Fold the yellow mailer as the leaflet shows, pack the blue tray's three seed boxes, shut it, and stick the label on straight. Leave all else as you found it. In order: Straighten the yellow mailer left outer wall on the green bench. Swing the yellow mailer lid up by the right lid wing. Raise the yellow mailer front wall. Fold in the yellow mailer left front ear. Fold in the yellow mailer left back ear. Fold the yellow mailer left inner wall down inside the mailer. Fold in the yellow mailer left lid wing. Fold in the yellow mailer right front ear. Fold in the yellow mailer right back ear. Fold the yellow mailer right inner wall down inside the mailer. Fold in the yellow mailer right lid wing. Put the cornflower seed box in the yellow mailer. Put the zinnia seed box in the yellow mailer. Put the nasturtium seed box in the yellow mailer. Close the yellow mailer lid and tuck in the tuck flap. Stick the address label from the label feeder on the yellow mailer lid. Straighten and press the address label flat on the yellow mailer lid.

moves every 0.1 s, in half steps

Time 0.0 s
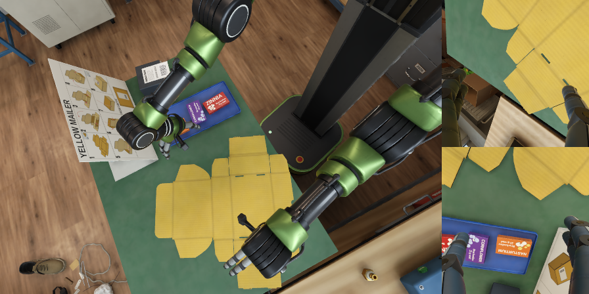C572 R446683311500600500426500433126t500425646i512574647m488574647e491596358 L501680225464588468565548559126t500575645i512426647m488426647e574617290

R505496505 L502498502
B500504497
B499514489
B498527479
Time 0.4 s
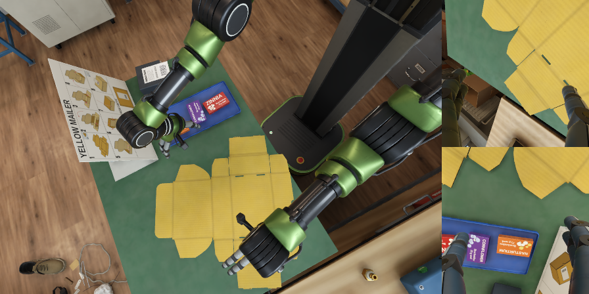C572 R446683312501600500424500435126t500425646i512574647m488574647e491596357 L499680225464588469567548557126t500575645i512426647m488426647e574617289

B497540469
B496551461
B496558456
B496560454
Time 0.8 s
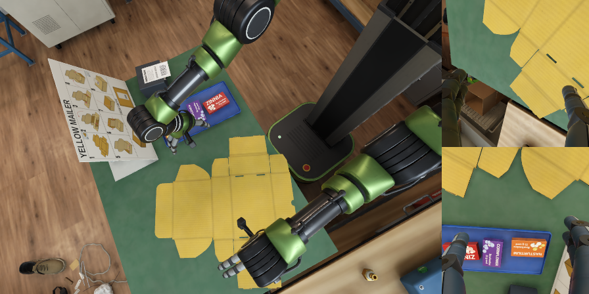C572 R455683314500600500417500444126t500425646i512574647m488574647e503596355 L498680221460588473572548550126t500575645i512426647m488426647e578617279

B497558455
B497553459
B497544465
B498533474
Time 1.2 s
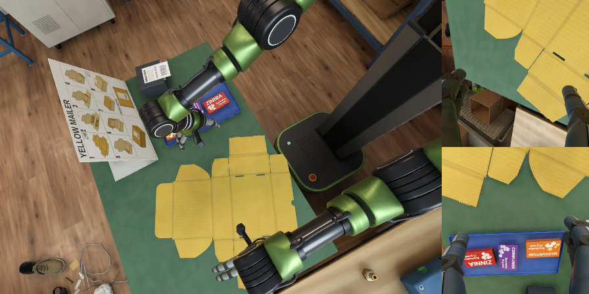C572 R462683315500600500412500453126t500425646i512574647m488574647e515595350 L494680218458588478578548541126t500575645i512426647m488426647e580617266

B499519485
hold
hold
hold
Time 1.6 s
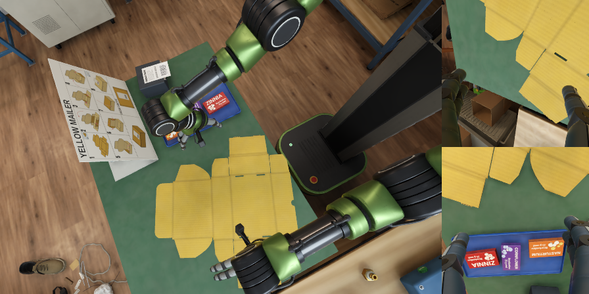C572 R463683316500600500411500455126t500425646i512574647m488574647e517596350 L493680219457588478578548540126t500575645i512426647m488426647e580617263

hold
hold
hold
hold
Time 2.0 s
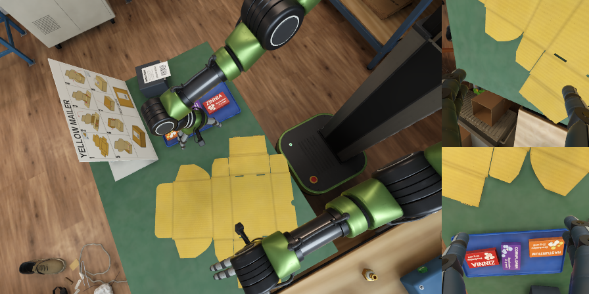C572 R463683316500600500411500455126t500425646i512574647m488574647e517596350 L493680219457588478578548540126t500575645i512426647m488426647e580617263

hold
hold
hold
R494498499495500509500t500507500i500493500m500493500 L499502508505498505500
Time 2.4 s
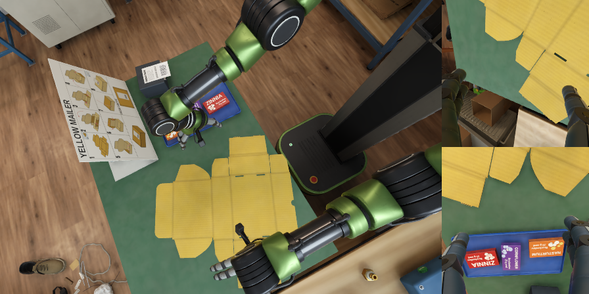C572 R463683316500600500411500455126t500425646i512574647m488574647e517596349 L493680219457588478578548540126t500575645i512426647m488426647e581617263

R483500489489500517500t500512500i500488500m500488500 L496506512509496507500
R476502484486502524500i500489500m500489500 L496512516515492510500
R473504480482500528500t500503500i500499500m500499500 L493512519516492513500
R479514477476496525500t500513502i500491502m500491502 L490516525522488515500
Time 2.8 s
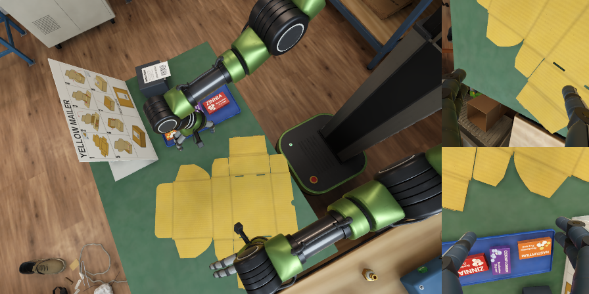C572 R458684313488599493412486455111t500436646i512564647m488564647e521603352 L492682221453587483574549546126t500575645i512426647m488426647e581618263

R486526472469488520500t500503500i500498500m500498500 L488518528525486520500
R495532469463482517500t500512501i500490501m500490501 L485518532529482523500
R503530468461478518500t500496498i500502498m500502498 L483516532531480525500
R510524471461478520500 L483512530533480523500
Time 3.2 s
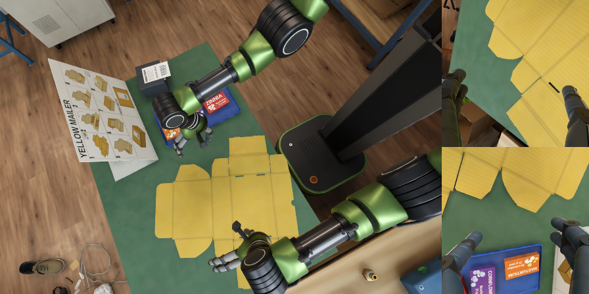C572 R457688308480594473418469452097t500443646i512557647m488557647e526611356 L489685226445583491563548561126t500575645i512426647m488426647e584619262

R516514474460478522500i500504499m500504499 L484510528533478523500
R519504479462476525500 L486506524535478523500
R523498481462476527500 L487504522535476523500
R528490486464476527500 L485500518535474523500
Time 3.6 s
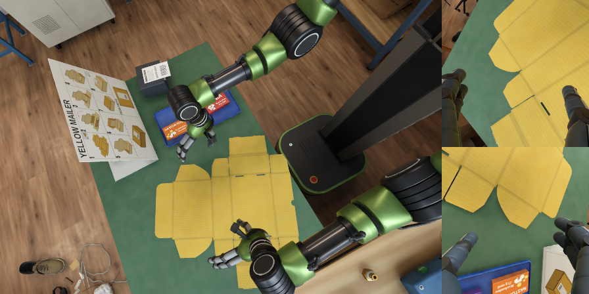C572 R459689303473583451430448451105t500439645i512561647m488561647e536622362 L486686230436577499549542576126t500575645i512426647m488426647e586621262

R534482489464476527500 L485498516533474521500
R539474494465476529500 L486496512533472521500
R545466497467476529500 L489494508533472519500
R551458500469476532500 L491492505535470520500
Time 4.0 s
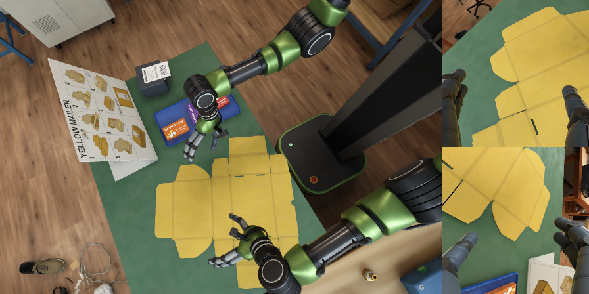C572 R465685301469568434446430454105t500439645i512561647m488561647e548631370 L483686232428569502532531589126t500575645i512426647m488426647e589622261

R554450504469476532500 L491490503535470520500
R560444507471476534500 L492490499536468518500
R559442511473478532500 L493490495536468518500
R545454509480484525500 L495488491538468516500
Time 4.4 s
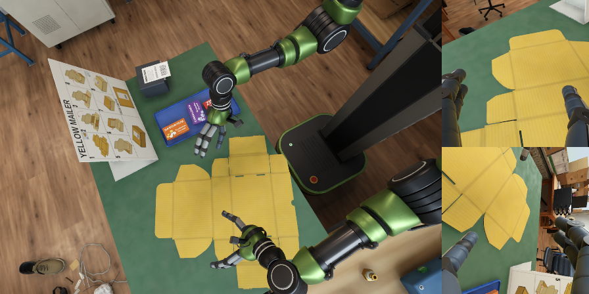C572 R474676302468551420465415460105t500439645i512561647m488561647e561637377 L481684231421562502514515598126t500575645i512426647m488426647e591624261

R527472506 L498488488538468516500
L498488484538468516500
R504496501498498502500 L499490480536466516500
R502500500 L502490476536466516500
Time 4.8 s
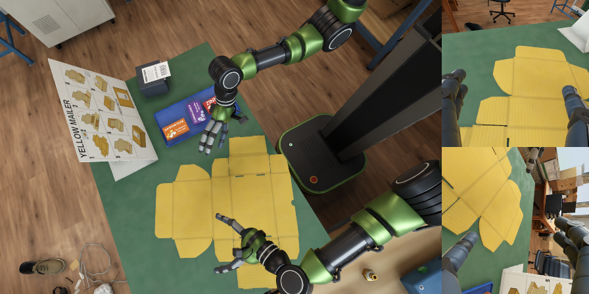C572 R476674302468547418470413462105t500439645i512561647m488561647e566639380 L480682228417555499495494600126t500575645i512426647m488426647e594625260

L504490474536466514500
L507492481527476510500
hold
hold
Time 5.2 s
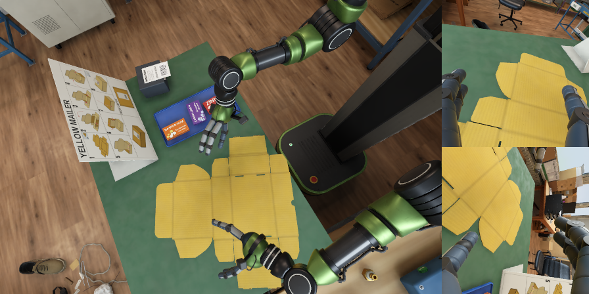C572 R476674302468547418470412462105t500439645i512561647m488561647e566639380 L481682225414551496484480597126t500575645i512426647m488426647e596626260

hold
hold
L502498502500500500500
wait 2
R504496503
hold
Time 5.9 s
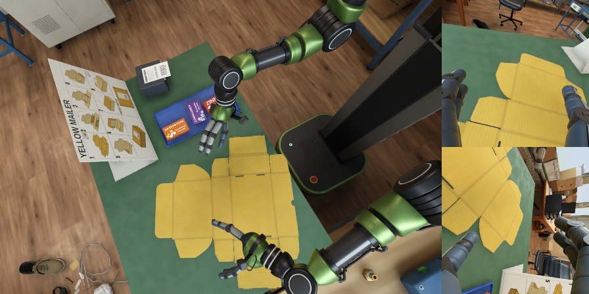C572 R476674302468547418470412462105t500439645i512561647m488561647e566639380 L481682225414551496483479596126t500575645i512426647m488426647e596626260

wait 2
R502500500
R502508500e496508497 L502508502e494506497
R502524500e496524497 L502524502e494522497
R502544502e496542499 L502544502e495538495
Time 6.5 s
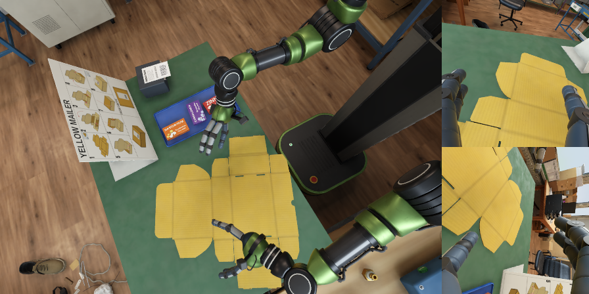C572 R476675302468547418470412462105t500439645i512561647m488561647e566640380 L481683225414551496483479596126t500575645i512426647m488426647e596627260

R502560502e496552499 L502558500e493546495
R502566502e498556500 L502562500e491550493
R502562502e498556500 L502560500e493550495
R502558502e496556499 L502558502e495552495
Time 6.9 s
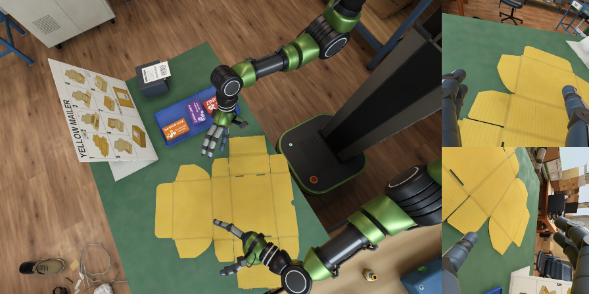C572 R476685302468547418470413462105t500439645i512561647m488561647e566648380 L481693225414551496483479596126t500575645i512426647m488426647e595635260

R502548502e496556497 L502548502e498556500
R502532500e494546497 L502532502e502550502
R502516500
hold
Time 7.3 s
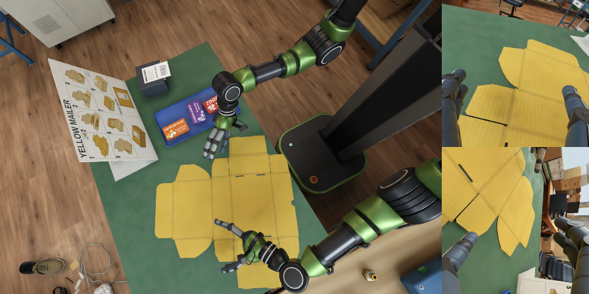C572 R476691302468547418470412462105t500439645i512561647m488561647e566656380 L481699225414551496483479596126t500575645i512426647m488426647e596644260

hold
hold
R503520496 L506518499
R503538492 L510536498
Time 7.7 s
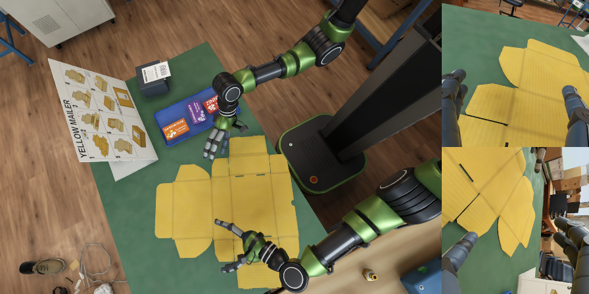C572 R476693302468547418470412462105t500439645i512561647m488561647e566657380 L481700225414551496483479596126t500575645i512426647m488426647e596644260

R507546491 L512544498
R511542492 L516540502
R517528493 L519526507
R523516495 L525514510
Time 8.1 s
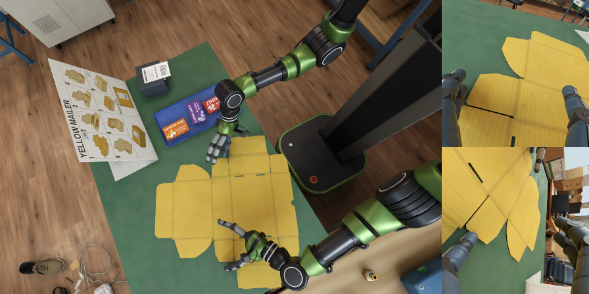C572 R477699300468547418470412462105t500439645i512561647m488561647e567657380 L483707225414551496483479596126t500575645i512426647m488426647e595642258

R521506497 L521506509
hold
Rt500497500
hold
Rt500496500
hold
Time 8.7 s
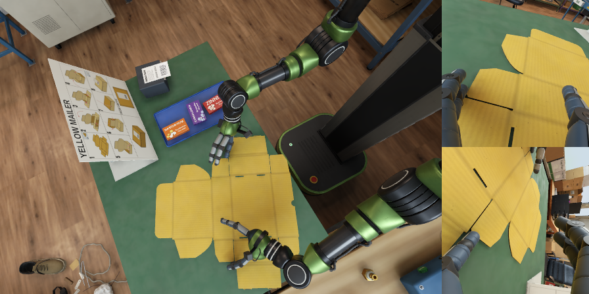C572 R480700300468547418470413462103t500441646i512561647m488561647e568657380 L485707226414551496483480597126t500575645i512426647m488426647e597644260

Rt500495499 B496500501
Rt500494499 B486501502
B477501503
B476501503
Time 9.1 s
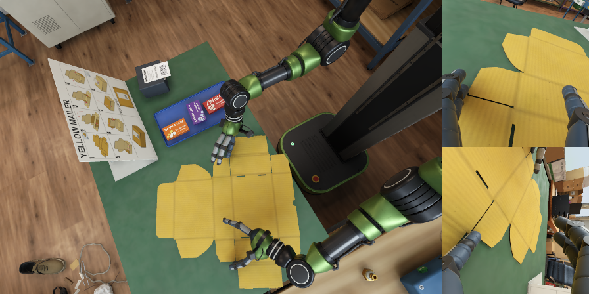C572 R483700301468547418471413461101t500442647i512561647m488561647e573657382 L488707227414551495483481597126t500575645i512426647m488427647e602644262

Rt500491498 B486500502
Rt500492498
R490508497t500494498 Lm500499500
hold
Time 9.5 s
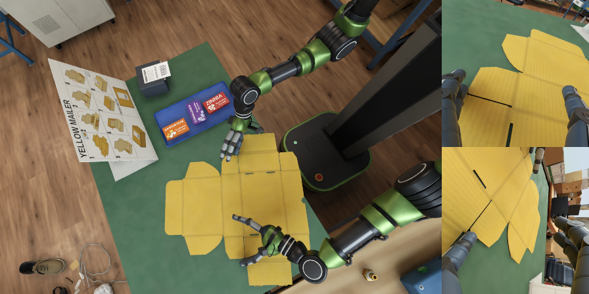C572 R489699302468547417471412462106t500438646i512561647m488561647e576657383 L495707229414551495483480596126t500575645i512426647m488426647e605644263

Rt500495499
hold
Rt500492498 L507500505504500501500m500501500
hold
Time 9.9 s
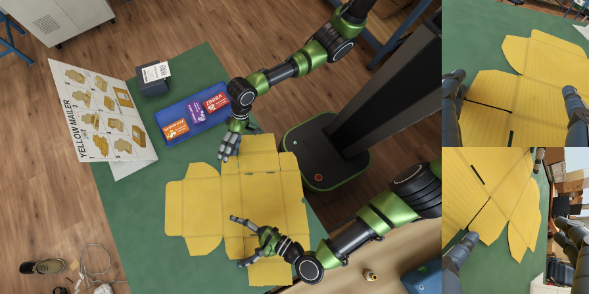C572 R487699302469547418470413461104t500440646i512561647m488561647e575657383 L493707228414551495483481597126t500575645i512426647m488425647e605644263

Rt500491498
hold
Rt500491498 Lm500502500
Rt500491498
Lm500502501
Rt500490498
R503500505500498500500 L511500506500498500500
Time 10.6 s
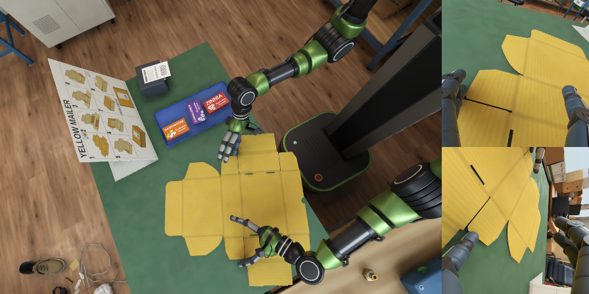C572 R487699302468547418471412461104t500439646i512561647m488561647e575657383 L494707228414551495482480596126t500575645i512426647m488426646e605644263

R508502511500492500500 L530502515500494500500
R509504518500486500500t500490497 L551502524502496498500
R511506524500482500500 L568502533502504498500
R506506527500480498500t500490497 L579500538503514496500
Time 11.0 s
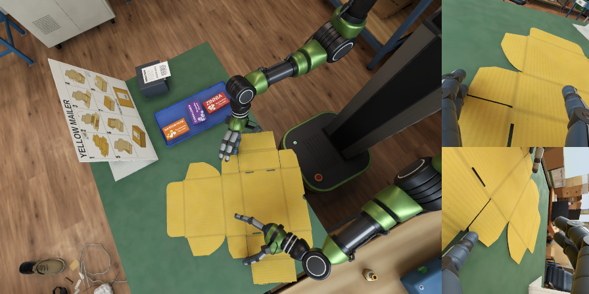C572 R488699303473547416473412460105t500439646i512561647m488561647e575657384 L499707230414551494481480596126t500575645i512426647m488427647e612649268

R504506527500480498500 L581502539503520496500
R500504524500480498500 L581502541503524496500
R500504524500480500500t500489497 L581502541503524496500
R500504524500478500500 L581502541501524496500
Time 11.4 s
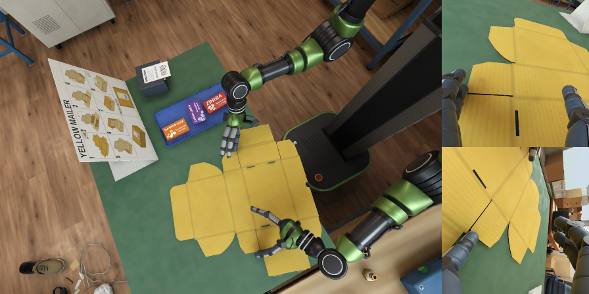C572 R489699307483546413477412458105t500439646i512561647m488561647e573657384 L511707236415553504492480598126t500575645i512426647m488426647e620653273

R502504525500478500500 L583502543501524494500
R504504525502478500500 L582502545501524494500
R505506523502480500500 L582502545503524494500
R505506523502480500500t500488497 L582502545503524496500
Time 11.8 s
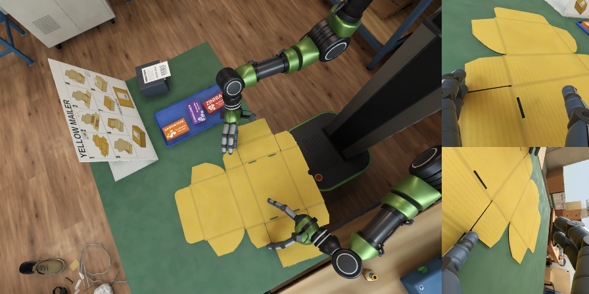C572 R489699310493546412482412455105t500439646i512561647m488561647e570656384 L524707243418555514504481598126t500575645i512426647m488426647e627656277

R505506521500480500500 L582502545503526496500m500501500
R507506519500480500500 L577502542501528496500m500501500
R506506515502484500500t500488496 L566502532501530494500
R504504513502488500500t500487496 L551500522501528494500
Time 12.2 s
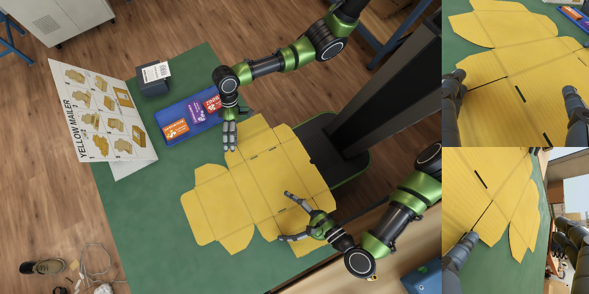C572 R490699312502546411487412454104t500439646i512561647m488561647e567655384 L536707249421556525518481597126t500575645i512426647m488425646e632657281

L532500515
R503504507t500487496 Lm500502501
L509502507
R495498503t500487496 L502490502m500502502
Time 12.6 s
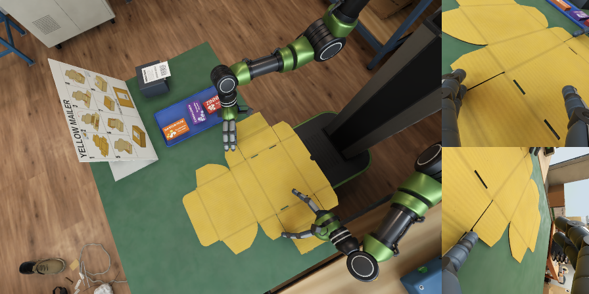C572 R490699312504546412489412453105t500438645i512561647m488561647e567655384 L540707250424557532525481595126t500575645i512426647m488425646e632657280

R480484499498498500500 L491472493m500503502
R453478489492496499500 L497466493497498508500
R419480474480490497500 L518476503490496523500m500501500
R398486462472488498500t500496499 L542494516485496532500
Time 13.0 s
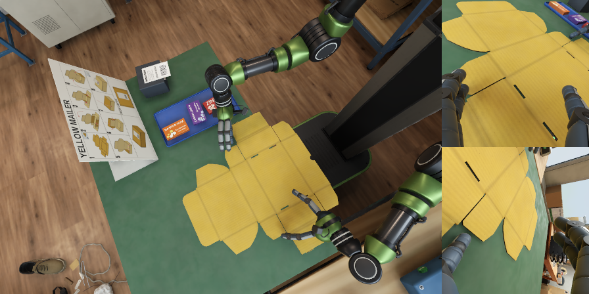C572 R484697311507543410489411456115t500428642i512561647m488561647e560653382 L539703249423555531525483595126t500575645i512426647m488427648e632658281

R395492460470486497500t500500501 L553504522482494536500m500499499
R404494463470488497500t500503502 L553506524482494536500
R429494473478490499500t500506502 L557510525482494538500
R460496486t500508502 L561512527480494541500
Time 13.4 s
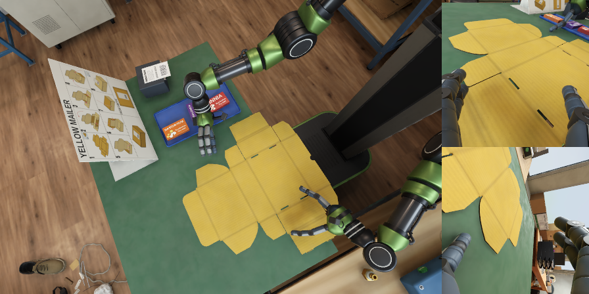C572 R469696304515528405490405471114t500430644i512561647m488561647e539640377 L547704253412542524524497597126t500575645i512426647m488426647e641659290

Rt500508502 L551510522483496534500
R498498500
hold
L506500503
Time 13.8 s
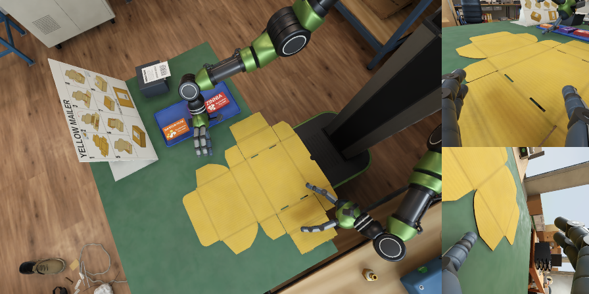C572 R466695304515526405491404473106t500437646i512561647m488561647e535636376 L553705255407530519522507597126t500575645i512426647m488426647e646660296

L502500500500500502500
hold
hold
hold
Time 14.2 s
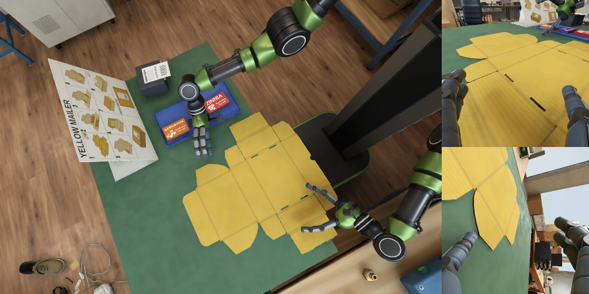C572 R466695303515526405490404472106t500438646i512561647m488561647e535636376 L553705255406529519522507597126t500575645i512426647m488426647e646660297

hold
hold
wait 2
L502500500
Re492486497 Le499492496
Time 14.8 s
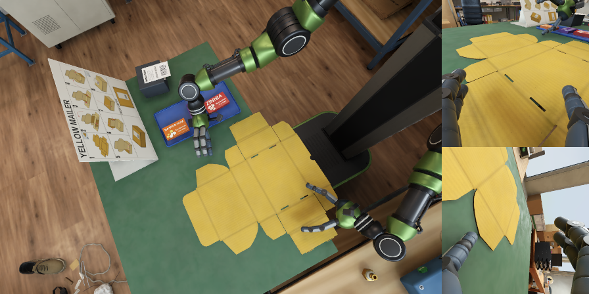C572 R466695304515526405490404472106t500438646i512561647m488561647e535636376 L553705255406529519522507597126t500575645i512426647m488426647e646660297

Re488472496 Le497484493
Re484462496 Le495478493
L502498502
hold
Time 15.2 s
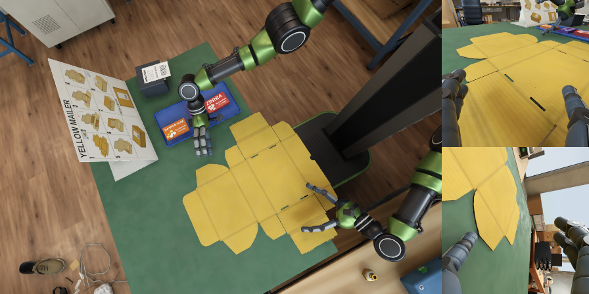C572 R466695304515526405490404473106t500438646i512561647m488561647e533632375 L553705255406529519522507597126t500575645i512426647m488426647e645657296

hold
hold
R507504491 L503518494
R511510483 L503538490500500498500
R511510483 L503548490
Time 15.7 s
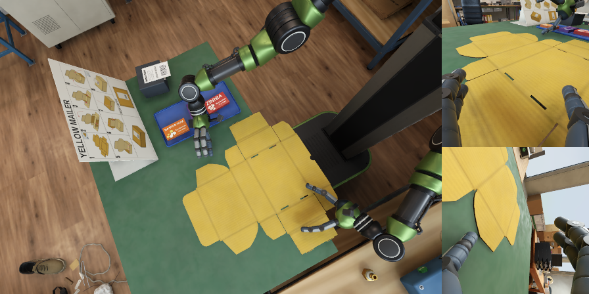C572 R467696303515526405490404472106t500438646i512561647m488561647e533632375 L554707255406529519522507597126t500575645i512426647m488426647e644657295

R505506491500502500500 L503544494500500500500
R505500497 L504528499497500506500
Re496492497 L504512501495500509500
L506508503490500515500
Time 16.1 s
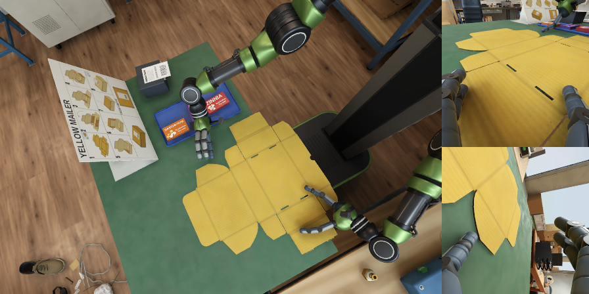C572 R467697301515526405490404473106t500438646i512561647m488561647e533632374 L554712254406527519522508597126t500575645i512426647m488426647e643657292

R502498498 L506506503487500516500
R509502483 L506506503485500518500
R517504466 L504506503485500516500
R528502452 L504506503488500512500
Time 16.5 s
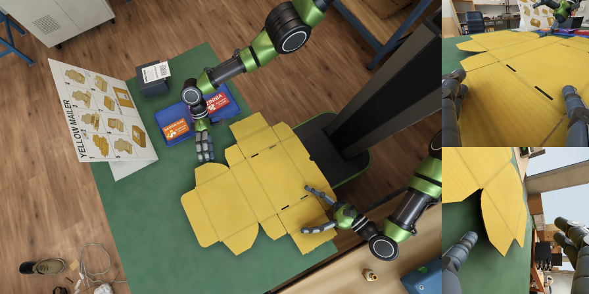C572 R468697299515526405490404473106t500438646i512561647m488561647e533631373 L554711254403518518521514597126t500575645i512426647m488426647e643656291

R530500446
R530498448
R525498453
R517498470496500499500 L500510500496500497500
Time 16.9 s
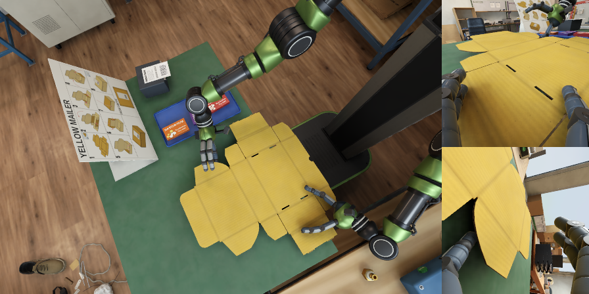C572 R473697291515526405490404472106t500438646i512561647m488561647e536632370 L554711254403515518521516596126t500575646i512426647m488426646e642656291

R510498489492500499500 L500512500497500495500
R505488505484500496500 L500514500500500490500
R504476515481500495500 L500516500500498486500
R507458519475498492500 L500518500503498482500
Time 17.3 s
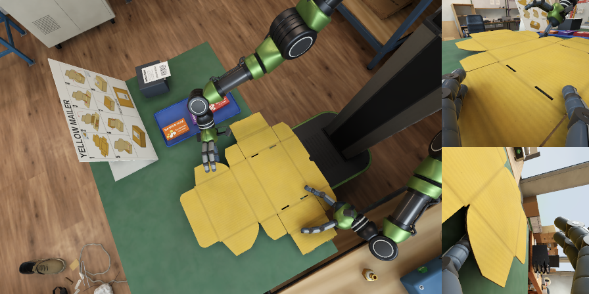C572 R474696290515520403489403479106t500438646i512561647m488561647e536632370 L554711254403518519521514597126t500575645i512426647m488426646e642656291

R511446524473494490500 L500520500503500480500
R518436525474488486500t500501500 L500520502503500480500
R524430526476480482500t500502500 L500520502503500480500
R539430526479472479500t500503500
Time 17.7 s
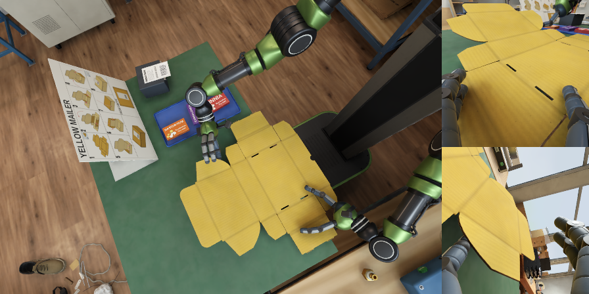C572 R476687294520505402483402491108t500436645i512561647m488561647e537634374 L554711254405525520523509597126t500575645i512426647m488426647e642656291

R551434526481466477500 L502522502
R567444524487464476500t500504501 Lm500499500
R578456522493462477500t500504501
R588474517499460478500t500504501 L502520502499498496500
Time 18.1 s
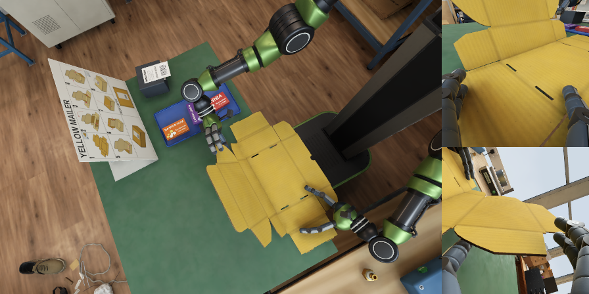C572 R485678299538494408473404495107t500437645i512561647m488561647e536634375 L554712254406528520523507597126t500575645i512426647m488426647e642656291

R593492514505462481500t500504501 L502520502
R595510512510472485500 Lt500499501
R594526510515482492500
R586538509518490501500t500499500
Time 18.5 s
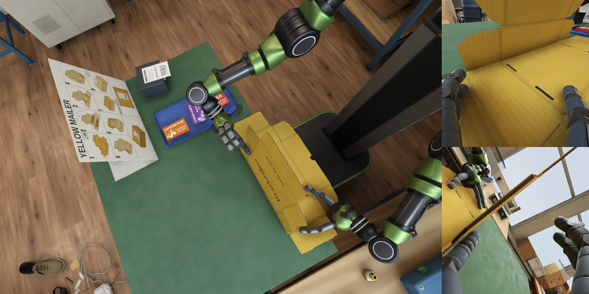C572 R500678301552494415466407486102t500442646i512561647m488561647e542638374 L554712254406527520523507597126t500576645i512426647m488427647e642656291

R576544505517496505500
R560546505517500509500t500496500 Lt500498500
R548544501515502510500t500496499
R534536501511502510500t500495499
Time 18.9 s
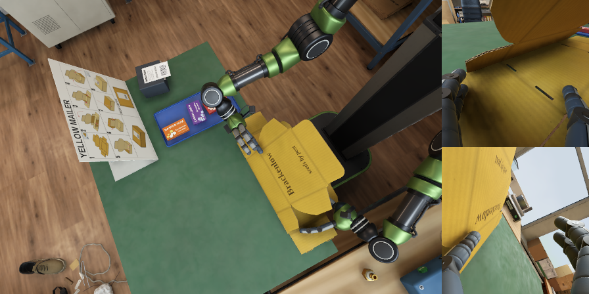C572 R511685302553504415470407477102t500441646i512561647m488561647e553645377 L554712254406527520523507597126t500576645i512426647m488426647e642656290

R524530500509502509500t500495499
R516520498t500493499 Lt500498501
Rt500490498
Rt500487497
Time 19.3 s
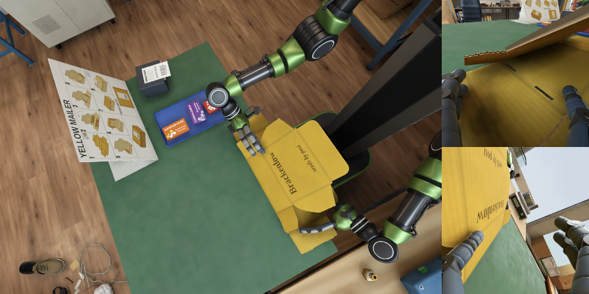C572 R513688302552510415474407473097t500446647i512561647m488561647e556647378 L554712254406528520523507597126t500575645i512426647m488426647e642656290

Rt500485497 Lm500499499
Rt500483496 Lt500498501
Rt500482496
Rt500480495
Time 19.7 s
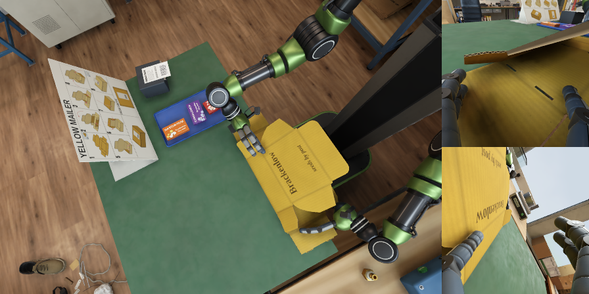C572 R513688302552510415474407473098t500445647i512561647m488561647e557647378 L554712254406528520523507597126t500575645i512426647m488426646e642656290

Rt500480495
Rt500479495 Lm500499500
Rt500478494
Rt500478494
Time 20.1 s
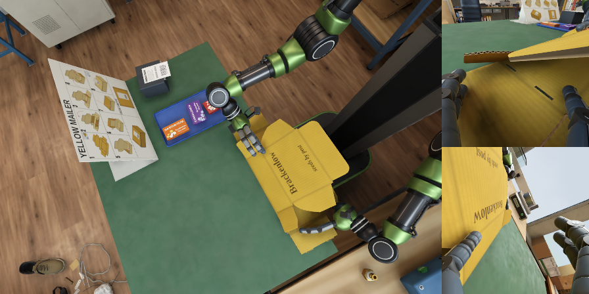C572 R513688302552510415474407473101t500443646i512561647m488561647e556647377 L554712254406528520523507597126t500575645i512426647m488426646e642656290

R502508498t500478493
R494498497497500495500t500477493 Lt500497501
R482484497491498491500t500477493
R466468497486498488500t500477493
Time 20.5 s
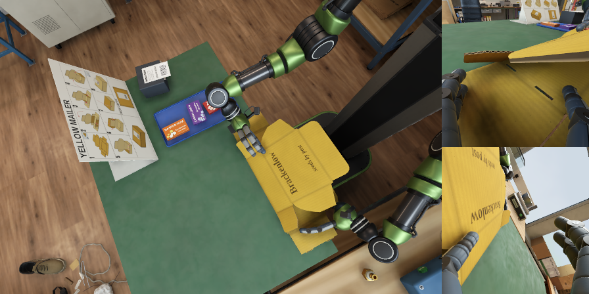C572 R513686302553507415472407474106t500438645i512561647m488561647e555646377 L554712254406527520523507597126t500575645i512426647m488426647e642656290

R448458498484498487500
R432452496481500489500t500486495 Lt500497502m500499500
R420452492481502493500t500494497
R417460489482508499500t500501500
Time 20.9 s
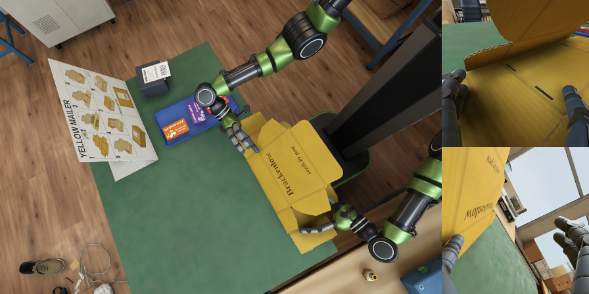C572 R504679301553496416466407483123t500421640i512561647m488561647e545640375 L554712254406528520523507597126t500575646i512426647m488426647e642656290

R421472488485516504500t500507502
R431484490491520507500t500510504
R443494489493520509500t500511504
R453500491495518509500t500511503
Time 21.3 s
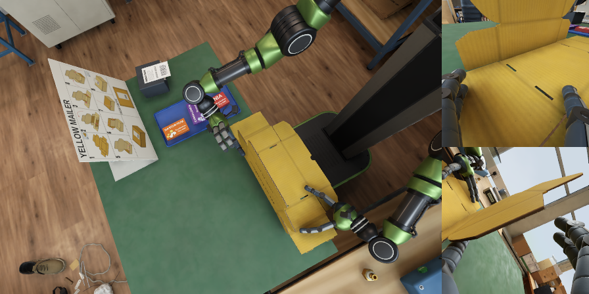C572 R492676300546491412468406493114t500430643i512561647m488561647e537634374 L554712254406528520523507597126t500575646i512426647m488426647e642656291

R459506492497518508500t500508502 Lt500497501
R464508497499516508500
R463510503501514508500
R458512522503514509500 Lm500499499
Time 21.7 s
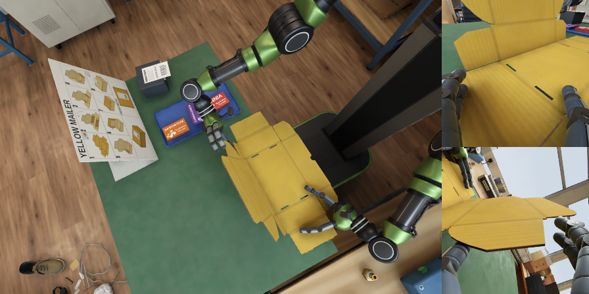C572 R485677299539491408472404497107t500437645i512561647m488561647e535632374 L554712254406528520523507597126t500575646i512426647m488426647e642656291

R449514543505512509500t500501500 Lt500497501
R443512568505512507500
R444508578505510507500
R458504562
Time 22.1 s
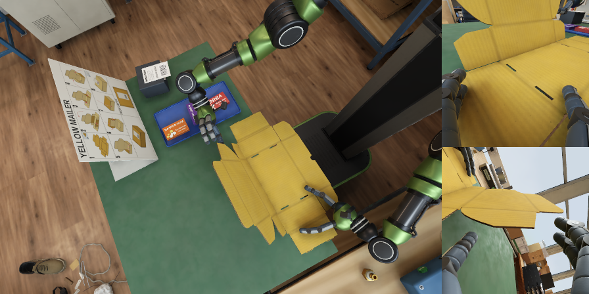C572 R477679308533495406475403497106t500438645i512561647m488561647e531630378 L554712254406528520523507597126t500575645i512426647m488426646e642656290

R478502537
hold
hold
hold
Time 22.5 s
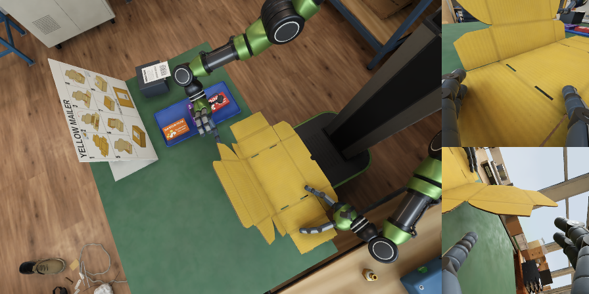C572 R474679313532496405477403496106t500438645i512561647m488561647e529629380 L554712254406528520523507597126t500575645i512426647m488426646e642656290

hold
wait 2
R501502496 Lm500500501
R499502494
hold
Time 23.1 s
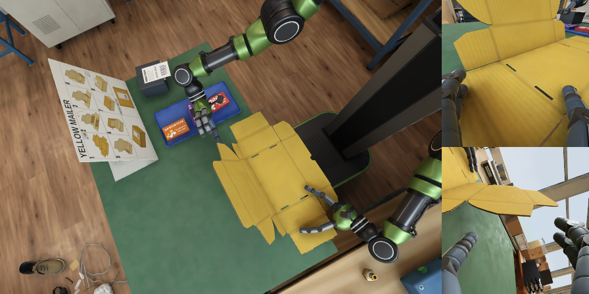C572 R474679312532496405476403496106t500438645i512561647m488561647e529629380 L554712254406528520523507597126t500575645i512426647m488426647e642656290

R501500496
hold
hold
Lm500500499
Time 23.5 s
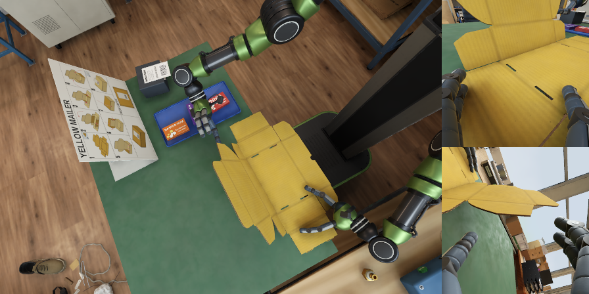C572 R474679312532496405476403496106t500438645i512561647m488561647e529628380 L554712254406528520523507597126t500575645i512426647m488426647e642656291

R508500501503506494500t500493500i500507500m500507500 L502506502t500491500i500509500m500508499
R522500503510516485500 L504484503497500495500t500488500i500512500m500512500
R537500508516526476500 L502462510491504495500t500487501i500511500m500513501
R549498511519532470500 L502444525477512494500t500487500i500511499m500515501
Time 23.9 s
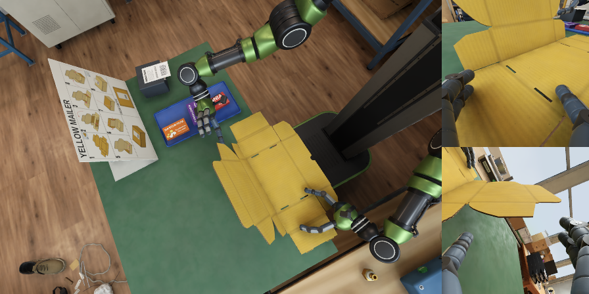C572 R476680312523500403468405493119t500431645i512568647m488568647e537636382 L553709254407530520524508597110t500564646i512438647m488436647e643656292

R554498514519534468500 L504438539464518495500t500488500i500511500m500512500
R554502514517536468500 L507444550458524494500t500489500i500511500m500511500
R551506510517536468500 L508456556456524493500t500488500i500512500m500512500
R548510503517536468500 L511468558455526493500t500488500i500512500m500512500
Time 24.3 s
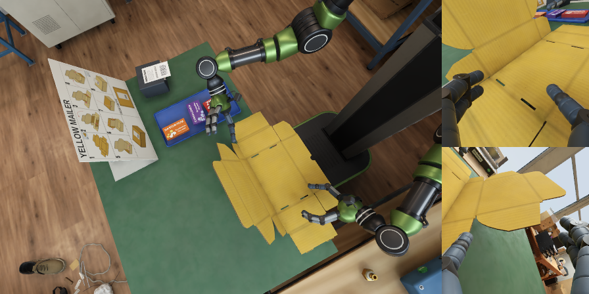C572 R484680314504507400451413492120t500431645i512568647m488568647e555647386 L554701262411539524536528589083t500550646i512451647m488450647e648656300

R546514501517534466500 L515480563455526493500t500488500i500512500m500512500
R547516499517534466500 L520488568454526495500t500488500i500512500m500512500
R547518497517534468500 L526494571454526495500t500488500i500512500m500512500
R547518495519536468500 L529496575454526497500t500488500i500512500m500512500
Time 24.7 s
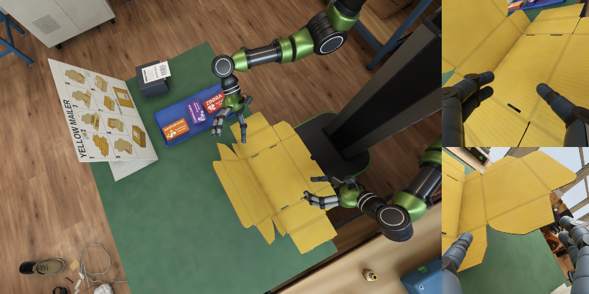C572 R490683314488518402435425494120t500431645i512568647m488568647e568652388 L558699272416548525549547573055t500536646i512465647m488464647e655655306

R545518495519536468500 L533496574454526499500t500496500i500503500m500503500
R544518492519536468500 L540494573455526501500t500485496i500512498m500512498
R542520490517536468500 L549496566455526505500t500499500i500501500m500501500
R540520490517536468500 L555502561456524508500t500489498i500509499m500508499
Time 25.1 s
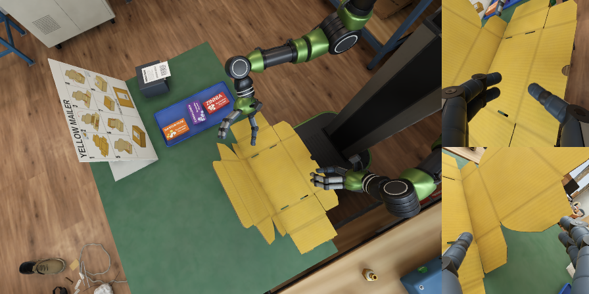C572 R497686313473531409422437502120t500431645i512568647m488568647e579655389 L564699284419553524557564552037t500527644i512473646m488472646e666652312

R538520488517538470500 L562516556455524513500t500503502i500499501m500500501
R538518488517538470500 L563534550457524518500t500502501
R539518486517538470500 L556552543457522520500
R537518485517536468500 L541566535456522522500
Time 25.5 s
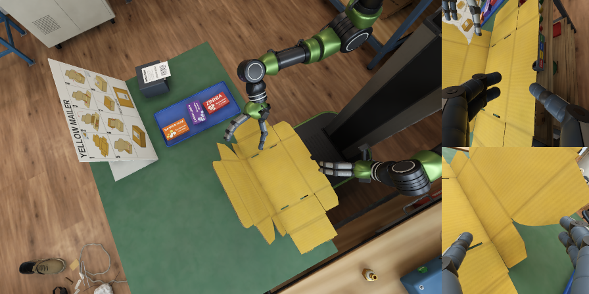C572 R502690311461545419414451514120t500431645i512568647m488568647e587656391 L573704291417551522555579528039t500528645i512473647m488472647e680647318

R535520483517536468500 L517568523457522520500
R533522481517536468500 L490560511457522520500
R532522478517538468500 L466544499457522516500
R532522478515538468500 L445524488460520512500
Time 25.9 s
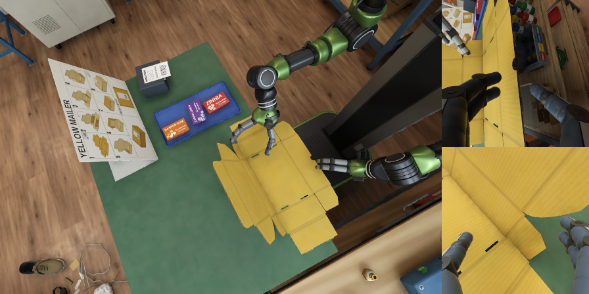C572 R507694308455559433411464528120t500431645i512568647m488568647e591656392 L571713293414547521548588502039t500529646i512473647m488472647e686645315

R530522478515538468500 L448508484469516507500
R530522478515536470500 L463500488
R528522476515536468500
R526522474515538470500
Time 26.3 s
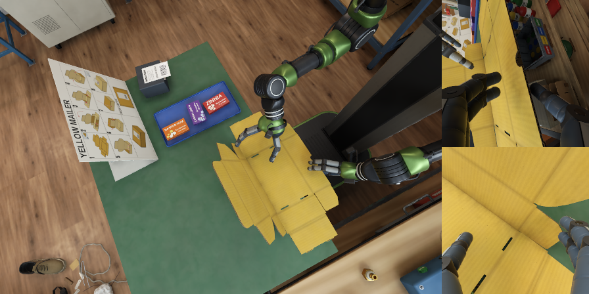C572 R511698304455572447413477543120t500431645i512568647m488568647e592656392 L565714291414547521546588490039t500529646i512473647m488472647e683647310

R526524474515538468500 L500498500498500500500
R524524473515538468500
R523524471515538468500
R521526471515538468500
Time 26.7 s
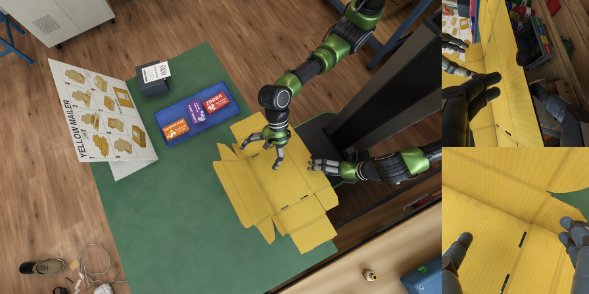C572 R515702300459583463421487560120t500431645i512568647m488568647e589656389 L565714291414547521546588489039t500529646i512473647m488472647e683647309

R521526471515536470500
R519524470514534472500
R516522472512530474500
R514520476510528475500
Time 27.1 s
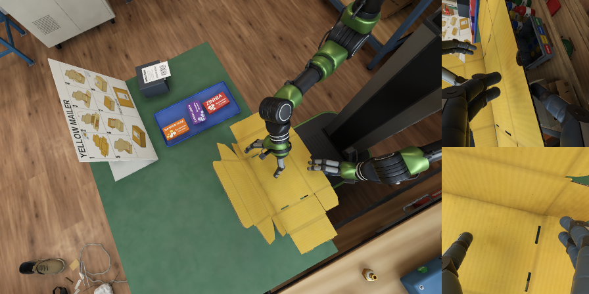C572 R518706296467592477432494573120t500431645i512568647m488568647e585655384 L565714291414547520546588489039t500529646i512473647m488472647e683647309

R511518479509524479500
R511516481509522481500
R508520485506516487500 L502490502
R507530491503510490500 L504472503500498500500
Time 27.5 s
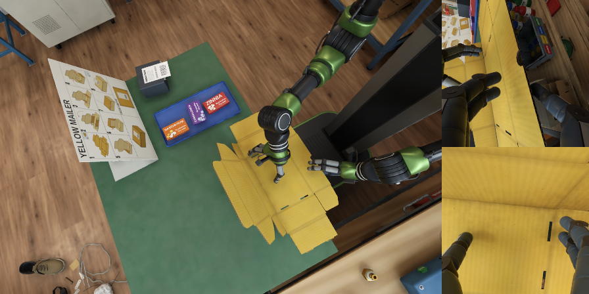C572 R519710293474595484440497580120t500431645i512568647m488568647e581654380 L565713291414547520546588489039t500529646i512473647m488472647e683647309

R504530499 L502456502500496500500
R502522500 L500444502500494500500
L492438499500490498500
Rm500498501 L481432493498488498500
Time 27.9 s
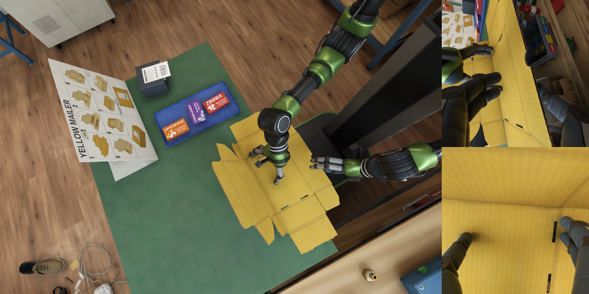C572 R519711292475596484441498581120t500431645i512568647m488570646e581654379 L565705291414548517547588491043t500533646i512473647m488472647e685646309

Rm500497501 L466432485499486496500
L453434477499486496500t500494499
R501520506502500500500t500500501m500496501 L442446469499486496500t500492499
L433458462499486496500t500491499
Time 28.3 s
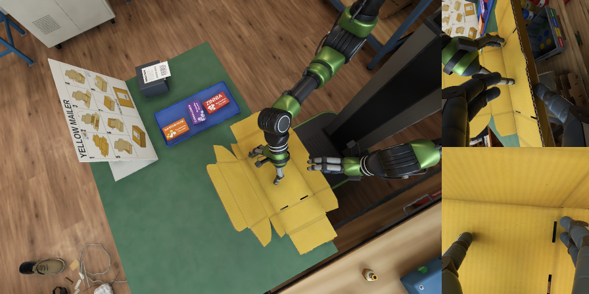C572 R519711292475595484442498581120t500431645i512568647m488569646e580654379 L559696287414551511550586494044t500534646i512473647m488472647e682648306

L432476455499484492500t500490498
Rm500496502 L435488448498482486500t500490498
Rm500496502 L442502445499482482500t500490498
Rt500503501m500495502 L448512444499482480500
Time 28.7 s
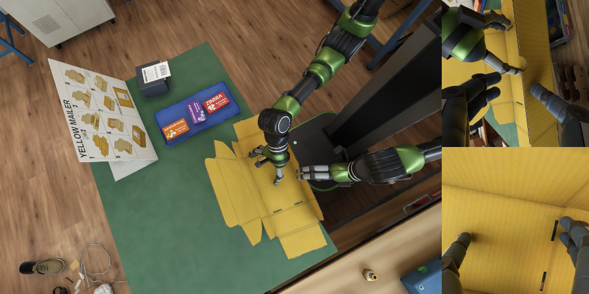C572 R519711292474595485442497581122t500429645i512568647m488569646e581654379 L550695280418557503557582499039t500528645i512473647m488472647e670653303

R503516507t500502500m500496501 L457518451499484482500t500493499
Rt500505502i500497501m500495502 L466520458498486486500
Rt500508503i500494502m500493502 L476520470500490490500
Rt500508502i500495501 L485516480499492494500t500499500
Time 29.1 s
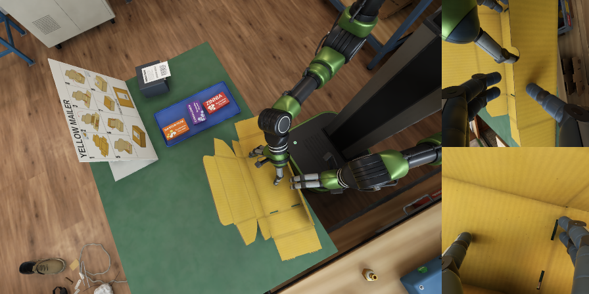C572 R519711292474595485442497581120t500430646i512565648m488569646e581654379 L545697274423563497563577503033t500523644i512473647m488472647e659655300

L490510488499496496500t500501501
Rt500509502i500497500m500492502 Lt500503501
Rt500508502i500499500m500493502 Lt500504501
Rt500506502i500501500m500494502 L496504499500500500500t500506501
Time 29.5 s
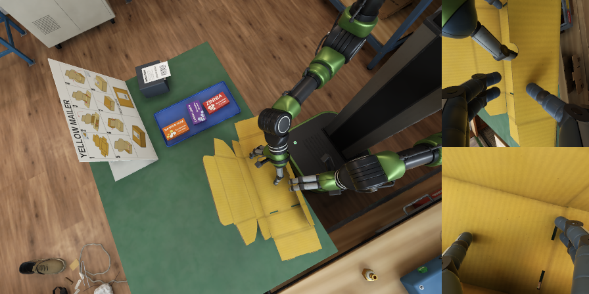C572 R519711292474595484441497581117t500431645i512561648m488569646e581654379 L544698272424565496565576504034t500524644i512473647m488472647e657655300

Rt500505501i500502499m500495501 L498504500t500506501
Rt500504501i500503499m500496501 L498504500t500506501
Rt500503501i500503499 L501500504500502502500t500506501
Rm500497501 L504494511499504504500
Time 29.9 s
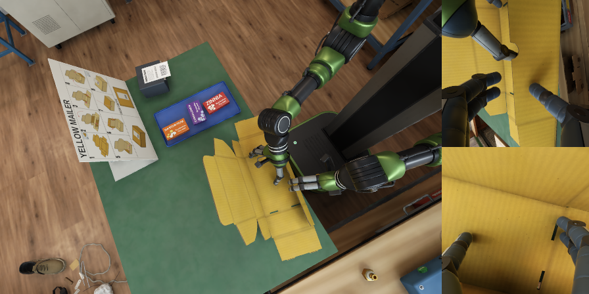C572 R519711292474595485441497581119t500431645i512564647m488569646e581654379 L544698273424564496564577504039t500528645i512473647m488472647e657655300

Ri500502500 L513486522499508510500
Rt500502501 L521480534500512514500t500503501
L532478543499516518500
Ri500501500 L539480550501518520500t500499501
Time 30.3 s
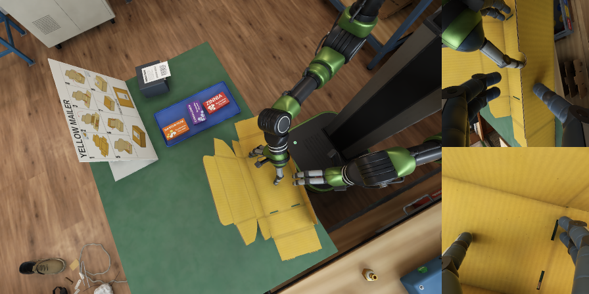C572 R519711292474595485441497581120t500430645i512566647m488569646e581654379 L548695278419559501559581499044t500533646i512473647m488472647e664654301

Rm500498501 L545486553501518520500t500497500
L549496552501516518500
L550504546502514514500t500496500
L547514537500514510500t500497500
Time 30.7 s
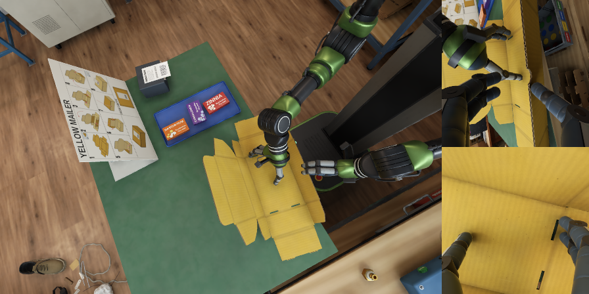C572 R519711292474595485441497581121t500430645i512567647m488569646e581654379 L555694285414551508551586495041t500530646i512473647m488472647e676651304

L539516526
Lt500499499
Rm500497501 Lt500500499
Rt500503501
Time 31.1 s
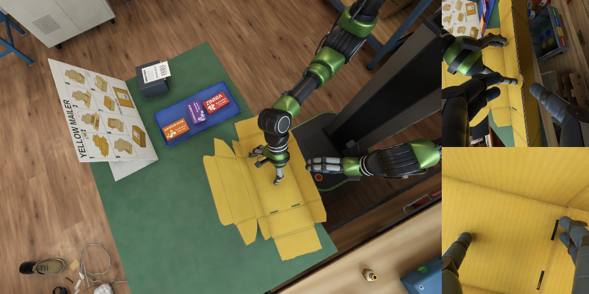C572 R519711292474595485441497581121t500430645i512567647m488569646e581654379 L559696288414550511549587494039t500529645i512473647m488472647e681648306

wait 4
L498500502
Rm500498501
hold
Rt500502501
hold
hold
Rt500503501i500499500 L512500490t500508500i500491500m500492500
Rm500497502 L520500475500504500500t500513500i500486500m500487500
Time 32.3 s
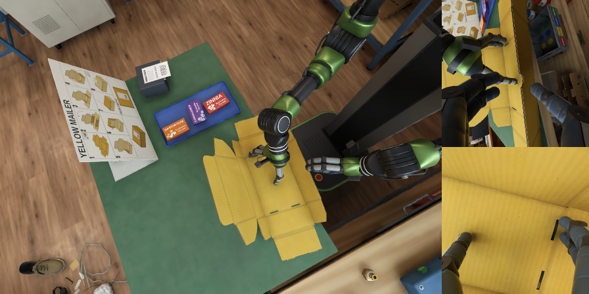C572 R519711292475595484441497581120t500430645i512566647m488569646e581654379 L560696287414550511549587494046t500532645i512469647m488469647e681648306

Rt500504501 L522506451500516498500
L512512433499530496500
L504516420497540493500
Rm500496501 L499520413497546493500i500499500
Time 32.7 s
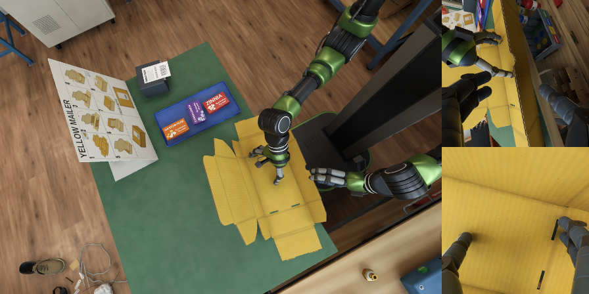C572 R519711292474595485441497581120t500431645i512566647m488569646e581654379 L562698277418551524549586485065t500541645i512459647m488460647e674650312

L499520411497548493500
L501520411497550493500
L503518411497550493500
Rt500503501m500497501 L503518411497550493500
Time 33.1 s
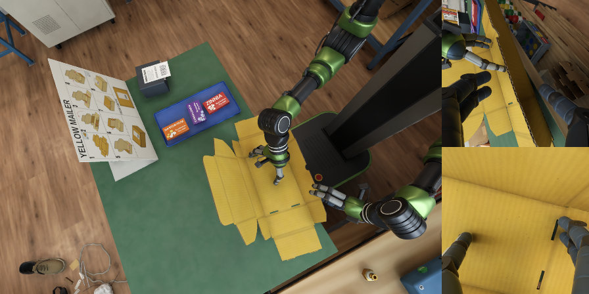C572 R519711292474595485441497581120t500430645i512566647m488569646e581654379 L562701264428554544546584471065t500542645i512459647m488459647e657655307

L502516409495550493500
Ri500501500 L497512413495548493500
Rt500502501 L478496432497540495500
Rm500498501 L456480455499532496500
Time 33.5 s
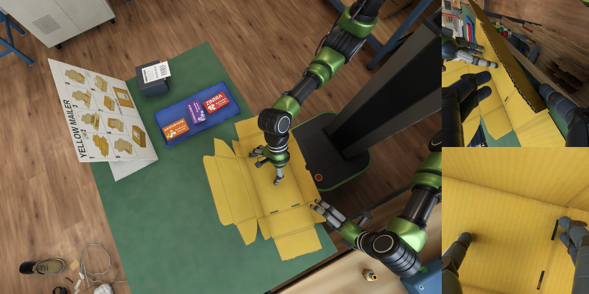C572 R519711292475595485441497581120t500430645i512567647m488569646e581654379 L561703251443557559539582459065t500542645i512459647m488459647e643656293

L436468480498528498500
Rt500503501i500499500m500497501 L425464499498530498500
Rt500504501m500496501 L420468518500532500500
Ri500498500 L422472535502532502500
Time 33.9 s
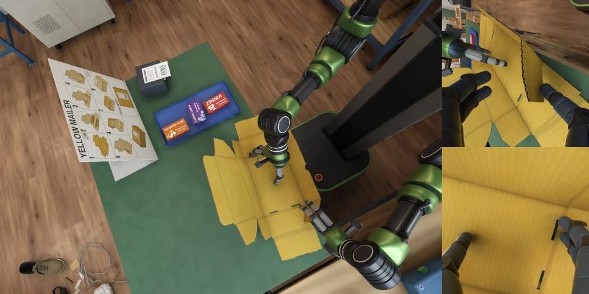C572 R519711292475595485441497581120t500431645i512566647m488569646e581654379 L550698251454557568533582453066t500542645i512459647m488459647e632654283

Ri500499500 L431480554505530505500
Rt500503501 L443488568509528505500
Ri500501500m500497502 L464498579511526506500
Rt500502501 L481506582513524506500
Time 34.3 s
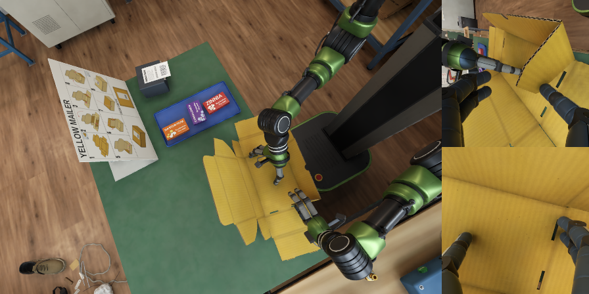C572 R519711292475595485441497581120t500431645i512565647m488569646e581654379 L542696261464553577523585453066t500542645i512459647m488459647e626653280

L502514579511522506500
Ri500501500m500497501 L517518571511520506500
L522516554508516503500t500499501
Rt500504501i500499500m500497501 L517510533506510503500
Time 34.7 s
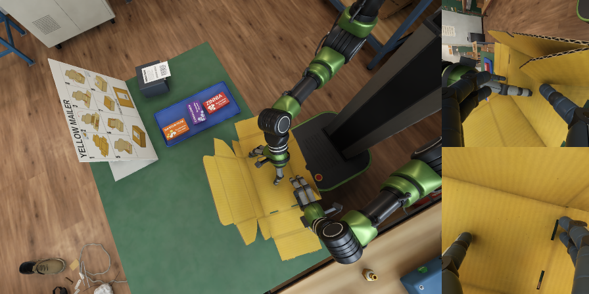C572 R519711292474595485441497581120t500430645i512566647m488569646e581654379 L544698272471548583516588455066t500542646i512459647m488459647e627654283

Rm500496501 L506504513
L497498495500498500500
L485490467494490497500
Rt500503501i500501500m500497501 L476482442490482497500t500501500
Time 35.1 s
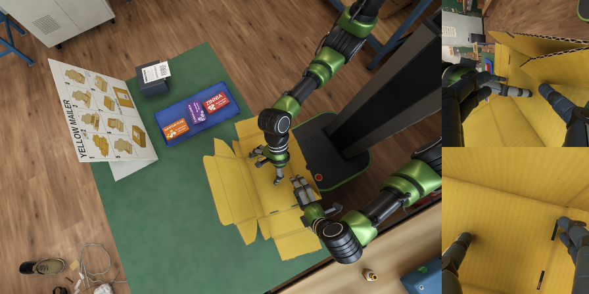C572 R519711292474595485441497581120t500430645i512565647m488569646e581654379 L543698270470548582517588455065t500541646i512459647m488459647e627654283

L484484419487476494500
Rt500502501 L499488411487474494500t500501499
L519498418487474494500
L529504430488480496500
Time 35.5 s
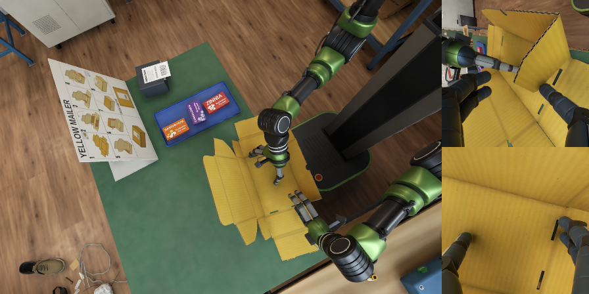C572 R519711292475595485441497581120t500430645i512566647m488569646e581654379 L543696257461555574526584452066t500542645i512459647m488459647e626653280

Rm500498501 L519506442491494507500
Ri500501500 L500504447491512519500
L483504449492526527500
L476504448493534531500
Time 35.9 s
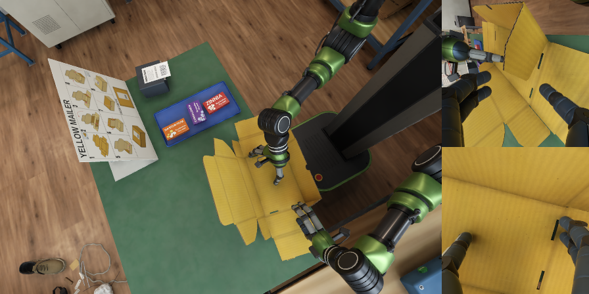C572 R519711292474595485441497581121t500430645i512567647m488569646e581654379 L543697248460554574515584447066t500542645i512459647m488459647e625652277

Ri500499500 L472506447491534531500
Rt500503501m500497501 L468504447491534533500
L462506444491534535500
L456510441491534535500
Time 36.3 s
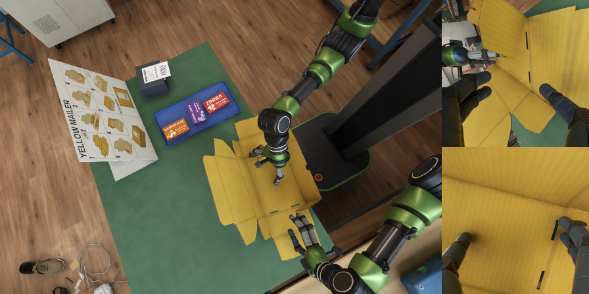C572 R519711292475595485441497581120t500430645i512566647m488569646e581654379 L538698239466550579489582444066t500542645i512459647m488459647e619648269

L443512437489534535500
L431512437489532533500
Rt500502501i500501500 L412510450489532533500
Rm500498501 L407510474489530533500
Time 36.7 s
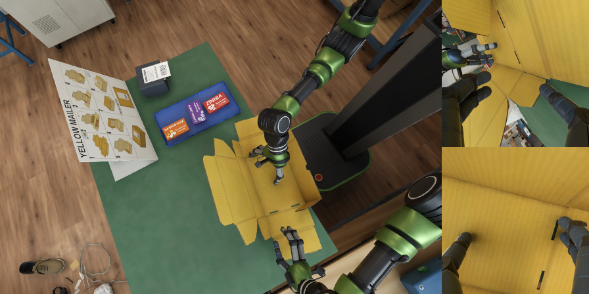C572 R519711292475595484441498581120t500430645i512566647m488569646e581654379 L527700230472548583464575445066t500542645i512459647m488459647e608639256

L424512511492530529500
L455514542494526523500
Rt500503501i500499500m500497502 L498500552501514506500
L530482545506500489500
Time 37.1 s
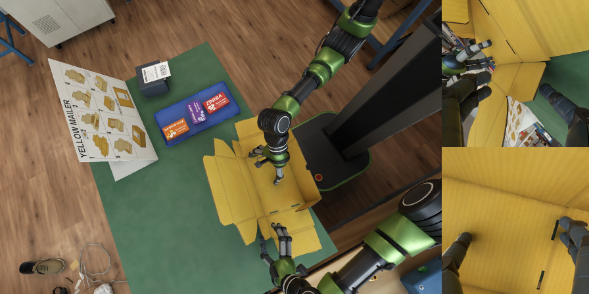C572 R519711292475596485441497581120t500431645i512566647m488569646e581654379 L520702235477547586450570449066t500542645i512459647m488459647e599631251

Rt500504501m500496502 L541472537508490477500
Ri500499500m500496501 L540472532504484472500
Rt500504501 L531478533502482472500
L527482536500482472500
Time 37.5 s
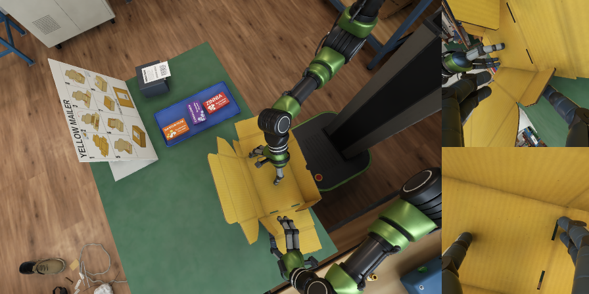C572 R519711292475595484441498581119t500431645i512565647m488569646e581654379 L526698239477548584464577446066t500543645i512459647m488459647e606639259

Rt500503501 L527482551505480466500
Ri500501500m500496501 L524484568508478463500
Rt500502501m500497501 L514488583512478463500t500499501
L498494591513480468500
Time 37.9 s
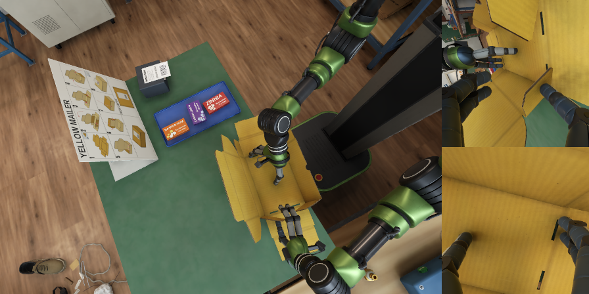C572 R519711292475595484441498581120t500431645i512566647m488569646e581654379 L529695249476550583486583446066t500543646i512459647m488459647e611645267

L481504588513482478500
L467510582512486488500t500498500
L453518568509488493500
Rm500498501 L448520553507490497500
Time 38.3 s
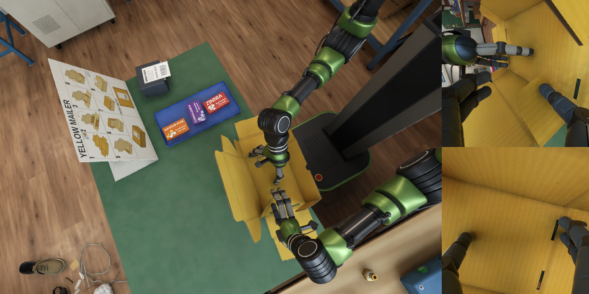C572 R519711292475595484441498581120t500430645i512566647m488569646e581654379 L524697262473547584497587451065t500541646i512459647m488459647e611646272

L452516535504492499500
L467510519502494500500
L489504508
L510500498500500502500t500501500
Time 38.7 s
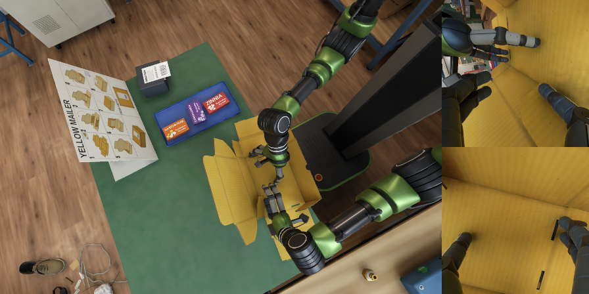C572 R519711292475595485441498581120t500430645i512566647m488569646e581654379 L519699265471546584499588452064t500541646i512459647m488459647e608645272

L535492481498506502500
L556486462496510501500
L562486441491514505500
L556492426491516509500t500501500
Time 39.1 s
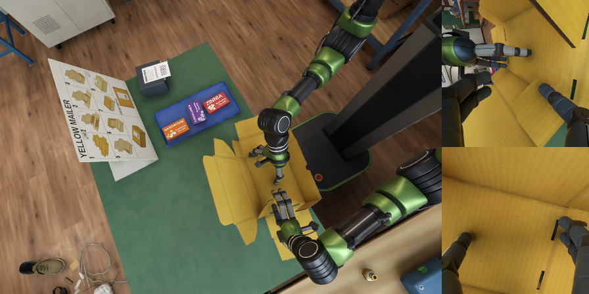C572 R519711292475595484441497581120t500430645i512566647m488569646e581654379 L527697259474548584495586450065t500542646i512459647m488459647e611647272

Rt500502500 L536500421490516515500
L521506426489516519500
L510506449492512515500
L504504472
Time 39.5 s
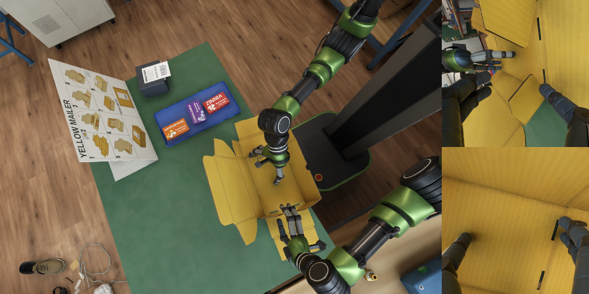C572 R519711292474595485441497581120t500430645i512566647m488569646e581654379 L531698248477550584484583446066t500542646i512459647m488459647e612645267

hold
hold
hold
L516498504499484496500t500496500i500504500m500504500
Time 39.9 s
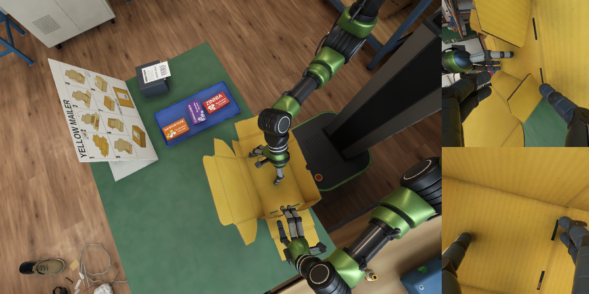C572 R519711292474595485441497581120t500430645i512566647m488569646e581654379 L531698247477550584483582446065t500542646i512459647m488459647e611645266

L532498505499468492500t500488500i500512500m500512500
L547496507500456490500
L553492508500452488500t500492500i500507500m500507500
L557488513500450486500t500492498i500506499m500506499
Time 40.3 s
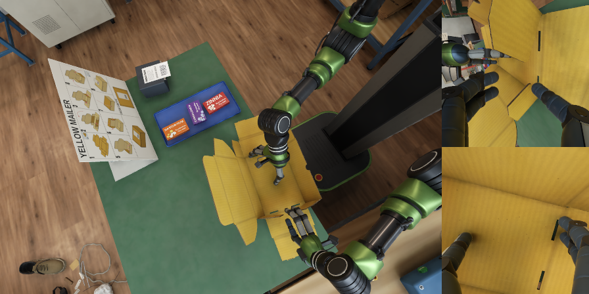C572 R519711292474595485441497581120t500430645i512566647m488569646e581654379 L537697247462552576500582443044t500531646i512469647m488470647e620650273

L558484515500450486500t500496500i500504500m500503500
L564480520500450486500t500493498i500506499m500506499
L565476524500450486500t500486496i500511497m500511497
L568474531500450486500t500501500i500501500m500501500
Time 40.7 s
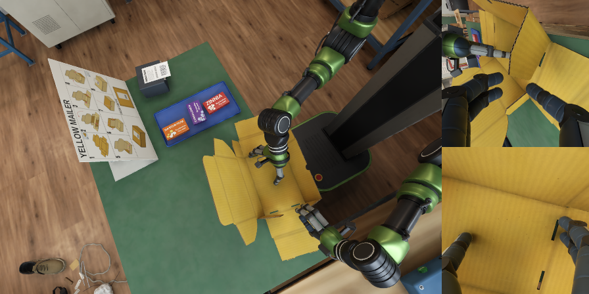C572 R519711292474595485441497581120t500430645i512566647m488569646e581654379 L547694250446556563522581446025t500520643i512478645m488478645e632654283

L570474535502450486500
L569472539502450486500t500508503
L564474542502448488500
L556476545502448488500
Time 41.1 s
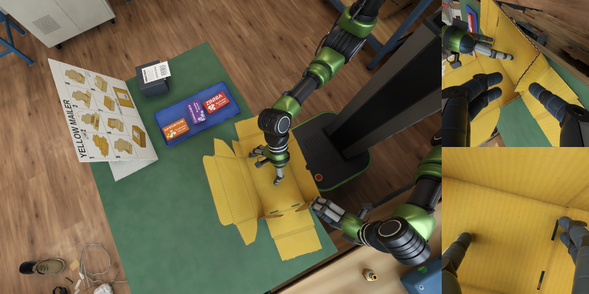C572 R519711292474595485441497581120t500430645i512566647m488569646e581654379 L557690255435560546542579456036t500527646i512474646m488474646e645656296

L547480548504450488500i500499500
L535488548504450488500
L527498549504450488500
L519510549504450488500
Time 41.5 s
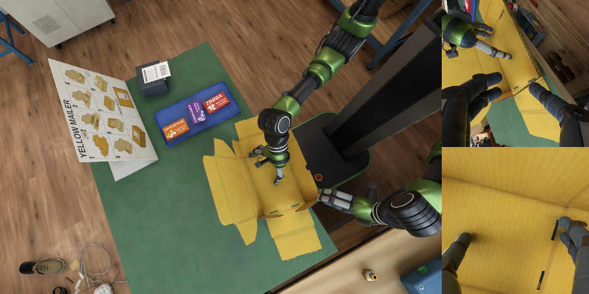C572 R519711292474595485441497581120t500430645i512566647m488569646e581654379 L563689262429564528557577471036t500527646i512474646m488474646e656655305

L513518548504450488500
L509524548505450491500
L506528543503450490500
L504528539503454492500
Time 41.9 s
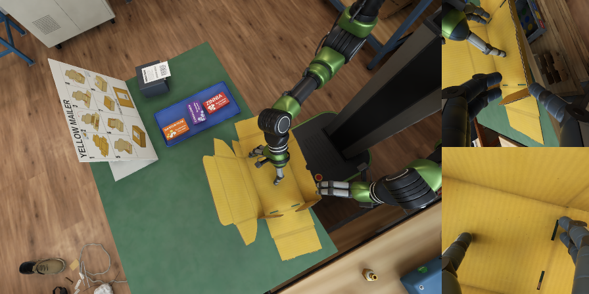C572 R519711292474595485441497581120t500430645i512566647m488569646e581654379 L565693268427568509567573490037t500527646i512474646m488474646e666653309

L501526531503462492500
L493528519503474496500
L487530508
L480534499
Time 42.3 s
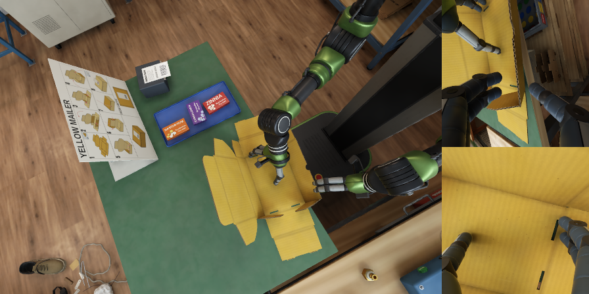C572 R519711292474595485441497581120t500430645i512566647m488569646e581654379 L564697271428570500570572501037t500527646i512474646m488474646e670652307

L479534495
L477534494
L479532495
L484524498
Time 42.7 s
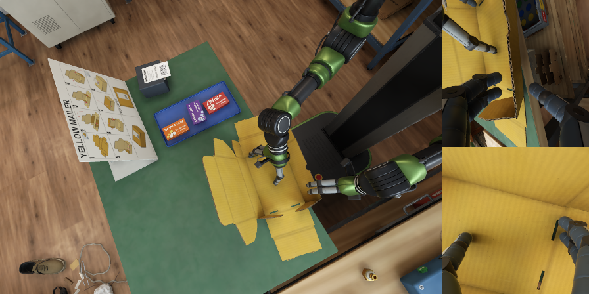C572 R519711292474595485441497581120t500430645i512566647m488569646e581654379 L560703270428570500570572501037t500527646i512474646m488474646e667653305

hold
hold
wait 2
Lt500494500i500505500m500505500
hold
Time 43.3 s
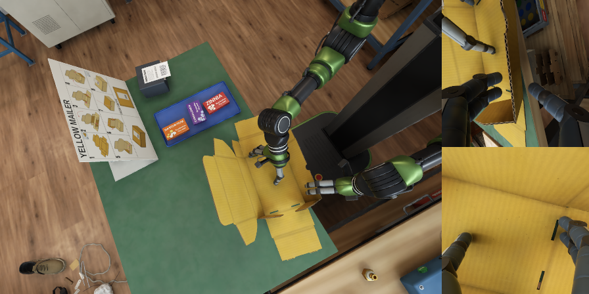C572 R519711292474595485441497581120t500430645i512566647m488569646e581654379 L559704270428570500570572501032t500525646i512475646m488476646e666653305

hold
Lt500494500i500505500m500505500
Lt500494500i500505500m500504500
Lt500494500i500505500m500504500
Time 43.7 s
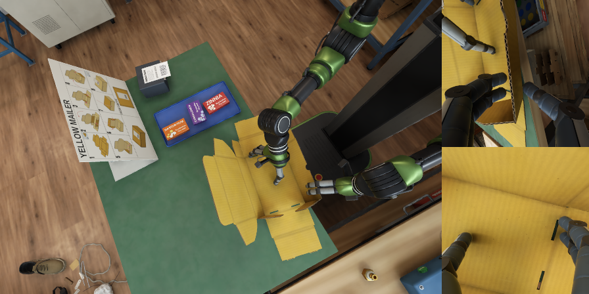C572 R519711292474595485441497581120t500430645i512566647m488569646e581654379 L559704270428570500570572501020t500518646i512481647m488481646e666653305

Lt500494500i500505500m500505500
Lt500494500i500505500
Lt500494500i500505500m500504500
Lt500494500i500505500m500505500
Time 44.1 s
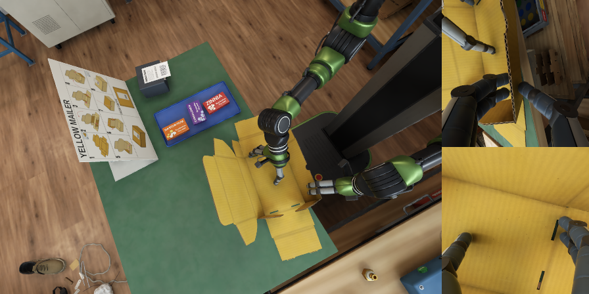C572 R519711292474595485441497581120t500430645i512566647m488569646e581654379 L559704270428570500570572501008t500511646i512486647m488486646e666653305

Lt500494500i500505500
Lt500499499i500505500m500505500
Li500501500m500505500
Lt500501499m500505500
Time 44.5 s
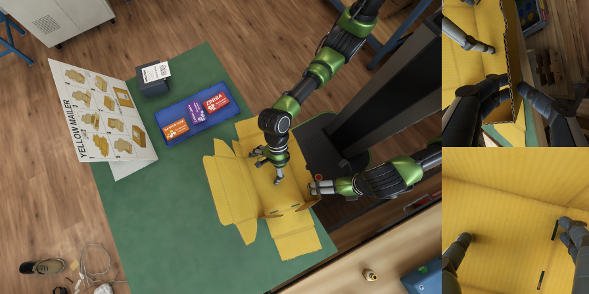C572 R519711292474595485441497581120t500430645i512566647m488569646e581654379 L559704270428570500570572501003t500510646i512489647m488491647e666653305

Li500500499m500505500
Lt500499499i500502499m500500499
Lt500495498i500505498m500501498
Lt500492497i500507498m500503498
Lt500491496i500508497m500504498
Lt500493497m500504499
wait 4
R502506502500500500500
R501498496
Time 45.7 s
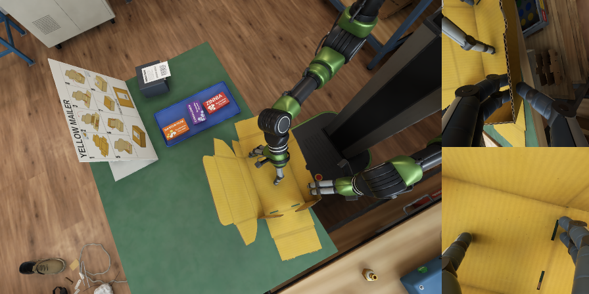C572 R519711292474595485441497581120t500430645i512566647m488569646e581654379 L559704270428570500570572501000t500509645i512490646m488494645e666653305

R503496496500498500500 L505498507500496500500
R504496499500494500500i500501500 L510498514500488500500
R510496501500486500500 L518498525500478500500
R514496504498480500500 L525498536498470500500
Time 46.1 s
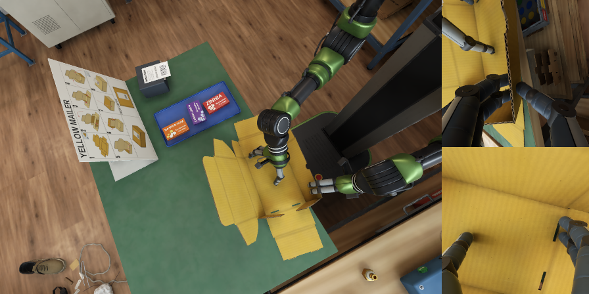C572 R519711291475596484439497579118t500432645i512567647m488568646e580654378 L560704271429570496570572505000t500509645i512490646m488494645e668653305

R515498506498476502500t500499500 L530498543498464500500
R515498506500476502500 L532500545500462500500i500506498m500504498
R513500506500480500500 L527500536500468500500
R512500504500484500500 L520500527500476500500
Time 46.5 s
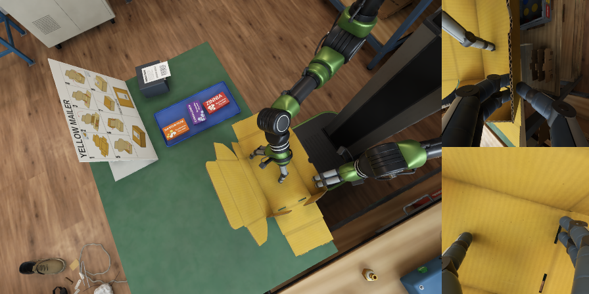C572 R522711292477595481430497571119t500431645i512567647m488567646e581654379 L565704277431570482568572518000t500509645i512491646m488494646e676651302

R506510503 L514500516500486500500
R504516501 Lm500506497
R504516503t500501500
R502516502
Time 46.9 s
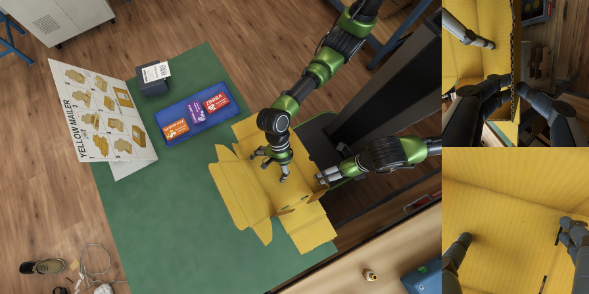C572 R522711292477595480427497568120t500431645i512567647m488568646e580654379 L566704279432570478566571522000t500509645i512491646m488494646e678650301

hold
Rt500501501
Rm500498501
hold
Rm500498502 Lt500497499i500502500m500503499
Lt500499500i500501500m500500501
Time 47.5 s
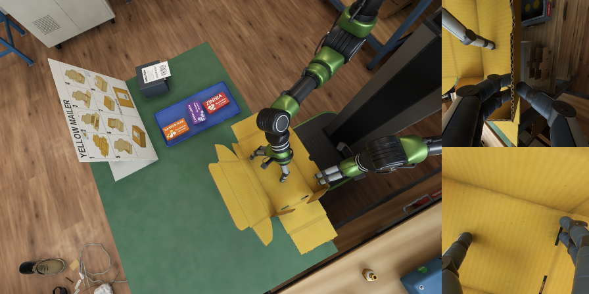C572 R522711292478595480427497568120t500431645i512567647m488569646e580654379 L566704279432570478566572522000t500509645i512491646m488493646e677650301

Rm500497502 Lt500502500i500499500m500498500
Lt500503500i500497500m500497500
Lt500504499i500496499m500496499
Lt500508500i500492500m500491500
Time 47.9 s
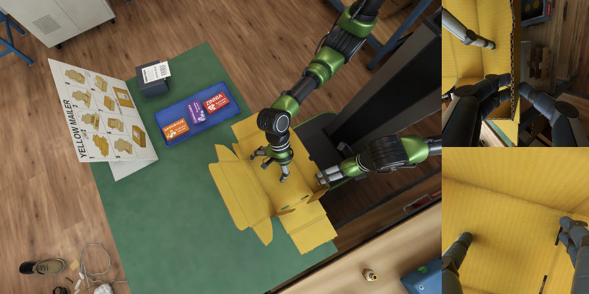C572 R523711292477595480427497568120t500431646i512567647m488569647e580654379 L567704279432570478566572522006t500512645i512488646m488490646e678650301

Rm500496501 Lt500515500i500485500m500484500
Lt500514501m500485501
hold
hold
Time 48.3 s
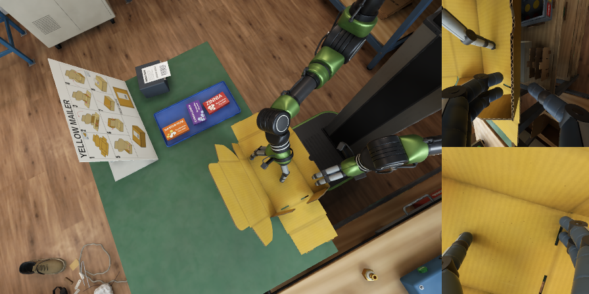C572 R522711292477595480427497568120t500431645i512567647m488568646e580654379 L567704279432570478566572522035t500527645i512474646m488475647e678650301

hold
R502516502m500495502
Lm500499500
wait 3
Rt500502501 L502494502
L508482503
Rm500494502 L519466507
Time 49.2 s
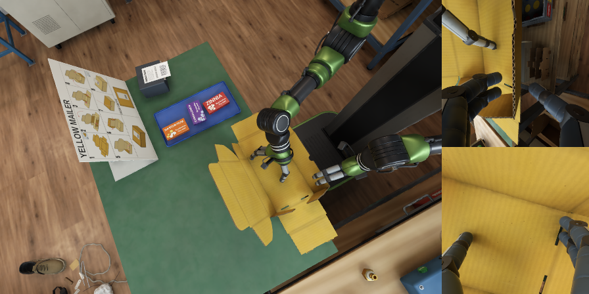C572 R523711292477595480427497568120t500431646i512567647m488568647e580654379 L567702280432570478566572522036t500527645i512474646m488474647e678650301

Rm500494501 L529448510
L536436514
Rm500493501 L540428514
Rm500493502 L535438511
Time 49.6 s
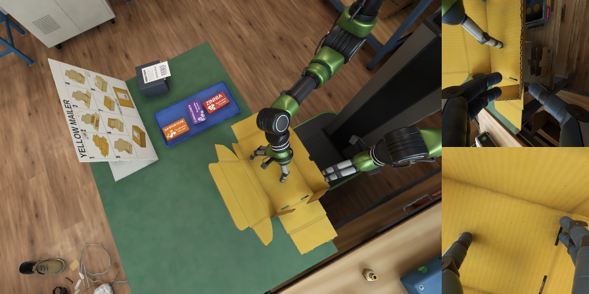C572 R522711292478595479427498568120t500431646i512567647m488568646e580654379 L573693282432570478566572522036t500527645i512474646m488474647e683648301

Rt500502500 L521460507
L510480503
hold
Rm500492503
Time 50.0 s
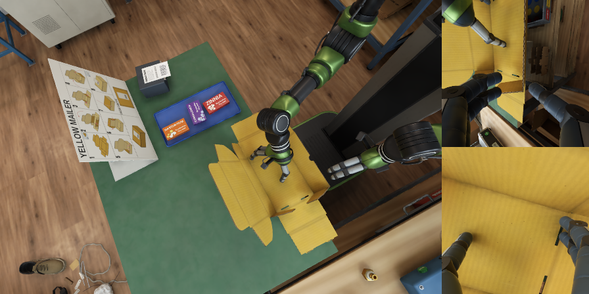C572 R522711292477595480427497568120t500431645i512567647m488569646e580654379 L575689282432570478566572522036t500527645i512474646m488474647e686647301

hold
Rt500506501i500497500m500490502 L499500496502498500500t500504500i500496500m500496500
Ri500490500m500493501 L493494469512492502500t500513500i500487500m500487500
L485488439526486504500t500514500i500486500m500486500
Rt500507501i500497499 L477484412533480507500t500511500
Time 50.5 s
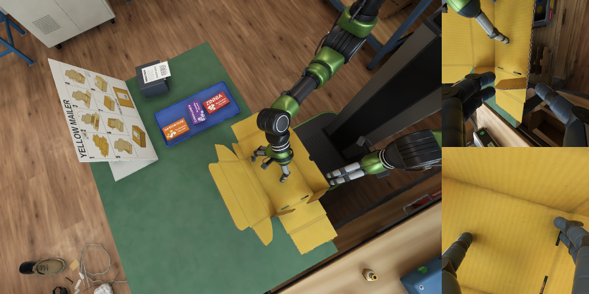C572 R523711292478595479427498568115t500432645i512559647m488569645e580654379 L574688277432571480565570530059t500539646i512463647m488463647e683648305

Rt500507501i500498500 L475488399539478510500
Rt500508501m500491502 L471502397539476510500
L467518400541476512500
Rt500509502i500499500 L461536411541478512500
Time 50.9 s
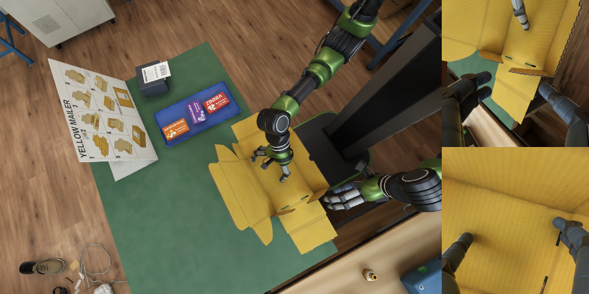C572 R523711292478595479427497568114t500433644i512558647m488570645e580654379 L569689261430571487556564553065t500542646i512460646m488460647e667652311

Rm500490502 L455548420541480512500
Rt500506502i500501500m500495502 L452554432541482512500
Rt500515503i500493501m500486504 L448554442541484512500
Rt500527503i500484501m500478505 L449548450543486509500
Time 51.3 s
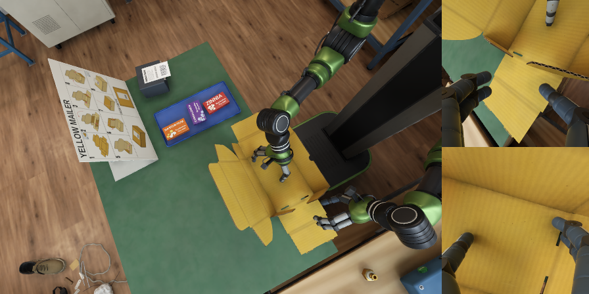C572 R523711292478595479427498568111t500434644i512555647m488570645e580654379 L561697251427568496546553571065t500542646i512460646m488460647e654655305

Rt500535502i500478500m500471504 L448542454544488507500
L452536454546494503500
Rt500520500i500494500m500475501 L458534455547498499500
Rt500510499i500498499m500483500 L468534457543500496500
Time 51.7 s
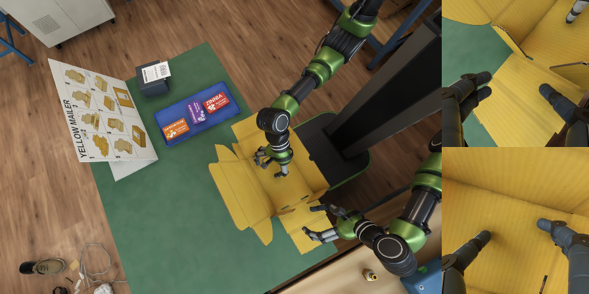C572 R522711292478595479427498568073t500458646i512538647m488558647e580654379 L554703244426566511542534584065t500542646i512460646m488460647e642656292

Rt500500499i500504499m500488500 L478532460539500496500
Rt500496499i500507499m500492500 L485530467533500497500
Rt500496500 L492528472525498498500
Rt500496501i500506500m500494501 L494532483519502497500
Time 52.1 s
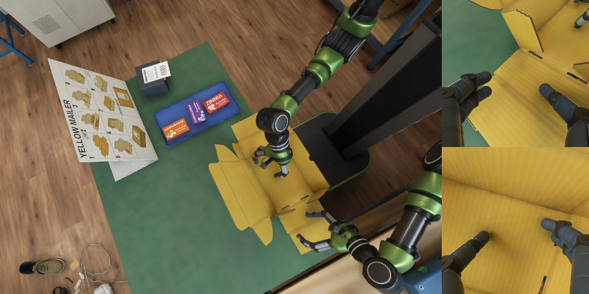C572 R522711292478595479427498568077t500456645i512543647m488557646e580654379 L551708239427564522543518589065t500542646i512460646m488460647e634654281

R504514503t500495501i500504500m500495501 L497534491513506496500
R504496503t500494501i500503500 L498528498
R504474503i500503500m500496501
R506450501t500494500
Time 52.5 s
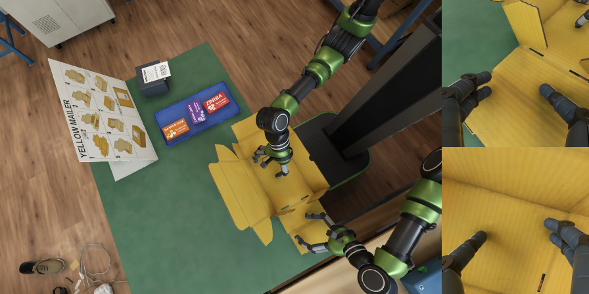C572 R522709292478595479427498568083t500451646i512547647m488554647e580654379 L550710238428564528546512588065t500542645i512460646m488460647e631653276

R502432498t500495500i500505500m500497500
R502426498t500491500i500510500m500504500
R500436500 Lt500501501
R500458500
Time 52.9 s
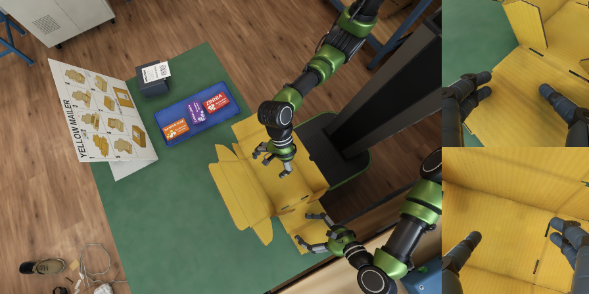C572 R523698292478595479427498568096t500443646i512556647m488556647e580654379 L550710238428564529545511588065t500541645i512460646m488460647e631653275

hold
hold
Lt500502501
L500500500500500500500
hold
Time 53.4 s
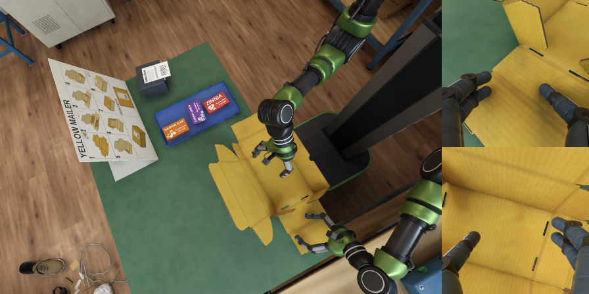C572 R522697292478595480427497568098t500442646i512557647m488557647e580654378 L550710238429564529545511588065t500541646i512460646m488460647e631653275

hold
hold
Lm500499500
hold
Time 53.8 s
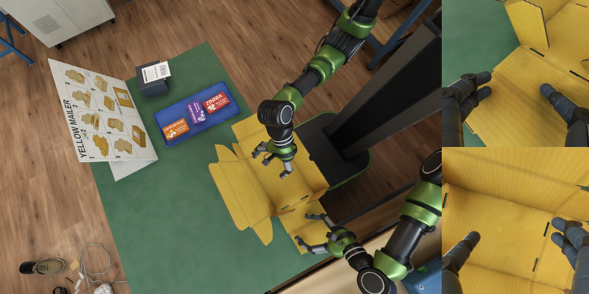C572 R522697292478595480427497568098t500442646i512557647m488557647e580654379 L550710238429563529545510589066t500543646i512460646m488460647e630653275

R503480507 L503506505494500501500
R503456509 L503514507490500500500t500500499
R522452513498490500500 L503516507488500500500
R550472518494474497500
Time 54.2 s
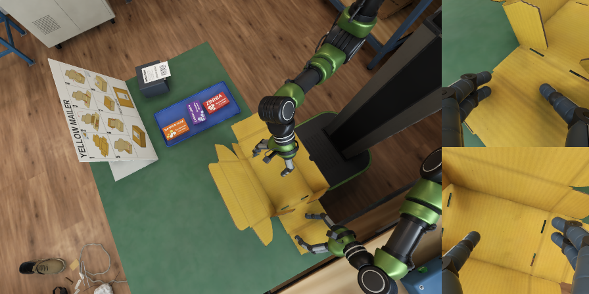C572 R523692293478595479426498568098t500442646i512557647m488557647e580654379 L550710238428564528546513588065t500542645i512460646m488459647e631653276

R576498522490462497500
R588514521488456496500
R592518520486454496500 Lt500502501
R592520520486452496500
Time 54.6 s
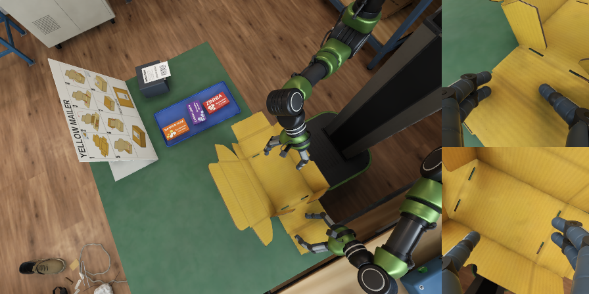C572 R536693296485594470414502550099t500442646i512557647m488557647e586655385 L550710238428564528546513588065t500541645i512460646m488459647e631653276

R592522520486452496500
R588526517486452496500
R570538509488452496500 Lt500502502
R543552494488452498500 Lt500503502
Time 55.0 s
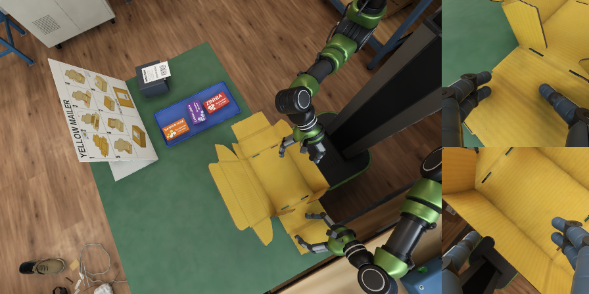C572 R550697299495592460404506526099t500442646i512557647m488557647e591656390 L550710238428564528546513588065t500541645i512460646m488459647e631653276

R515562484490462499500
R495562481
R480548483
R470528483
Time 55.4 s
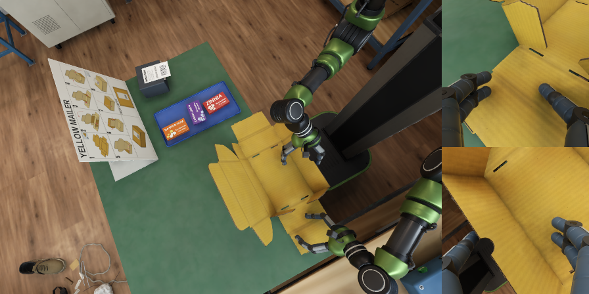C572 R551706296503590456401508509099t500442646i512557647m488557647e588656387 L551710238428564528546513588065t500541646i512460646m488459647e631653276

R464510482 Lt500503500
R463502480
R468498481498506498500 Lt500504500
R478496485499512494500
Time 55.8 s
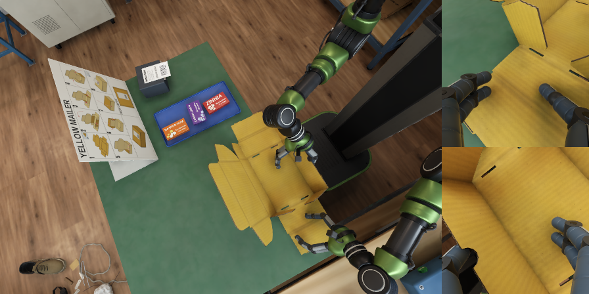C572 R546707293503590456401508509099t500441646i512557647m488557647e584655383 L550710238428564528546513588065t500542645i512460646m488459647e631653276

R486494488498518490500
R492494489496522487500
R498500490496522487500
R501512490496522489500
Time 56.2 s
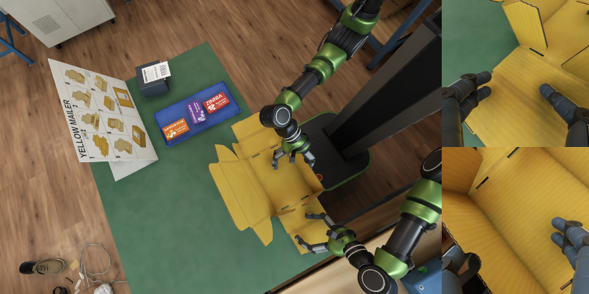C572 R544707291504589454403514519099t500441646i512557647m488557647e584655383 L550710238428564528546513588065t500542645i512460646m488459647e631653276

R505520491497520491500
R505520491499518494500
R507520493t500501499 L503506505492496501500
R505520497501508494500 L505488505487492504500
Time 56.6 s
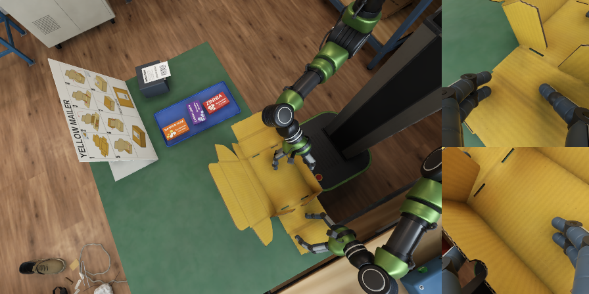C572 R544708290501588452405516528101t500441645i512557647m488559645e585655384 L551710238428564527545513588065t500542645i512460646m488459647e631653276

R504518499 L507472505485488506500
Rm500497502 L507456505487488508500
Rt500502501m500496502 L503456505489490506500t500499500
Rm500496503
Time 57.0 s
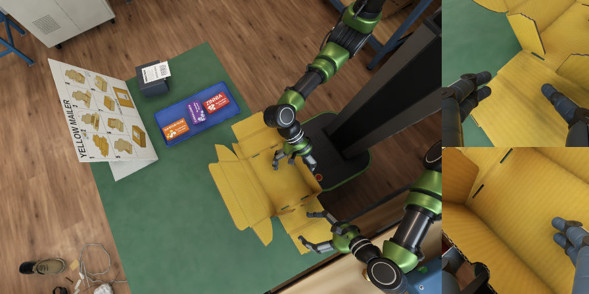C572 R544708289500588453406515530101t500440645i512557647m488560645e585655384 L552705239425563518539520590068t500545646i512460646m488459647e636655282

Rm500495503 Lt500497500
hold
Rm500494503 L500500500
Rt500503501
Rm500494503 L504500503498502502500
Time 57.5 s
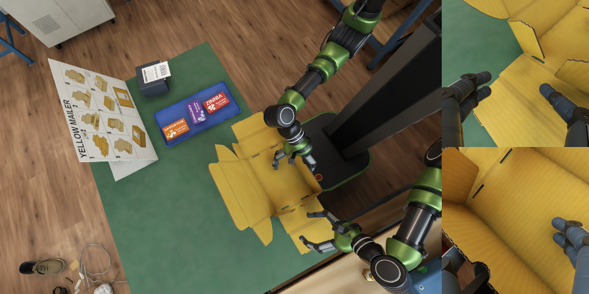C572 R544708290499588453406515530101t500441645i512557647m488560646e586655384 L551704239424563517538522590066t500542646i512460646m488459647e636655284

R504518501497500491500m500493503 L513500506486506510500
L525498512475512518500
L534496515466516525500
Rm500492502 L540492516461518529500
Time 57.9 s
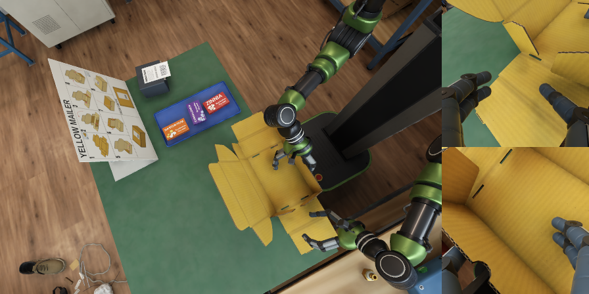C572 R544707290499588453406515530100t500441646i512557647m488559647e586655384 L554703240420558514540534585066t500542646i512460646m488459647e640656288

Rt500503501 L544490515461520529500
L547488511461522529500
Rm500491502 L551490508462526527500
L554492506462528525500
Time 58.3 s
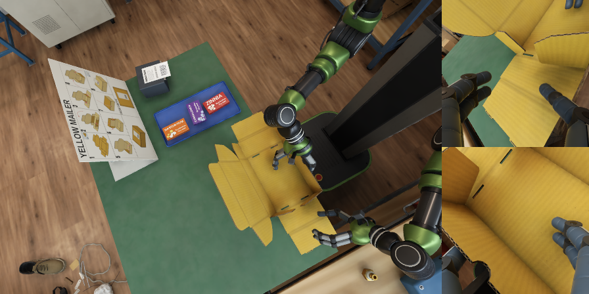C572 R544707290499588453406515530100t500441646i512557647m488559646e586655384 L562701242413548513542557571066t500542646i512460646m488459647e645656296

Rm500490502 L556496504464530523500
Rt500504500 L556500502464530523500
L552506502464530523500
Rm500489502 L550514502464530523500
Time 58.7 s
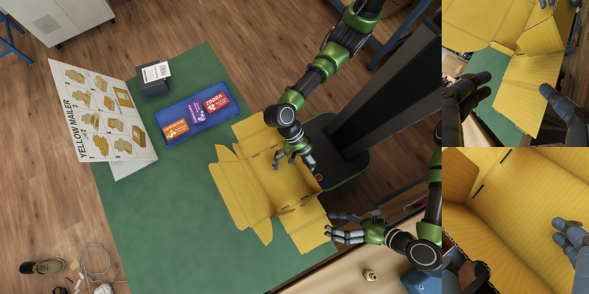C572 R544708290499588453406515530100t500441646i512557647m488559646e586655384 L570701242410539519543575551066t500542646i512460646m488459647e648656301

L542524502464530523500
L534536503464530523500
Rm500488502 L519546505464528525500
L507548507466528525500
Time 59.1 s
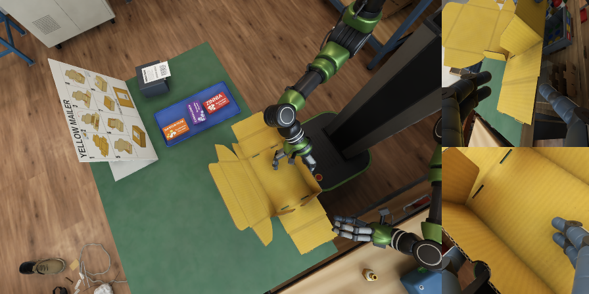C572 R544708290499588453406515530100t500441645i512557647m488559646e586655384 L576705243409531527538588528066t500542646i512460646m488459647e648656303

L491542507466528527500
Rm500487503 L477530505466528527500
L465514503466526527500
L460502500468524523500
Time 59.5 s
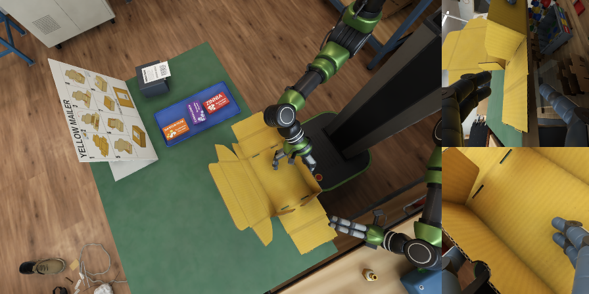C572 R544708290499588453406515530100t500441645i512557647m488559646e586655384 L574710244410523536527596505066t500542646i512460646m488459647e647656301

Rm500486503 L460494496477516517500
L467486491487510508500
L477472490491508503500
Rt500504501m500485503 L485456492492510501500
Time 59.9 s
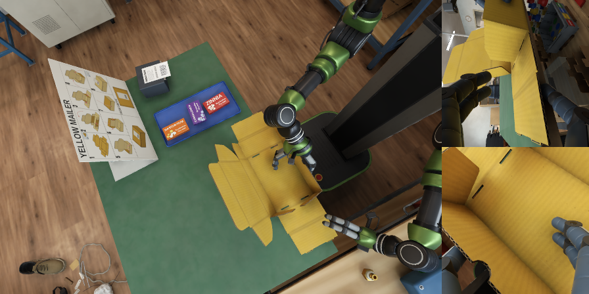C572 R544708290499588453406515530100t500441645i512557647m488559646e586655384 L568708243411520541519598494066t500542646i512460646m488459647e646656298

L484444496491516503500
L476436496495520505500
L461430492502522510500t500499499
Rm500484503 L445426492512522516500
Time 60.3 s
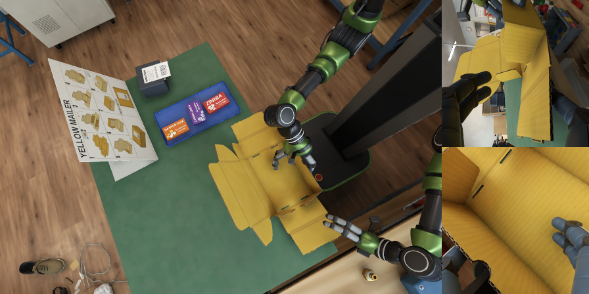C572 R544708290499588453406515530100t500441646i512557647m488559646e586655384 L565699243415520548517598489068t500544646i512460646m488459647e645656295

L433424500516522517500t500497499
L429426512516522515500t500497500
Rm500484503 L433432530512522512500t500496500
L440442548507520509500
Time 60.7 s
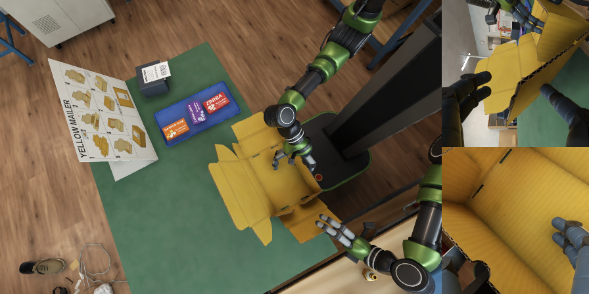C572 R544708289499588453406515530100t500441646i512557647m488559646e586655384 L555687244420509560508600495066t500543645i512460646m488459647e640656287

Rm500483503 L450456561503518507500
Rm500483502 L458468562499514504500
L469480556499512504500
Rm500483502 L478498541500510502500
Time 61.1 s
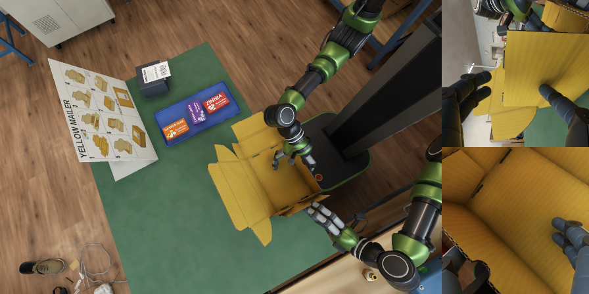C572 R544708289499588453406515530100t500441646i512557647m488558646e586655384 L548681254426507566505600495065t500541645i512460646m488459647e639656287

Rm500483502 L489530517497510504500t500499501
L496560497496512501500
Rt500505500 L495576491490512499500
R506518501m500482502 L495572495487512494500t500505501
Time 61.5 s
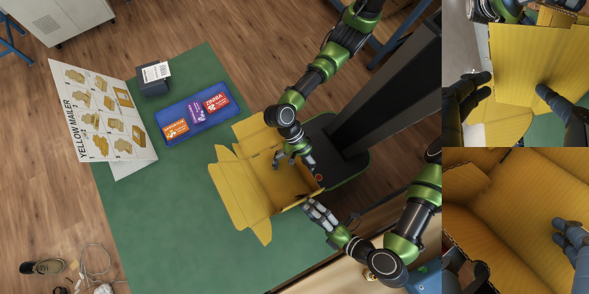C572 R544708289499588453406515530099t500441646i512557647m488559646e586655384 L547687255430507571503600493059t500536645i512459646m488459647e637655285

L494550501t500507500
L496530501493504495500t500507500
L498516502i500509501
Rt500504501 Lt500495500i500507501m500503500
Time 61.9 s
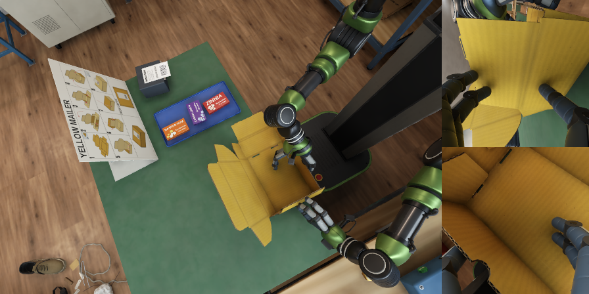C572 R544708290499588453406515530099t500442645i512557647m488558646e586655384 L546693255433512573505599488074t500542645i512442646m488459647e635655283

Rm500482502 Lt500487498i500513501m500508499
Rm500481502 Lt500481497i500519501m500512499
L502504502495502507500t500489499i500517502m500506500
L505506505487506518500t500510502i500508502m500489502
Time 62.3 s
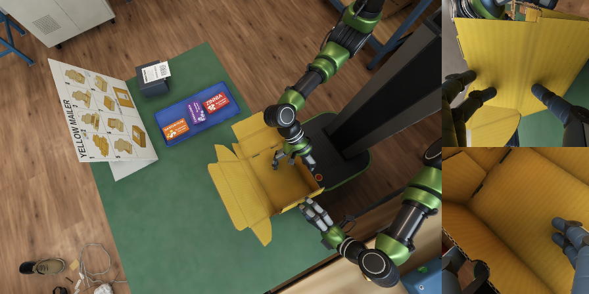C572 R544708290499588453406515530099t500441645i512557647m488558646e586655384 L546693255433513573505599487057t500529644i512440646m488468646e635655283

L507506507480508527500t500526502i500501501m500474501
L511508510477510535500t500533501i500499500m500473500
L511506510474510539500t500530499i500500501
Rm500482503 L513506506474510539500t500516499i500502501
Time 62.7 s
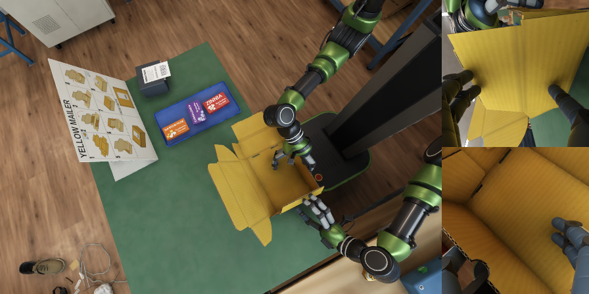C572 R543708290499588453406515530099t500441645i512557647m488557646e586655384 L547694256434510575488597477103t500559646i512436646m488442647e637655285

L513506506472512538500t500504499i500504501
L515506506472512538500t500497500i500506501
L517508509472512540500i500508502
Rt500506501m500485503 L519510509472512540500i500506502m500501500
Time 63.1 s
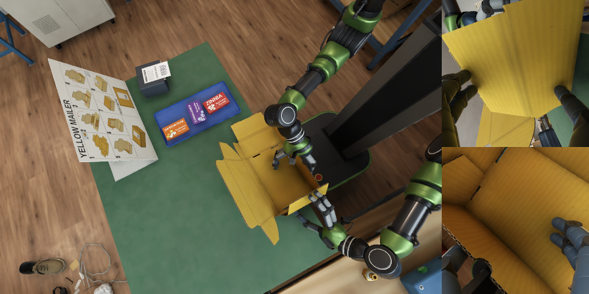C572 R544707290498589454405513529100t500439645i512557647m488556646e586655385 L548693256437507577468589466109t500563645i512434646m488440647e639655287

L517510509471514542500t500494502i500508502m500504501
Rt500508501 L515510510471514542500t500491502i500508502m500505501
Rt500509501m500485503 L493508503469510534500t500492502i500504501
Rm500493502 L460502482469500520500t500502499i500499499m500497499
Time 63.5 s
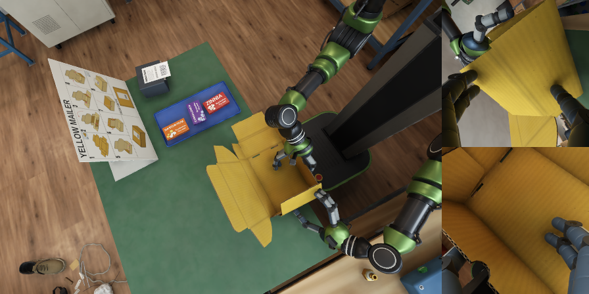C572 R544708289498589454405513529093t500443646i512557647m488548648e586655384 L550695257440506580450575456098t500557647i512441648m488443648e640656289

Rt500504501m500496502 L430500465473492504500
Rt500503501m500498502 L414500455479488495500t500505499i500498499
Rm500500502 L407502449487488490500
Rt500502500m500502502 L402502451496492487500m500499500
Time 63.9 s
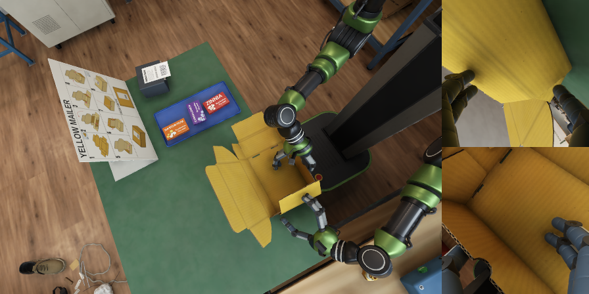C572 R544708289499588453406515530092t500444646i512557647m488549648e586655384 L539695251437516576451568445106t500562645i512438646m488440646e635655284

Rm500503501 L413504462505500493500
Rt500501500m500505501 L432504480512510502500i500502500
Rm500507501 L456506497517522511500
Rt500500499m500508501 L476506511522528517500i500503500
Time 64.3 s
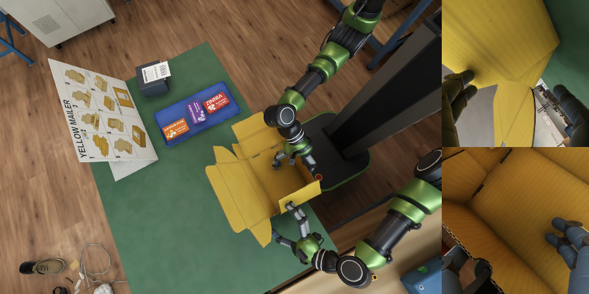C572 R544708289499588453406515530093t500443646i512557647m488549648e586655384 L527695247440513579450571451107t500562645i512438646m488439646e624651273

Rm500510500 L491504521523532520500
Rt500499500m500511500 L502502527522530517500
Rm500513499 L522500532516524515500
Rm500514499 L541500537506516511500
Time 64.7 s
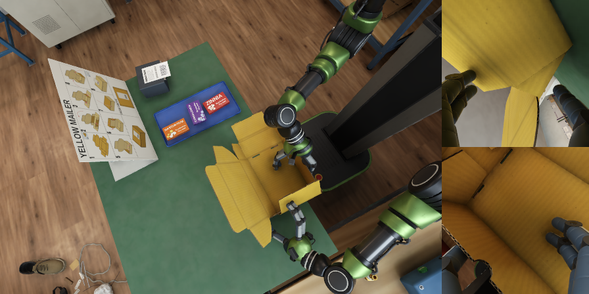C572 R544707289500588453406516530095t500442645i512557647m488550648e586655384 L527696251453497588436571469106t500562645i512439646m488439646e615645263

Rm500516498 L551500534i500501501
Rm500517498 L550498530495502503500
Rm500518498 L535498522496500501500
Rm500519498 L520498513
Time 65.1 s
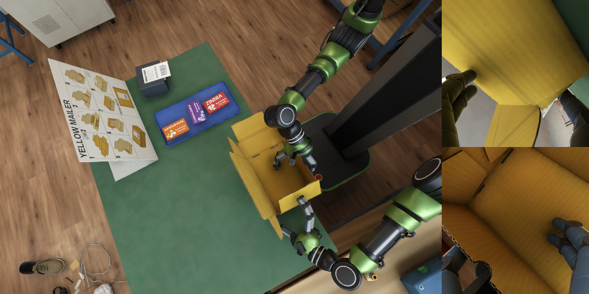C572 R545708289500588453406516530095t500442646i512557647m488551647e586655384 L534695255456496590433568471107t500563645i512439647m488439646e622649269

Rm500520498
Rm500521497 Lt500498500
Rt500500499m500522497
Rm500523497
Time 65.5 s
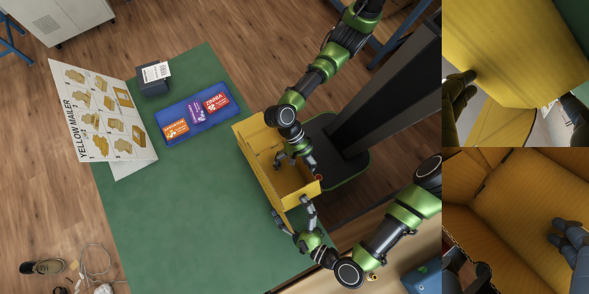C572 R545707289500588453406516530096t500442646i512557647m488552647e586655384 L535695256456496590433568470106t500563645i512440647m488439646e623650270

Rm500524496
Rm500525496 L498500502498498498500i500505500m500505500
R493518503m500526495 L495500503493496493500
R490518500t500500501m500527495 L493500505484496485500m500505500
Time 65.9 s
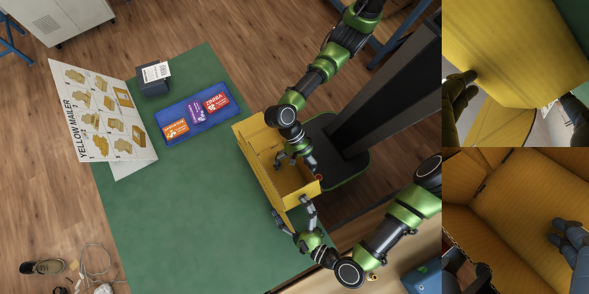C572 R545707289500588453406516530096t500441645i512557647m488552647e586655384 L535695256456497590434569470104t500563645i512441646m488442646e623650271

R488518500m500528494 L491502509474496482500t500497501i500501501m500501501
R486520500m500527494 L488502510467498481500t500485502i500510501m500509501
Rm500526494 L488504512458500484500t500474501i500518501m500517501
Rm500525494 L492506515451504487500t500468500i500524501m500522500
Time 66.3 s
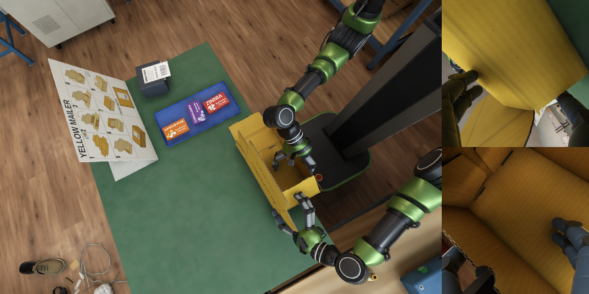C572 R544707289500588453406516530101t500440645i512557647m488558646e585655384 L534696257456516588440568458092t500557646i512445647m488450647e626652275

Rt500502500 L496508516449506490500t500474500i500520501m500515500
L499512518451510491500t500478498i500518499m500511499
Rt500503500m500519495 L502514516456510493500t500486498i500512499m500503499
Rt500503501m500518496 L504518517460508494500t500492499i500507499m500497500
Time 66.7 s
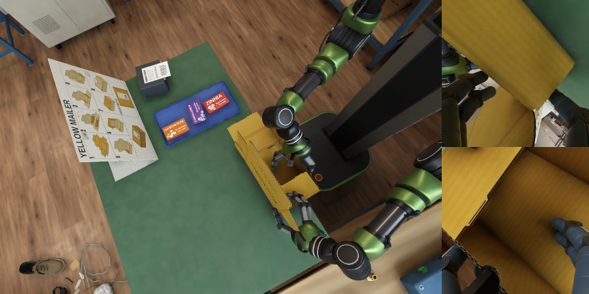C572 R543708289500588453406516530103t500440645i512557647m488562646e585655383 L533698258460540582441557443067t500545646i512456647m488466647e628653280

Rt500503501m500517496 L506522515464506497500t500496499i500502499m500493500
Rt500503501m500516497 L508524515464506497500t500499500i500500499m500492500
Rt500504501m500515497 L508528513464510499500t500501500i500498500m500493500
Rm500514497 L508528511464512499500t500501500i500497501m500495500
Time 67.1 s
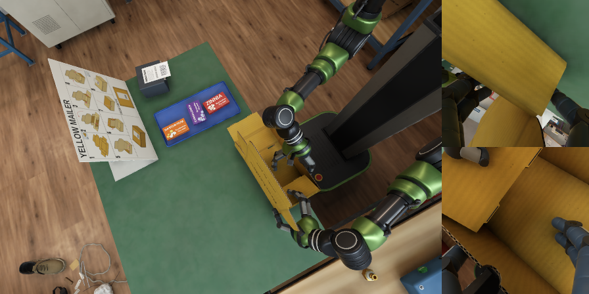C572 R543707289500588453406516530102t500440645i512557647m488562646e585655383 L533700259463556574439545435073t500548646i512456646m488459647e631654284

Rm500513498 L507526507464514499500m500496500
Rm500512498 L506522503466510497500t500499500i500499500
Rm500511498 L501516494471496492500t500499500m500498500
L498510488477482488500m500498500
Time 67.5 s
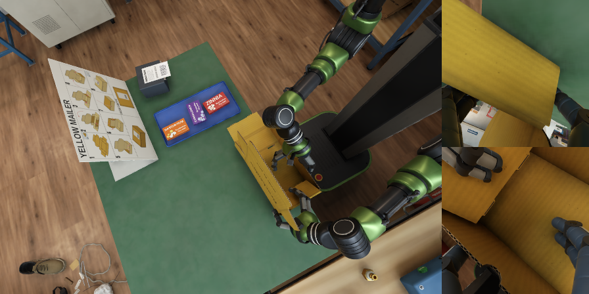C572 R543707289500588453406516530102t500441646i512557647m488562646e585655383 L534703259467570564436533431079t500550645i512452647m488455647e633655287

Rt500504500m500510498 L496504483481474489500i500501500
Rm500509498 L494500483485474490500
Rm500508499 L494500485485474490500
Rt500504500m500507499 L496500485486474488500
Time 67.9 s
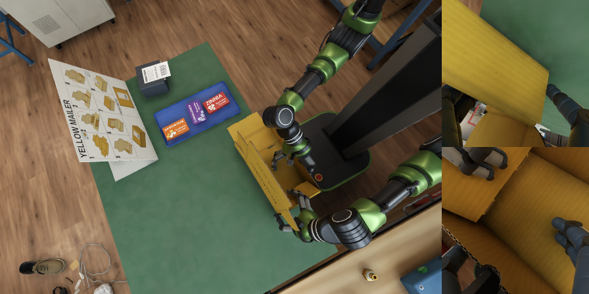C572 R543708289500588453406516530102t500441645i512557647m488562646e584655383 L534704257464577553448530420081t500549645i512449646m488454647e635655289

R498518502m500506500 L500498486482470485500t500505500i500498500m500493500
Rt500505501m500505500 L507496491480470483500t500506500i500497500m500492499
Rm500504500 L511496496484478487500m500493500
Rm500503500 Li500500501m500496500
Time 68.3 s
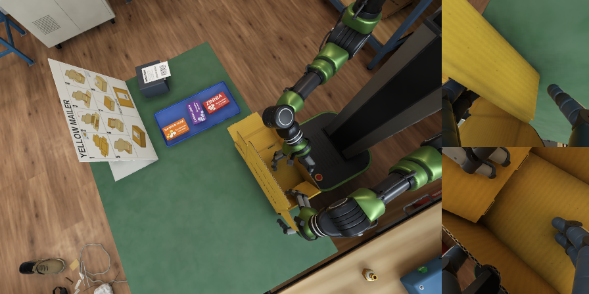C572 R543708288500588453406516530102t500441645i512557647m488562646e585655383 L535703255463584539464526410091t500554645i512445646m488448646e636656291

Rm500503501
Rm500502501
Rm500501501 Li500502501
R498500500500500500500m500500501 L498500500500500500500
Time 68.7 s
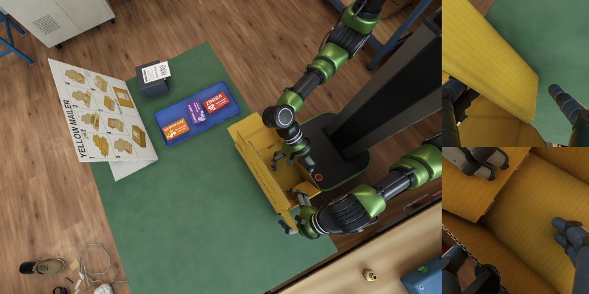C572 R543707289500588453406516530102t500441645i512557647m488562646e585655383 L536703255463585537466525409093t500555645i512444647m488446647e637656291

Li500503500
Rt500506501m500499501 L498500500
Rt500505501m500498501 Li500503500
Rm500497501 Li500503500
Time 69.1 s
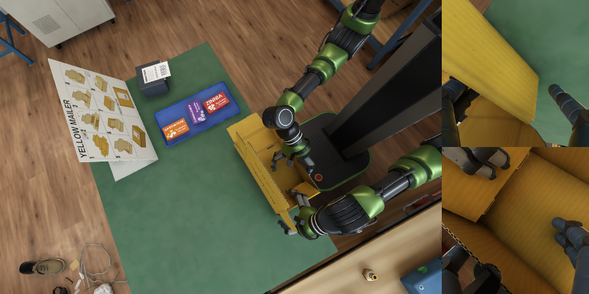C572 R542707288499588453406515530100t500442646i512557647m488562646e585655383 L535703254463585537466525409092t500555645i512445647m488446647e637656291

R502502502t500504501m500496501 L507500505498502500500
R502510502499500494500m500495501 L527500520496514499500
R502518502498500490500t500503501m500494501 L549500536492528499500
R502520502 L549500536492528499500
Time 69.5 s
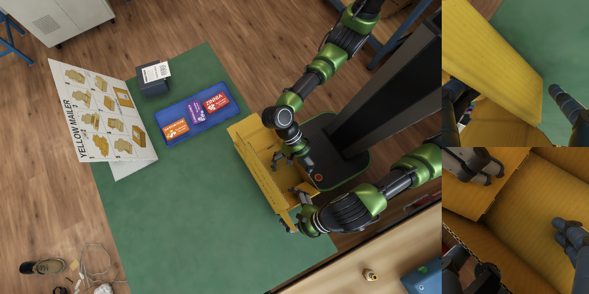C572 R542707288500588453406516530100t500443646i512557647m488562646e584655383 L538703257466586538461524411092t500555645i512446647m488446647e640656293

Rm500493501 L533500523494520499500
R504520503t500503500m500492502 L515500510498510500500
R504520503
Rm500491502
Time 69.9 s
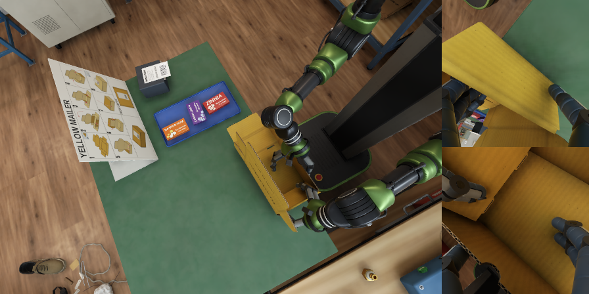C572 R542708288500588452406516530100t500442646i512557647m488561645e584655383 L542703260469587539454522414092t500555645i512446647m488446647e643656295

Rt500503500m500491502
Rm500490503 L502502502500494500500t500495500i500501500m500504500
Rm500490503 L505502507502480500500i500501500
Rm500489503 L507502509504470499500t500495500i500500501m500504500
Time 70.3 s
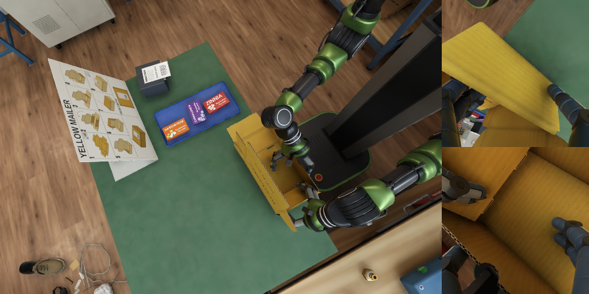C572 R542708288500588453406516530101t500441645i512557647m488560645e584655383 L543703260468587538457523413087t500552645i512447646m488448647e644656295

R506518503498500490500 L507502509504468499500t500495500i500500501m500504500
Rm500488503 L507502507502474498500t500495500i500501500m500505500
L507504505500478498500t500495500i500499500
Rm500487504 L505502505499480496500t500495500m500505500
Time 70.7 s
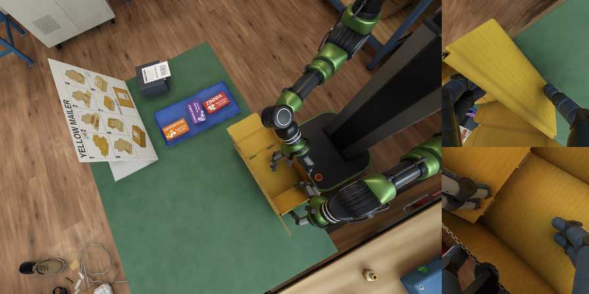C572 R542708288500588452406516530100t500441645i512557647m488560646e584655383 L544703261463586534471525407080t500546645i512446647m488453647e646656296

Rm500486504 L505504507499480496500t500495500m500505500
L505504507497478495500t500495500m500505500
Rm500485503 L507504505497476495500t500495500m500505500
L507504505497476495500t500495500i500499500m500505500
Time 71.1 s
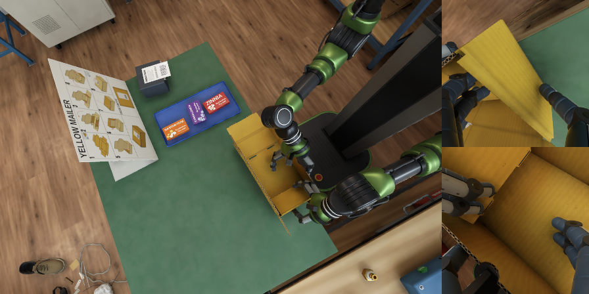C572 R542707288499588452406515530100t500441645i512557647m488560646e584655383 L545704262462588529483524404073t500541645i512444647m488458647e648656297

Rm500485503 L508504503495476495500t500495500m500505500
Rm500484503 L505506505495476495500t500495500m500505500
Rt500504501 L507506505493478495500t500495500m500505500
L507506505491478495500t500495500m500501500
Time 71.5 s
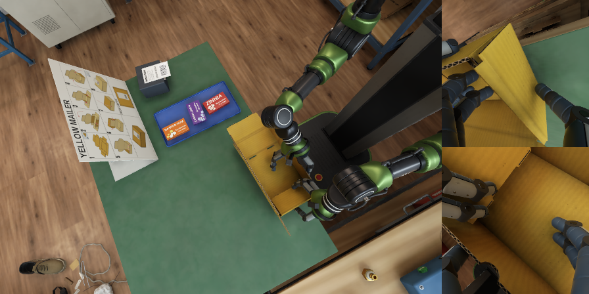C572 R542707288499588452406515530100t500441645i512557647m488560646e584655383 L546705263461589521497522402065t500535645i512443647m488463647e649656297

Rm500483503 L510506503491478495500t500495500
Rm500483502 L510506503491474495500t500495500m500499500
L510506503491470495500t500495500
Rm500482502 L510506503489468494500t500495500
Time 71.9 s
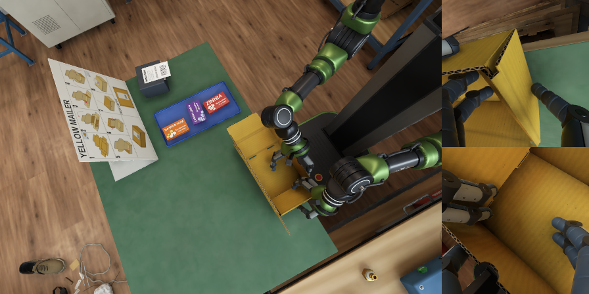C572 R542707289499588452406515530100t500441646i512557647m488559646e584655383 L547705263461591511510517402060t500530645i512443647m488462647e650656297

R508520501 L510506503491464495500t500495500
L508504501493464495500t500495500
Rt500505501m500482502 L502502500495462495500t500495500
L498502498497464495500t500495500
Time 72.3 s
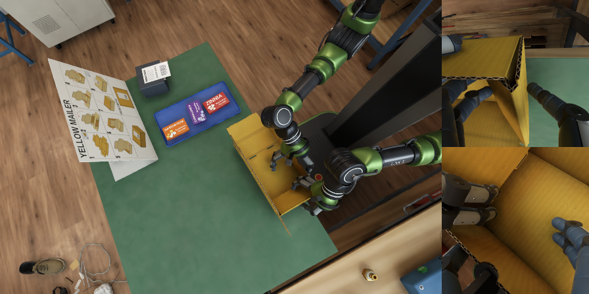C572 R542707289499588452406515530100t500441646i512557647m488559646e584655383 L549706263462593500530512405055t500524645i512443647m488461647e649656297

L496500497497464495500t500495500m500501500
Rm500481503 L497502495497470495500t500497499i500503501m500504500
L499502496495480495500t500488495i500512501m500513498
Rm500480503 L501502494495490495500t500479490i500521500m500521496
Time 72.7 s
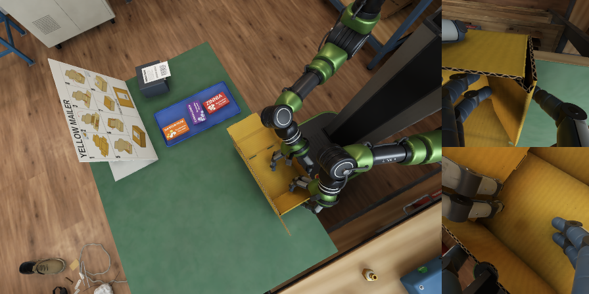C572 R542707289499588452406516530100t500441646i512557647m488559646e584655383 L548706263465593491546509412049t500520645i512446647m488461647e645656296

Rt500506500 Lt500477489i500522499m500523495
L503498496t500479490i500519498m500520495
Rm500479502 L500496500498500500500t500478491i500514498m500517497
L499492504t500478491i500510498m500517496
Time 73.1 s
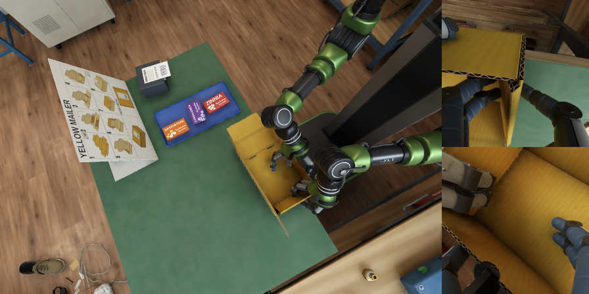C572 R542708288499588453406515530100t500442645i512557647m488559646e584655383 L549707261467594489548507412020t500510641i512469646m488475645e644656296

Lt500478491i500507498m500518495
Rt500505501m500478502 L497490506500500500500t500478490i500506498m500520494
Lt500478489i500505499
hold
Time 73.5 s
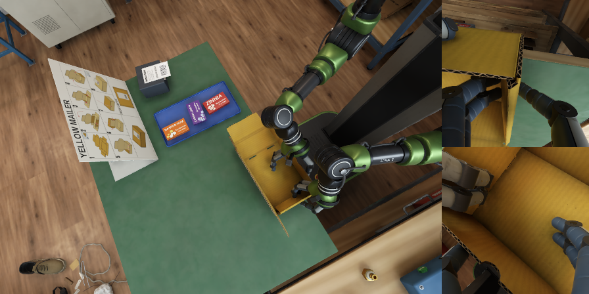C572 R542708288499588453406515530100t500441645i512557647m488559646e584655383 L549706261467594488548506412016t500508643i512473645m488476646e644656296

Rm500477503 Lt500478488
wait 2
Rm500476502 Lt500480490i500501500m500517495
L495498507t500485494i500497501m500512497
L495500507t500489496i500494501m500510498
L495502507t500491497i500493501m500508498
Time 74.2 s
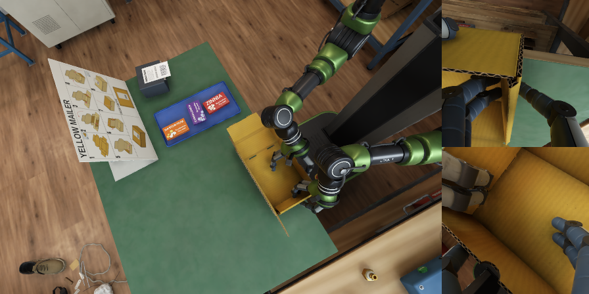C572 R542708288499588453406515530099t500442645i512557647m488559646e584655383 L549706261468594488548506412018t500509645i512471646m488476646e644656296

Rm500475503 Lt500492497i500493500m500506498
Rt500505502 L495504505t500493497i500494500m500505498
Lt500493498m500504499
Rm500475502 Lt500494498i500497501
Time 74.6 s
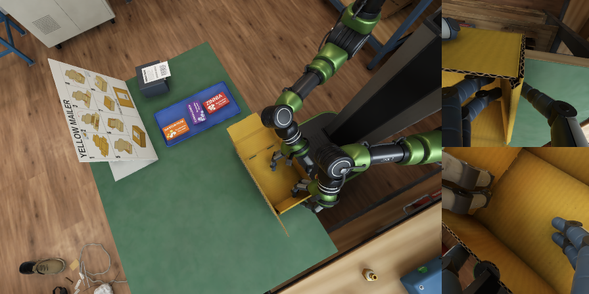C572 R542707289499588452406515530099t500441646i512557647m488558647e584655383 L549706261467594488548506413023t500510645i512464646m488475646e644656296

Rt500505501 Li500497500m500504499
Lt500494498m500503499
R507516505500496490500t500505500 Li500498500
R508510511501486492500
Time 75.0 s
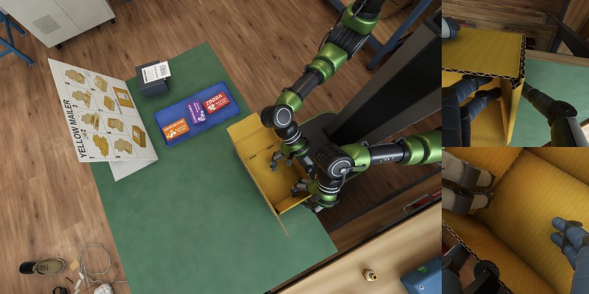C572 R542707289500588453406515529096t500443646i512557647m488555647e584655383 L549706261467594488548506413025t500511645i512461646m488475646e644656296

R507502517501478496500
R507494521500474498500t500502500m500482501
R505472523500474502500m500491500 Lt500495498
R507440521501476506500t500497499m500505500
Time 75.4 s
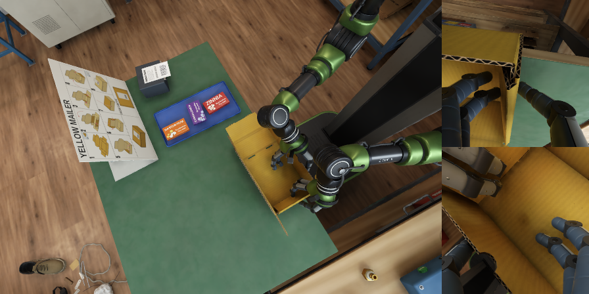C572 R543706292506588454402515516084t500446646i512557647m488536648e583655382 L548707261467594488548506412024t500509645i512461646m488474646e644656296

R504418513501480506500t500496499m500518499
R495412503m500520499
R488428496502494502500m500516498
Lt500496499m500506499
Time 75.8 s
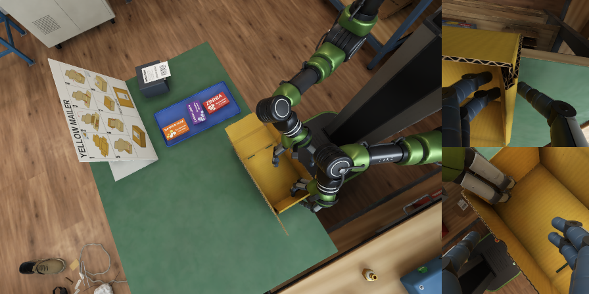C572 R542693292506589455401512510097t500442645i512557647m488555647e582654381 L548707262467594489548506412024t500509645i512461646m488474646e644656296

R494480497
R500494500
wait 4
R502500502
R501500504
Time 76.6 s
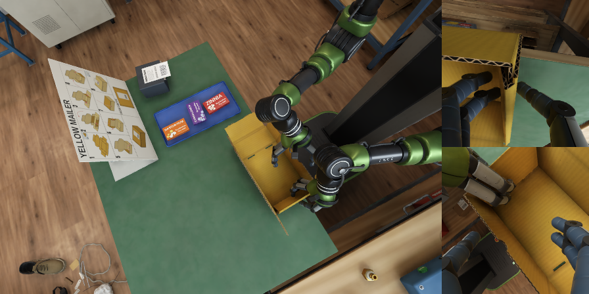C572 R542692292506589455401512509098t500442645i512557647m488557647e581654380 L548707262467594489548506412024t500509645i512461646m488474646e644656296

hold
hold
hold
R487498490487494508500t500505500i500496500m500496500
R471496479476488514500t500513500i500488500m500488500
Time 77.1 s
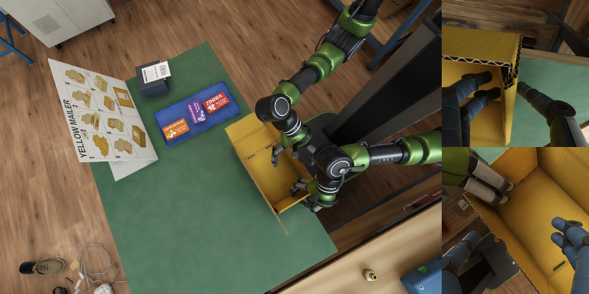C572 R541692292506589454401511509097t500442645i512557647m488557647e581654380 L548707262467594489548506412024t500509645i512461646m488474646e644656296

R462498472466482523500m500488500
R460500470466478525500t500513500i500488500m500488500
R466504473468474527500t500512500i500488500m500488500
R473508476471470528500t500512500i500488500m500488500
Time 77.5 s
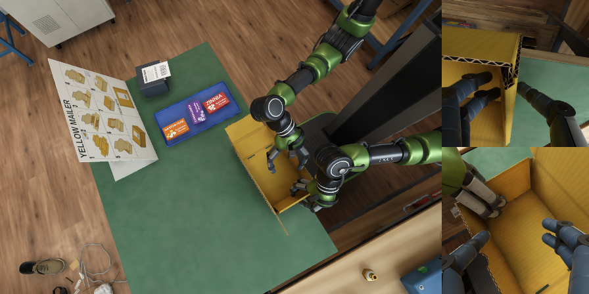C572 R535692287501580440400499497068t500458645i512543647m488543647e579654380 L548707262467594489548506412024t500509645i512461646m488474646e644656296

R481510479475466529500t500512500i500488500m500488500
R487512480479464529500t500503500i500493500m500493500
R491510480481464530500t500507499i500495499m500495499
R495510481483462530500t500503500i500497500m500497500
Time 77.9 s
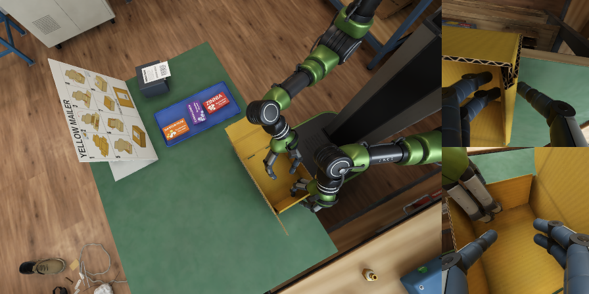C572 R532693283502572430404482479048t500467645i512532647m488532646e577653378 L548707262467594489548506412024t500509645i512461646m488474646e644656296

R496510483485462530500t500506499i500496499m500496499
R498508484487462530500t500514496i500488498m500488498
R499506482487462530500t500502500i500498500m500499500
R499504480490460529500t500509498i500493499m500493499
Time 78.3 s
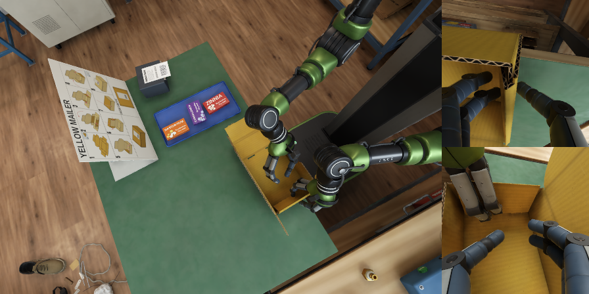C572 R531695280506567426414465462030t500478643i512524645m488525645e575652375 L548707262467594489548506412024t500509645i512461646m488474646e644656296

R499502480490460529500t500493502i500504501m500503501
R501500480490460529500i500503501m500502501
R501500480492460529500t500493502
R503500482492460529500
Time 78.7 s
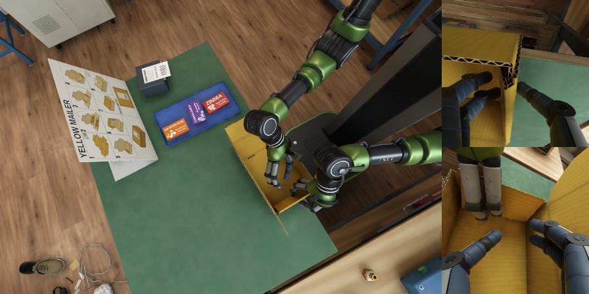C572 R531695277512564424431450447038t500472645i512527646m488527646e573651372 L548707262467594489548506412024t500508645i512461646m488474646e644656296

R503500482494458529500
R503498482494458529500
R505498483494458527500
R505496481494460527500
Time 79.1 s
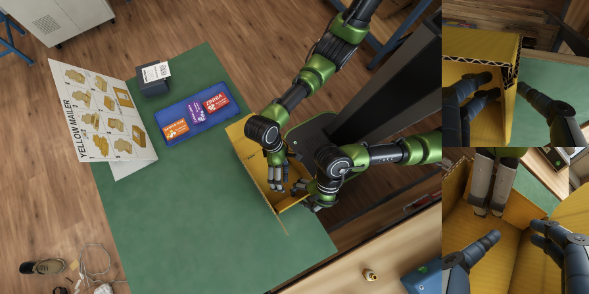C572 R532695274520563425454439436040t500471645i512528647m488527646e571650368 L548707262467594489548506412024t500508645i512461646m488474646e644656296

R505496481494460529500
R505496481494460529500
R505496479494460529500
R506496477494460529500
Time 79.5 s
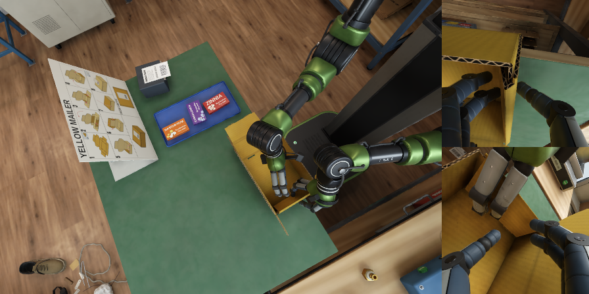C572 R532695271526564428479431431040t500471645i512528647m488527646e570648365 L548707262467594489548506412024t500508645i512461646m488474646e644656296

R506498477493460531500
R506498477493460531500
R506500477493460531500
R508502477493460531500
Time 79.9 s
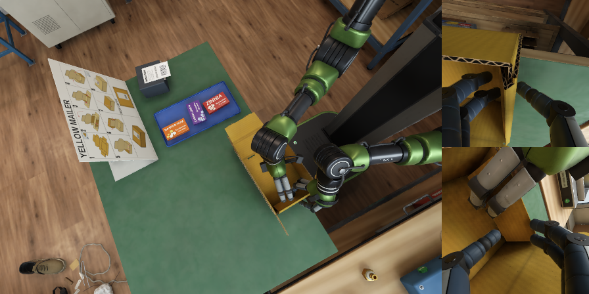C572 R533695267531566432506427432040t500471645i512528647m488527646e570647361 L548707262467594489548506412024t500508645i512461646m488474646e644656296

R510504477493460531500
R508506477494462529500
R506514485497472520500
R503522492
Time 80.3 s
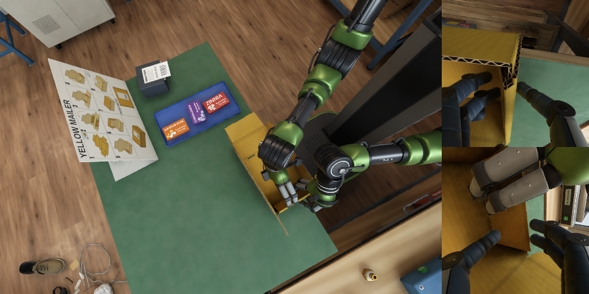C572 R534696263534569436531428438040t500471645i512528647m488527646e570646359 L548707262467594489548506412024t500508645i512461646m488474646e644656296

R500528502 L502504502
R499528508500500502500 L502506502
R496528512
R496532514i500497500 L502508502
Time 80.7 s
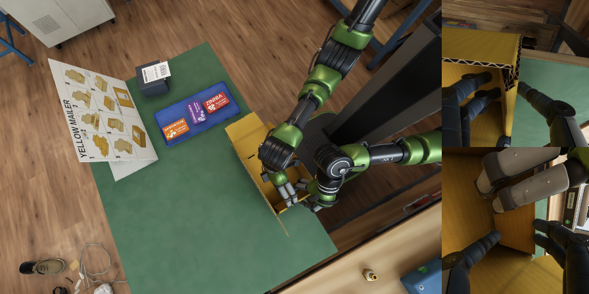C572 R534699263534569437534428440045t500471645i512533647m488532647e570646359 L548707262467594488548506412023t500508645i512461646m488475646e644656296

R498532512i500494500m500494500
R499528508i500491499 Lt500495498m500503500
R501526506i500487499m500487499
Ri500484498m500484498
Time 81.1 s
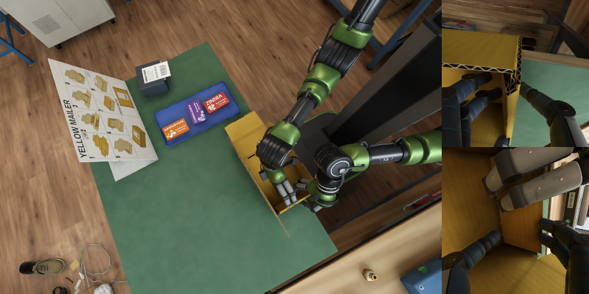C572 R533700265535568435534427441051t500471645i512539647m488539647e570646360 L549707262467594488548506412023t500509645i512461646m488476646e644656296

Ri500481498m500481498
Ri500479497m500479497
Ri500477497m500477497
Ri500475496m500475496
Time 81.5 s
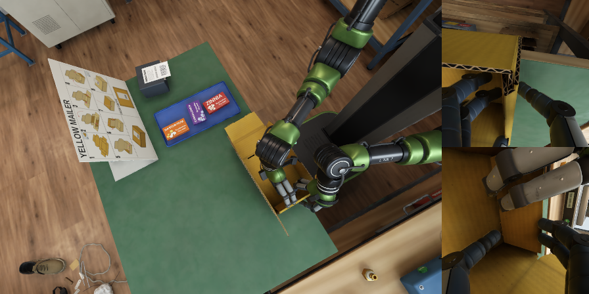C572 R533700265535567435534426442050t500471645i512538647m488538647e570647360 L549707262467594488548506412023t500508645i512461646m488476646e644656296

Ri500473496m500474496
Ri500473495m500473495
R504524503i500472495m500472494
Ri500471494m500472494
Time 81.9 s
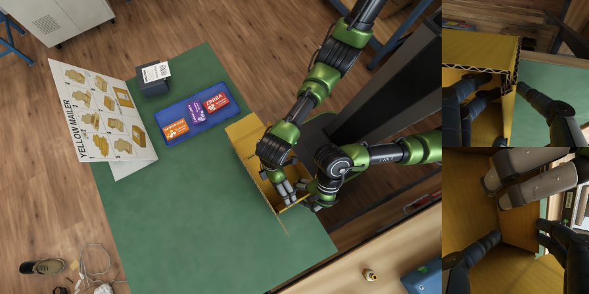C572 R533700264535567434534426442047t500471645i512535647m488535648e570646360 L549707262467594488548506412022t500508645i512461646m488476646e644656296

Ri500470493m500471493
Ri500470493m500471492
Ri500469492m500470492 Lt500492497i500504500m500507499
Ri500469492m500470491 Lt500484492i500511499m500514496
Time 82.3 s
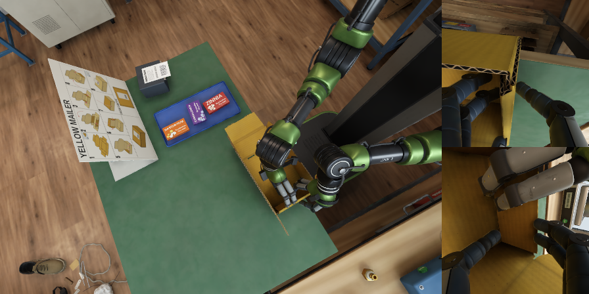C572 R533699264535567434534426442045t500471645i512533647m488532647e570646360 L549707262467594488548506412022t500507645i512461646m488476646e644656296

Ri500469491m500470491 Lt500477486i500518497m500519493
Ri500469491m500470491 Lm500517494
Ri500469491m500470490 Lt500477487i500513497m500517494
Lt500479489m500518494
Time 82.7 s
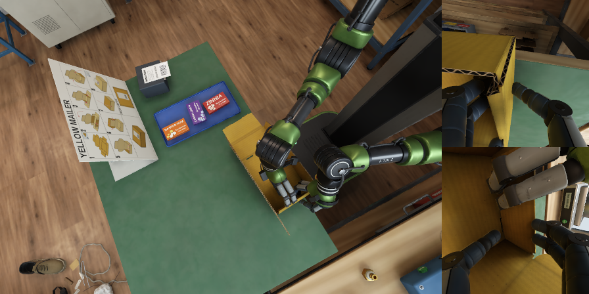C572 R533699264535567434534425443042t500471645i512530646m488530647e570646360 L549708261467594488548506412005t500502642i512478644m488482645e644656296

R503528505i500469491m500470490 Li500505499m500519494
R506516499 Lm500520493
R507502497
R507488497
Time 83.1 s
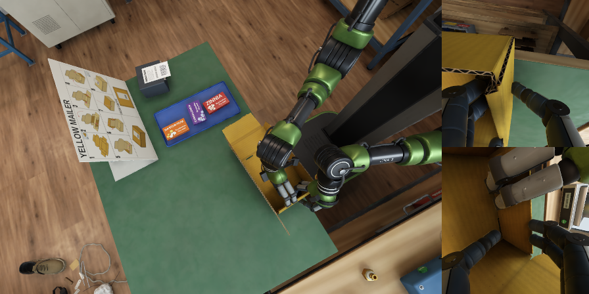C572 R534698263535567435534426442036t500471645i512524645m488524646e570646359 L549708261467594488548506412003t500501643i512479644m488481646e644656296

R501480506 Li500505498m500521492
R493478519i500481494m500482493
R488480528i500488496m500488495 Lt500483490i500508498m500524491
R490484525502500500500i500502501m500509503
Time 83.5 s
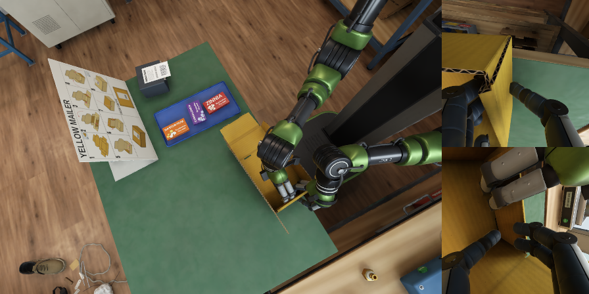C572 R533695265534570437534428439016t500471645i512503640m488503639e570646360 L548708262467594489547506412003t500499643i512477644m488479646e644656296

Ri500520506m500521507
R501496506i500523506m500522507
Ri500518504m500516504
hold
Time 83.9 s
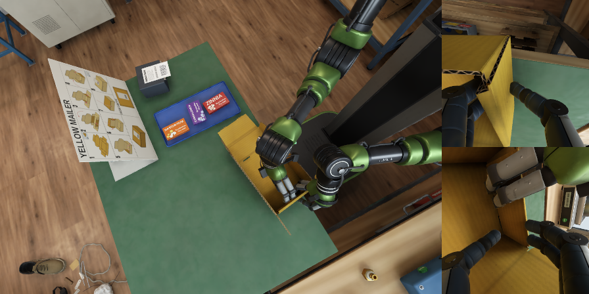C572 R532694266534570437534429439036t500471645i512523646m488524646e570647360 L548708262467594489548506412003t500499643i512477644m488480646e644656296

hold
L500498502
Ri500501500 L502494502
L502490502
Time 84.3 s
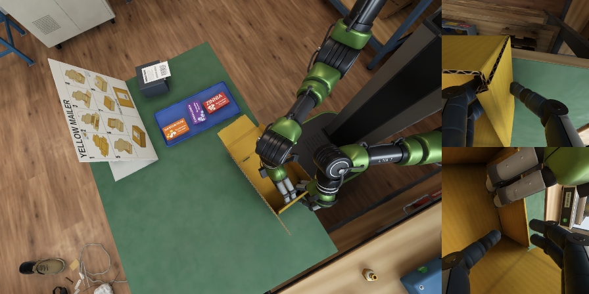C572 R532694266534570437534429439039t500471645i512527647m488528646e570647360 L548708262467594489548506412003t500499643i512477644m488480646e644656296

L502488500t500484490i500509497
L502488500t500485491i500508497m500522492
L500490500
Lt500489494i500505498m500518493
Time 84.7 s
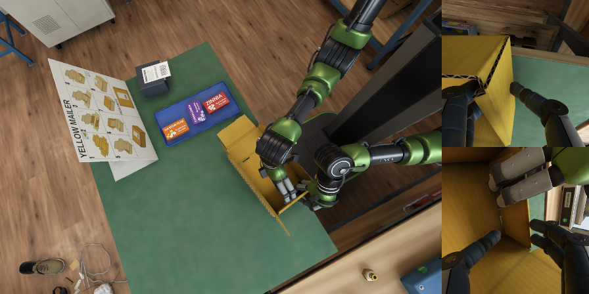C572 R532694266534570437534429439040t500471645i512528647m488528646e570647360 L548706262467594489548506412003t500499643i512477644m488480646e644656296

Lt500491496i500503499m500517494
L502498502
Lt500488494i500505498m500518493
Lt500490495i500504499m500516494
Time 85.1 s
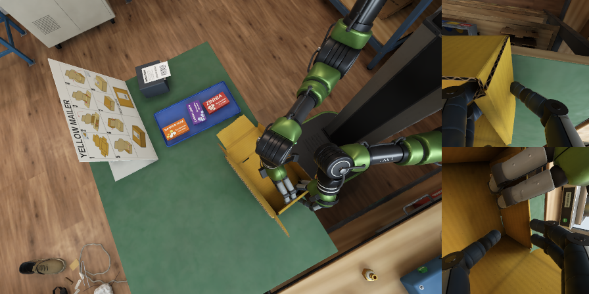C572 R532694266534570437534429439040t500471645i512528647m488528646e570647360 L548706262467594489548506412004t500500644i512477644m488480646e644656296

Lt500488495i500506499m500519494
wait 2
L504498503
Li500507498
hold
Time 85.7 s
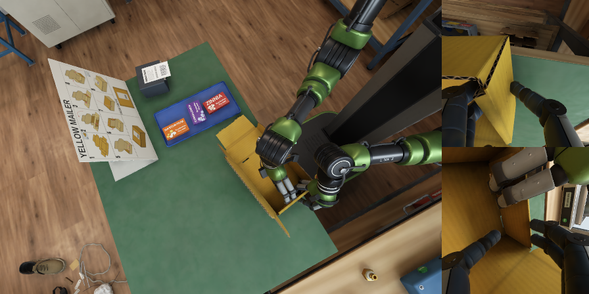C572 R532694266534570437534429439040t500471645i512528647m488528646e570647360 L548706262467594489548506412004t500500645i512477645m488480647e644656296

L502498502
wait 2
L502506502t500490496i500506498m500517494
L502514502t500493497i500503499m500514495
L502516502t500495498i500501499m500512496
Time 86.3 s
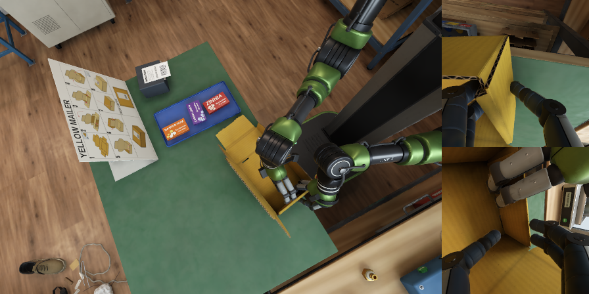C572 R532694266534570437534429439040t500471645i512528647m488528646e570647360 L549707262467594489548506412004t500500645i512477645m488480647e644656296

Lt500496498i500499500m500511496
Li500498500m500510497
Lt500497498i500497500m500509497
Li500495501
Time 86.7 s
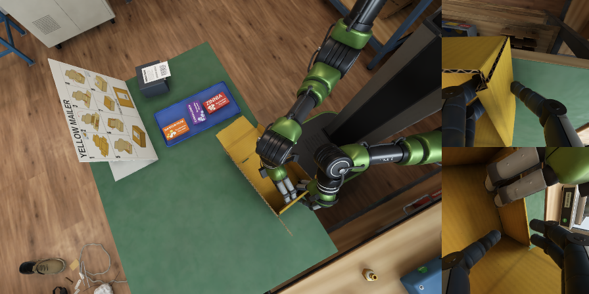C572 R532694266534570437534429439040t500471645i512528647m488528646e570647360 L549707262467594489548506412006t500501645i512474645m488480647e644656296

hold
R505502495
R513510482
R516518476
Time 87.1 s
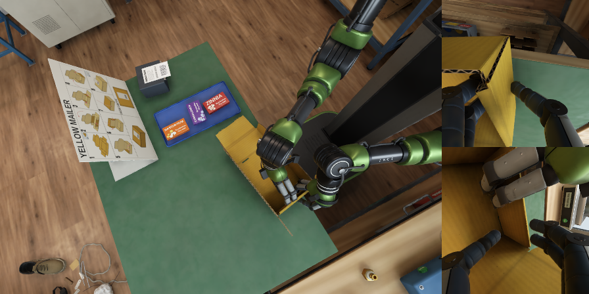C572 R533695265534570437534429439040t500471645i512528647m488528646e570646360 L549708262467594489548506412008t500501645i512471645m488480647e644656296

R513526480 Lt500497499
R505530493 Li500499500
R501534506
R496532512
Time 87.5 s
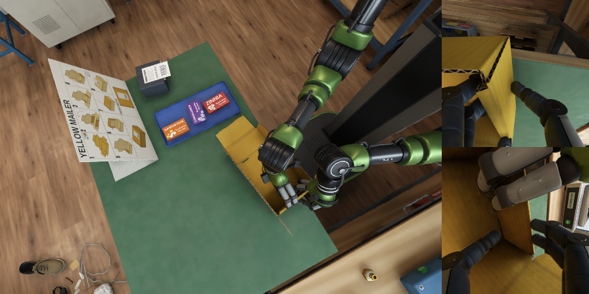C572 R534699263534570437534428439042t500471645i512530647m488530647e570646358 L549707262467594489548506412009t500501645i512470645m488480647e644656296

R496532516
R496532516m500495500
R498530512i500492500m500491500
R499528510i500488499m500487499
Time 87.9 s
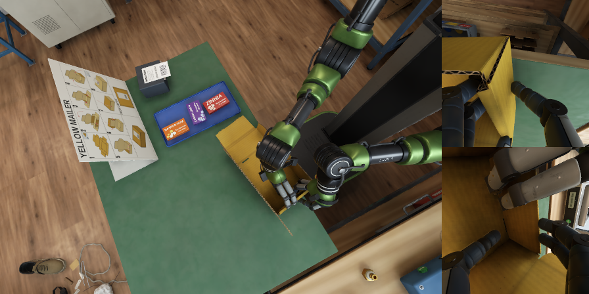C572 R533701264535568436534427441051t500471645i512539647m488539647e570646359 L549708262467594489548506412009t500501645i512470645m488480647e644656296

Ri500484499m500483499
Ri500481498m500481498
Ri500479497m500478498
Ri500476497m500476497
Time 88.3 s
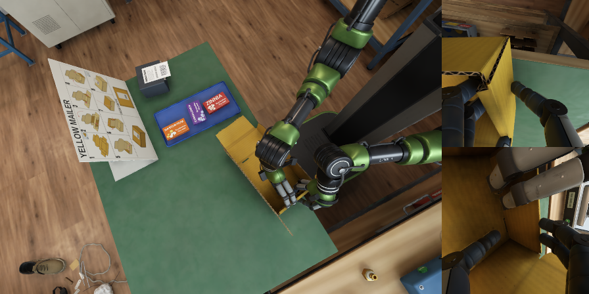C572 R533701264535567435534426442052t500471645i512539647m488539647e570646360 L549708262467594489548506412009t500501645i512470645m488480647e644656296

Ri500474496m500474497
Ri500473495m500472496
R503522507i500472494m500471495
Ri500471494m500470494
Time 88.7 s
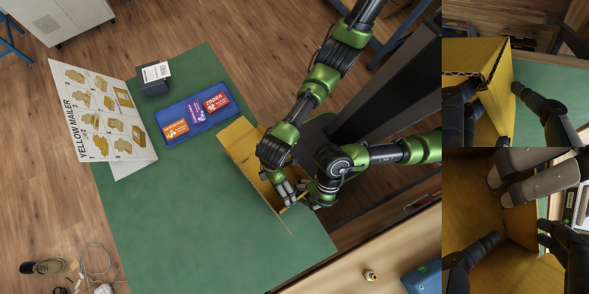C572 R533700264535567435534426442048t500471645i512536647m488536647e570646360 L549708262467594489548506412009t500501645i512470645m488480647e644656296

Ri500470493m500470494
Ri500469493m500469493
Ri500469492m500469493
Ri500468491m500469492
Ri500468491m500469492
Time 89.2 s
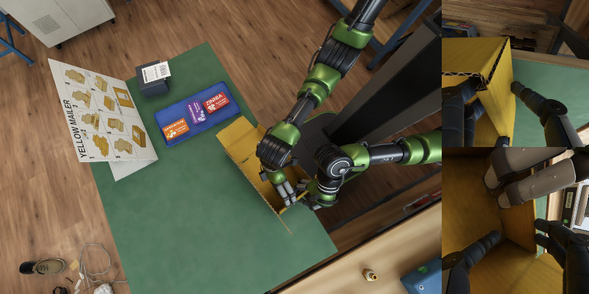C572 R533700263535567434534426442045t500471645i512533647m488532647e570646360 L549708262467594489548506412009t500501645i512470645m488480647e644656296

R501524508510496501500i500468490m500469491 Lt500493497i500503500m500514495
R498510502510484501500i500467490m500468491 Lt500485492i500510499m500520492
R498496500510476501500 Lt500478486i500516496m500526488
R498482502i500469490m500470491 Lm500527488
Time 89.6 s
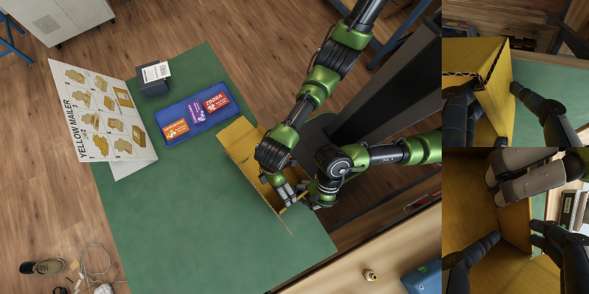C572 R533698262540568438539427444036t500471645i512524646m488524646e568645358 L549708262467594489548506412004t500499644i512476645m488480647e644656296

R495476509508488501500i500472490 Li500512497m500529487
R488476523i500478491m500479492
R484478528i500485493m500486494 Lt500481488m500530487
R489478519i500516506m500514505 Li500511497
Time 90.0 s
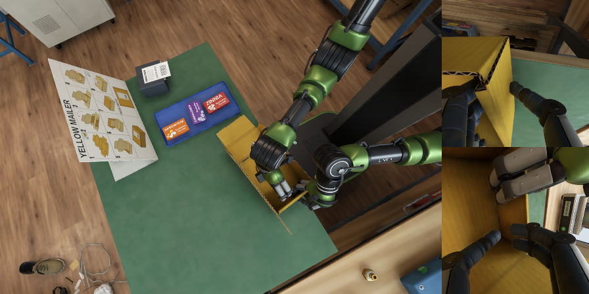C572 R531695265541570441541428443014t500471645i512501638m488502639e567644357 L548708262467594489547506412003t500499644i512477645m488480647e644656296

R496488512i500524508m500523507
Ri500524508m500523507 L502498500
hold
Rm500507501
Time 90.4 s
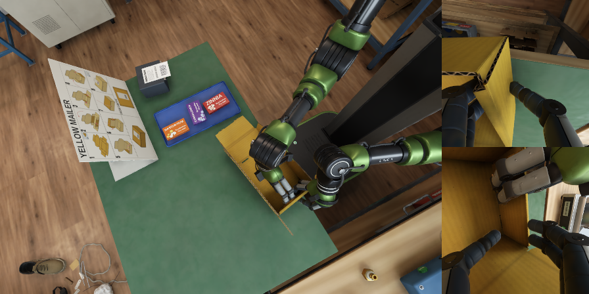C572 R531694266541570442541429443038t500471645i512526646m488525647e567645357 L549708262467594489548506412003t500499644i512477645m488480647e644656296

hold
hold
Ri500501500 L502496502
L502494502
L502490502
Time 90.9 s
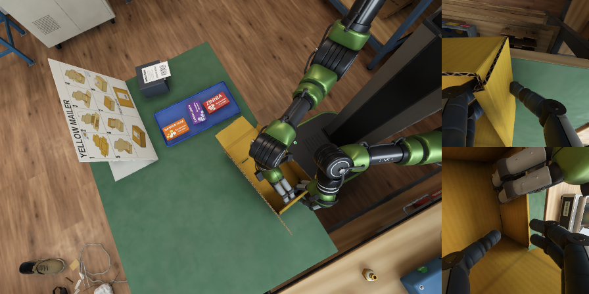C572 R531694266541570442541429443040t500471645i512528647m488527646e567645357 L549707262467594489548506412003t500499644i512477645m488480647e644656296

L502488502t500486492i500506498m500525489
L502488502t500488493i500505498m500524490
L502490502t500487493m500525490
Lt500484491i500508498m500526489
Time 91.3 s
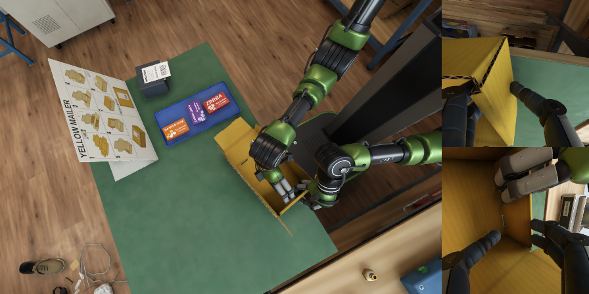C572 R531694266541570442541429443040t500471645i512528647m488527646e567645357 L549706262467594489548506412004t500500645i512476645m488481647e644656296

Lt500487493i500505499m500523490
hold
L500498500
hold
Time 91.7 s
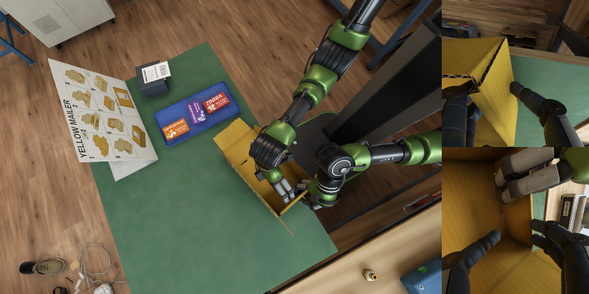C572 R531694266541570442541429443040t500471645i512528647m488527646e567645357 L549705262467594489548506412004t500500645i512476645m488481647e644656296

hold
hold
L502508502t500489495i500504499m500520492
L502514502t500493497i500501500m500518493
L502514502t500495498i500499501m500515495
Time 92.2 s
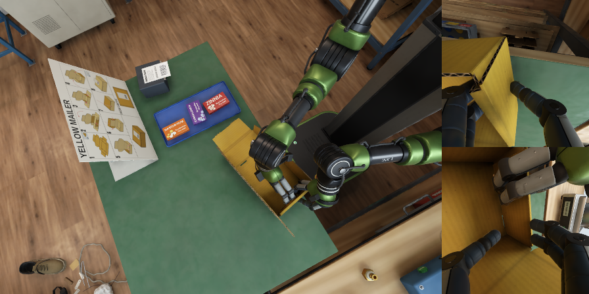C572 R531694266541570442541429443040t500471645i512528647m488527646e567645357 L548707262467594489548506412005t500500645i512476645m488481647e644656296

Lt500496498i500497501m500513496
L502502502m500512496
Lt500498499i500496500m500509497
Lt500498499i500496500m500508497
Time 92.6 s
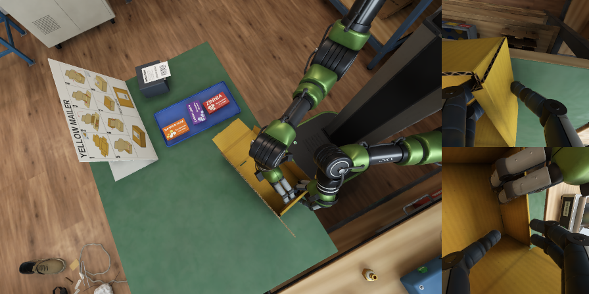C572 R531694266541570442541429443040t500471645i512528647m488527646e567645357 L548708262467594489548506412007t500501645i512472646m488481647e644656296

Lm500508498
R507502495 Lt500498499
R515510482
R520518477
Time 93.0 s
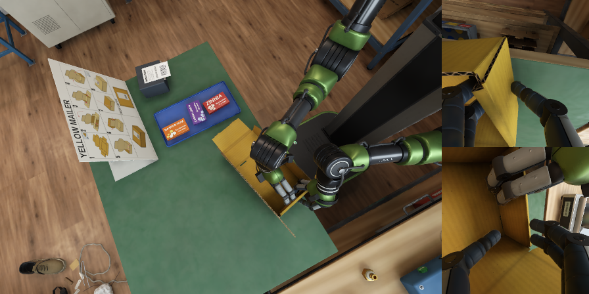C572 R532695264541570442541429443040t500471645i512528647m488527646e567644357 L548707262467594489548506412009t500502646i512470646m488481648e644656296

R515526482
R509530495 L502500500
R499532506
R494532511
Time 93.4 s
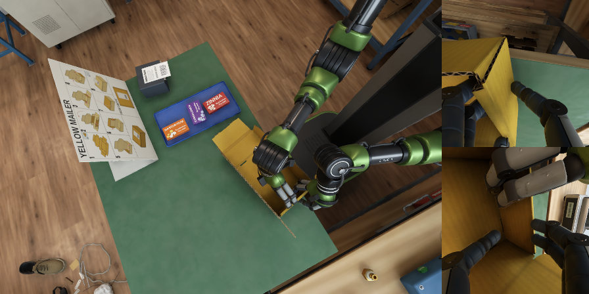C572 R533699263542570442541428444042t500471645i512530647m488530647e567644356 L549707262467594489548506412009t500502645i512470646m488481648e644656296

R494532515
R494532513i500496500
R497530510i500492499m500492499
R499526506i500488499m500488499
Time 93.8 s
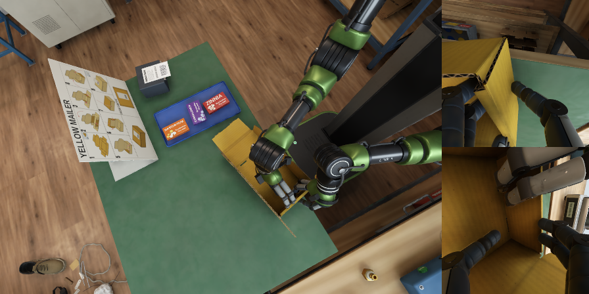C572 R532701264542568440541427445052t500471645i512539647m488539647e567644357 L549708262467594489548506412009t500502646i512470646m488481648e644656296

Ri500484499m500484498
R502520502506502503500i500481498m500481498
Ri500478498m500478497
Ri500476497m500476497 Lt500497499
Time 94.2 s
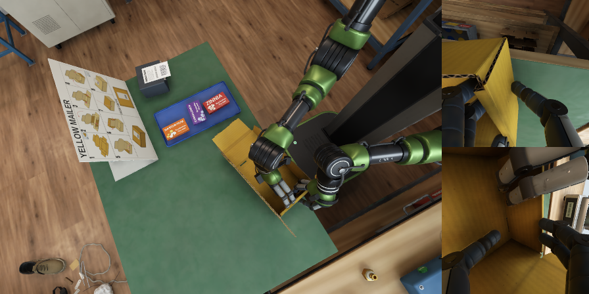C572 R531701264543567440541426446051t500471645i512539647m488539648e566644357 L549708262467594489548506412009t500502646i512470646m488481648e644656296

R504520503i500474497m500474496 Lt500496499m500509497
Ri500473496m500473495 Lt500496498
Ri500471495m500472494 Lt500495498i500501500
Ri500471494m500471493
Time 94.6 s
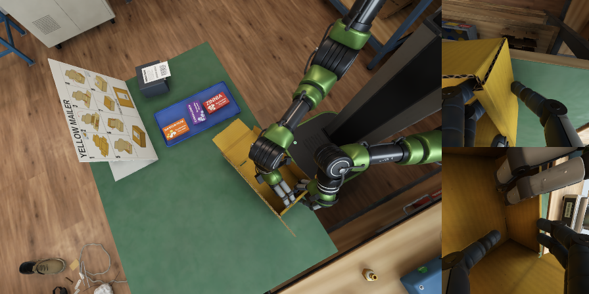C572 R532701264543567439541426447048t500471645i512536647m488536648e567644357 L549708262467594489548506412009t500501646i512470646m488481648e644656296

Ri500470494m500470493
Ri500469493m500469492
Ri500468493m500468492 Lt500496498
R501524506i500467492m500468491 Lt500495498i500502500m500512496
R504514499510496503500i500467491m500467490 L500500500t500487493i500508498m500518493
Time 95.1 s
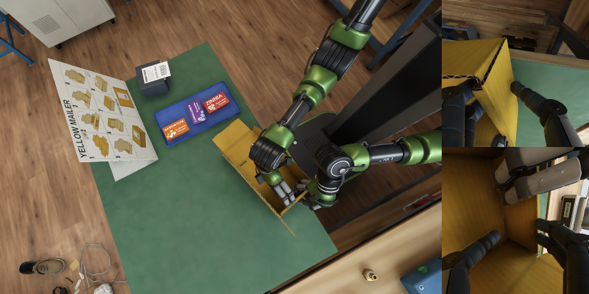C572 R532700264543567439540426447046t500471645i512534647m488533648e566644357 L549708262467594489548506412008t500501645i512471646m488481648e644656296

R506498489510492503500i500466491m500467489 Lt500479487i500515496m500525489
R506484489509490505500i500467490m500467489 Lt500478485i500516495m500527487
R503476494i500470490 Li500512497m500528487
R492474511 Li500512497
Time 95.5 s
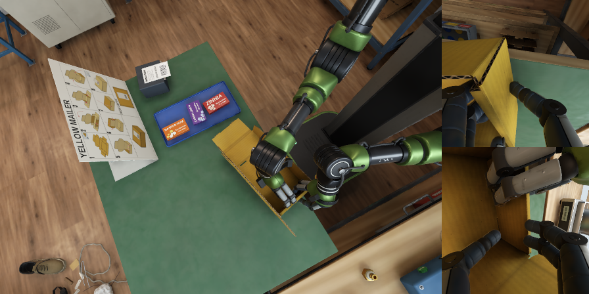C572 R533697262545568443544427447027t500471645i512520646m488509641e566643354 L549708262467594489548506412003t500499644i512476645m488481648e644656296

R487472522i500480492m500507502 Lt500480487
R487474520i500513505m500522508
R494484515i500524508m500525508 Lt500481489i500510498m500527488
R499494508500500500500i500524507 Lt500487493i500506499m500522491
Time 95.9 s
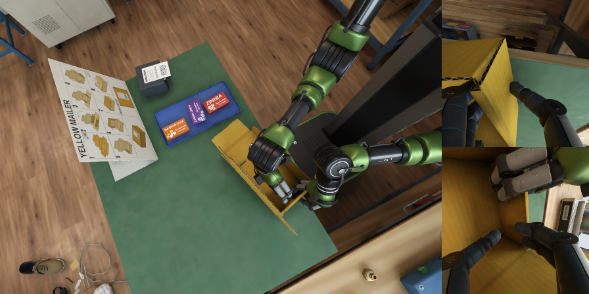C572 R531694264544570444545429446028t500471645i512512643m488519645e566643356 L548708262467594489548506412004t500499644i512476645m488481648e644656296

Ri500515503
hold
Lt500486492
R502498502500502500500 L502498500500502500500
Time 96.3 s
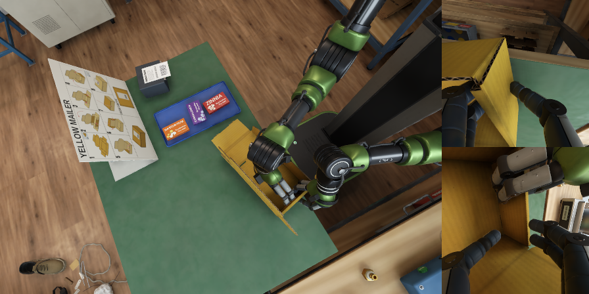C572 R531694265544570444544429446039t500471645i512527646m488527646e566643356 L549708262467594489548506412004t500500645i512476645m488481648e644656296

R504496503500504500500i500501500 L504498501500504500500
R505496505500510500500 L504498499500508500500
R509494507500514500500 L507500497500514500500
R511494508500518500500 L509500495500518500500
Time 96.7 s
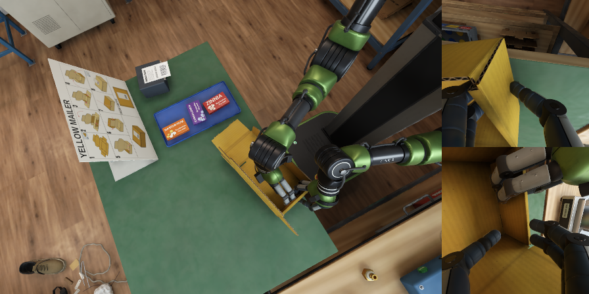C572 R531694265542570442542429444039t500471645i512527646m488527646e567644357 L549708261467594490544506411004t500500645i512475645m488481648e645656296

R513492510500520500500 L509500495500522500500
R513494510500522500500 L509498495500522502500t500485492i500508498m500523490
R513492510500522500500 L507498497498522502500t500483490i500511497m500525489
R513494510500520500500 L507498497498520502500t500481488i500513496m500526487
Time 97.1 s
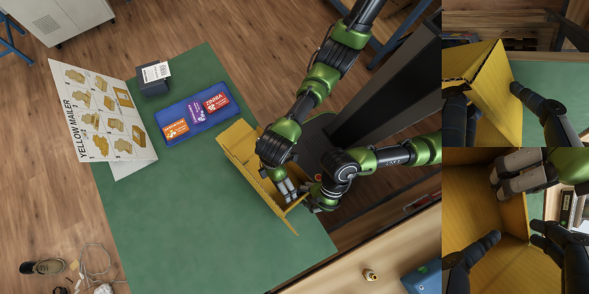C572 R533693266535570438535429439039t500471645i512528646m488527646e570647360 L550708260466594494534507406004t500500645i512474645m488482647e648656296

R511494508500518500500 L506498499500518500500t500480487i500514496m500527487
R507496507 L504500499500514500500
R505498505500508500500
R501498504
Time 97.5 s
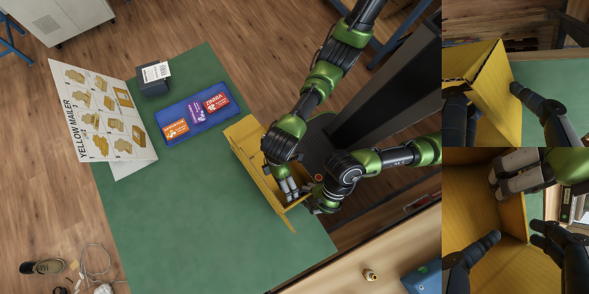C572 R534692267530570435531429437039t500471645i512528646m488527646e572648362 L551708260466594497526506404004t500499644i512475645m488482647e650656297

Lt500482490i500512497m500526488
L502498502t500487493i500507498m500522490
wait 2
R502498502 Lt500487493
R504496503500502500500 L502498500500504500500
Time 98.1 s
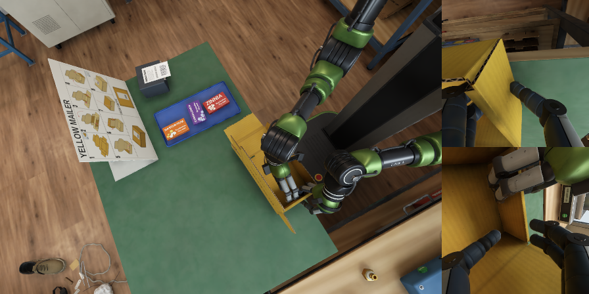C572 R534692267529570435530429437039t500471645i512528646m488527646e572648362 L551708260465594497525506403004t500500645i512475645m488482647e650656297

R505492505500508500500 L502498500500508500500
R507488507500512500500 L504498501500512500500
R507488507500512500500 L504498501500510500500
R505488505 L504498501500508502500t500486493i500509498m500523490
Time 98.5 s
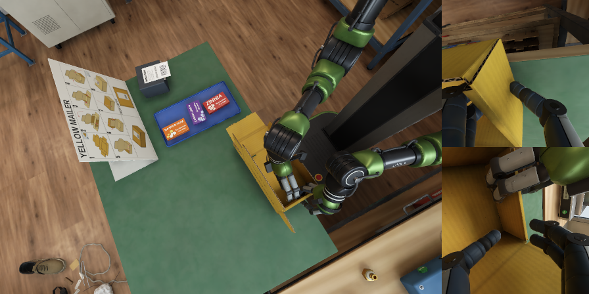C572 R534690268526570434526429435039t500471645i512528646m488527646e573649364 L551708260466594499520506402004t500500645i512474645m488482647e651656297

R503492505500506500500 Lt500484491i500511497m500525489
Lm500524489
R502498502 L500498500500502500500t500487493i500507498m500522490
hold
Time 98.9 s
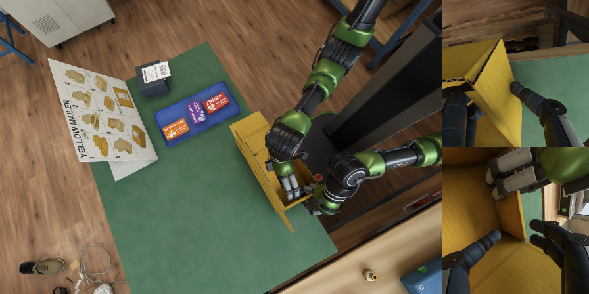C572 R534690268525570433525429434039t500471645i512528646m488527646e574649364 L551708260465594499519506402004t500500645i512475645m488482647e651656297

hold
L502500502
R501500504499506496500 Lt500493496i500504499m500513495
R499504510500518490500 Lt500499500i500501500m500501500
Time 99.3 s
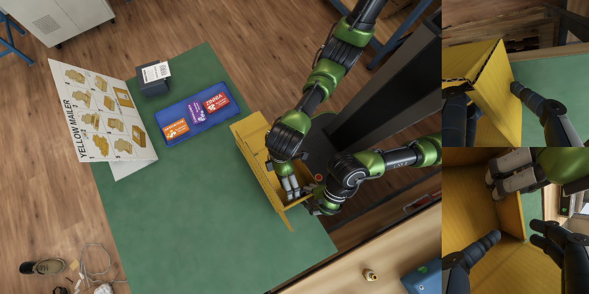C572 R535690268524570433524429434039t500471645i512528646m488527646e574649364 L551708260465594500518506402005t500500645i512475645m488482647e651656297

R498508516500532484500 Lt500501500i500499500m500499500
R497510520501540480500 Lt500503500i500497500m500497500
R497512520501544478500 Lt500504500i500496500m500497500
R495510519502546476500 Lt500511500i500492500m500494499
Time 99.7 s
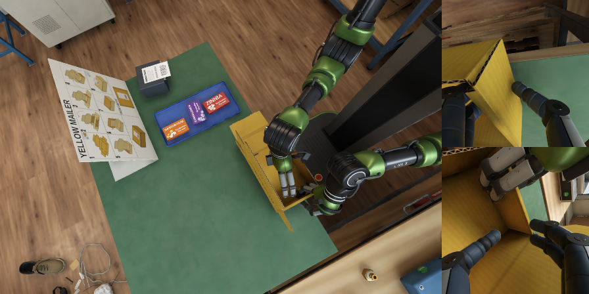C572 R534692270517568429502427431039t500471645i512528646m488527646e575650367 L551708260465594500518506402012t500504645i512471645m488478648e651656297

R495512519502546476500 Lt500520500i500491501m500493499
R495512521502546476500 Lt500517500i500495501m500497499
R495512519502546476500 Li500500501m500502500
R495510519500546476500 Li500504500m500505500
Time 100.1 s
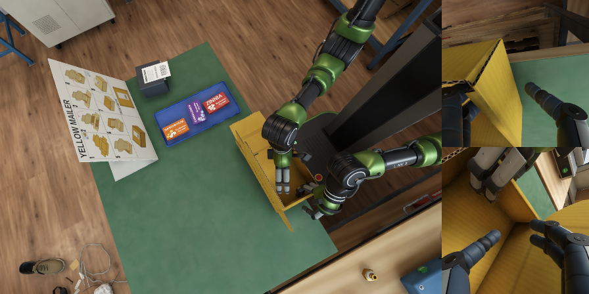C572 R532694273507567426475430434039t500471645i512528646m488527646e576651370 L551708260465594500518506402034t500522645i512466646m488475647e651656297

R497510520499546478500 Li500506500
R497510520501546478500 Li500506500
R497510520501546478500 Li500507500
R497512520502544476500 Li500507500
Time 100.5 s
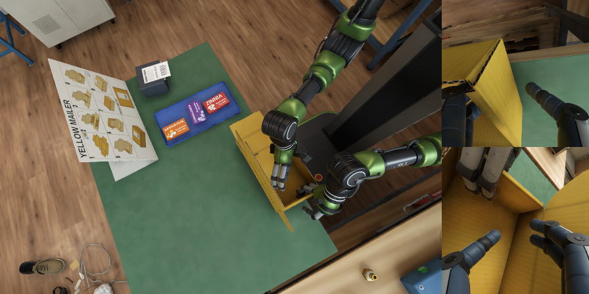C572 R531695276497567426450435443039t500471645i512528646m488527646e578653374 L551708260465594500518506402030t500522645i512473646m488479647e651656297

R495512519500544476500 Li500507500
R495512519500544476500 Li500506500
R495512517501546478500 Li500505500
R495510517501546478500 Li500504500
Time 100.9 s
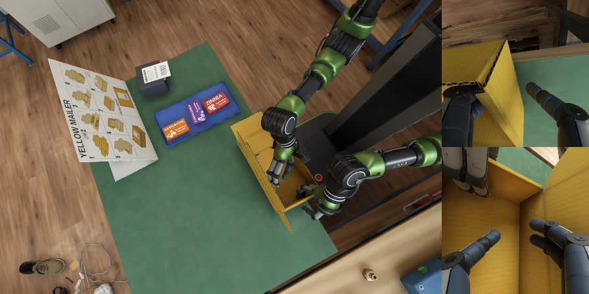C572 R530698279488568428430443457039t500471645i512528646m488527646e580654377 L551708260465594500518506402027t500522645i512478647m488479647e651656297

R495510517501546478500
R497510520502546476500
R497512518502546476500
R495512517502546476500
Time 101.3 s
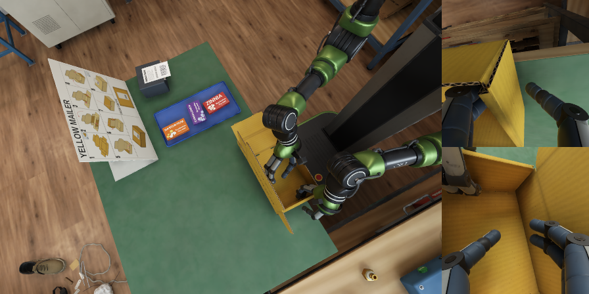C572 R529699282479571433415453477039t500471645i512528646m488527646e582654380 L551708260465594500518506402026t500522645i512480647m488479647e651656297

R495514517499546478500
R497512518499546478500
R497512518499542480500 L500496502500496500500i500500499
R500508514500532484500 L497494504504486503500i500499500
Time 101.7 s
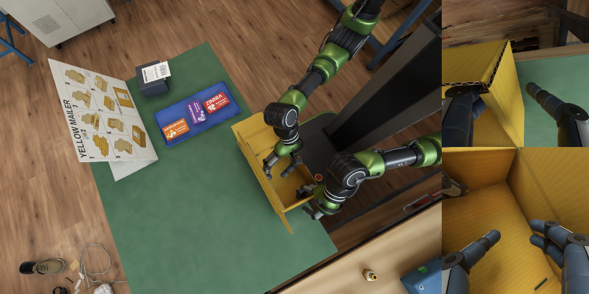C572 R528702284472574439407464499039t500471645i512528646m488527646e584655383 L551708260465594499519506402026t500522645i512480646m488479647e651656297

R500508510500524488500 L495490507508474503500
R499506508501518492500 L495490507510468503500
R499506508501516492500 L493488509510466503500
R501504508501514492500 L493490509510466503500
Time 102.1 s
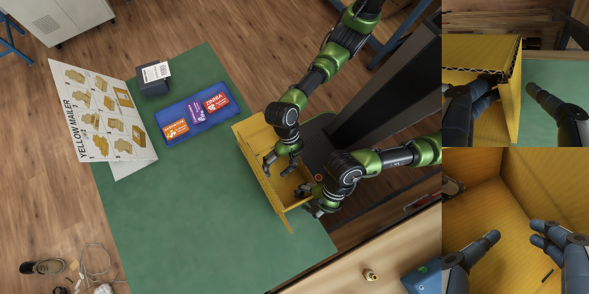C572 R528703286470576443405469509039t500471645i512528646m488527646e585655384 L550706261464593498535512407026t500522645i512479647m488479647e649656297

R501506508500518490500 L495478509510470503500
R500510512500528486500 L497456506
R500516516501538482500 L499428504
R499520518501544480500 L502408502502496500500
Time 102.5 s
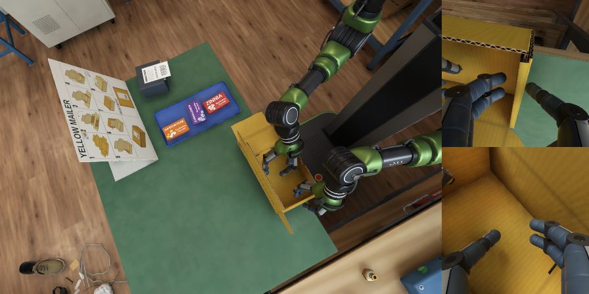C572 R528705287467579448406476523039t500471645i512528646m488527646e586655385 L549699262463593497544515412026t500522645i512479647m488479647e646656296

R501520520501544480500 L502410502
R501520518501542480500 L502438502
R500518516501536482500
R500516514500532484500
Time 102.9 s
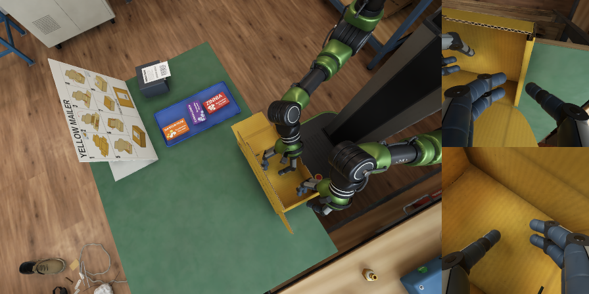C572 R527708290465583456411486544039t500471645i512528646m488527646e588656387 L549690262463593497545516412026t500522645i512479647m488479647e644656296

R500520510500524488500
R501526506
R501528504
R501524504
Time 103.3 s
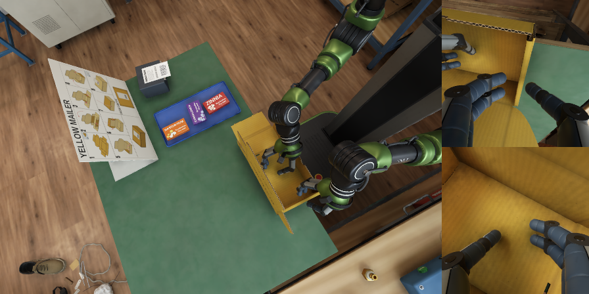C572 R527710291465584458414490551039t500472645i512528646m488527646e589656388 L549689262463593497545516412026t500522645i512479647m488479647e644656296

Rm500501501
hold
hold
Rt500498501
hold
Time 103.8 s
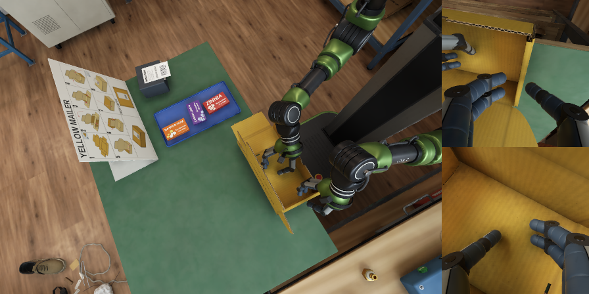C572 R527710291465584458414490551039t500472645i512528646m488528646e589656388 L549689262463593497545516412026t500522645i512479647m488479647e644656296

Rt500498502 L498498500
Rm500501502 L496500497
hold
Rt500497502 L496500497
hold
Rm500501502
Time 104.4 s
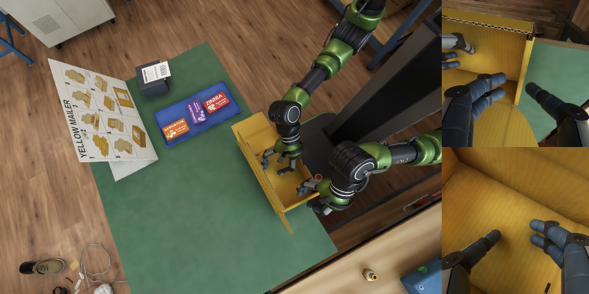C572 R527710291465584457414490551038t500472646i512528646m488527647e589656388 L549689262463593497545516412026t500522645i512479647m488479647e643656295

hold
Rt500496501 L498500498
L495498479512504502500
L493494454526506502500
L490492434538510504500
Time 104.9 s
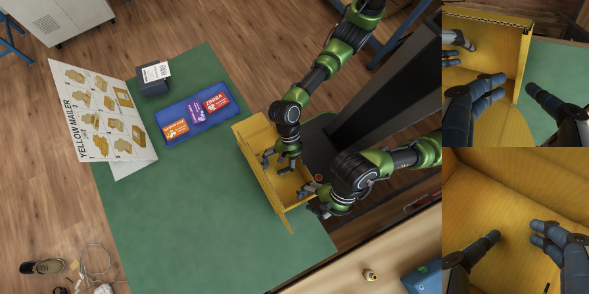C572 R527710291465583458415490551039t500471646i512528646m488527647e589656388 L548689258462592505543523413026t500522645i512479647m488479647e642656295

L489490424544510505500
R502524502m500503501 L490490418546512505500
L489488415546512505500
R502524502502502498500 L487488411544512505500
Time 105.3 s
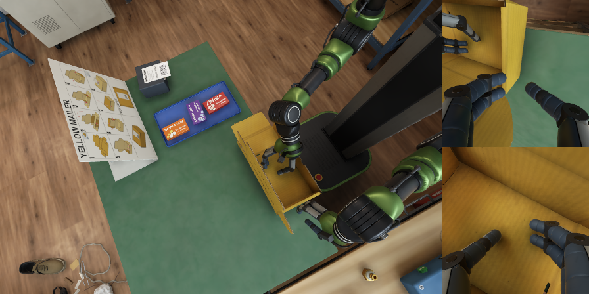C572 R527710291465584458415490551039t500472646i512528646m488527647e589656388 L546687246461587530537545419026t500522645i512479647m488479647e633655289

L484488408544510505500
Rt500496500m500503501 L476490405544510505500
L464490405546510505500
Rt500495501 L440492416546512505500
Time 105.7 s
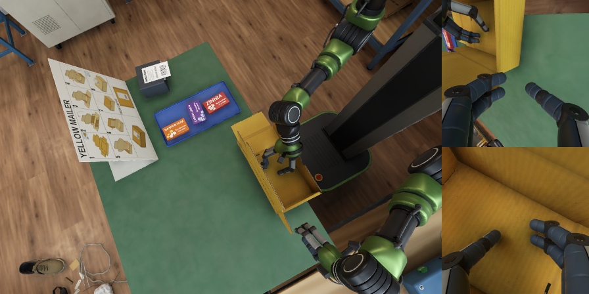C572 R527710291465584458415490551039t500472645i512528646m488527646e589656388 L542686232462576553531565430026t500522645i512479647m488479647e621651275

Rm500503502 L413492434544512505500
L398492478540510504500
L401492525536508503500
L448494551526504504500
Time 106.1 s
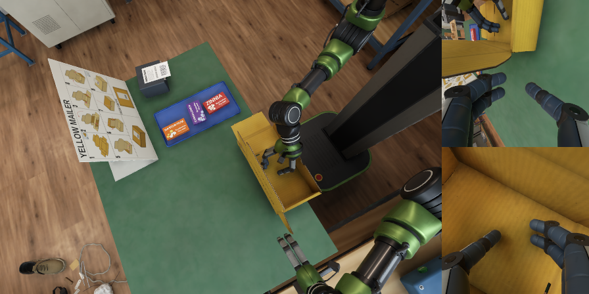C572 R527710291465584458415490551039t500472645i512528646m488528646e589656388 L527684230464561571526579445026t500522645i512479647m488479647e607640259

Rt500494502 L504494553514500502500
L552496546506492501500
L572498545502486500500
Rm500504502 L571498551500478500500
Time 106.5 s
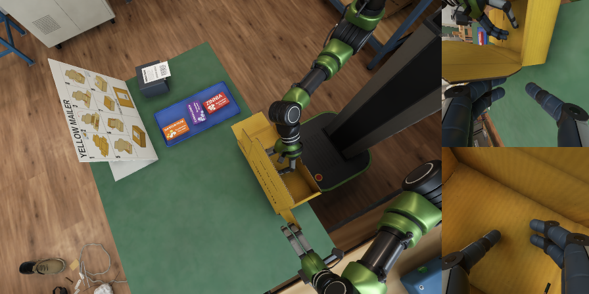C572 R527710291465584458415490551039t500472645i512528646m488527646e589656388 L534684237461558572528582449026t500522645i512480646m488479647e611644264

Rt500494502 L562500560500470500500i500499500
L544498559500468500500
Rm500504502 L526496555502468500500
L511492546502472500500i500496501
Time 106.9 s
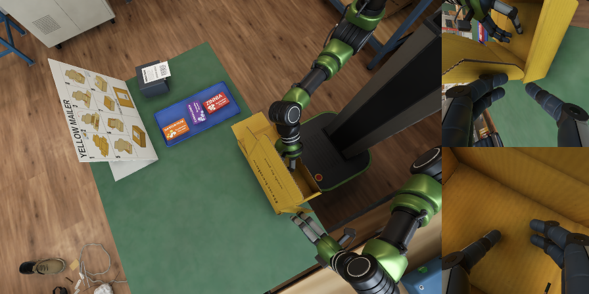C572 R527710291465584458415490551039t500472645i512528646m488527646e589656388 L540683245449558563536582454025t500522645i512482646m488479647e623651275

Rt500493502 L504492541502472500500i500495501
Rm500504502 L499494536500472500500i500494502
Rm500504503 L493494533500470500500
L489494531500470500500i500494502
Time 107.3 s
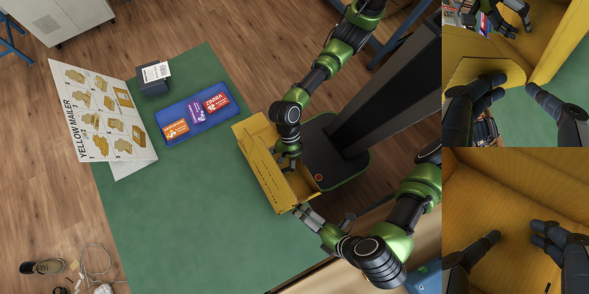C572 R527710291465584458415490551039t500472645i512528646m488527647e589656388 L540682250439558555543582461026t500522645i512480646m488479647e629654282

L485494530500470502500
Rt500493502m500505502 L479494531500466502500i500495501
L473494534502460500500i500495501
Rm500506502 L469494532502460500500i500495501
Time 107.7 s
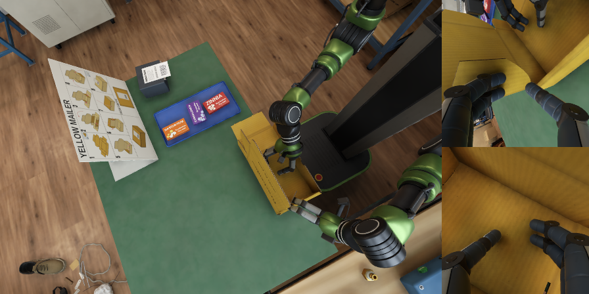C572 R527710291465584458415490551039t500472646i512528646m488527647e589656388 L537681255430557542549582470026t500522645i512479647m488479647e633655287

L472496526502462500500
Rt500492502 L479498519500474500500
hold
L502502498500506500500
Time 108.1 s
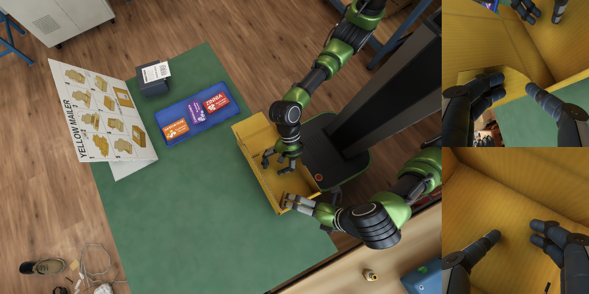C572 R527710291465584458415490551039t500472646i512528646m488527647e589656388 L534681258424557532553582477027t500522645i512477647m488480646e636656290

Rm500506501 L515504484500524500500i500498500m500498500
L522504475500536500500i500499500
Rt500491501m500507501 L521506469500540500500m500499500
L519506468500538500500i500501500
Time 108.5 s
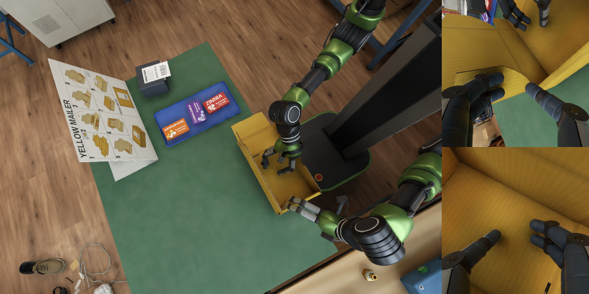C572 R527710291465584458415490551039t500472646i512528646m488527646e589656388 L537681254431557545548582468028t500522645i512476647m488478647e634655287

L517506468500538500500
L511506465500536500500i500501500
L504506460498536500500i500501500
Rm500507502 L497506455498536498500i500501500
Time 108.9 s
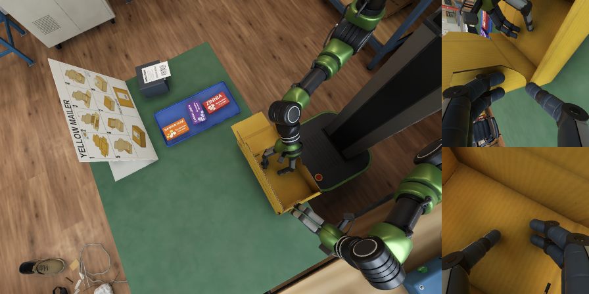C572 R527710291465584458415490551039t500472645i512528646m488527646e589656388 L539682249441557558540582459027t500522645i512477647m488478647e628653281

L495504453498536498500i500501500
L493502442500536498500i500501500
L494500434500534500500
L497498443500526500500
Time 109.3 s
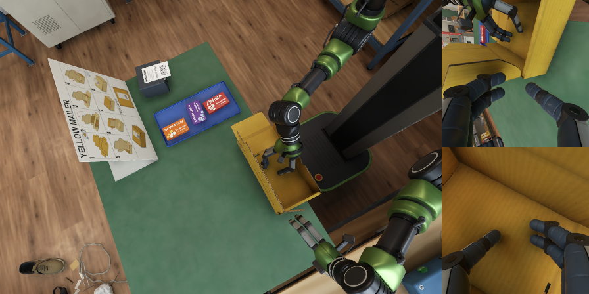C572 R527710291465584458415490551039t500472645i512528646m488527646e589656388 L538682240454557568532582453027t500522645i512478647m488478647e620649272

Rt500490501m500508502
hold
Rt500490502
Rm500508503
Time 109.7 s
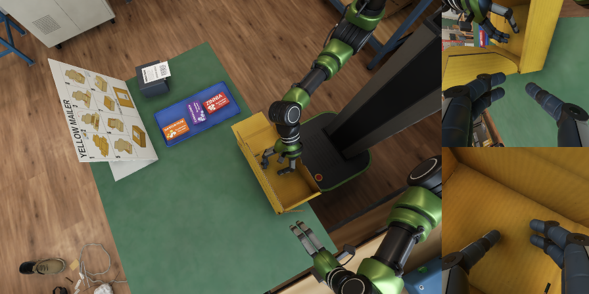C572 R527710291465584458415490552039t500471645i512528646m488527646e589656388 L539682237457557570530582451027t500522645i512479647m488478647e617647267

hold
R503514505t500481501i500508500m500518502 L502504500502492500500t500507500i500494500m500494500
R505494505t500474500i500513500m500526501 L512510504507480497500
R504464511t500472499m500528500 L519516507513466496500
R499426520t500475499i500508500m500516499 L527516510517458496500t500502500
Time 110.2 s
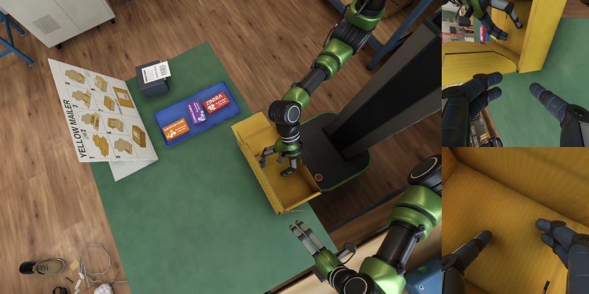C572 R527709292466584459415491552073t500453646i512537647m488547648e589656388 L539684237452556568534583456038t500529645i512474647m488473647e619649269

R499404530501494506500t500494499m500497499 L532516515519454497500
R510412544500480512500t500509500m500490499 L536516516519454497500
R521434550499468520500t500514501 L535516520519454495500
R524450552498460524500m500494500 L533518521519454495500
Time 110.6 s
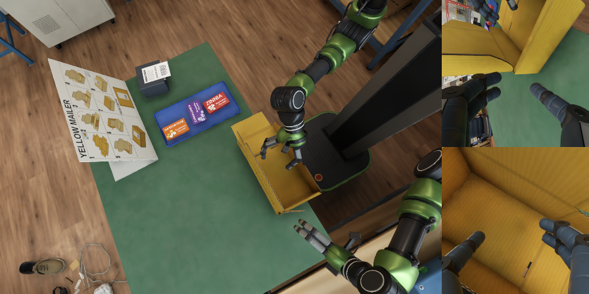C572 R528696297465582456412486545074t500452645i512540646m488544646e592656392 L544686239437551559545585474039t500529645i512473647m488472647e627652275

R527460551500458526500t500506500 L531516523519454493500
R525462550500458526500t500503500 L531514525519454493500
R525468548500458526500 L530508529519454493500
R523472546500458526500 L529504533517452493500
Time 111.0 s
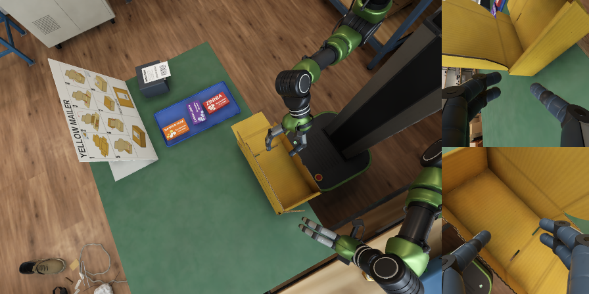C572 R532689304464577447407473524066t500458645i512541646m488541647e597656397 L548688242426548547552585496039t500529645i512473647m488472647e635655283

R522480544500458528500 L525498538518454491500
R520488541500458528500 L520494539518454491500
R518496541500458528500 L516490543520454491500
R516504539502458529500 L512488542520454489500
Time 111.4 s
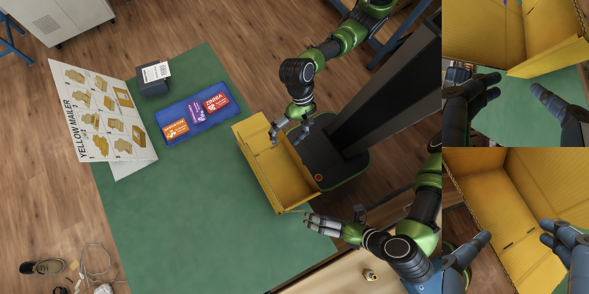C572 R535687311466572439409459502066t500458645i512541646m488541647e602656401 L552688247418549531555582518039t500529645i512473647m488472647e643656293

R513508536502458529500 L508486542520456487500
R509514534502460529500 L504486541520458487500
R505516531500460528500 L500488540522458485500
R504520529499460530500 L494490542522458485500
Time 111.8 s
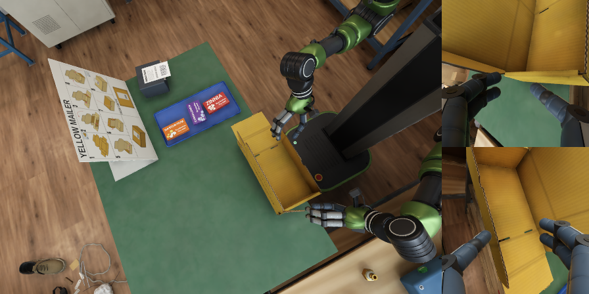C572 R537688316470567432418445482066t500458645i512541646m488541647e607655404 L552686254416552516554574540039t500529645i512473647m488472647e648656299

R500520526499458530500 L490492539523458483500
R498520526501458531500 L486496540523460481500
R496520524502460529500 L480502541525462480500
R496520524502460529500 L473508544525462480500
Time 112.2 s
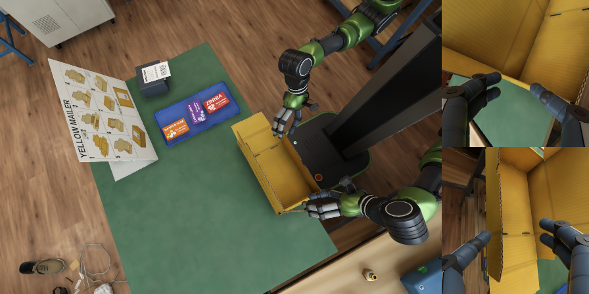C572 R537691320475562426434433465066t500458645i512541646m488541647e609654404 L550685259420559504550563560039t500529645i512473647m488472647e651656301

R497520522502460529500 L467514546525462480500
R498522524499458530500 L462520549526462478500
R500522524499458530500 L460526553528464478500
R502522525499458530500 L457532554528464478500
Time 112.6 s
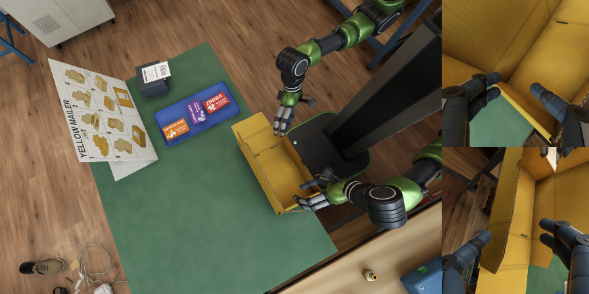C572 R536695323483559421455424453066t500458645i512541646m488541647e611654404 L544689267427569497542547578039t500529645i512473647m488472647e650656299

R502522525502460529500 L456540552527464480500
R502522525502460529500 L458548548527464480500
R501520522500460528500 L462556539529464482500
R500520524499458530500 L469566528529464482500
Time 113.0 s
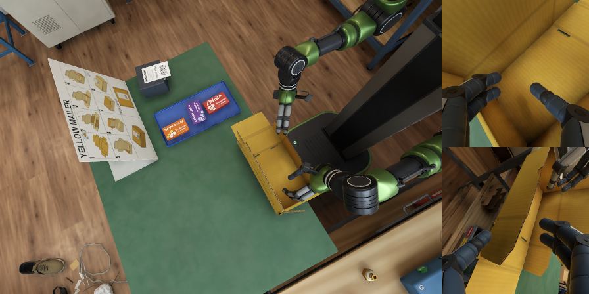C572 R537698327492557419479419445066t500458645i512541646m488541647e613654404 L538696274437577494529531591039t500529645i512473647m488472647e646656296

R499516520500464526500 L477570519529464484500
R500512514 L485570508526468486500
R492504501501486508500 L491564505522474489500
R470500485499490504500 L496556501
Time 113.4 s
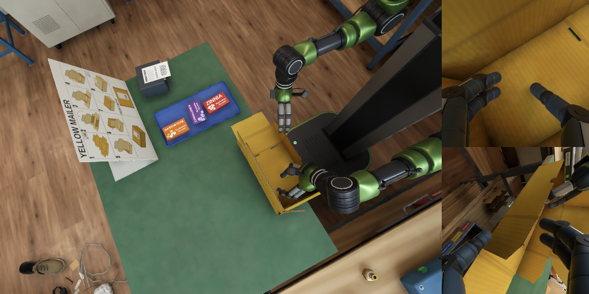C572 R536701329499557418497418443066t500458645i512541646m488541647e614654404 L534707276445583495514515598039t500529645i512473647m488472647e643656295

R450498470500484502500 L500542500507492497500
R440500455500476500500 L500526500
R444502441500470500500
R455504426498468500500
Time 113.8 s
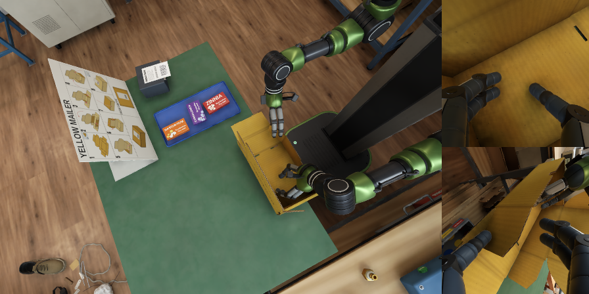C572 R529701323508557418504418443066t500458645i512541646m488541647e602656398 L534710277445583497511511599038t500527644i512473647m488472646e642656294

R470504417494468499500 Lt500502502
R491504410492470499500 Lt500503502
R513504413488472498500
R534502422488474498500
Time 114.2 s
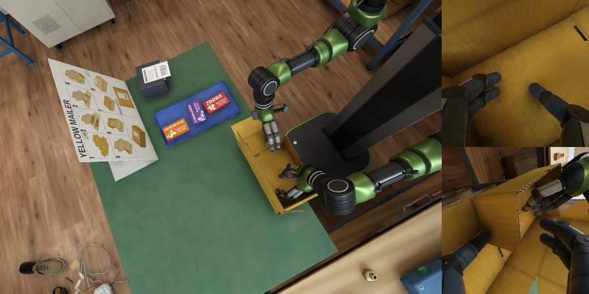C572 R526701310522554418513416448066t500458645i512541646m488541647e590656391 L534710277445584497511511599038t500527645i512473647m488472646e642656294

R550502437488476496500 Lt500504502m500501501
R562502453488478496500
R561502469490482497500 Lm500501501
R549500483492488497500 Lt500504502
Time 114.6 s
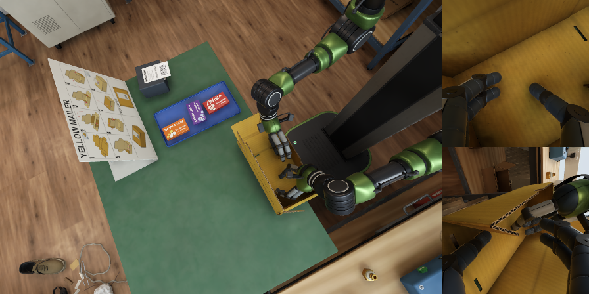C572 R535702302533548419518412455066t500458646i512541646m488541647e589656390 L534710276445584497511511599038t500528645i512473647m488472647e642656294

Lt500505502
R504500499
R479500505502504500500
R449502517506514501500
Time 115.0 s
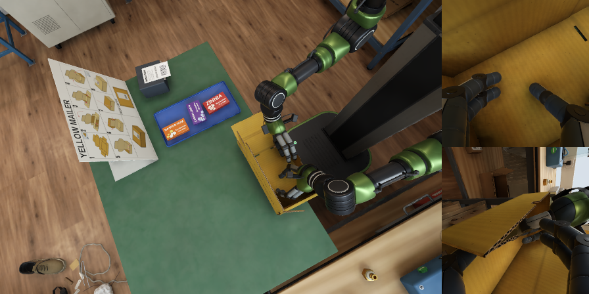C572 R538701301535547419518412457066t500458646i512541646m488541647e590656390 L534710276445584497511511599038t500528645i512473647m488472647e641656294

R432502532512522504500 Lt500505502
R431502554514526504500
R443502568514526504500 Lt500506502
R465502574514524504500
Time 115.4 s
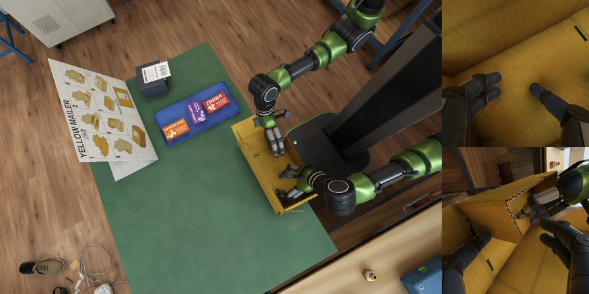C572 R527702308524552418514415450066t500458646i512541646m488541647e589656391 L534710276445584497511511599038t500528645i512473647m488473647e642656294

R472498565507514507500
R465490547498498514500
R449484533489482521500
R438486523484472524500
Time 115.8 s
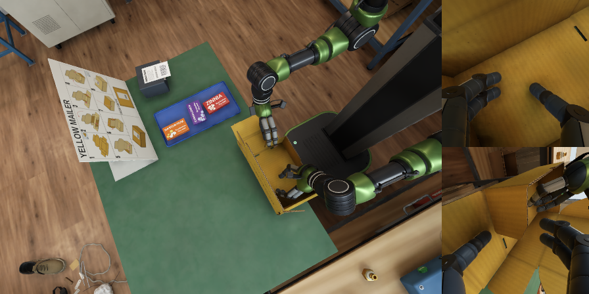C572 R522701317519554418518416449066t500458646i512541646m488541647e591656392 L534710276445583497511511599038t500528645i512473647m488473647e641656294

R434492520484468528500
R432500520482466528500 Lt500507502m500499500
R432504520481466530500
R430506520481466530500
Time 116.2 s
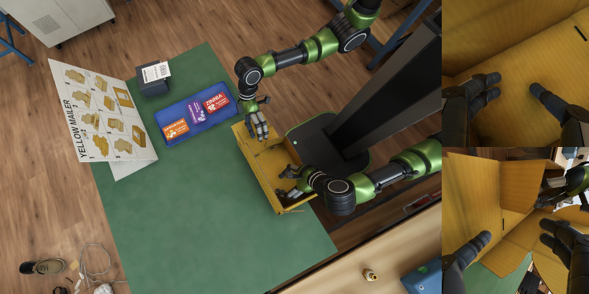C572 R512700320526549417538416462066t500458646i512541646m488541647e584656390 L534710276445584497511511599038t500528645i512473647m488473647e641656294

R433504518481466530500
R433504514482466528500
R437502505482466528500
R440502493482468528500 Lt500508502
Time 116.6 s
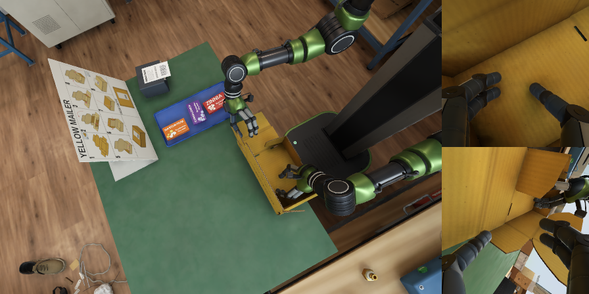C572 R502700323535545418557420480066t500458646i512541646m488541647e575654388 L534710276445584497511510599038t500528645i512473647m488473646e641656294

R457500475480466525500
R485496451480466523500
R517494444488474514500
R546492464501492504500
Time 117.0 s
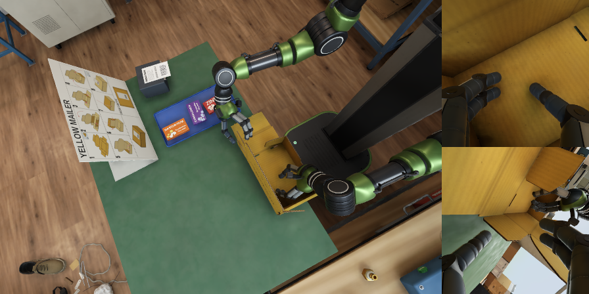C572 R498700317544542421568427500066t500458646i512541646m488541647e567652386 L534710276445584498511510599038t500528645i512473647m488473646e641656294

R559494487513510494500
R557496500518520487500 Lt500508502m500498501
R549498499521522483500
R541500496519520481500
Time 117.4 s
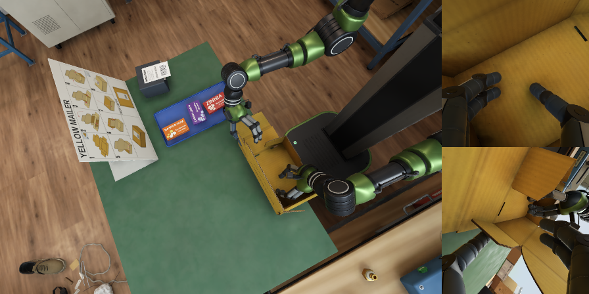C572 R506699315541546421565424489066t500458646i512541646m488541647e575654387 L534710276445584497511510599038t500528645i512473647m488473646e641656294

R544502489520518477500 Lt500509502
R552504478521520471500 L502520500
R561506461520522465500
R559506442518522464500
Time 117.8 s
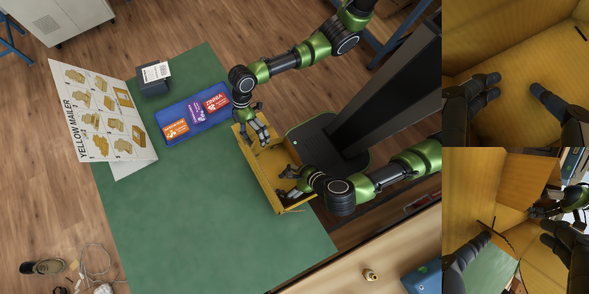C572 R514700312539549422551418474066t500458646i512541646m488541647e579655387 L534710276445584497511510599039t500529645i512473647m488473647e641656294

R550506439511518469500
R531504456
Rt500501500 Lm500497501
hold
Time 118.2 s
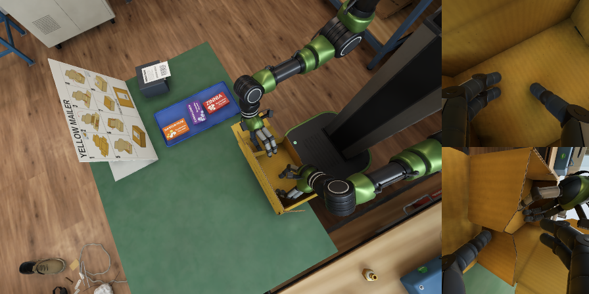C572 R520700305539548421538414467066t500458646i512541646m488541647e580655385 L534710276445584497511510599039t500529645i512473647m488473647e641656294

R500500498500500498500 Lt500509502
hold
Lm500496501
R501500496
R502502474498504498500
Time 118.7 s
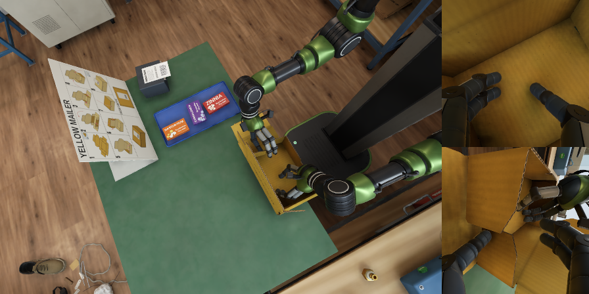C572 R520700305539547421537413466066t500458646i512541646m488541647e579655385 L534710276445584497511510599039t500529645i512473647m488473647e641656294

R506506450498508498500
R498508431496510497500
R489508426496510497500
R485506441497508495500 Lm500495501
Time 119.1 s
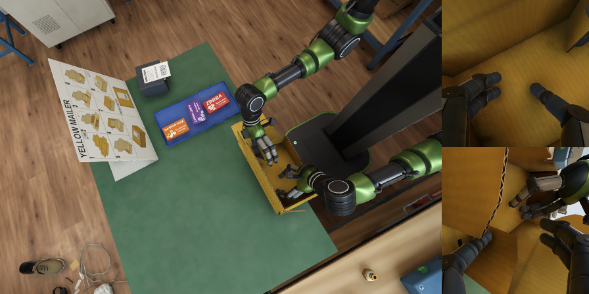C572 R520701296537546419535413466066t500458645i512541646m488541647e577654382 L534710276445584497511510599039t500529645i512473647m488473647e641656294

R484502459498506498500
R492502485
R501502504500500500500
R513502536502496502500
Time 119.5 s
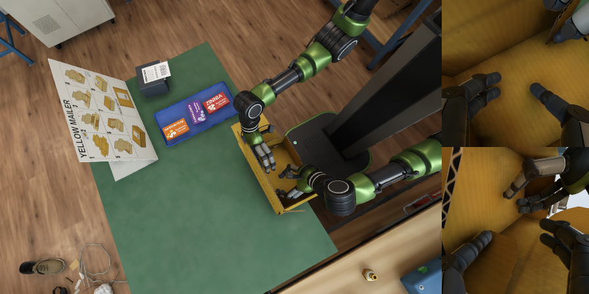C572 R518701291535545418533412466066t500458645i512541646m488541647e575653380 L534710276445584497511510599039t500529645i512473647m488472647e642656294

R516502565503490505500
R507502588503486509500
R490502596500484512500
R473504587497484518500
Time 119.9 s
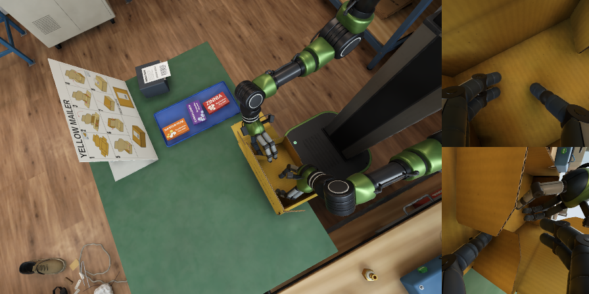C572 R520702303538547421538414467065t500458646i512541646m488541647e579655385 L534710276445584497511510599039t500529645i512473647m488472647e641656294

R463504571495484521500t500499500 Lt500510503
R469504546495488517500
R480502523 Lt500510502m500496500
Lt500510502
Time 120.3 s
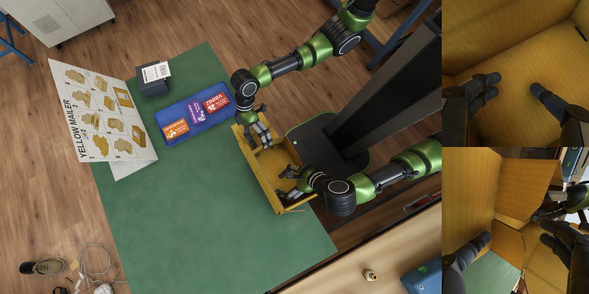C572 R515702312539549422548417472066t500458645i512541646m488541647e580655387 L534710276445584497511510599041t500529646i512473647m488469647e641656294

hold
Lm500502500
Lm500504500
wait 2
R496500499 Lm500503500
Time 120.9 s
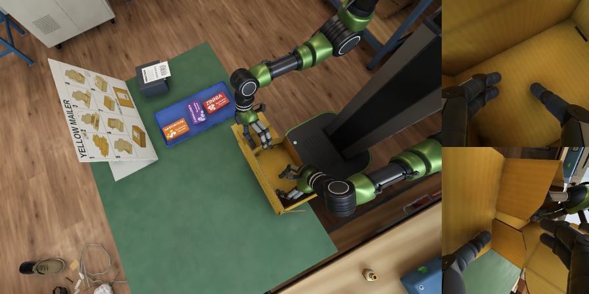C572 R515702312539549422549417472066t500458645i512541646m488541647e579655387 L534710276445584498511510599040t500529646i512473647m488471647e641656294

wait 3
Lm500503500
Lt500509501m500503499
hold
R506494511499504496500 Lm500503499
R521482536500514488500 Lt500508502
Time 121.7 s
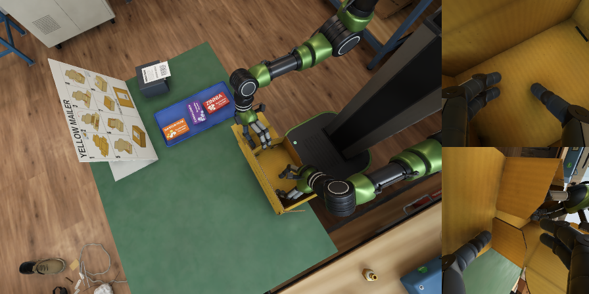C572 R515702312539549422549417472066t500458645i512541646m488541647e579655387 L534710276445584497511510599040t500530645i512473647m488472646e641656294

R537476562499526478500 Lm500503500
R549480580500532472500
R556488587499534469500 Lt500507502
R559496590497534467500
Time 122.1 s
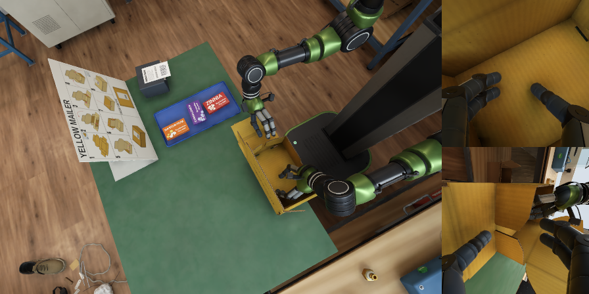C572 R521699323533544417533412466066t500458645i512541646m488541647e590656392 L534710276445584497511510599040t500530645i512473647m488472646e641656294

R559504590497534467500
R558514588497534467500
R549528576495536469500 Lt500507503
R533548560492536472500
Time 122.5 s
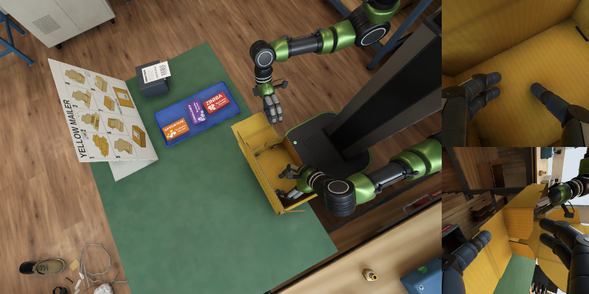C572 R530700337523538410510407464066t500458645i512541646m488541647e603656395 L534710276445584497511510599040t500529645i512473647m488472647e641656294

R514560539489536478500
R493562519488534486500
R477552503487532494500 Lt500508502m500499500
R469536491486530502500 Lm500498500
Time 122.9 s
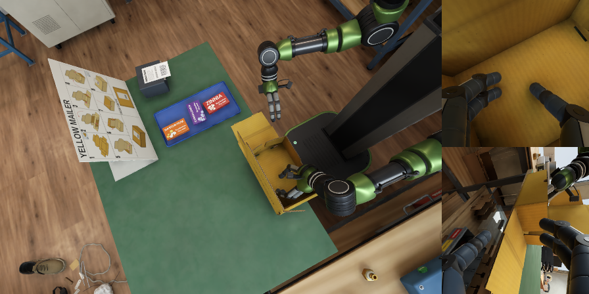C572 R531709341509530405495405470066t500458645i512541646m488541647e608655395 L534710276445584498511510599038t500528646i512473647m488474646e641656294

R466520483485528506500
R467506479485522508500
R469496479487518506500
R470492481491516505500 Lt500509501
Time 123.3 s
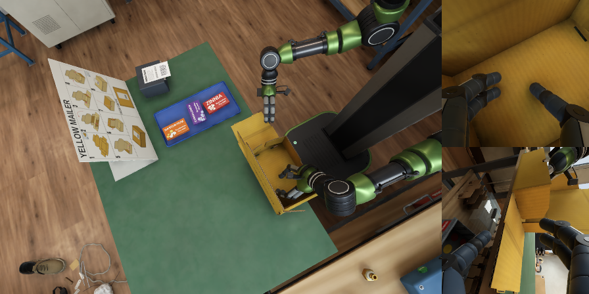C572 R525711339495522403495402479066t500458645i512541646m488541647e608655395 L534710276445584498511510599038t500528646i512473647m488473646e641656294

R474484486495514503500
R481470491501510504500
R487454492503504507500
R487442490503500509500
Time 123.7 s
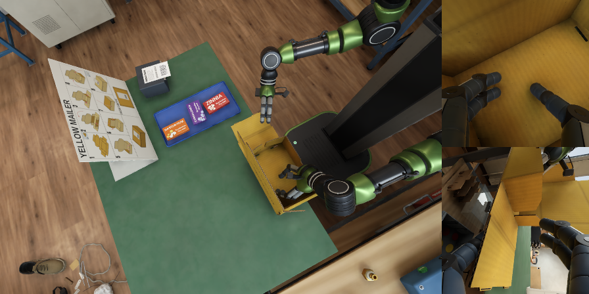C572 R522707337489521403496402480066t500458645i512541646m488541647e610655395 L534710276445584497511510599039t500529645i512473647m488473646e641656294

R480436483497496508500 Lm500499501
R472430473487494504500t500501500
R464426460480492499500 Lm500498501
R462426446476486496500
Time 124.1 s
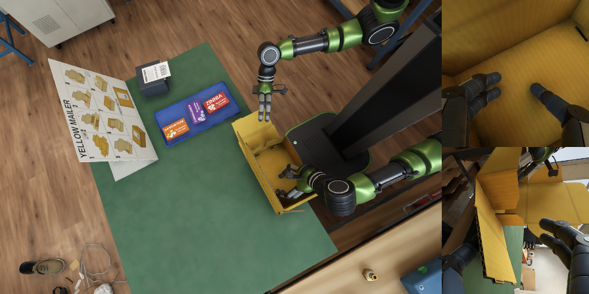C572 R518696333491516402499401484068t500456645i512541646m488541647e607655395 L534710276445584497511510599039t500529645i512473647m488473646e641656294

R471428435479482495500t500503500 Lt500508502
R487434425484480498500
R505444424490482499500t500504500
R518456424494484501500
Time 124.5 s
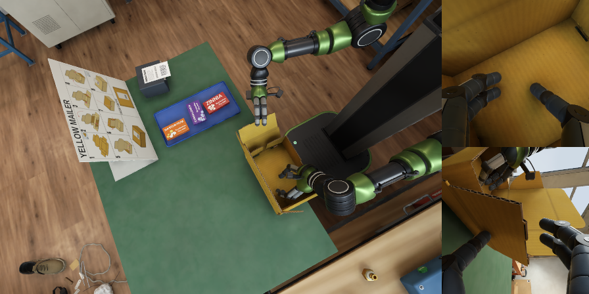C572 R515685323500507400498400493067t500457645i512541646m488541647e599656395 L534710276445584497511510599039t500529645i512473647m488473646e642656294

R525470431498486502500 Lm500497501
R523482443497488504500
R516506462499490504500 Lt500509503
R502538486499490504500
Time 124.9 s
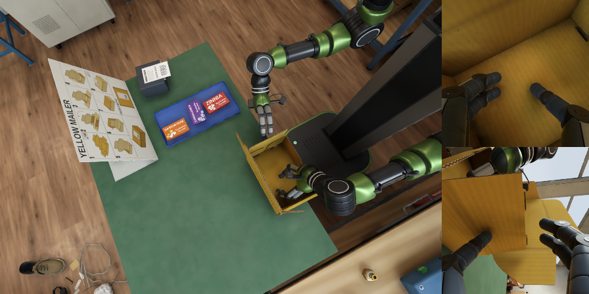C572 R519681313507506400500400494065t500459645i512541646m488541647e596656394 L534710276445584497511510599039t500529645i512473647m488473646e641656294

R494564501503488505500
R491578503509486505500t500497500
R492568497513488506500
R495546495511492506500t500495500
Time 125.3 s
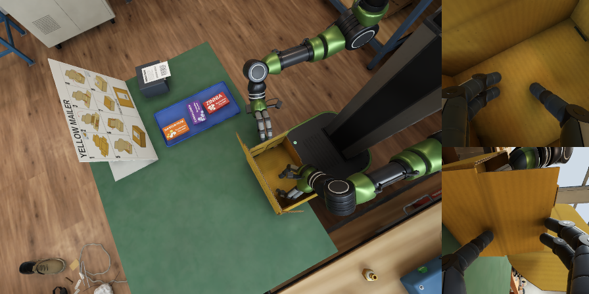C572 R518691313514509401504400491069t500460645i512551647m488541647e592656393 L534710276445584497511510599039t500528646i512473647m488472647e641656294

Ri500489500
Rt500503500i500493501m500498500
Rt500510499i500487501m500493499 Lt500509502
Rt500517498i500481501m500488499
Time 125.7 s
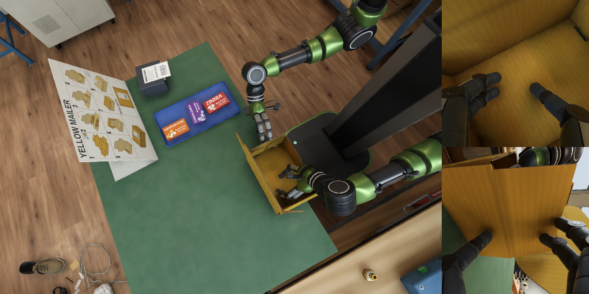C572 R518693313515512402506401489072t500461645i512560646m488539647e591656393 L534710276445583497511510599039t500528646i512473647m488471647e641656294

Rt500519497i500477501m500487498 Lt500510501m500499500
R501506496510496501500t500511498i500479501m500493499
R501508492517490505500t500501500i500483501m500501500
R501508490525486508500t500493501i500485501m500506501 Lm500499500
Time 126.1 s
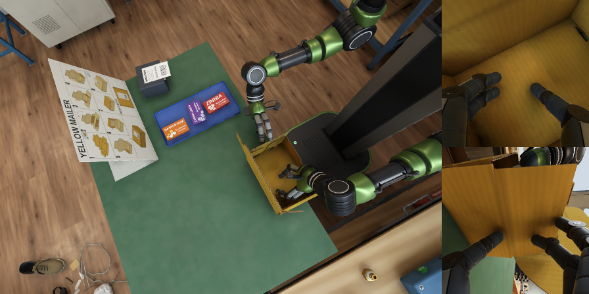C572 R518693312517515403507401486052t500476643i512561645m488529645e590656392 L534710276445583497511510599040t500529645i512473647m488472647e641656294

R500510490529484508500t500490502i500487501m500508501
R502512488535488511500t500491502i500487502m500507501
R504512484540492516500t500488502i500477502m500509501
R506514485540496516500i500472501m500509502
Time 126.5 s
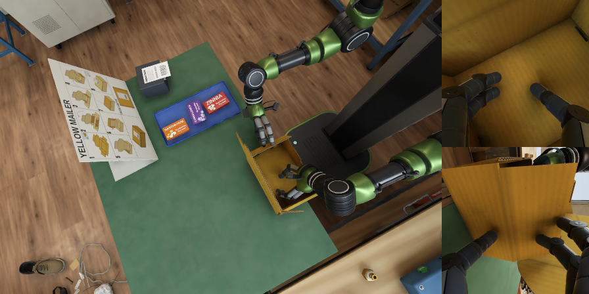C572 R519695311522532408514405470064t500465645i512555646m488537646e587656391 L534710276445583497511510599040t500529645i512473647m488472646e641656294

R504508484534496515500i500477499m500507501
R504506488530496513500t500497500i500482498m500502500 Lm500500501
R504506488528496512500
R504506488527494510500m500498500
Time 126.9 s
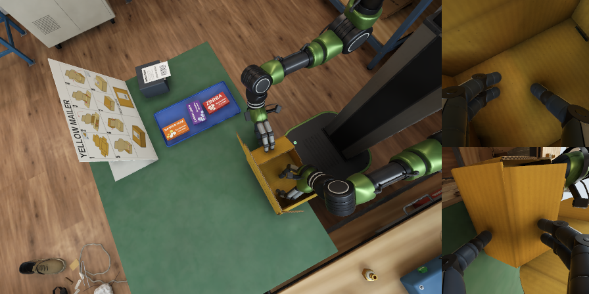C572 R519696309521549416522413455064t500458646i512537645m488542647e586656389 L534710276445584497511510599040t500529645i512473647m488472647e641656294

R503508490527496510500i500493500m500499500
R503508490529494508500i500495501 Lt500508503
R503508490529496510500i500497501
R503508490529496510500i500499501
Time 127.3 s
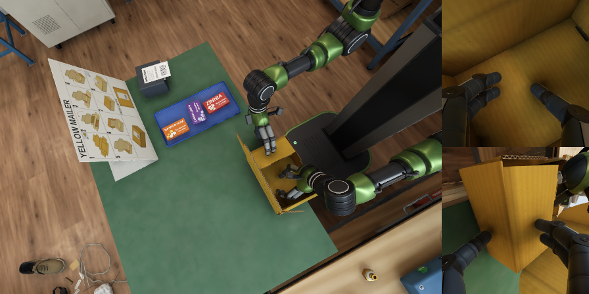C572 R520697308521562425527422443062t500458646i512533646m488541647e584655387 L534710276445584497511510599040t500529646i512473647m488472647e642656294

R503508490529496510500i500501501
R503508490529496510500i500503501
R503508490527496510500i500504501 Lt500509502
R503506492i500504500
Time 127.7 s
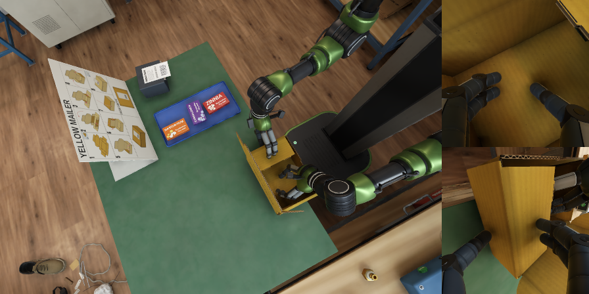C572 R521699307519574435532433433064t500458646i512536647m488541647e582655384 L534710276445584497511510599039t500529646i512473647m488472647e641656294

Ri500503500 Lm500500499
Ri500503500
R500502500502500500500i500502500
Ri500502500 Lt500509501
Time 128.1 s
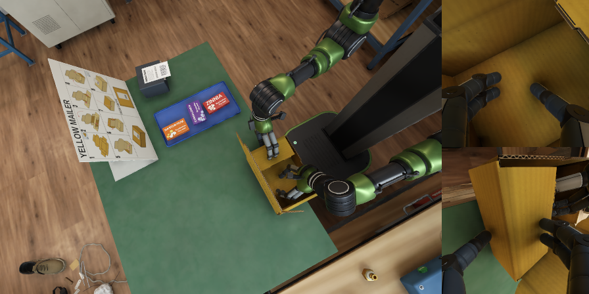C572 R521699306518577438534437430066t500458646i512541647m488541647e582655383 L534710276445584498511510599039t500529646i512473647m488472646e641656294

hold
L500500500500500500500
hold
R500500500 Lt500508502m500500501
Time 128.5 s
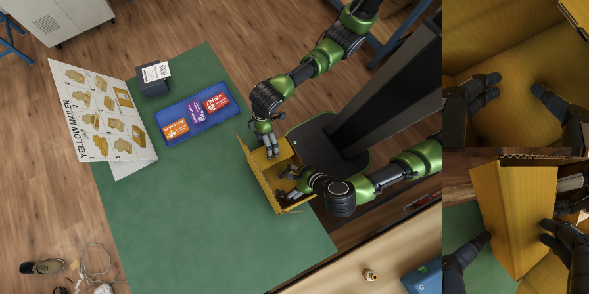C572 R521699306518577439534437430067t500458646i512542647m488541647e582655383 L534710276445584498511509599042t500531646i512473647m488472646e641656294

Ri500499500
Lt500504501
Ri500498500 Lt500502501
Lt500501500
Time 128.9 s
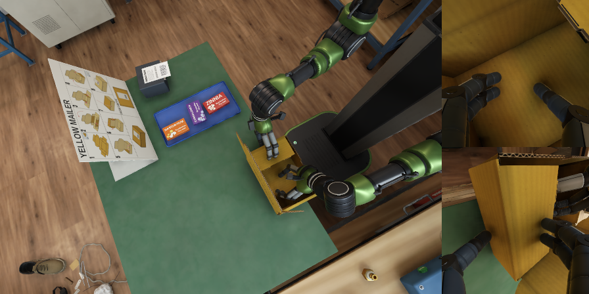C572 R521699306518577439534437430067t500458646i512543647m488541647e582655384 L534710276445584498511509599044t500534647i512473647m488472647e641656294

R502500500 L503510505496500499500t500500499
R503500496502500502500i500497500 L503520505494500497500t500499500
R503498496503500505500 L505524505t500499500
Ri500497500 L506524503494500497500t500499501
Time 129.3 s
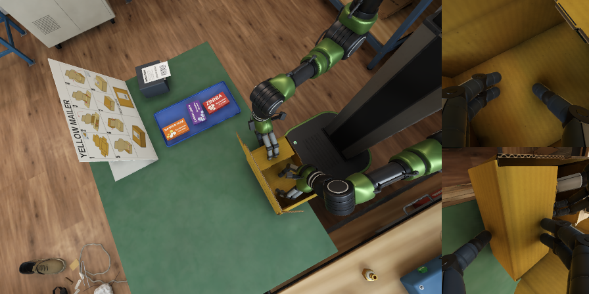C572 R521699306517577439534437430066t500458646i512542647m488541647e582655383 L534710277445584497511510599042t500532646i512473647m488472647e642656294

Lt500498499i500502499m500503499
Ri500497500 Lt500494499i500504499m500506499
Lt500495499m500506499
Lt500494499i500504499m500507499
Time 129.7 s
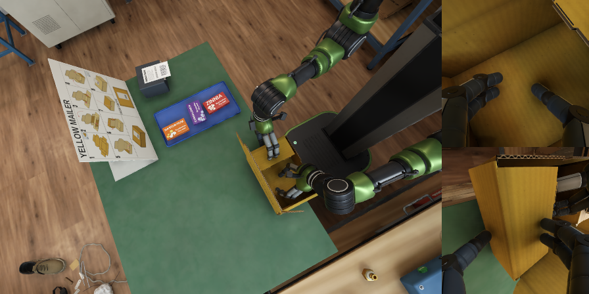C572 R521699306516578440535438429066t500458646i512542647m488541647e582655383 L534710277445583497510511599040t500530645i512475646m488471647e642656294

R500502498500498502500t500505500i500499500m500495500 Lt500492499i500503499m500508499
R506504501500488510500 Lt500493499
R510506503501478520500t500505500i500499500m500495500 Li500501500m500507499
R515508506504470527500t500505500i500499500m500495500 Lt500498500i500499500m500505499
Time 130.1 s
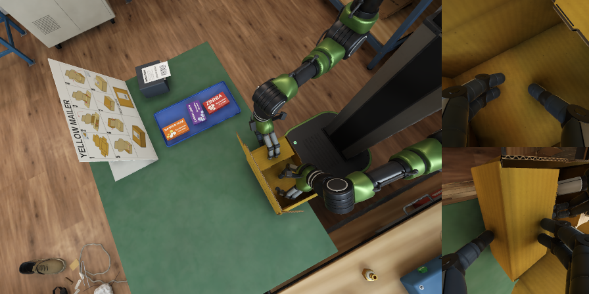C572 R521699306516579440540440431060t500462646i512542647m488538647e583655384 L533711277445583496511512599033t500526644i512478645m488472646e642656294

R517510509503466531500t500505500m500501500 Lt500500501i500498501m500504500
R517510509503464533500t500505500m500501500 Lt500501501i500497501m500503500
R517510509503464533500t500505499i500494500m500496499 Lt500502502i500497501m500502501
R517510509503464533500 Lt500503502
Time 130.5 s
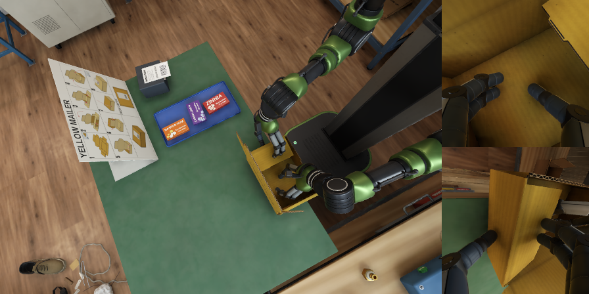C572 R524701307513582445562450440056t500466646i512542646m488537647e588656388 L533711277445583496511512599034t500526644i512476646m488472646e642656294

R517510509503466531500t500504499i500492500m500494500
R517510509503466531500t500504500m500495500 Li500498500m500501500
R517512509503466533500i500493500 Lt500504501
R519512509503464533500t500504499
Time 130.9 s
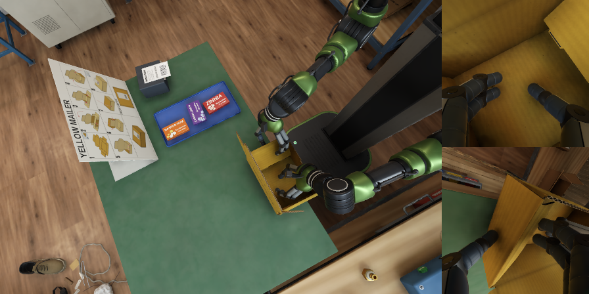C572 R526702309509585448580463452050t500468645i512539647m488530646e593656392 L534710277445583496511512599035t500526644i512474646m488472646e642656294

R517512507503468531500t500504499
R514510504503482521500i500496499
R508508501504500511500t500505499 Lt500502501i500501500
R504508499504514503500t500506499m500498499 Lm500502500
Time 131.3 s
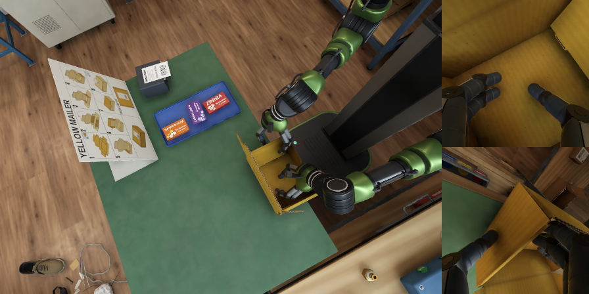C572 R527703310503587451589475462048t500468645i512536646m488530646e596656396 L533711277445583496511512599036t500526644i512473646m488472646e642656294

R500508498506522501500t500509499i500496500m500496500
R499508496506524501500t500509499i500494500m500495499
R499508496508526501500t500509499i500493500m500495500
R499508496508524501500t500509498i500490499m500495499 Lm500502501
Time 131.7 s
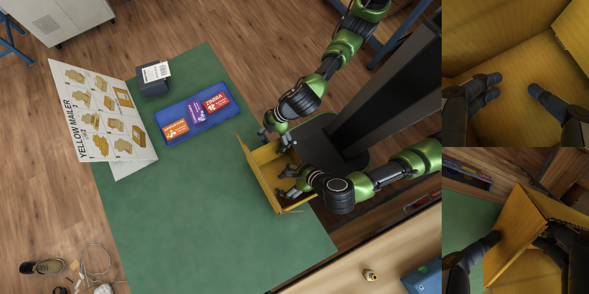C572 R527704310497589454584477450041t500473645i512535646m488525646e595656395 L533711277445583496511512599035t500526644i512474646m488472646e642656294

R499508496508522503500t500509498i500489498m500495499
R498508498510522503500t500510498i500488498m500495499
R499506496509524505500t500510498i500488498m500495499
R499506496509528505500t500511497i500489498m500495499
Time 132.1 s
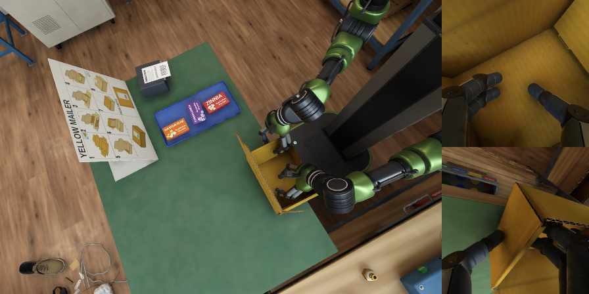C572 R527705310490591459577481440030t500477644i512530645m488520645e594656393 L533711277445583495510512599035t500526644i512474646m488472646e642656294

R501508496509530505500t500511497i500489498m500494499
R499506496510534503500t500512497i500489498m500494499 Lt500503501i500499500
R499506496510536503500t500512497m500495499
R497504495508538501500t500513497i500491499m500494499 Lm500501500
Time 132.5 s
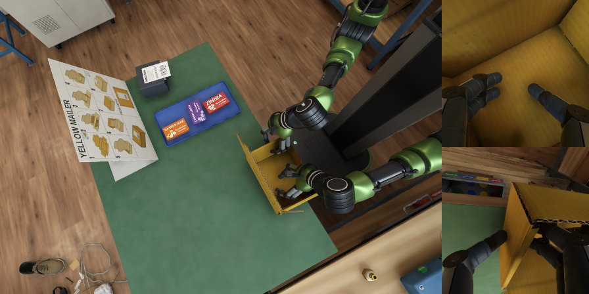C572 R526706310481592466566486426020t500482643i512523645m488515644e592656390 L533711277445583495510512599036t500526643i512474646m488472646e642656294

R497504495506540501500t500513496i500491498m500493498
R497504495506540499500t500514495i500490498m500491497 Li500501500m500502500
R495504495506538499500t500515495i500490498m500488496 Lt500501502
R494504497506528499500i500490498m500487496 Lt500501501i500502499m500503500
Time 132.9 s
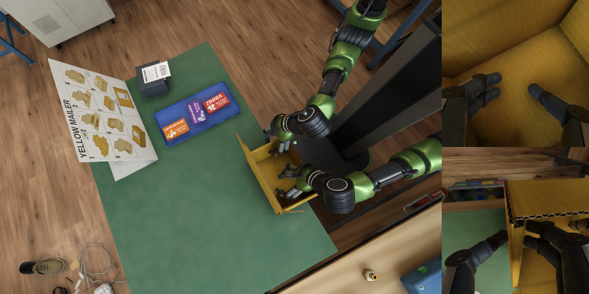C572 R525706310474593474550489414018t500484643i512520645m488516644e589656385 L533711277445583496510512599035t500526643i512474646m488472646e642656294

R494504499506518501500t500516494m500486495 Li500502500
R494504501506508501500t500517493i500490497m500484494 Li500501500
R494506501506504501500
R493504503t500518492i500489497m500482493 Lt500502501i500499500m500502500
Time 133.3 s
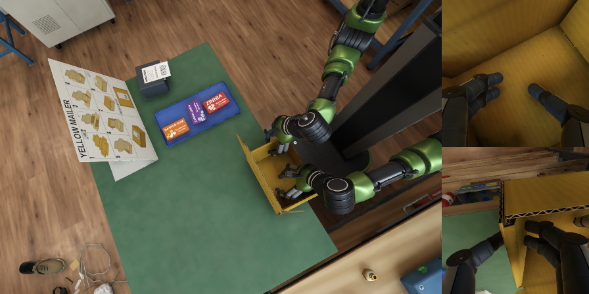C572 R525706310472594478545492411016t500484644i512519644m488516644e588655383 L533711277445583496510512599035t500526644i512475646m488472646e642656294

R496504501
R496502501 Lt500503502m500501501
R496500501t500519491i500488496m500481492
hold
Li500499500
R496500501
hold
Lt500504501
Rm500480492
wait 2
R496502501t500517493i500490498m500483494
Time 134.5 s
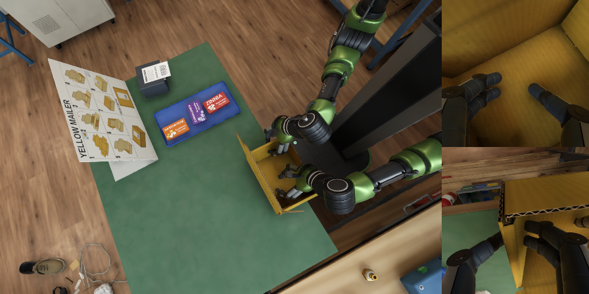C572 R525706310473594479545493411017t500484644i512519645m488516644e588655382 L534710276445583496510512599036t500526644i512474646m488473646e642656294

R496504501t500512495i500495499m500487495
R496506501t500508497i500497500m500490497
R496508501t500506498i500499500m500492497
Rt500504499i500500501m500493498
R496508501t500503500i500501501m500494499
Rt500502500m500495499
Rt500501500 L506520501
Ri500501500m500496500
hold
R496506501t500501500 L506508501
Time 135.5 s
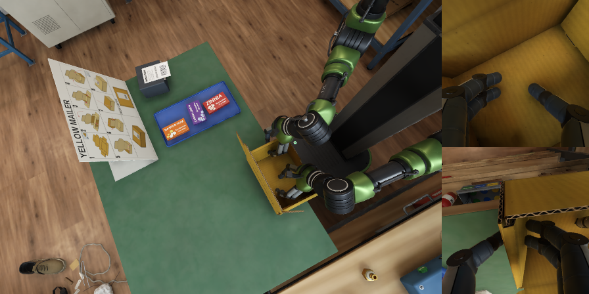C572 R525706310472594479544493411020t500483645i512522646m488518645e588655382 L533710276445583496510512599036t500526644i512474646m488473646e642656294

L506488501
R498504502500502500500 L503476505496508499500
Rt500501500m500495499 L499472510491522505500
Ri500498500m500494499 L494474513486534510500t500500501i500499500m500499500
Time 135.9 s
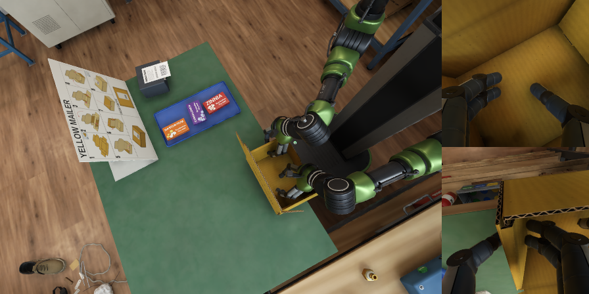C572 R525706310472594479544493410021t500483645i512523646m488518645e588655382 L534708277445584496514513598039t500529645i512474646m488473647e642656294

Rt500501500 L489482517484542512500
L487488516484546514500
Ri500499499 L485490516484548514500
L485490516484548514500
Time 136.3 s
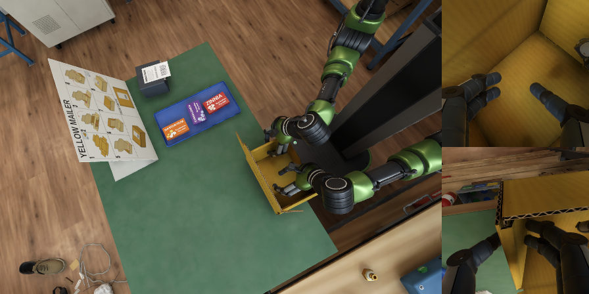C572 R525706310472594479544493410021t500482645i512522646m488518646e588655382 L532706279439579503535523591039t500529646i512473646m488472647e640656294

L486490514484546514500
Rm500495498 L487490516484546514500
L487490516484546514500
L487488518484546514500
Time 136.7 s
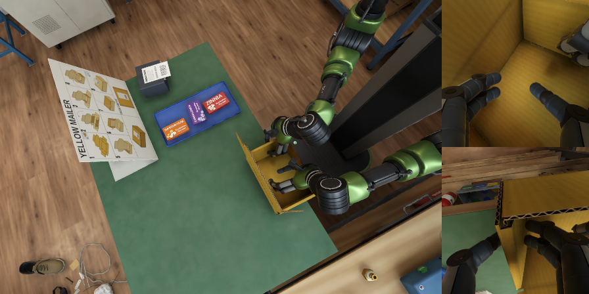C572 R525706310472594479544493410020t500482645i512521645m488518645e588655383 L529704282435575513554534577039t500529646i512473646m488472647e636656292

L489488519484546514500
L491488521484546514500
L491488521483546516500
L491488521483546516500
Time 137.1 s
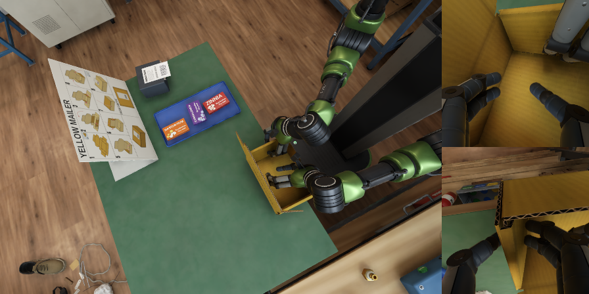C572 R525706310472594479544493410020t500482645i512521645m488518645e588655382 L527702285434571523568545558039t500529646i512473646m488472647e634655292

L491490521484546514500
L491492521484546514500
L491492521484546514500
L489492521483546516500
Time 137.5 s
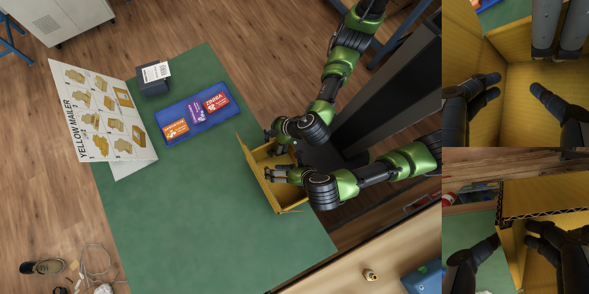C572 R525706310472594479544493410020t500482645i512521645m488518645e588655382 L526701288435568533576555535039t500529646i512473646m488472647e631655291

L489492521483546516500
L487492518483546516500
L487492518483546516500
L485490516483546516500
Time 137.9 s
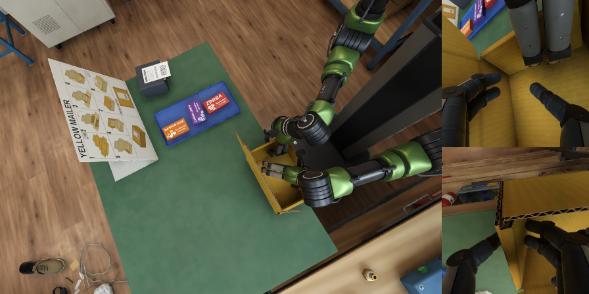C572 R525706310472594479544493410020t500482645i512521645m488518645e588655383 L524700291439566543576564510039t500529646i512473646m488472647e627654290

L485490518481546515500
L485488516481546515500
L485486518482544513500
L487486518482544513500
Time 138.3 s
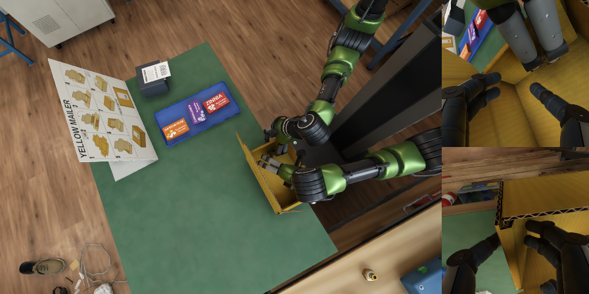C572 R525706310472594479544493410020t500482645i512521645m488518645e588655383 L522698294445566552570570485039t500529646i512473646m488472647e623653290

L485486518482544513500
L487488516481546515500
L487490518481546515500
L485492518481546515500
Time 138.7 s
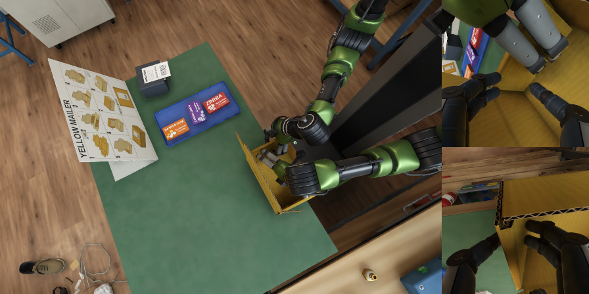C572 R525706310472594479544493410020t500482645i512521645m488518645e588655383 L519696297454567558558572462039t500529646i512473646m488472647e619652290

L485494518482546513500
L485498518482546513500
L485500518482544513500
L488508514484536512500
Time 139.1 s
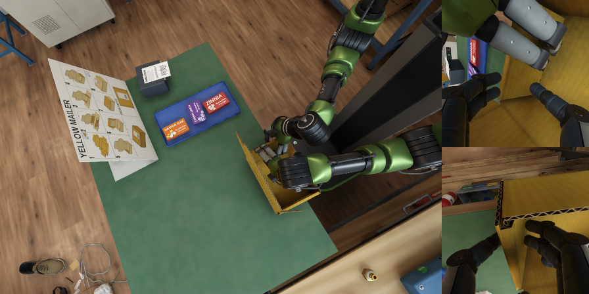C572 R525706310472594479544493410020t500482645i512521645m488518645e588655383 L517696299464570562540571443039t500529646i512473646m488472647e615651290

L495518509489524508500
R500502502 L499524504
R500506502 L503526496
L505526493
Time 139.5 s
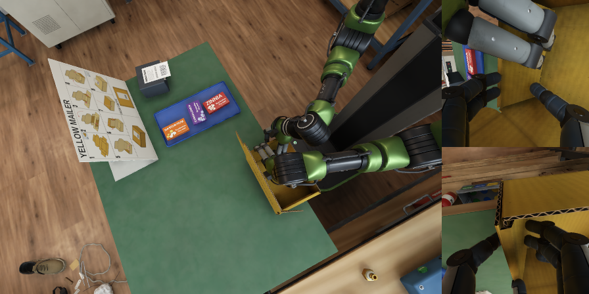C572 R525707310472594479544493410020t500482645i512521645m488518645e588655382 L516699300468572562531570435039t500529646i512472646m488472647e614651291

R500508502 L508526489
Rt500502499m500496499 L508526489i500503501
L507526493m500506500
L505524495i500509500
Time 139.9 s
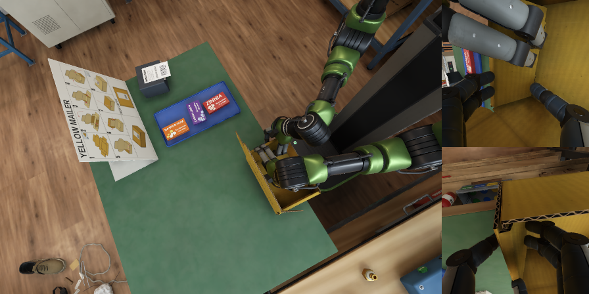C572 R525707310472594479544493410021t500482645i512521645m488517645e588655382 L517701298467570563530571436048t500529646i512463647m488463647e615651290

Li500513499m500512499
Li500516498m500515498
Li500519498m500518498
Ri500501500 Li500521498m500520497
Li500523497m500522497
Li500524497m500523496
Li500526496m500525495
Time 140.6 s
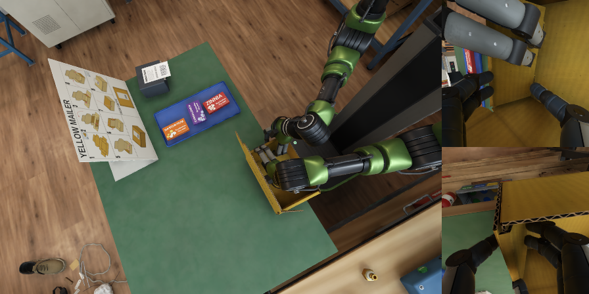C572 R525707310472594479544493410022t500482645i512522645m488518645e588655382 L517701298466569564529572437048t500529646i512463647m488463648e615651290

Li500527495m500526495
Ri500499500 Li500528495m500527494
Li500529494m500528494
Rt500505498i500497499m500493498 Li500530493m500529493
Rt500513495i500490498m500487496 Li500531493m500529492
Rt500522490i500483495m500480492 Li500531492m500530492
R500504502i500484495m500479492 Li500532492m500530491
Rt500522490i500484494m500478491 Li500533491m500531491
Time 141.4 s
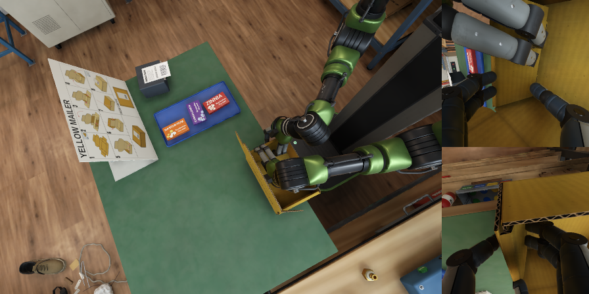C572 R525707310472594479544493410018t500484644i512520645m488517645e588655382 L516700299466569564528572437044t500529646i512467647m488467648e615651290

Li500533491m500532490
Ri500484494 L507522497i500534490m500532489
L506512503i500534490m500532489
L503498509i500535489m500532488
L503484507m500531489
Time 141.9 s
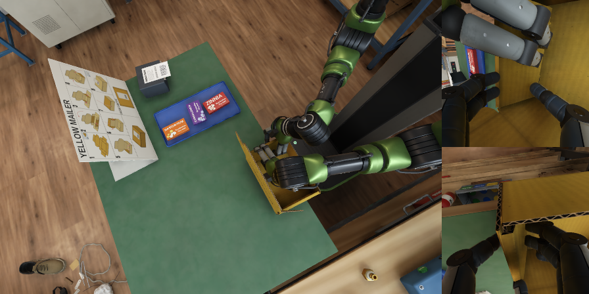C572 R525707310472594478544493410018t500484644i512520645m488517645e588655382 L516699300467569564529572437038t500529646i512473646m488474647e614651290

L506476501m500528489
L515472484m500523490
Rt500519491m500476490 L520474473i500519492m500516492
Li500512494m500510495
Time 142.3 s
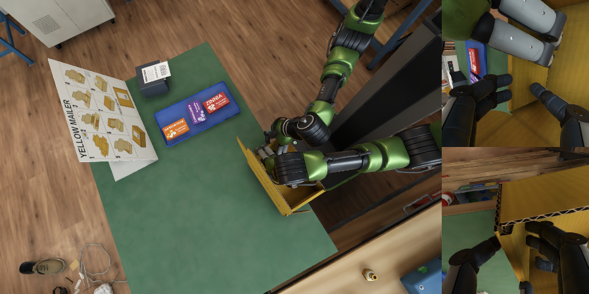C572 R525707310472594478544493411014t500487643i512518645m488518645e588655382 L517696299467571562531570436018t500529646i512493641m488494640e614651291

Rt500520489m500480494 L514488486500500500500i500497501m500492503
Li500479507m500479508
Li500476508m500477508
Li500481505m500483505
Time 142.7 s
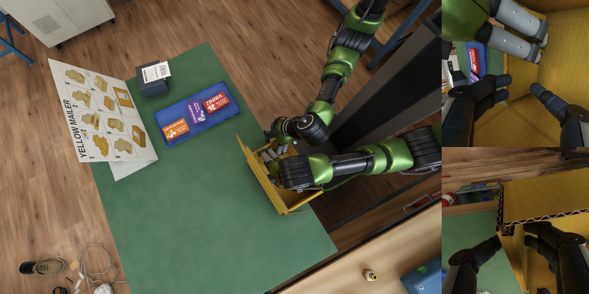C572 R525707310472594479544493410012t500488643i512517644m488517645e588655383 L518694297467571562531570436029t500529646i512483644m488481645e615651290

R502500502500500500500 Li500489502
hold
hold
hold
hold
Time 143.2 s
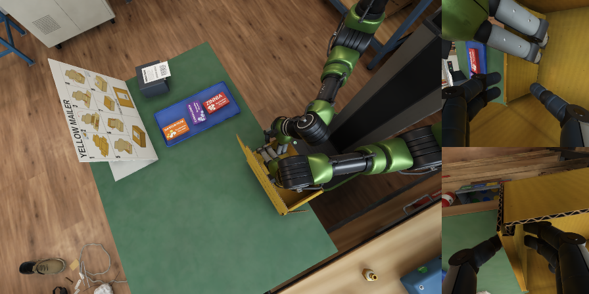C572 R525707310472594478544493411012t500488643i512517644m488517645e589655383 L518694297468571562531570436039t500529646i512472646m488473647e615651290

R500502502502502500500t500515493i500491497m500485495 L500496500
R498504502t500513494i500493498m500488496 L500494498502500500500
Rt500514494i500492498m500486496
R500504502502502500500 L500498498
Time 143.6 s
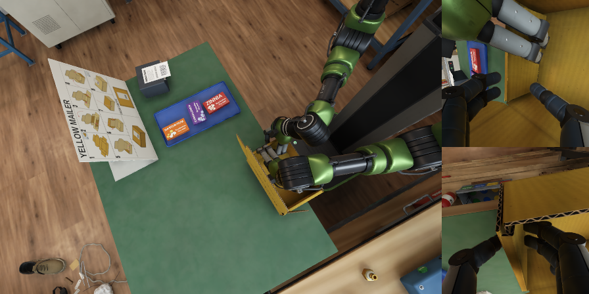C572 R524707310472594479544493410013t500487643i512517645m488517645e588655383 L518693297468571563531571436039t500529646i512472646m488473647e615651290

Rt500516492i500490497m500484495
R500504502t500519491i500488496m500482494
Rt500520490i500487496m500481493
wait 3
L504498501
R500504502
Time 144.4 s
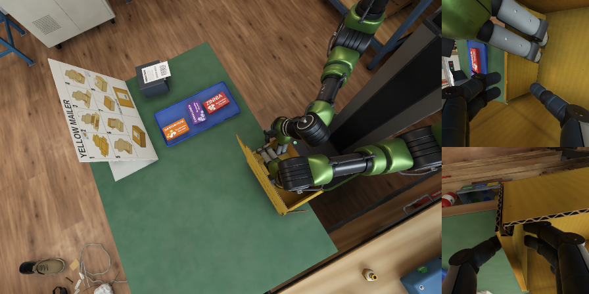C572 R524707310471594479543493410012t500488643i512517645m488517645e588655382 L518694297468571563531571436039t500529646i512472646m488473647e615651290

hold
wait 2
R500502502
R500498502
R500494502
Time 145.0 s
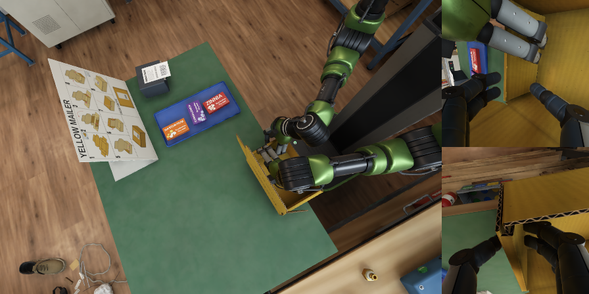C572 R524707310472594479543493410012t500488643i512517645m488517645e588655382 L518693297468571563531571436039t500529646i512472646m488473647e615651290

R502492502
R502490500t500517491i500490496m500483494
R502490500t500512495i500494498m500487496
R502492500
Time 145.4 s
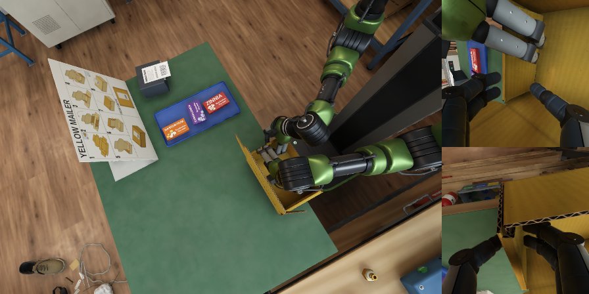C572 R524706310472594480543494410012t500488643i512516645m488516645e588655382 L518693297468571563531571436039t500529646i512472646m488473647e615651290

hold
Rt500513494
Rt500514494i500493498m500486495
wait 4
R504498501
hold
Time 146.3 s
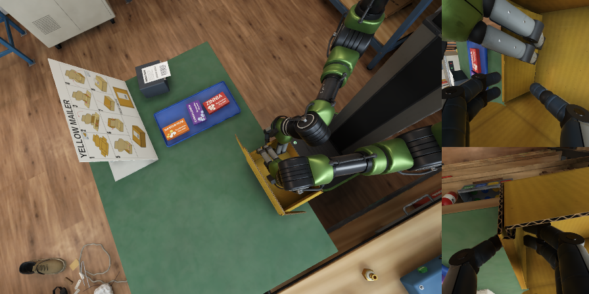C572 R524706310472594480543494410012t500487644i512517645m488516645e588655382 L518693297468571563531571436039t500529646i512472646m488473647e615651290

hold
hold
R502508502t500511496i500495499m500487496
R502514502t500508497i500497499m500490497
R502516502t500506498i500499500m500492498
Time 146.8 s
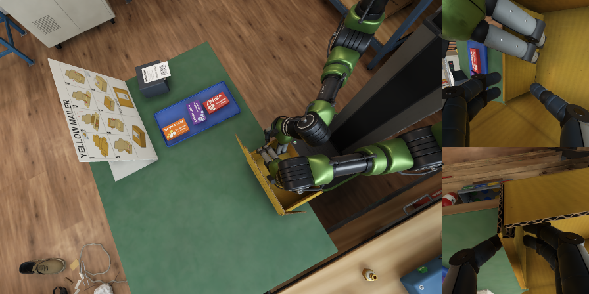C572 R525706310472594480543494410012t500487644i512517645m488516645e588655382 L518693297468571563531571436039t500529646i512472646m488473647e615651290

Rt500504498i500501500m500494498
Rt500504499
Rt500504499
Rm500494499
Rt500504499m500495499
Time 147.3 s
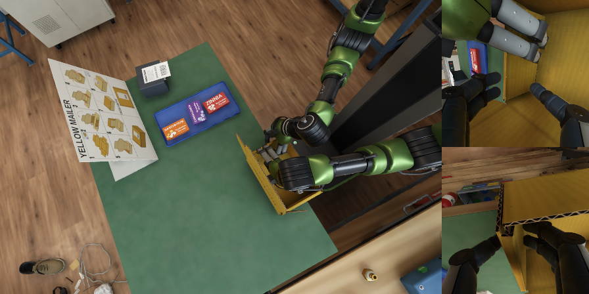C572 R525707310471594480543494410014t500486644i512518645m488516646e588655382 L518694297468571563531571436039t500529646i512472646m488473647e615651290

Rt500503499i500499500 L497504508
L490510523
Rm500495499 L488520528
Ri500501500 L490526523
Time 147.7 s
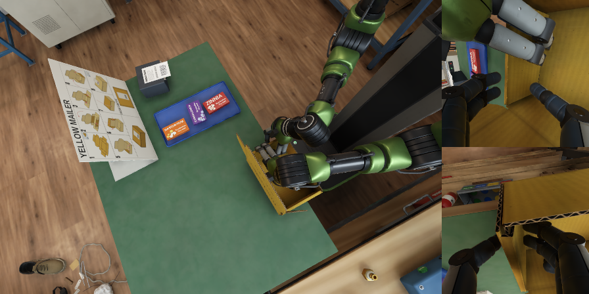C572 R525707310471594480543494410014t500486644i512518645m488516646e588655382 L517695300468571563531571436039t500529646i512472646m488473647e614651290

L497530510
L505532497
L508532489
L510530487
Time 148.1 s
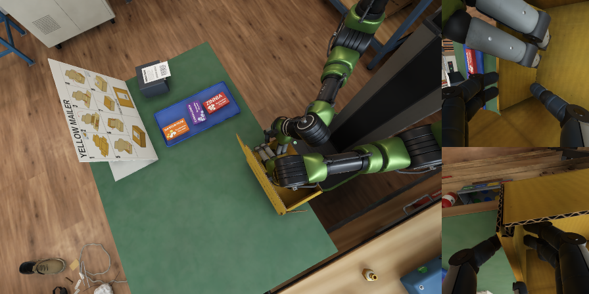C572 R525707310471594480543494410015t500486644i512519645m488517646e588655382 L517700299467570563530571437044t500529646i512468647m488468647e615651291

L510528489i500503500
L507526491i500507500m500507500
Li500511499m500511499
Li500515499m500514499
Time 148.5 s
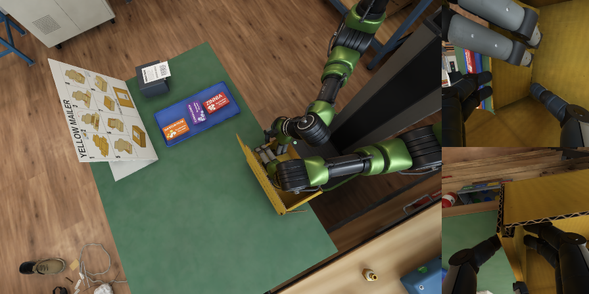C572 R525707310471594480543494410015t500486644i512519645m488517646e588655382 L517701298467569564529572437051t500529646i512460647m488461648e615651290

Li500518498m500517498
L504518501i500521498m500519498
Li500523497m500521497
Li500525497m500523497
Li500526496m500525496
Li500527495m500526495
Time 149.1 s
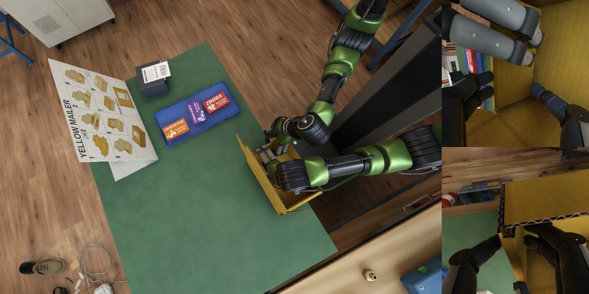C572 R525707310471594479543493410015t500486644i512519645m488517646e588655382 L517701298466569564529573438047t500529646i512464647m488464647e615651290

Rt500502500i500499500 Li500528495m500526495
Rt500503499i500498500m500494498 Li500529494m500527494
Rt500510496i500492498m500488496 Li500530494m500528494
Rt500519491i500486495m500481492 Li500531493m500528493
Rt500521489i500484494m500478491 Li500531492m500528492
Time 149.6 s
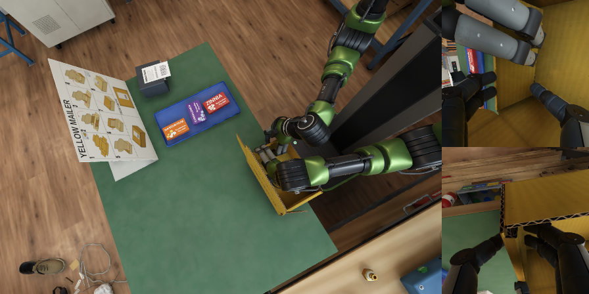C572 R525707310471593479543493410012t500488644i512517645m488517646e588655382 L517700299466568565528573438044t500529646i512467647m488468647e615651290

Rt500521489i500484494m500477490 Li500531492m500528492
Li500531491m500528492
Rt500520490 L509526495i500532491m500528492
L509514495495494493500m500529492
L509500497495490493500i500532491m500529492
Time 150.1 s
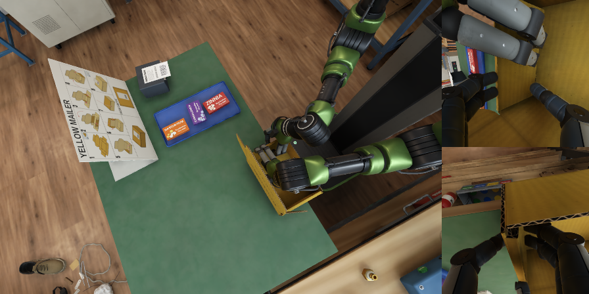C572 R525707310471593479543493410011t500489643i512517645m488517646e588655382 L517700299466568564529573438042t500529646i512469647m488470646e615651290

L507486497i500532491
R502502502 L507474495m500527492
L513470484
L518472474i500519492m500516494
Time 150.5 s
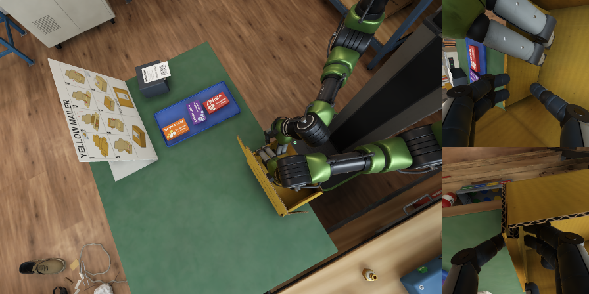C572 R525708310472594479543493410003t500493642i512513644m488513645e588655382 L517696298465570562533571438020t500529646i512492642m488492642e615651290

Rt500516492m500479491 L515476478i500495501m500491503
Li500478507m500479507
Li500476508m500478507
Li500482504m500485503
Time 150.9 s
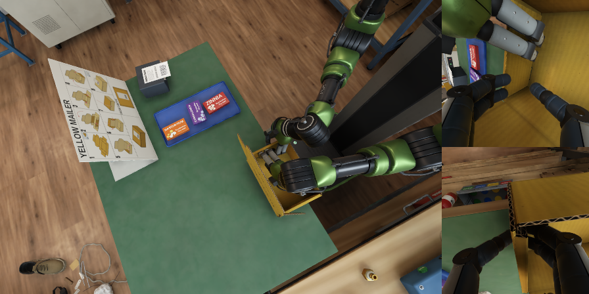C572 R525708310472594480543494410004t500492642i512513644m488513645e588655382 L519694295465571562533571438031t500529646i512482645m488480646e616652290

hold
hold
R500496500 Li500498500
R502494500
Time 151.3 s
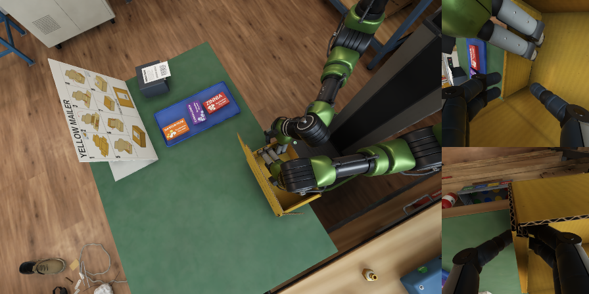C572 R525708310472594480543494410004t500492642i512513644m488513645e588655382 L519693295465571562533571437039t500529646i512473646m488473646e616651290

R502490500
R502488500t500514493i500490496m500481491
R502488500t500509496i500494498m500485493
R500490500
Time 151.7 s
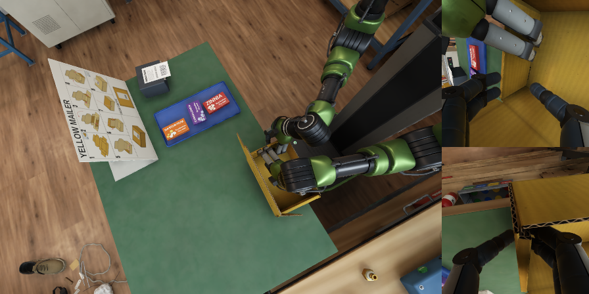C572 R525706310472594480543494410004t500492642i512513644m488513645e588655382 L519693295465571562533571437039t500529646i512472646m488473646e616651290

hold
Rt500512495i500492497m500483492
R502498502t500509496i500493498m500484493
hold
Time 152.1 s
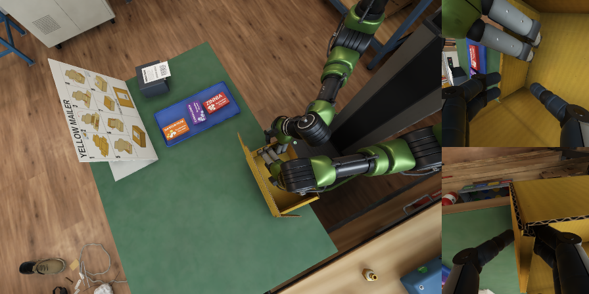C572 R524705310472594480543494410004t500492643i512514645m488513645e588655382 L519694295465571562533571437039t500529646i512472646m488473646e616651290

hold
R502508502t500507497i500495498m500486493
R502516500t500504499i500498499m500489495
R502516500t500501501i500500499m500491497
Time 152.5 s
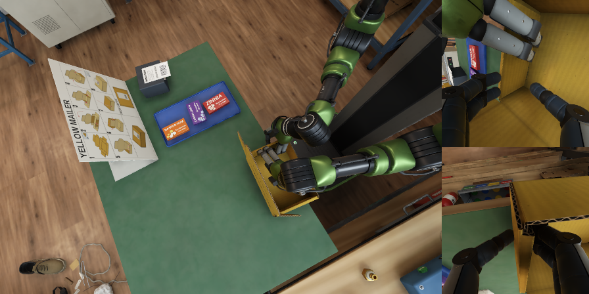C572 R525706310472594480543494410005t500491643i512514645m488513645e588655382 L519694295465571562533571437039t500529646i512472646m488473646e616651290

Rt500500501i500501501m500494498
R502502500500500500500t500500501i500502501m500495499
Rt500503499i500499500
R502500502t500501500i500501500m500498500
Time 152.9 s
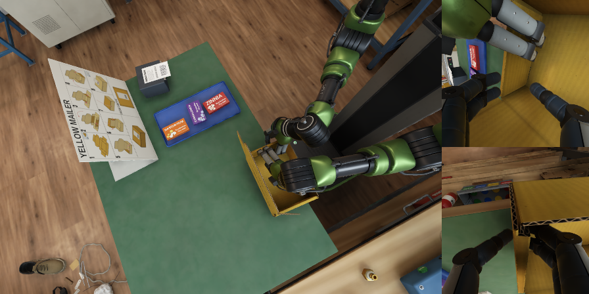C572 R525708310472594480543494410007t500489645i512515646m488512646e588655382 L519694295465571562533571437039t500529646i512472646m488473646e616651290

hold
hold
L496506516
L488514526
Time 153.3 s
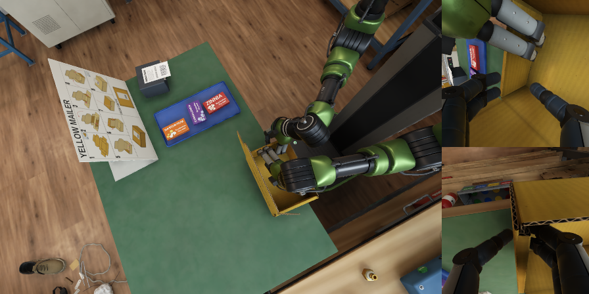C572 R525708310472594480543494410008t500489645i512516646m488513646e588655382 L519694296465571562533571438039t500529646i512472646m488473646e616651290

L488524526
L493530517
L502534502
L507534493
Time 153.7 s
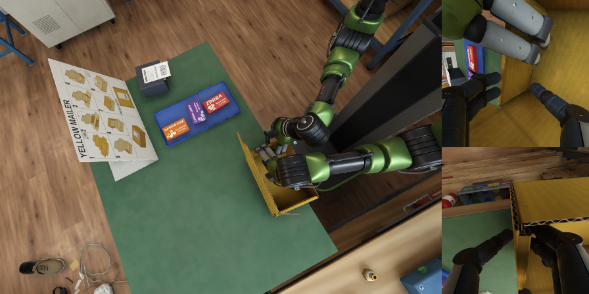C572 R525708310472594480543494410008t500489645i512516646m488513646e588655382 L517698299466571562533571437039t500529646i512472646m488473646e615651291

L510530489
L510530487
L507528491i500505500m500505500
L507526495i500508500m500508500
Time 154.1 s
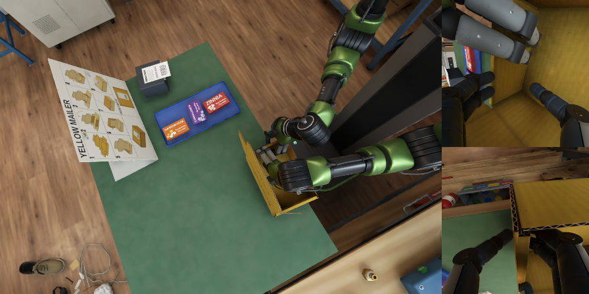C572 R525708310472594480543494410008t500489645i512516646m488513646e588655382 L518701297465570563532572438049t500529646i512463647m488463647e616651290

Li500513500m500513500
Li500516499m500516499
Li500519498m500519498
Li500522498m500521497
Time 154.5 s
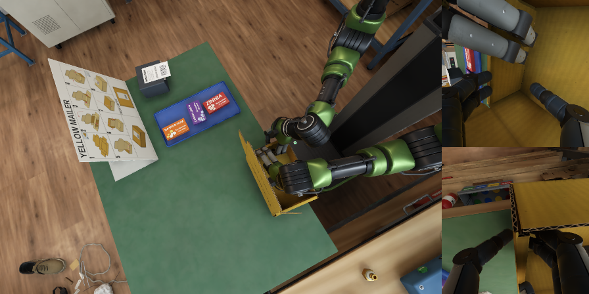C572 R525708310472594480543494410008t500489645i512516646m488513646e588655382 L518701296464569563531573439051t500529646i512461648m488461648e617651290

Li500524497m500523496
Li500525496m500525496
Li500527496m500526495
L504520501i500528495m500527495
Li500528494m500527494
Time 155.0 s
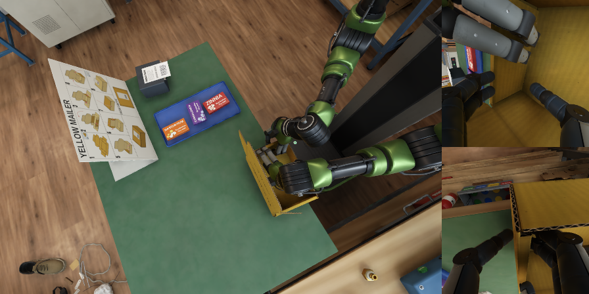C572 R525708310472594480543494410008t500489645i512516646m488513646e588655382 L518701297464568564531573439047t500529646i512464648m488465648e617651290

Rt500505498i500497499m500495498 L501514504493504495500i500529493m500528493
Rt500509496i500494498m500491496 L495500509493514495500i500530492m500529492
Rt500510496i500493498m500490496 L492484513493518495500i500531492m500529492
Rt500510496i500493498m500489496 L497474510i500529492m500527492
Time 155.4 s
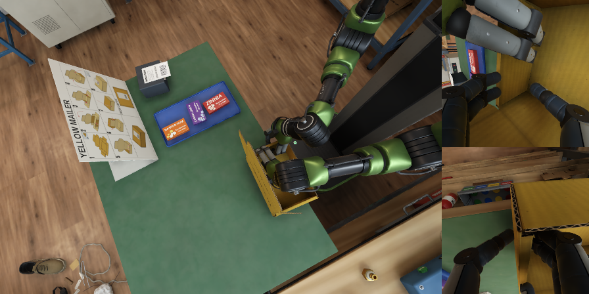C572 R525708311472594480543494410005t500492644i512514645m488513646e588655382 L516698299468569565527572437036t500529646i512475646m488476646e614651290

Rt500511494i500492497m500487494 L505468497495508495500i500525492
Rt500513493i500490496m500484493 L513470482i500518494m500512496
L511470479i500493502m500487504
Rm500485494 Li500480506m500480506
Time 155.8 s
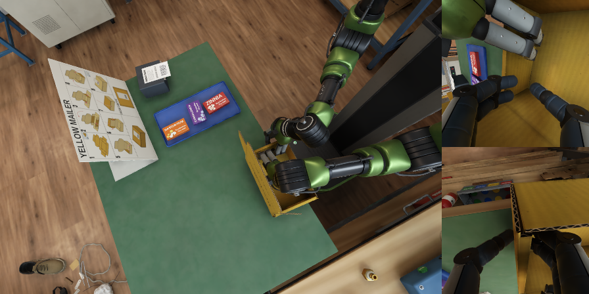C572 R524708310472594480543494410004t500492644i512513645m488512646e588655382 L518694296471571565527571435022t500529646i512491642m488488643e613651289

Ri500491497 L507490493i500479506m500481506
Li500486504
Li500493501m500495501
hold
Rt500510495i500493498m500488495 L502500500500498500500
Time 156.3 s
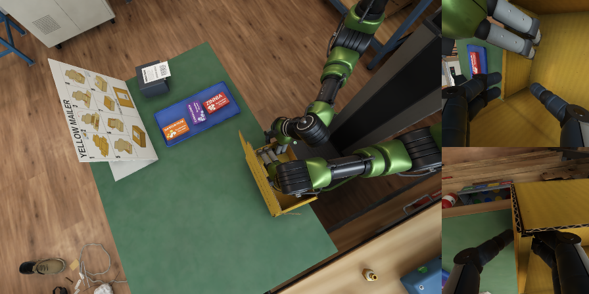C572 R525708310472594480543494410004t500492644i512513645m488512646e588655382 L518694295471571565527571435039t500529646i512473646m488473647e614650289

Rt500504499i500498500m500496499 L505500497505486495500i500499500
Rt500499500i500501500m500501500 L509502491509472491500
Rt500498500i500502500m500502500 L512502488514460486500
Rt500497500i500503500m500503500 L514504486516454486500
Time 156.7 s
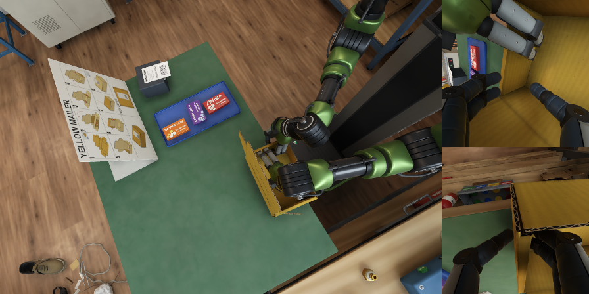C572 R525708310472594480543494410008t500490644i512515645m488514646e588655382 L519694294467570564537572441039t500529646i512472646m488472647e615651289

Rt500496500i500504500m500504500 L513504484519452485500
Rt500490501i500507501m500506500 L514506486519452485500
L514508486519452485500
Rt500493501i500503501 L514508486516452486500
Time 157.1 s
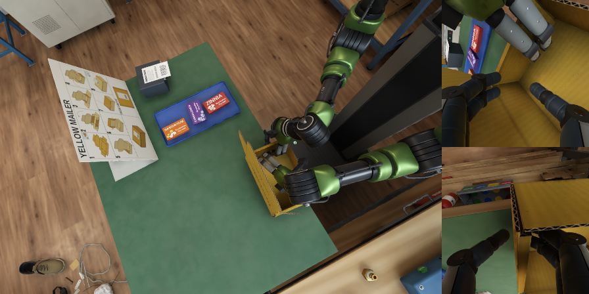C572 R525708310472594480543494410021t500482645i512521646m488519646e588655382 L520695292456567560556573461039t500529646i512472646m488472647e618652288

Rt500496500 L512508488516452486500
Rt500498500m500501500 L512508488516452486500
L512508488518452487500
L512508488518452487500
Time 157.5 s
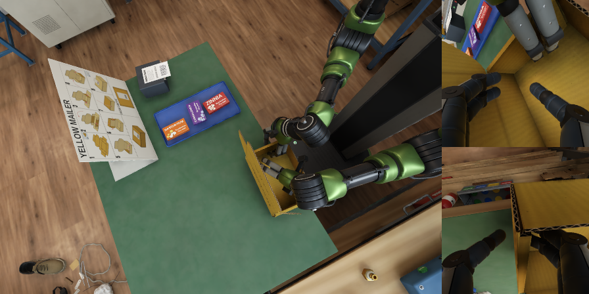C572 R525708310472594480543494410026t500478645i512522647m488521646e588655382 L522696289446565553569570484039t500529646i512472646m488472647e622653289

L514508488518452487500
L512506488516452486500
L512506488517452484500
L512506488517452484500
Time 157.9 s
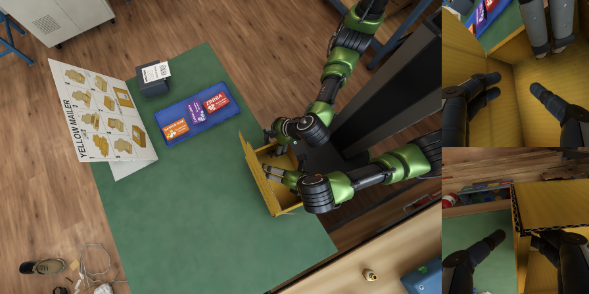C572 R525708310472594480543494410026t500478645i512521647m488521646e588655382 L523697287438565543575565510039t500529646i512472646m488472647e626654289

L514504488519454483500
L514504488519454483500
L514504488519454483500
L512504486517454482500
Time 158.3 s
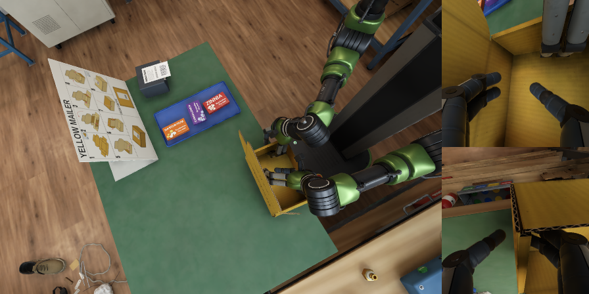C572 R525708310472594480543494410026t500478645i512521647m488521646e588655382 L525698284435568534576555535039t500529646i512472646m488472647e629655290

L512504486517454482500
L512506486517454482500
L514508486517452482500
R502498500498500500500 L514510486517452484500
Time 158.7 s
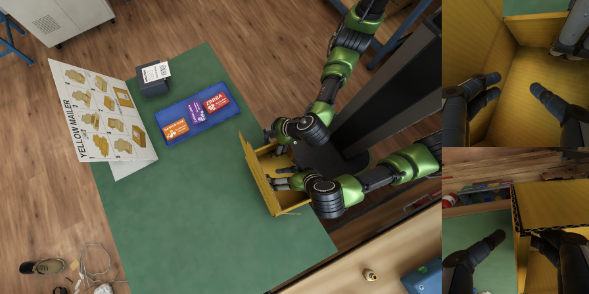C572 R525708310472594480543494410026t500478645i512521647m488521646e588655382 L527699282434572523568544558039t500529646i512472646m488472647e632655290

R498490498490506497500 L514512486517452484500
R494478497483512493500 L512514486519454485500
R494454497483512493500 L514518486519454485500
R498434498 L514520486519452485500
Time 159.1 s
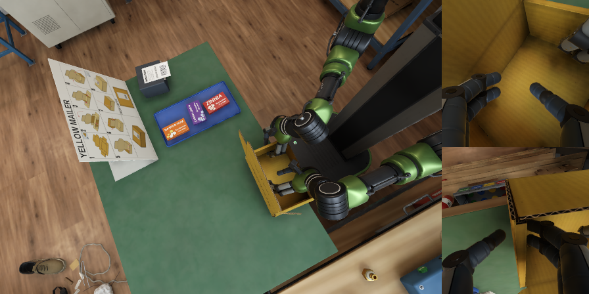C572 R524705310473593475539487409026t500478645i512521647m488521646e588655383 L529702279436576513554532578039t500529646i512472646m488472647e634655291

R500412500 L514522486517452484500
R502404500 L514522486517452484500
R502426502 L514524486516454486500
R502456500 L514524488516458486500
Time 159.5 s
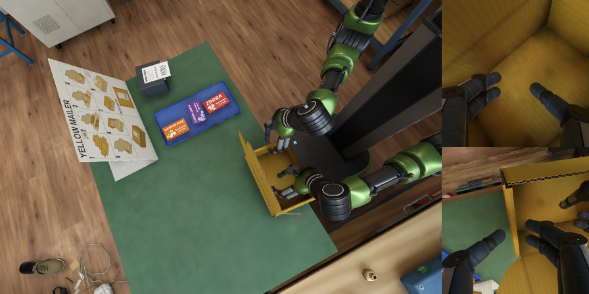C572 R524691309473593473538485409026t500478645i512521647m488521646e587655382 L531706276441581504534520592039t500529646i512472646m488472647e637656292

L512522490514464488500
L509520491510470489500
L507524495507480495500
L505530497
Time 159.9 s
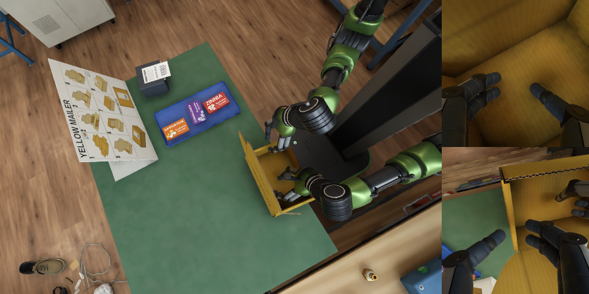C572 R524689309474593474538485409026t500478645i512521647m488521646e587655381 L532709274446584500518512598039t500529646i512472646m488472647e638656293

L504524501
L504520501t500501500
hold
hold
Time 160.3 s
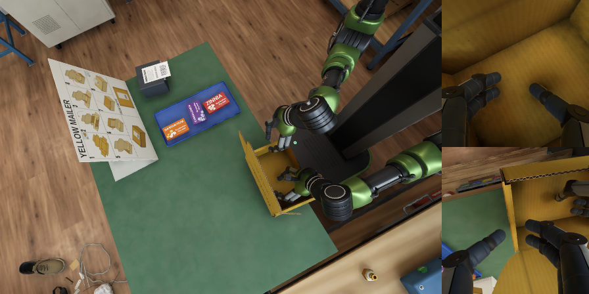C572 R524689310473593474538485409026t500478645i512521647m488521646e587655381 L532710274445583500516511598038t500528645i512472646m488472646e638656293

L502518498t500502501
hold
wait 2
R498500498
Lt500502502
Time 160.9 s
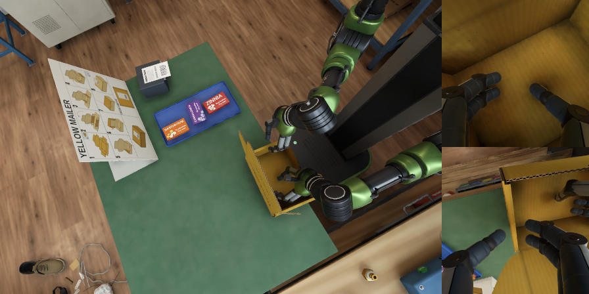C572 R524689310473593474538485409026t500478645i512521647m488521646e587655381 L532710274445583500516511598039t500528645i512472646m488472646e638656293

Lm500500501
hold
Lt500503502
hold
Lm500500501
R494496501493500495500t500491500i500509500m500509500
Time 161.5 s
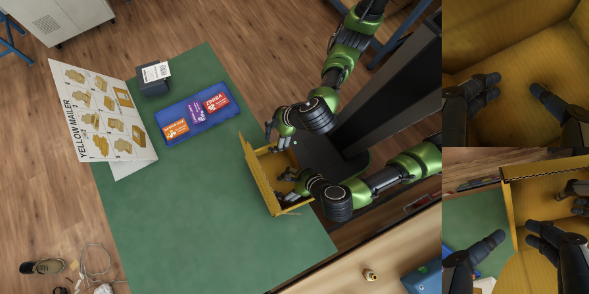C572 R524689309473593473538485409026t500478645i512522647m488521646e587655381 L532710274445583500516510598039t500528646i512472646m488472647e638656293

R484488502479502489500t500482500i500517500m500518500
R473482502466502485500t500476500i500524500m500524500 Lt500503501
R469476501458504482500
R470472499457504479500 Lt500503501
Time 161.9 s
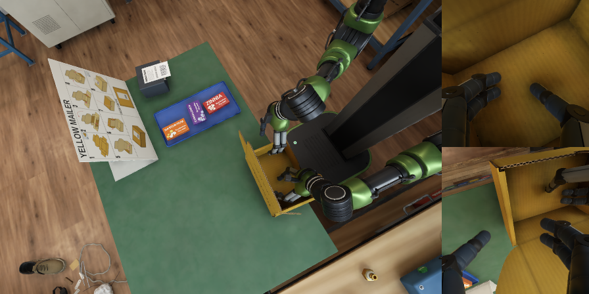C572 R520687309480589458534466412071t500455645i512544647m488543647e587655383 L532710274445583500516510598039t500529646i512472646m488473647e638656293

R470468497457506477500
R472464496457506475500
R474462496457508475500 Lm500499500
R476460498458510473500
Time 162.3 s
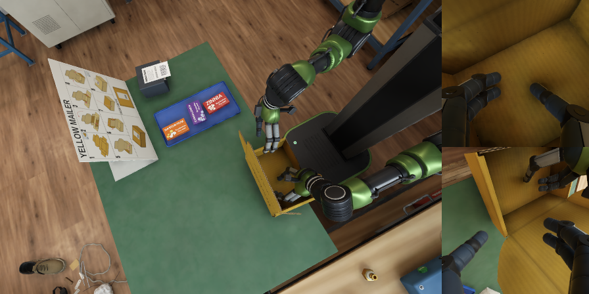C572 R516681308489578439525443422076t500453645i512546647m488546646e585655385 L532710274445583500516510598039t500529646i512472646m488473647e638656293

R478460501459510474500
R479460503460510472500 Lt500504501
R481460505462510472500
R483460504462510470500
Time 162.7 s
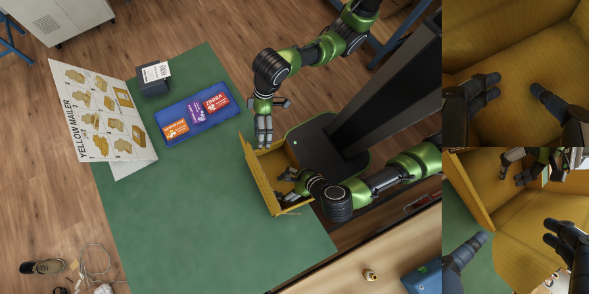C572 R513674308496564424511424436076t500453645i512546647m488546646e584655386 L532710274445583500516510598039t500529645i512472646m488473646e638656293

R483460504462512470500 Lm500499501
R486462502462510468500
R484464500462510468500 Lm500498501
R482466497463510466500
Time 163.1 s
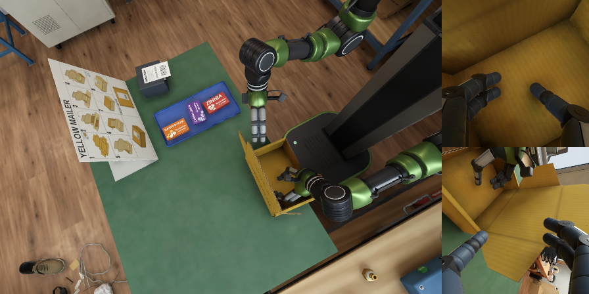C572 R511668308501547412494412453076t500453645i512546647m488546646e581655387 L532710274445583500516510598039t500529645i512472646m488473647e638656293

R481472495465510466500
R476478496467510465500
R472482498469510463500
R468486495471510461500
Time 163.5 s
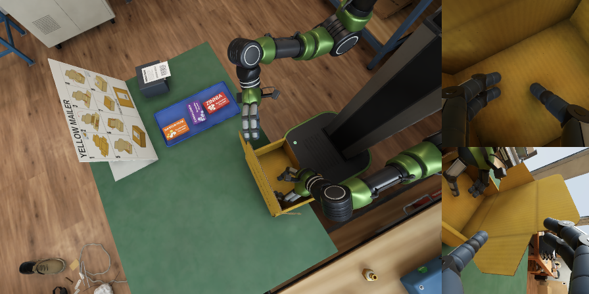C572 R507664308503530405474408470076t500453645i512546647m488546646e578655387 L532710274445583500516510598039t500529645i512472646m488473647e638656293

R467490493472508459500
R470492481474506458500
R473490466474504458500
R480486444476502458500
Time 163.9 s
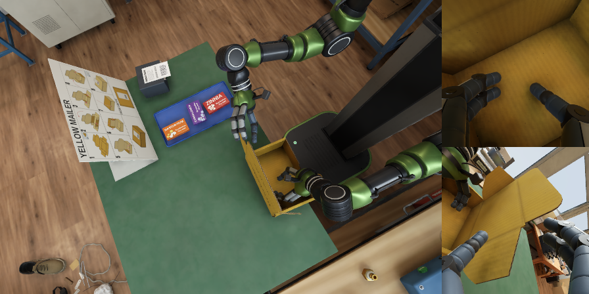C572 R503662304505515401453413485076t500453645i512546647m488546646e572653386 L532710274445583500516510598039t500529645i512472646m488473647e638656293

R489480424478500460500 Lm500497500
R497482425482498469500
R500486447 Lt500505502m500497501
R500494474495500491500
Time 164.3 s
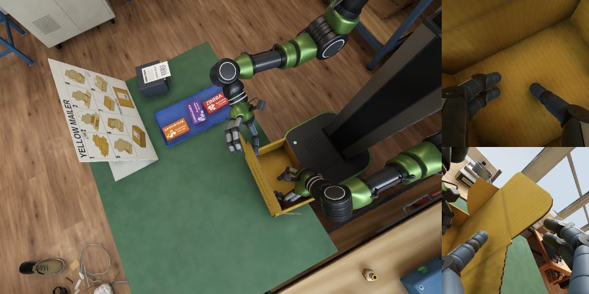C572 R502659294508504400439421492076t500453645i512546647m488546646e566651382 L532710274445583501516510598039t500528645i512472646m488472646e638656293

L502518500496500497500
hold
hold
R502498498498498516500t500505500i500496500m500496500
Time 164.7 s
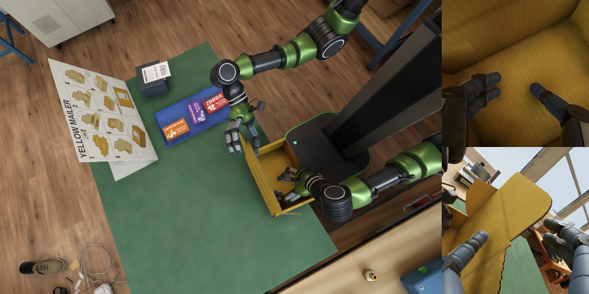C572 R502659294507504400439421492076t500453645i512546647m488546646e566651382 L532710274445584500516510598039t500528645i512472646m488472647e638656293

R507498497497496532500t500512500i500488500m500488500
R511498496495496544500t500512500m500488500
R516498498494496550500t500512500i500488500m500488500
R518500499494496552500t500512500i500488500m500488500
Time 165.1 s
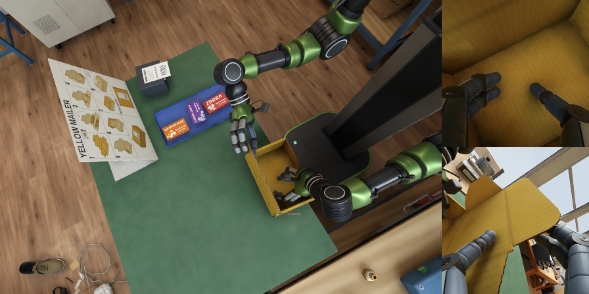C572 R503659293509504400458409493052t500465645i512535647m488533646e568652382 L532710274445584500516510598039t500528645i512472646m488472647e638656293

R518502501496496552500t500512500i500496500m500488500 Lt500506501
R516502498496498552500t500512500i500502500m500488500
R514504498496500554500t500504500i500498500m500501500 Lm500497501
R513504496494502556500t500510496i500489498m500496498 Lt500506502
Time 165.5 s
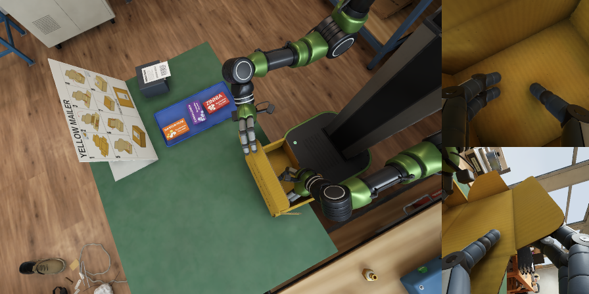C572 R506659294509504401484401495043t500470646i512536647m488524647e574653384 L532710274445584500516511598039t500528645i512472646m488472647e638656293

R511504496494502556500t500519493i500480496m500490496
R509508497496504556500t500526489i500475494m500483494
R507508497496506554500t500522491 L504520501t500507502
R509514497498508554500t500517493i500475493m500488496
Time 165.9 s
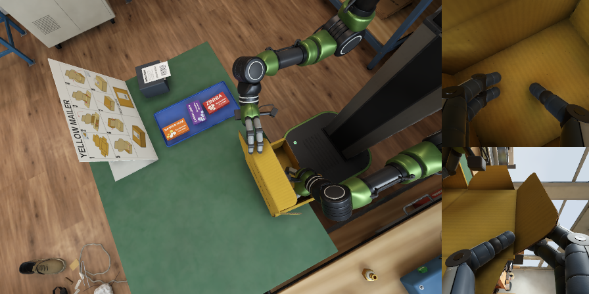C572 R507660293507504400513401497009t500492637i512527646m488510641e580655387 L532710274445583500516511598039t500528645i512472646m488472647e638656293

R509518497498508552500t500509498i500476494m500491498
R509518497498510552500t500505500
R507520497498510552500t500501502i500481495m500496500
R507522495500512551500t500498503i500486497m500498501
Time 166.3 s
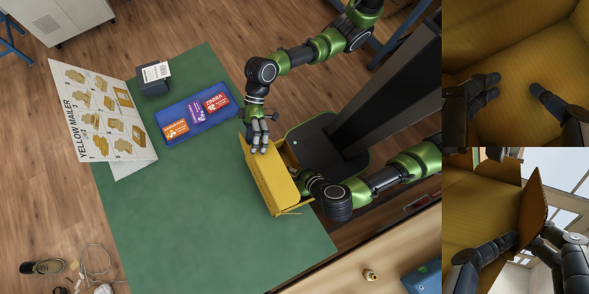C572 R508661294501503400540408498001t500496638i512520645m488508642e588656390 L532710274445583500516511598039t500528645i512472646m488472647e638656293

R507522493502512551500t500494504i500492499m500501502 Lt500508501
R509522493503512549500t500492504i500497500m500503502
R509520493503512547500t500491504i500501501m500503501
R507516495503510535500t500490504i500498500m500504501 Lt500508502
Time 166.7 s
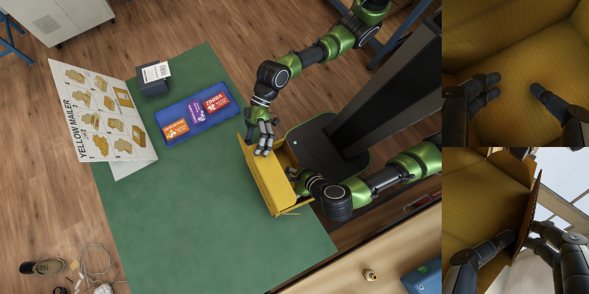C572 R509663293493503400562422493011t500489642i512522646m488513645e595656394 L532710274445583500516511598039t500529645i512472646m488472647e638656293

Rt500492503i500497500m500504501 Lt500508502
Rt500493502i500496499
R500506498500500500500t500494502i500497499m500503501
R496506501500496486500t500494502
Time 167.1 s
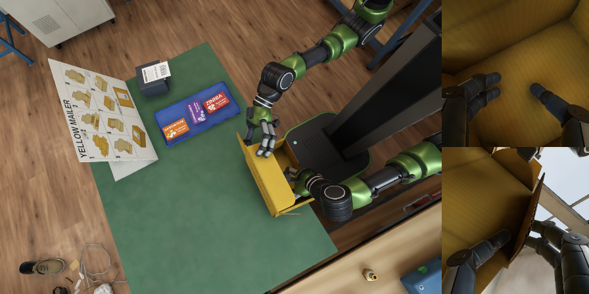C572 R510663293491503400566425492018t500485644i512524647m488516646e597656395 L532710274445583500516511598039t500529645i512472646m488472647e638656293

R493504507500494472500m500502501 Lt500508502
R490502511500492462500t500495501
R490500515501490456500
R490498515501490454500t500499500i500494499 Lt500508502
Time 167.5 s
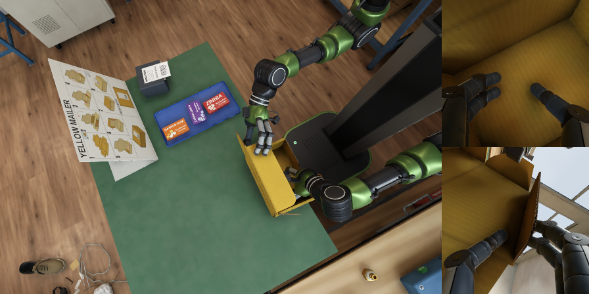C572 R509663294496504400551414495024t500480645i512526647m488517646e594656393 L532710274445583500516510598039t500529645i512472646m488473647e638656293

R487498518501490454500t500503499i500492498m500498499
R486498524501490456500t500506498i500490497m500496498
R482498538500490460500m500495498
R474498565501490468500i500491498m500496499
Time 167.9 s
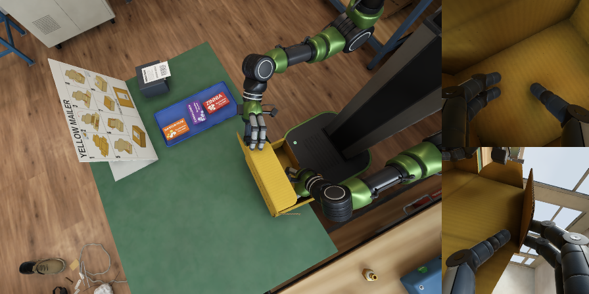C572 R507662298502504400530405497017t500485643i512522646m488516646e588656391 L532710274445583500516510598039t500529645i512472646m488473647e638656293

R466500594500492474500t500495502i500496500m500504501
R458500617501494480500i500496500 Lm500496500
R457502621502494484500
R458516593514490488500i500499500m500502501
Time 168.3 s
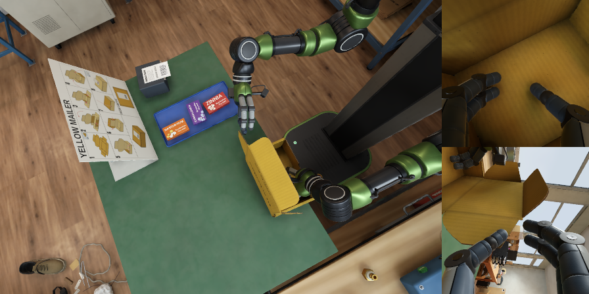C572 R501663316506504400520402497022t500480645i512519646m488519646e584656391 L532710274445583500516510598040t500529645i512472646m488470647e638656293

R457536556526486492500
R456552526537482494500 Lm500501500
R454558509543482496500i500501500 Lm500502500
R449556500545482497500 Lm500503500
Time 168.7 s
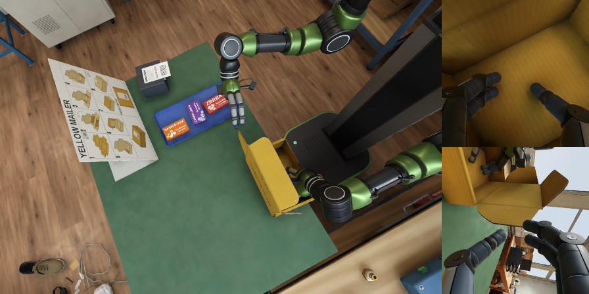C572 R494671321516522404517403481022t500480645i512519646m488519647e574654389 L532710274445583500516510598041t500529645i512472646m488470647e638656292

R449554492545482499500 Lm500503500
R451550478545482499500 Lm500503500
R457548461545482499500 Lm500503500
R475542440545482499500 Lm500504500
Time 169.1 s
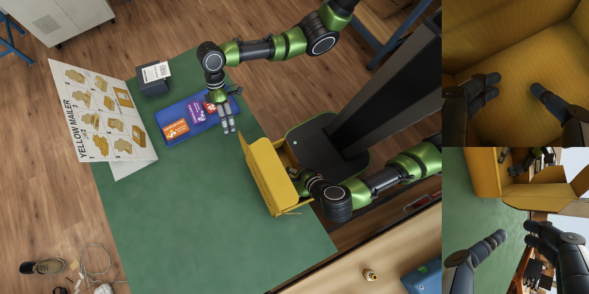C572 R487680318525544414519410460023t500480645i512519646m488519647e560649384 L532710274445584500516510598040t500529645i512472646m488471647e638656292

R498536431543484498500
R529524454532490501500
R554512488520498501500
R572502517508508501500
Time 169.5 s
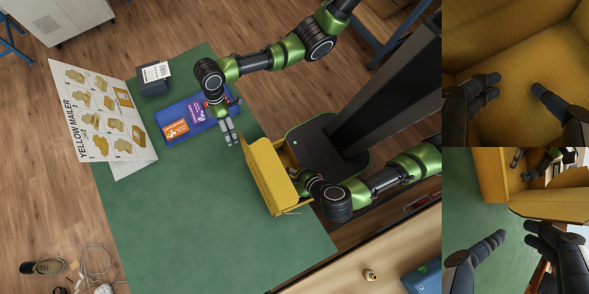C572 R491684311530557424521418447023t500480645i512519646m488519647e556646378 L532710274445584500516510598041t500530646i512472646m488472647e638656293

R581496526502514500500 Lt500506502m500504499
R586496519500524500500
R584496507500530500500
R572494493500532498500i500501501 Lm500502500
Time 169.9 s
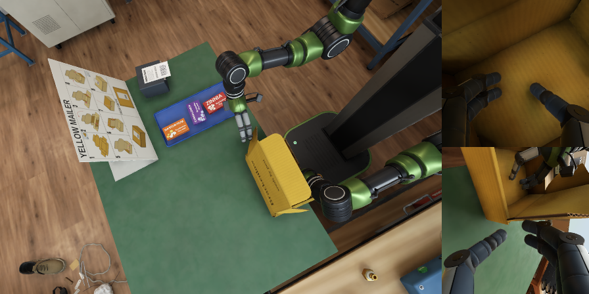C572 R503683314519558421514419444022t500480645i512517645m488519647e570652383 L532710274445584500516510598038t500529645i512472646m488475646e638656293

R555492484498530498500
R542492478498528500500i500503502 Lm500500501
R534492477498528500500i500504502
R526492474498528500500i500505502 Lm500499500
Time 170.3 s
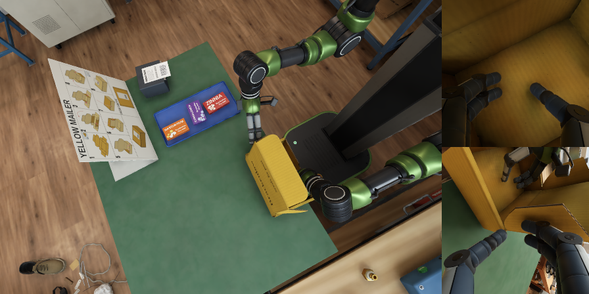C572 R510682311506558419505418442021t500480645i512517646m488519647e580655386 L532710274445584500516510598038t500529646i512472646m488475646e638656292

R517494478498524500500 Lm500498500
Ri500505501
Ri500506501 Lm500497501
hold
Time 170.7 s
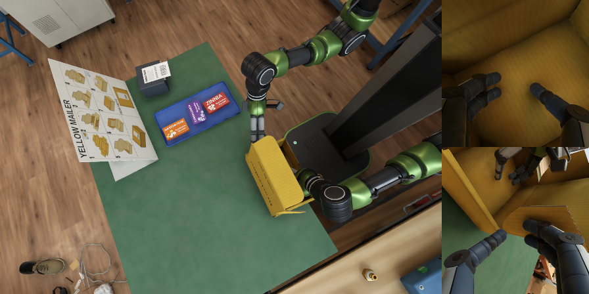C572 R511681309499557418500418443022t500480645i512519647m488519647e583655387 L532710274445583501516510598038t500529646i512472646m488474646e638656292

hold
R500500500 L500500500500500500500m500497501
hold
hold
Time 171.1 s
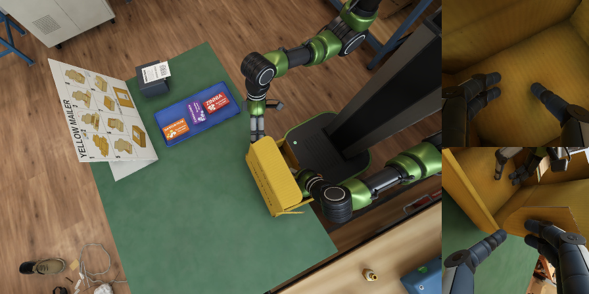C572 R511682309499557418500418443023t500480645i512521647m488519647e583655387 L532710274445584501516509598041t500531646i512472646m488472647e638656292

Lm500497500
Lm500499500
R504500499500502500500i500502500 Lt500504500m500501499
R508498489500512500500i500501500 L503512505496500499500t500503500m500501500
R513496478500522500500 L503522505494502499500t500502500m500501500
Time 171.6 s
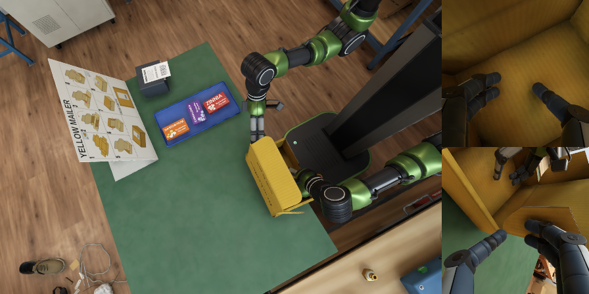C572 R511681308498557418499418443023t500480645i512520647m488519647e584655387 L532710274445584501516510598043t500532646i512472646m488472647e638656292

R513494466500534500500 L505524505
R511494457500542500500 Lt500502500
R505494456500542500500i500502501 L504524501496500497500t500502501
R502496460500538500500
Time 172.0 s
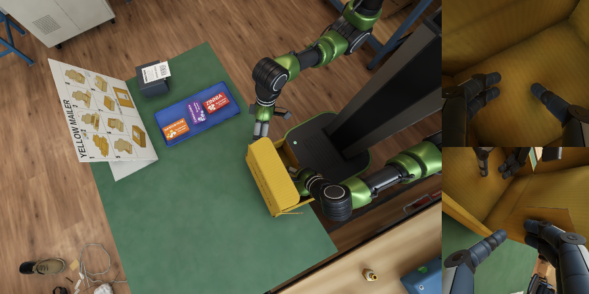C572 R512680303482557420487418444022t500480645i512519646m488519647e586656388 L532710275444583500516511598041t500530645i512472646m488471647e638656293

R501498470500526500500 Lm500501500
Rm500501500 Lt500502501
R500502502500494500500m500502500
R499502522500476500500i500501501
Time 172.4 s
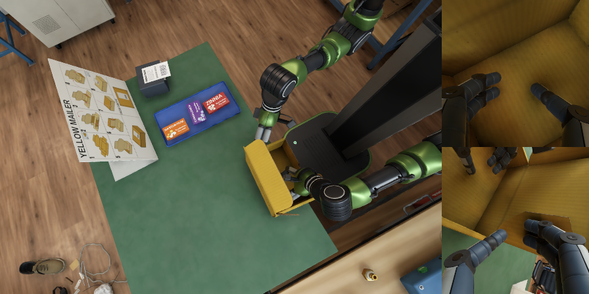C572 R512680300473557422482418446022t500480645i512520647m488517646e587656388 L532710275444583500516511598041t500530645i512472646m488471647e638656293

R497504534500464500500m500503501
R492506537502462500500 Lt500501502
R491506535502462500500m500501500
R487506532502462500500i500499500m500499500 Lm500502500
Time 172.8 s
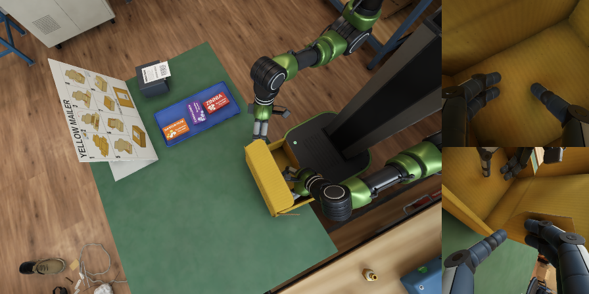C572 R512681305489557419493418443023t500480645i512520647m488520647e585656388 L532710275444583500516510598040t500529645i512472646m488471647e638656293

R481504530500462500500m500499500
R471506528500464500500
R466506525500464500500i500500499
R462506527500464500500
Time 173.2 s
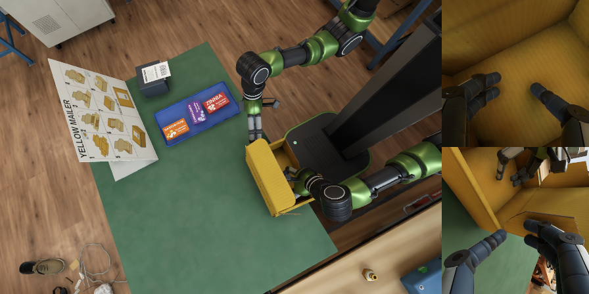C572 R509682310506557418504418443022t500480645i512519647m488519647e580655386 L532710275444583501516510598040t500529646i512472646m488471647e638656292

R453504531502464500500 Lt500501501
R446502538502466500500
R454500534502476500500 Lm500503499
R473498520500486500500
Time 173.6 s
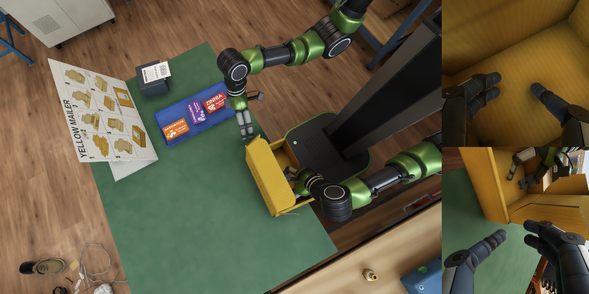C572 R501682316521557421515418444023t500480645i512520646m488519647e570652383 L532710275445583501516510598040t500529646i512472646m488471647e638656292

hold
Lm500502500
L504522499
hold
R494496513t500492500i500507500m500508500 L504516499t500510501i500492500m500493501
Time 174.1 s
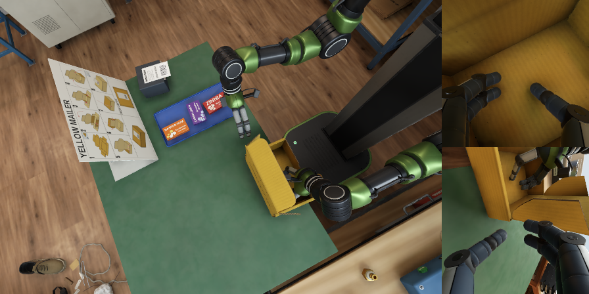C572 R500682317523557421516418445023t500480645i512520646m488519647e569652383 L532710275445583501516510598039t500529645i512472646m488473646e638656293

R482488542t500484500i500516500m500516500 L504506499t500514501i500490500m500488501
R468488566505500505500t500476500i500523500m500524500 L500498500494494499500t500515501m500486501
R456504574518500513500t500473500i500527500m500527500 L491496507493480505500t500515501m500491500
R451520571529500523500t500472500i500529500m500529500 L480498513494466511500t500515500m500497499
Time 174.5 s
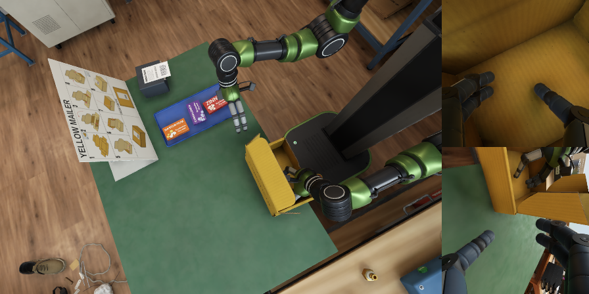C572 R496681324521560423518420443065t500458646i512540647m488540647e567652385 L531710274445583498513511599058t500538646i512463646m488461647e639656293

R449530567539500526500t500477500i500524500m500525499 L472500514493456517500t500511500m500501499
R450530565542500527500t500484500i500517500m500517499 L468500511495452519500
R450530563545500525500i500509499 L466500509495452521500t500503500m500501500
R452530564545500523500 L464500509495452521500t500499500
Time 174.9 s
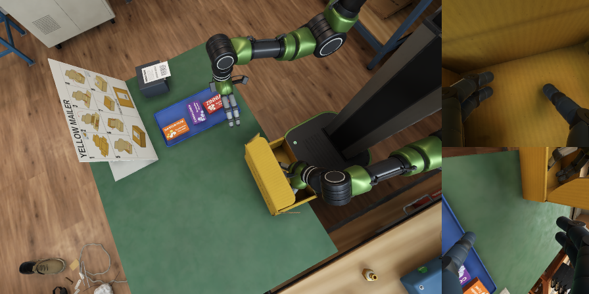C572 R488686336512577437528437427113t500434646i512564647m488564647e566651384 L526709276440578482487513598068t500547646i512463646m488462646e644656295

R450528561547500523500 L464500511495452521500t500497500
R452528564547500523500 L466500511495452519500t500495500
R452526564547500525500 L464500509495454519500t500495500
R454528564545500525500 L459498502496464516500t500495500
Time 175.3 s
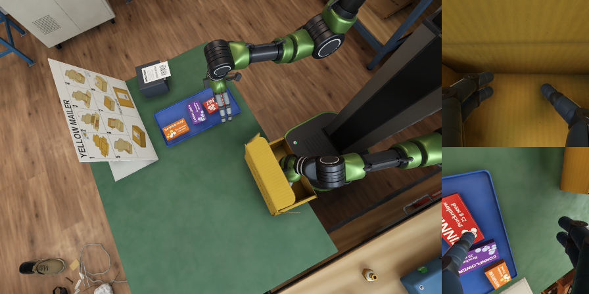C572 R479691346502591459534461415115t500433646i512566646m488565647e564651383 L521710276440571464461513591063t500543646i512463646m488462646e645656296

R452528564545500525500 L451496491498476512500t500496500
R452528562545500525500 L441496477
R452528562547500523500 L427498463500492502500t500498500
R460524553539500520500 L414498451500492502500
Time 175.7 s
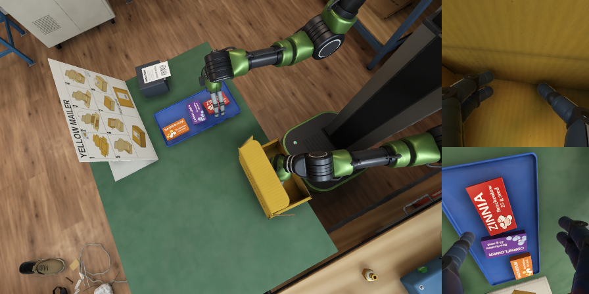C572 R471696357490598482537487408115t500433646i512566646m488565647e563650382 L512709274441568457451512586060t500539646i512463646m488462646e638656295

R475516535528500514500 L407498445500490500500
L407498445500490500500
L411496448500492500500
R502500502 L429496459500494500500
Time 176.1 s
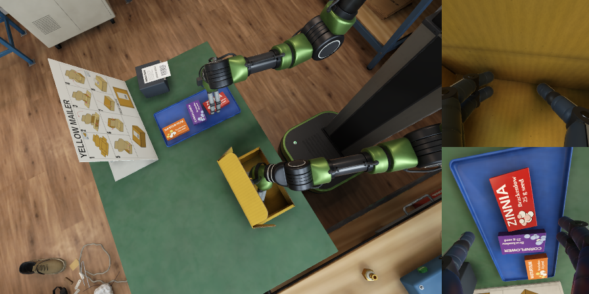C572 R468698361484599494538500407115t500433646i512566646m488565647e563650381 L497709265443568454446512583059t500539646i512463646m488462646e622653292

L465496478
L500486498
L532464515
L547436523
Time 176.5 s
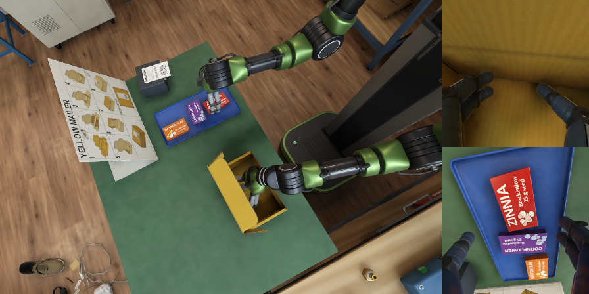C572 R467698361484599494538501407115t500433646i512566646m488565647e563650381 L493708263444568453445512583059t500539646i512463646m488462646e618652291

L551414526
L548412515494504501500
L543432498486516502500
L541456480475528502500
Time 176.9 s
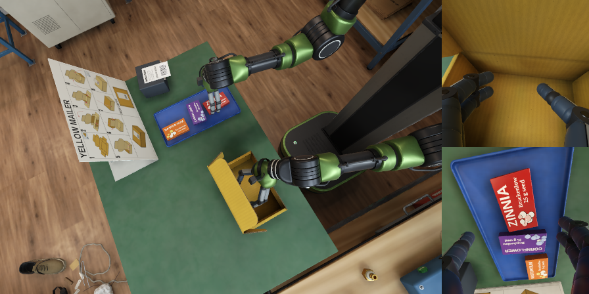C572 R468698362484599494538501407115t500433646i512566646m488565647e563650381 L500695266442567453447513584059t500539646i512463646m488462646e627654293

L539472470469536503500
L538476465467540503500
L538478465465540505500
L538478465465540505500
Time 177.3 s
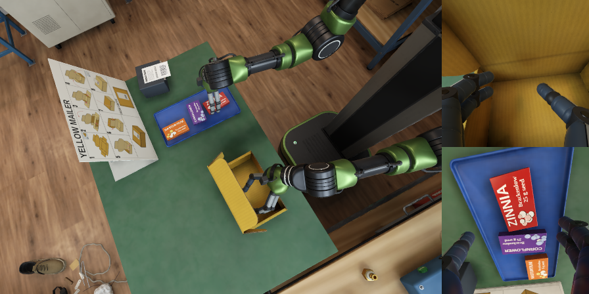C572 R467698361484599494538501407115t500433646i512566646m488565647e563650381 L506691261432558455465528589059t500539646i512463646m488462646e634655293

L539478468465540505500
L539478470465540503500
L539478470467540503500
L537478471467540503500
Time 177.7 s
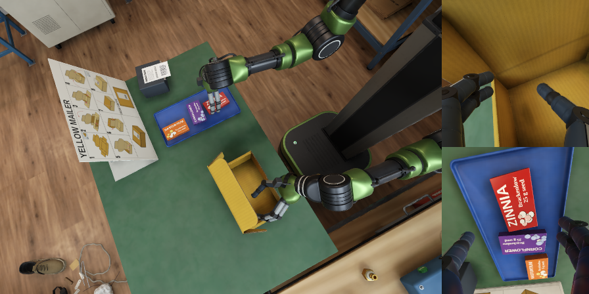C572 R468698361484599494538501407115t500433646i512566646m488565647e563650381 L511687256421548461483544588059t500539646i512463646m488462646e639656293

L539480471467540503500
L536478473465540505500
L536478473465540505500
L534478473465540503500
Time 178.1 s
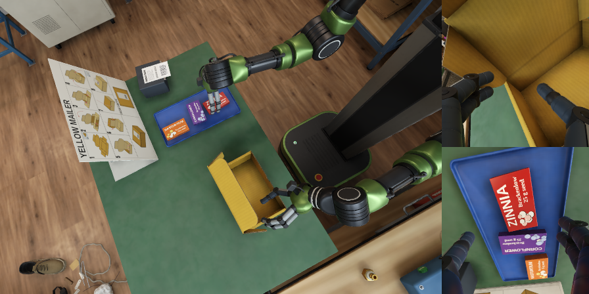C572 R468698361484599494538501407115t500433646i512566646m488565647e563650381 L517684251413540472501559580059t500539646i512463646m488462646e642656294

L531478472465540503500
L527478470465540503500
L523478467467540503500
L519478467467540503500
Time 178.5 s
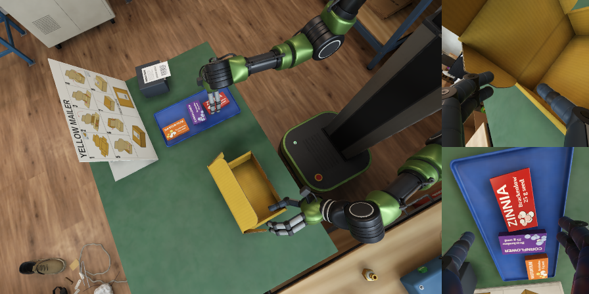C572 R468698361484599494538501407115t500433646i512566646m488565647e563650381 L521680247407534485516574566059t500539646i512463646m488462646e641656293

L516478464467540503500
L514478464465540503500
L514478464465540503500
L512478463467540503500
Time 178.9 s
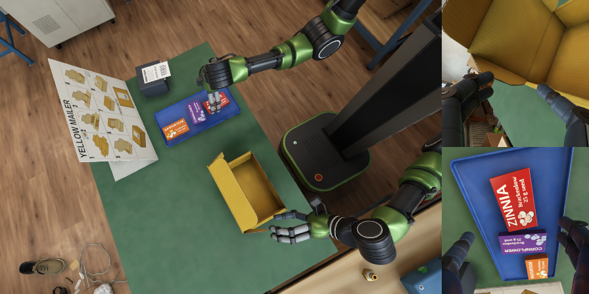C572 R468698361484599494538501407115t500433646i512566646m488565647e563650381 L523677242405531500527584546059t500539646i512463646m488462646e637656289

L514478464467540503500
L514478464467540503500
L516478464467540503500
L519476467467540503500
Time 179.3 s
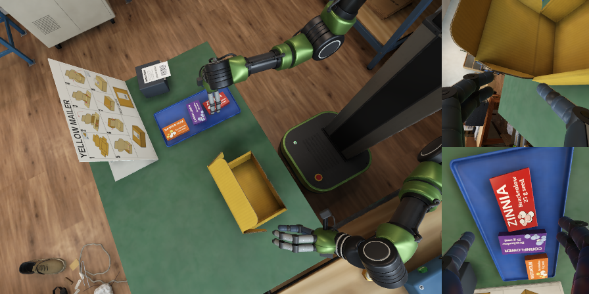C572 R468698361484599494538501407115t500433646i512566646m488565647e563650381 L525674236406530516533591524059t500539646i512463646m488462646e632654283

L521476467467540503500
L523476467465540503500
L525476467465540503500
L523480471471534504500
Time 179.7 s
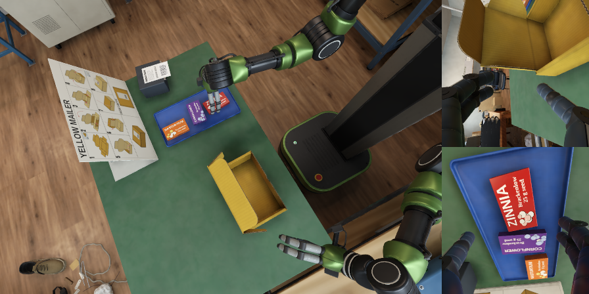C572 R468698361484599494538501407115t500433646i512566646m488565647e563650381 L528670231410532530534594499059t500539646i512463646m488462646e629653277

L517486482482524501500
hold
R502498502
hold
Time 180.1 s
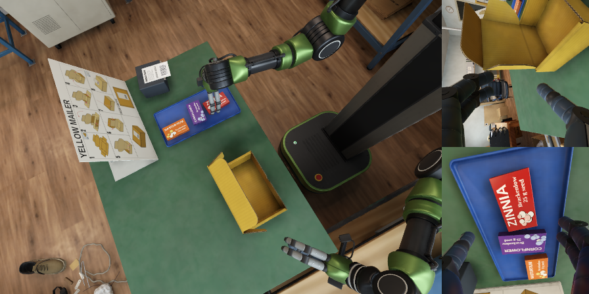C572 R468698361484599494538501407115t500433646i512566646m488565647e563650381 L530669229414535537532594488059t500539646i512463646m488462646e627652275

hold
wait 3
R501498504
L502498502
hold
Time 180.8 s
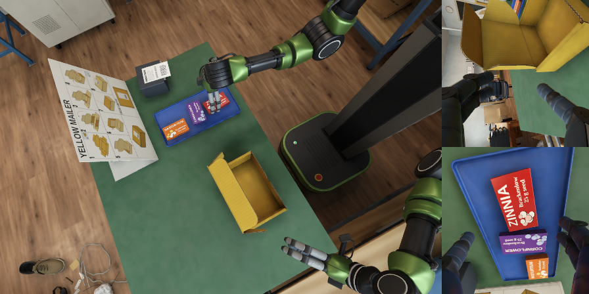C572 R468698362484599494538501407115t500433646i512566646m488565647e563650381 L530669229414535537532594488059t500539646i512463646m488462646e627652275

hold
R502500500
hold
R502498500
R502490500e498490500 L502488502e498490500
R502474502e498474500 L502472502e498474500
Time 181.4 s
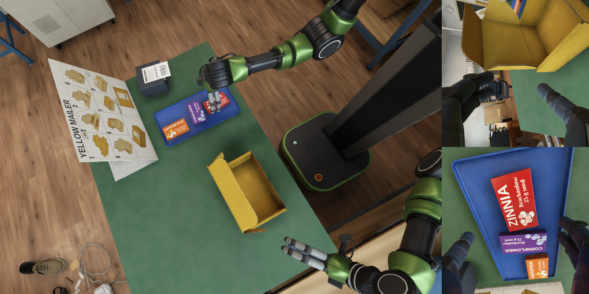C572 R468698362484599494538501407115t500433646i512566646m488565647e563650381 L530668229414535537533594488059t500539646i512463646m488462646e627652275

R502456502e498458500 L502454502e498458500
R502446502e498448500 L502446502e498448500
R504448503e498446500 L502448502e498446500
R502462500e498460500 L502462500e498460500
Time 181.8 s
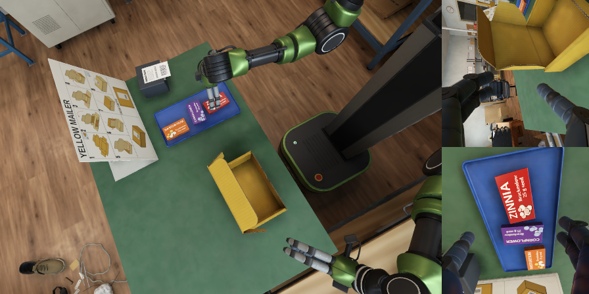C572 R468690362484599494538501407115t500433646i512566646m488565647e563643381 L530660229414535537532594488059t500539646i512463646m488462646e627645275

R502480500
hold
hold
hold
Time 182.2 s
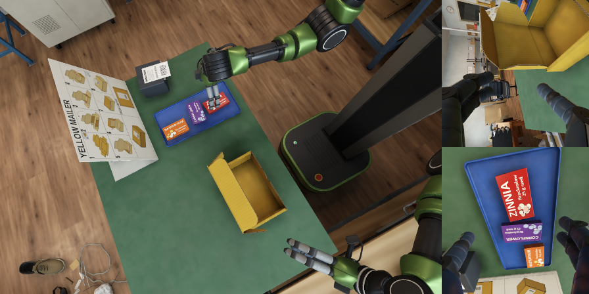C572 R468688362484599494538501407115t500433646i512566646m488565647e563640381 L530659229414535537533594488059t500539646i512463646m488462646e627642275

L502498502
hold
B501500500
B509501500
B521503499
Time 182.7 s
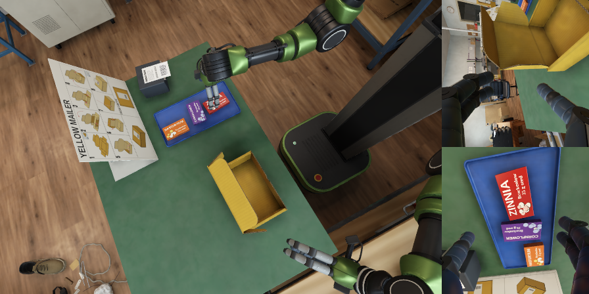C572 R467688361484598494538501407115t500433646i512566646m488565647e562640381 L529658228414534537532594488059t500539646i512463646m488462646e626642274

B533504498
R493504495 L491504495500500500500 B538505498
B536504498
B527503499
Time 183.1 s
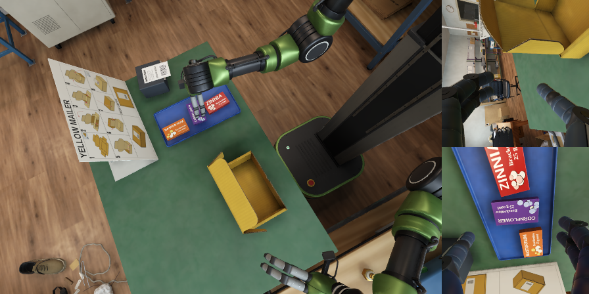C572 R453689352484599495537501407115t500433646i512566646m488565647e551640373 L514660219414535538533594488059t500539646i512463646m488462646e614642266

L509494505 B514501499
hold
hold
hold
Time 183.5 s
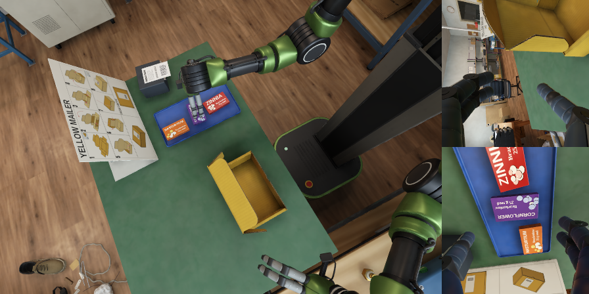C572 R453688353483598494537501407115t500433646i512566646m488565647e549641372 L515658220414534537532594487059t500539646i512463646m488462646e612642265

hold
hold
hold
hold
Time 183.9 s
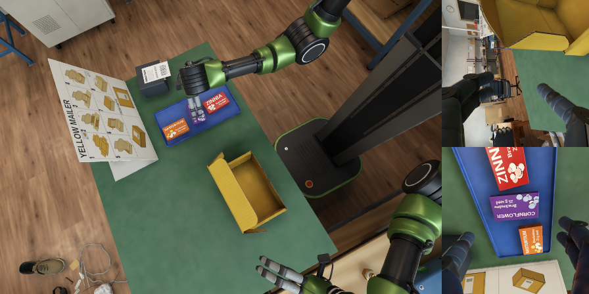C572 R452689352484599495537501407115t500433646i512566646m488565647e548640371 L513659219414535538532594488059t500539646i512463646m488462646e611642264

hold
hold
hold
hold
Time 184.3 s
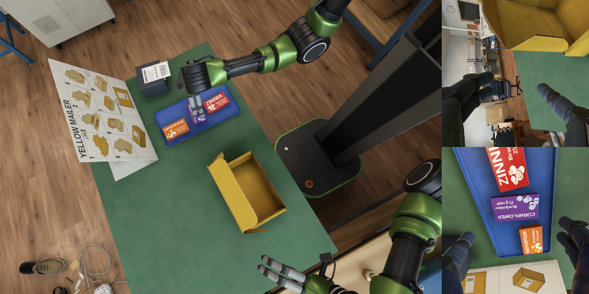C572 R453688353484599494537501407115t500433646i512566646m488565647e548640371 L514658219414534537532594487059t500539646i512463646m488462646e611642264

hold
R498530500t500499500m500501500
R500560500
R502586500
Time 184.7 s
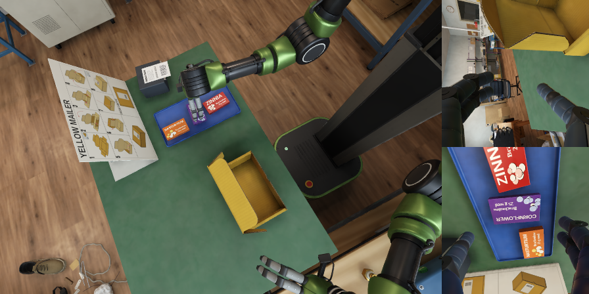C572 R452694352484599494537501407117t500433646i512566646m488566647e548640371 L513659219414534537532594487059t500539646i512463646m488462646e611642264

R502592498498500500500
R502584498 L504498503
R500570498
R500554500
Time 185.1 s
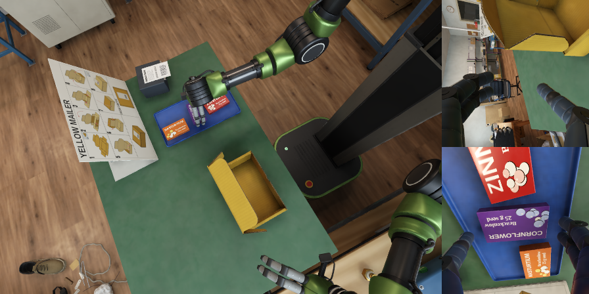C572 R452707352484599494537500407117t500432646i512566646m488566647e547640371 L514659219414534537532594487059t500539646i512463646m488462646e611642264

R502540502
R502524502
hold
hold
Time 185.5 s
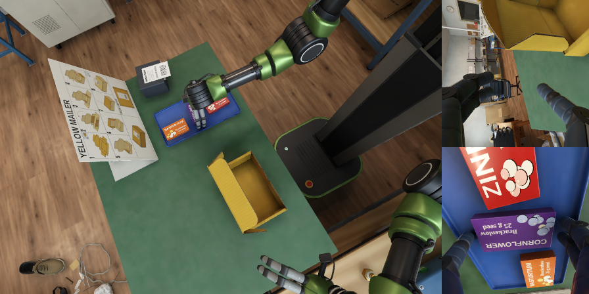C572 R452711352484599493537500407117t500432646i512566646m488566647e546640371 L514659219414534537532594487059t500539646i512463646m488462646e611642264

hold
hold
Rt500503500i500495501m500496500
Rt500504500i500494501m500495500
hold
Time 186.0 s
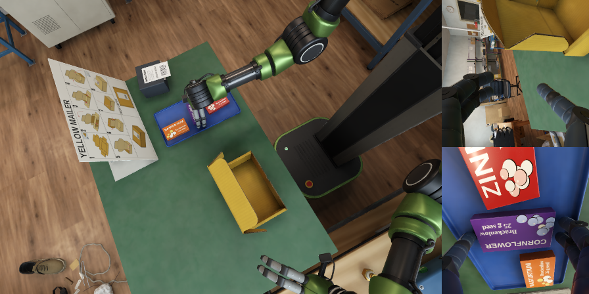C572 R452711352484599493537499407111t500435646i512565646m488562647e546640371 L514659219414534537532594487059t500539646i512463646m488462646e611642264

Rt500504500i500494501m500495500
Rt500504500i500494501m500495500
Rm500495500
Rt500504500i500499501m500495500
Rt500504500m500495500
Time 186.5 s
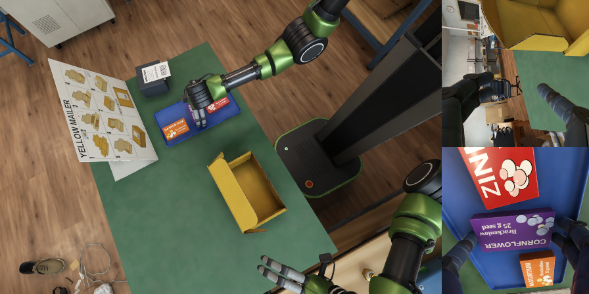C572 R452711352484599493537499407103t500440646i512564646m488557647e546640371 L514659219414534537532594487059t500539646i512463646m488462646e611642264

Rm500495500
Rt500501500i500495501m500498500
Rt500507501i500491502m500494501
Rt500512501i500486502m500490501
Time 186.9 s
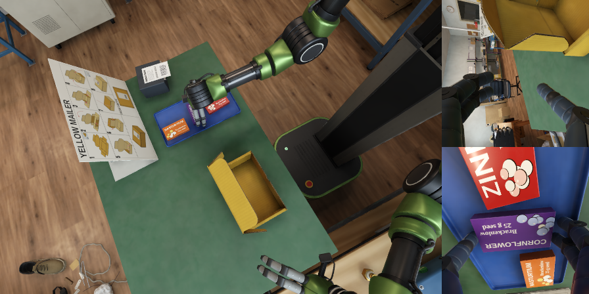C572 R452711352485599493537499407101t500442646i512564647m488556647e546640371 L514659219414534537532594487059t500539646i512463646m488462646e611642264

Rt500513501m500489501
Rt500512501i500486502m500486501
Rt500512500i500489501m500484500
Rm500483500
Rt500512500m500482500
Ri500492501
hold
R504500503
R504492503
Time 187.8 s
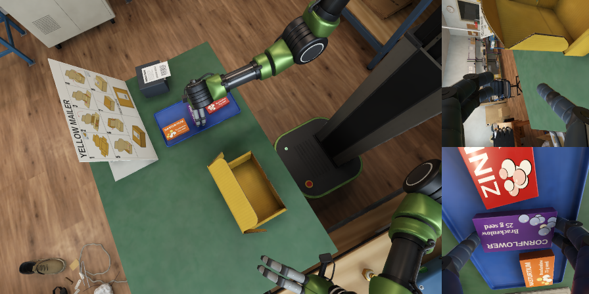C572 R452710352485599493537499407095t500445646i512558647m488556646e546640371 L514659219414534537532594487059t500539646i512463646m488462646e611642264

R504476503
R502454502
R519438485502498502500
R551436457500496502500t500513501i500495501
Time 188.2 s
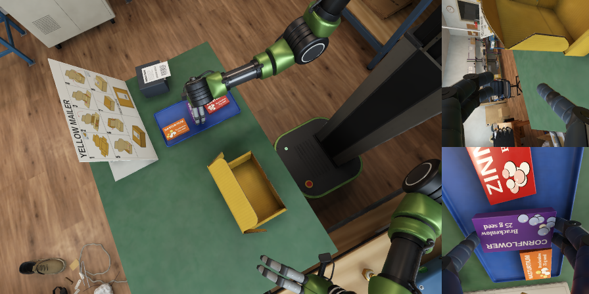C572 R452705352484599493537500407094t500445646i512556647m488555646e548640371 L513659219414534537532594487059t500539646i512463646m488462646e611642264

R582440429500492500500
R600446412500490500500
R607446405500490500500
R608448403500490500500
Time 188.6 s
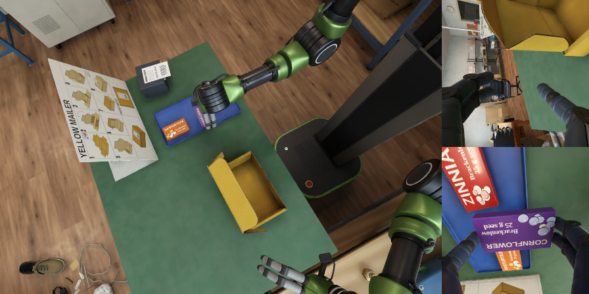C572 R466696339484598493541501409094t500445646i512557647m488555646e557643371 L514659219414534537532594487059t500539646i512463646m488462646e611642264

R609448405500490498500
R609450405498488498500
R591456421
R560472448
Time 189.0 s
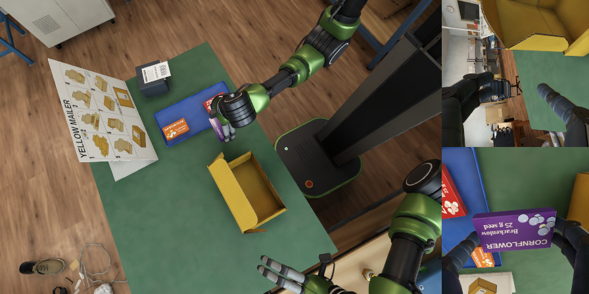C572 R482688324484598492547500411094t500445646i512557647m488555646e564644370 L514659219414534537532594487059t500539646i512463646m488462646e611642264

R530486476
hold
hold
hold
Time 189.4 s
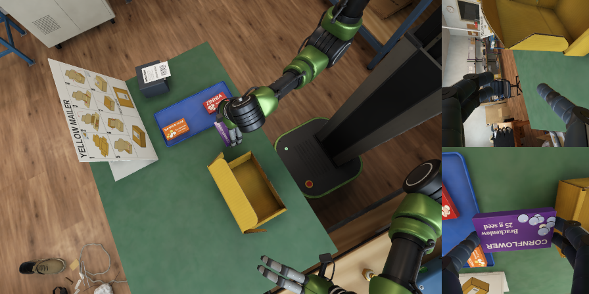C572 R486687321485598492547500412094t500445646i512557647m488555646e564644370 L514659219414534537532594487059t500539646i512463646m488462646e611642264

R520494465498496502500
R539490427495494505500
R556488395493492507500
R562490382493492507500
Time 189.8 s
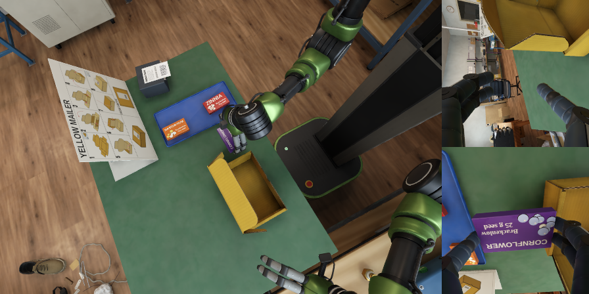C572 R490686312483598490549499413094t500445646i512556647m488555646e565644367 L514659219414534537532594487059t500539646i512463646m488462646e611642264

R561490378493490507500
R559492377493490505500i500496500m500483501
R553500377495492503500
R545514379
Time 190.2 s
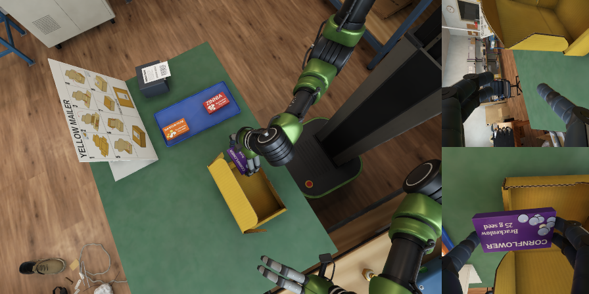C572 R499685293480597486554499416094t500445646i512557647m488555646e564642359 L514659219414534537532594487059t500539646i512463646m488462646e611642264

R537544392502502498500
R530574407505508495500
R528598423507512491500
R524608435508512489500
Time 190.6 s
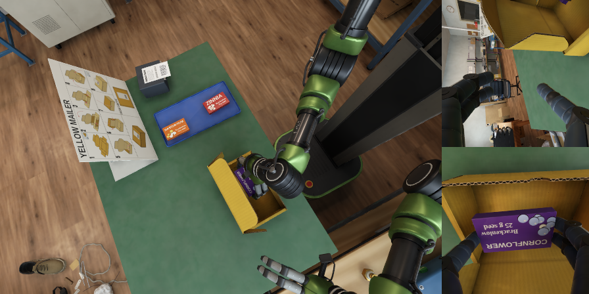C572 R504695276481598489551500414094t500445646i512557647m488555646e561636345 L514659219414534537532594487059t500539646i512463646m488462646e611642264

R518596458505510491500
R511576479
R505552497
R502534502
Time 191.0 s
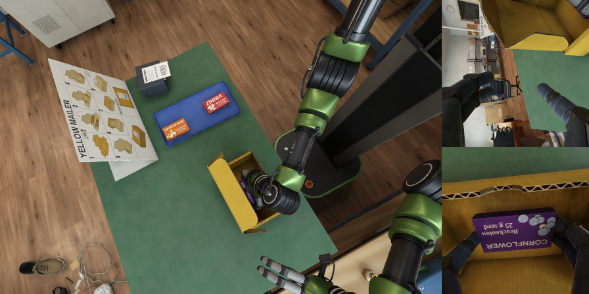C572 R506708270485599492547500412095t500445646i512557647m488555646e557630335 L514659219414534537532594488059t500539646i512463646m488462646e611642264

R501518504
hold
R501504504
hold
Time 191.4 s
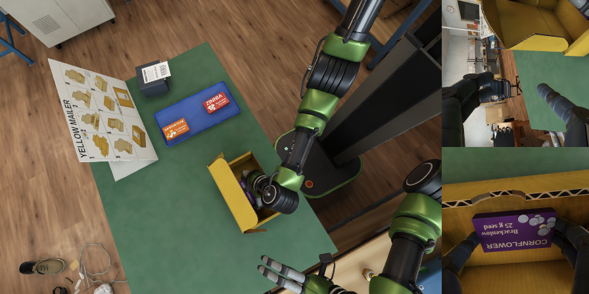C572 R506711270485599491547499412094t500445646i512557647m488555646e557630335 L514659219414534537532594487059t500539646i512463646m488462646e611642264

hold
Rt500510501i500497500m500487501
Rt500503500i500499500m500496500
Rt500499500i500501500m500501500
Rt500498500i500502500m500502500
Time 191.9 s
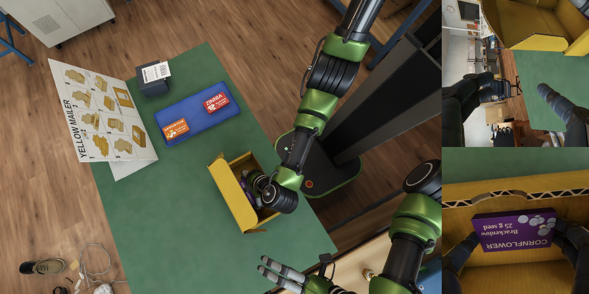C572 R506711270485599491547499412096t500443645i512557646m488556646e557630335 L514659219414534537532594487059t500539646i512463646m488462646e611642264

Rt500497500i500504500m500503500
Rt500496500i500505500m500504500
Rt500488500i500514500m500510500
Rt500490500i500515500
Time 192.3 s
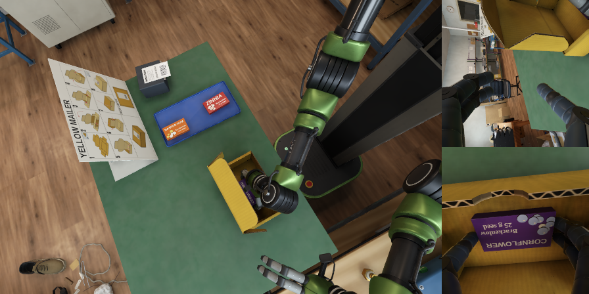C572 R506711270485599491547499412106t500438645i512561647m488561646e557630335 L514659219414534537532594487059t500539646i512463646m488462646e611642264

Ri500515499
Rt500499500i500508499
hold
Ri500501500
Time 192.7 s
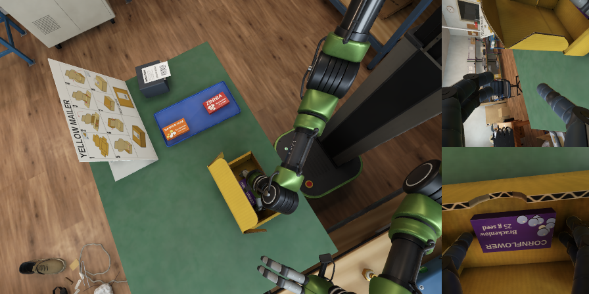C572 R506711270485599492548500412124t500431645i512576646m488568646e557630335 L514659219414534537532594487059t500539646i512463646m488462646e611642264

Ri500495501
Ri500494501
hold
Ri500496500
hold
Ri500497500
Ri500497501
hold
R499498504
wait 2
R501472504t500509500i500490500m500491500
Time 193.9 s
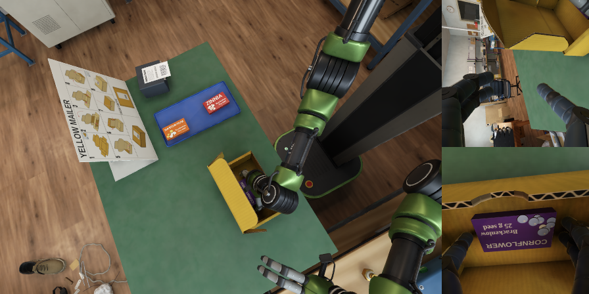C572 R506711271485599492548500412120t500431645i512569646m488568646e557630335 L514659219414534537532594487059t500539646i512463646m488462646e611642264

R499444506500498502500t500512500i500487500m500487500
R493408521499494506500t500512500i500488500m500487500
R484388542499490508500t500511500i500488500m500487500
R475392573499488508500t500512500i500488500m500489500
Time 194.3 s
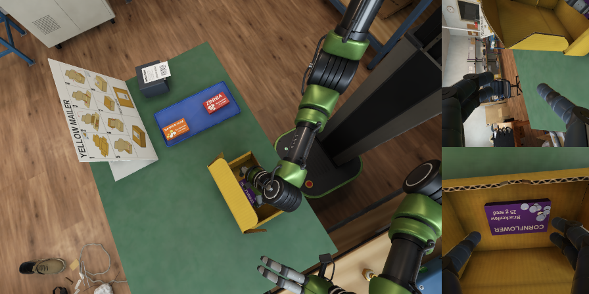C572 R505700273483598491550501413093t500444646i512555647m488554646e559633340 L514659219414534538532594488059t500539646i512463646m488462646e611642264

R465408600499488508500t500507501i500494501m500494501
R459440623t500502500i500498500m500497500
R455466637498496502500t500503500i500497500m500496500
R454486645t500513499i500489500m500489500
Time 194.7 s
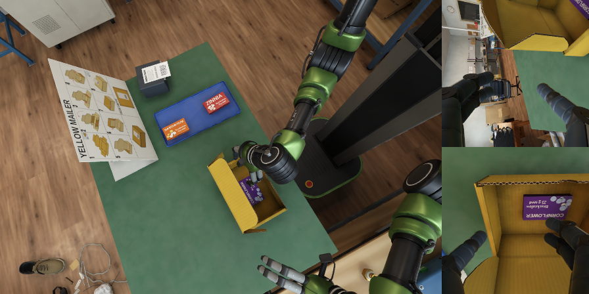C572 R499688289481598489554501416080t500451646i512549647m488547647e562640355 L514659219414534538532594487059t500539646i512463646m488462646e611642264

R455498647500500498500t500501500i500499500m500498500
R457504647t500510499i500492500m500493500
R460510646502502498500t500495500i500503500m500504500
R460514646502502498500
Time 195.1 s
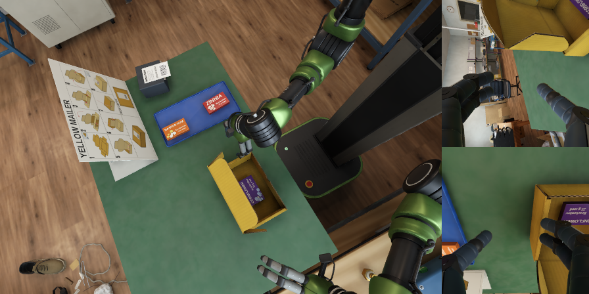C572 R492688312482598489554500416065t500459645i512542647m488541647e567644369 L514659219414534538532594487059t500539646i512463646m488462646e611642264

R458516645502502498500
R458518645502502498500
R458520643502502498500
R460520644502504498500
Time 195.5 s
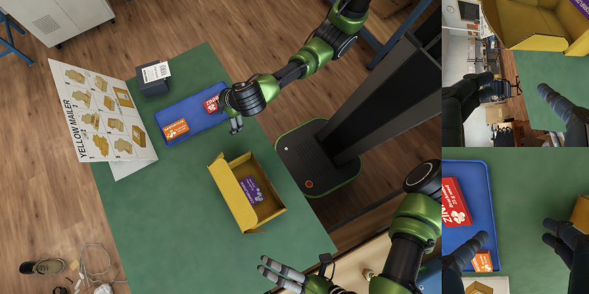C572 R485691335484598490553500416074t500454646i512545647m488545647e572646378 L514659219414534538532594487059t500539646i512463646m488462646e611642264

R458520643
R458520643502504498500
R461522638
R473516601
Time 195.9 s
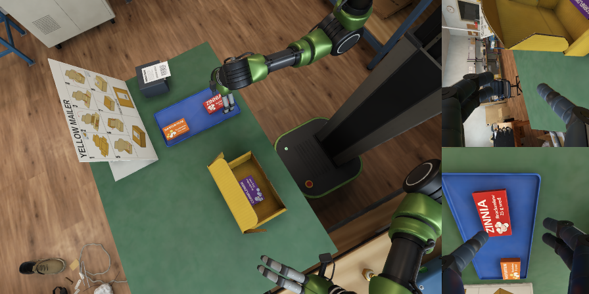C572 R479695357485598490552499415074t500454646i512545647m488545647e575646382 L514659219414534537532594487059t500539646i512463646m488462646e611642264

hold
hold
R501500506
hold
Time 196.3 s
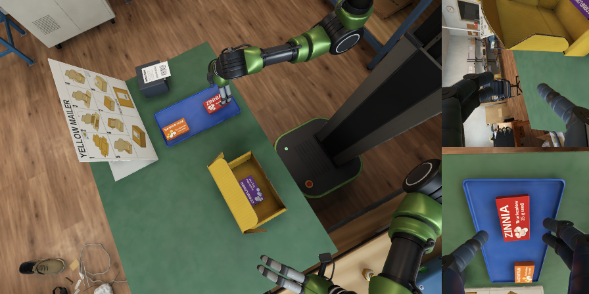C572 R477696364485598491552500414074t500454646i512545647m488545647e576646382 L514659219414534537532594487059t500539646i512463646m488462646e611642264

hold
R499530504
R499558504
R501574504
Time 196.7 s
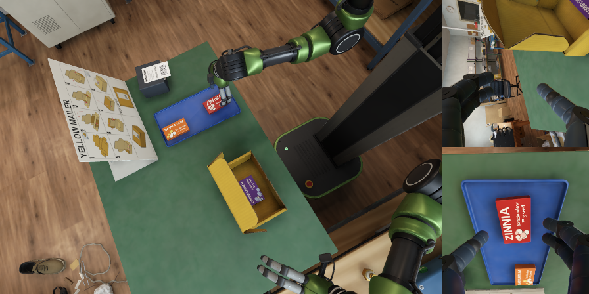C572 R477699364485599491552500414074t500454646i512545647m488545647e576646383 L514659219414534537532594487059t500539646i512463646m488462646e611642264

R501570504
R502554502
R502540502
R502524500
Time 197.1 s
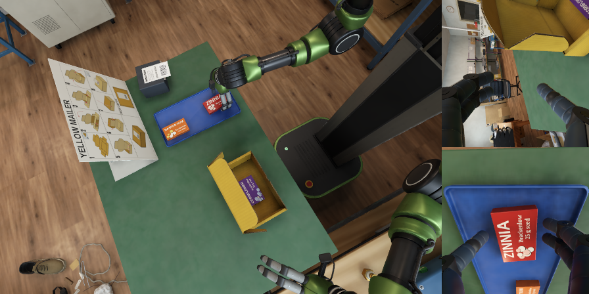C572 R476709365485599491552500414074t500454646i512545647m488545647e575646382 L514659219414534537532594487059t500539646i512463646m488462646e611642264

hold
hold
hold
hold
Rt500505500i500495500m500495500
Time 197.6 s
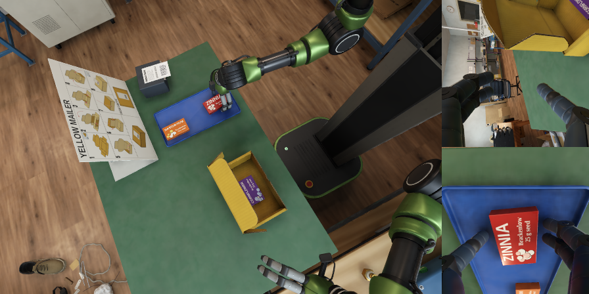C572 R477710365486598490552499414074t500454646i512545646m488545647e575646382 L514659219414534537532594487059t500539646i512463646m488462646e611642264

hold
Rm500495500
Rt500505500i500494501m500495500
Rt500505500m500495500
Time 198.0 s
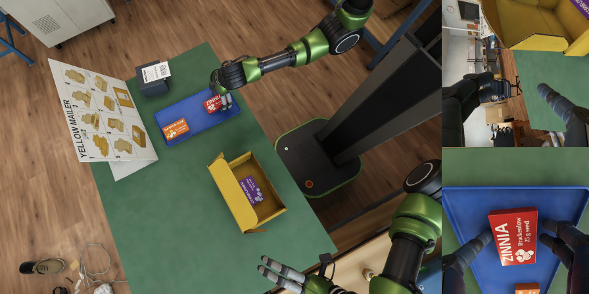C572 R477710364486598490552499414066t500459646i512544646m488540647e575646382 L514659219414534537532594487059t500539646i512463646m488462646e611642264

R501504504t500505500i500499501m500495500
Rt500505500m500495500
Rt500505500m500495500
Rt500501500m500499500
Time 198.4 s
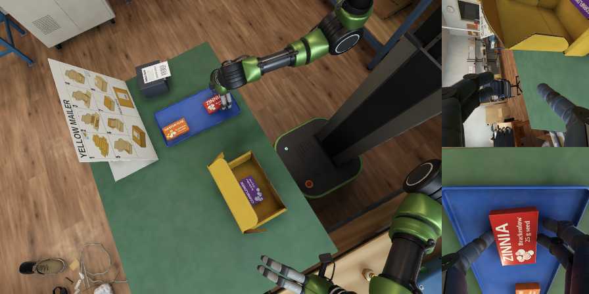C572 R477710365486598490552499414060t500464646i512545646m488536647e575646382 L514659219414534537532594487059t500539646i512463646m488462646e611642264

Rt500505499i500494500m500496499
Rt500510498i500489500m500491499
Rt500513497i500487499m500489498
Rm500488498
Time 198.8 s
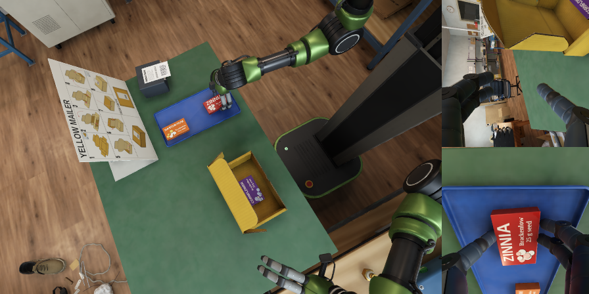C572 R477710365486598490552499414054t500467645i512539646m488537647e575646382 L514659219414534537532594487059t500539646i512463646m488462646e611642264

Rt500512497i500490499m500485497
Rt500513498i500494500m500483497
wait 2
R502496502
R502486502
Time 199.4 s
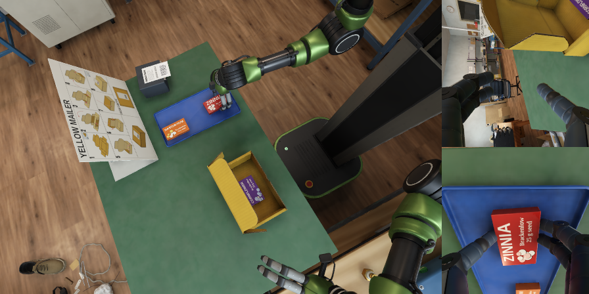C572 R477710365485598490552499414053t500467645i512538646m488536647e575646382 L514659219414534537532594487059t500539646i512463646m488462646e611642264

R502464502
R503444494
R512438459500502500500
R524440419
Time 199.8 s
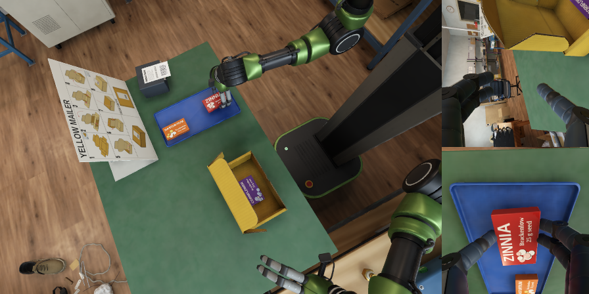C572 R477704364485598491551500414053t500467645i512538646m488536647e576646383 L514659219414534537532594487059t500539646i512463646m488462646e611642264

R534444386500504500500
R536446372500504500500
R536446368500504500500
R537446366500504500500
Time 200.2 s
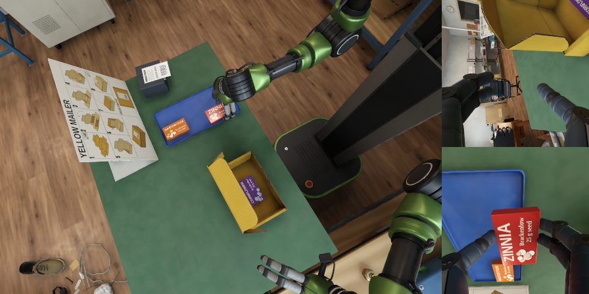C572 R482695345485598492550501413053t500467645i512538646m488536647e572646380 L514659219414534537532594487059t500539646i512463646m488462646e611642264

R538446366
R538450372498504500500
R528462407
R516478446
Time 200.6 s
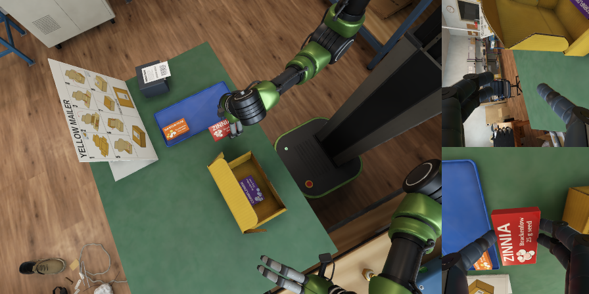C572 R487688325484598492548501412053t500467645i512538646m488536647e567645372 L514659219414534537532594487059t500539646i512463646m488462646e611642264

hold
hold
hold
hold
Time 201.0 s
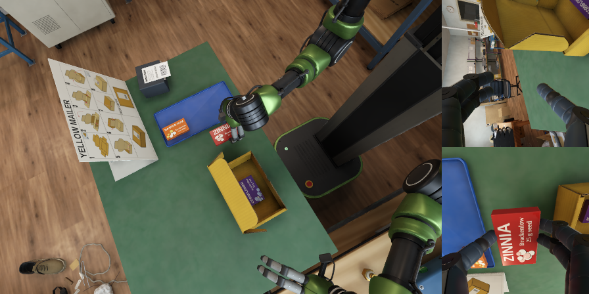C572 R488687322484598492548500412053t500467645i512538646m488536647e566645371 L514659219414534537532594487059t500539646i512463646m488462646e611642264

R528494474496494499500
R555490444494490499500
R579490417492486501500
R587492406491484503500
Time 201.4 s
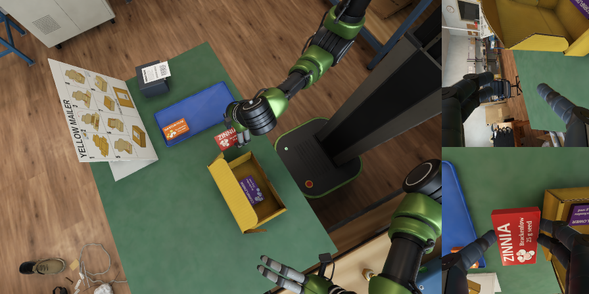C572 R494686315485598489551498414053t500467645i512538646m488536647e568645370 L514659219414534537532594487059t500539646i512463646m488462646e611642264

R578492397490486502500
R563494390490486502500
R536500382493494503500
R514514379498500502500
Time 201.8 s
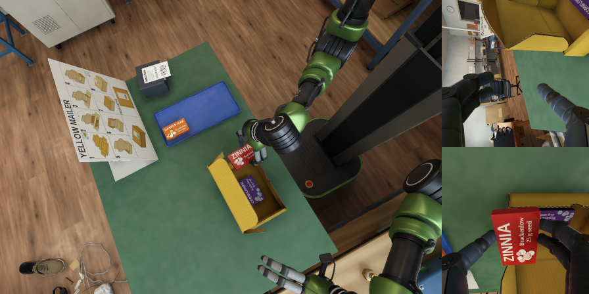C572 R504685298484597483557496418053t500467645i512538646m488536647e568644365 L514659219414534537532594487059t500539646i512463646m488462646e611642264

R506536382502508498500
R509558390507514497500
R519576402509516495500
R525584415511516496500
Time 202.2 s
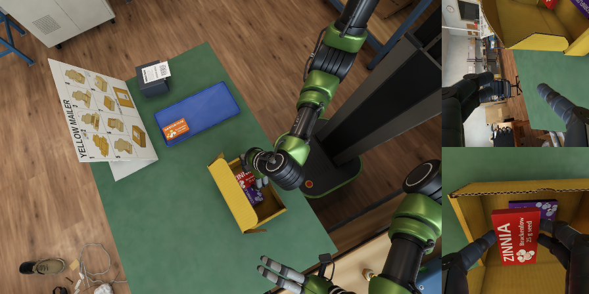C572 R505693279484598488552498415053t500467645i512538646m488536647e562638349 L514659219414534537532594487059t500539646i512463646m488462646e611642264

R523578441509512497500
R515566470
R507550493
R504534503
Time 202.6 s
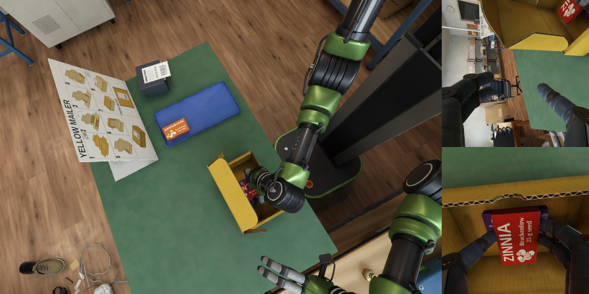C572 R508705272484599493547501412053t500467645i512538646m488536647e559632338 L514659219414534537532594488059t500539646i512463646m488462646e611642264

R502520502
hold
hold
hold
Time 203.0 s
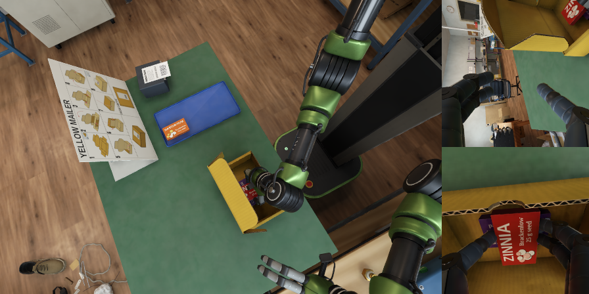C572 R508707272485598492547500412053t500467645i512537646m488536647e559632338 L514659219414534537532594487059t500539646i512463646m488462646e611642264

R499502504500500500500
hold
hold
R501502504
Rt500507499i500498500m500491499
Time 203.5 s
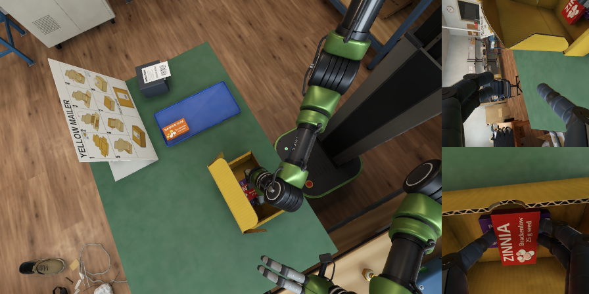C572 R508707272485598491547499412053t500467645i512537646m488536647e559632338 L514659219414534537532594487059t500539646i512463646m488462646e611642264

Rt500499500i500499500m500499500
Rt500498500i500502500m500502500
Rt500498500i500503500m500503500
Rt500497500i500505500m500504500
Rt500490500i500510501m500508500
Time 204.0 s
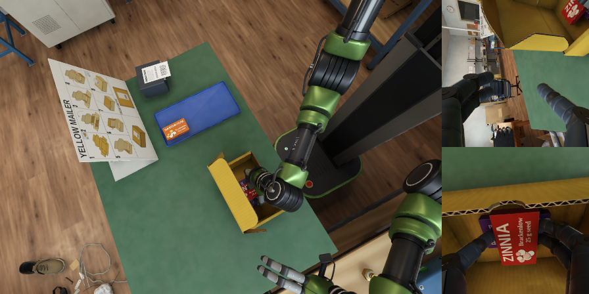C572 R508707272485598491547500412058t500464645i512538645m488539647e559632338 L514659219414534537532594487059t500539646i512463646m488462646e611642264

Rt500486500i500515501m500508500
Rt500490500i500517501
Rt500496500i500516501
Ri500512501
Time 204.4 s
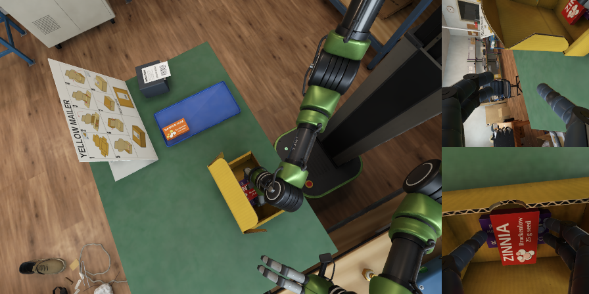C572 R508707272485598491547499412080t500452646i512551646m488546647e559632338 L514659219414534537532594487059t500539646i512463646m488462646e611642264

Ri500503500
Ri500494500
Ri500490500
hold
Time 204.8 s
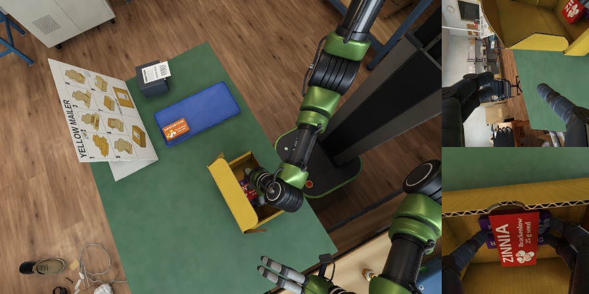C572 R508707272485598492547500412080t500452646i512552646m488546647e559632338 L514659219414534537532594488059t500539646i512463646m488462646e611642264

Ri500494500
Ri500495500
R500496502t500504500i500495500m500496500
R500474502t500503500i500497500m500498500
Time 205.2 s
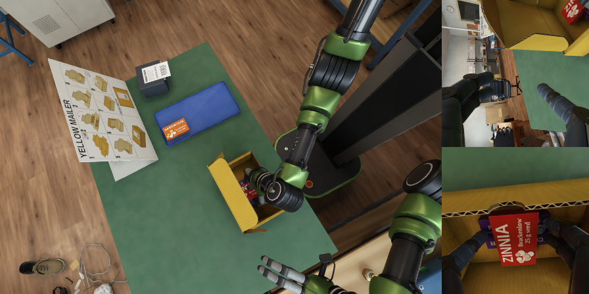C572 R508707272485598492547500412077t500453646i512548646m488546647e559632338 L514659219414534537532594488059t500539646i512463646m488462646e611642264

R497446508t500512499i500491500m500491500
R481420532499496504500t500521497i500484499m500483498
R461408559497492506500t500522497i500483499m500482498
R444414589497490506500t500494500i500502500m500504500
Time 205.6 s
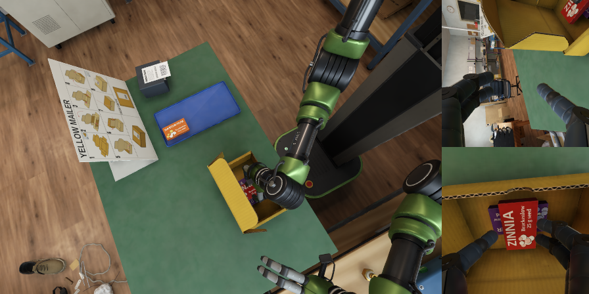C572 R505697275484598491549500413045t500471644i512534646m488531645e560635343 L514659219414534538532594488059t500539646i512463646m488462646e611642264

R435426607497490506500t500485502
R433450621
R432472629499496504500
R428492631502498502500t500498500
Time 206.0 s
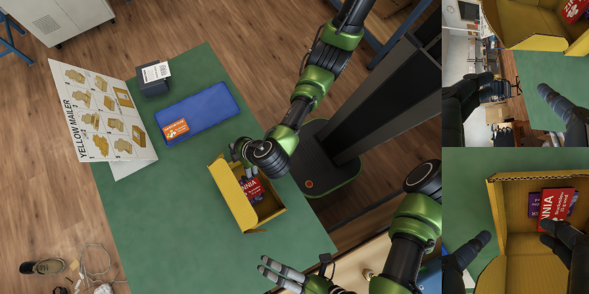C572 R495688292482598489553500415067t500457646i512541646m488541646e561640356 L514659219414534538532594487059t500539646i512463646m488462646e611642264

R424506630
R415514621
R404520611502502500500
R391522595502504500500
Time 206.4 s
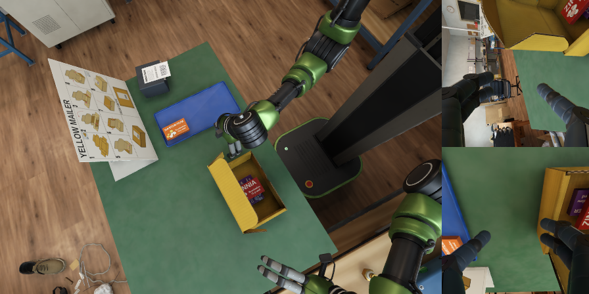C572 R482689311482598489553500415068t500457646i512542646m488542646e561643365 L514659219414534537532594487059t500539646i512463646m488462646e611642264

R380520583502506498500
R372518574500508498500
R368516567500508498500
R367514565500508498500
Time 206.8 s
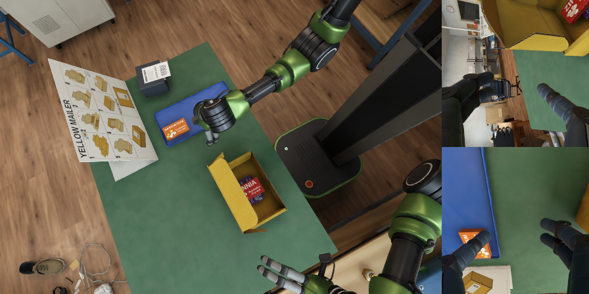C572 R463693324484598490550500414068t500457645i512542646m488542646e551640364 L514659219414534537532594487059t500539646i512463646m488462646e611642264

R367514565502508498500
R367512565502508498500
R374512560502508498500
R408506545500506500500
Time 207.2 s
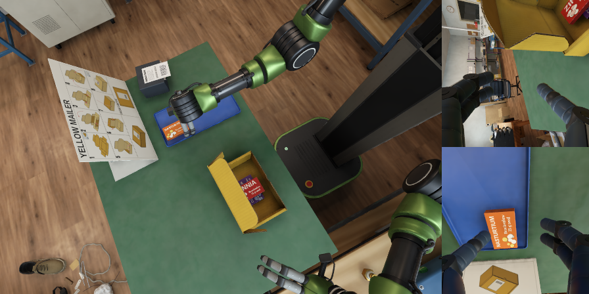C572 R442696334485599492547500412068t500457645i512542646m488542646e535633362 L514659219414534537532594487059t500539646i512463646m488462646e611642264

hold
R482500511500502502500
hold
hold
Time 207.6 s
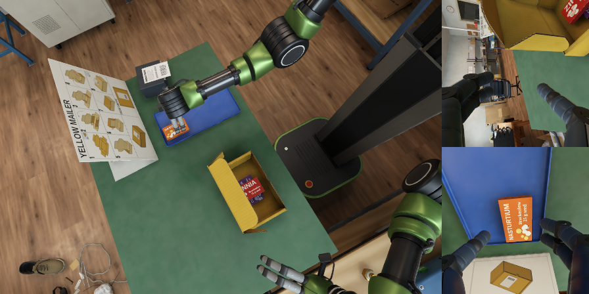C572 R435696337485599492545500411068t500457645i512542646m488542646e530629361 L514659219414534537532594487059t500539646i512463646m488462646e611642264

hold
R500528500
R498558500
R500574502
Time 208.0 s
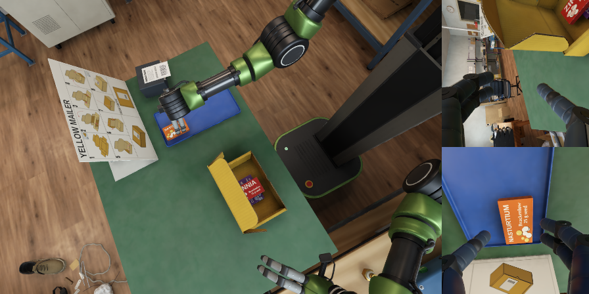C572 R435700337485599492545500411068t500457645i512542646m488542646e529629361 L514659219414534537532594487059t500539646i512463646m488462646e611642264

R500568502
R504554503
R504538501
R504524503
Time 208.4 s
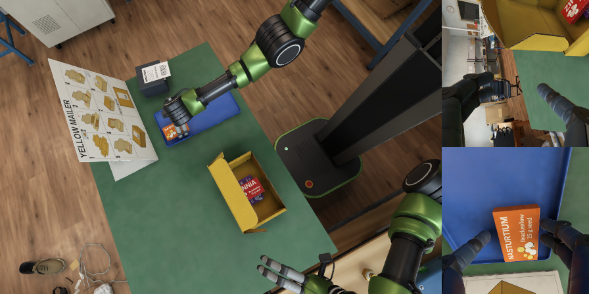C572 R434709337485599492545500411068t500457645i512542646m488542646e526626359 L514659219414534537532594487059t500539646i512463646m488462646e611642264

hold
hold
hold
R502504502i500501501
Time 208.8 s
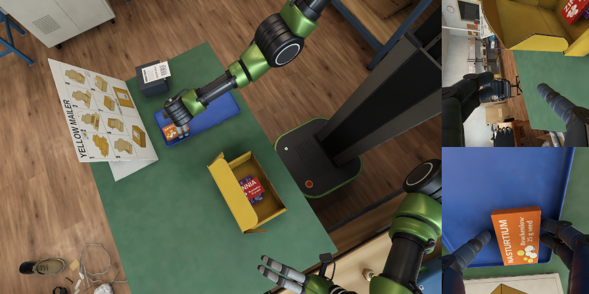C572 R435710337485598492545499411068t500457645i512542646m488542646e525625359 L514659219414534537532594487059t500539646i512463646m488462646e611642264

hold
Rt500505500i500495501m500495500
hold
Rt500505500m500495500
Rt500505500i500495501m500495500
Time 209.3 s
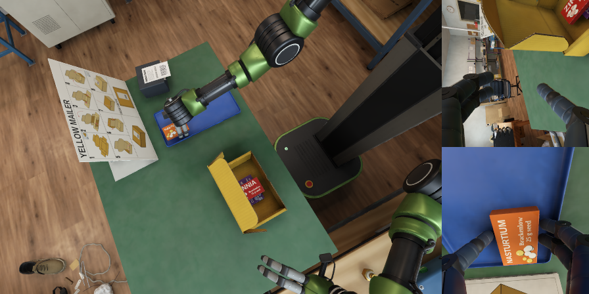C572 R435710337485599491545499411062t500461646i512541646m488538646e525625359 L514659219414534537532594487059t500539646i512463646m488462646e611642264

Rt500505500i500495501m500495500
Rt500505500i500499501m500495500
Rt500502500i500498501m500498500
Rt500507499i500493500m500494499
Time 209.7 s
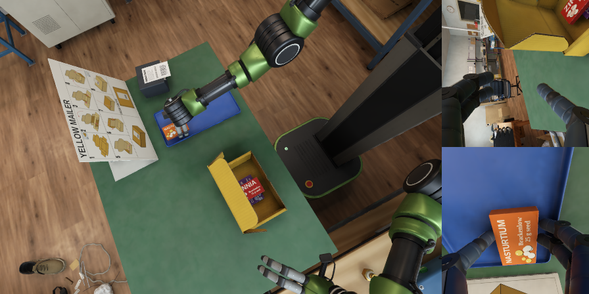C572 R435710337485599491545499411057t500464646i512541646m488536647e525625359 L514659219414534537532594487059t500539646i512463646m488462646e611642264

Rt500511497i500489499m500490498
Rt500513497i500487499m500489498
Rt500512497i500487499m500487498
Rt500512498i500490500m500485498
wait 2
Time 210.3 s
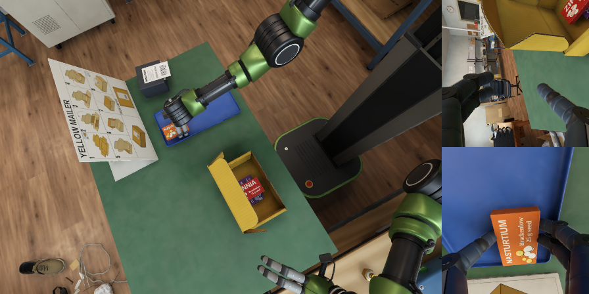C572 R434710336485598491545499411053t500467645i512537646m488536647e525625359 L514659219414534537532594487059t500539646i512463646m488462646e611642264

R503496505
R503486505
R501466504
R508446501
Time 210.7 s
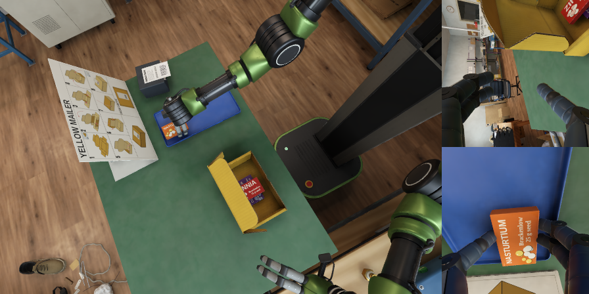C572 R434708337485598492545500411053t500466645i512536646m488536647e526626360 L513659219414534537532594487059t500539646i512463646m488462646e611642264

R544438490
R584440480
R618448471500498500500
R633454466
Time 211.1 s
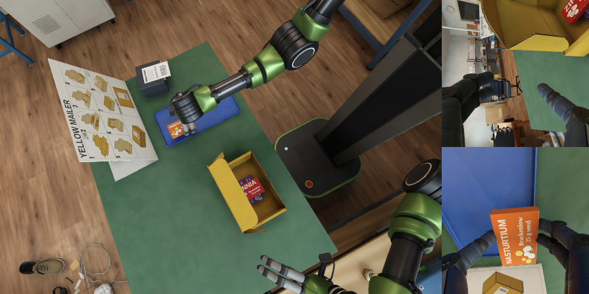C572 R446699334484598492545500411053t500466645i512536646m488536647e537634362 L514659219414534537532594487059t500539646i512463646m488462646e611642264

R637458464
R639460464500498498500
R637460466
R639460466500496498500
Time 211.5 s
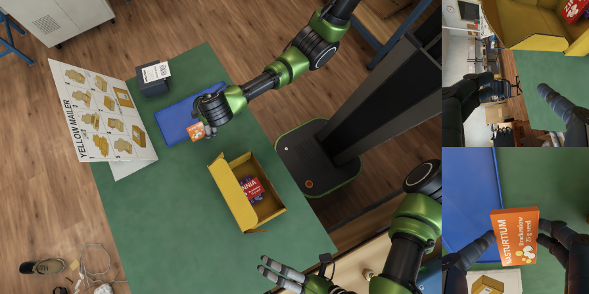C572 R468692328484598492546500411053t500466645i512536646m488536647e553641366 L514659219414534537532594487059t500539646i512463646m488462646e611642264

R639460466
R632462467
R597472476
hold
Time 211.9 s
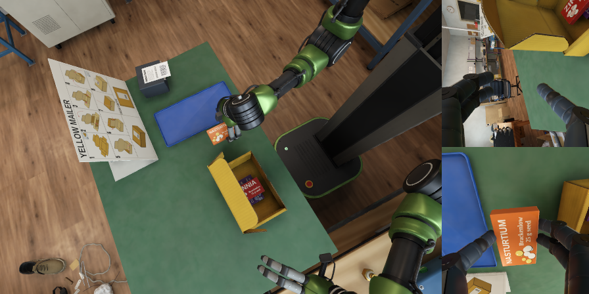C572 R486687323484598492547501412053t500466645i512536646m488536647e565644370 L514659219414534537532594487059t500539646i512463646m488462646e611642264

hold
hold
hold
hold
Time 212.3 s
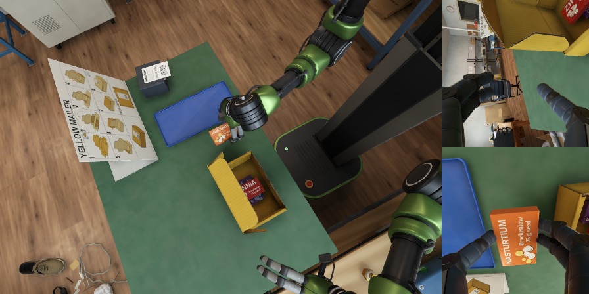C572 R487687322485599492547500412053t500466645i512536646m488536647e566645371 L514659219414534537532594487059t500539646i512463646m488462646e611642264

R504498503
R509498497498498500500
R535494467496494501500
R565492433492488501500
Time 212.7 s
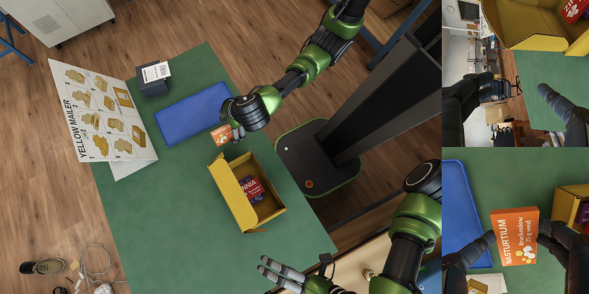C572 R490686320485598491549499413053t500466645i512536646m488536647e566645371 L514659219414534537532594487059t500539646i512463646m488462646e611642264

R587490404490484502500
R593490391490482502500
R577492378489486504500
R553496366491490503500
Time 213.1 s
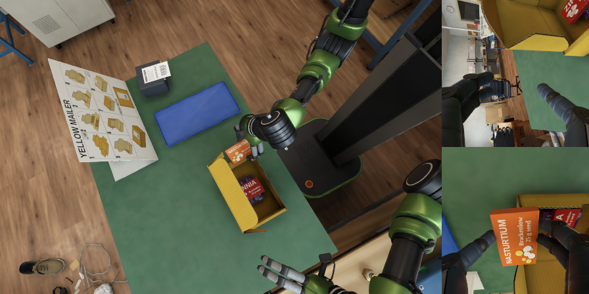C572 R503685302484597484556496417053t500466645i512536646m488536647e569645369 L514659219414534537532594487059t500539646i512463646m488462646e611642264

R525516360496498501500
R511538360502506498500
R514562367509516495500
R524572380513520494500
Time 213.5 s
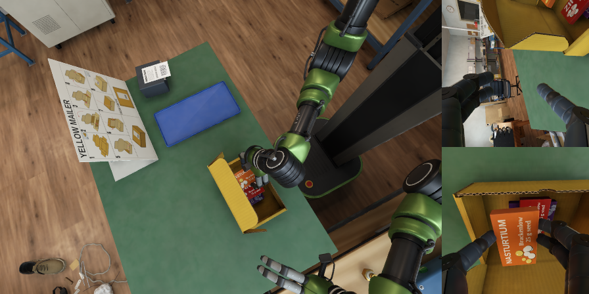C572 R505692280484598487553497415053t500466645i512536646m488536647e563640352 L514659219414534537532594487059t500539646i512463646m488462646e611642264

R524570419511518496500
R518562458
R510548489
R504534501
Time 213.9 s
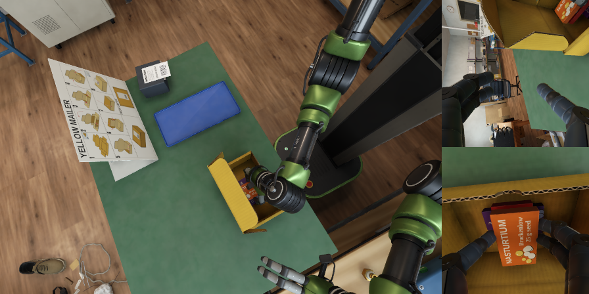C572 R508702272485599492547500412053t500466645i512536646m488536647e559633339 L514659219414534537532594488059t500539646i512463646m488462646e611642264

R501520504
hold
hold
hold
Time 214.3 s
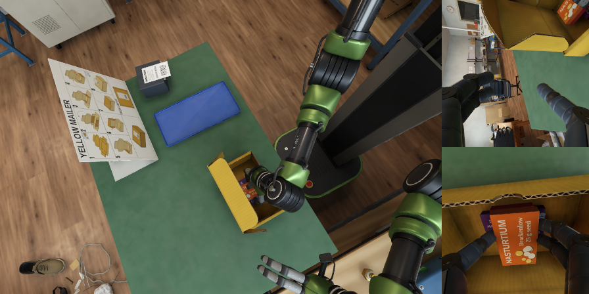C572 R508703272485598491547500412053t500466645i512536646m488535647e559632339 L514659219414534537532594487059t500539646i512463646m488462646e611642264

hold
hold
Rt500506499i500496499m500493499
Rt500501500i500500501m500500501
Rt500499500i500502500m500502500
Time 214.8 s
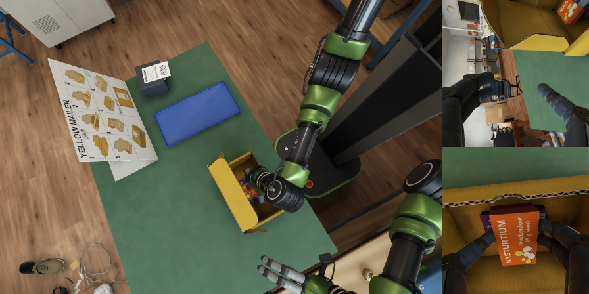C572 R508703272485598491547499412055t500465645i512537647m488536647e559633339 L514659219414534537532594487059t500539646i512463646m488462646e611642264

Rt500498500i500503500m500503500
Rt500496500i500504500m500503500
Rt500491500i500507500m500508500
Rt500488500i500508500m500508500
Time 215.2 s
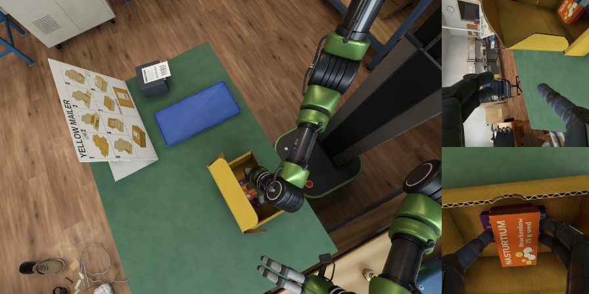C572 R508704272485599492547500412066t500459645i512542647m488542647e559633339 L514659219414534537532594487059t500539646i512463646m488462646e611642264

Rt500491500i500506500
hold
hold
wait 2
R502470502t500505500i500495500m500496500 Lt500503500i500496500m500497500
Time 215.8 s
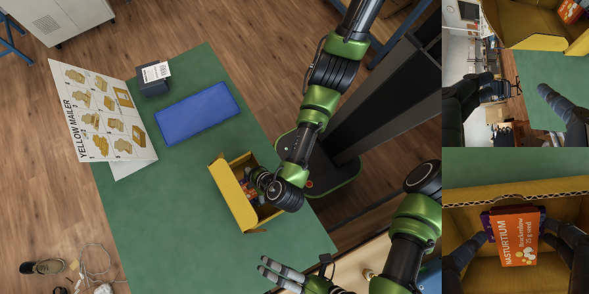C572 R508704272485599492547500412077t500453645i512546647m488546647e559633339 L514659219414534537532594487059t500539646i512463646m488462646e611642264

R499444508498500500500
R480426535486500500500m500496500 Lt500503500
R461424571472502498500t500504500
R446428601460504496500t500508500i500495500m500494500
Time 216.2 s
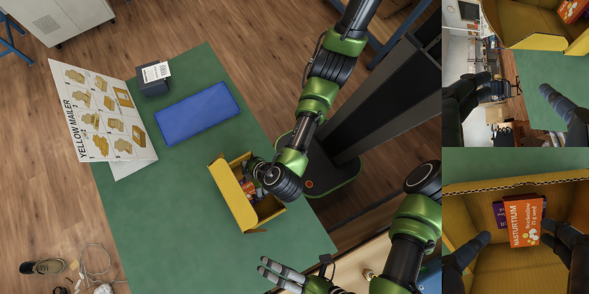C572 R504693277485598484547492412067t500458645i512542647m488542647e560636345 L514659219414534538532594488065t500542646i512459646m488460646e611642264

R444432619455508493500t500501500i500499500m500499500
R445440621455512491500
R452448618455516487500t500496500
R456454607455518487500
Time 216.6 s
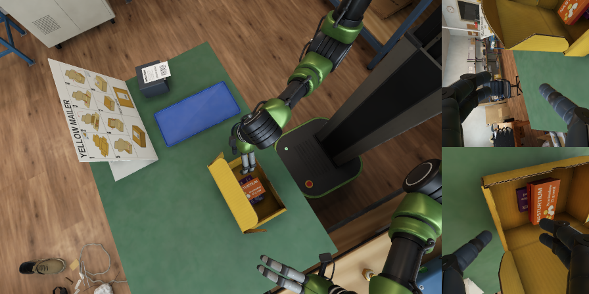C572 R496684295489591461540468414065t500459645i512540647m488541647e564643364 L514659219414534538532594487065t500542646i512459646m488460646e611642264

R459458595456518485500
R461460581456518485500
R463458567456518485500
R464456551456518485500
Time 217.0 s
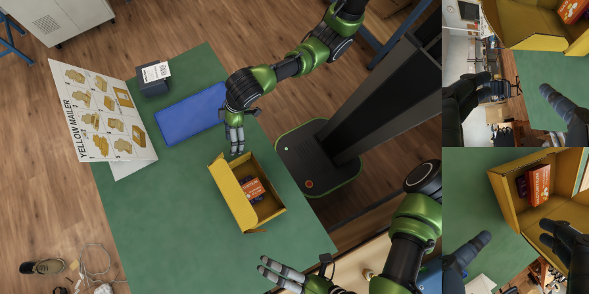C572 R490677307491580441528445421066t500458645i512541647m488541647e567645375 L514659219414534538532594487065t500542646i512459646m488460646e611642264

R464454535458520485500
R463450515458520484500
R462450498458520484500
R459450480456520483500
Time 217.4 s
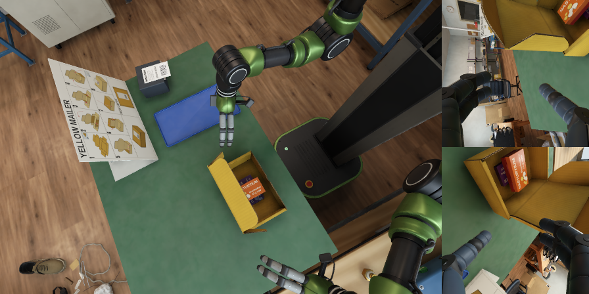C572 R484669309490565425515426434066t500458645i512541647m488541647e566645377 L514659219414534537532594487065t500542646i512459646m488460646e611642264

R457454463456520483500 L499498506
R457458449456520483500 L484498526
R459462437458518484500 L468500550500498502500
R464466430458518484500 L455500570
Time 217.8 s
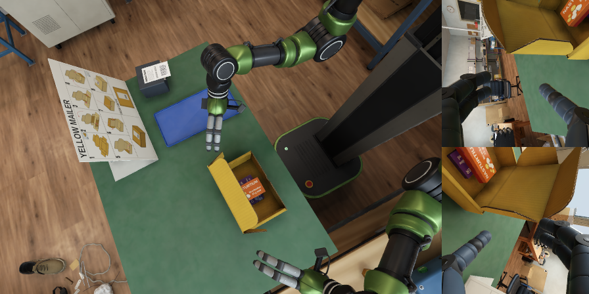C572 R477663300486547413502412452066t500458645i512541647m488541647e561644375 L511659223414534537532594488065t500542646i512459646m488460646e611642265

R470470429460518486500 L452502574499496504500
R481480449469514489500 L463500555
R490488470 L481500533
R498494490
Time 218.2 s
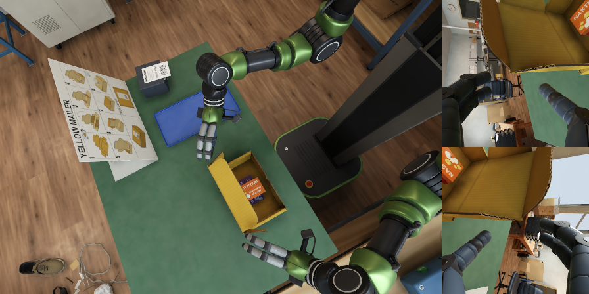C572 R473659292482534408493406467066t500458645i512541647m488541647e558644374 L505659232413533536531594488065t500542646i512459646m488460646e612643270

hold
hold
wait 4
R504498501
hold
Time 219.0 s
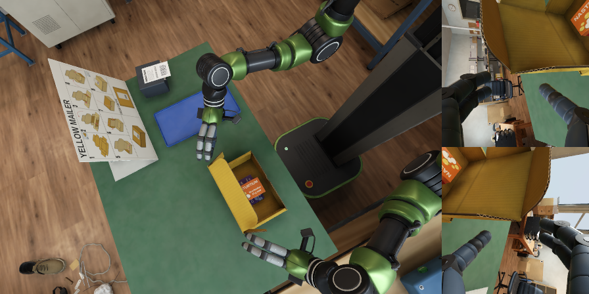C572 R473659292482533407493406467066t500458645i512541647m488541647e558643374 L505659232413533536531594488065t500542646i512459646m488460646e612643270

hold
R501504496506504489500 L496504501508498489500
R497510491510506477500 L491510503513494478500
R496514487515508468500 L487514504519492468500
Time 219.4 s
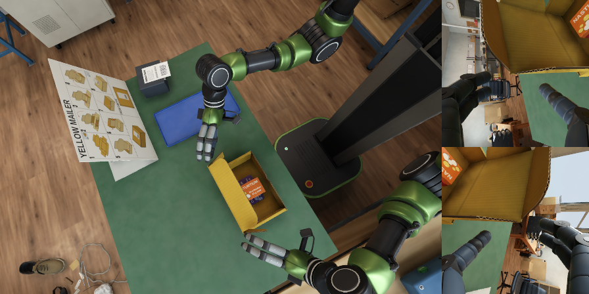C572 R473660291482536408489407466066t500458645i512541647m488541647e557643373 L504660232414535536535593491065t500542646i512459646m488460646e610643269

R494518485518508464500 L485518506522492465500
R494518485518508462500 L485516506522492465500
R498516486518506464500 L485516508521494467500
R510514487 L494512515
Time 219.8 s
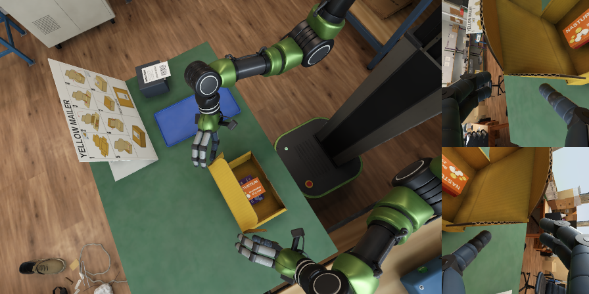C572 R472663288487547413469414459066t500458645i512541647m488541647e549640369 L502663232420547537552586503065t500542646i512459646m488460646e603640265

R522510487503502490500 L502510525505498493500
R530506488497500506500 L507506533497500506500
R536504489492498515500 L510504538490502515500
R535500493488494528500 L513500536484506526500
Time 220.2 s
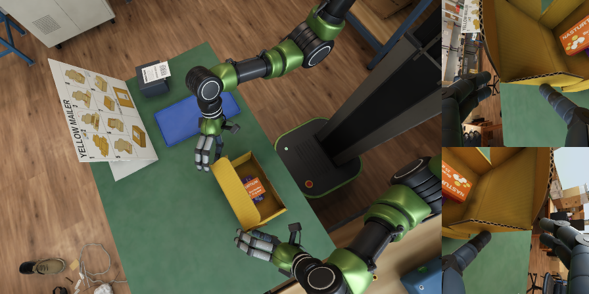C572 R475665286487548413467415458066t500458645i512541647m488541647e551641368 L502665236420548537553585504065t500542646i512459646m488460646e605641267

R535500499482490536500 L516500531479510533500
R529500506480488537500 L520502525478512537500
R527502510480486535500 L523502520480512535500
R525504512481486533500 L524504516481514533500
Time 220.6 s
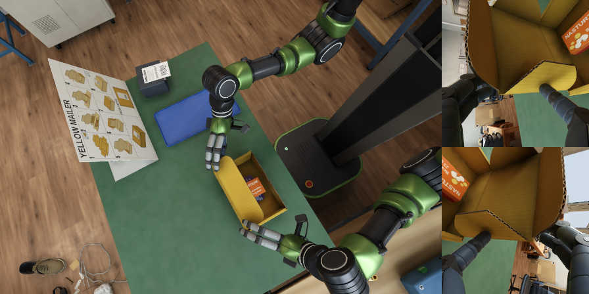C572 R480665286484537409487407465066t500458645i512541647m488541647e560644373 L505665241415537537537593492066t500542646i512459646m488459646e613644273

R526506514483486532500 L524504516483514532500
R530510517483482532500t500501501 L528510516483518532500
R533514519483478530500 L533514519483522530500
R537520522485474530500 L537520520481526530500
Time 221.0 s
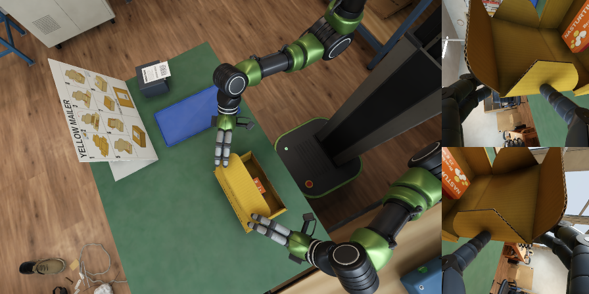C572 R484666289488526404506404473067t500458646i512542647m488541647e568646378 L509666243413526542519596480066t500543646i512458646m488459646e620646278

R537522522487472530500t500501500 L539522520480528527500
R537526522489470531500i500498500 L537524522480530525500i500501500
R535528520491468531500 L535528520478532523500
R533528519493468531500i500497500 L533528519477532521500i500502500
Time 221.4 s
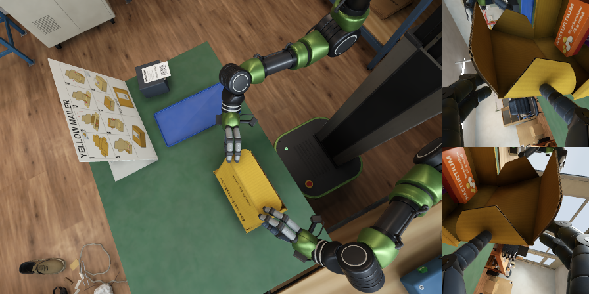C572 R490669292500519402526405481067t500458646i512543647m488541647e573646381 L515669246418519553501595468067t500542646i512458646m488459646e624646280

R532530517497466532500 L532530519475534520500
R532532517499466532500i500496500 L530532519473534518500
R530534515501466535500i500496499 L528534518471534516500
R528536514505466535500 L526536516467534515500i500503500
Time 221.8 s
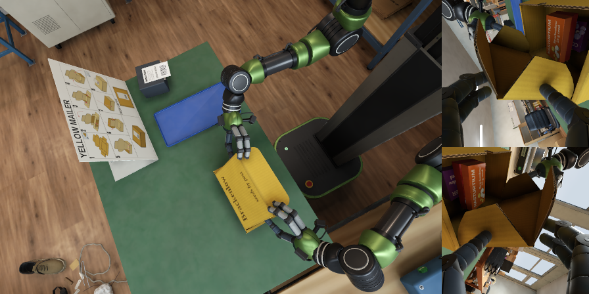C572 R495674294515520403545411489066t500458646i512542647m488541647e574646381 L519674249427520565485589456066t500542646i512458646m488459646e625646281

R525536512505468535500i500496499 L524536514468532513500
R517526509504476525500 L517526511476524509500
Ri500496500
Ri500496500
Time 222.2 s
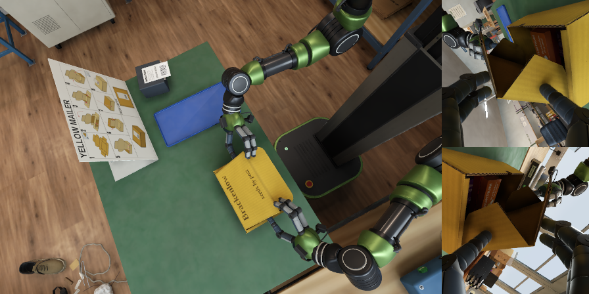C572 R499679296525525406559420494066t500458646i512542646m488541647e574646382 L523679251435525572473580447066t500542646i512459647m488459646e625646281

Rt500500499 Lt500499499
L502500502
hold
Lt500499500i500503500
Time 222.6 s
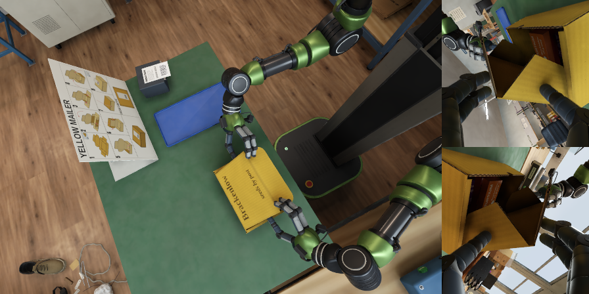C572 R499679296525525407560420494066t500458645i512541646m488541647e574646381 L523679251436526572472580447066t500542645i512459647m488459646e625646281

Ri500495500
L504496499t500495500i500501500m500504500
Rt500500501 L517484482t500487501m500512500
L529472466500498500500
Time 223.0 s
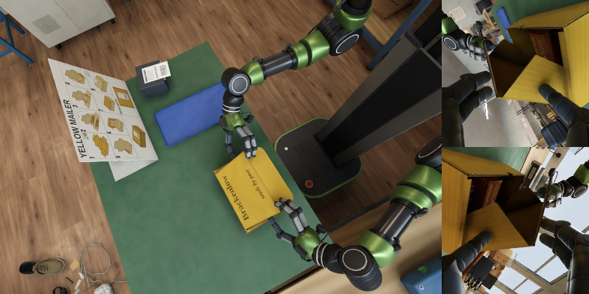C572 R499679296525525407560420494066t500458645i512541646m488541647e574646381 L523679250436526572473580447061t500539645i512459647m488463646e625646281

L535464469505486495500t500495500i500505500m500503500
L535466485512474488500t500486496i500518498m500511498
L530470503517464482500t500477492i500526495m500518495
L525472512519460481500t500498500i500501500m500502500
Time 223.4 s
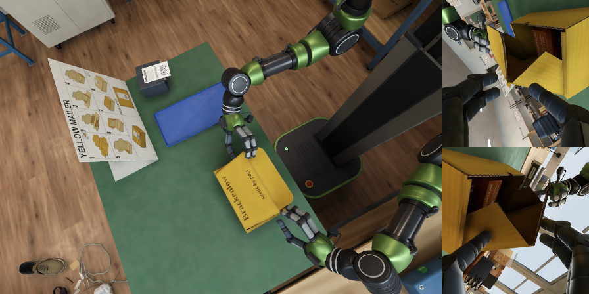C572 R499679296525525407559420494066t500458646i512541646m488541647e574646382 L528674246430526566482584448031t500522643i512473645m488476645e628646284

L522474517519458481500t500506503i500498502m500497502
Ri500496500 L519476519519458481500t500513505i500494503
L519476519519456481500t500506502
L521474521519456479500
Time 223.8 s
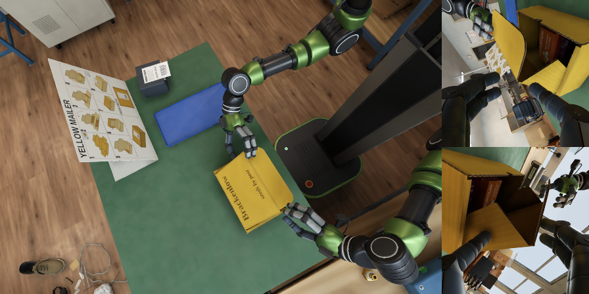C572 R499679296525525407559420494066t500458646i512541647m488541647e574646381 L531670249419528551503590456039t500528646i512471647m488473647e634646291

L521472523519456479500m500499500
L520468525519458479500
L516468529519458479500
L511468532519458481500
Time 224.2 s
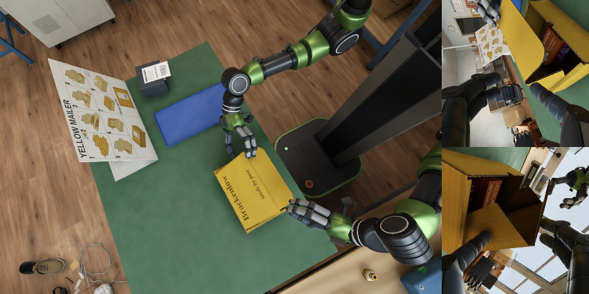C572 R499679296525525407559420494066t500458646i512541647m488541647e574646381 L534666252412534534524592468039t500529646i512472647m488472647e641645296

L504470539519458481500
L495474546521458481500
Rt500501500 L484480554521456481500
L472484563521456481500
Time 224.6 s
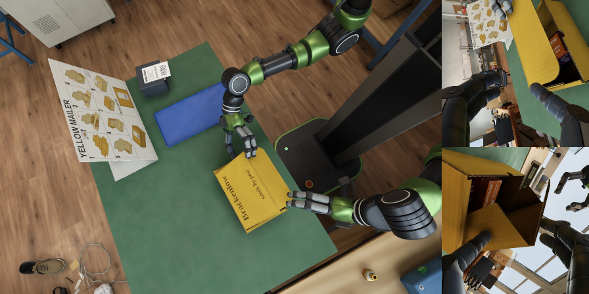C572 R499679296525525407559420494066t500458646i512541647m488541647e574646381 L533662258411541517539591486039t500529646i512472647m488472647e646644296

L461486571521456481500
L450488577521456481500
L441494584521458481500
L436500589521458481500
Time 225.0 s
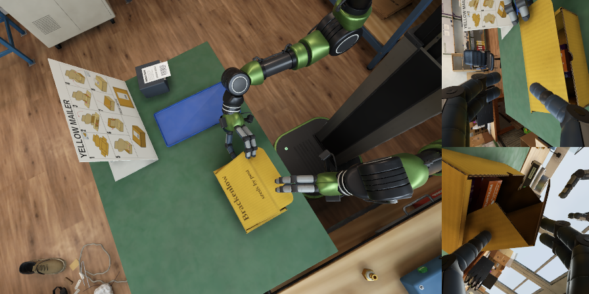C572 R499679296525525407559420494066t500458646i512541647m488541647e574646381 L526660270413550501550587506039t500529646i512472647m488472647e644645289

L431508593521456483500
R501498504 L434518591519458483500
R491486521 L457538570514470488500
R472474536502500500500t500501499i500496500 L485554544
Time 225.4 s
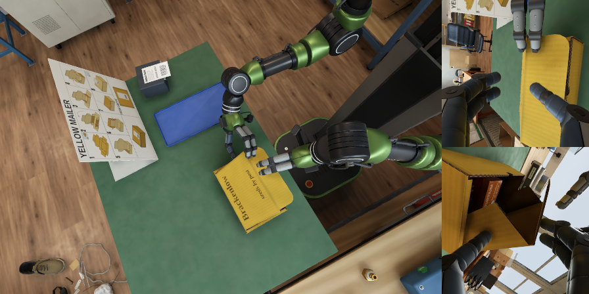C572 R498679296525525407559420494066t500458646i512541647m488541647e574646382 L516663283420558487554580527039t500529646i512472647m488472647e632646285

R438472533505498497500 L505548521
R409480514511496492500 L511530508
R396504480514496488500t500499501i500501500 L508512503502500500500
R395526448518496489500t500499501i500503500 Lt500502500
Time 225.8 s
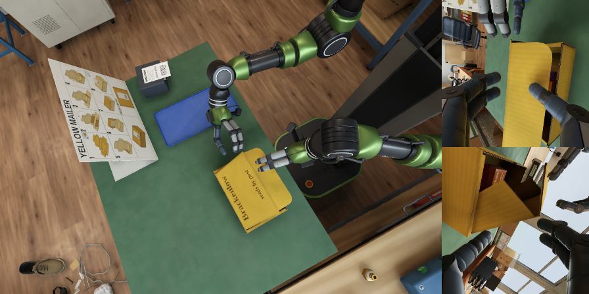C572 R487676300527528408557418492064t500459645i512538647m488541647e563645378 L517669286421559486554579529038t500527645i512472647m488472647e634646285

R406548425520496489500
R420556413520496489500
R450560403520498489500 Lt500502501
R482560394518498489500 Lt500502501
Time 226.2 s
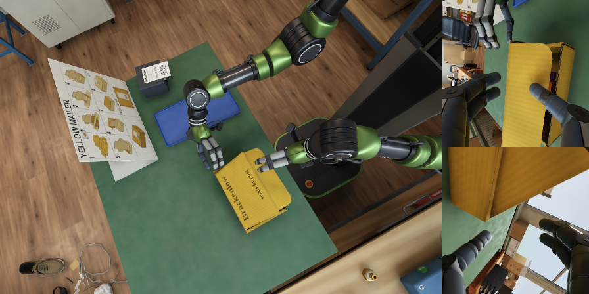C572 R472685287532535412551415485066t500458646i512540647m488541647e543638368 L516669286421560486554579530039t500528645i512472647m488472647e634646285

R522556392518500487500
R551546401519500485500 L502502500500500502500
R559530434 L498508498497500508500t500502500
R549514469 L493516495492500511500
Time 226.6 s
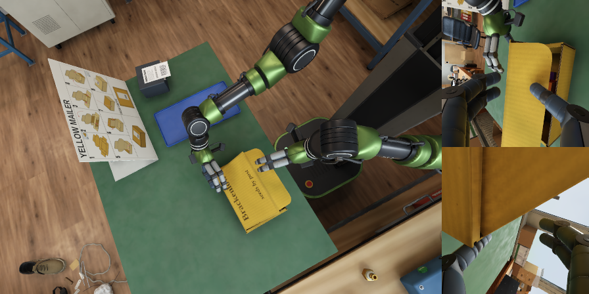C572 R477693271536540415544413478066t500458646i512540647m488541647e537632358 L516670286420559486553579529040t500529646i512472647m488472647e634646285

R529504494 L487522492
R516500504 L477524488497500506500
L472524486500500500500
L467522481503500496500
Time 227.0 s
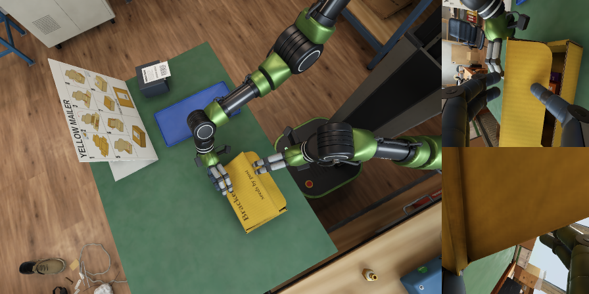C572 R481694271536541416544413477066t500458646i512540647m488541647e539634358 L513673284418555485550582528041t500530645i512472647m488472647e634646285

L467522481505500491500
L468522481509500483500
L474522486514500474500
L479522489519500467500t500500501
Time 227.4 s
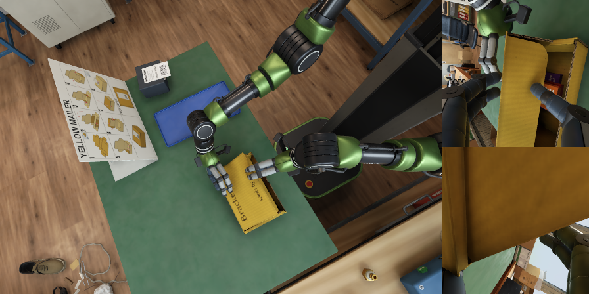C572 R481694271536541416544413477066t500458646i512540647m488541647e539634358 L508677281423562487557576531041t500530645i512472647m488472647e626646285

L491528495522500461500
L498536500522500461500t500499500
L508544503520500465500
Rt500500499 L513546508516500472500t500499500
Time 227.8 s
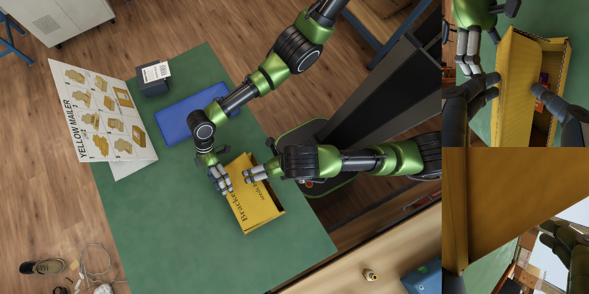C572 R481694271536541416544413477066t500458646i512540647m488541647e539634358 L508682281437578495571559538043t500531646i512472647m488470647e615645284

L515544508513500478500t500498500m500503500
L513538506509500483500t500496499
L510528503506500489500m500505499
Lt500494499
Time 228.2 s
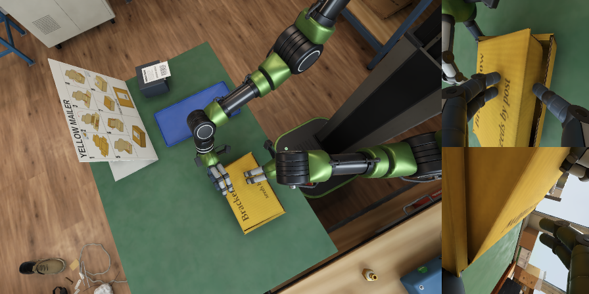C572 R481694271536541416544413477066t500458645i512540647m488541647e539634358 L510688282445584500576550541044t500532646i512472647m488469647e612645284

L502508500m500506499
Rt500500501 Lt500493499
Lm500507500
Lt500492499
Rt500509500i500492500m500492500 L508504501m500508500
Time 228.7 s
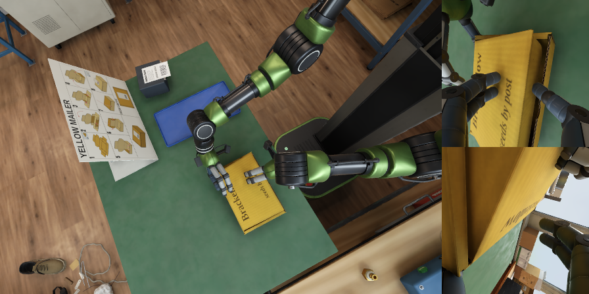C572 R481694271536541416544413477066t500457646i512540647m488541647e539634358 L510689282446584500577549541044t500531646i512472647m488469647e612645284

Rt500512500i500488500m500488500 L523508506502506500500t500492498m500509499
Rt500512500i500488500m500488500 L533516509499508504500t500492498
Rt500512500i500489500m500488500 L535526511494506511500m500511498
R504496499500502500500t500507499i500495499m500495499 L529536510489502519500m500512498
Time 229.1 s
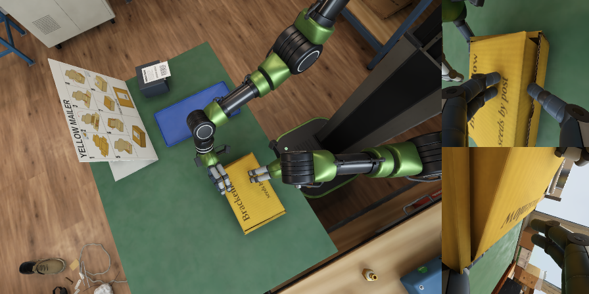C572 R481694271536541416544413477039t500471646i512527647m488528647e539634359 L513691283443582500576553538035t500523644i512472647m488468647e616645284

Rt500516495i500488497m500487497 L523542508488500523500m500513498
Rt500524491i500481494m500481494 L517526505489500519500t500504502
Rt500521493i500484496m500484496 L514492502t500509504m500515497
R494500501t500513496i500491498m500491498 L509464497491506505500t500514505
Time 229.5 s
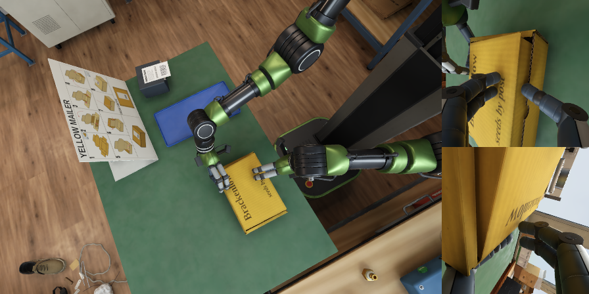C572 R481693271535541416544413477004t500490639i512511642m488511642e539634358 L516691284435576496570562535030t500518643i512472647m488471647e625646285

R477494507t500485506i500511504m500512504 L504450488482516501500t500516505m500516496
R462488512t500479508i500514505 L500444484472524500500t500513503m500508498
R455482517t500483506i500512504 L499440482465530501500t500504501m500495501
R447472532t500495501m500505501 L489450480469532501500t500499500m500491502
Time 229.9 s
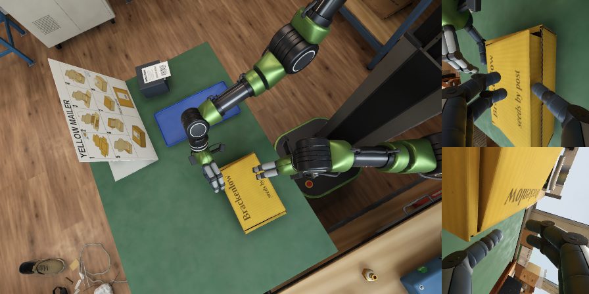C572 R475692272535541416543413476033t500473646i512523647m488523646e536632358 L515683281434575494573566517039t500532646i512472647m488480645e625646285

R433456553 L469466477480534501500t500497499m500491502
R431454581498508500500 L459494476490532500500m500494501
R439466608492522497500 L464524482496526501500t500498499
R455486627489536494500 L477542490498518500500
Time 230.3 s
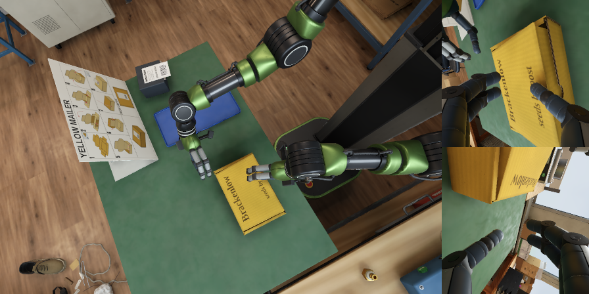C572 R464686285530539413541412475032t500475646i512524647m488523646e532631362 L510683278433574500574567501039t500529645i512472647m488473647e619646285

R465496636485544494500 L492548497
R471500639483548495500 L500542500
R471502639483550495500 L504534501
R469502637483550493500 L502524500t500502501
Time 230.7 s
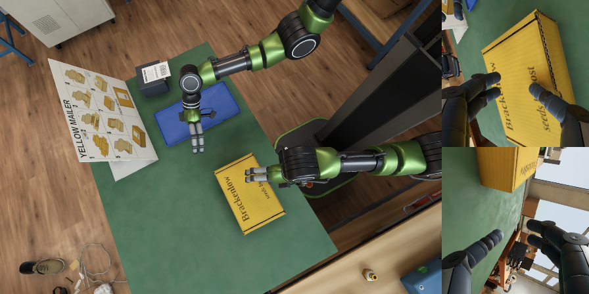C572 R459686307508530405532409473032t500475646i512524647m488523646e542638374 L509689278433575502575567498038t500527645i512472647m488473647e619646284

R467502635483550493500
R469502635483548493500
R469504635483550493500 Lt500503501
R469504637483550493500 Lt500504501
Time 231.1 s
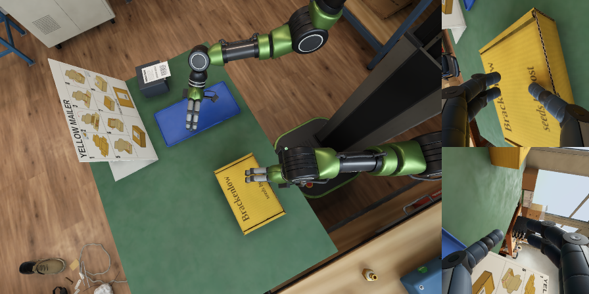C572 R453686328483522404521406475032t500475646i512524647m488523646e551642381 L509690278434575502575566498037t500527645i512472647m488473647e619646285

R469502635483550493500
R469502635483550495500 L502488500t500505501
R468502633483548495500 L502462500
R470502633483550493500 L498448488500508500500t500505501
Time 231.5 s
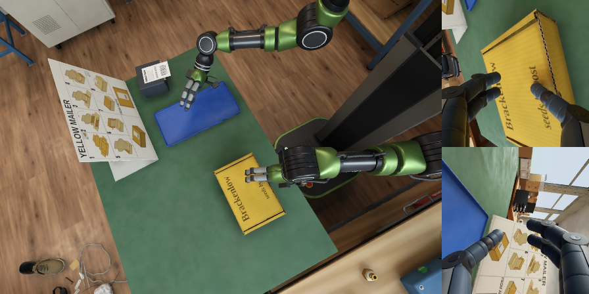C572 R447687350458514410512403480032t500475646i512524647m488523646e556644386 L509688278434575502575566498041t500531646i512472647m488473647e619646284

R469502635483550493500 L489450468498520498500t500501500
R470500633483550493500 L481470449499534496500t500498500
R470502633485550494500 L477488438499542496500
R468502633485550494500 L476498434499546494500
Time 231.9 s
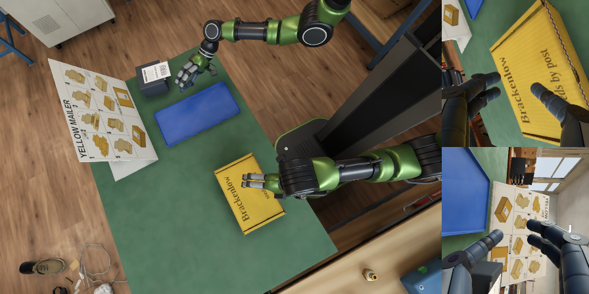C572 R442687372436508424504401487032t500475646i512524647m488523646e559644389 L506683271436576513574565485040t500530646i512472647m488472647e613645283

R468502633485550494500 L476500432497546493500
R468502633483550495500 L476498432497546493500
R468500633483550495500 L478498432497546495500
R473500609486542496500 L478498432497546495500
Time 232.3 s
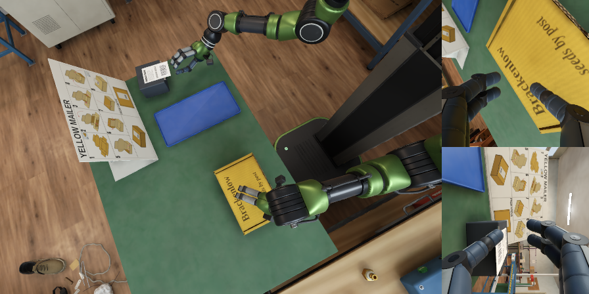C572 R436688393418504443498400496032t500475646i512524647m488523646e558644392 L502683261444578527570562465040t500529646i512472647m488472647e604642278

R483498570 L478498432497546495500
R493498533 L476496432497546495500
R500498510 L476496434497546493500
R504498503500502500500 L480496442497538495500
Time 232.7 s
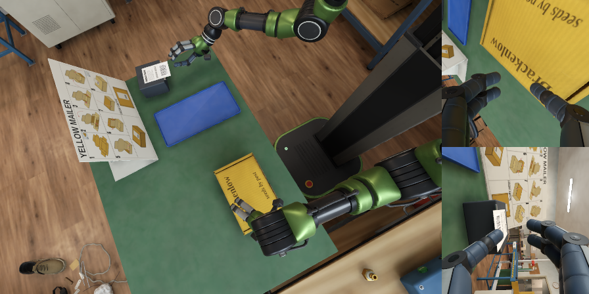C572 R434688400414504450497400498032t500475646i512524647m488523646e557643393 L498683251455580539561560448040t500529646i512472647m488472647e594638271

hold
L496498483498512500500
hold
hold
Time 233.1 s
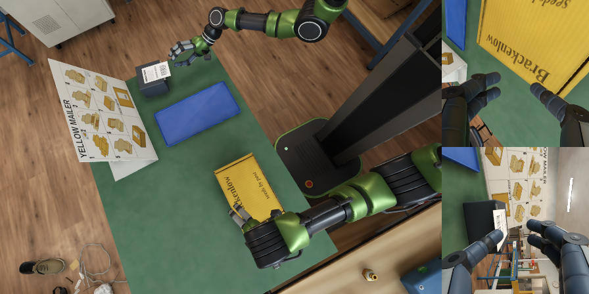C572 R434688400413503450497400498032t500475646i512524647m488523646e558643393 L497683248459581542557559442040t500529646i512472647m488472647e589636268

hold
hold
hold
R501498496
L505500497
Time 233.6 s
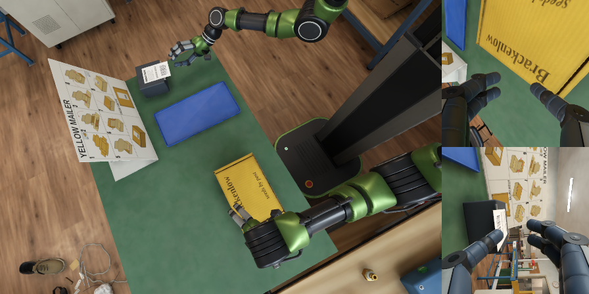C572 R434688400413504450497400498032t500475646i512524647m488523646e558643393 L496683248459581542557559442040t500529646i512472647m488472647e589636268

R503496496
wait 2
R502498498
hold
L502496500
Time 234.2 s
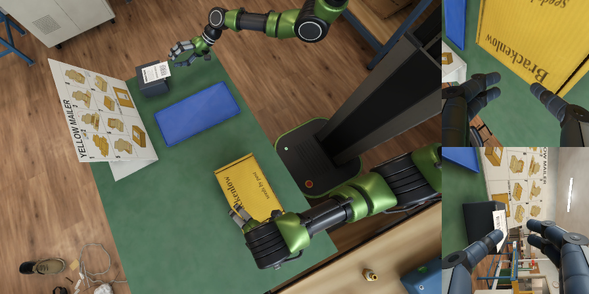C572 R434688399413504450497400498032t500475646i512524647m488523646e558643393 L497683247459581542557559442040t500529646i512472647m488472647e589636268

R502488500e498488500 L502488500e496488499
R502470500e498472500 L502472500e496472499
R502454500e498456500 L502456500e496454497
R504448499e498448500 L504448499e496446497
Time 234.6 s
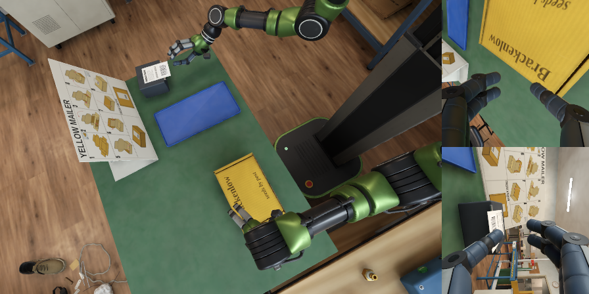C572 R434684399413503450497400498032t500475646i512524647m488523646e558640393 L497680248459581542557559442040t500529646i512472647m488472647e589633268

R504454499e498454500 L504454499e496452497
hold
hold
L502496500
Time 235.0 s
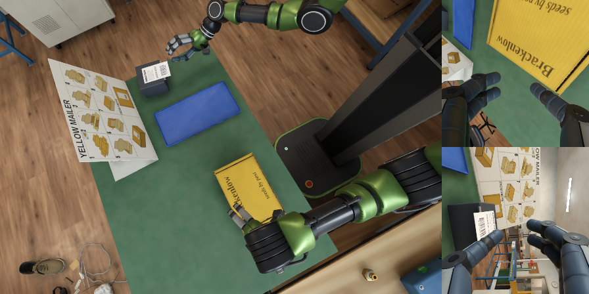C572 R434679399413504450497400498032t500475646i512524647m488523646e558635393 L497674247459581542557559442040t500529646i512472647m488472647e589627268

hold
hold
hold
R504502501t500501500i500499500m500499500
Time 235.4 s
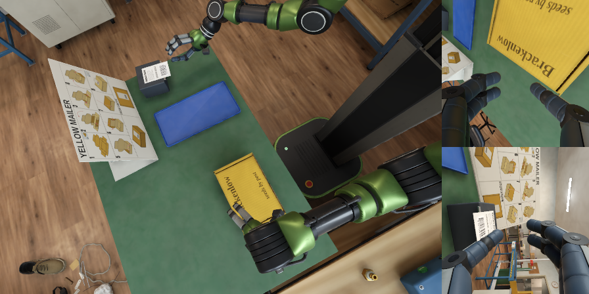C572 R434679399413504450497400498032t500475646i512524647m488523646e558635393 L497674248459581542557559442040t500529646i512472647m488472647e589627268

R502528500t500503499i500498499 Lt500508499i500492499m500491500
R498560502t500510497i500492498m500493498 Lt500517499i500483499m500483500
R494582501t500502500i500498500m500499500 Lt500524500i500476500m500475500
R490588500t500509497i500493498m500493498 Lt500527500i500472500m500472500
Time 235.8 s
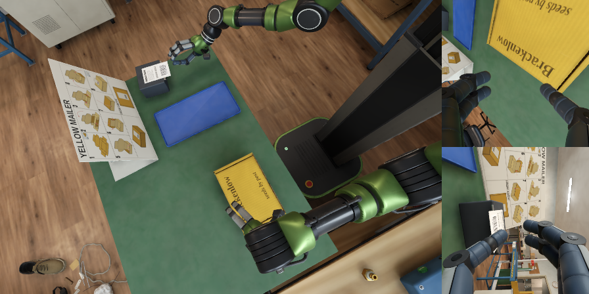C572 R433688399413503450497400498022t500480644i512519646m488520646e555634395 L497674248459581542557559442076t500547646i512454647m488454647e589627268

R477572494500502498500t500499502i500500501m500500501 Lt500522500i500478500m500477500
R465552491t500504499i500496499m500497499
R456528485t500497502i500502501m500501501
R456512485
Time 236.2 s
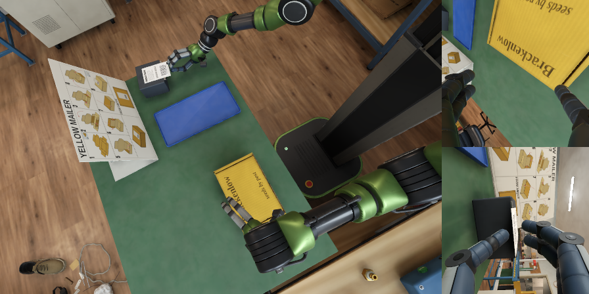C572 R427696398413503451497400499019t500482645i512517646m488518646e544630398 L497674248459581542557559442111t500565646i512437647m488436647e589627268

R467502489m500501501 Li500499500
R483498493500500500500 Li500499500
hold
hold
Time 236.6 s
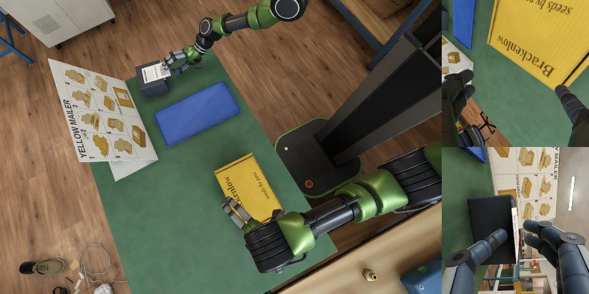C572 R424697397413503451497400499022t500480645i512519646m488519646e538627399 L497674248459581542557559442112t500565646i512436647m488436647e589627268

hold
hold
hold
Rt500504500i500497500m500496500
Rt500505500i500496500
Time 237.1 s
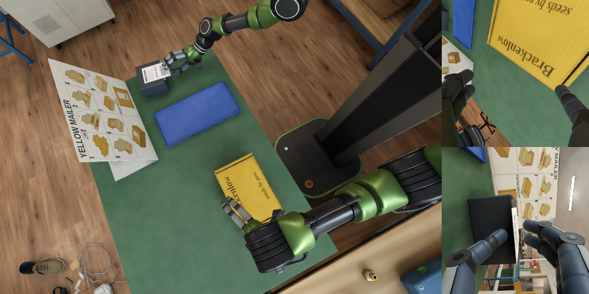C572 R424697397413504451497400499019t500482645i512518646m488518646e538627399 L497674248459581542557559442112t500565646i512436647m488436647e589627268

Rt500505500m500495500
Rt500505500i500496500m500495500
Rt500505500i500496500m500495500
Rt500505500i500496500m500495500
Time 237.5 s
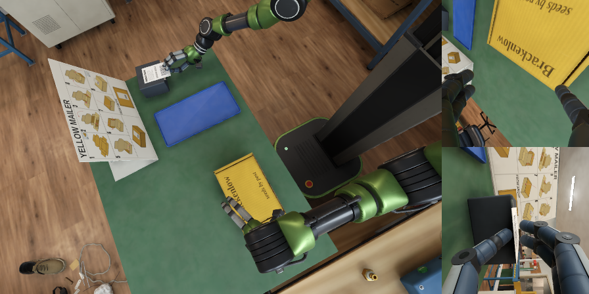C572 R424697397413504451497400499008t500488646i512513646m488512647e538627399 L497674248459581542557559442112t500565646i512436647m488436647e589627268

Rt500505500i500496500m500495500
Rt500505500i500496500m500495500
Rt500505500i500496500m500495500
Ri500496500m500495500
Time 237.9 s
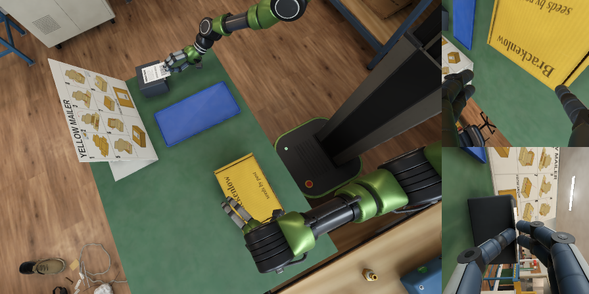C572 R424697397413504451497400499000t500493646i512509646m488508647e538627399 L497674248459581542557559442112t500565646i512436647m488436647e589627268

Ri500496500m500499500
Rt500505498i500497499m500495498
Rt500515492i500491495m500488494
Rt500523486i500484491m500481490
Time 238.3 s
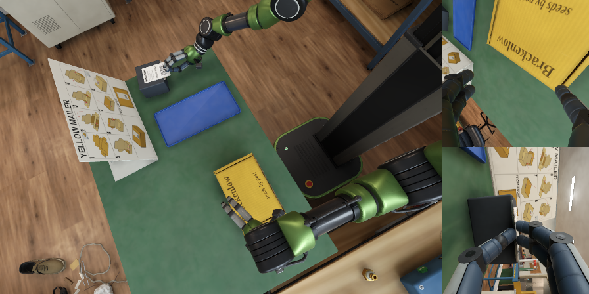C572 R424697397413504451497400499000t500494646i512508646m488507647e538627399 L497674248459581542557559442112t500565646i512436647m488436647e589627268

Rt500526484i500481490m500479489
Ri500482491
Rt500523485
Rt500523486
hold
Rt500522486
hold
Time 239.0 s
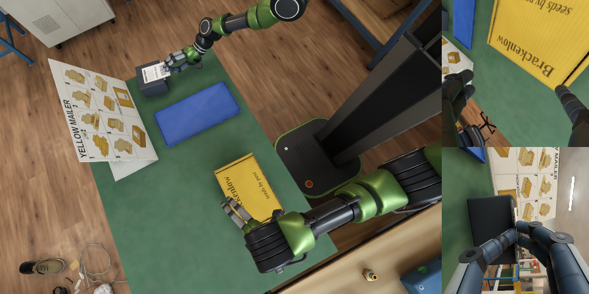C572 R424697397413503451497400499000t500496644i512507646m488507646e538627399 L497674248459581542557559442112t500565646i512436647m488436647e589627268

R504494499
R504486499
R502472498
R500456498
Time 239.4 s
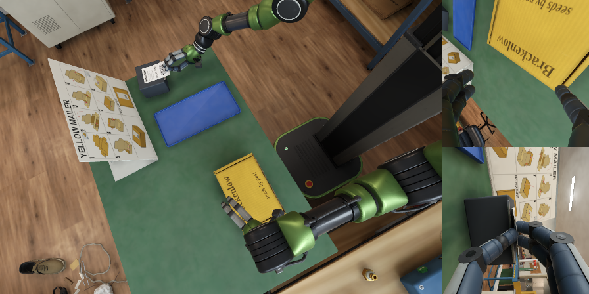C572 R424695397413504451497400499000t500496644i512507646m488507646e539628399 L496674248459581542557559442112t500565646i512436647m488436647e589627268

R494438497
R488422496
R485408494
R485398494
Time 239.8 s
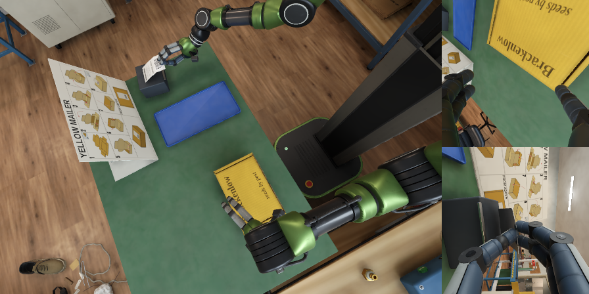C572 R422683397413504451496400498000t500496644i512507646m488507646e544630397 L497674248459581542557559442112t500565646i512436647m488436647e589627268

R502410476500498500500
R531438444
R562468410500496498500
R581486391503496496500
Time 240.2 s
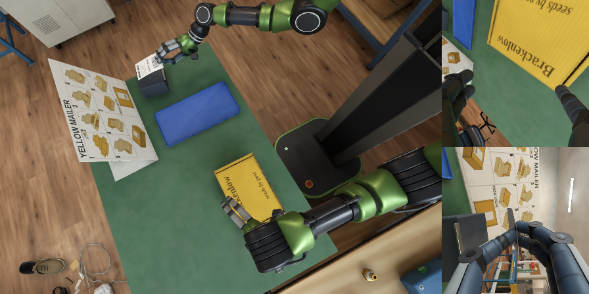C572 R426674388414505450495400498000t500496644i512507646m488507646e552633392 L496674248459581542557559442112t500565646i512436647m488436647e589627268

R588492384503494496500
R588496384
R588498384500494498500
R586498384501494496500
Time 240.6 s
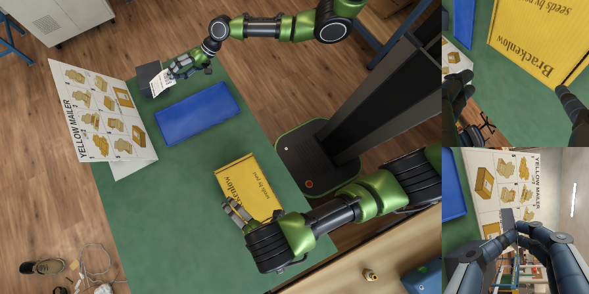C572 R439674369415508448493400497000t500496644i512507646m488507646e568637386 L497674247459581542557559442112t500565646i512436647m488436647e589627268

R586498384501494496500
R586498386501494496500
R588498386501494496500
R588498386501494496500
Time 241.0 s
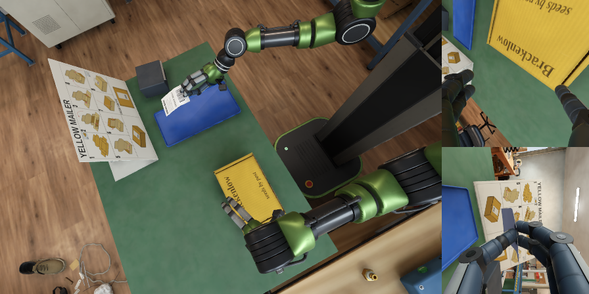C572 R452674351417511446490401496000t500496644i512507646m488507646e581638384 L497674247459581542557559442112t500565646i512436647m488436647e589627268

R588496384501494496500
R588498384501494496500
R586498384503494496500t500521487i500481490m500479489
R586498386503494496500
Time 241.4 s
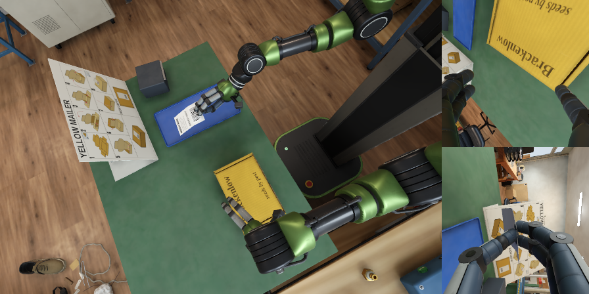C572 R466674332418513444488401494000t500496644i512507646m488506646e591637387 L497674247459581542557559442112t500565646i512436647m488436647e589627268

R586498386503494496500
R588498386501492496500
R588498386
R588498384501494496500
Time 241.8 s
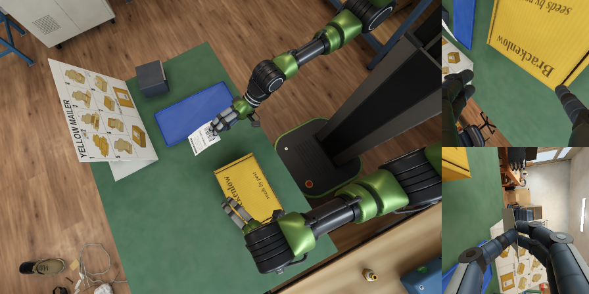C572 R479674314420515442486401493000t500496644i512507646m488506646e593636392 L497674247459581542557559442112t500565646i512436647m488436647e589627268

R586498384501494496500
R586498384501494496500
R586498386501492496500
R588498386501492496500
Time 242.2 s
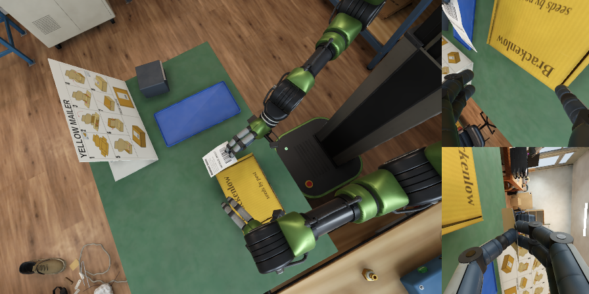C572 R492674295422518440484402492000t500496644i512507646m488506646e588637394 L497674247459581542557559442112t500565646i512436647m488436647e589627268

R588498386503494494500
R588498384503494494500
R573496404
R548498436500496498500
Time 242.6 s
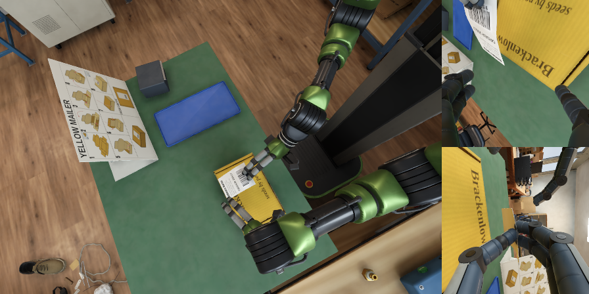C572 R505674278424520438482402490000t500496644i512507646m488506646e582637389 L497674247459581542557559442112t500565646i512436647m488436647e589627268

R525498471
hold
hold
hold
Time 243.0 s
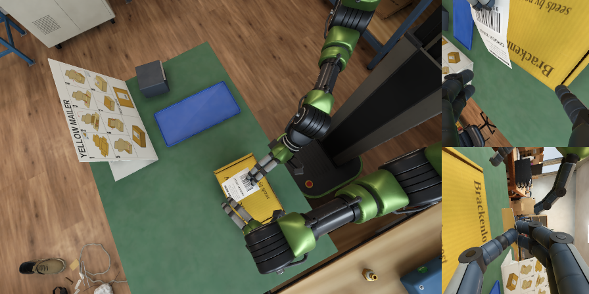C572 R507674275425520437482402490000t500496644i512507646m488506646e581638387 L497674247459581542557559442112t500565646i512436647m488436647e589627268

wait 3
R502500502
hold
R501498504
hold
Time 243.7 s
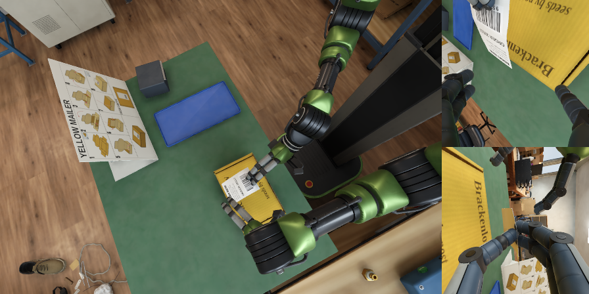C572 R507674276425520437482402490000t500496644i512507646m488506646e581638387 L497674247459581542557559442112t500565646i512436647m488436647e589627268

hold
hold
R510522503
R515544506
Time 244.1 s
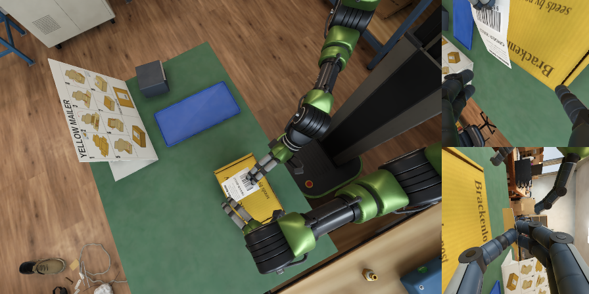C572 R507675276425520437482402490000t500496644i512507646m488506646e581638388 L497674247459581542557559442112t500565646i512436647m488436647e589627268

R517558507
R513554506t500521488m500479488 L499500506
R510544503 L487504530497500495500
R508534503 L473510559493500493500
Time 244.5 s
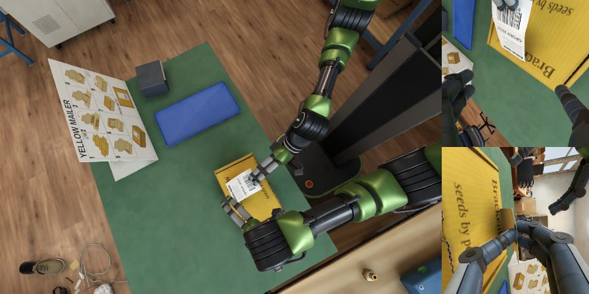C572 R509683276425520437482402490000t500496644i512507646m488506646e581638388 L496675249459581541557558442112t500565646i512436647m488436647e589627268

R506522503 L459514581491502491500
L454516590489502490500
L454518592491502491500
L456520592493502493500
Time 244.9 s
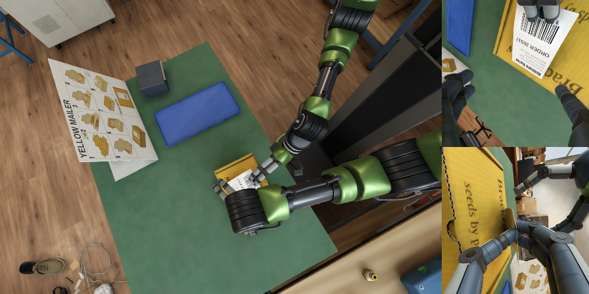C572 R509686277425520437482402490000t500496644i512507646m488506646e581638388 L489678263464586537560552439112t500565646i512436647m488436647e583625273

L458520589
L461522581
L470526564
L481532544
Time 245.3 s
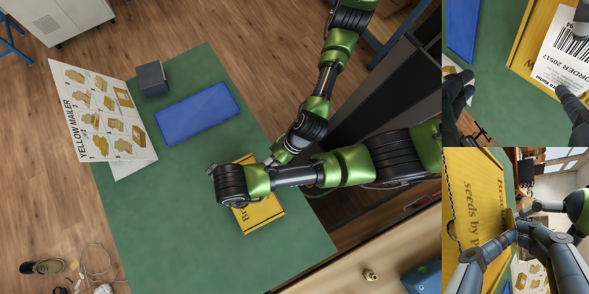C572 R509686277425520437482402490000t500496644i512507646m488506646e581638388 L483682275466587536560550438112t500565646i512436647m488436647e578622278

L492534525
L498530512
L501520504
hold
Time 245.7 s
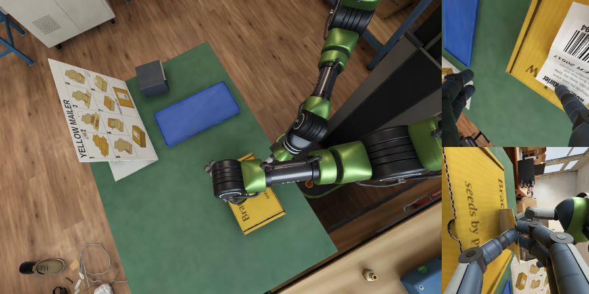C572 R509686277425520437482402490000t500495644i512507646m488506646e581637387 L482685277466587536560549437111t500564646i512436647m488436647e576621279

hold
hold
Rt500516491i500485492m500484492 Lt500502500
Rt500505498i500495498m500494498
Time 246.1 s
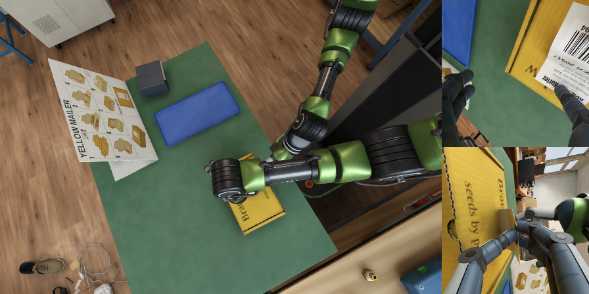C572 R509686277425520437482402490000t500495644i512508646m488506646e581638387 L482685277466587535561549437111t500564646i512436647m488436647e575620279

Rt500499500i500501500m500501500
R502498500500502500500t500498500i500502500m500502500 L504510501504500503500
Rt500497500i500503500m500504500 Lt500503500
Rt500496500i500504500m500504500 Lt500503499
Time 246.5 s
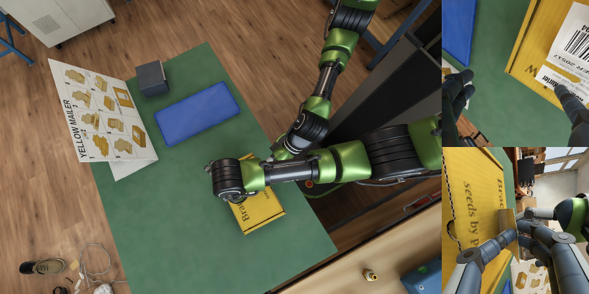C572 R509685277424520438481402491000t500492645i512510646m488509646e581638387 L482685277466588535561548437111t500564646i512436647m488436647e575620279

R500500500500500500500t500485500i500512500m500512500
Rt500482500i500510500m500512500 Lt500504499
Rt500482500 Lt500504499
R502500500t500487500
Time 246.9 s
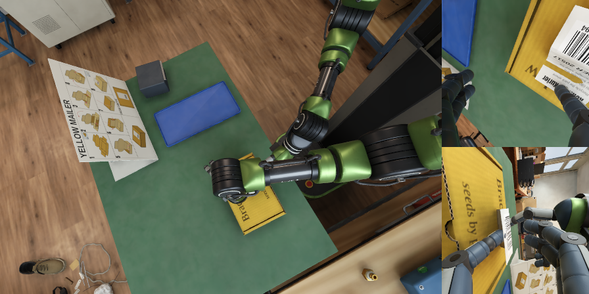C572 R509685277424520438481402491026t500477645i512520646m488520646e581638387 L482685277466587535561548437111t500564646i512436647m488436647e575620279

Lt500504499
hold
Rt500495501 Lt500504499
Rt500496501 Lt500505499
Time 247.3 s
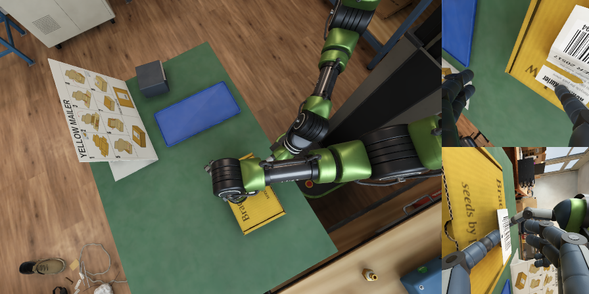C572 R509685277425521438481402490030t500474645i512521646m488521646e580638387 L482685277466587535561548437111t500564645i512436647m488436647e575620279

Rt500497501
Rt500498501
Rt500499501
Rt500500501 Lt500505499
hold
Rt500500501
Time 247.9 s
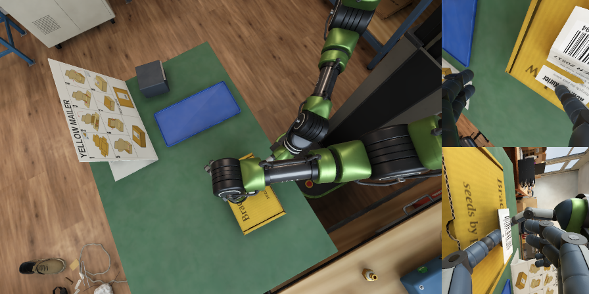C572 R509685277425521438481402490029t500475646i512521646m488521646e580638387 L482685277466587535561549437111t500565645i512436647m488436647e575620279

R502502500
R515500506t500501500 Lt500506499
R528496514
R541490524
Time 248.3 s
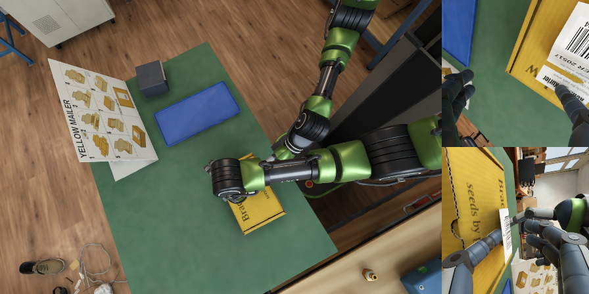C572 R511685277424521438481402490028t500476646i512521646m488521646e581638388 L482685277466587535561549437112t500565646i512436647m488436647e575620279

R545486535 L504510501
R549482550t500502499
R548482560
R533484548
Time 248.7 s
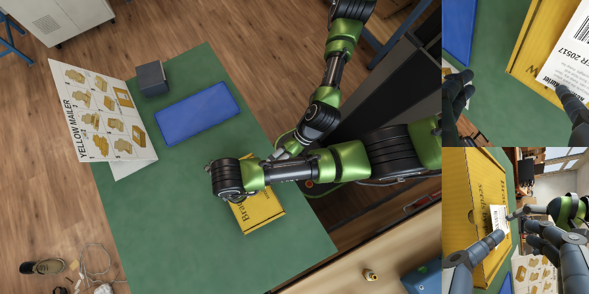C572 R518683284424521438481402490027t500477646i512521646m488521646e584637397 L482685277466587535561548437112t500565646i512436647m488436647e575620279

Rt500501500
R507496509
hold
R502500500
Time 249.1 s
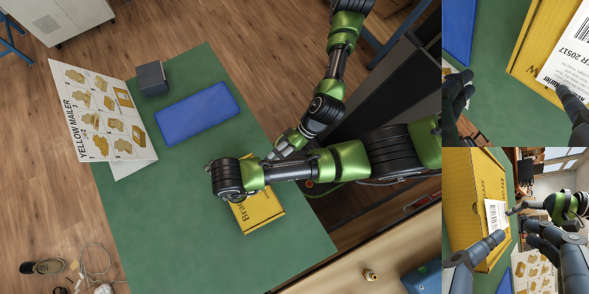C572 R520682288424520438481402491026t500478646i512521646m488521646e584636401 L482685277466588535561548437113t500566646i512436647m488436647e575620279

hold
R497496520 L504502499
R488490553 L504486499
R479486586 L500476510t500504499
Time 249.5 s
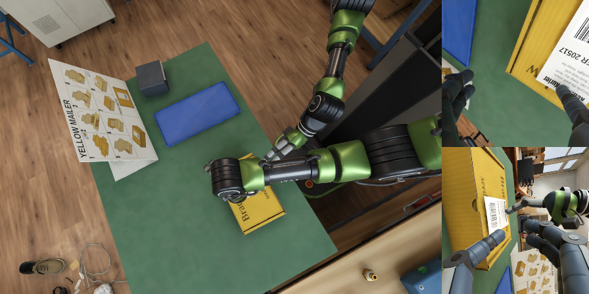C572 R520681290424521438481402490026t500478646i512521646m488521646e586635403 L482685277466587535561549437114t500567645i512436647m488436647e575620279

R474482607 L492476529t500503499
R472478617 L488488539t500497500
R472478619 L491508535t500496501
R472478619 L497522520
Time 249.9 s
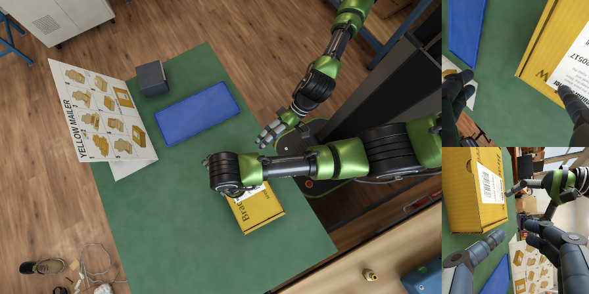C572 R515679308425521437481402490026t500478646i512521646m488521646e596631414 L480683282466587536560550438114t500567645i512436647m488436647e575620280

R470480615 L499524508
R475482595 L500520500t500499500
R487488561
L502502498
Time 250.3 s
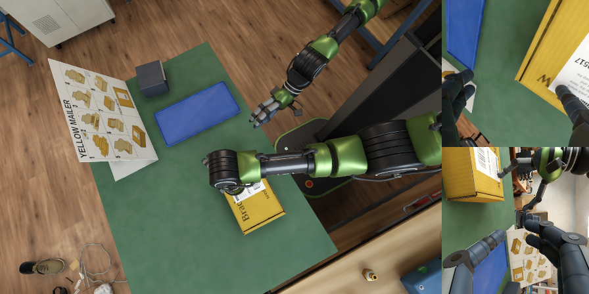C572 R511676324425521438481402491026t500478646i512521646m488521646e611627414 L480685283466587536561549438112t500565645i512436647m488436647e573619281

L500486500
L511476479
L529476444
L541490427
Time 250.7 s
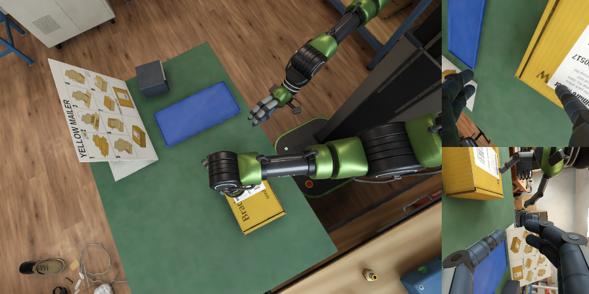C572 R510676325424521438481402491026t500478646i512521646m488521646e612626413 L481683280466587536560550438112t500565645i512436647m488436647e575620280

R506498501 L536508437
L524520463
L511524483
L505520495
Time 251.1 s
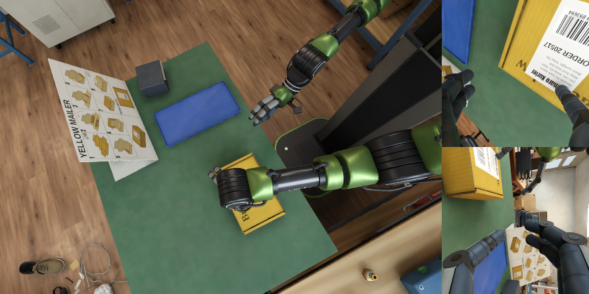C572 R511675325424520438482402490026t500478646i512521646m488521646e613626414 L485685272465586537560550438112t500565645i512436647m488436647e579622277

L502512500
L502502502
L500484502t500502500
L519476509
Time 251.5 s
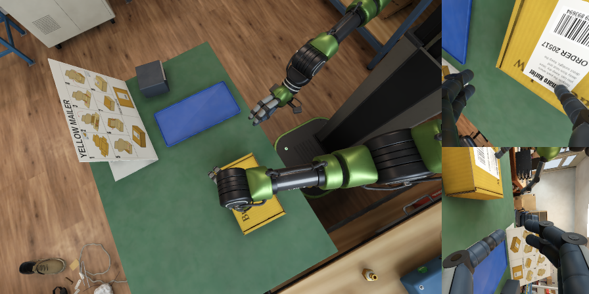C572 R511676325424520438481402491026t500478646i512521646m488521646e612626413 L485685272466587536561549437111t500564646i512436647m488436647e578622277

L549476524
L568492533
L560510529
L536522518
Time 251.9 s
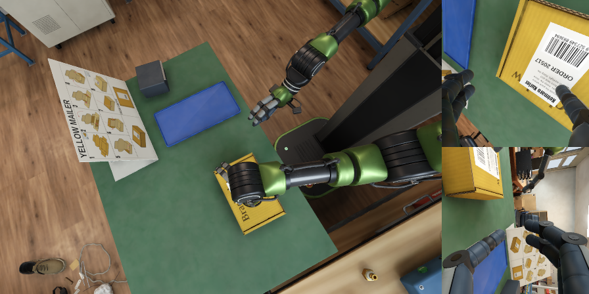C572 R511676325424520438481402491026t500478646i512521646m488521646e613626414 L493683276465587536560550438112t500566646i512436647m488436647e587627279

L515526508
L504520503
L502512500
L502502500
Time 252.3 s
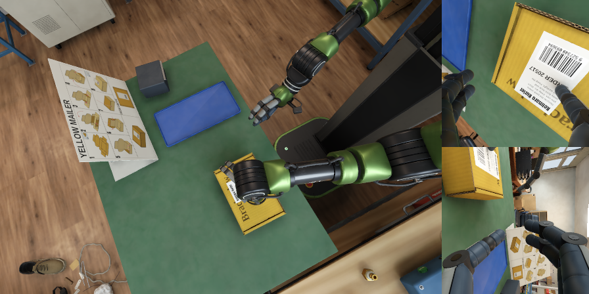C572 R511676325424520438481402491026t500478646i512521646m488521646e612626413 L495685276466587535561549438111t500565646i512436647m488436647e588628280

L502484500
L491476521
L473474557
L467488574
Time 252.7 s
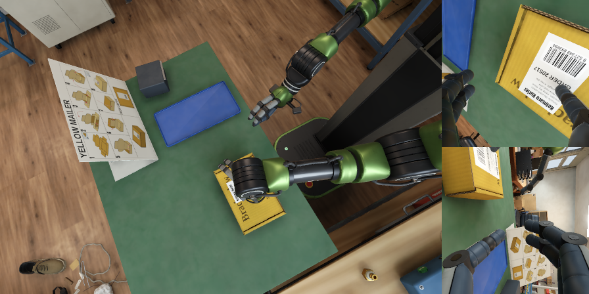C572 R511676325424520438481402490026t500478646i512521646m488521646e612626413 L493683279466587536560550438112t500565646i512436647m488436647e587628280

L472508565
L484522538
L493526517
L499518504
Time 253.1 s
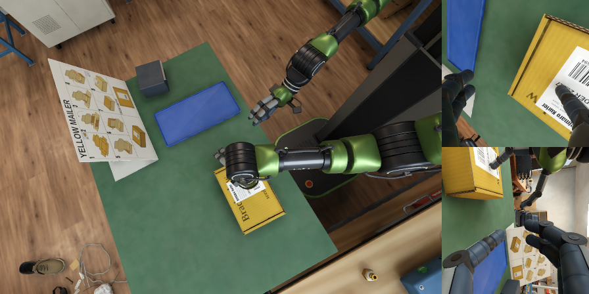C572 R511676325424520438481402491026t500478646i512521646m488521646e612626414 L489685287466587536560550438112t500565646i512436647m488436647e584626283

L502512500
L502502500
L502484500
L519476509
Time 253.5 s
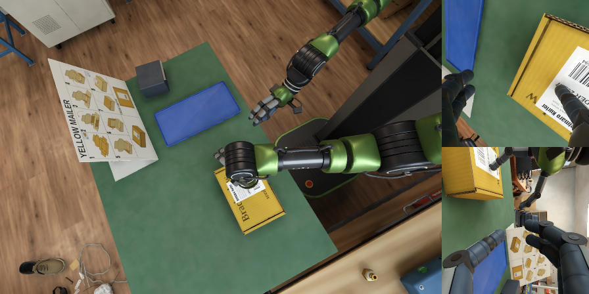C572 R511676325424520438481402491026t500478646i512521646m488521646e612626413 L489685287466587536561549438112t500565646i512436647m488436647e583626283

L551476524
L568492533
L561510527
L538522516
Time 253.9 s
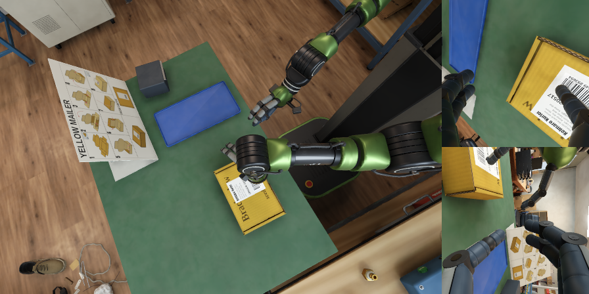C572 R511676325424520438481402491026t500478646i512521646m488521646e613626414 L497683291465587536560550438112t500565646i512436647m488436647e592630284

L515526506
L504520501
L500512500
L500502500
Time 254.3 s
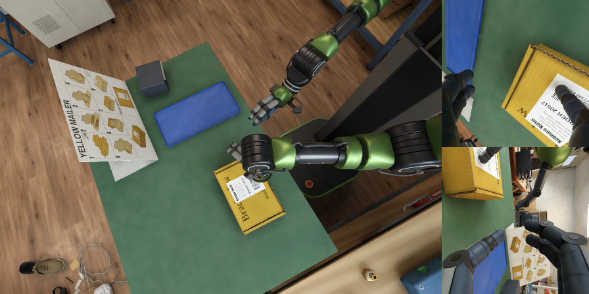C572 R511676325424520438481402491026t500478646i512521646m488521646e612626413 L499686292466587536561549438112t500565646i512436647m488436647e593630285

L500484500
L511476479
L529474444
L539490427
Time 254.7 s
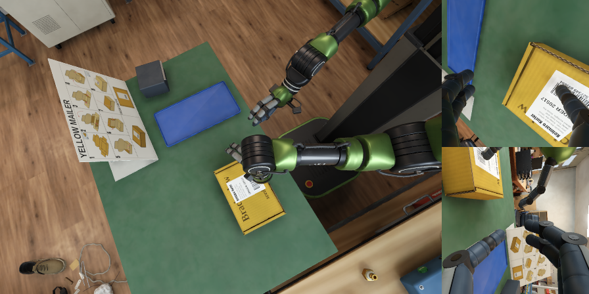C572 R510676325424520438481402491026t500478646i512521646m488521646e612626413 L500683289466587536560550438112t500566646i512436647m488436647e594631284

L536510439
L524522463
L511526483
L505520495
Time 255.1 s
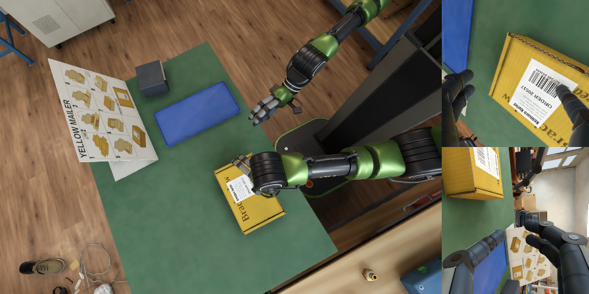C572 R511676325424520438481402490026t500478646i512521646m488521646e612626413 L504686281466586537560550438112t500565646i512436647m488436647e598632282

hold
L500498500
L500478500
L508456485505500505500
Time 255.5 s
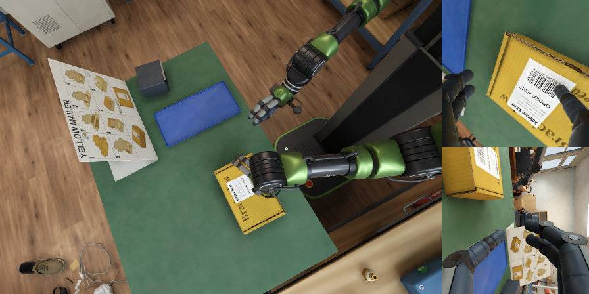C572 R511676325424520438481402491026t500478646i512521646m488521646e612626413 L504685281466587536561549437111t500565646i512436647m488436647e598632282

L527436456509500509500
L548430426512500512500
L560432408514500514500
L564442398514500514500
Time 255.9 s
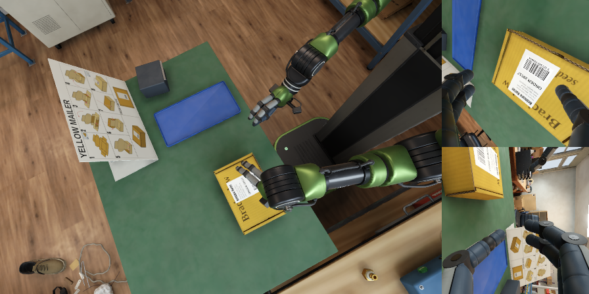C572 R511676325424520438481402491026t500478646i512521646m488521646e612626413 L509675272461583540558556440112t500565646i512436647m488436647e603634279

L565456393514500514500
L563466388512500514500
L566472387512500512500
L568474387512500512500
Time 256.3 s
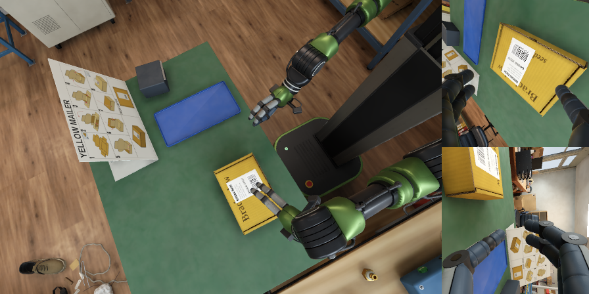C572 R511676325424520438481402490026t500478646i512521646m488521646e612626413 L518669255455577546553564445112t500565646i512436647m488436647e609635276

L568474387512500512500
L559478406509500509500
L538486439505500507500
L518492472
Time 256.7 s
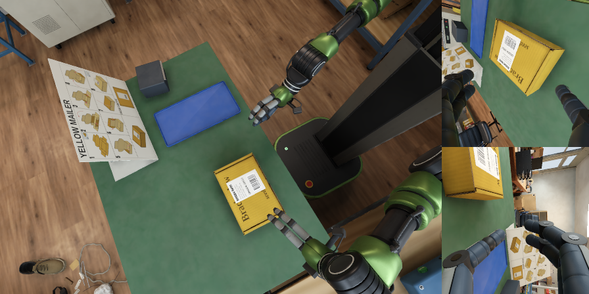C572 R511676325424520438481402490026t500478646i512521646m488521646e612626413 L527665239451571551549570449112t500565646i512436647m488436647e612635271

hold
L502498500
hold
hold
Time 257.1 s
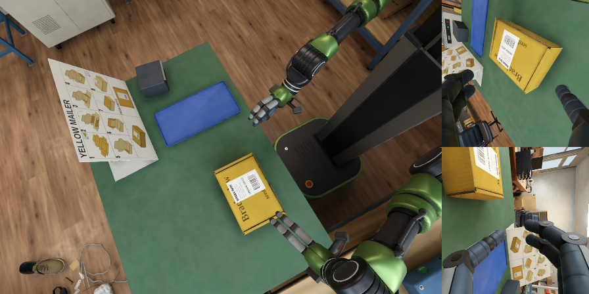C572 R511676325424520438481402490026t500478646i512521646m488521646e612626413 L528665238451571551549571449112t500565646i512436647m488436647e612635271

hold
hold
L502498502
hold
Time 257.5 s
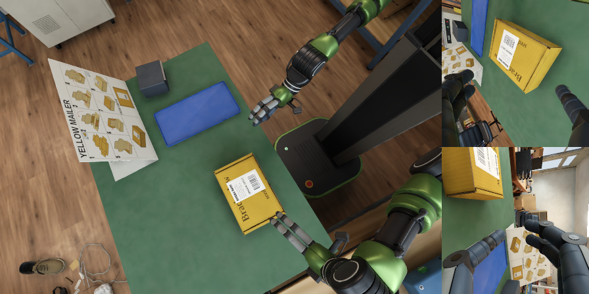C572 R511676325424520438481402490026t500478646i512521646m488521646e612626413 L528665238451571551549571449112t500565646i512436647m488436647e612635271

hold
hold
hold
hold
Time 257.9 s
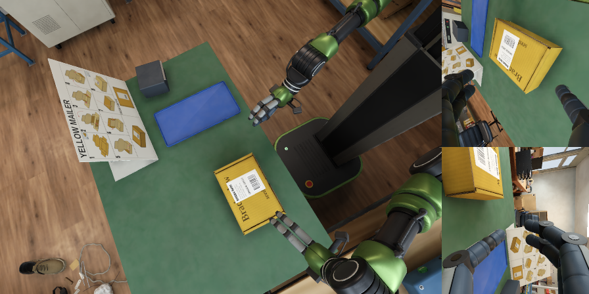C572 R511676325424520438481402490026t500478646i512521646m488521646e612626413 L528665238451571551549571449112t500565646i512436647m488436647e612635271

done
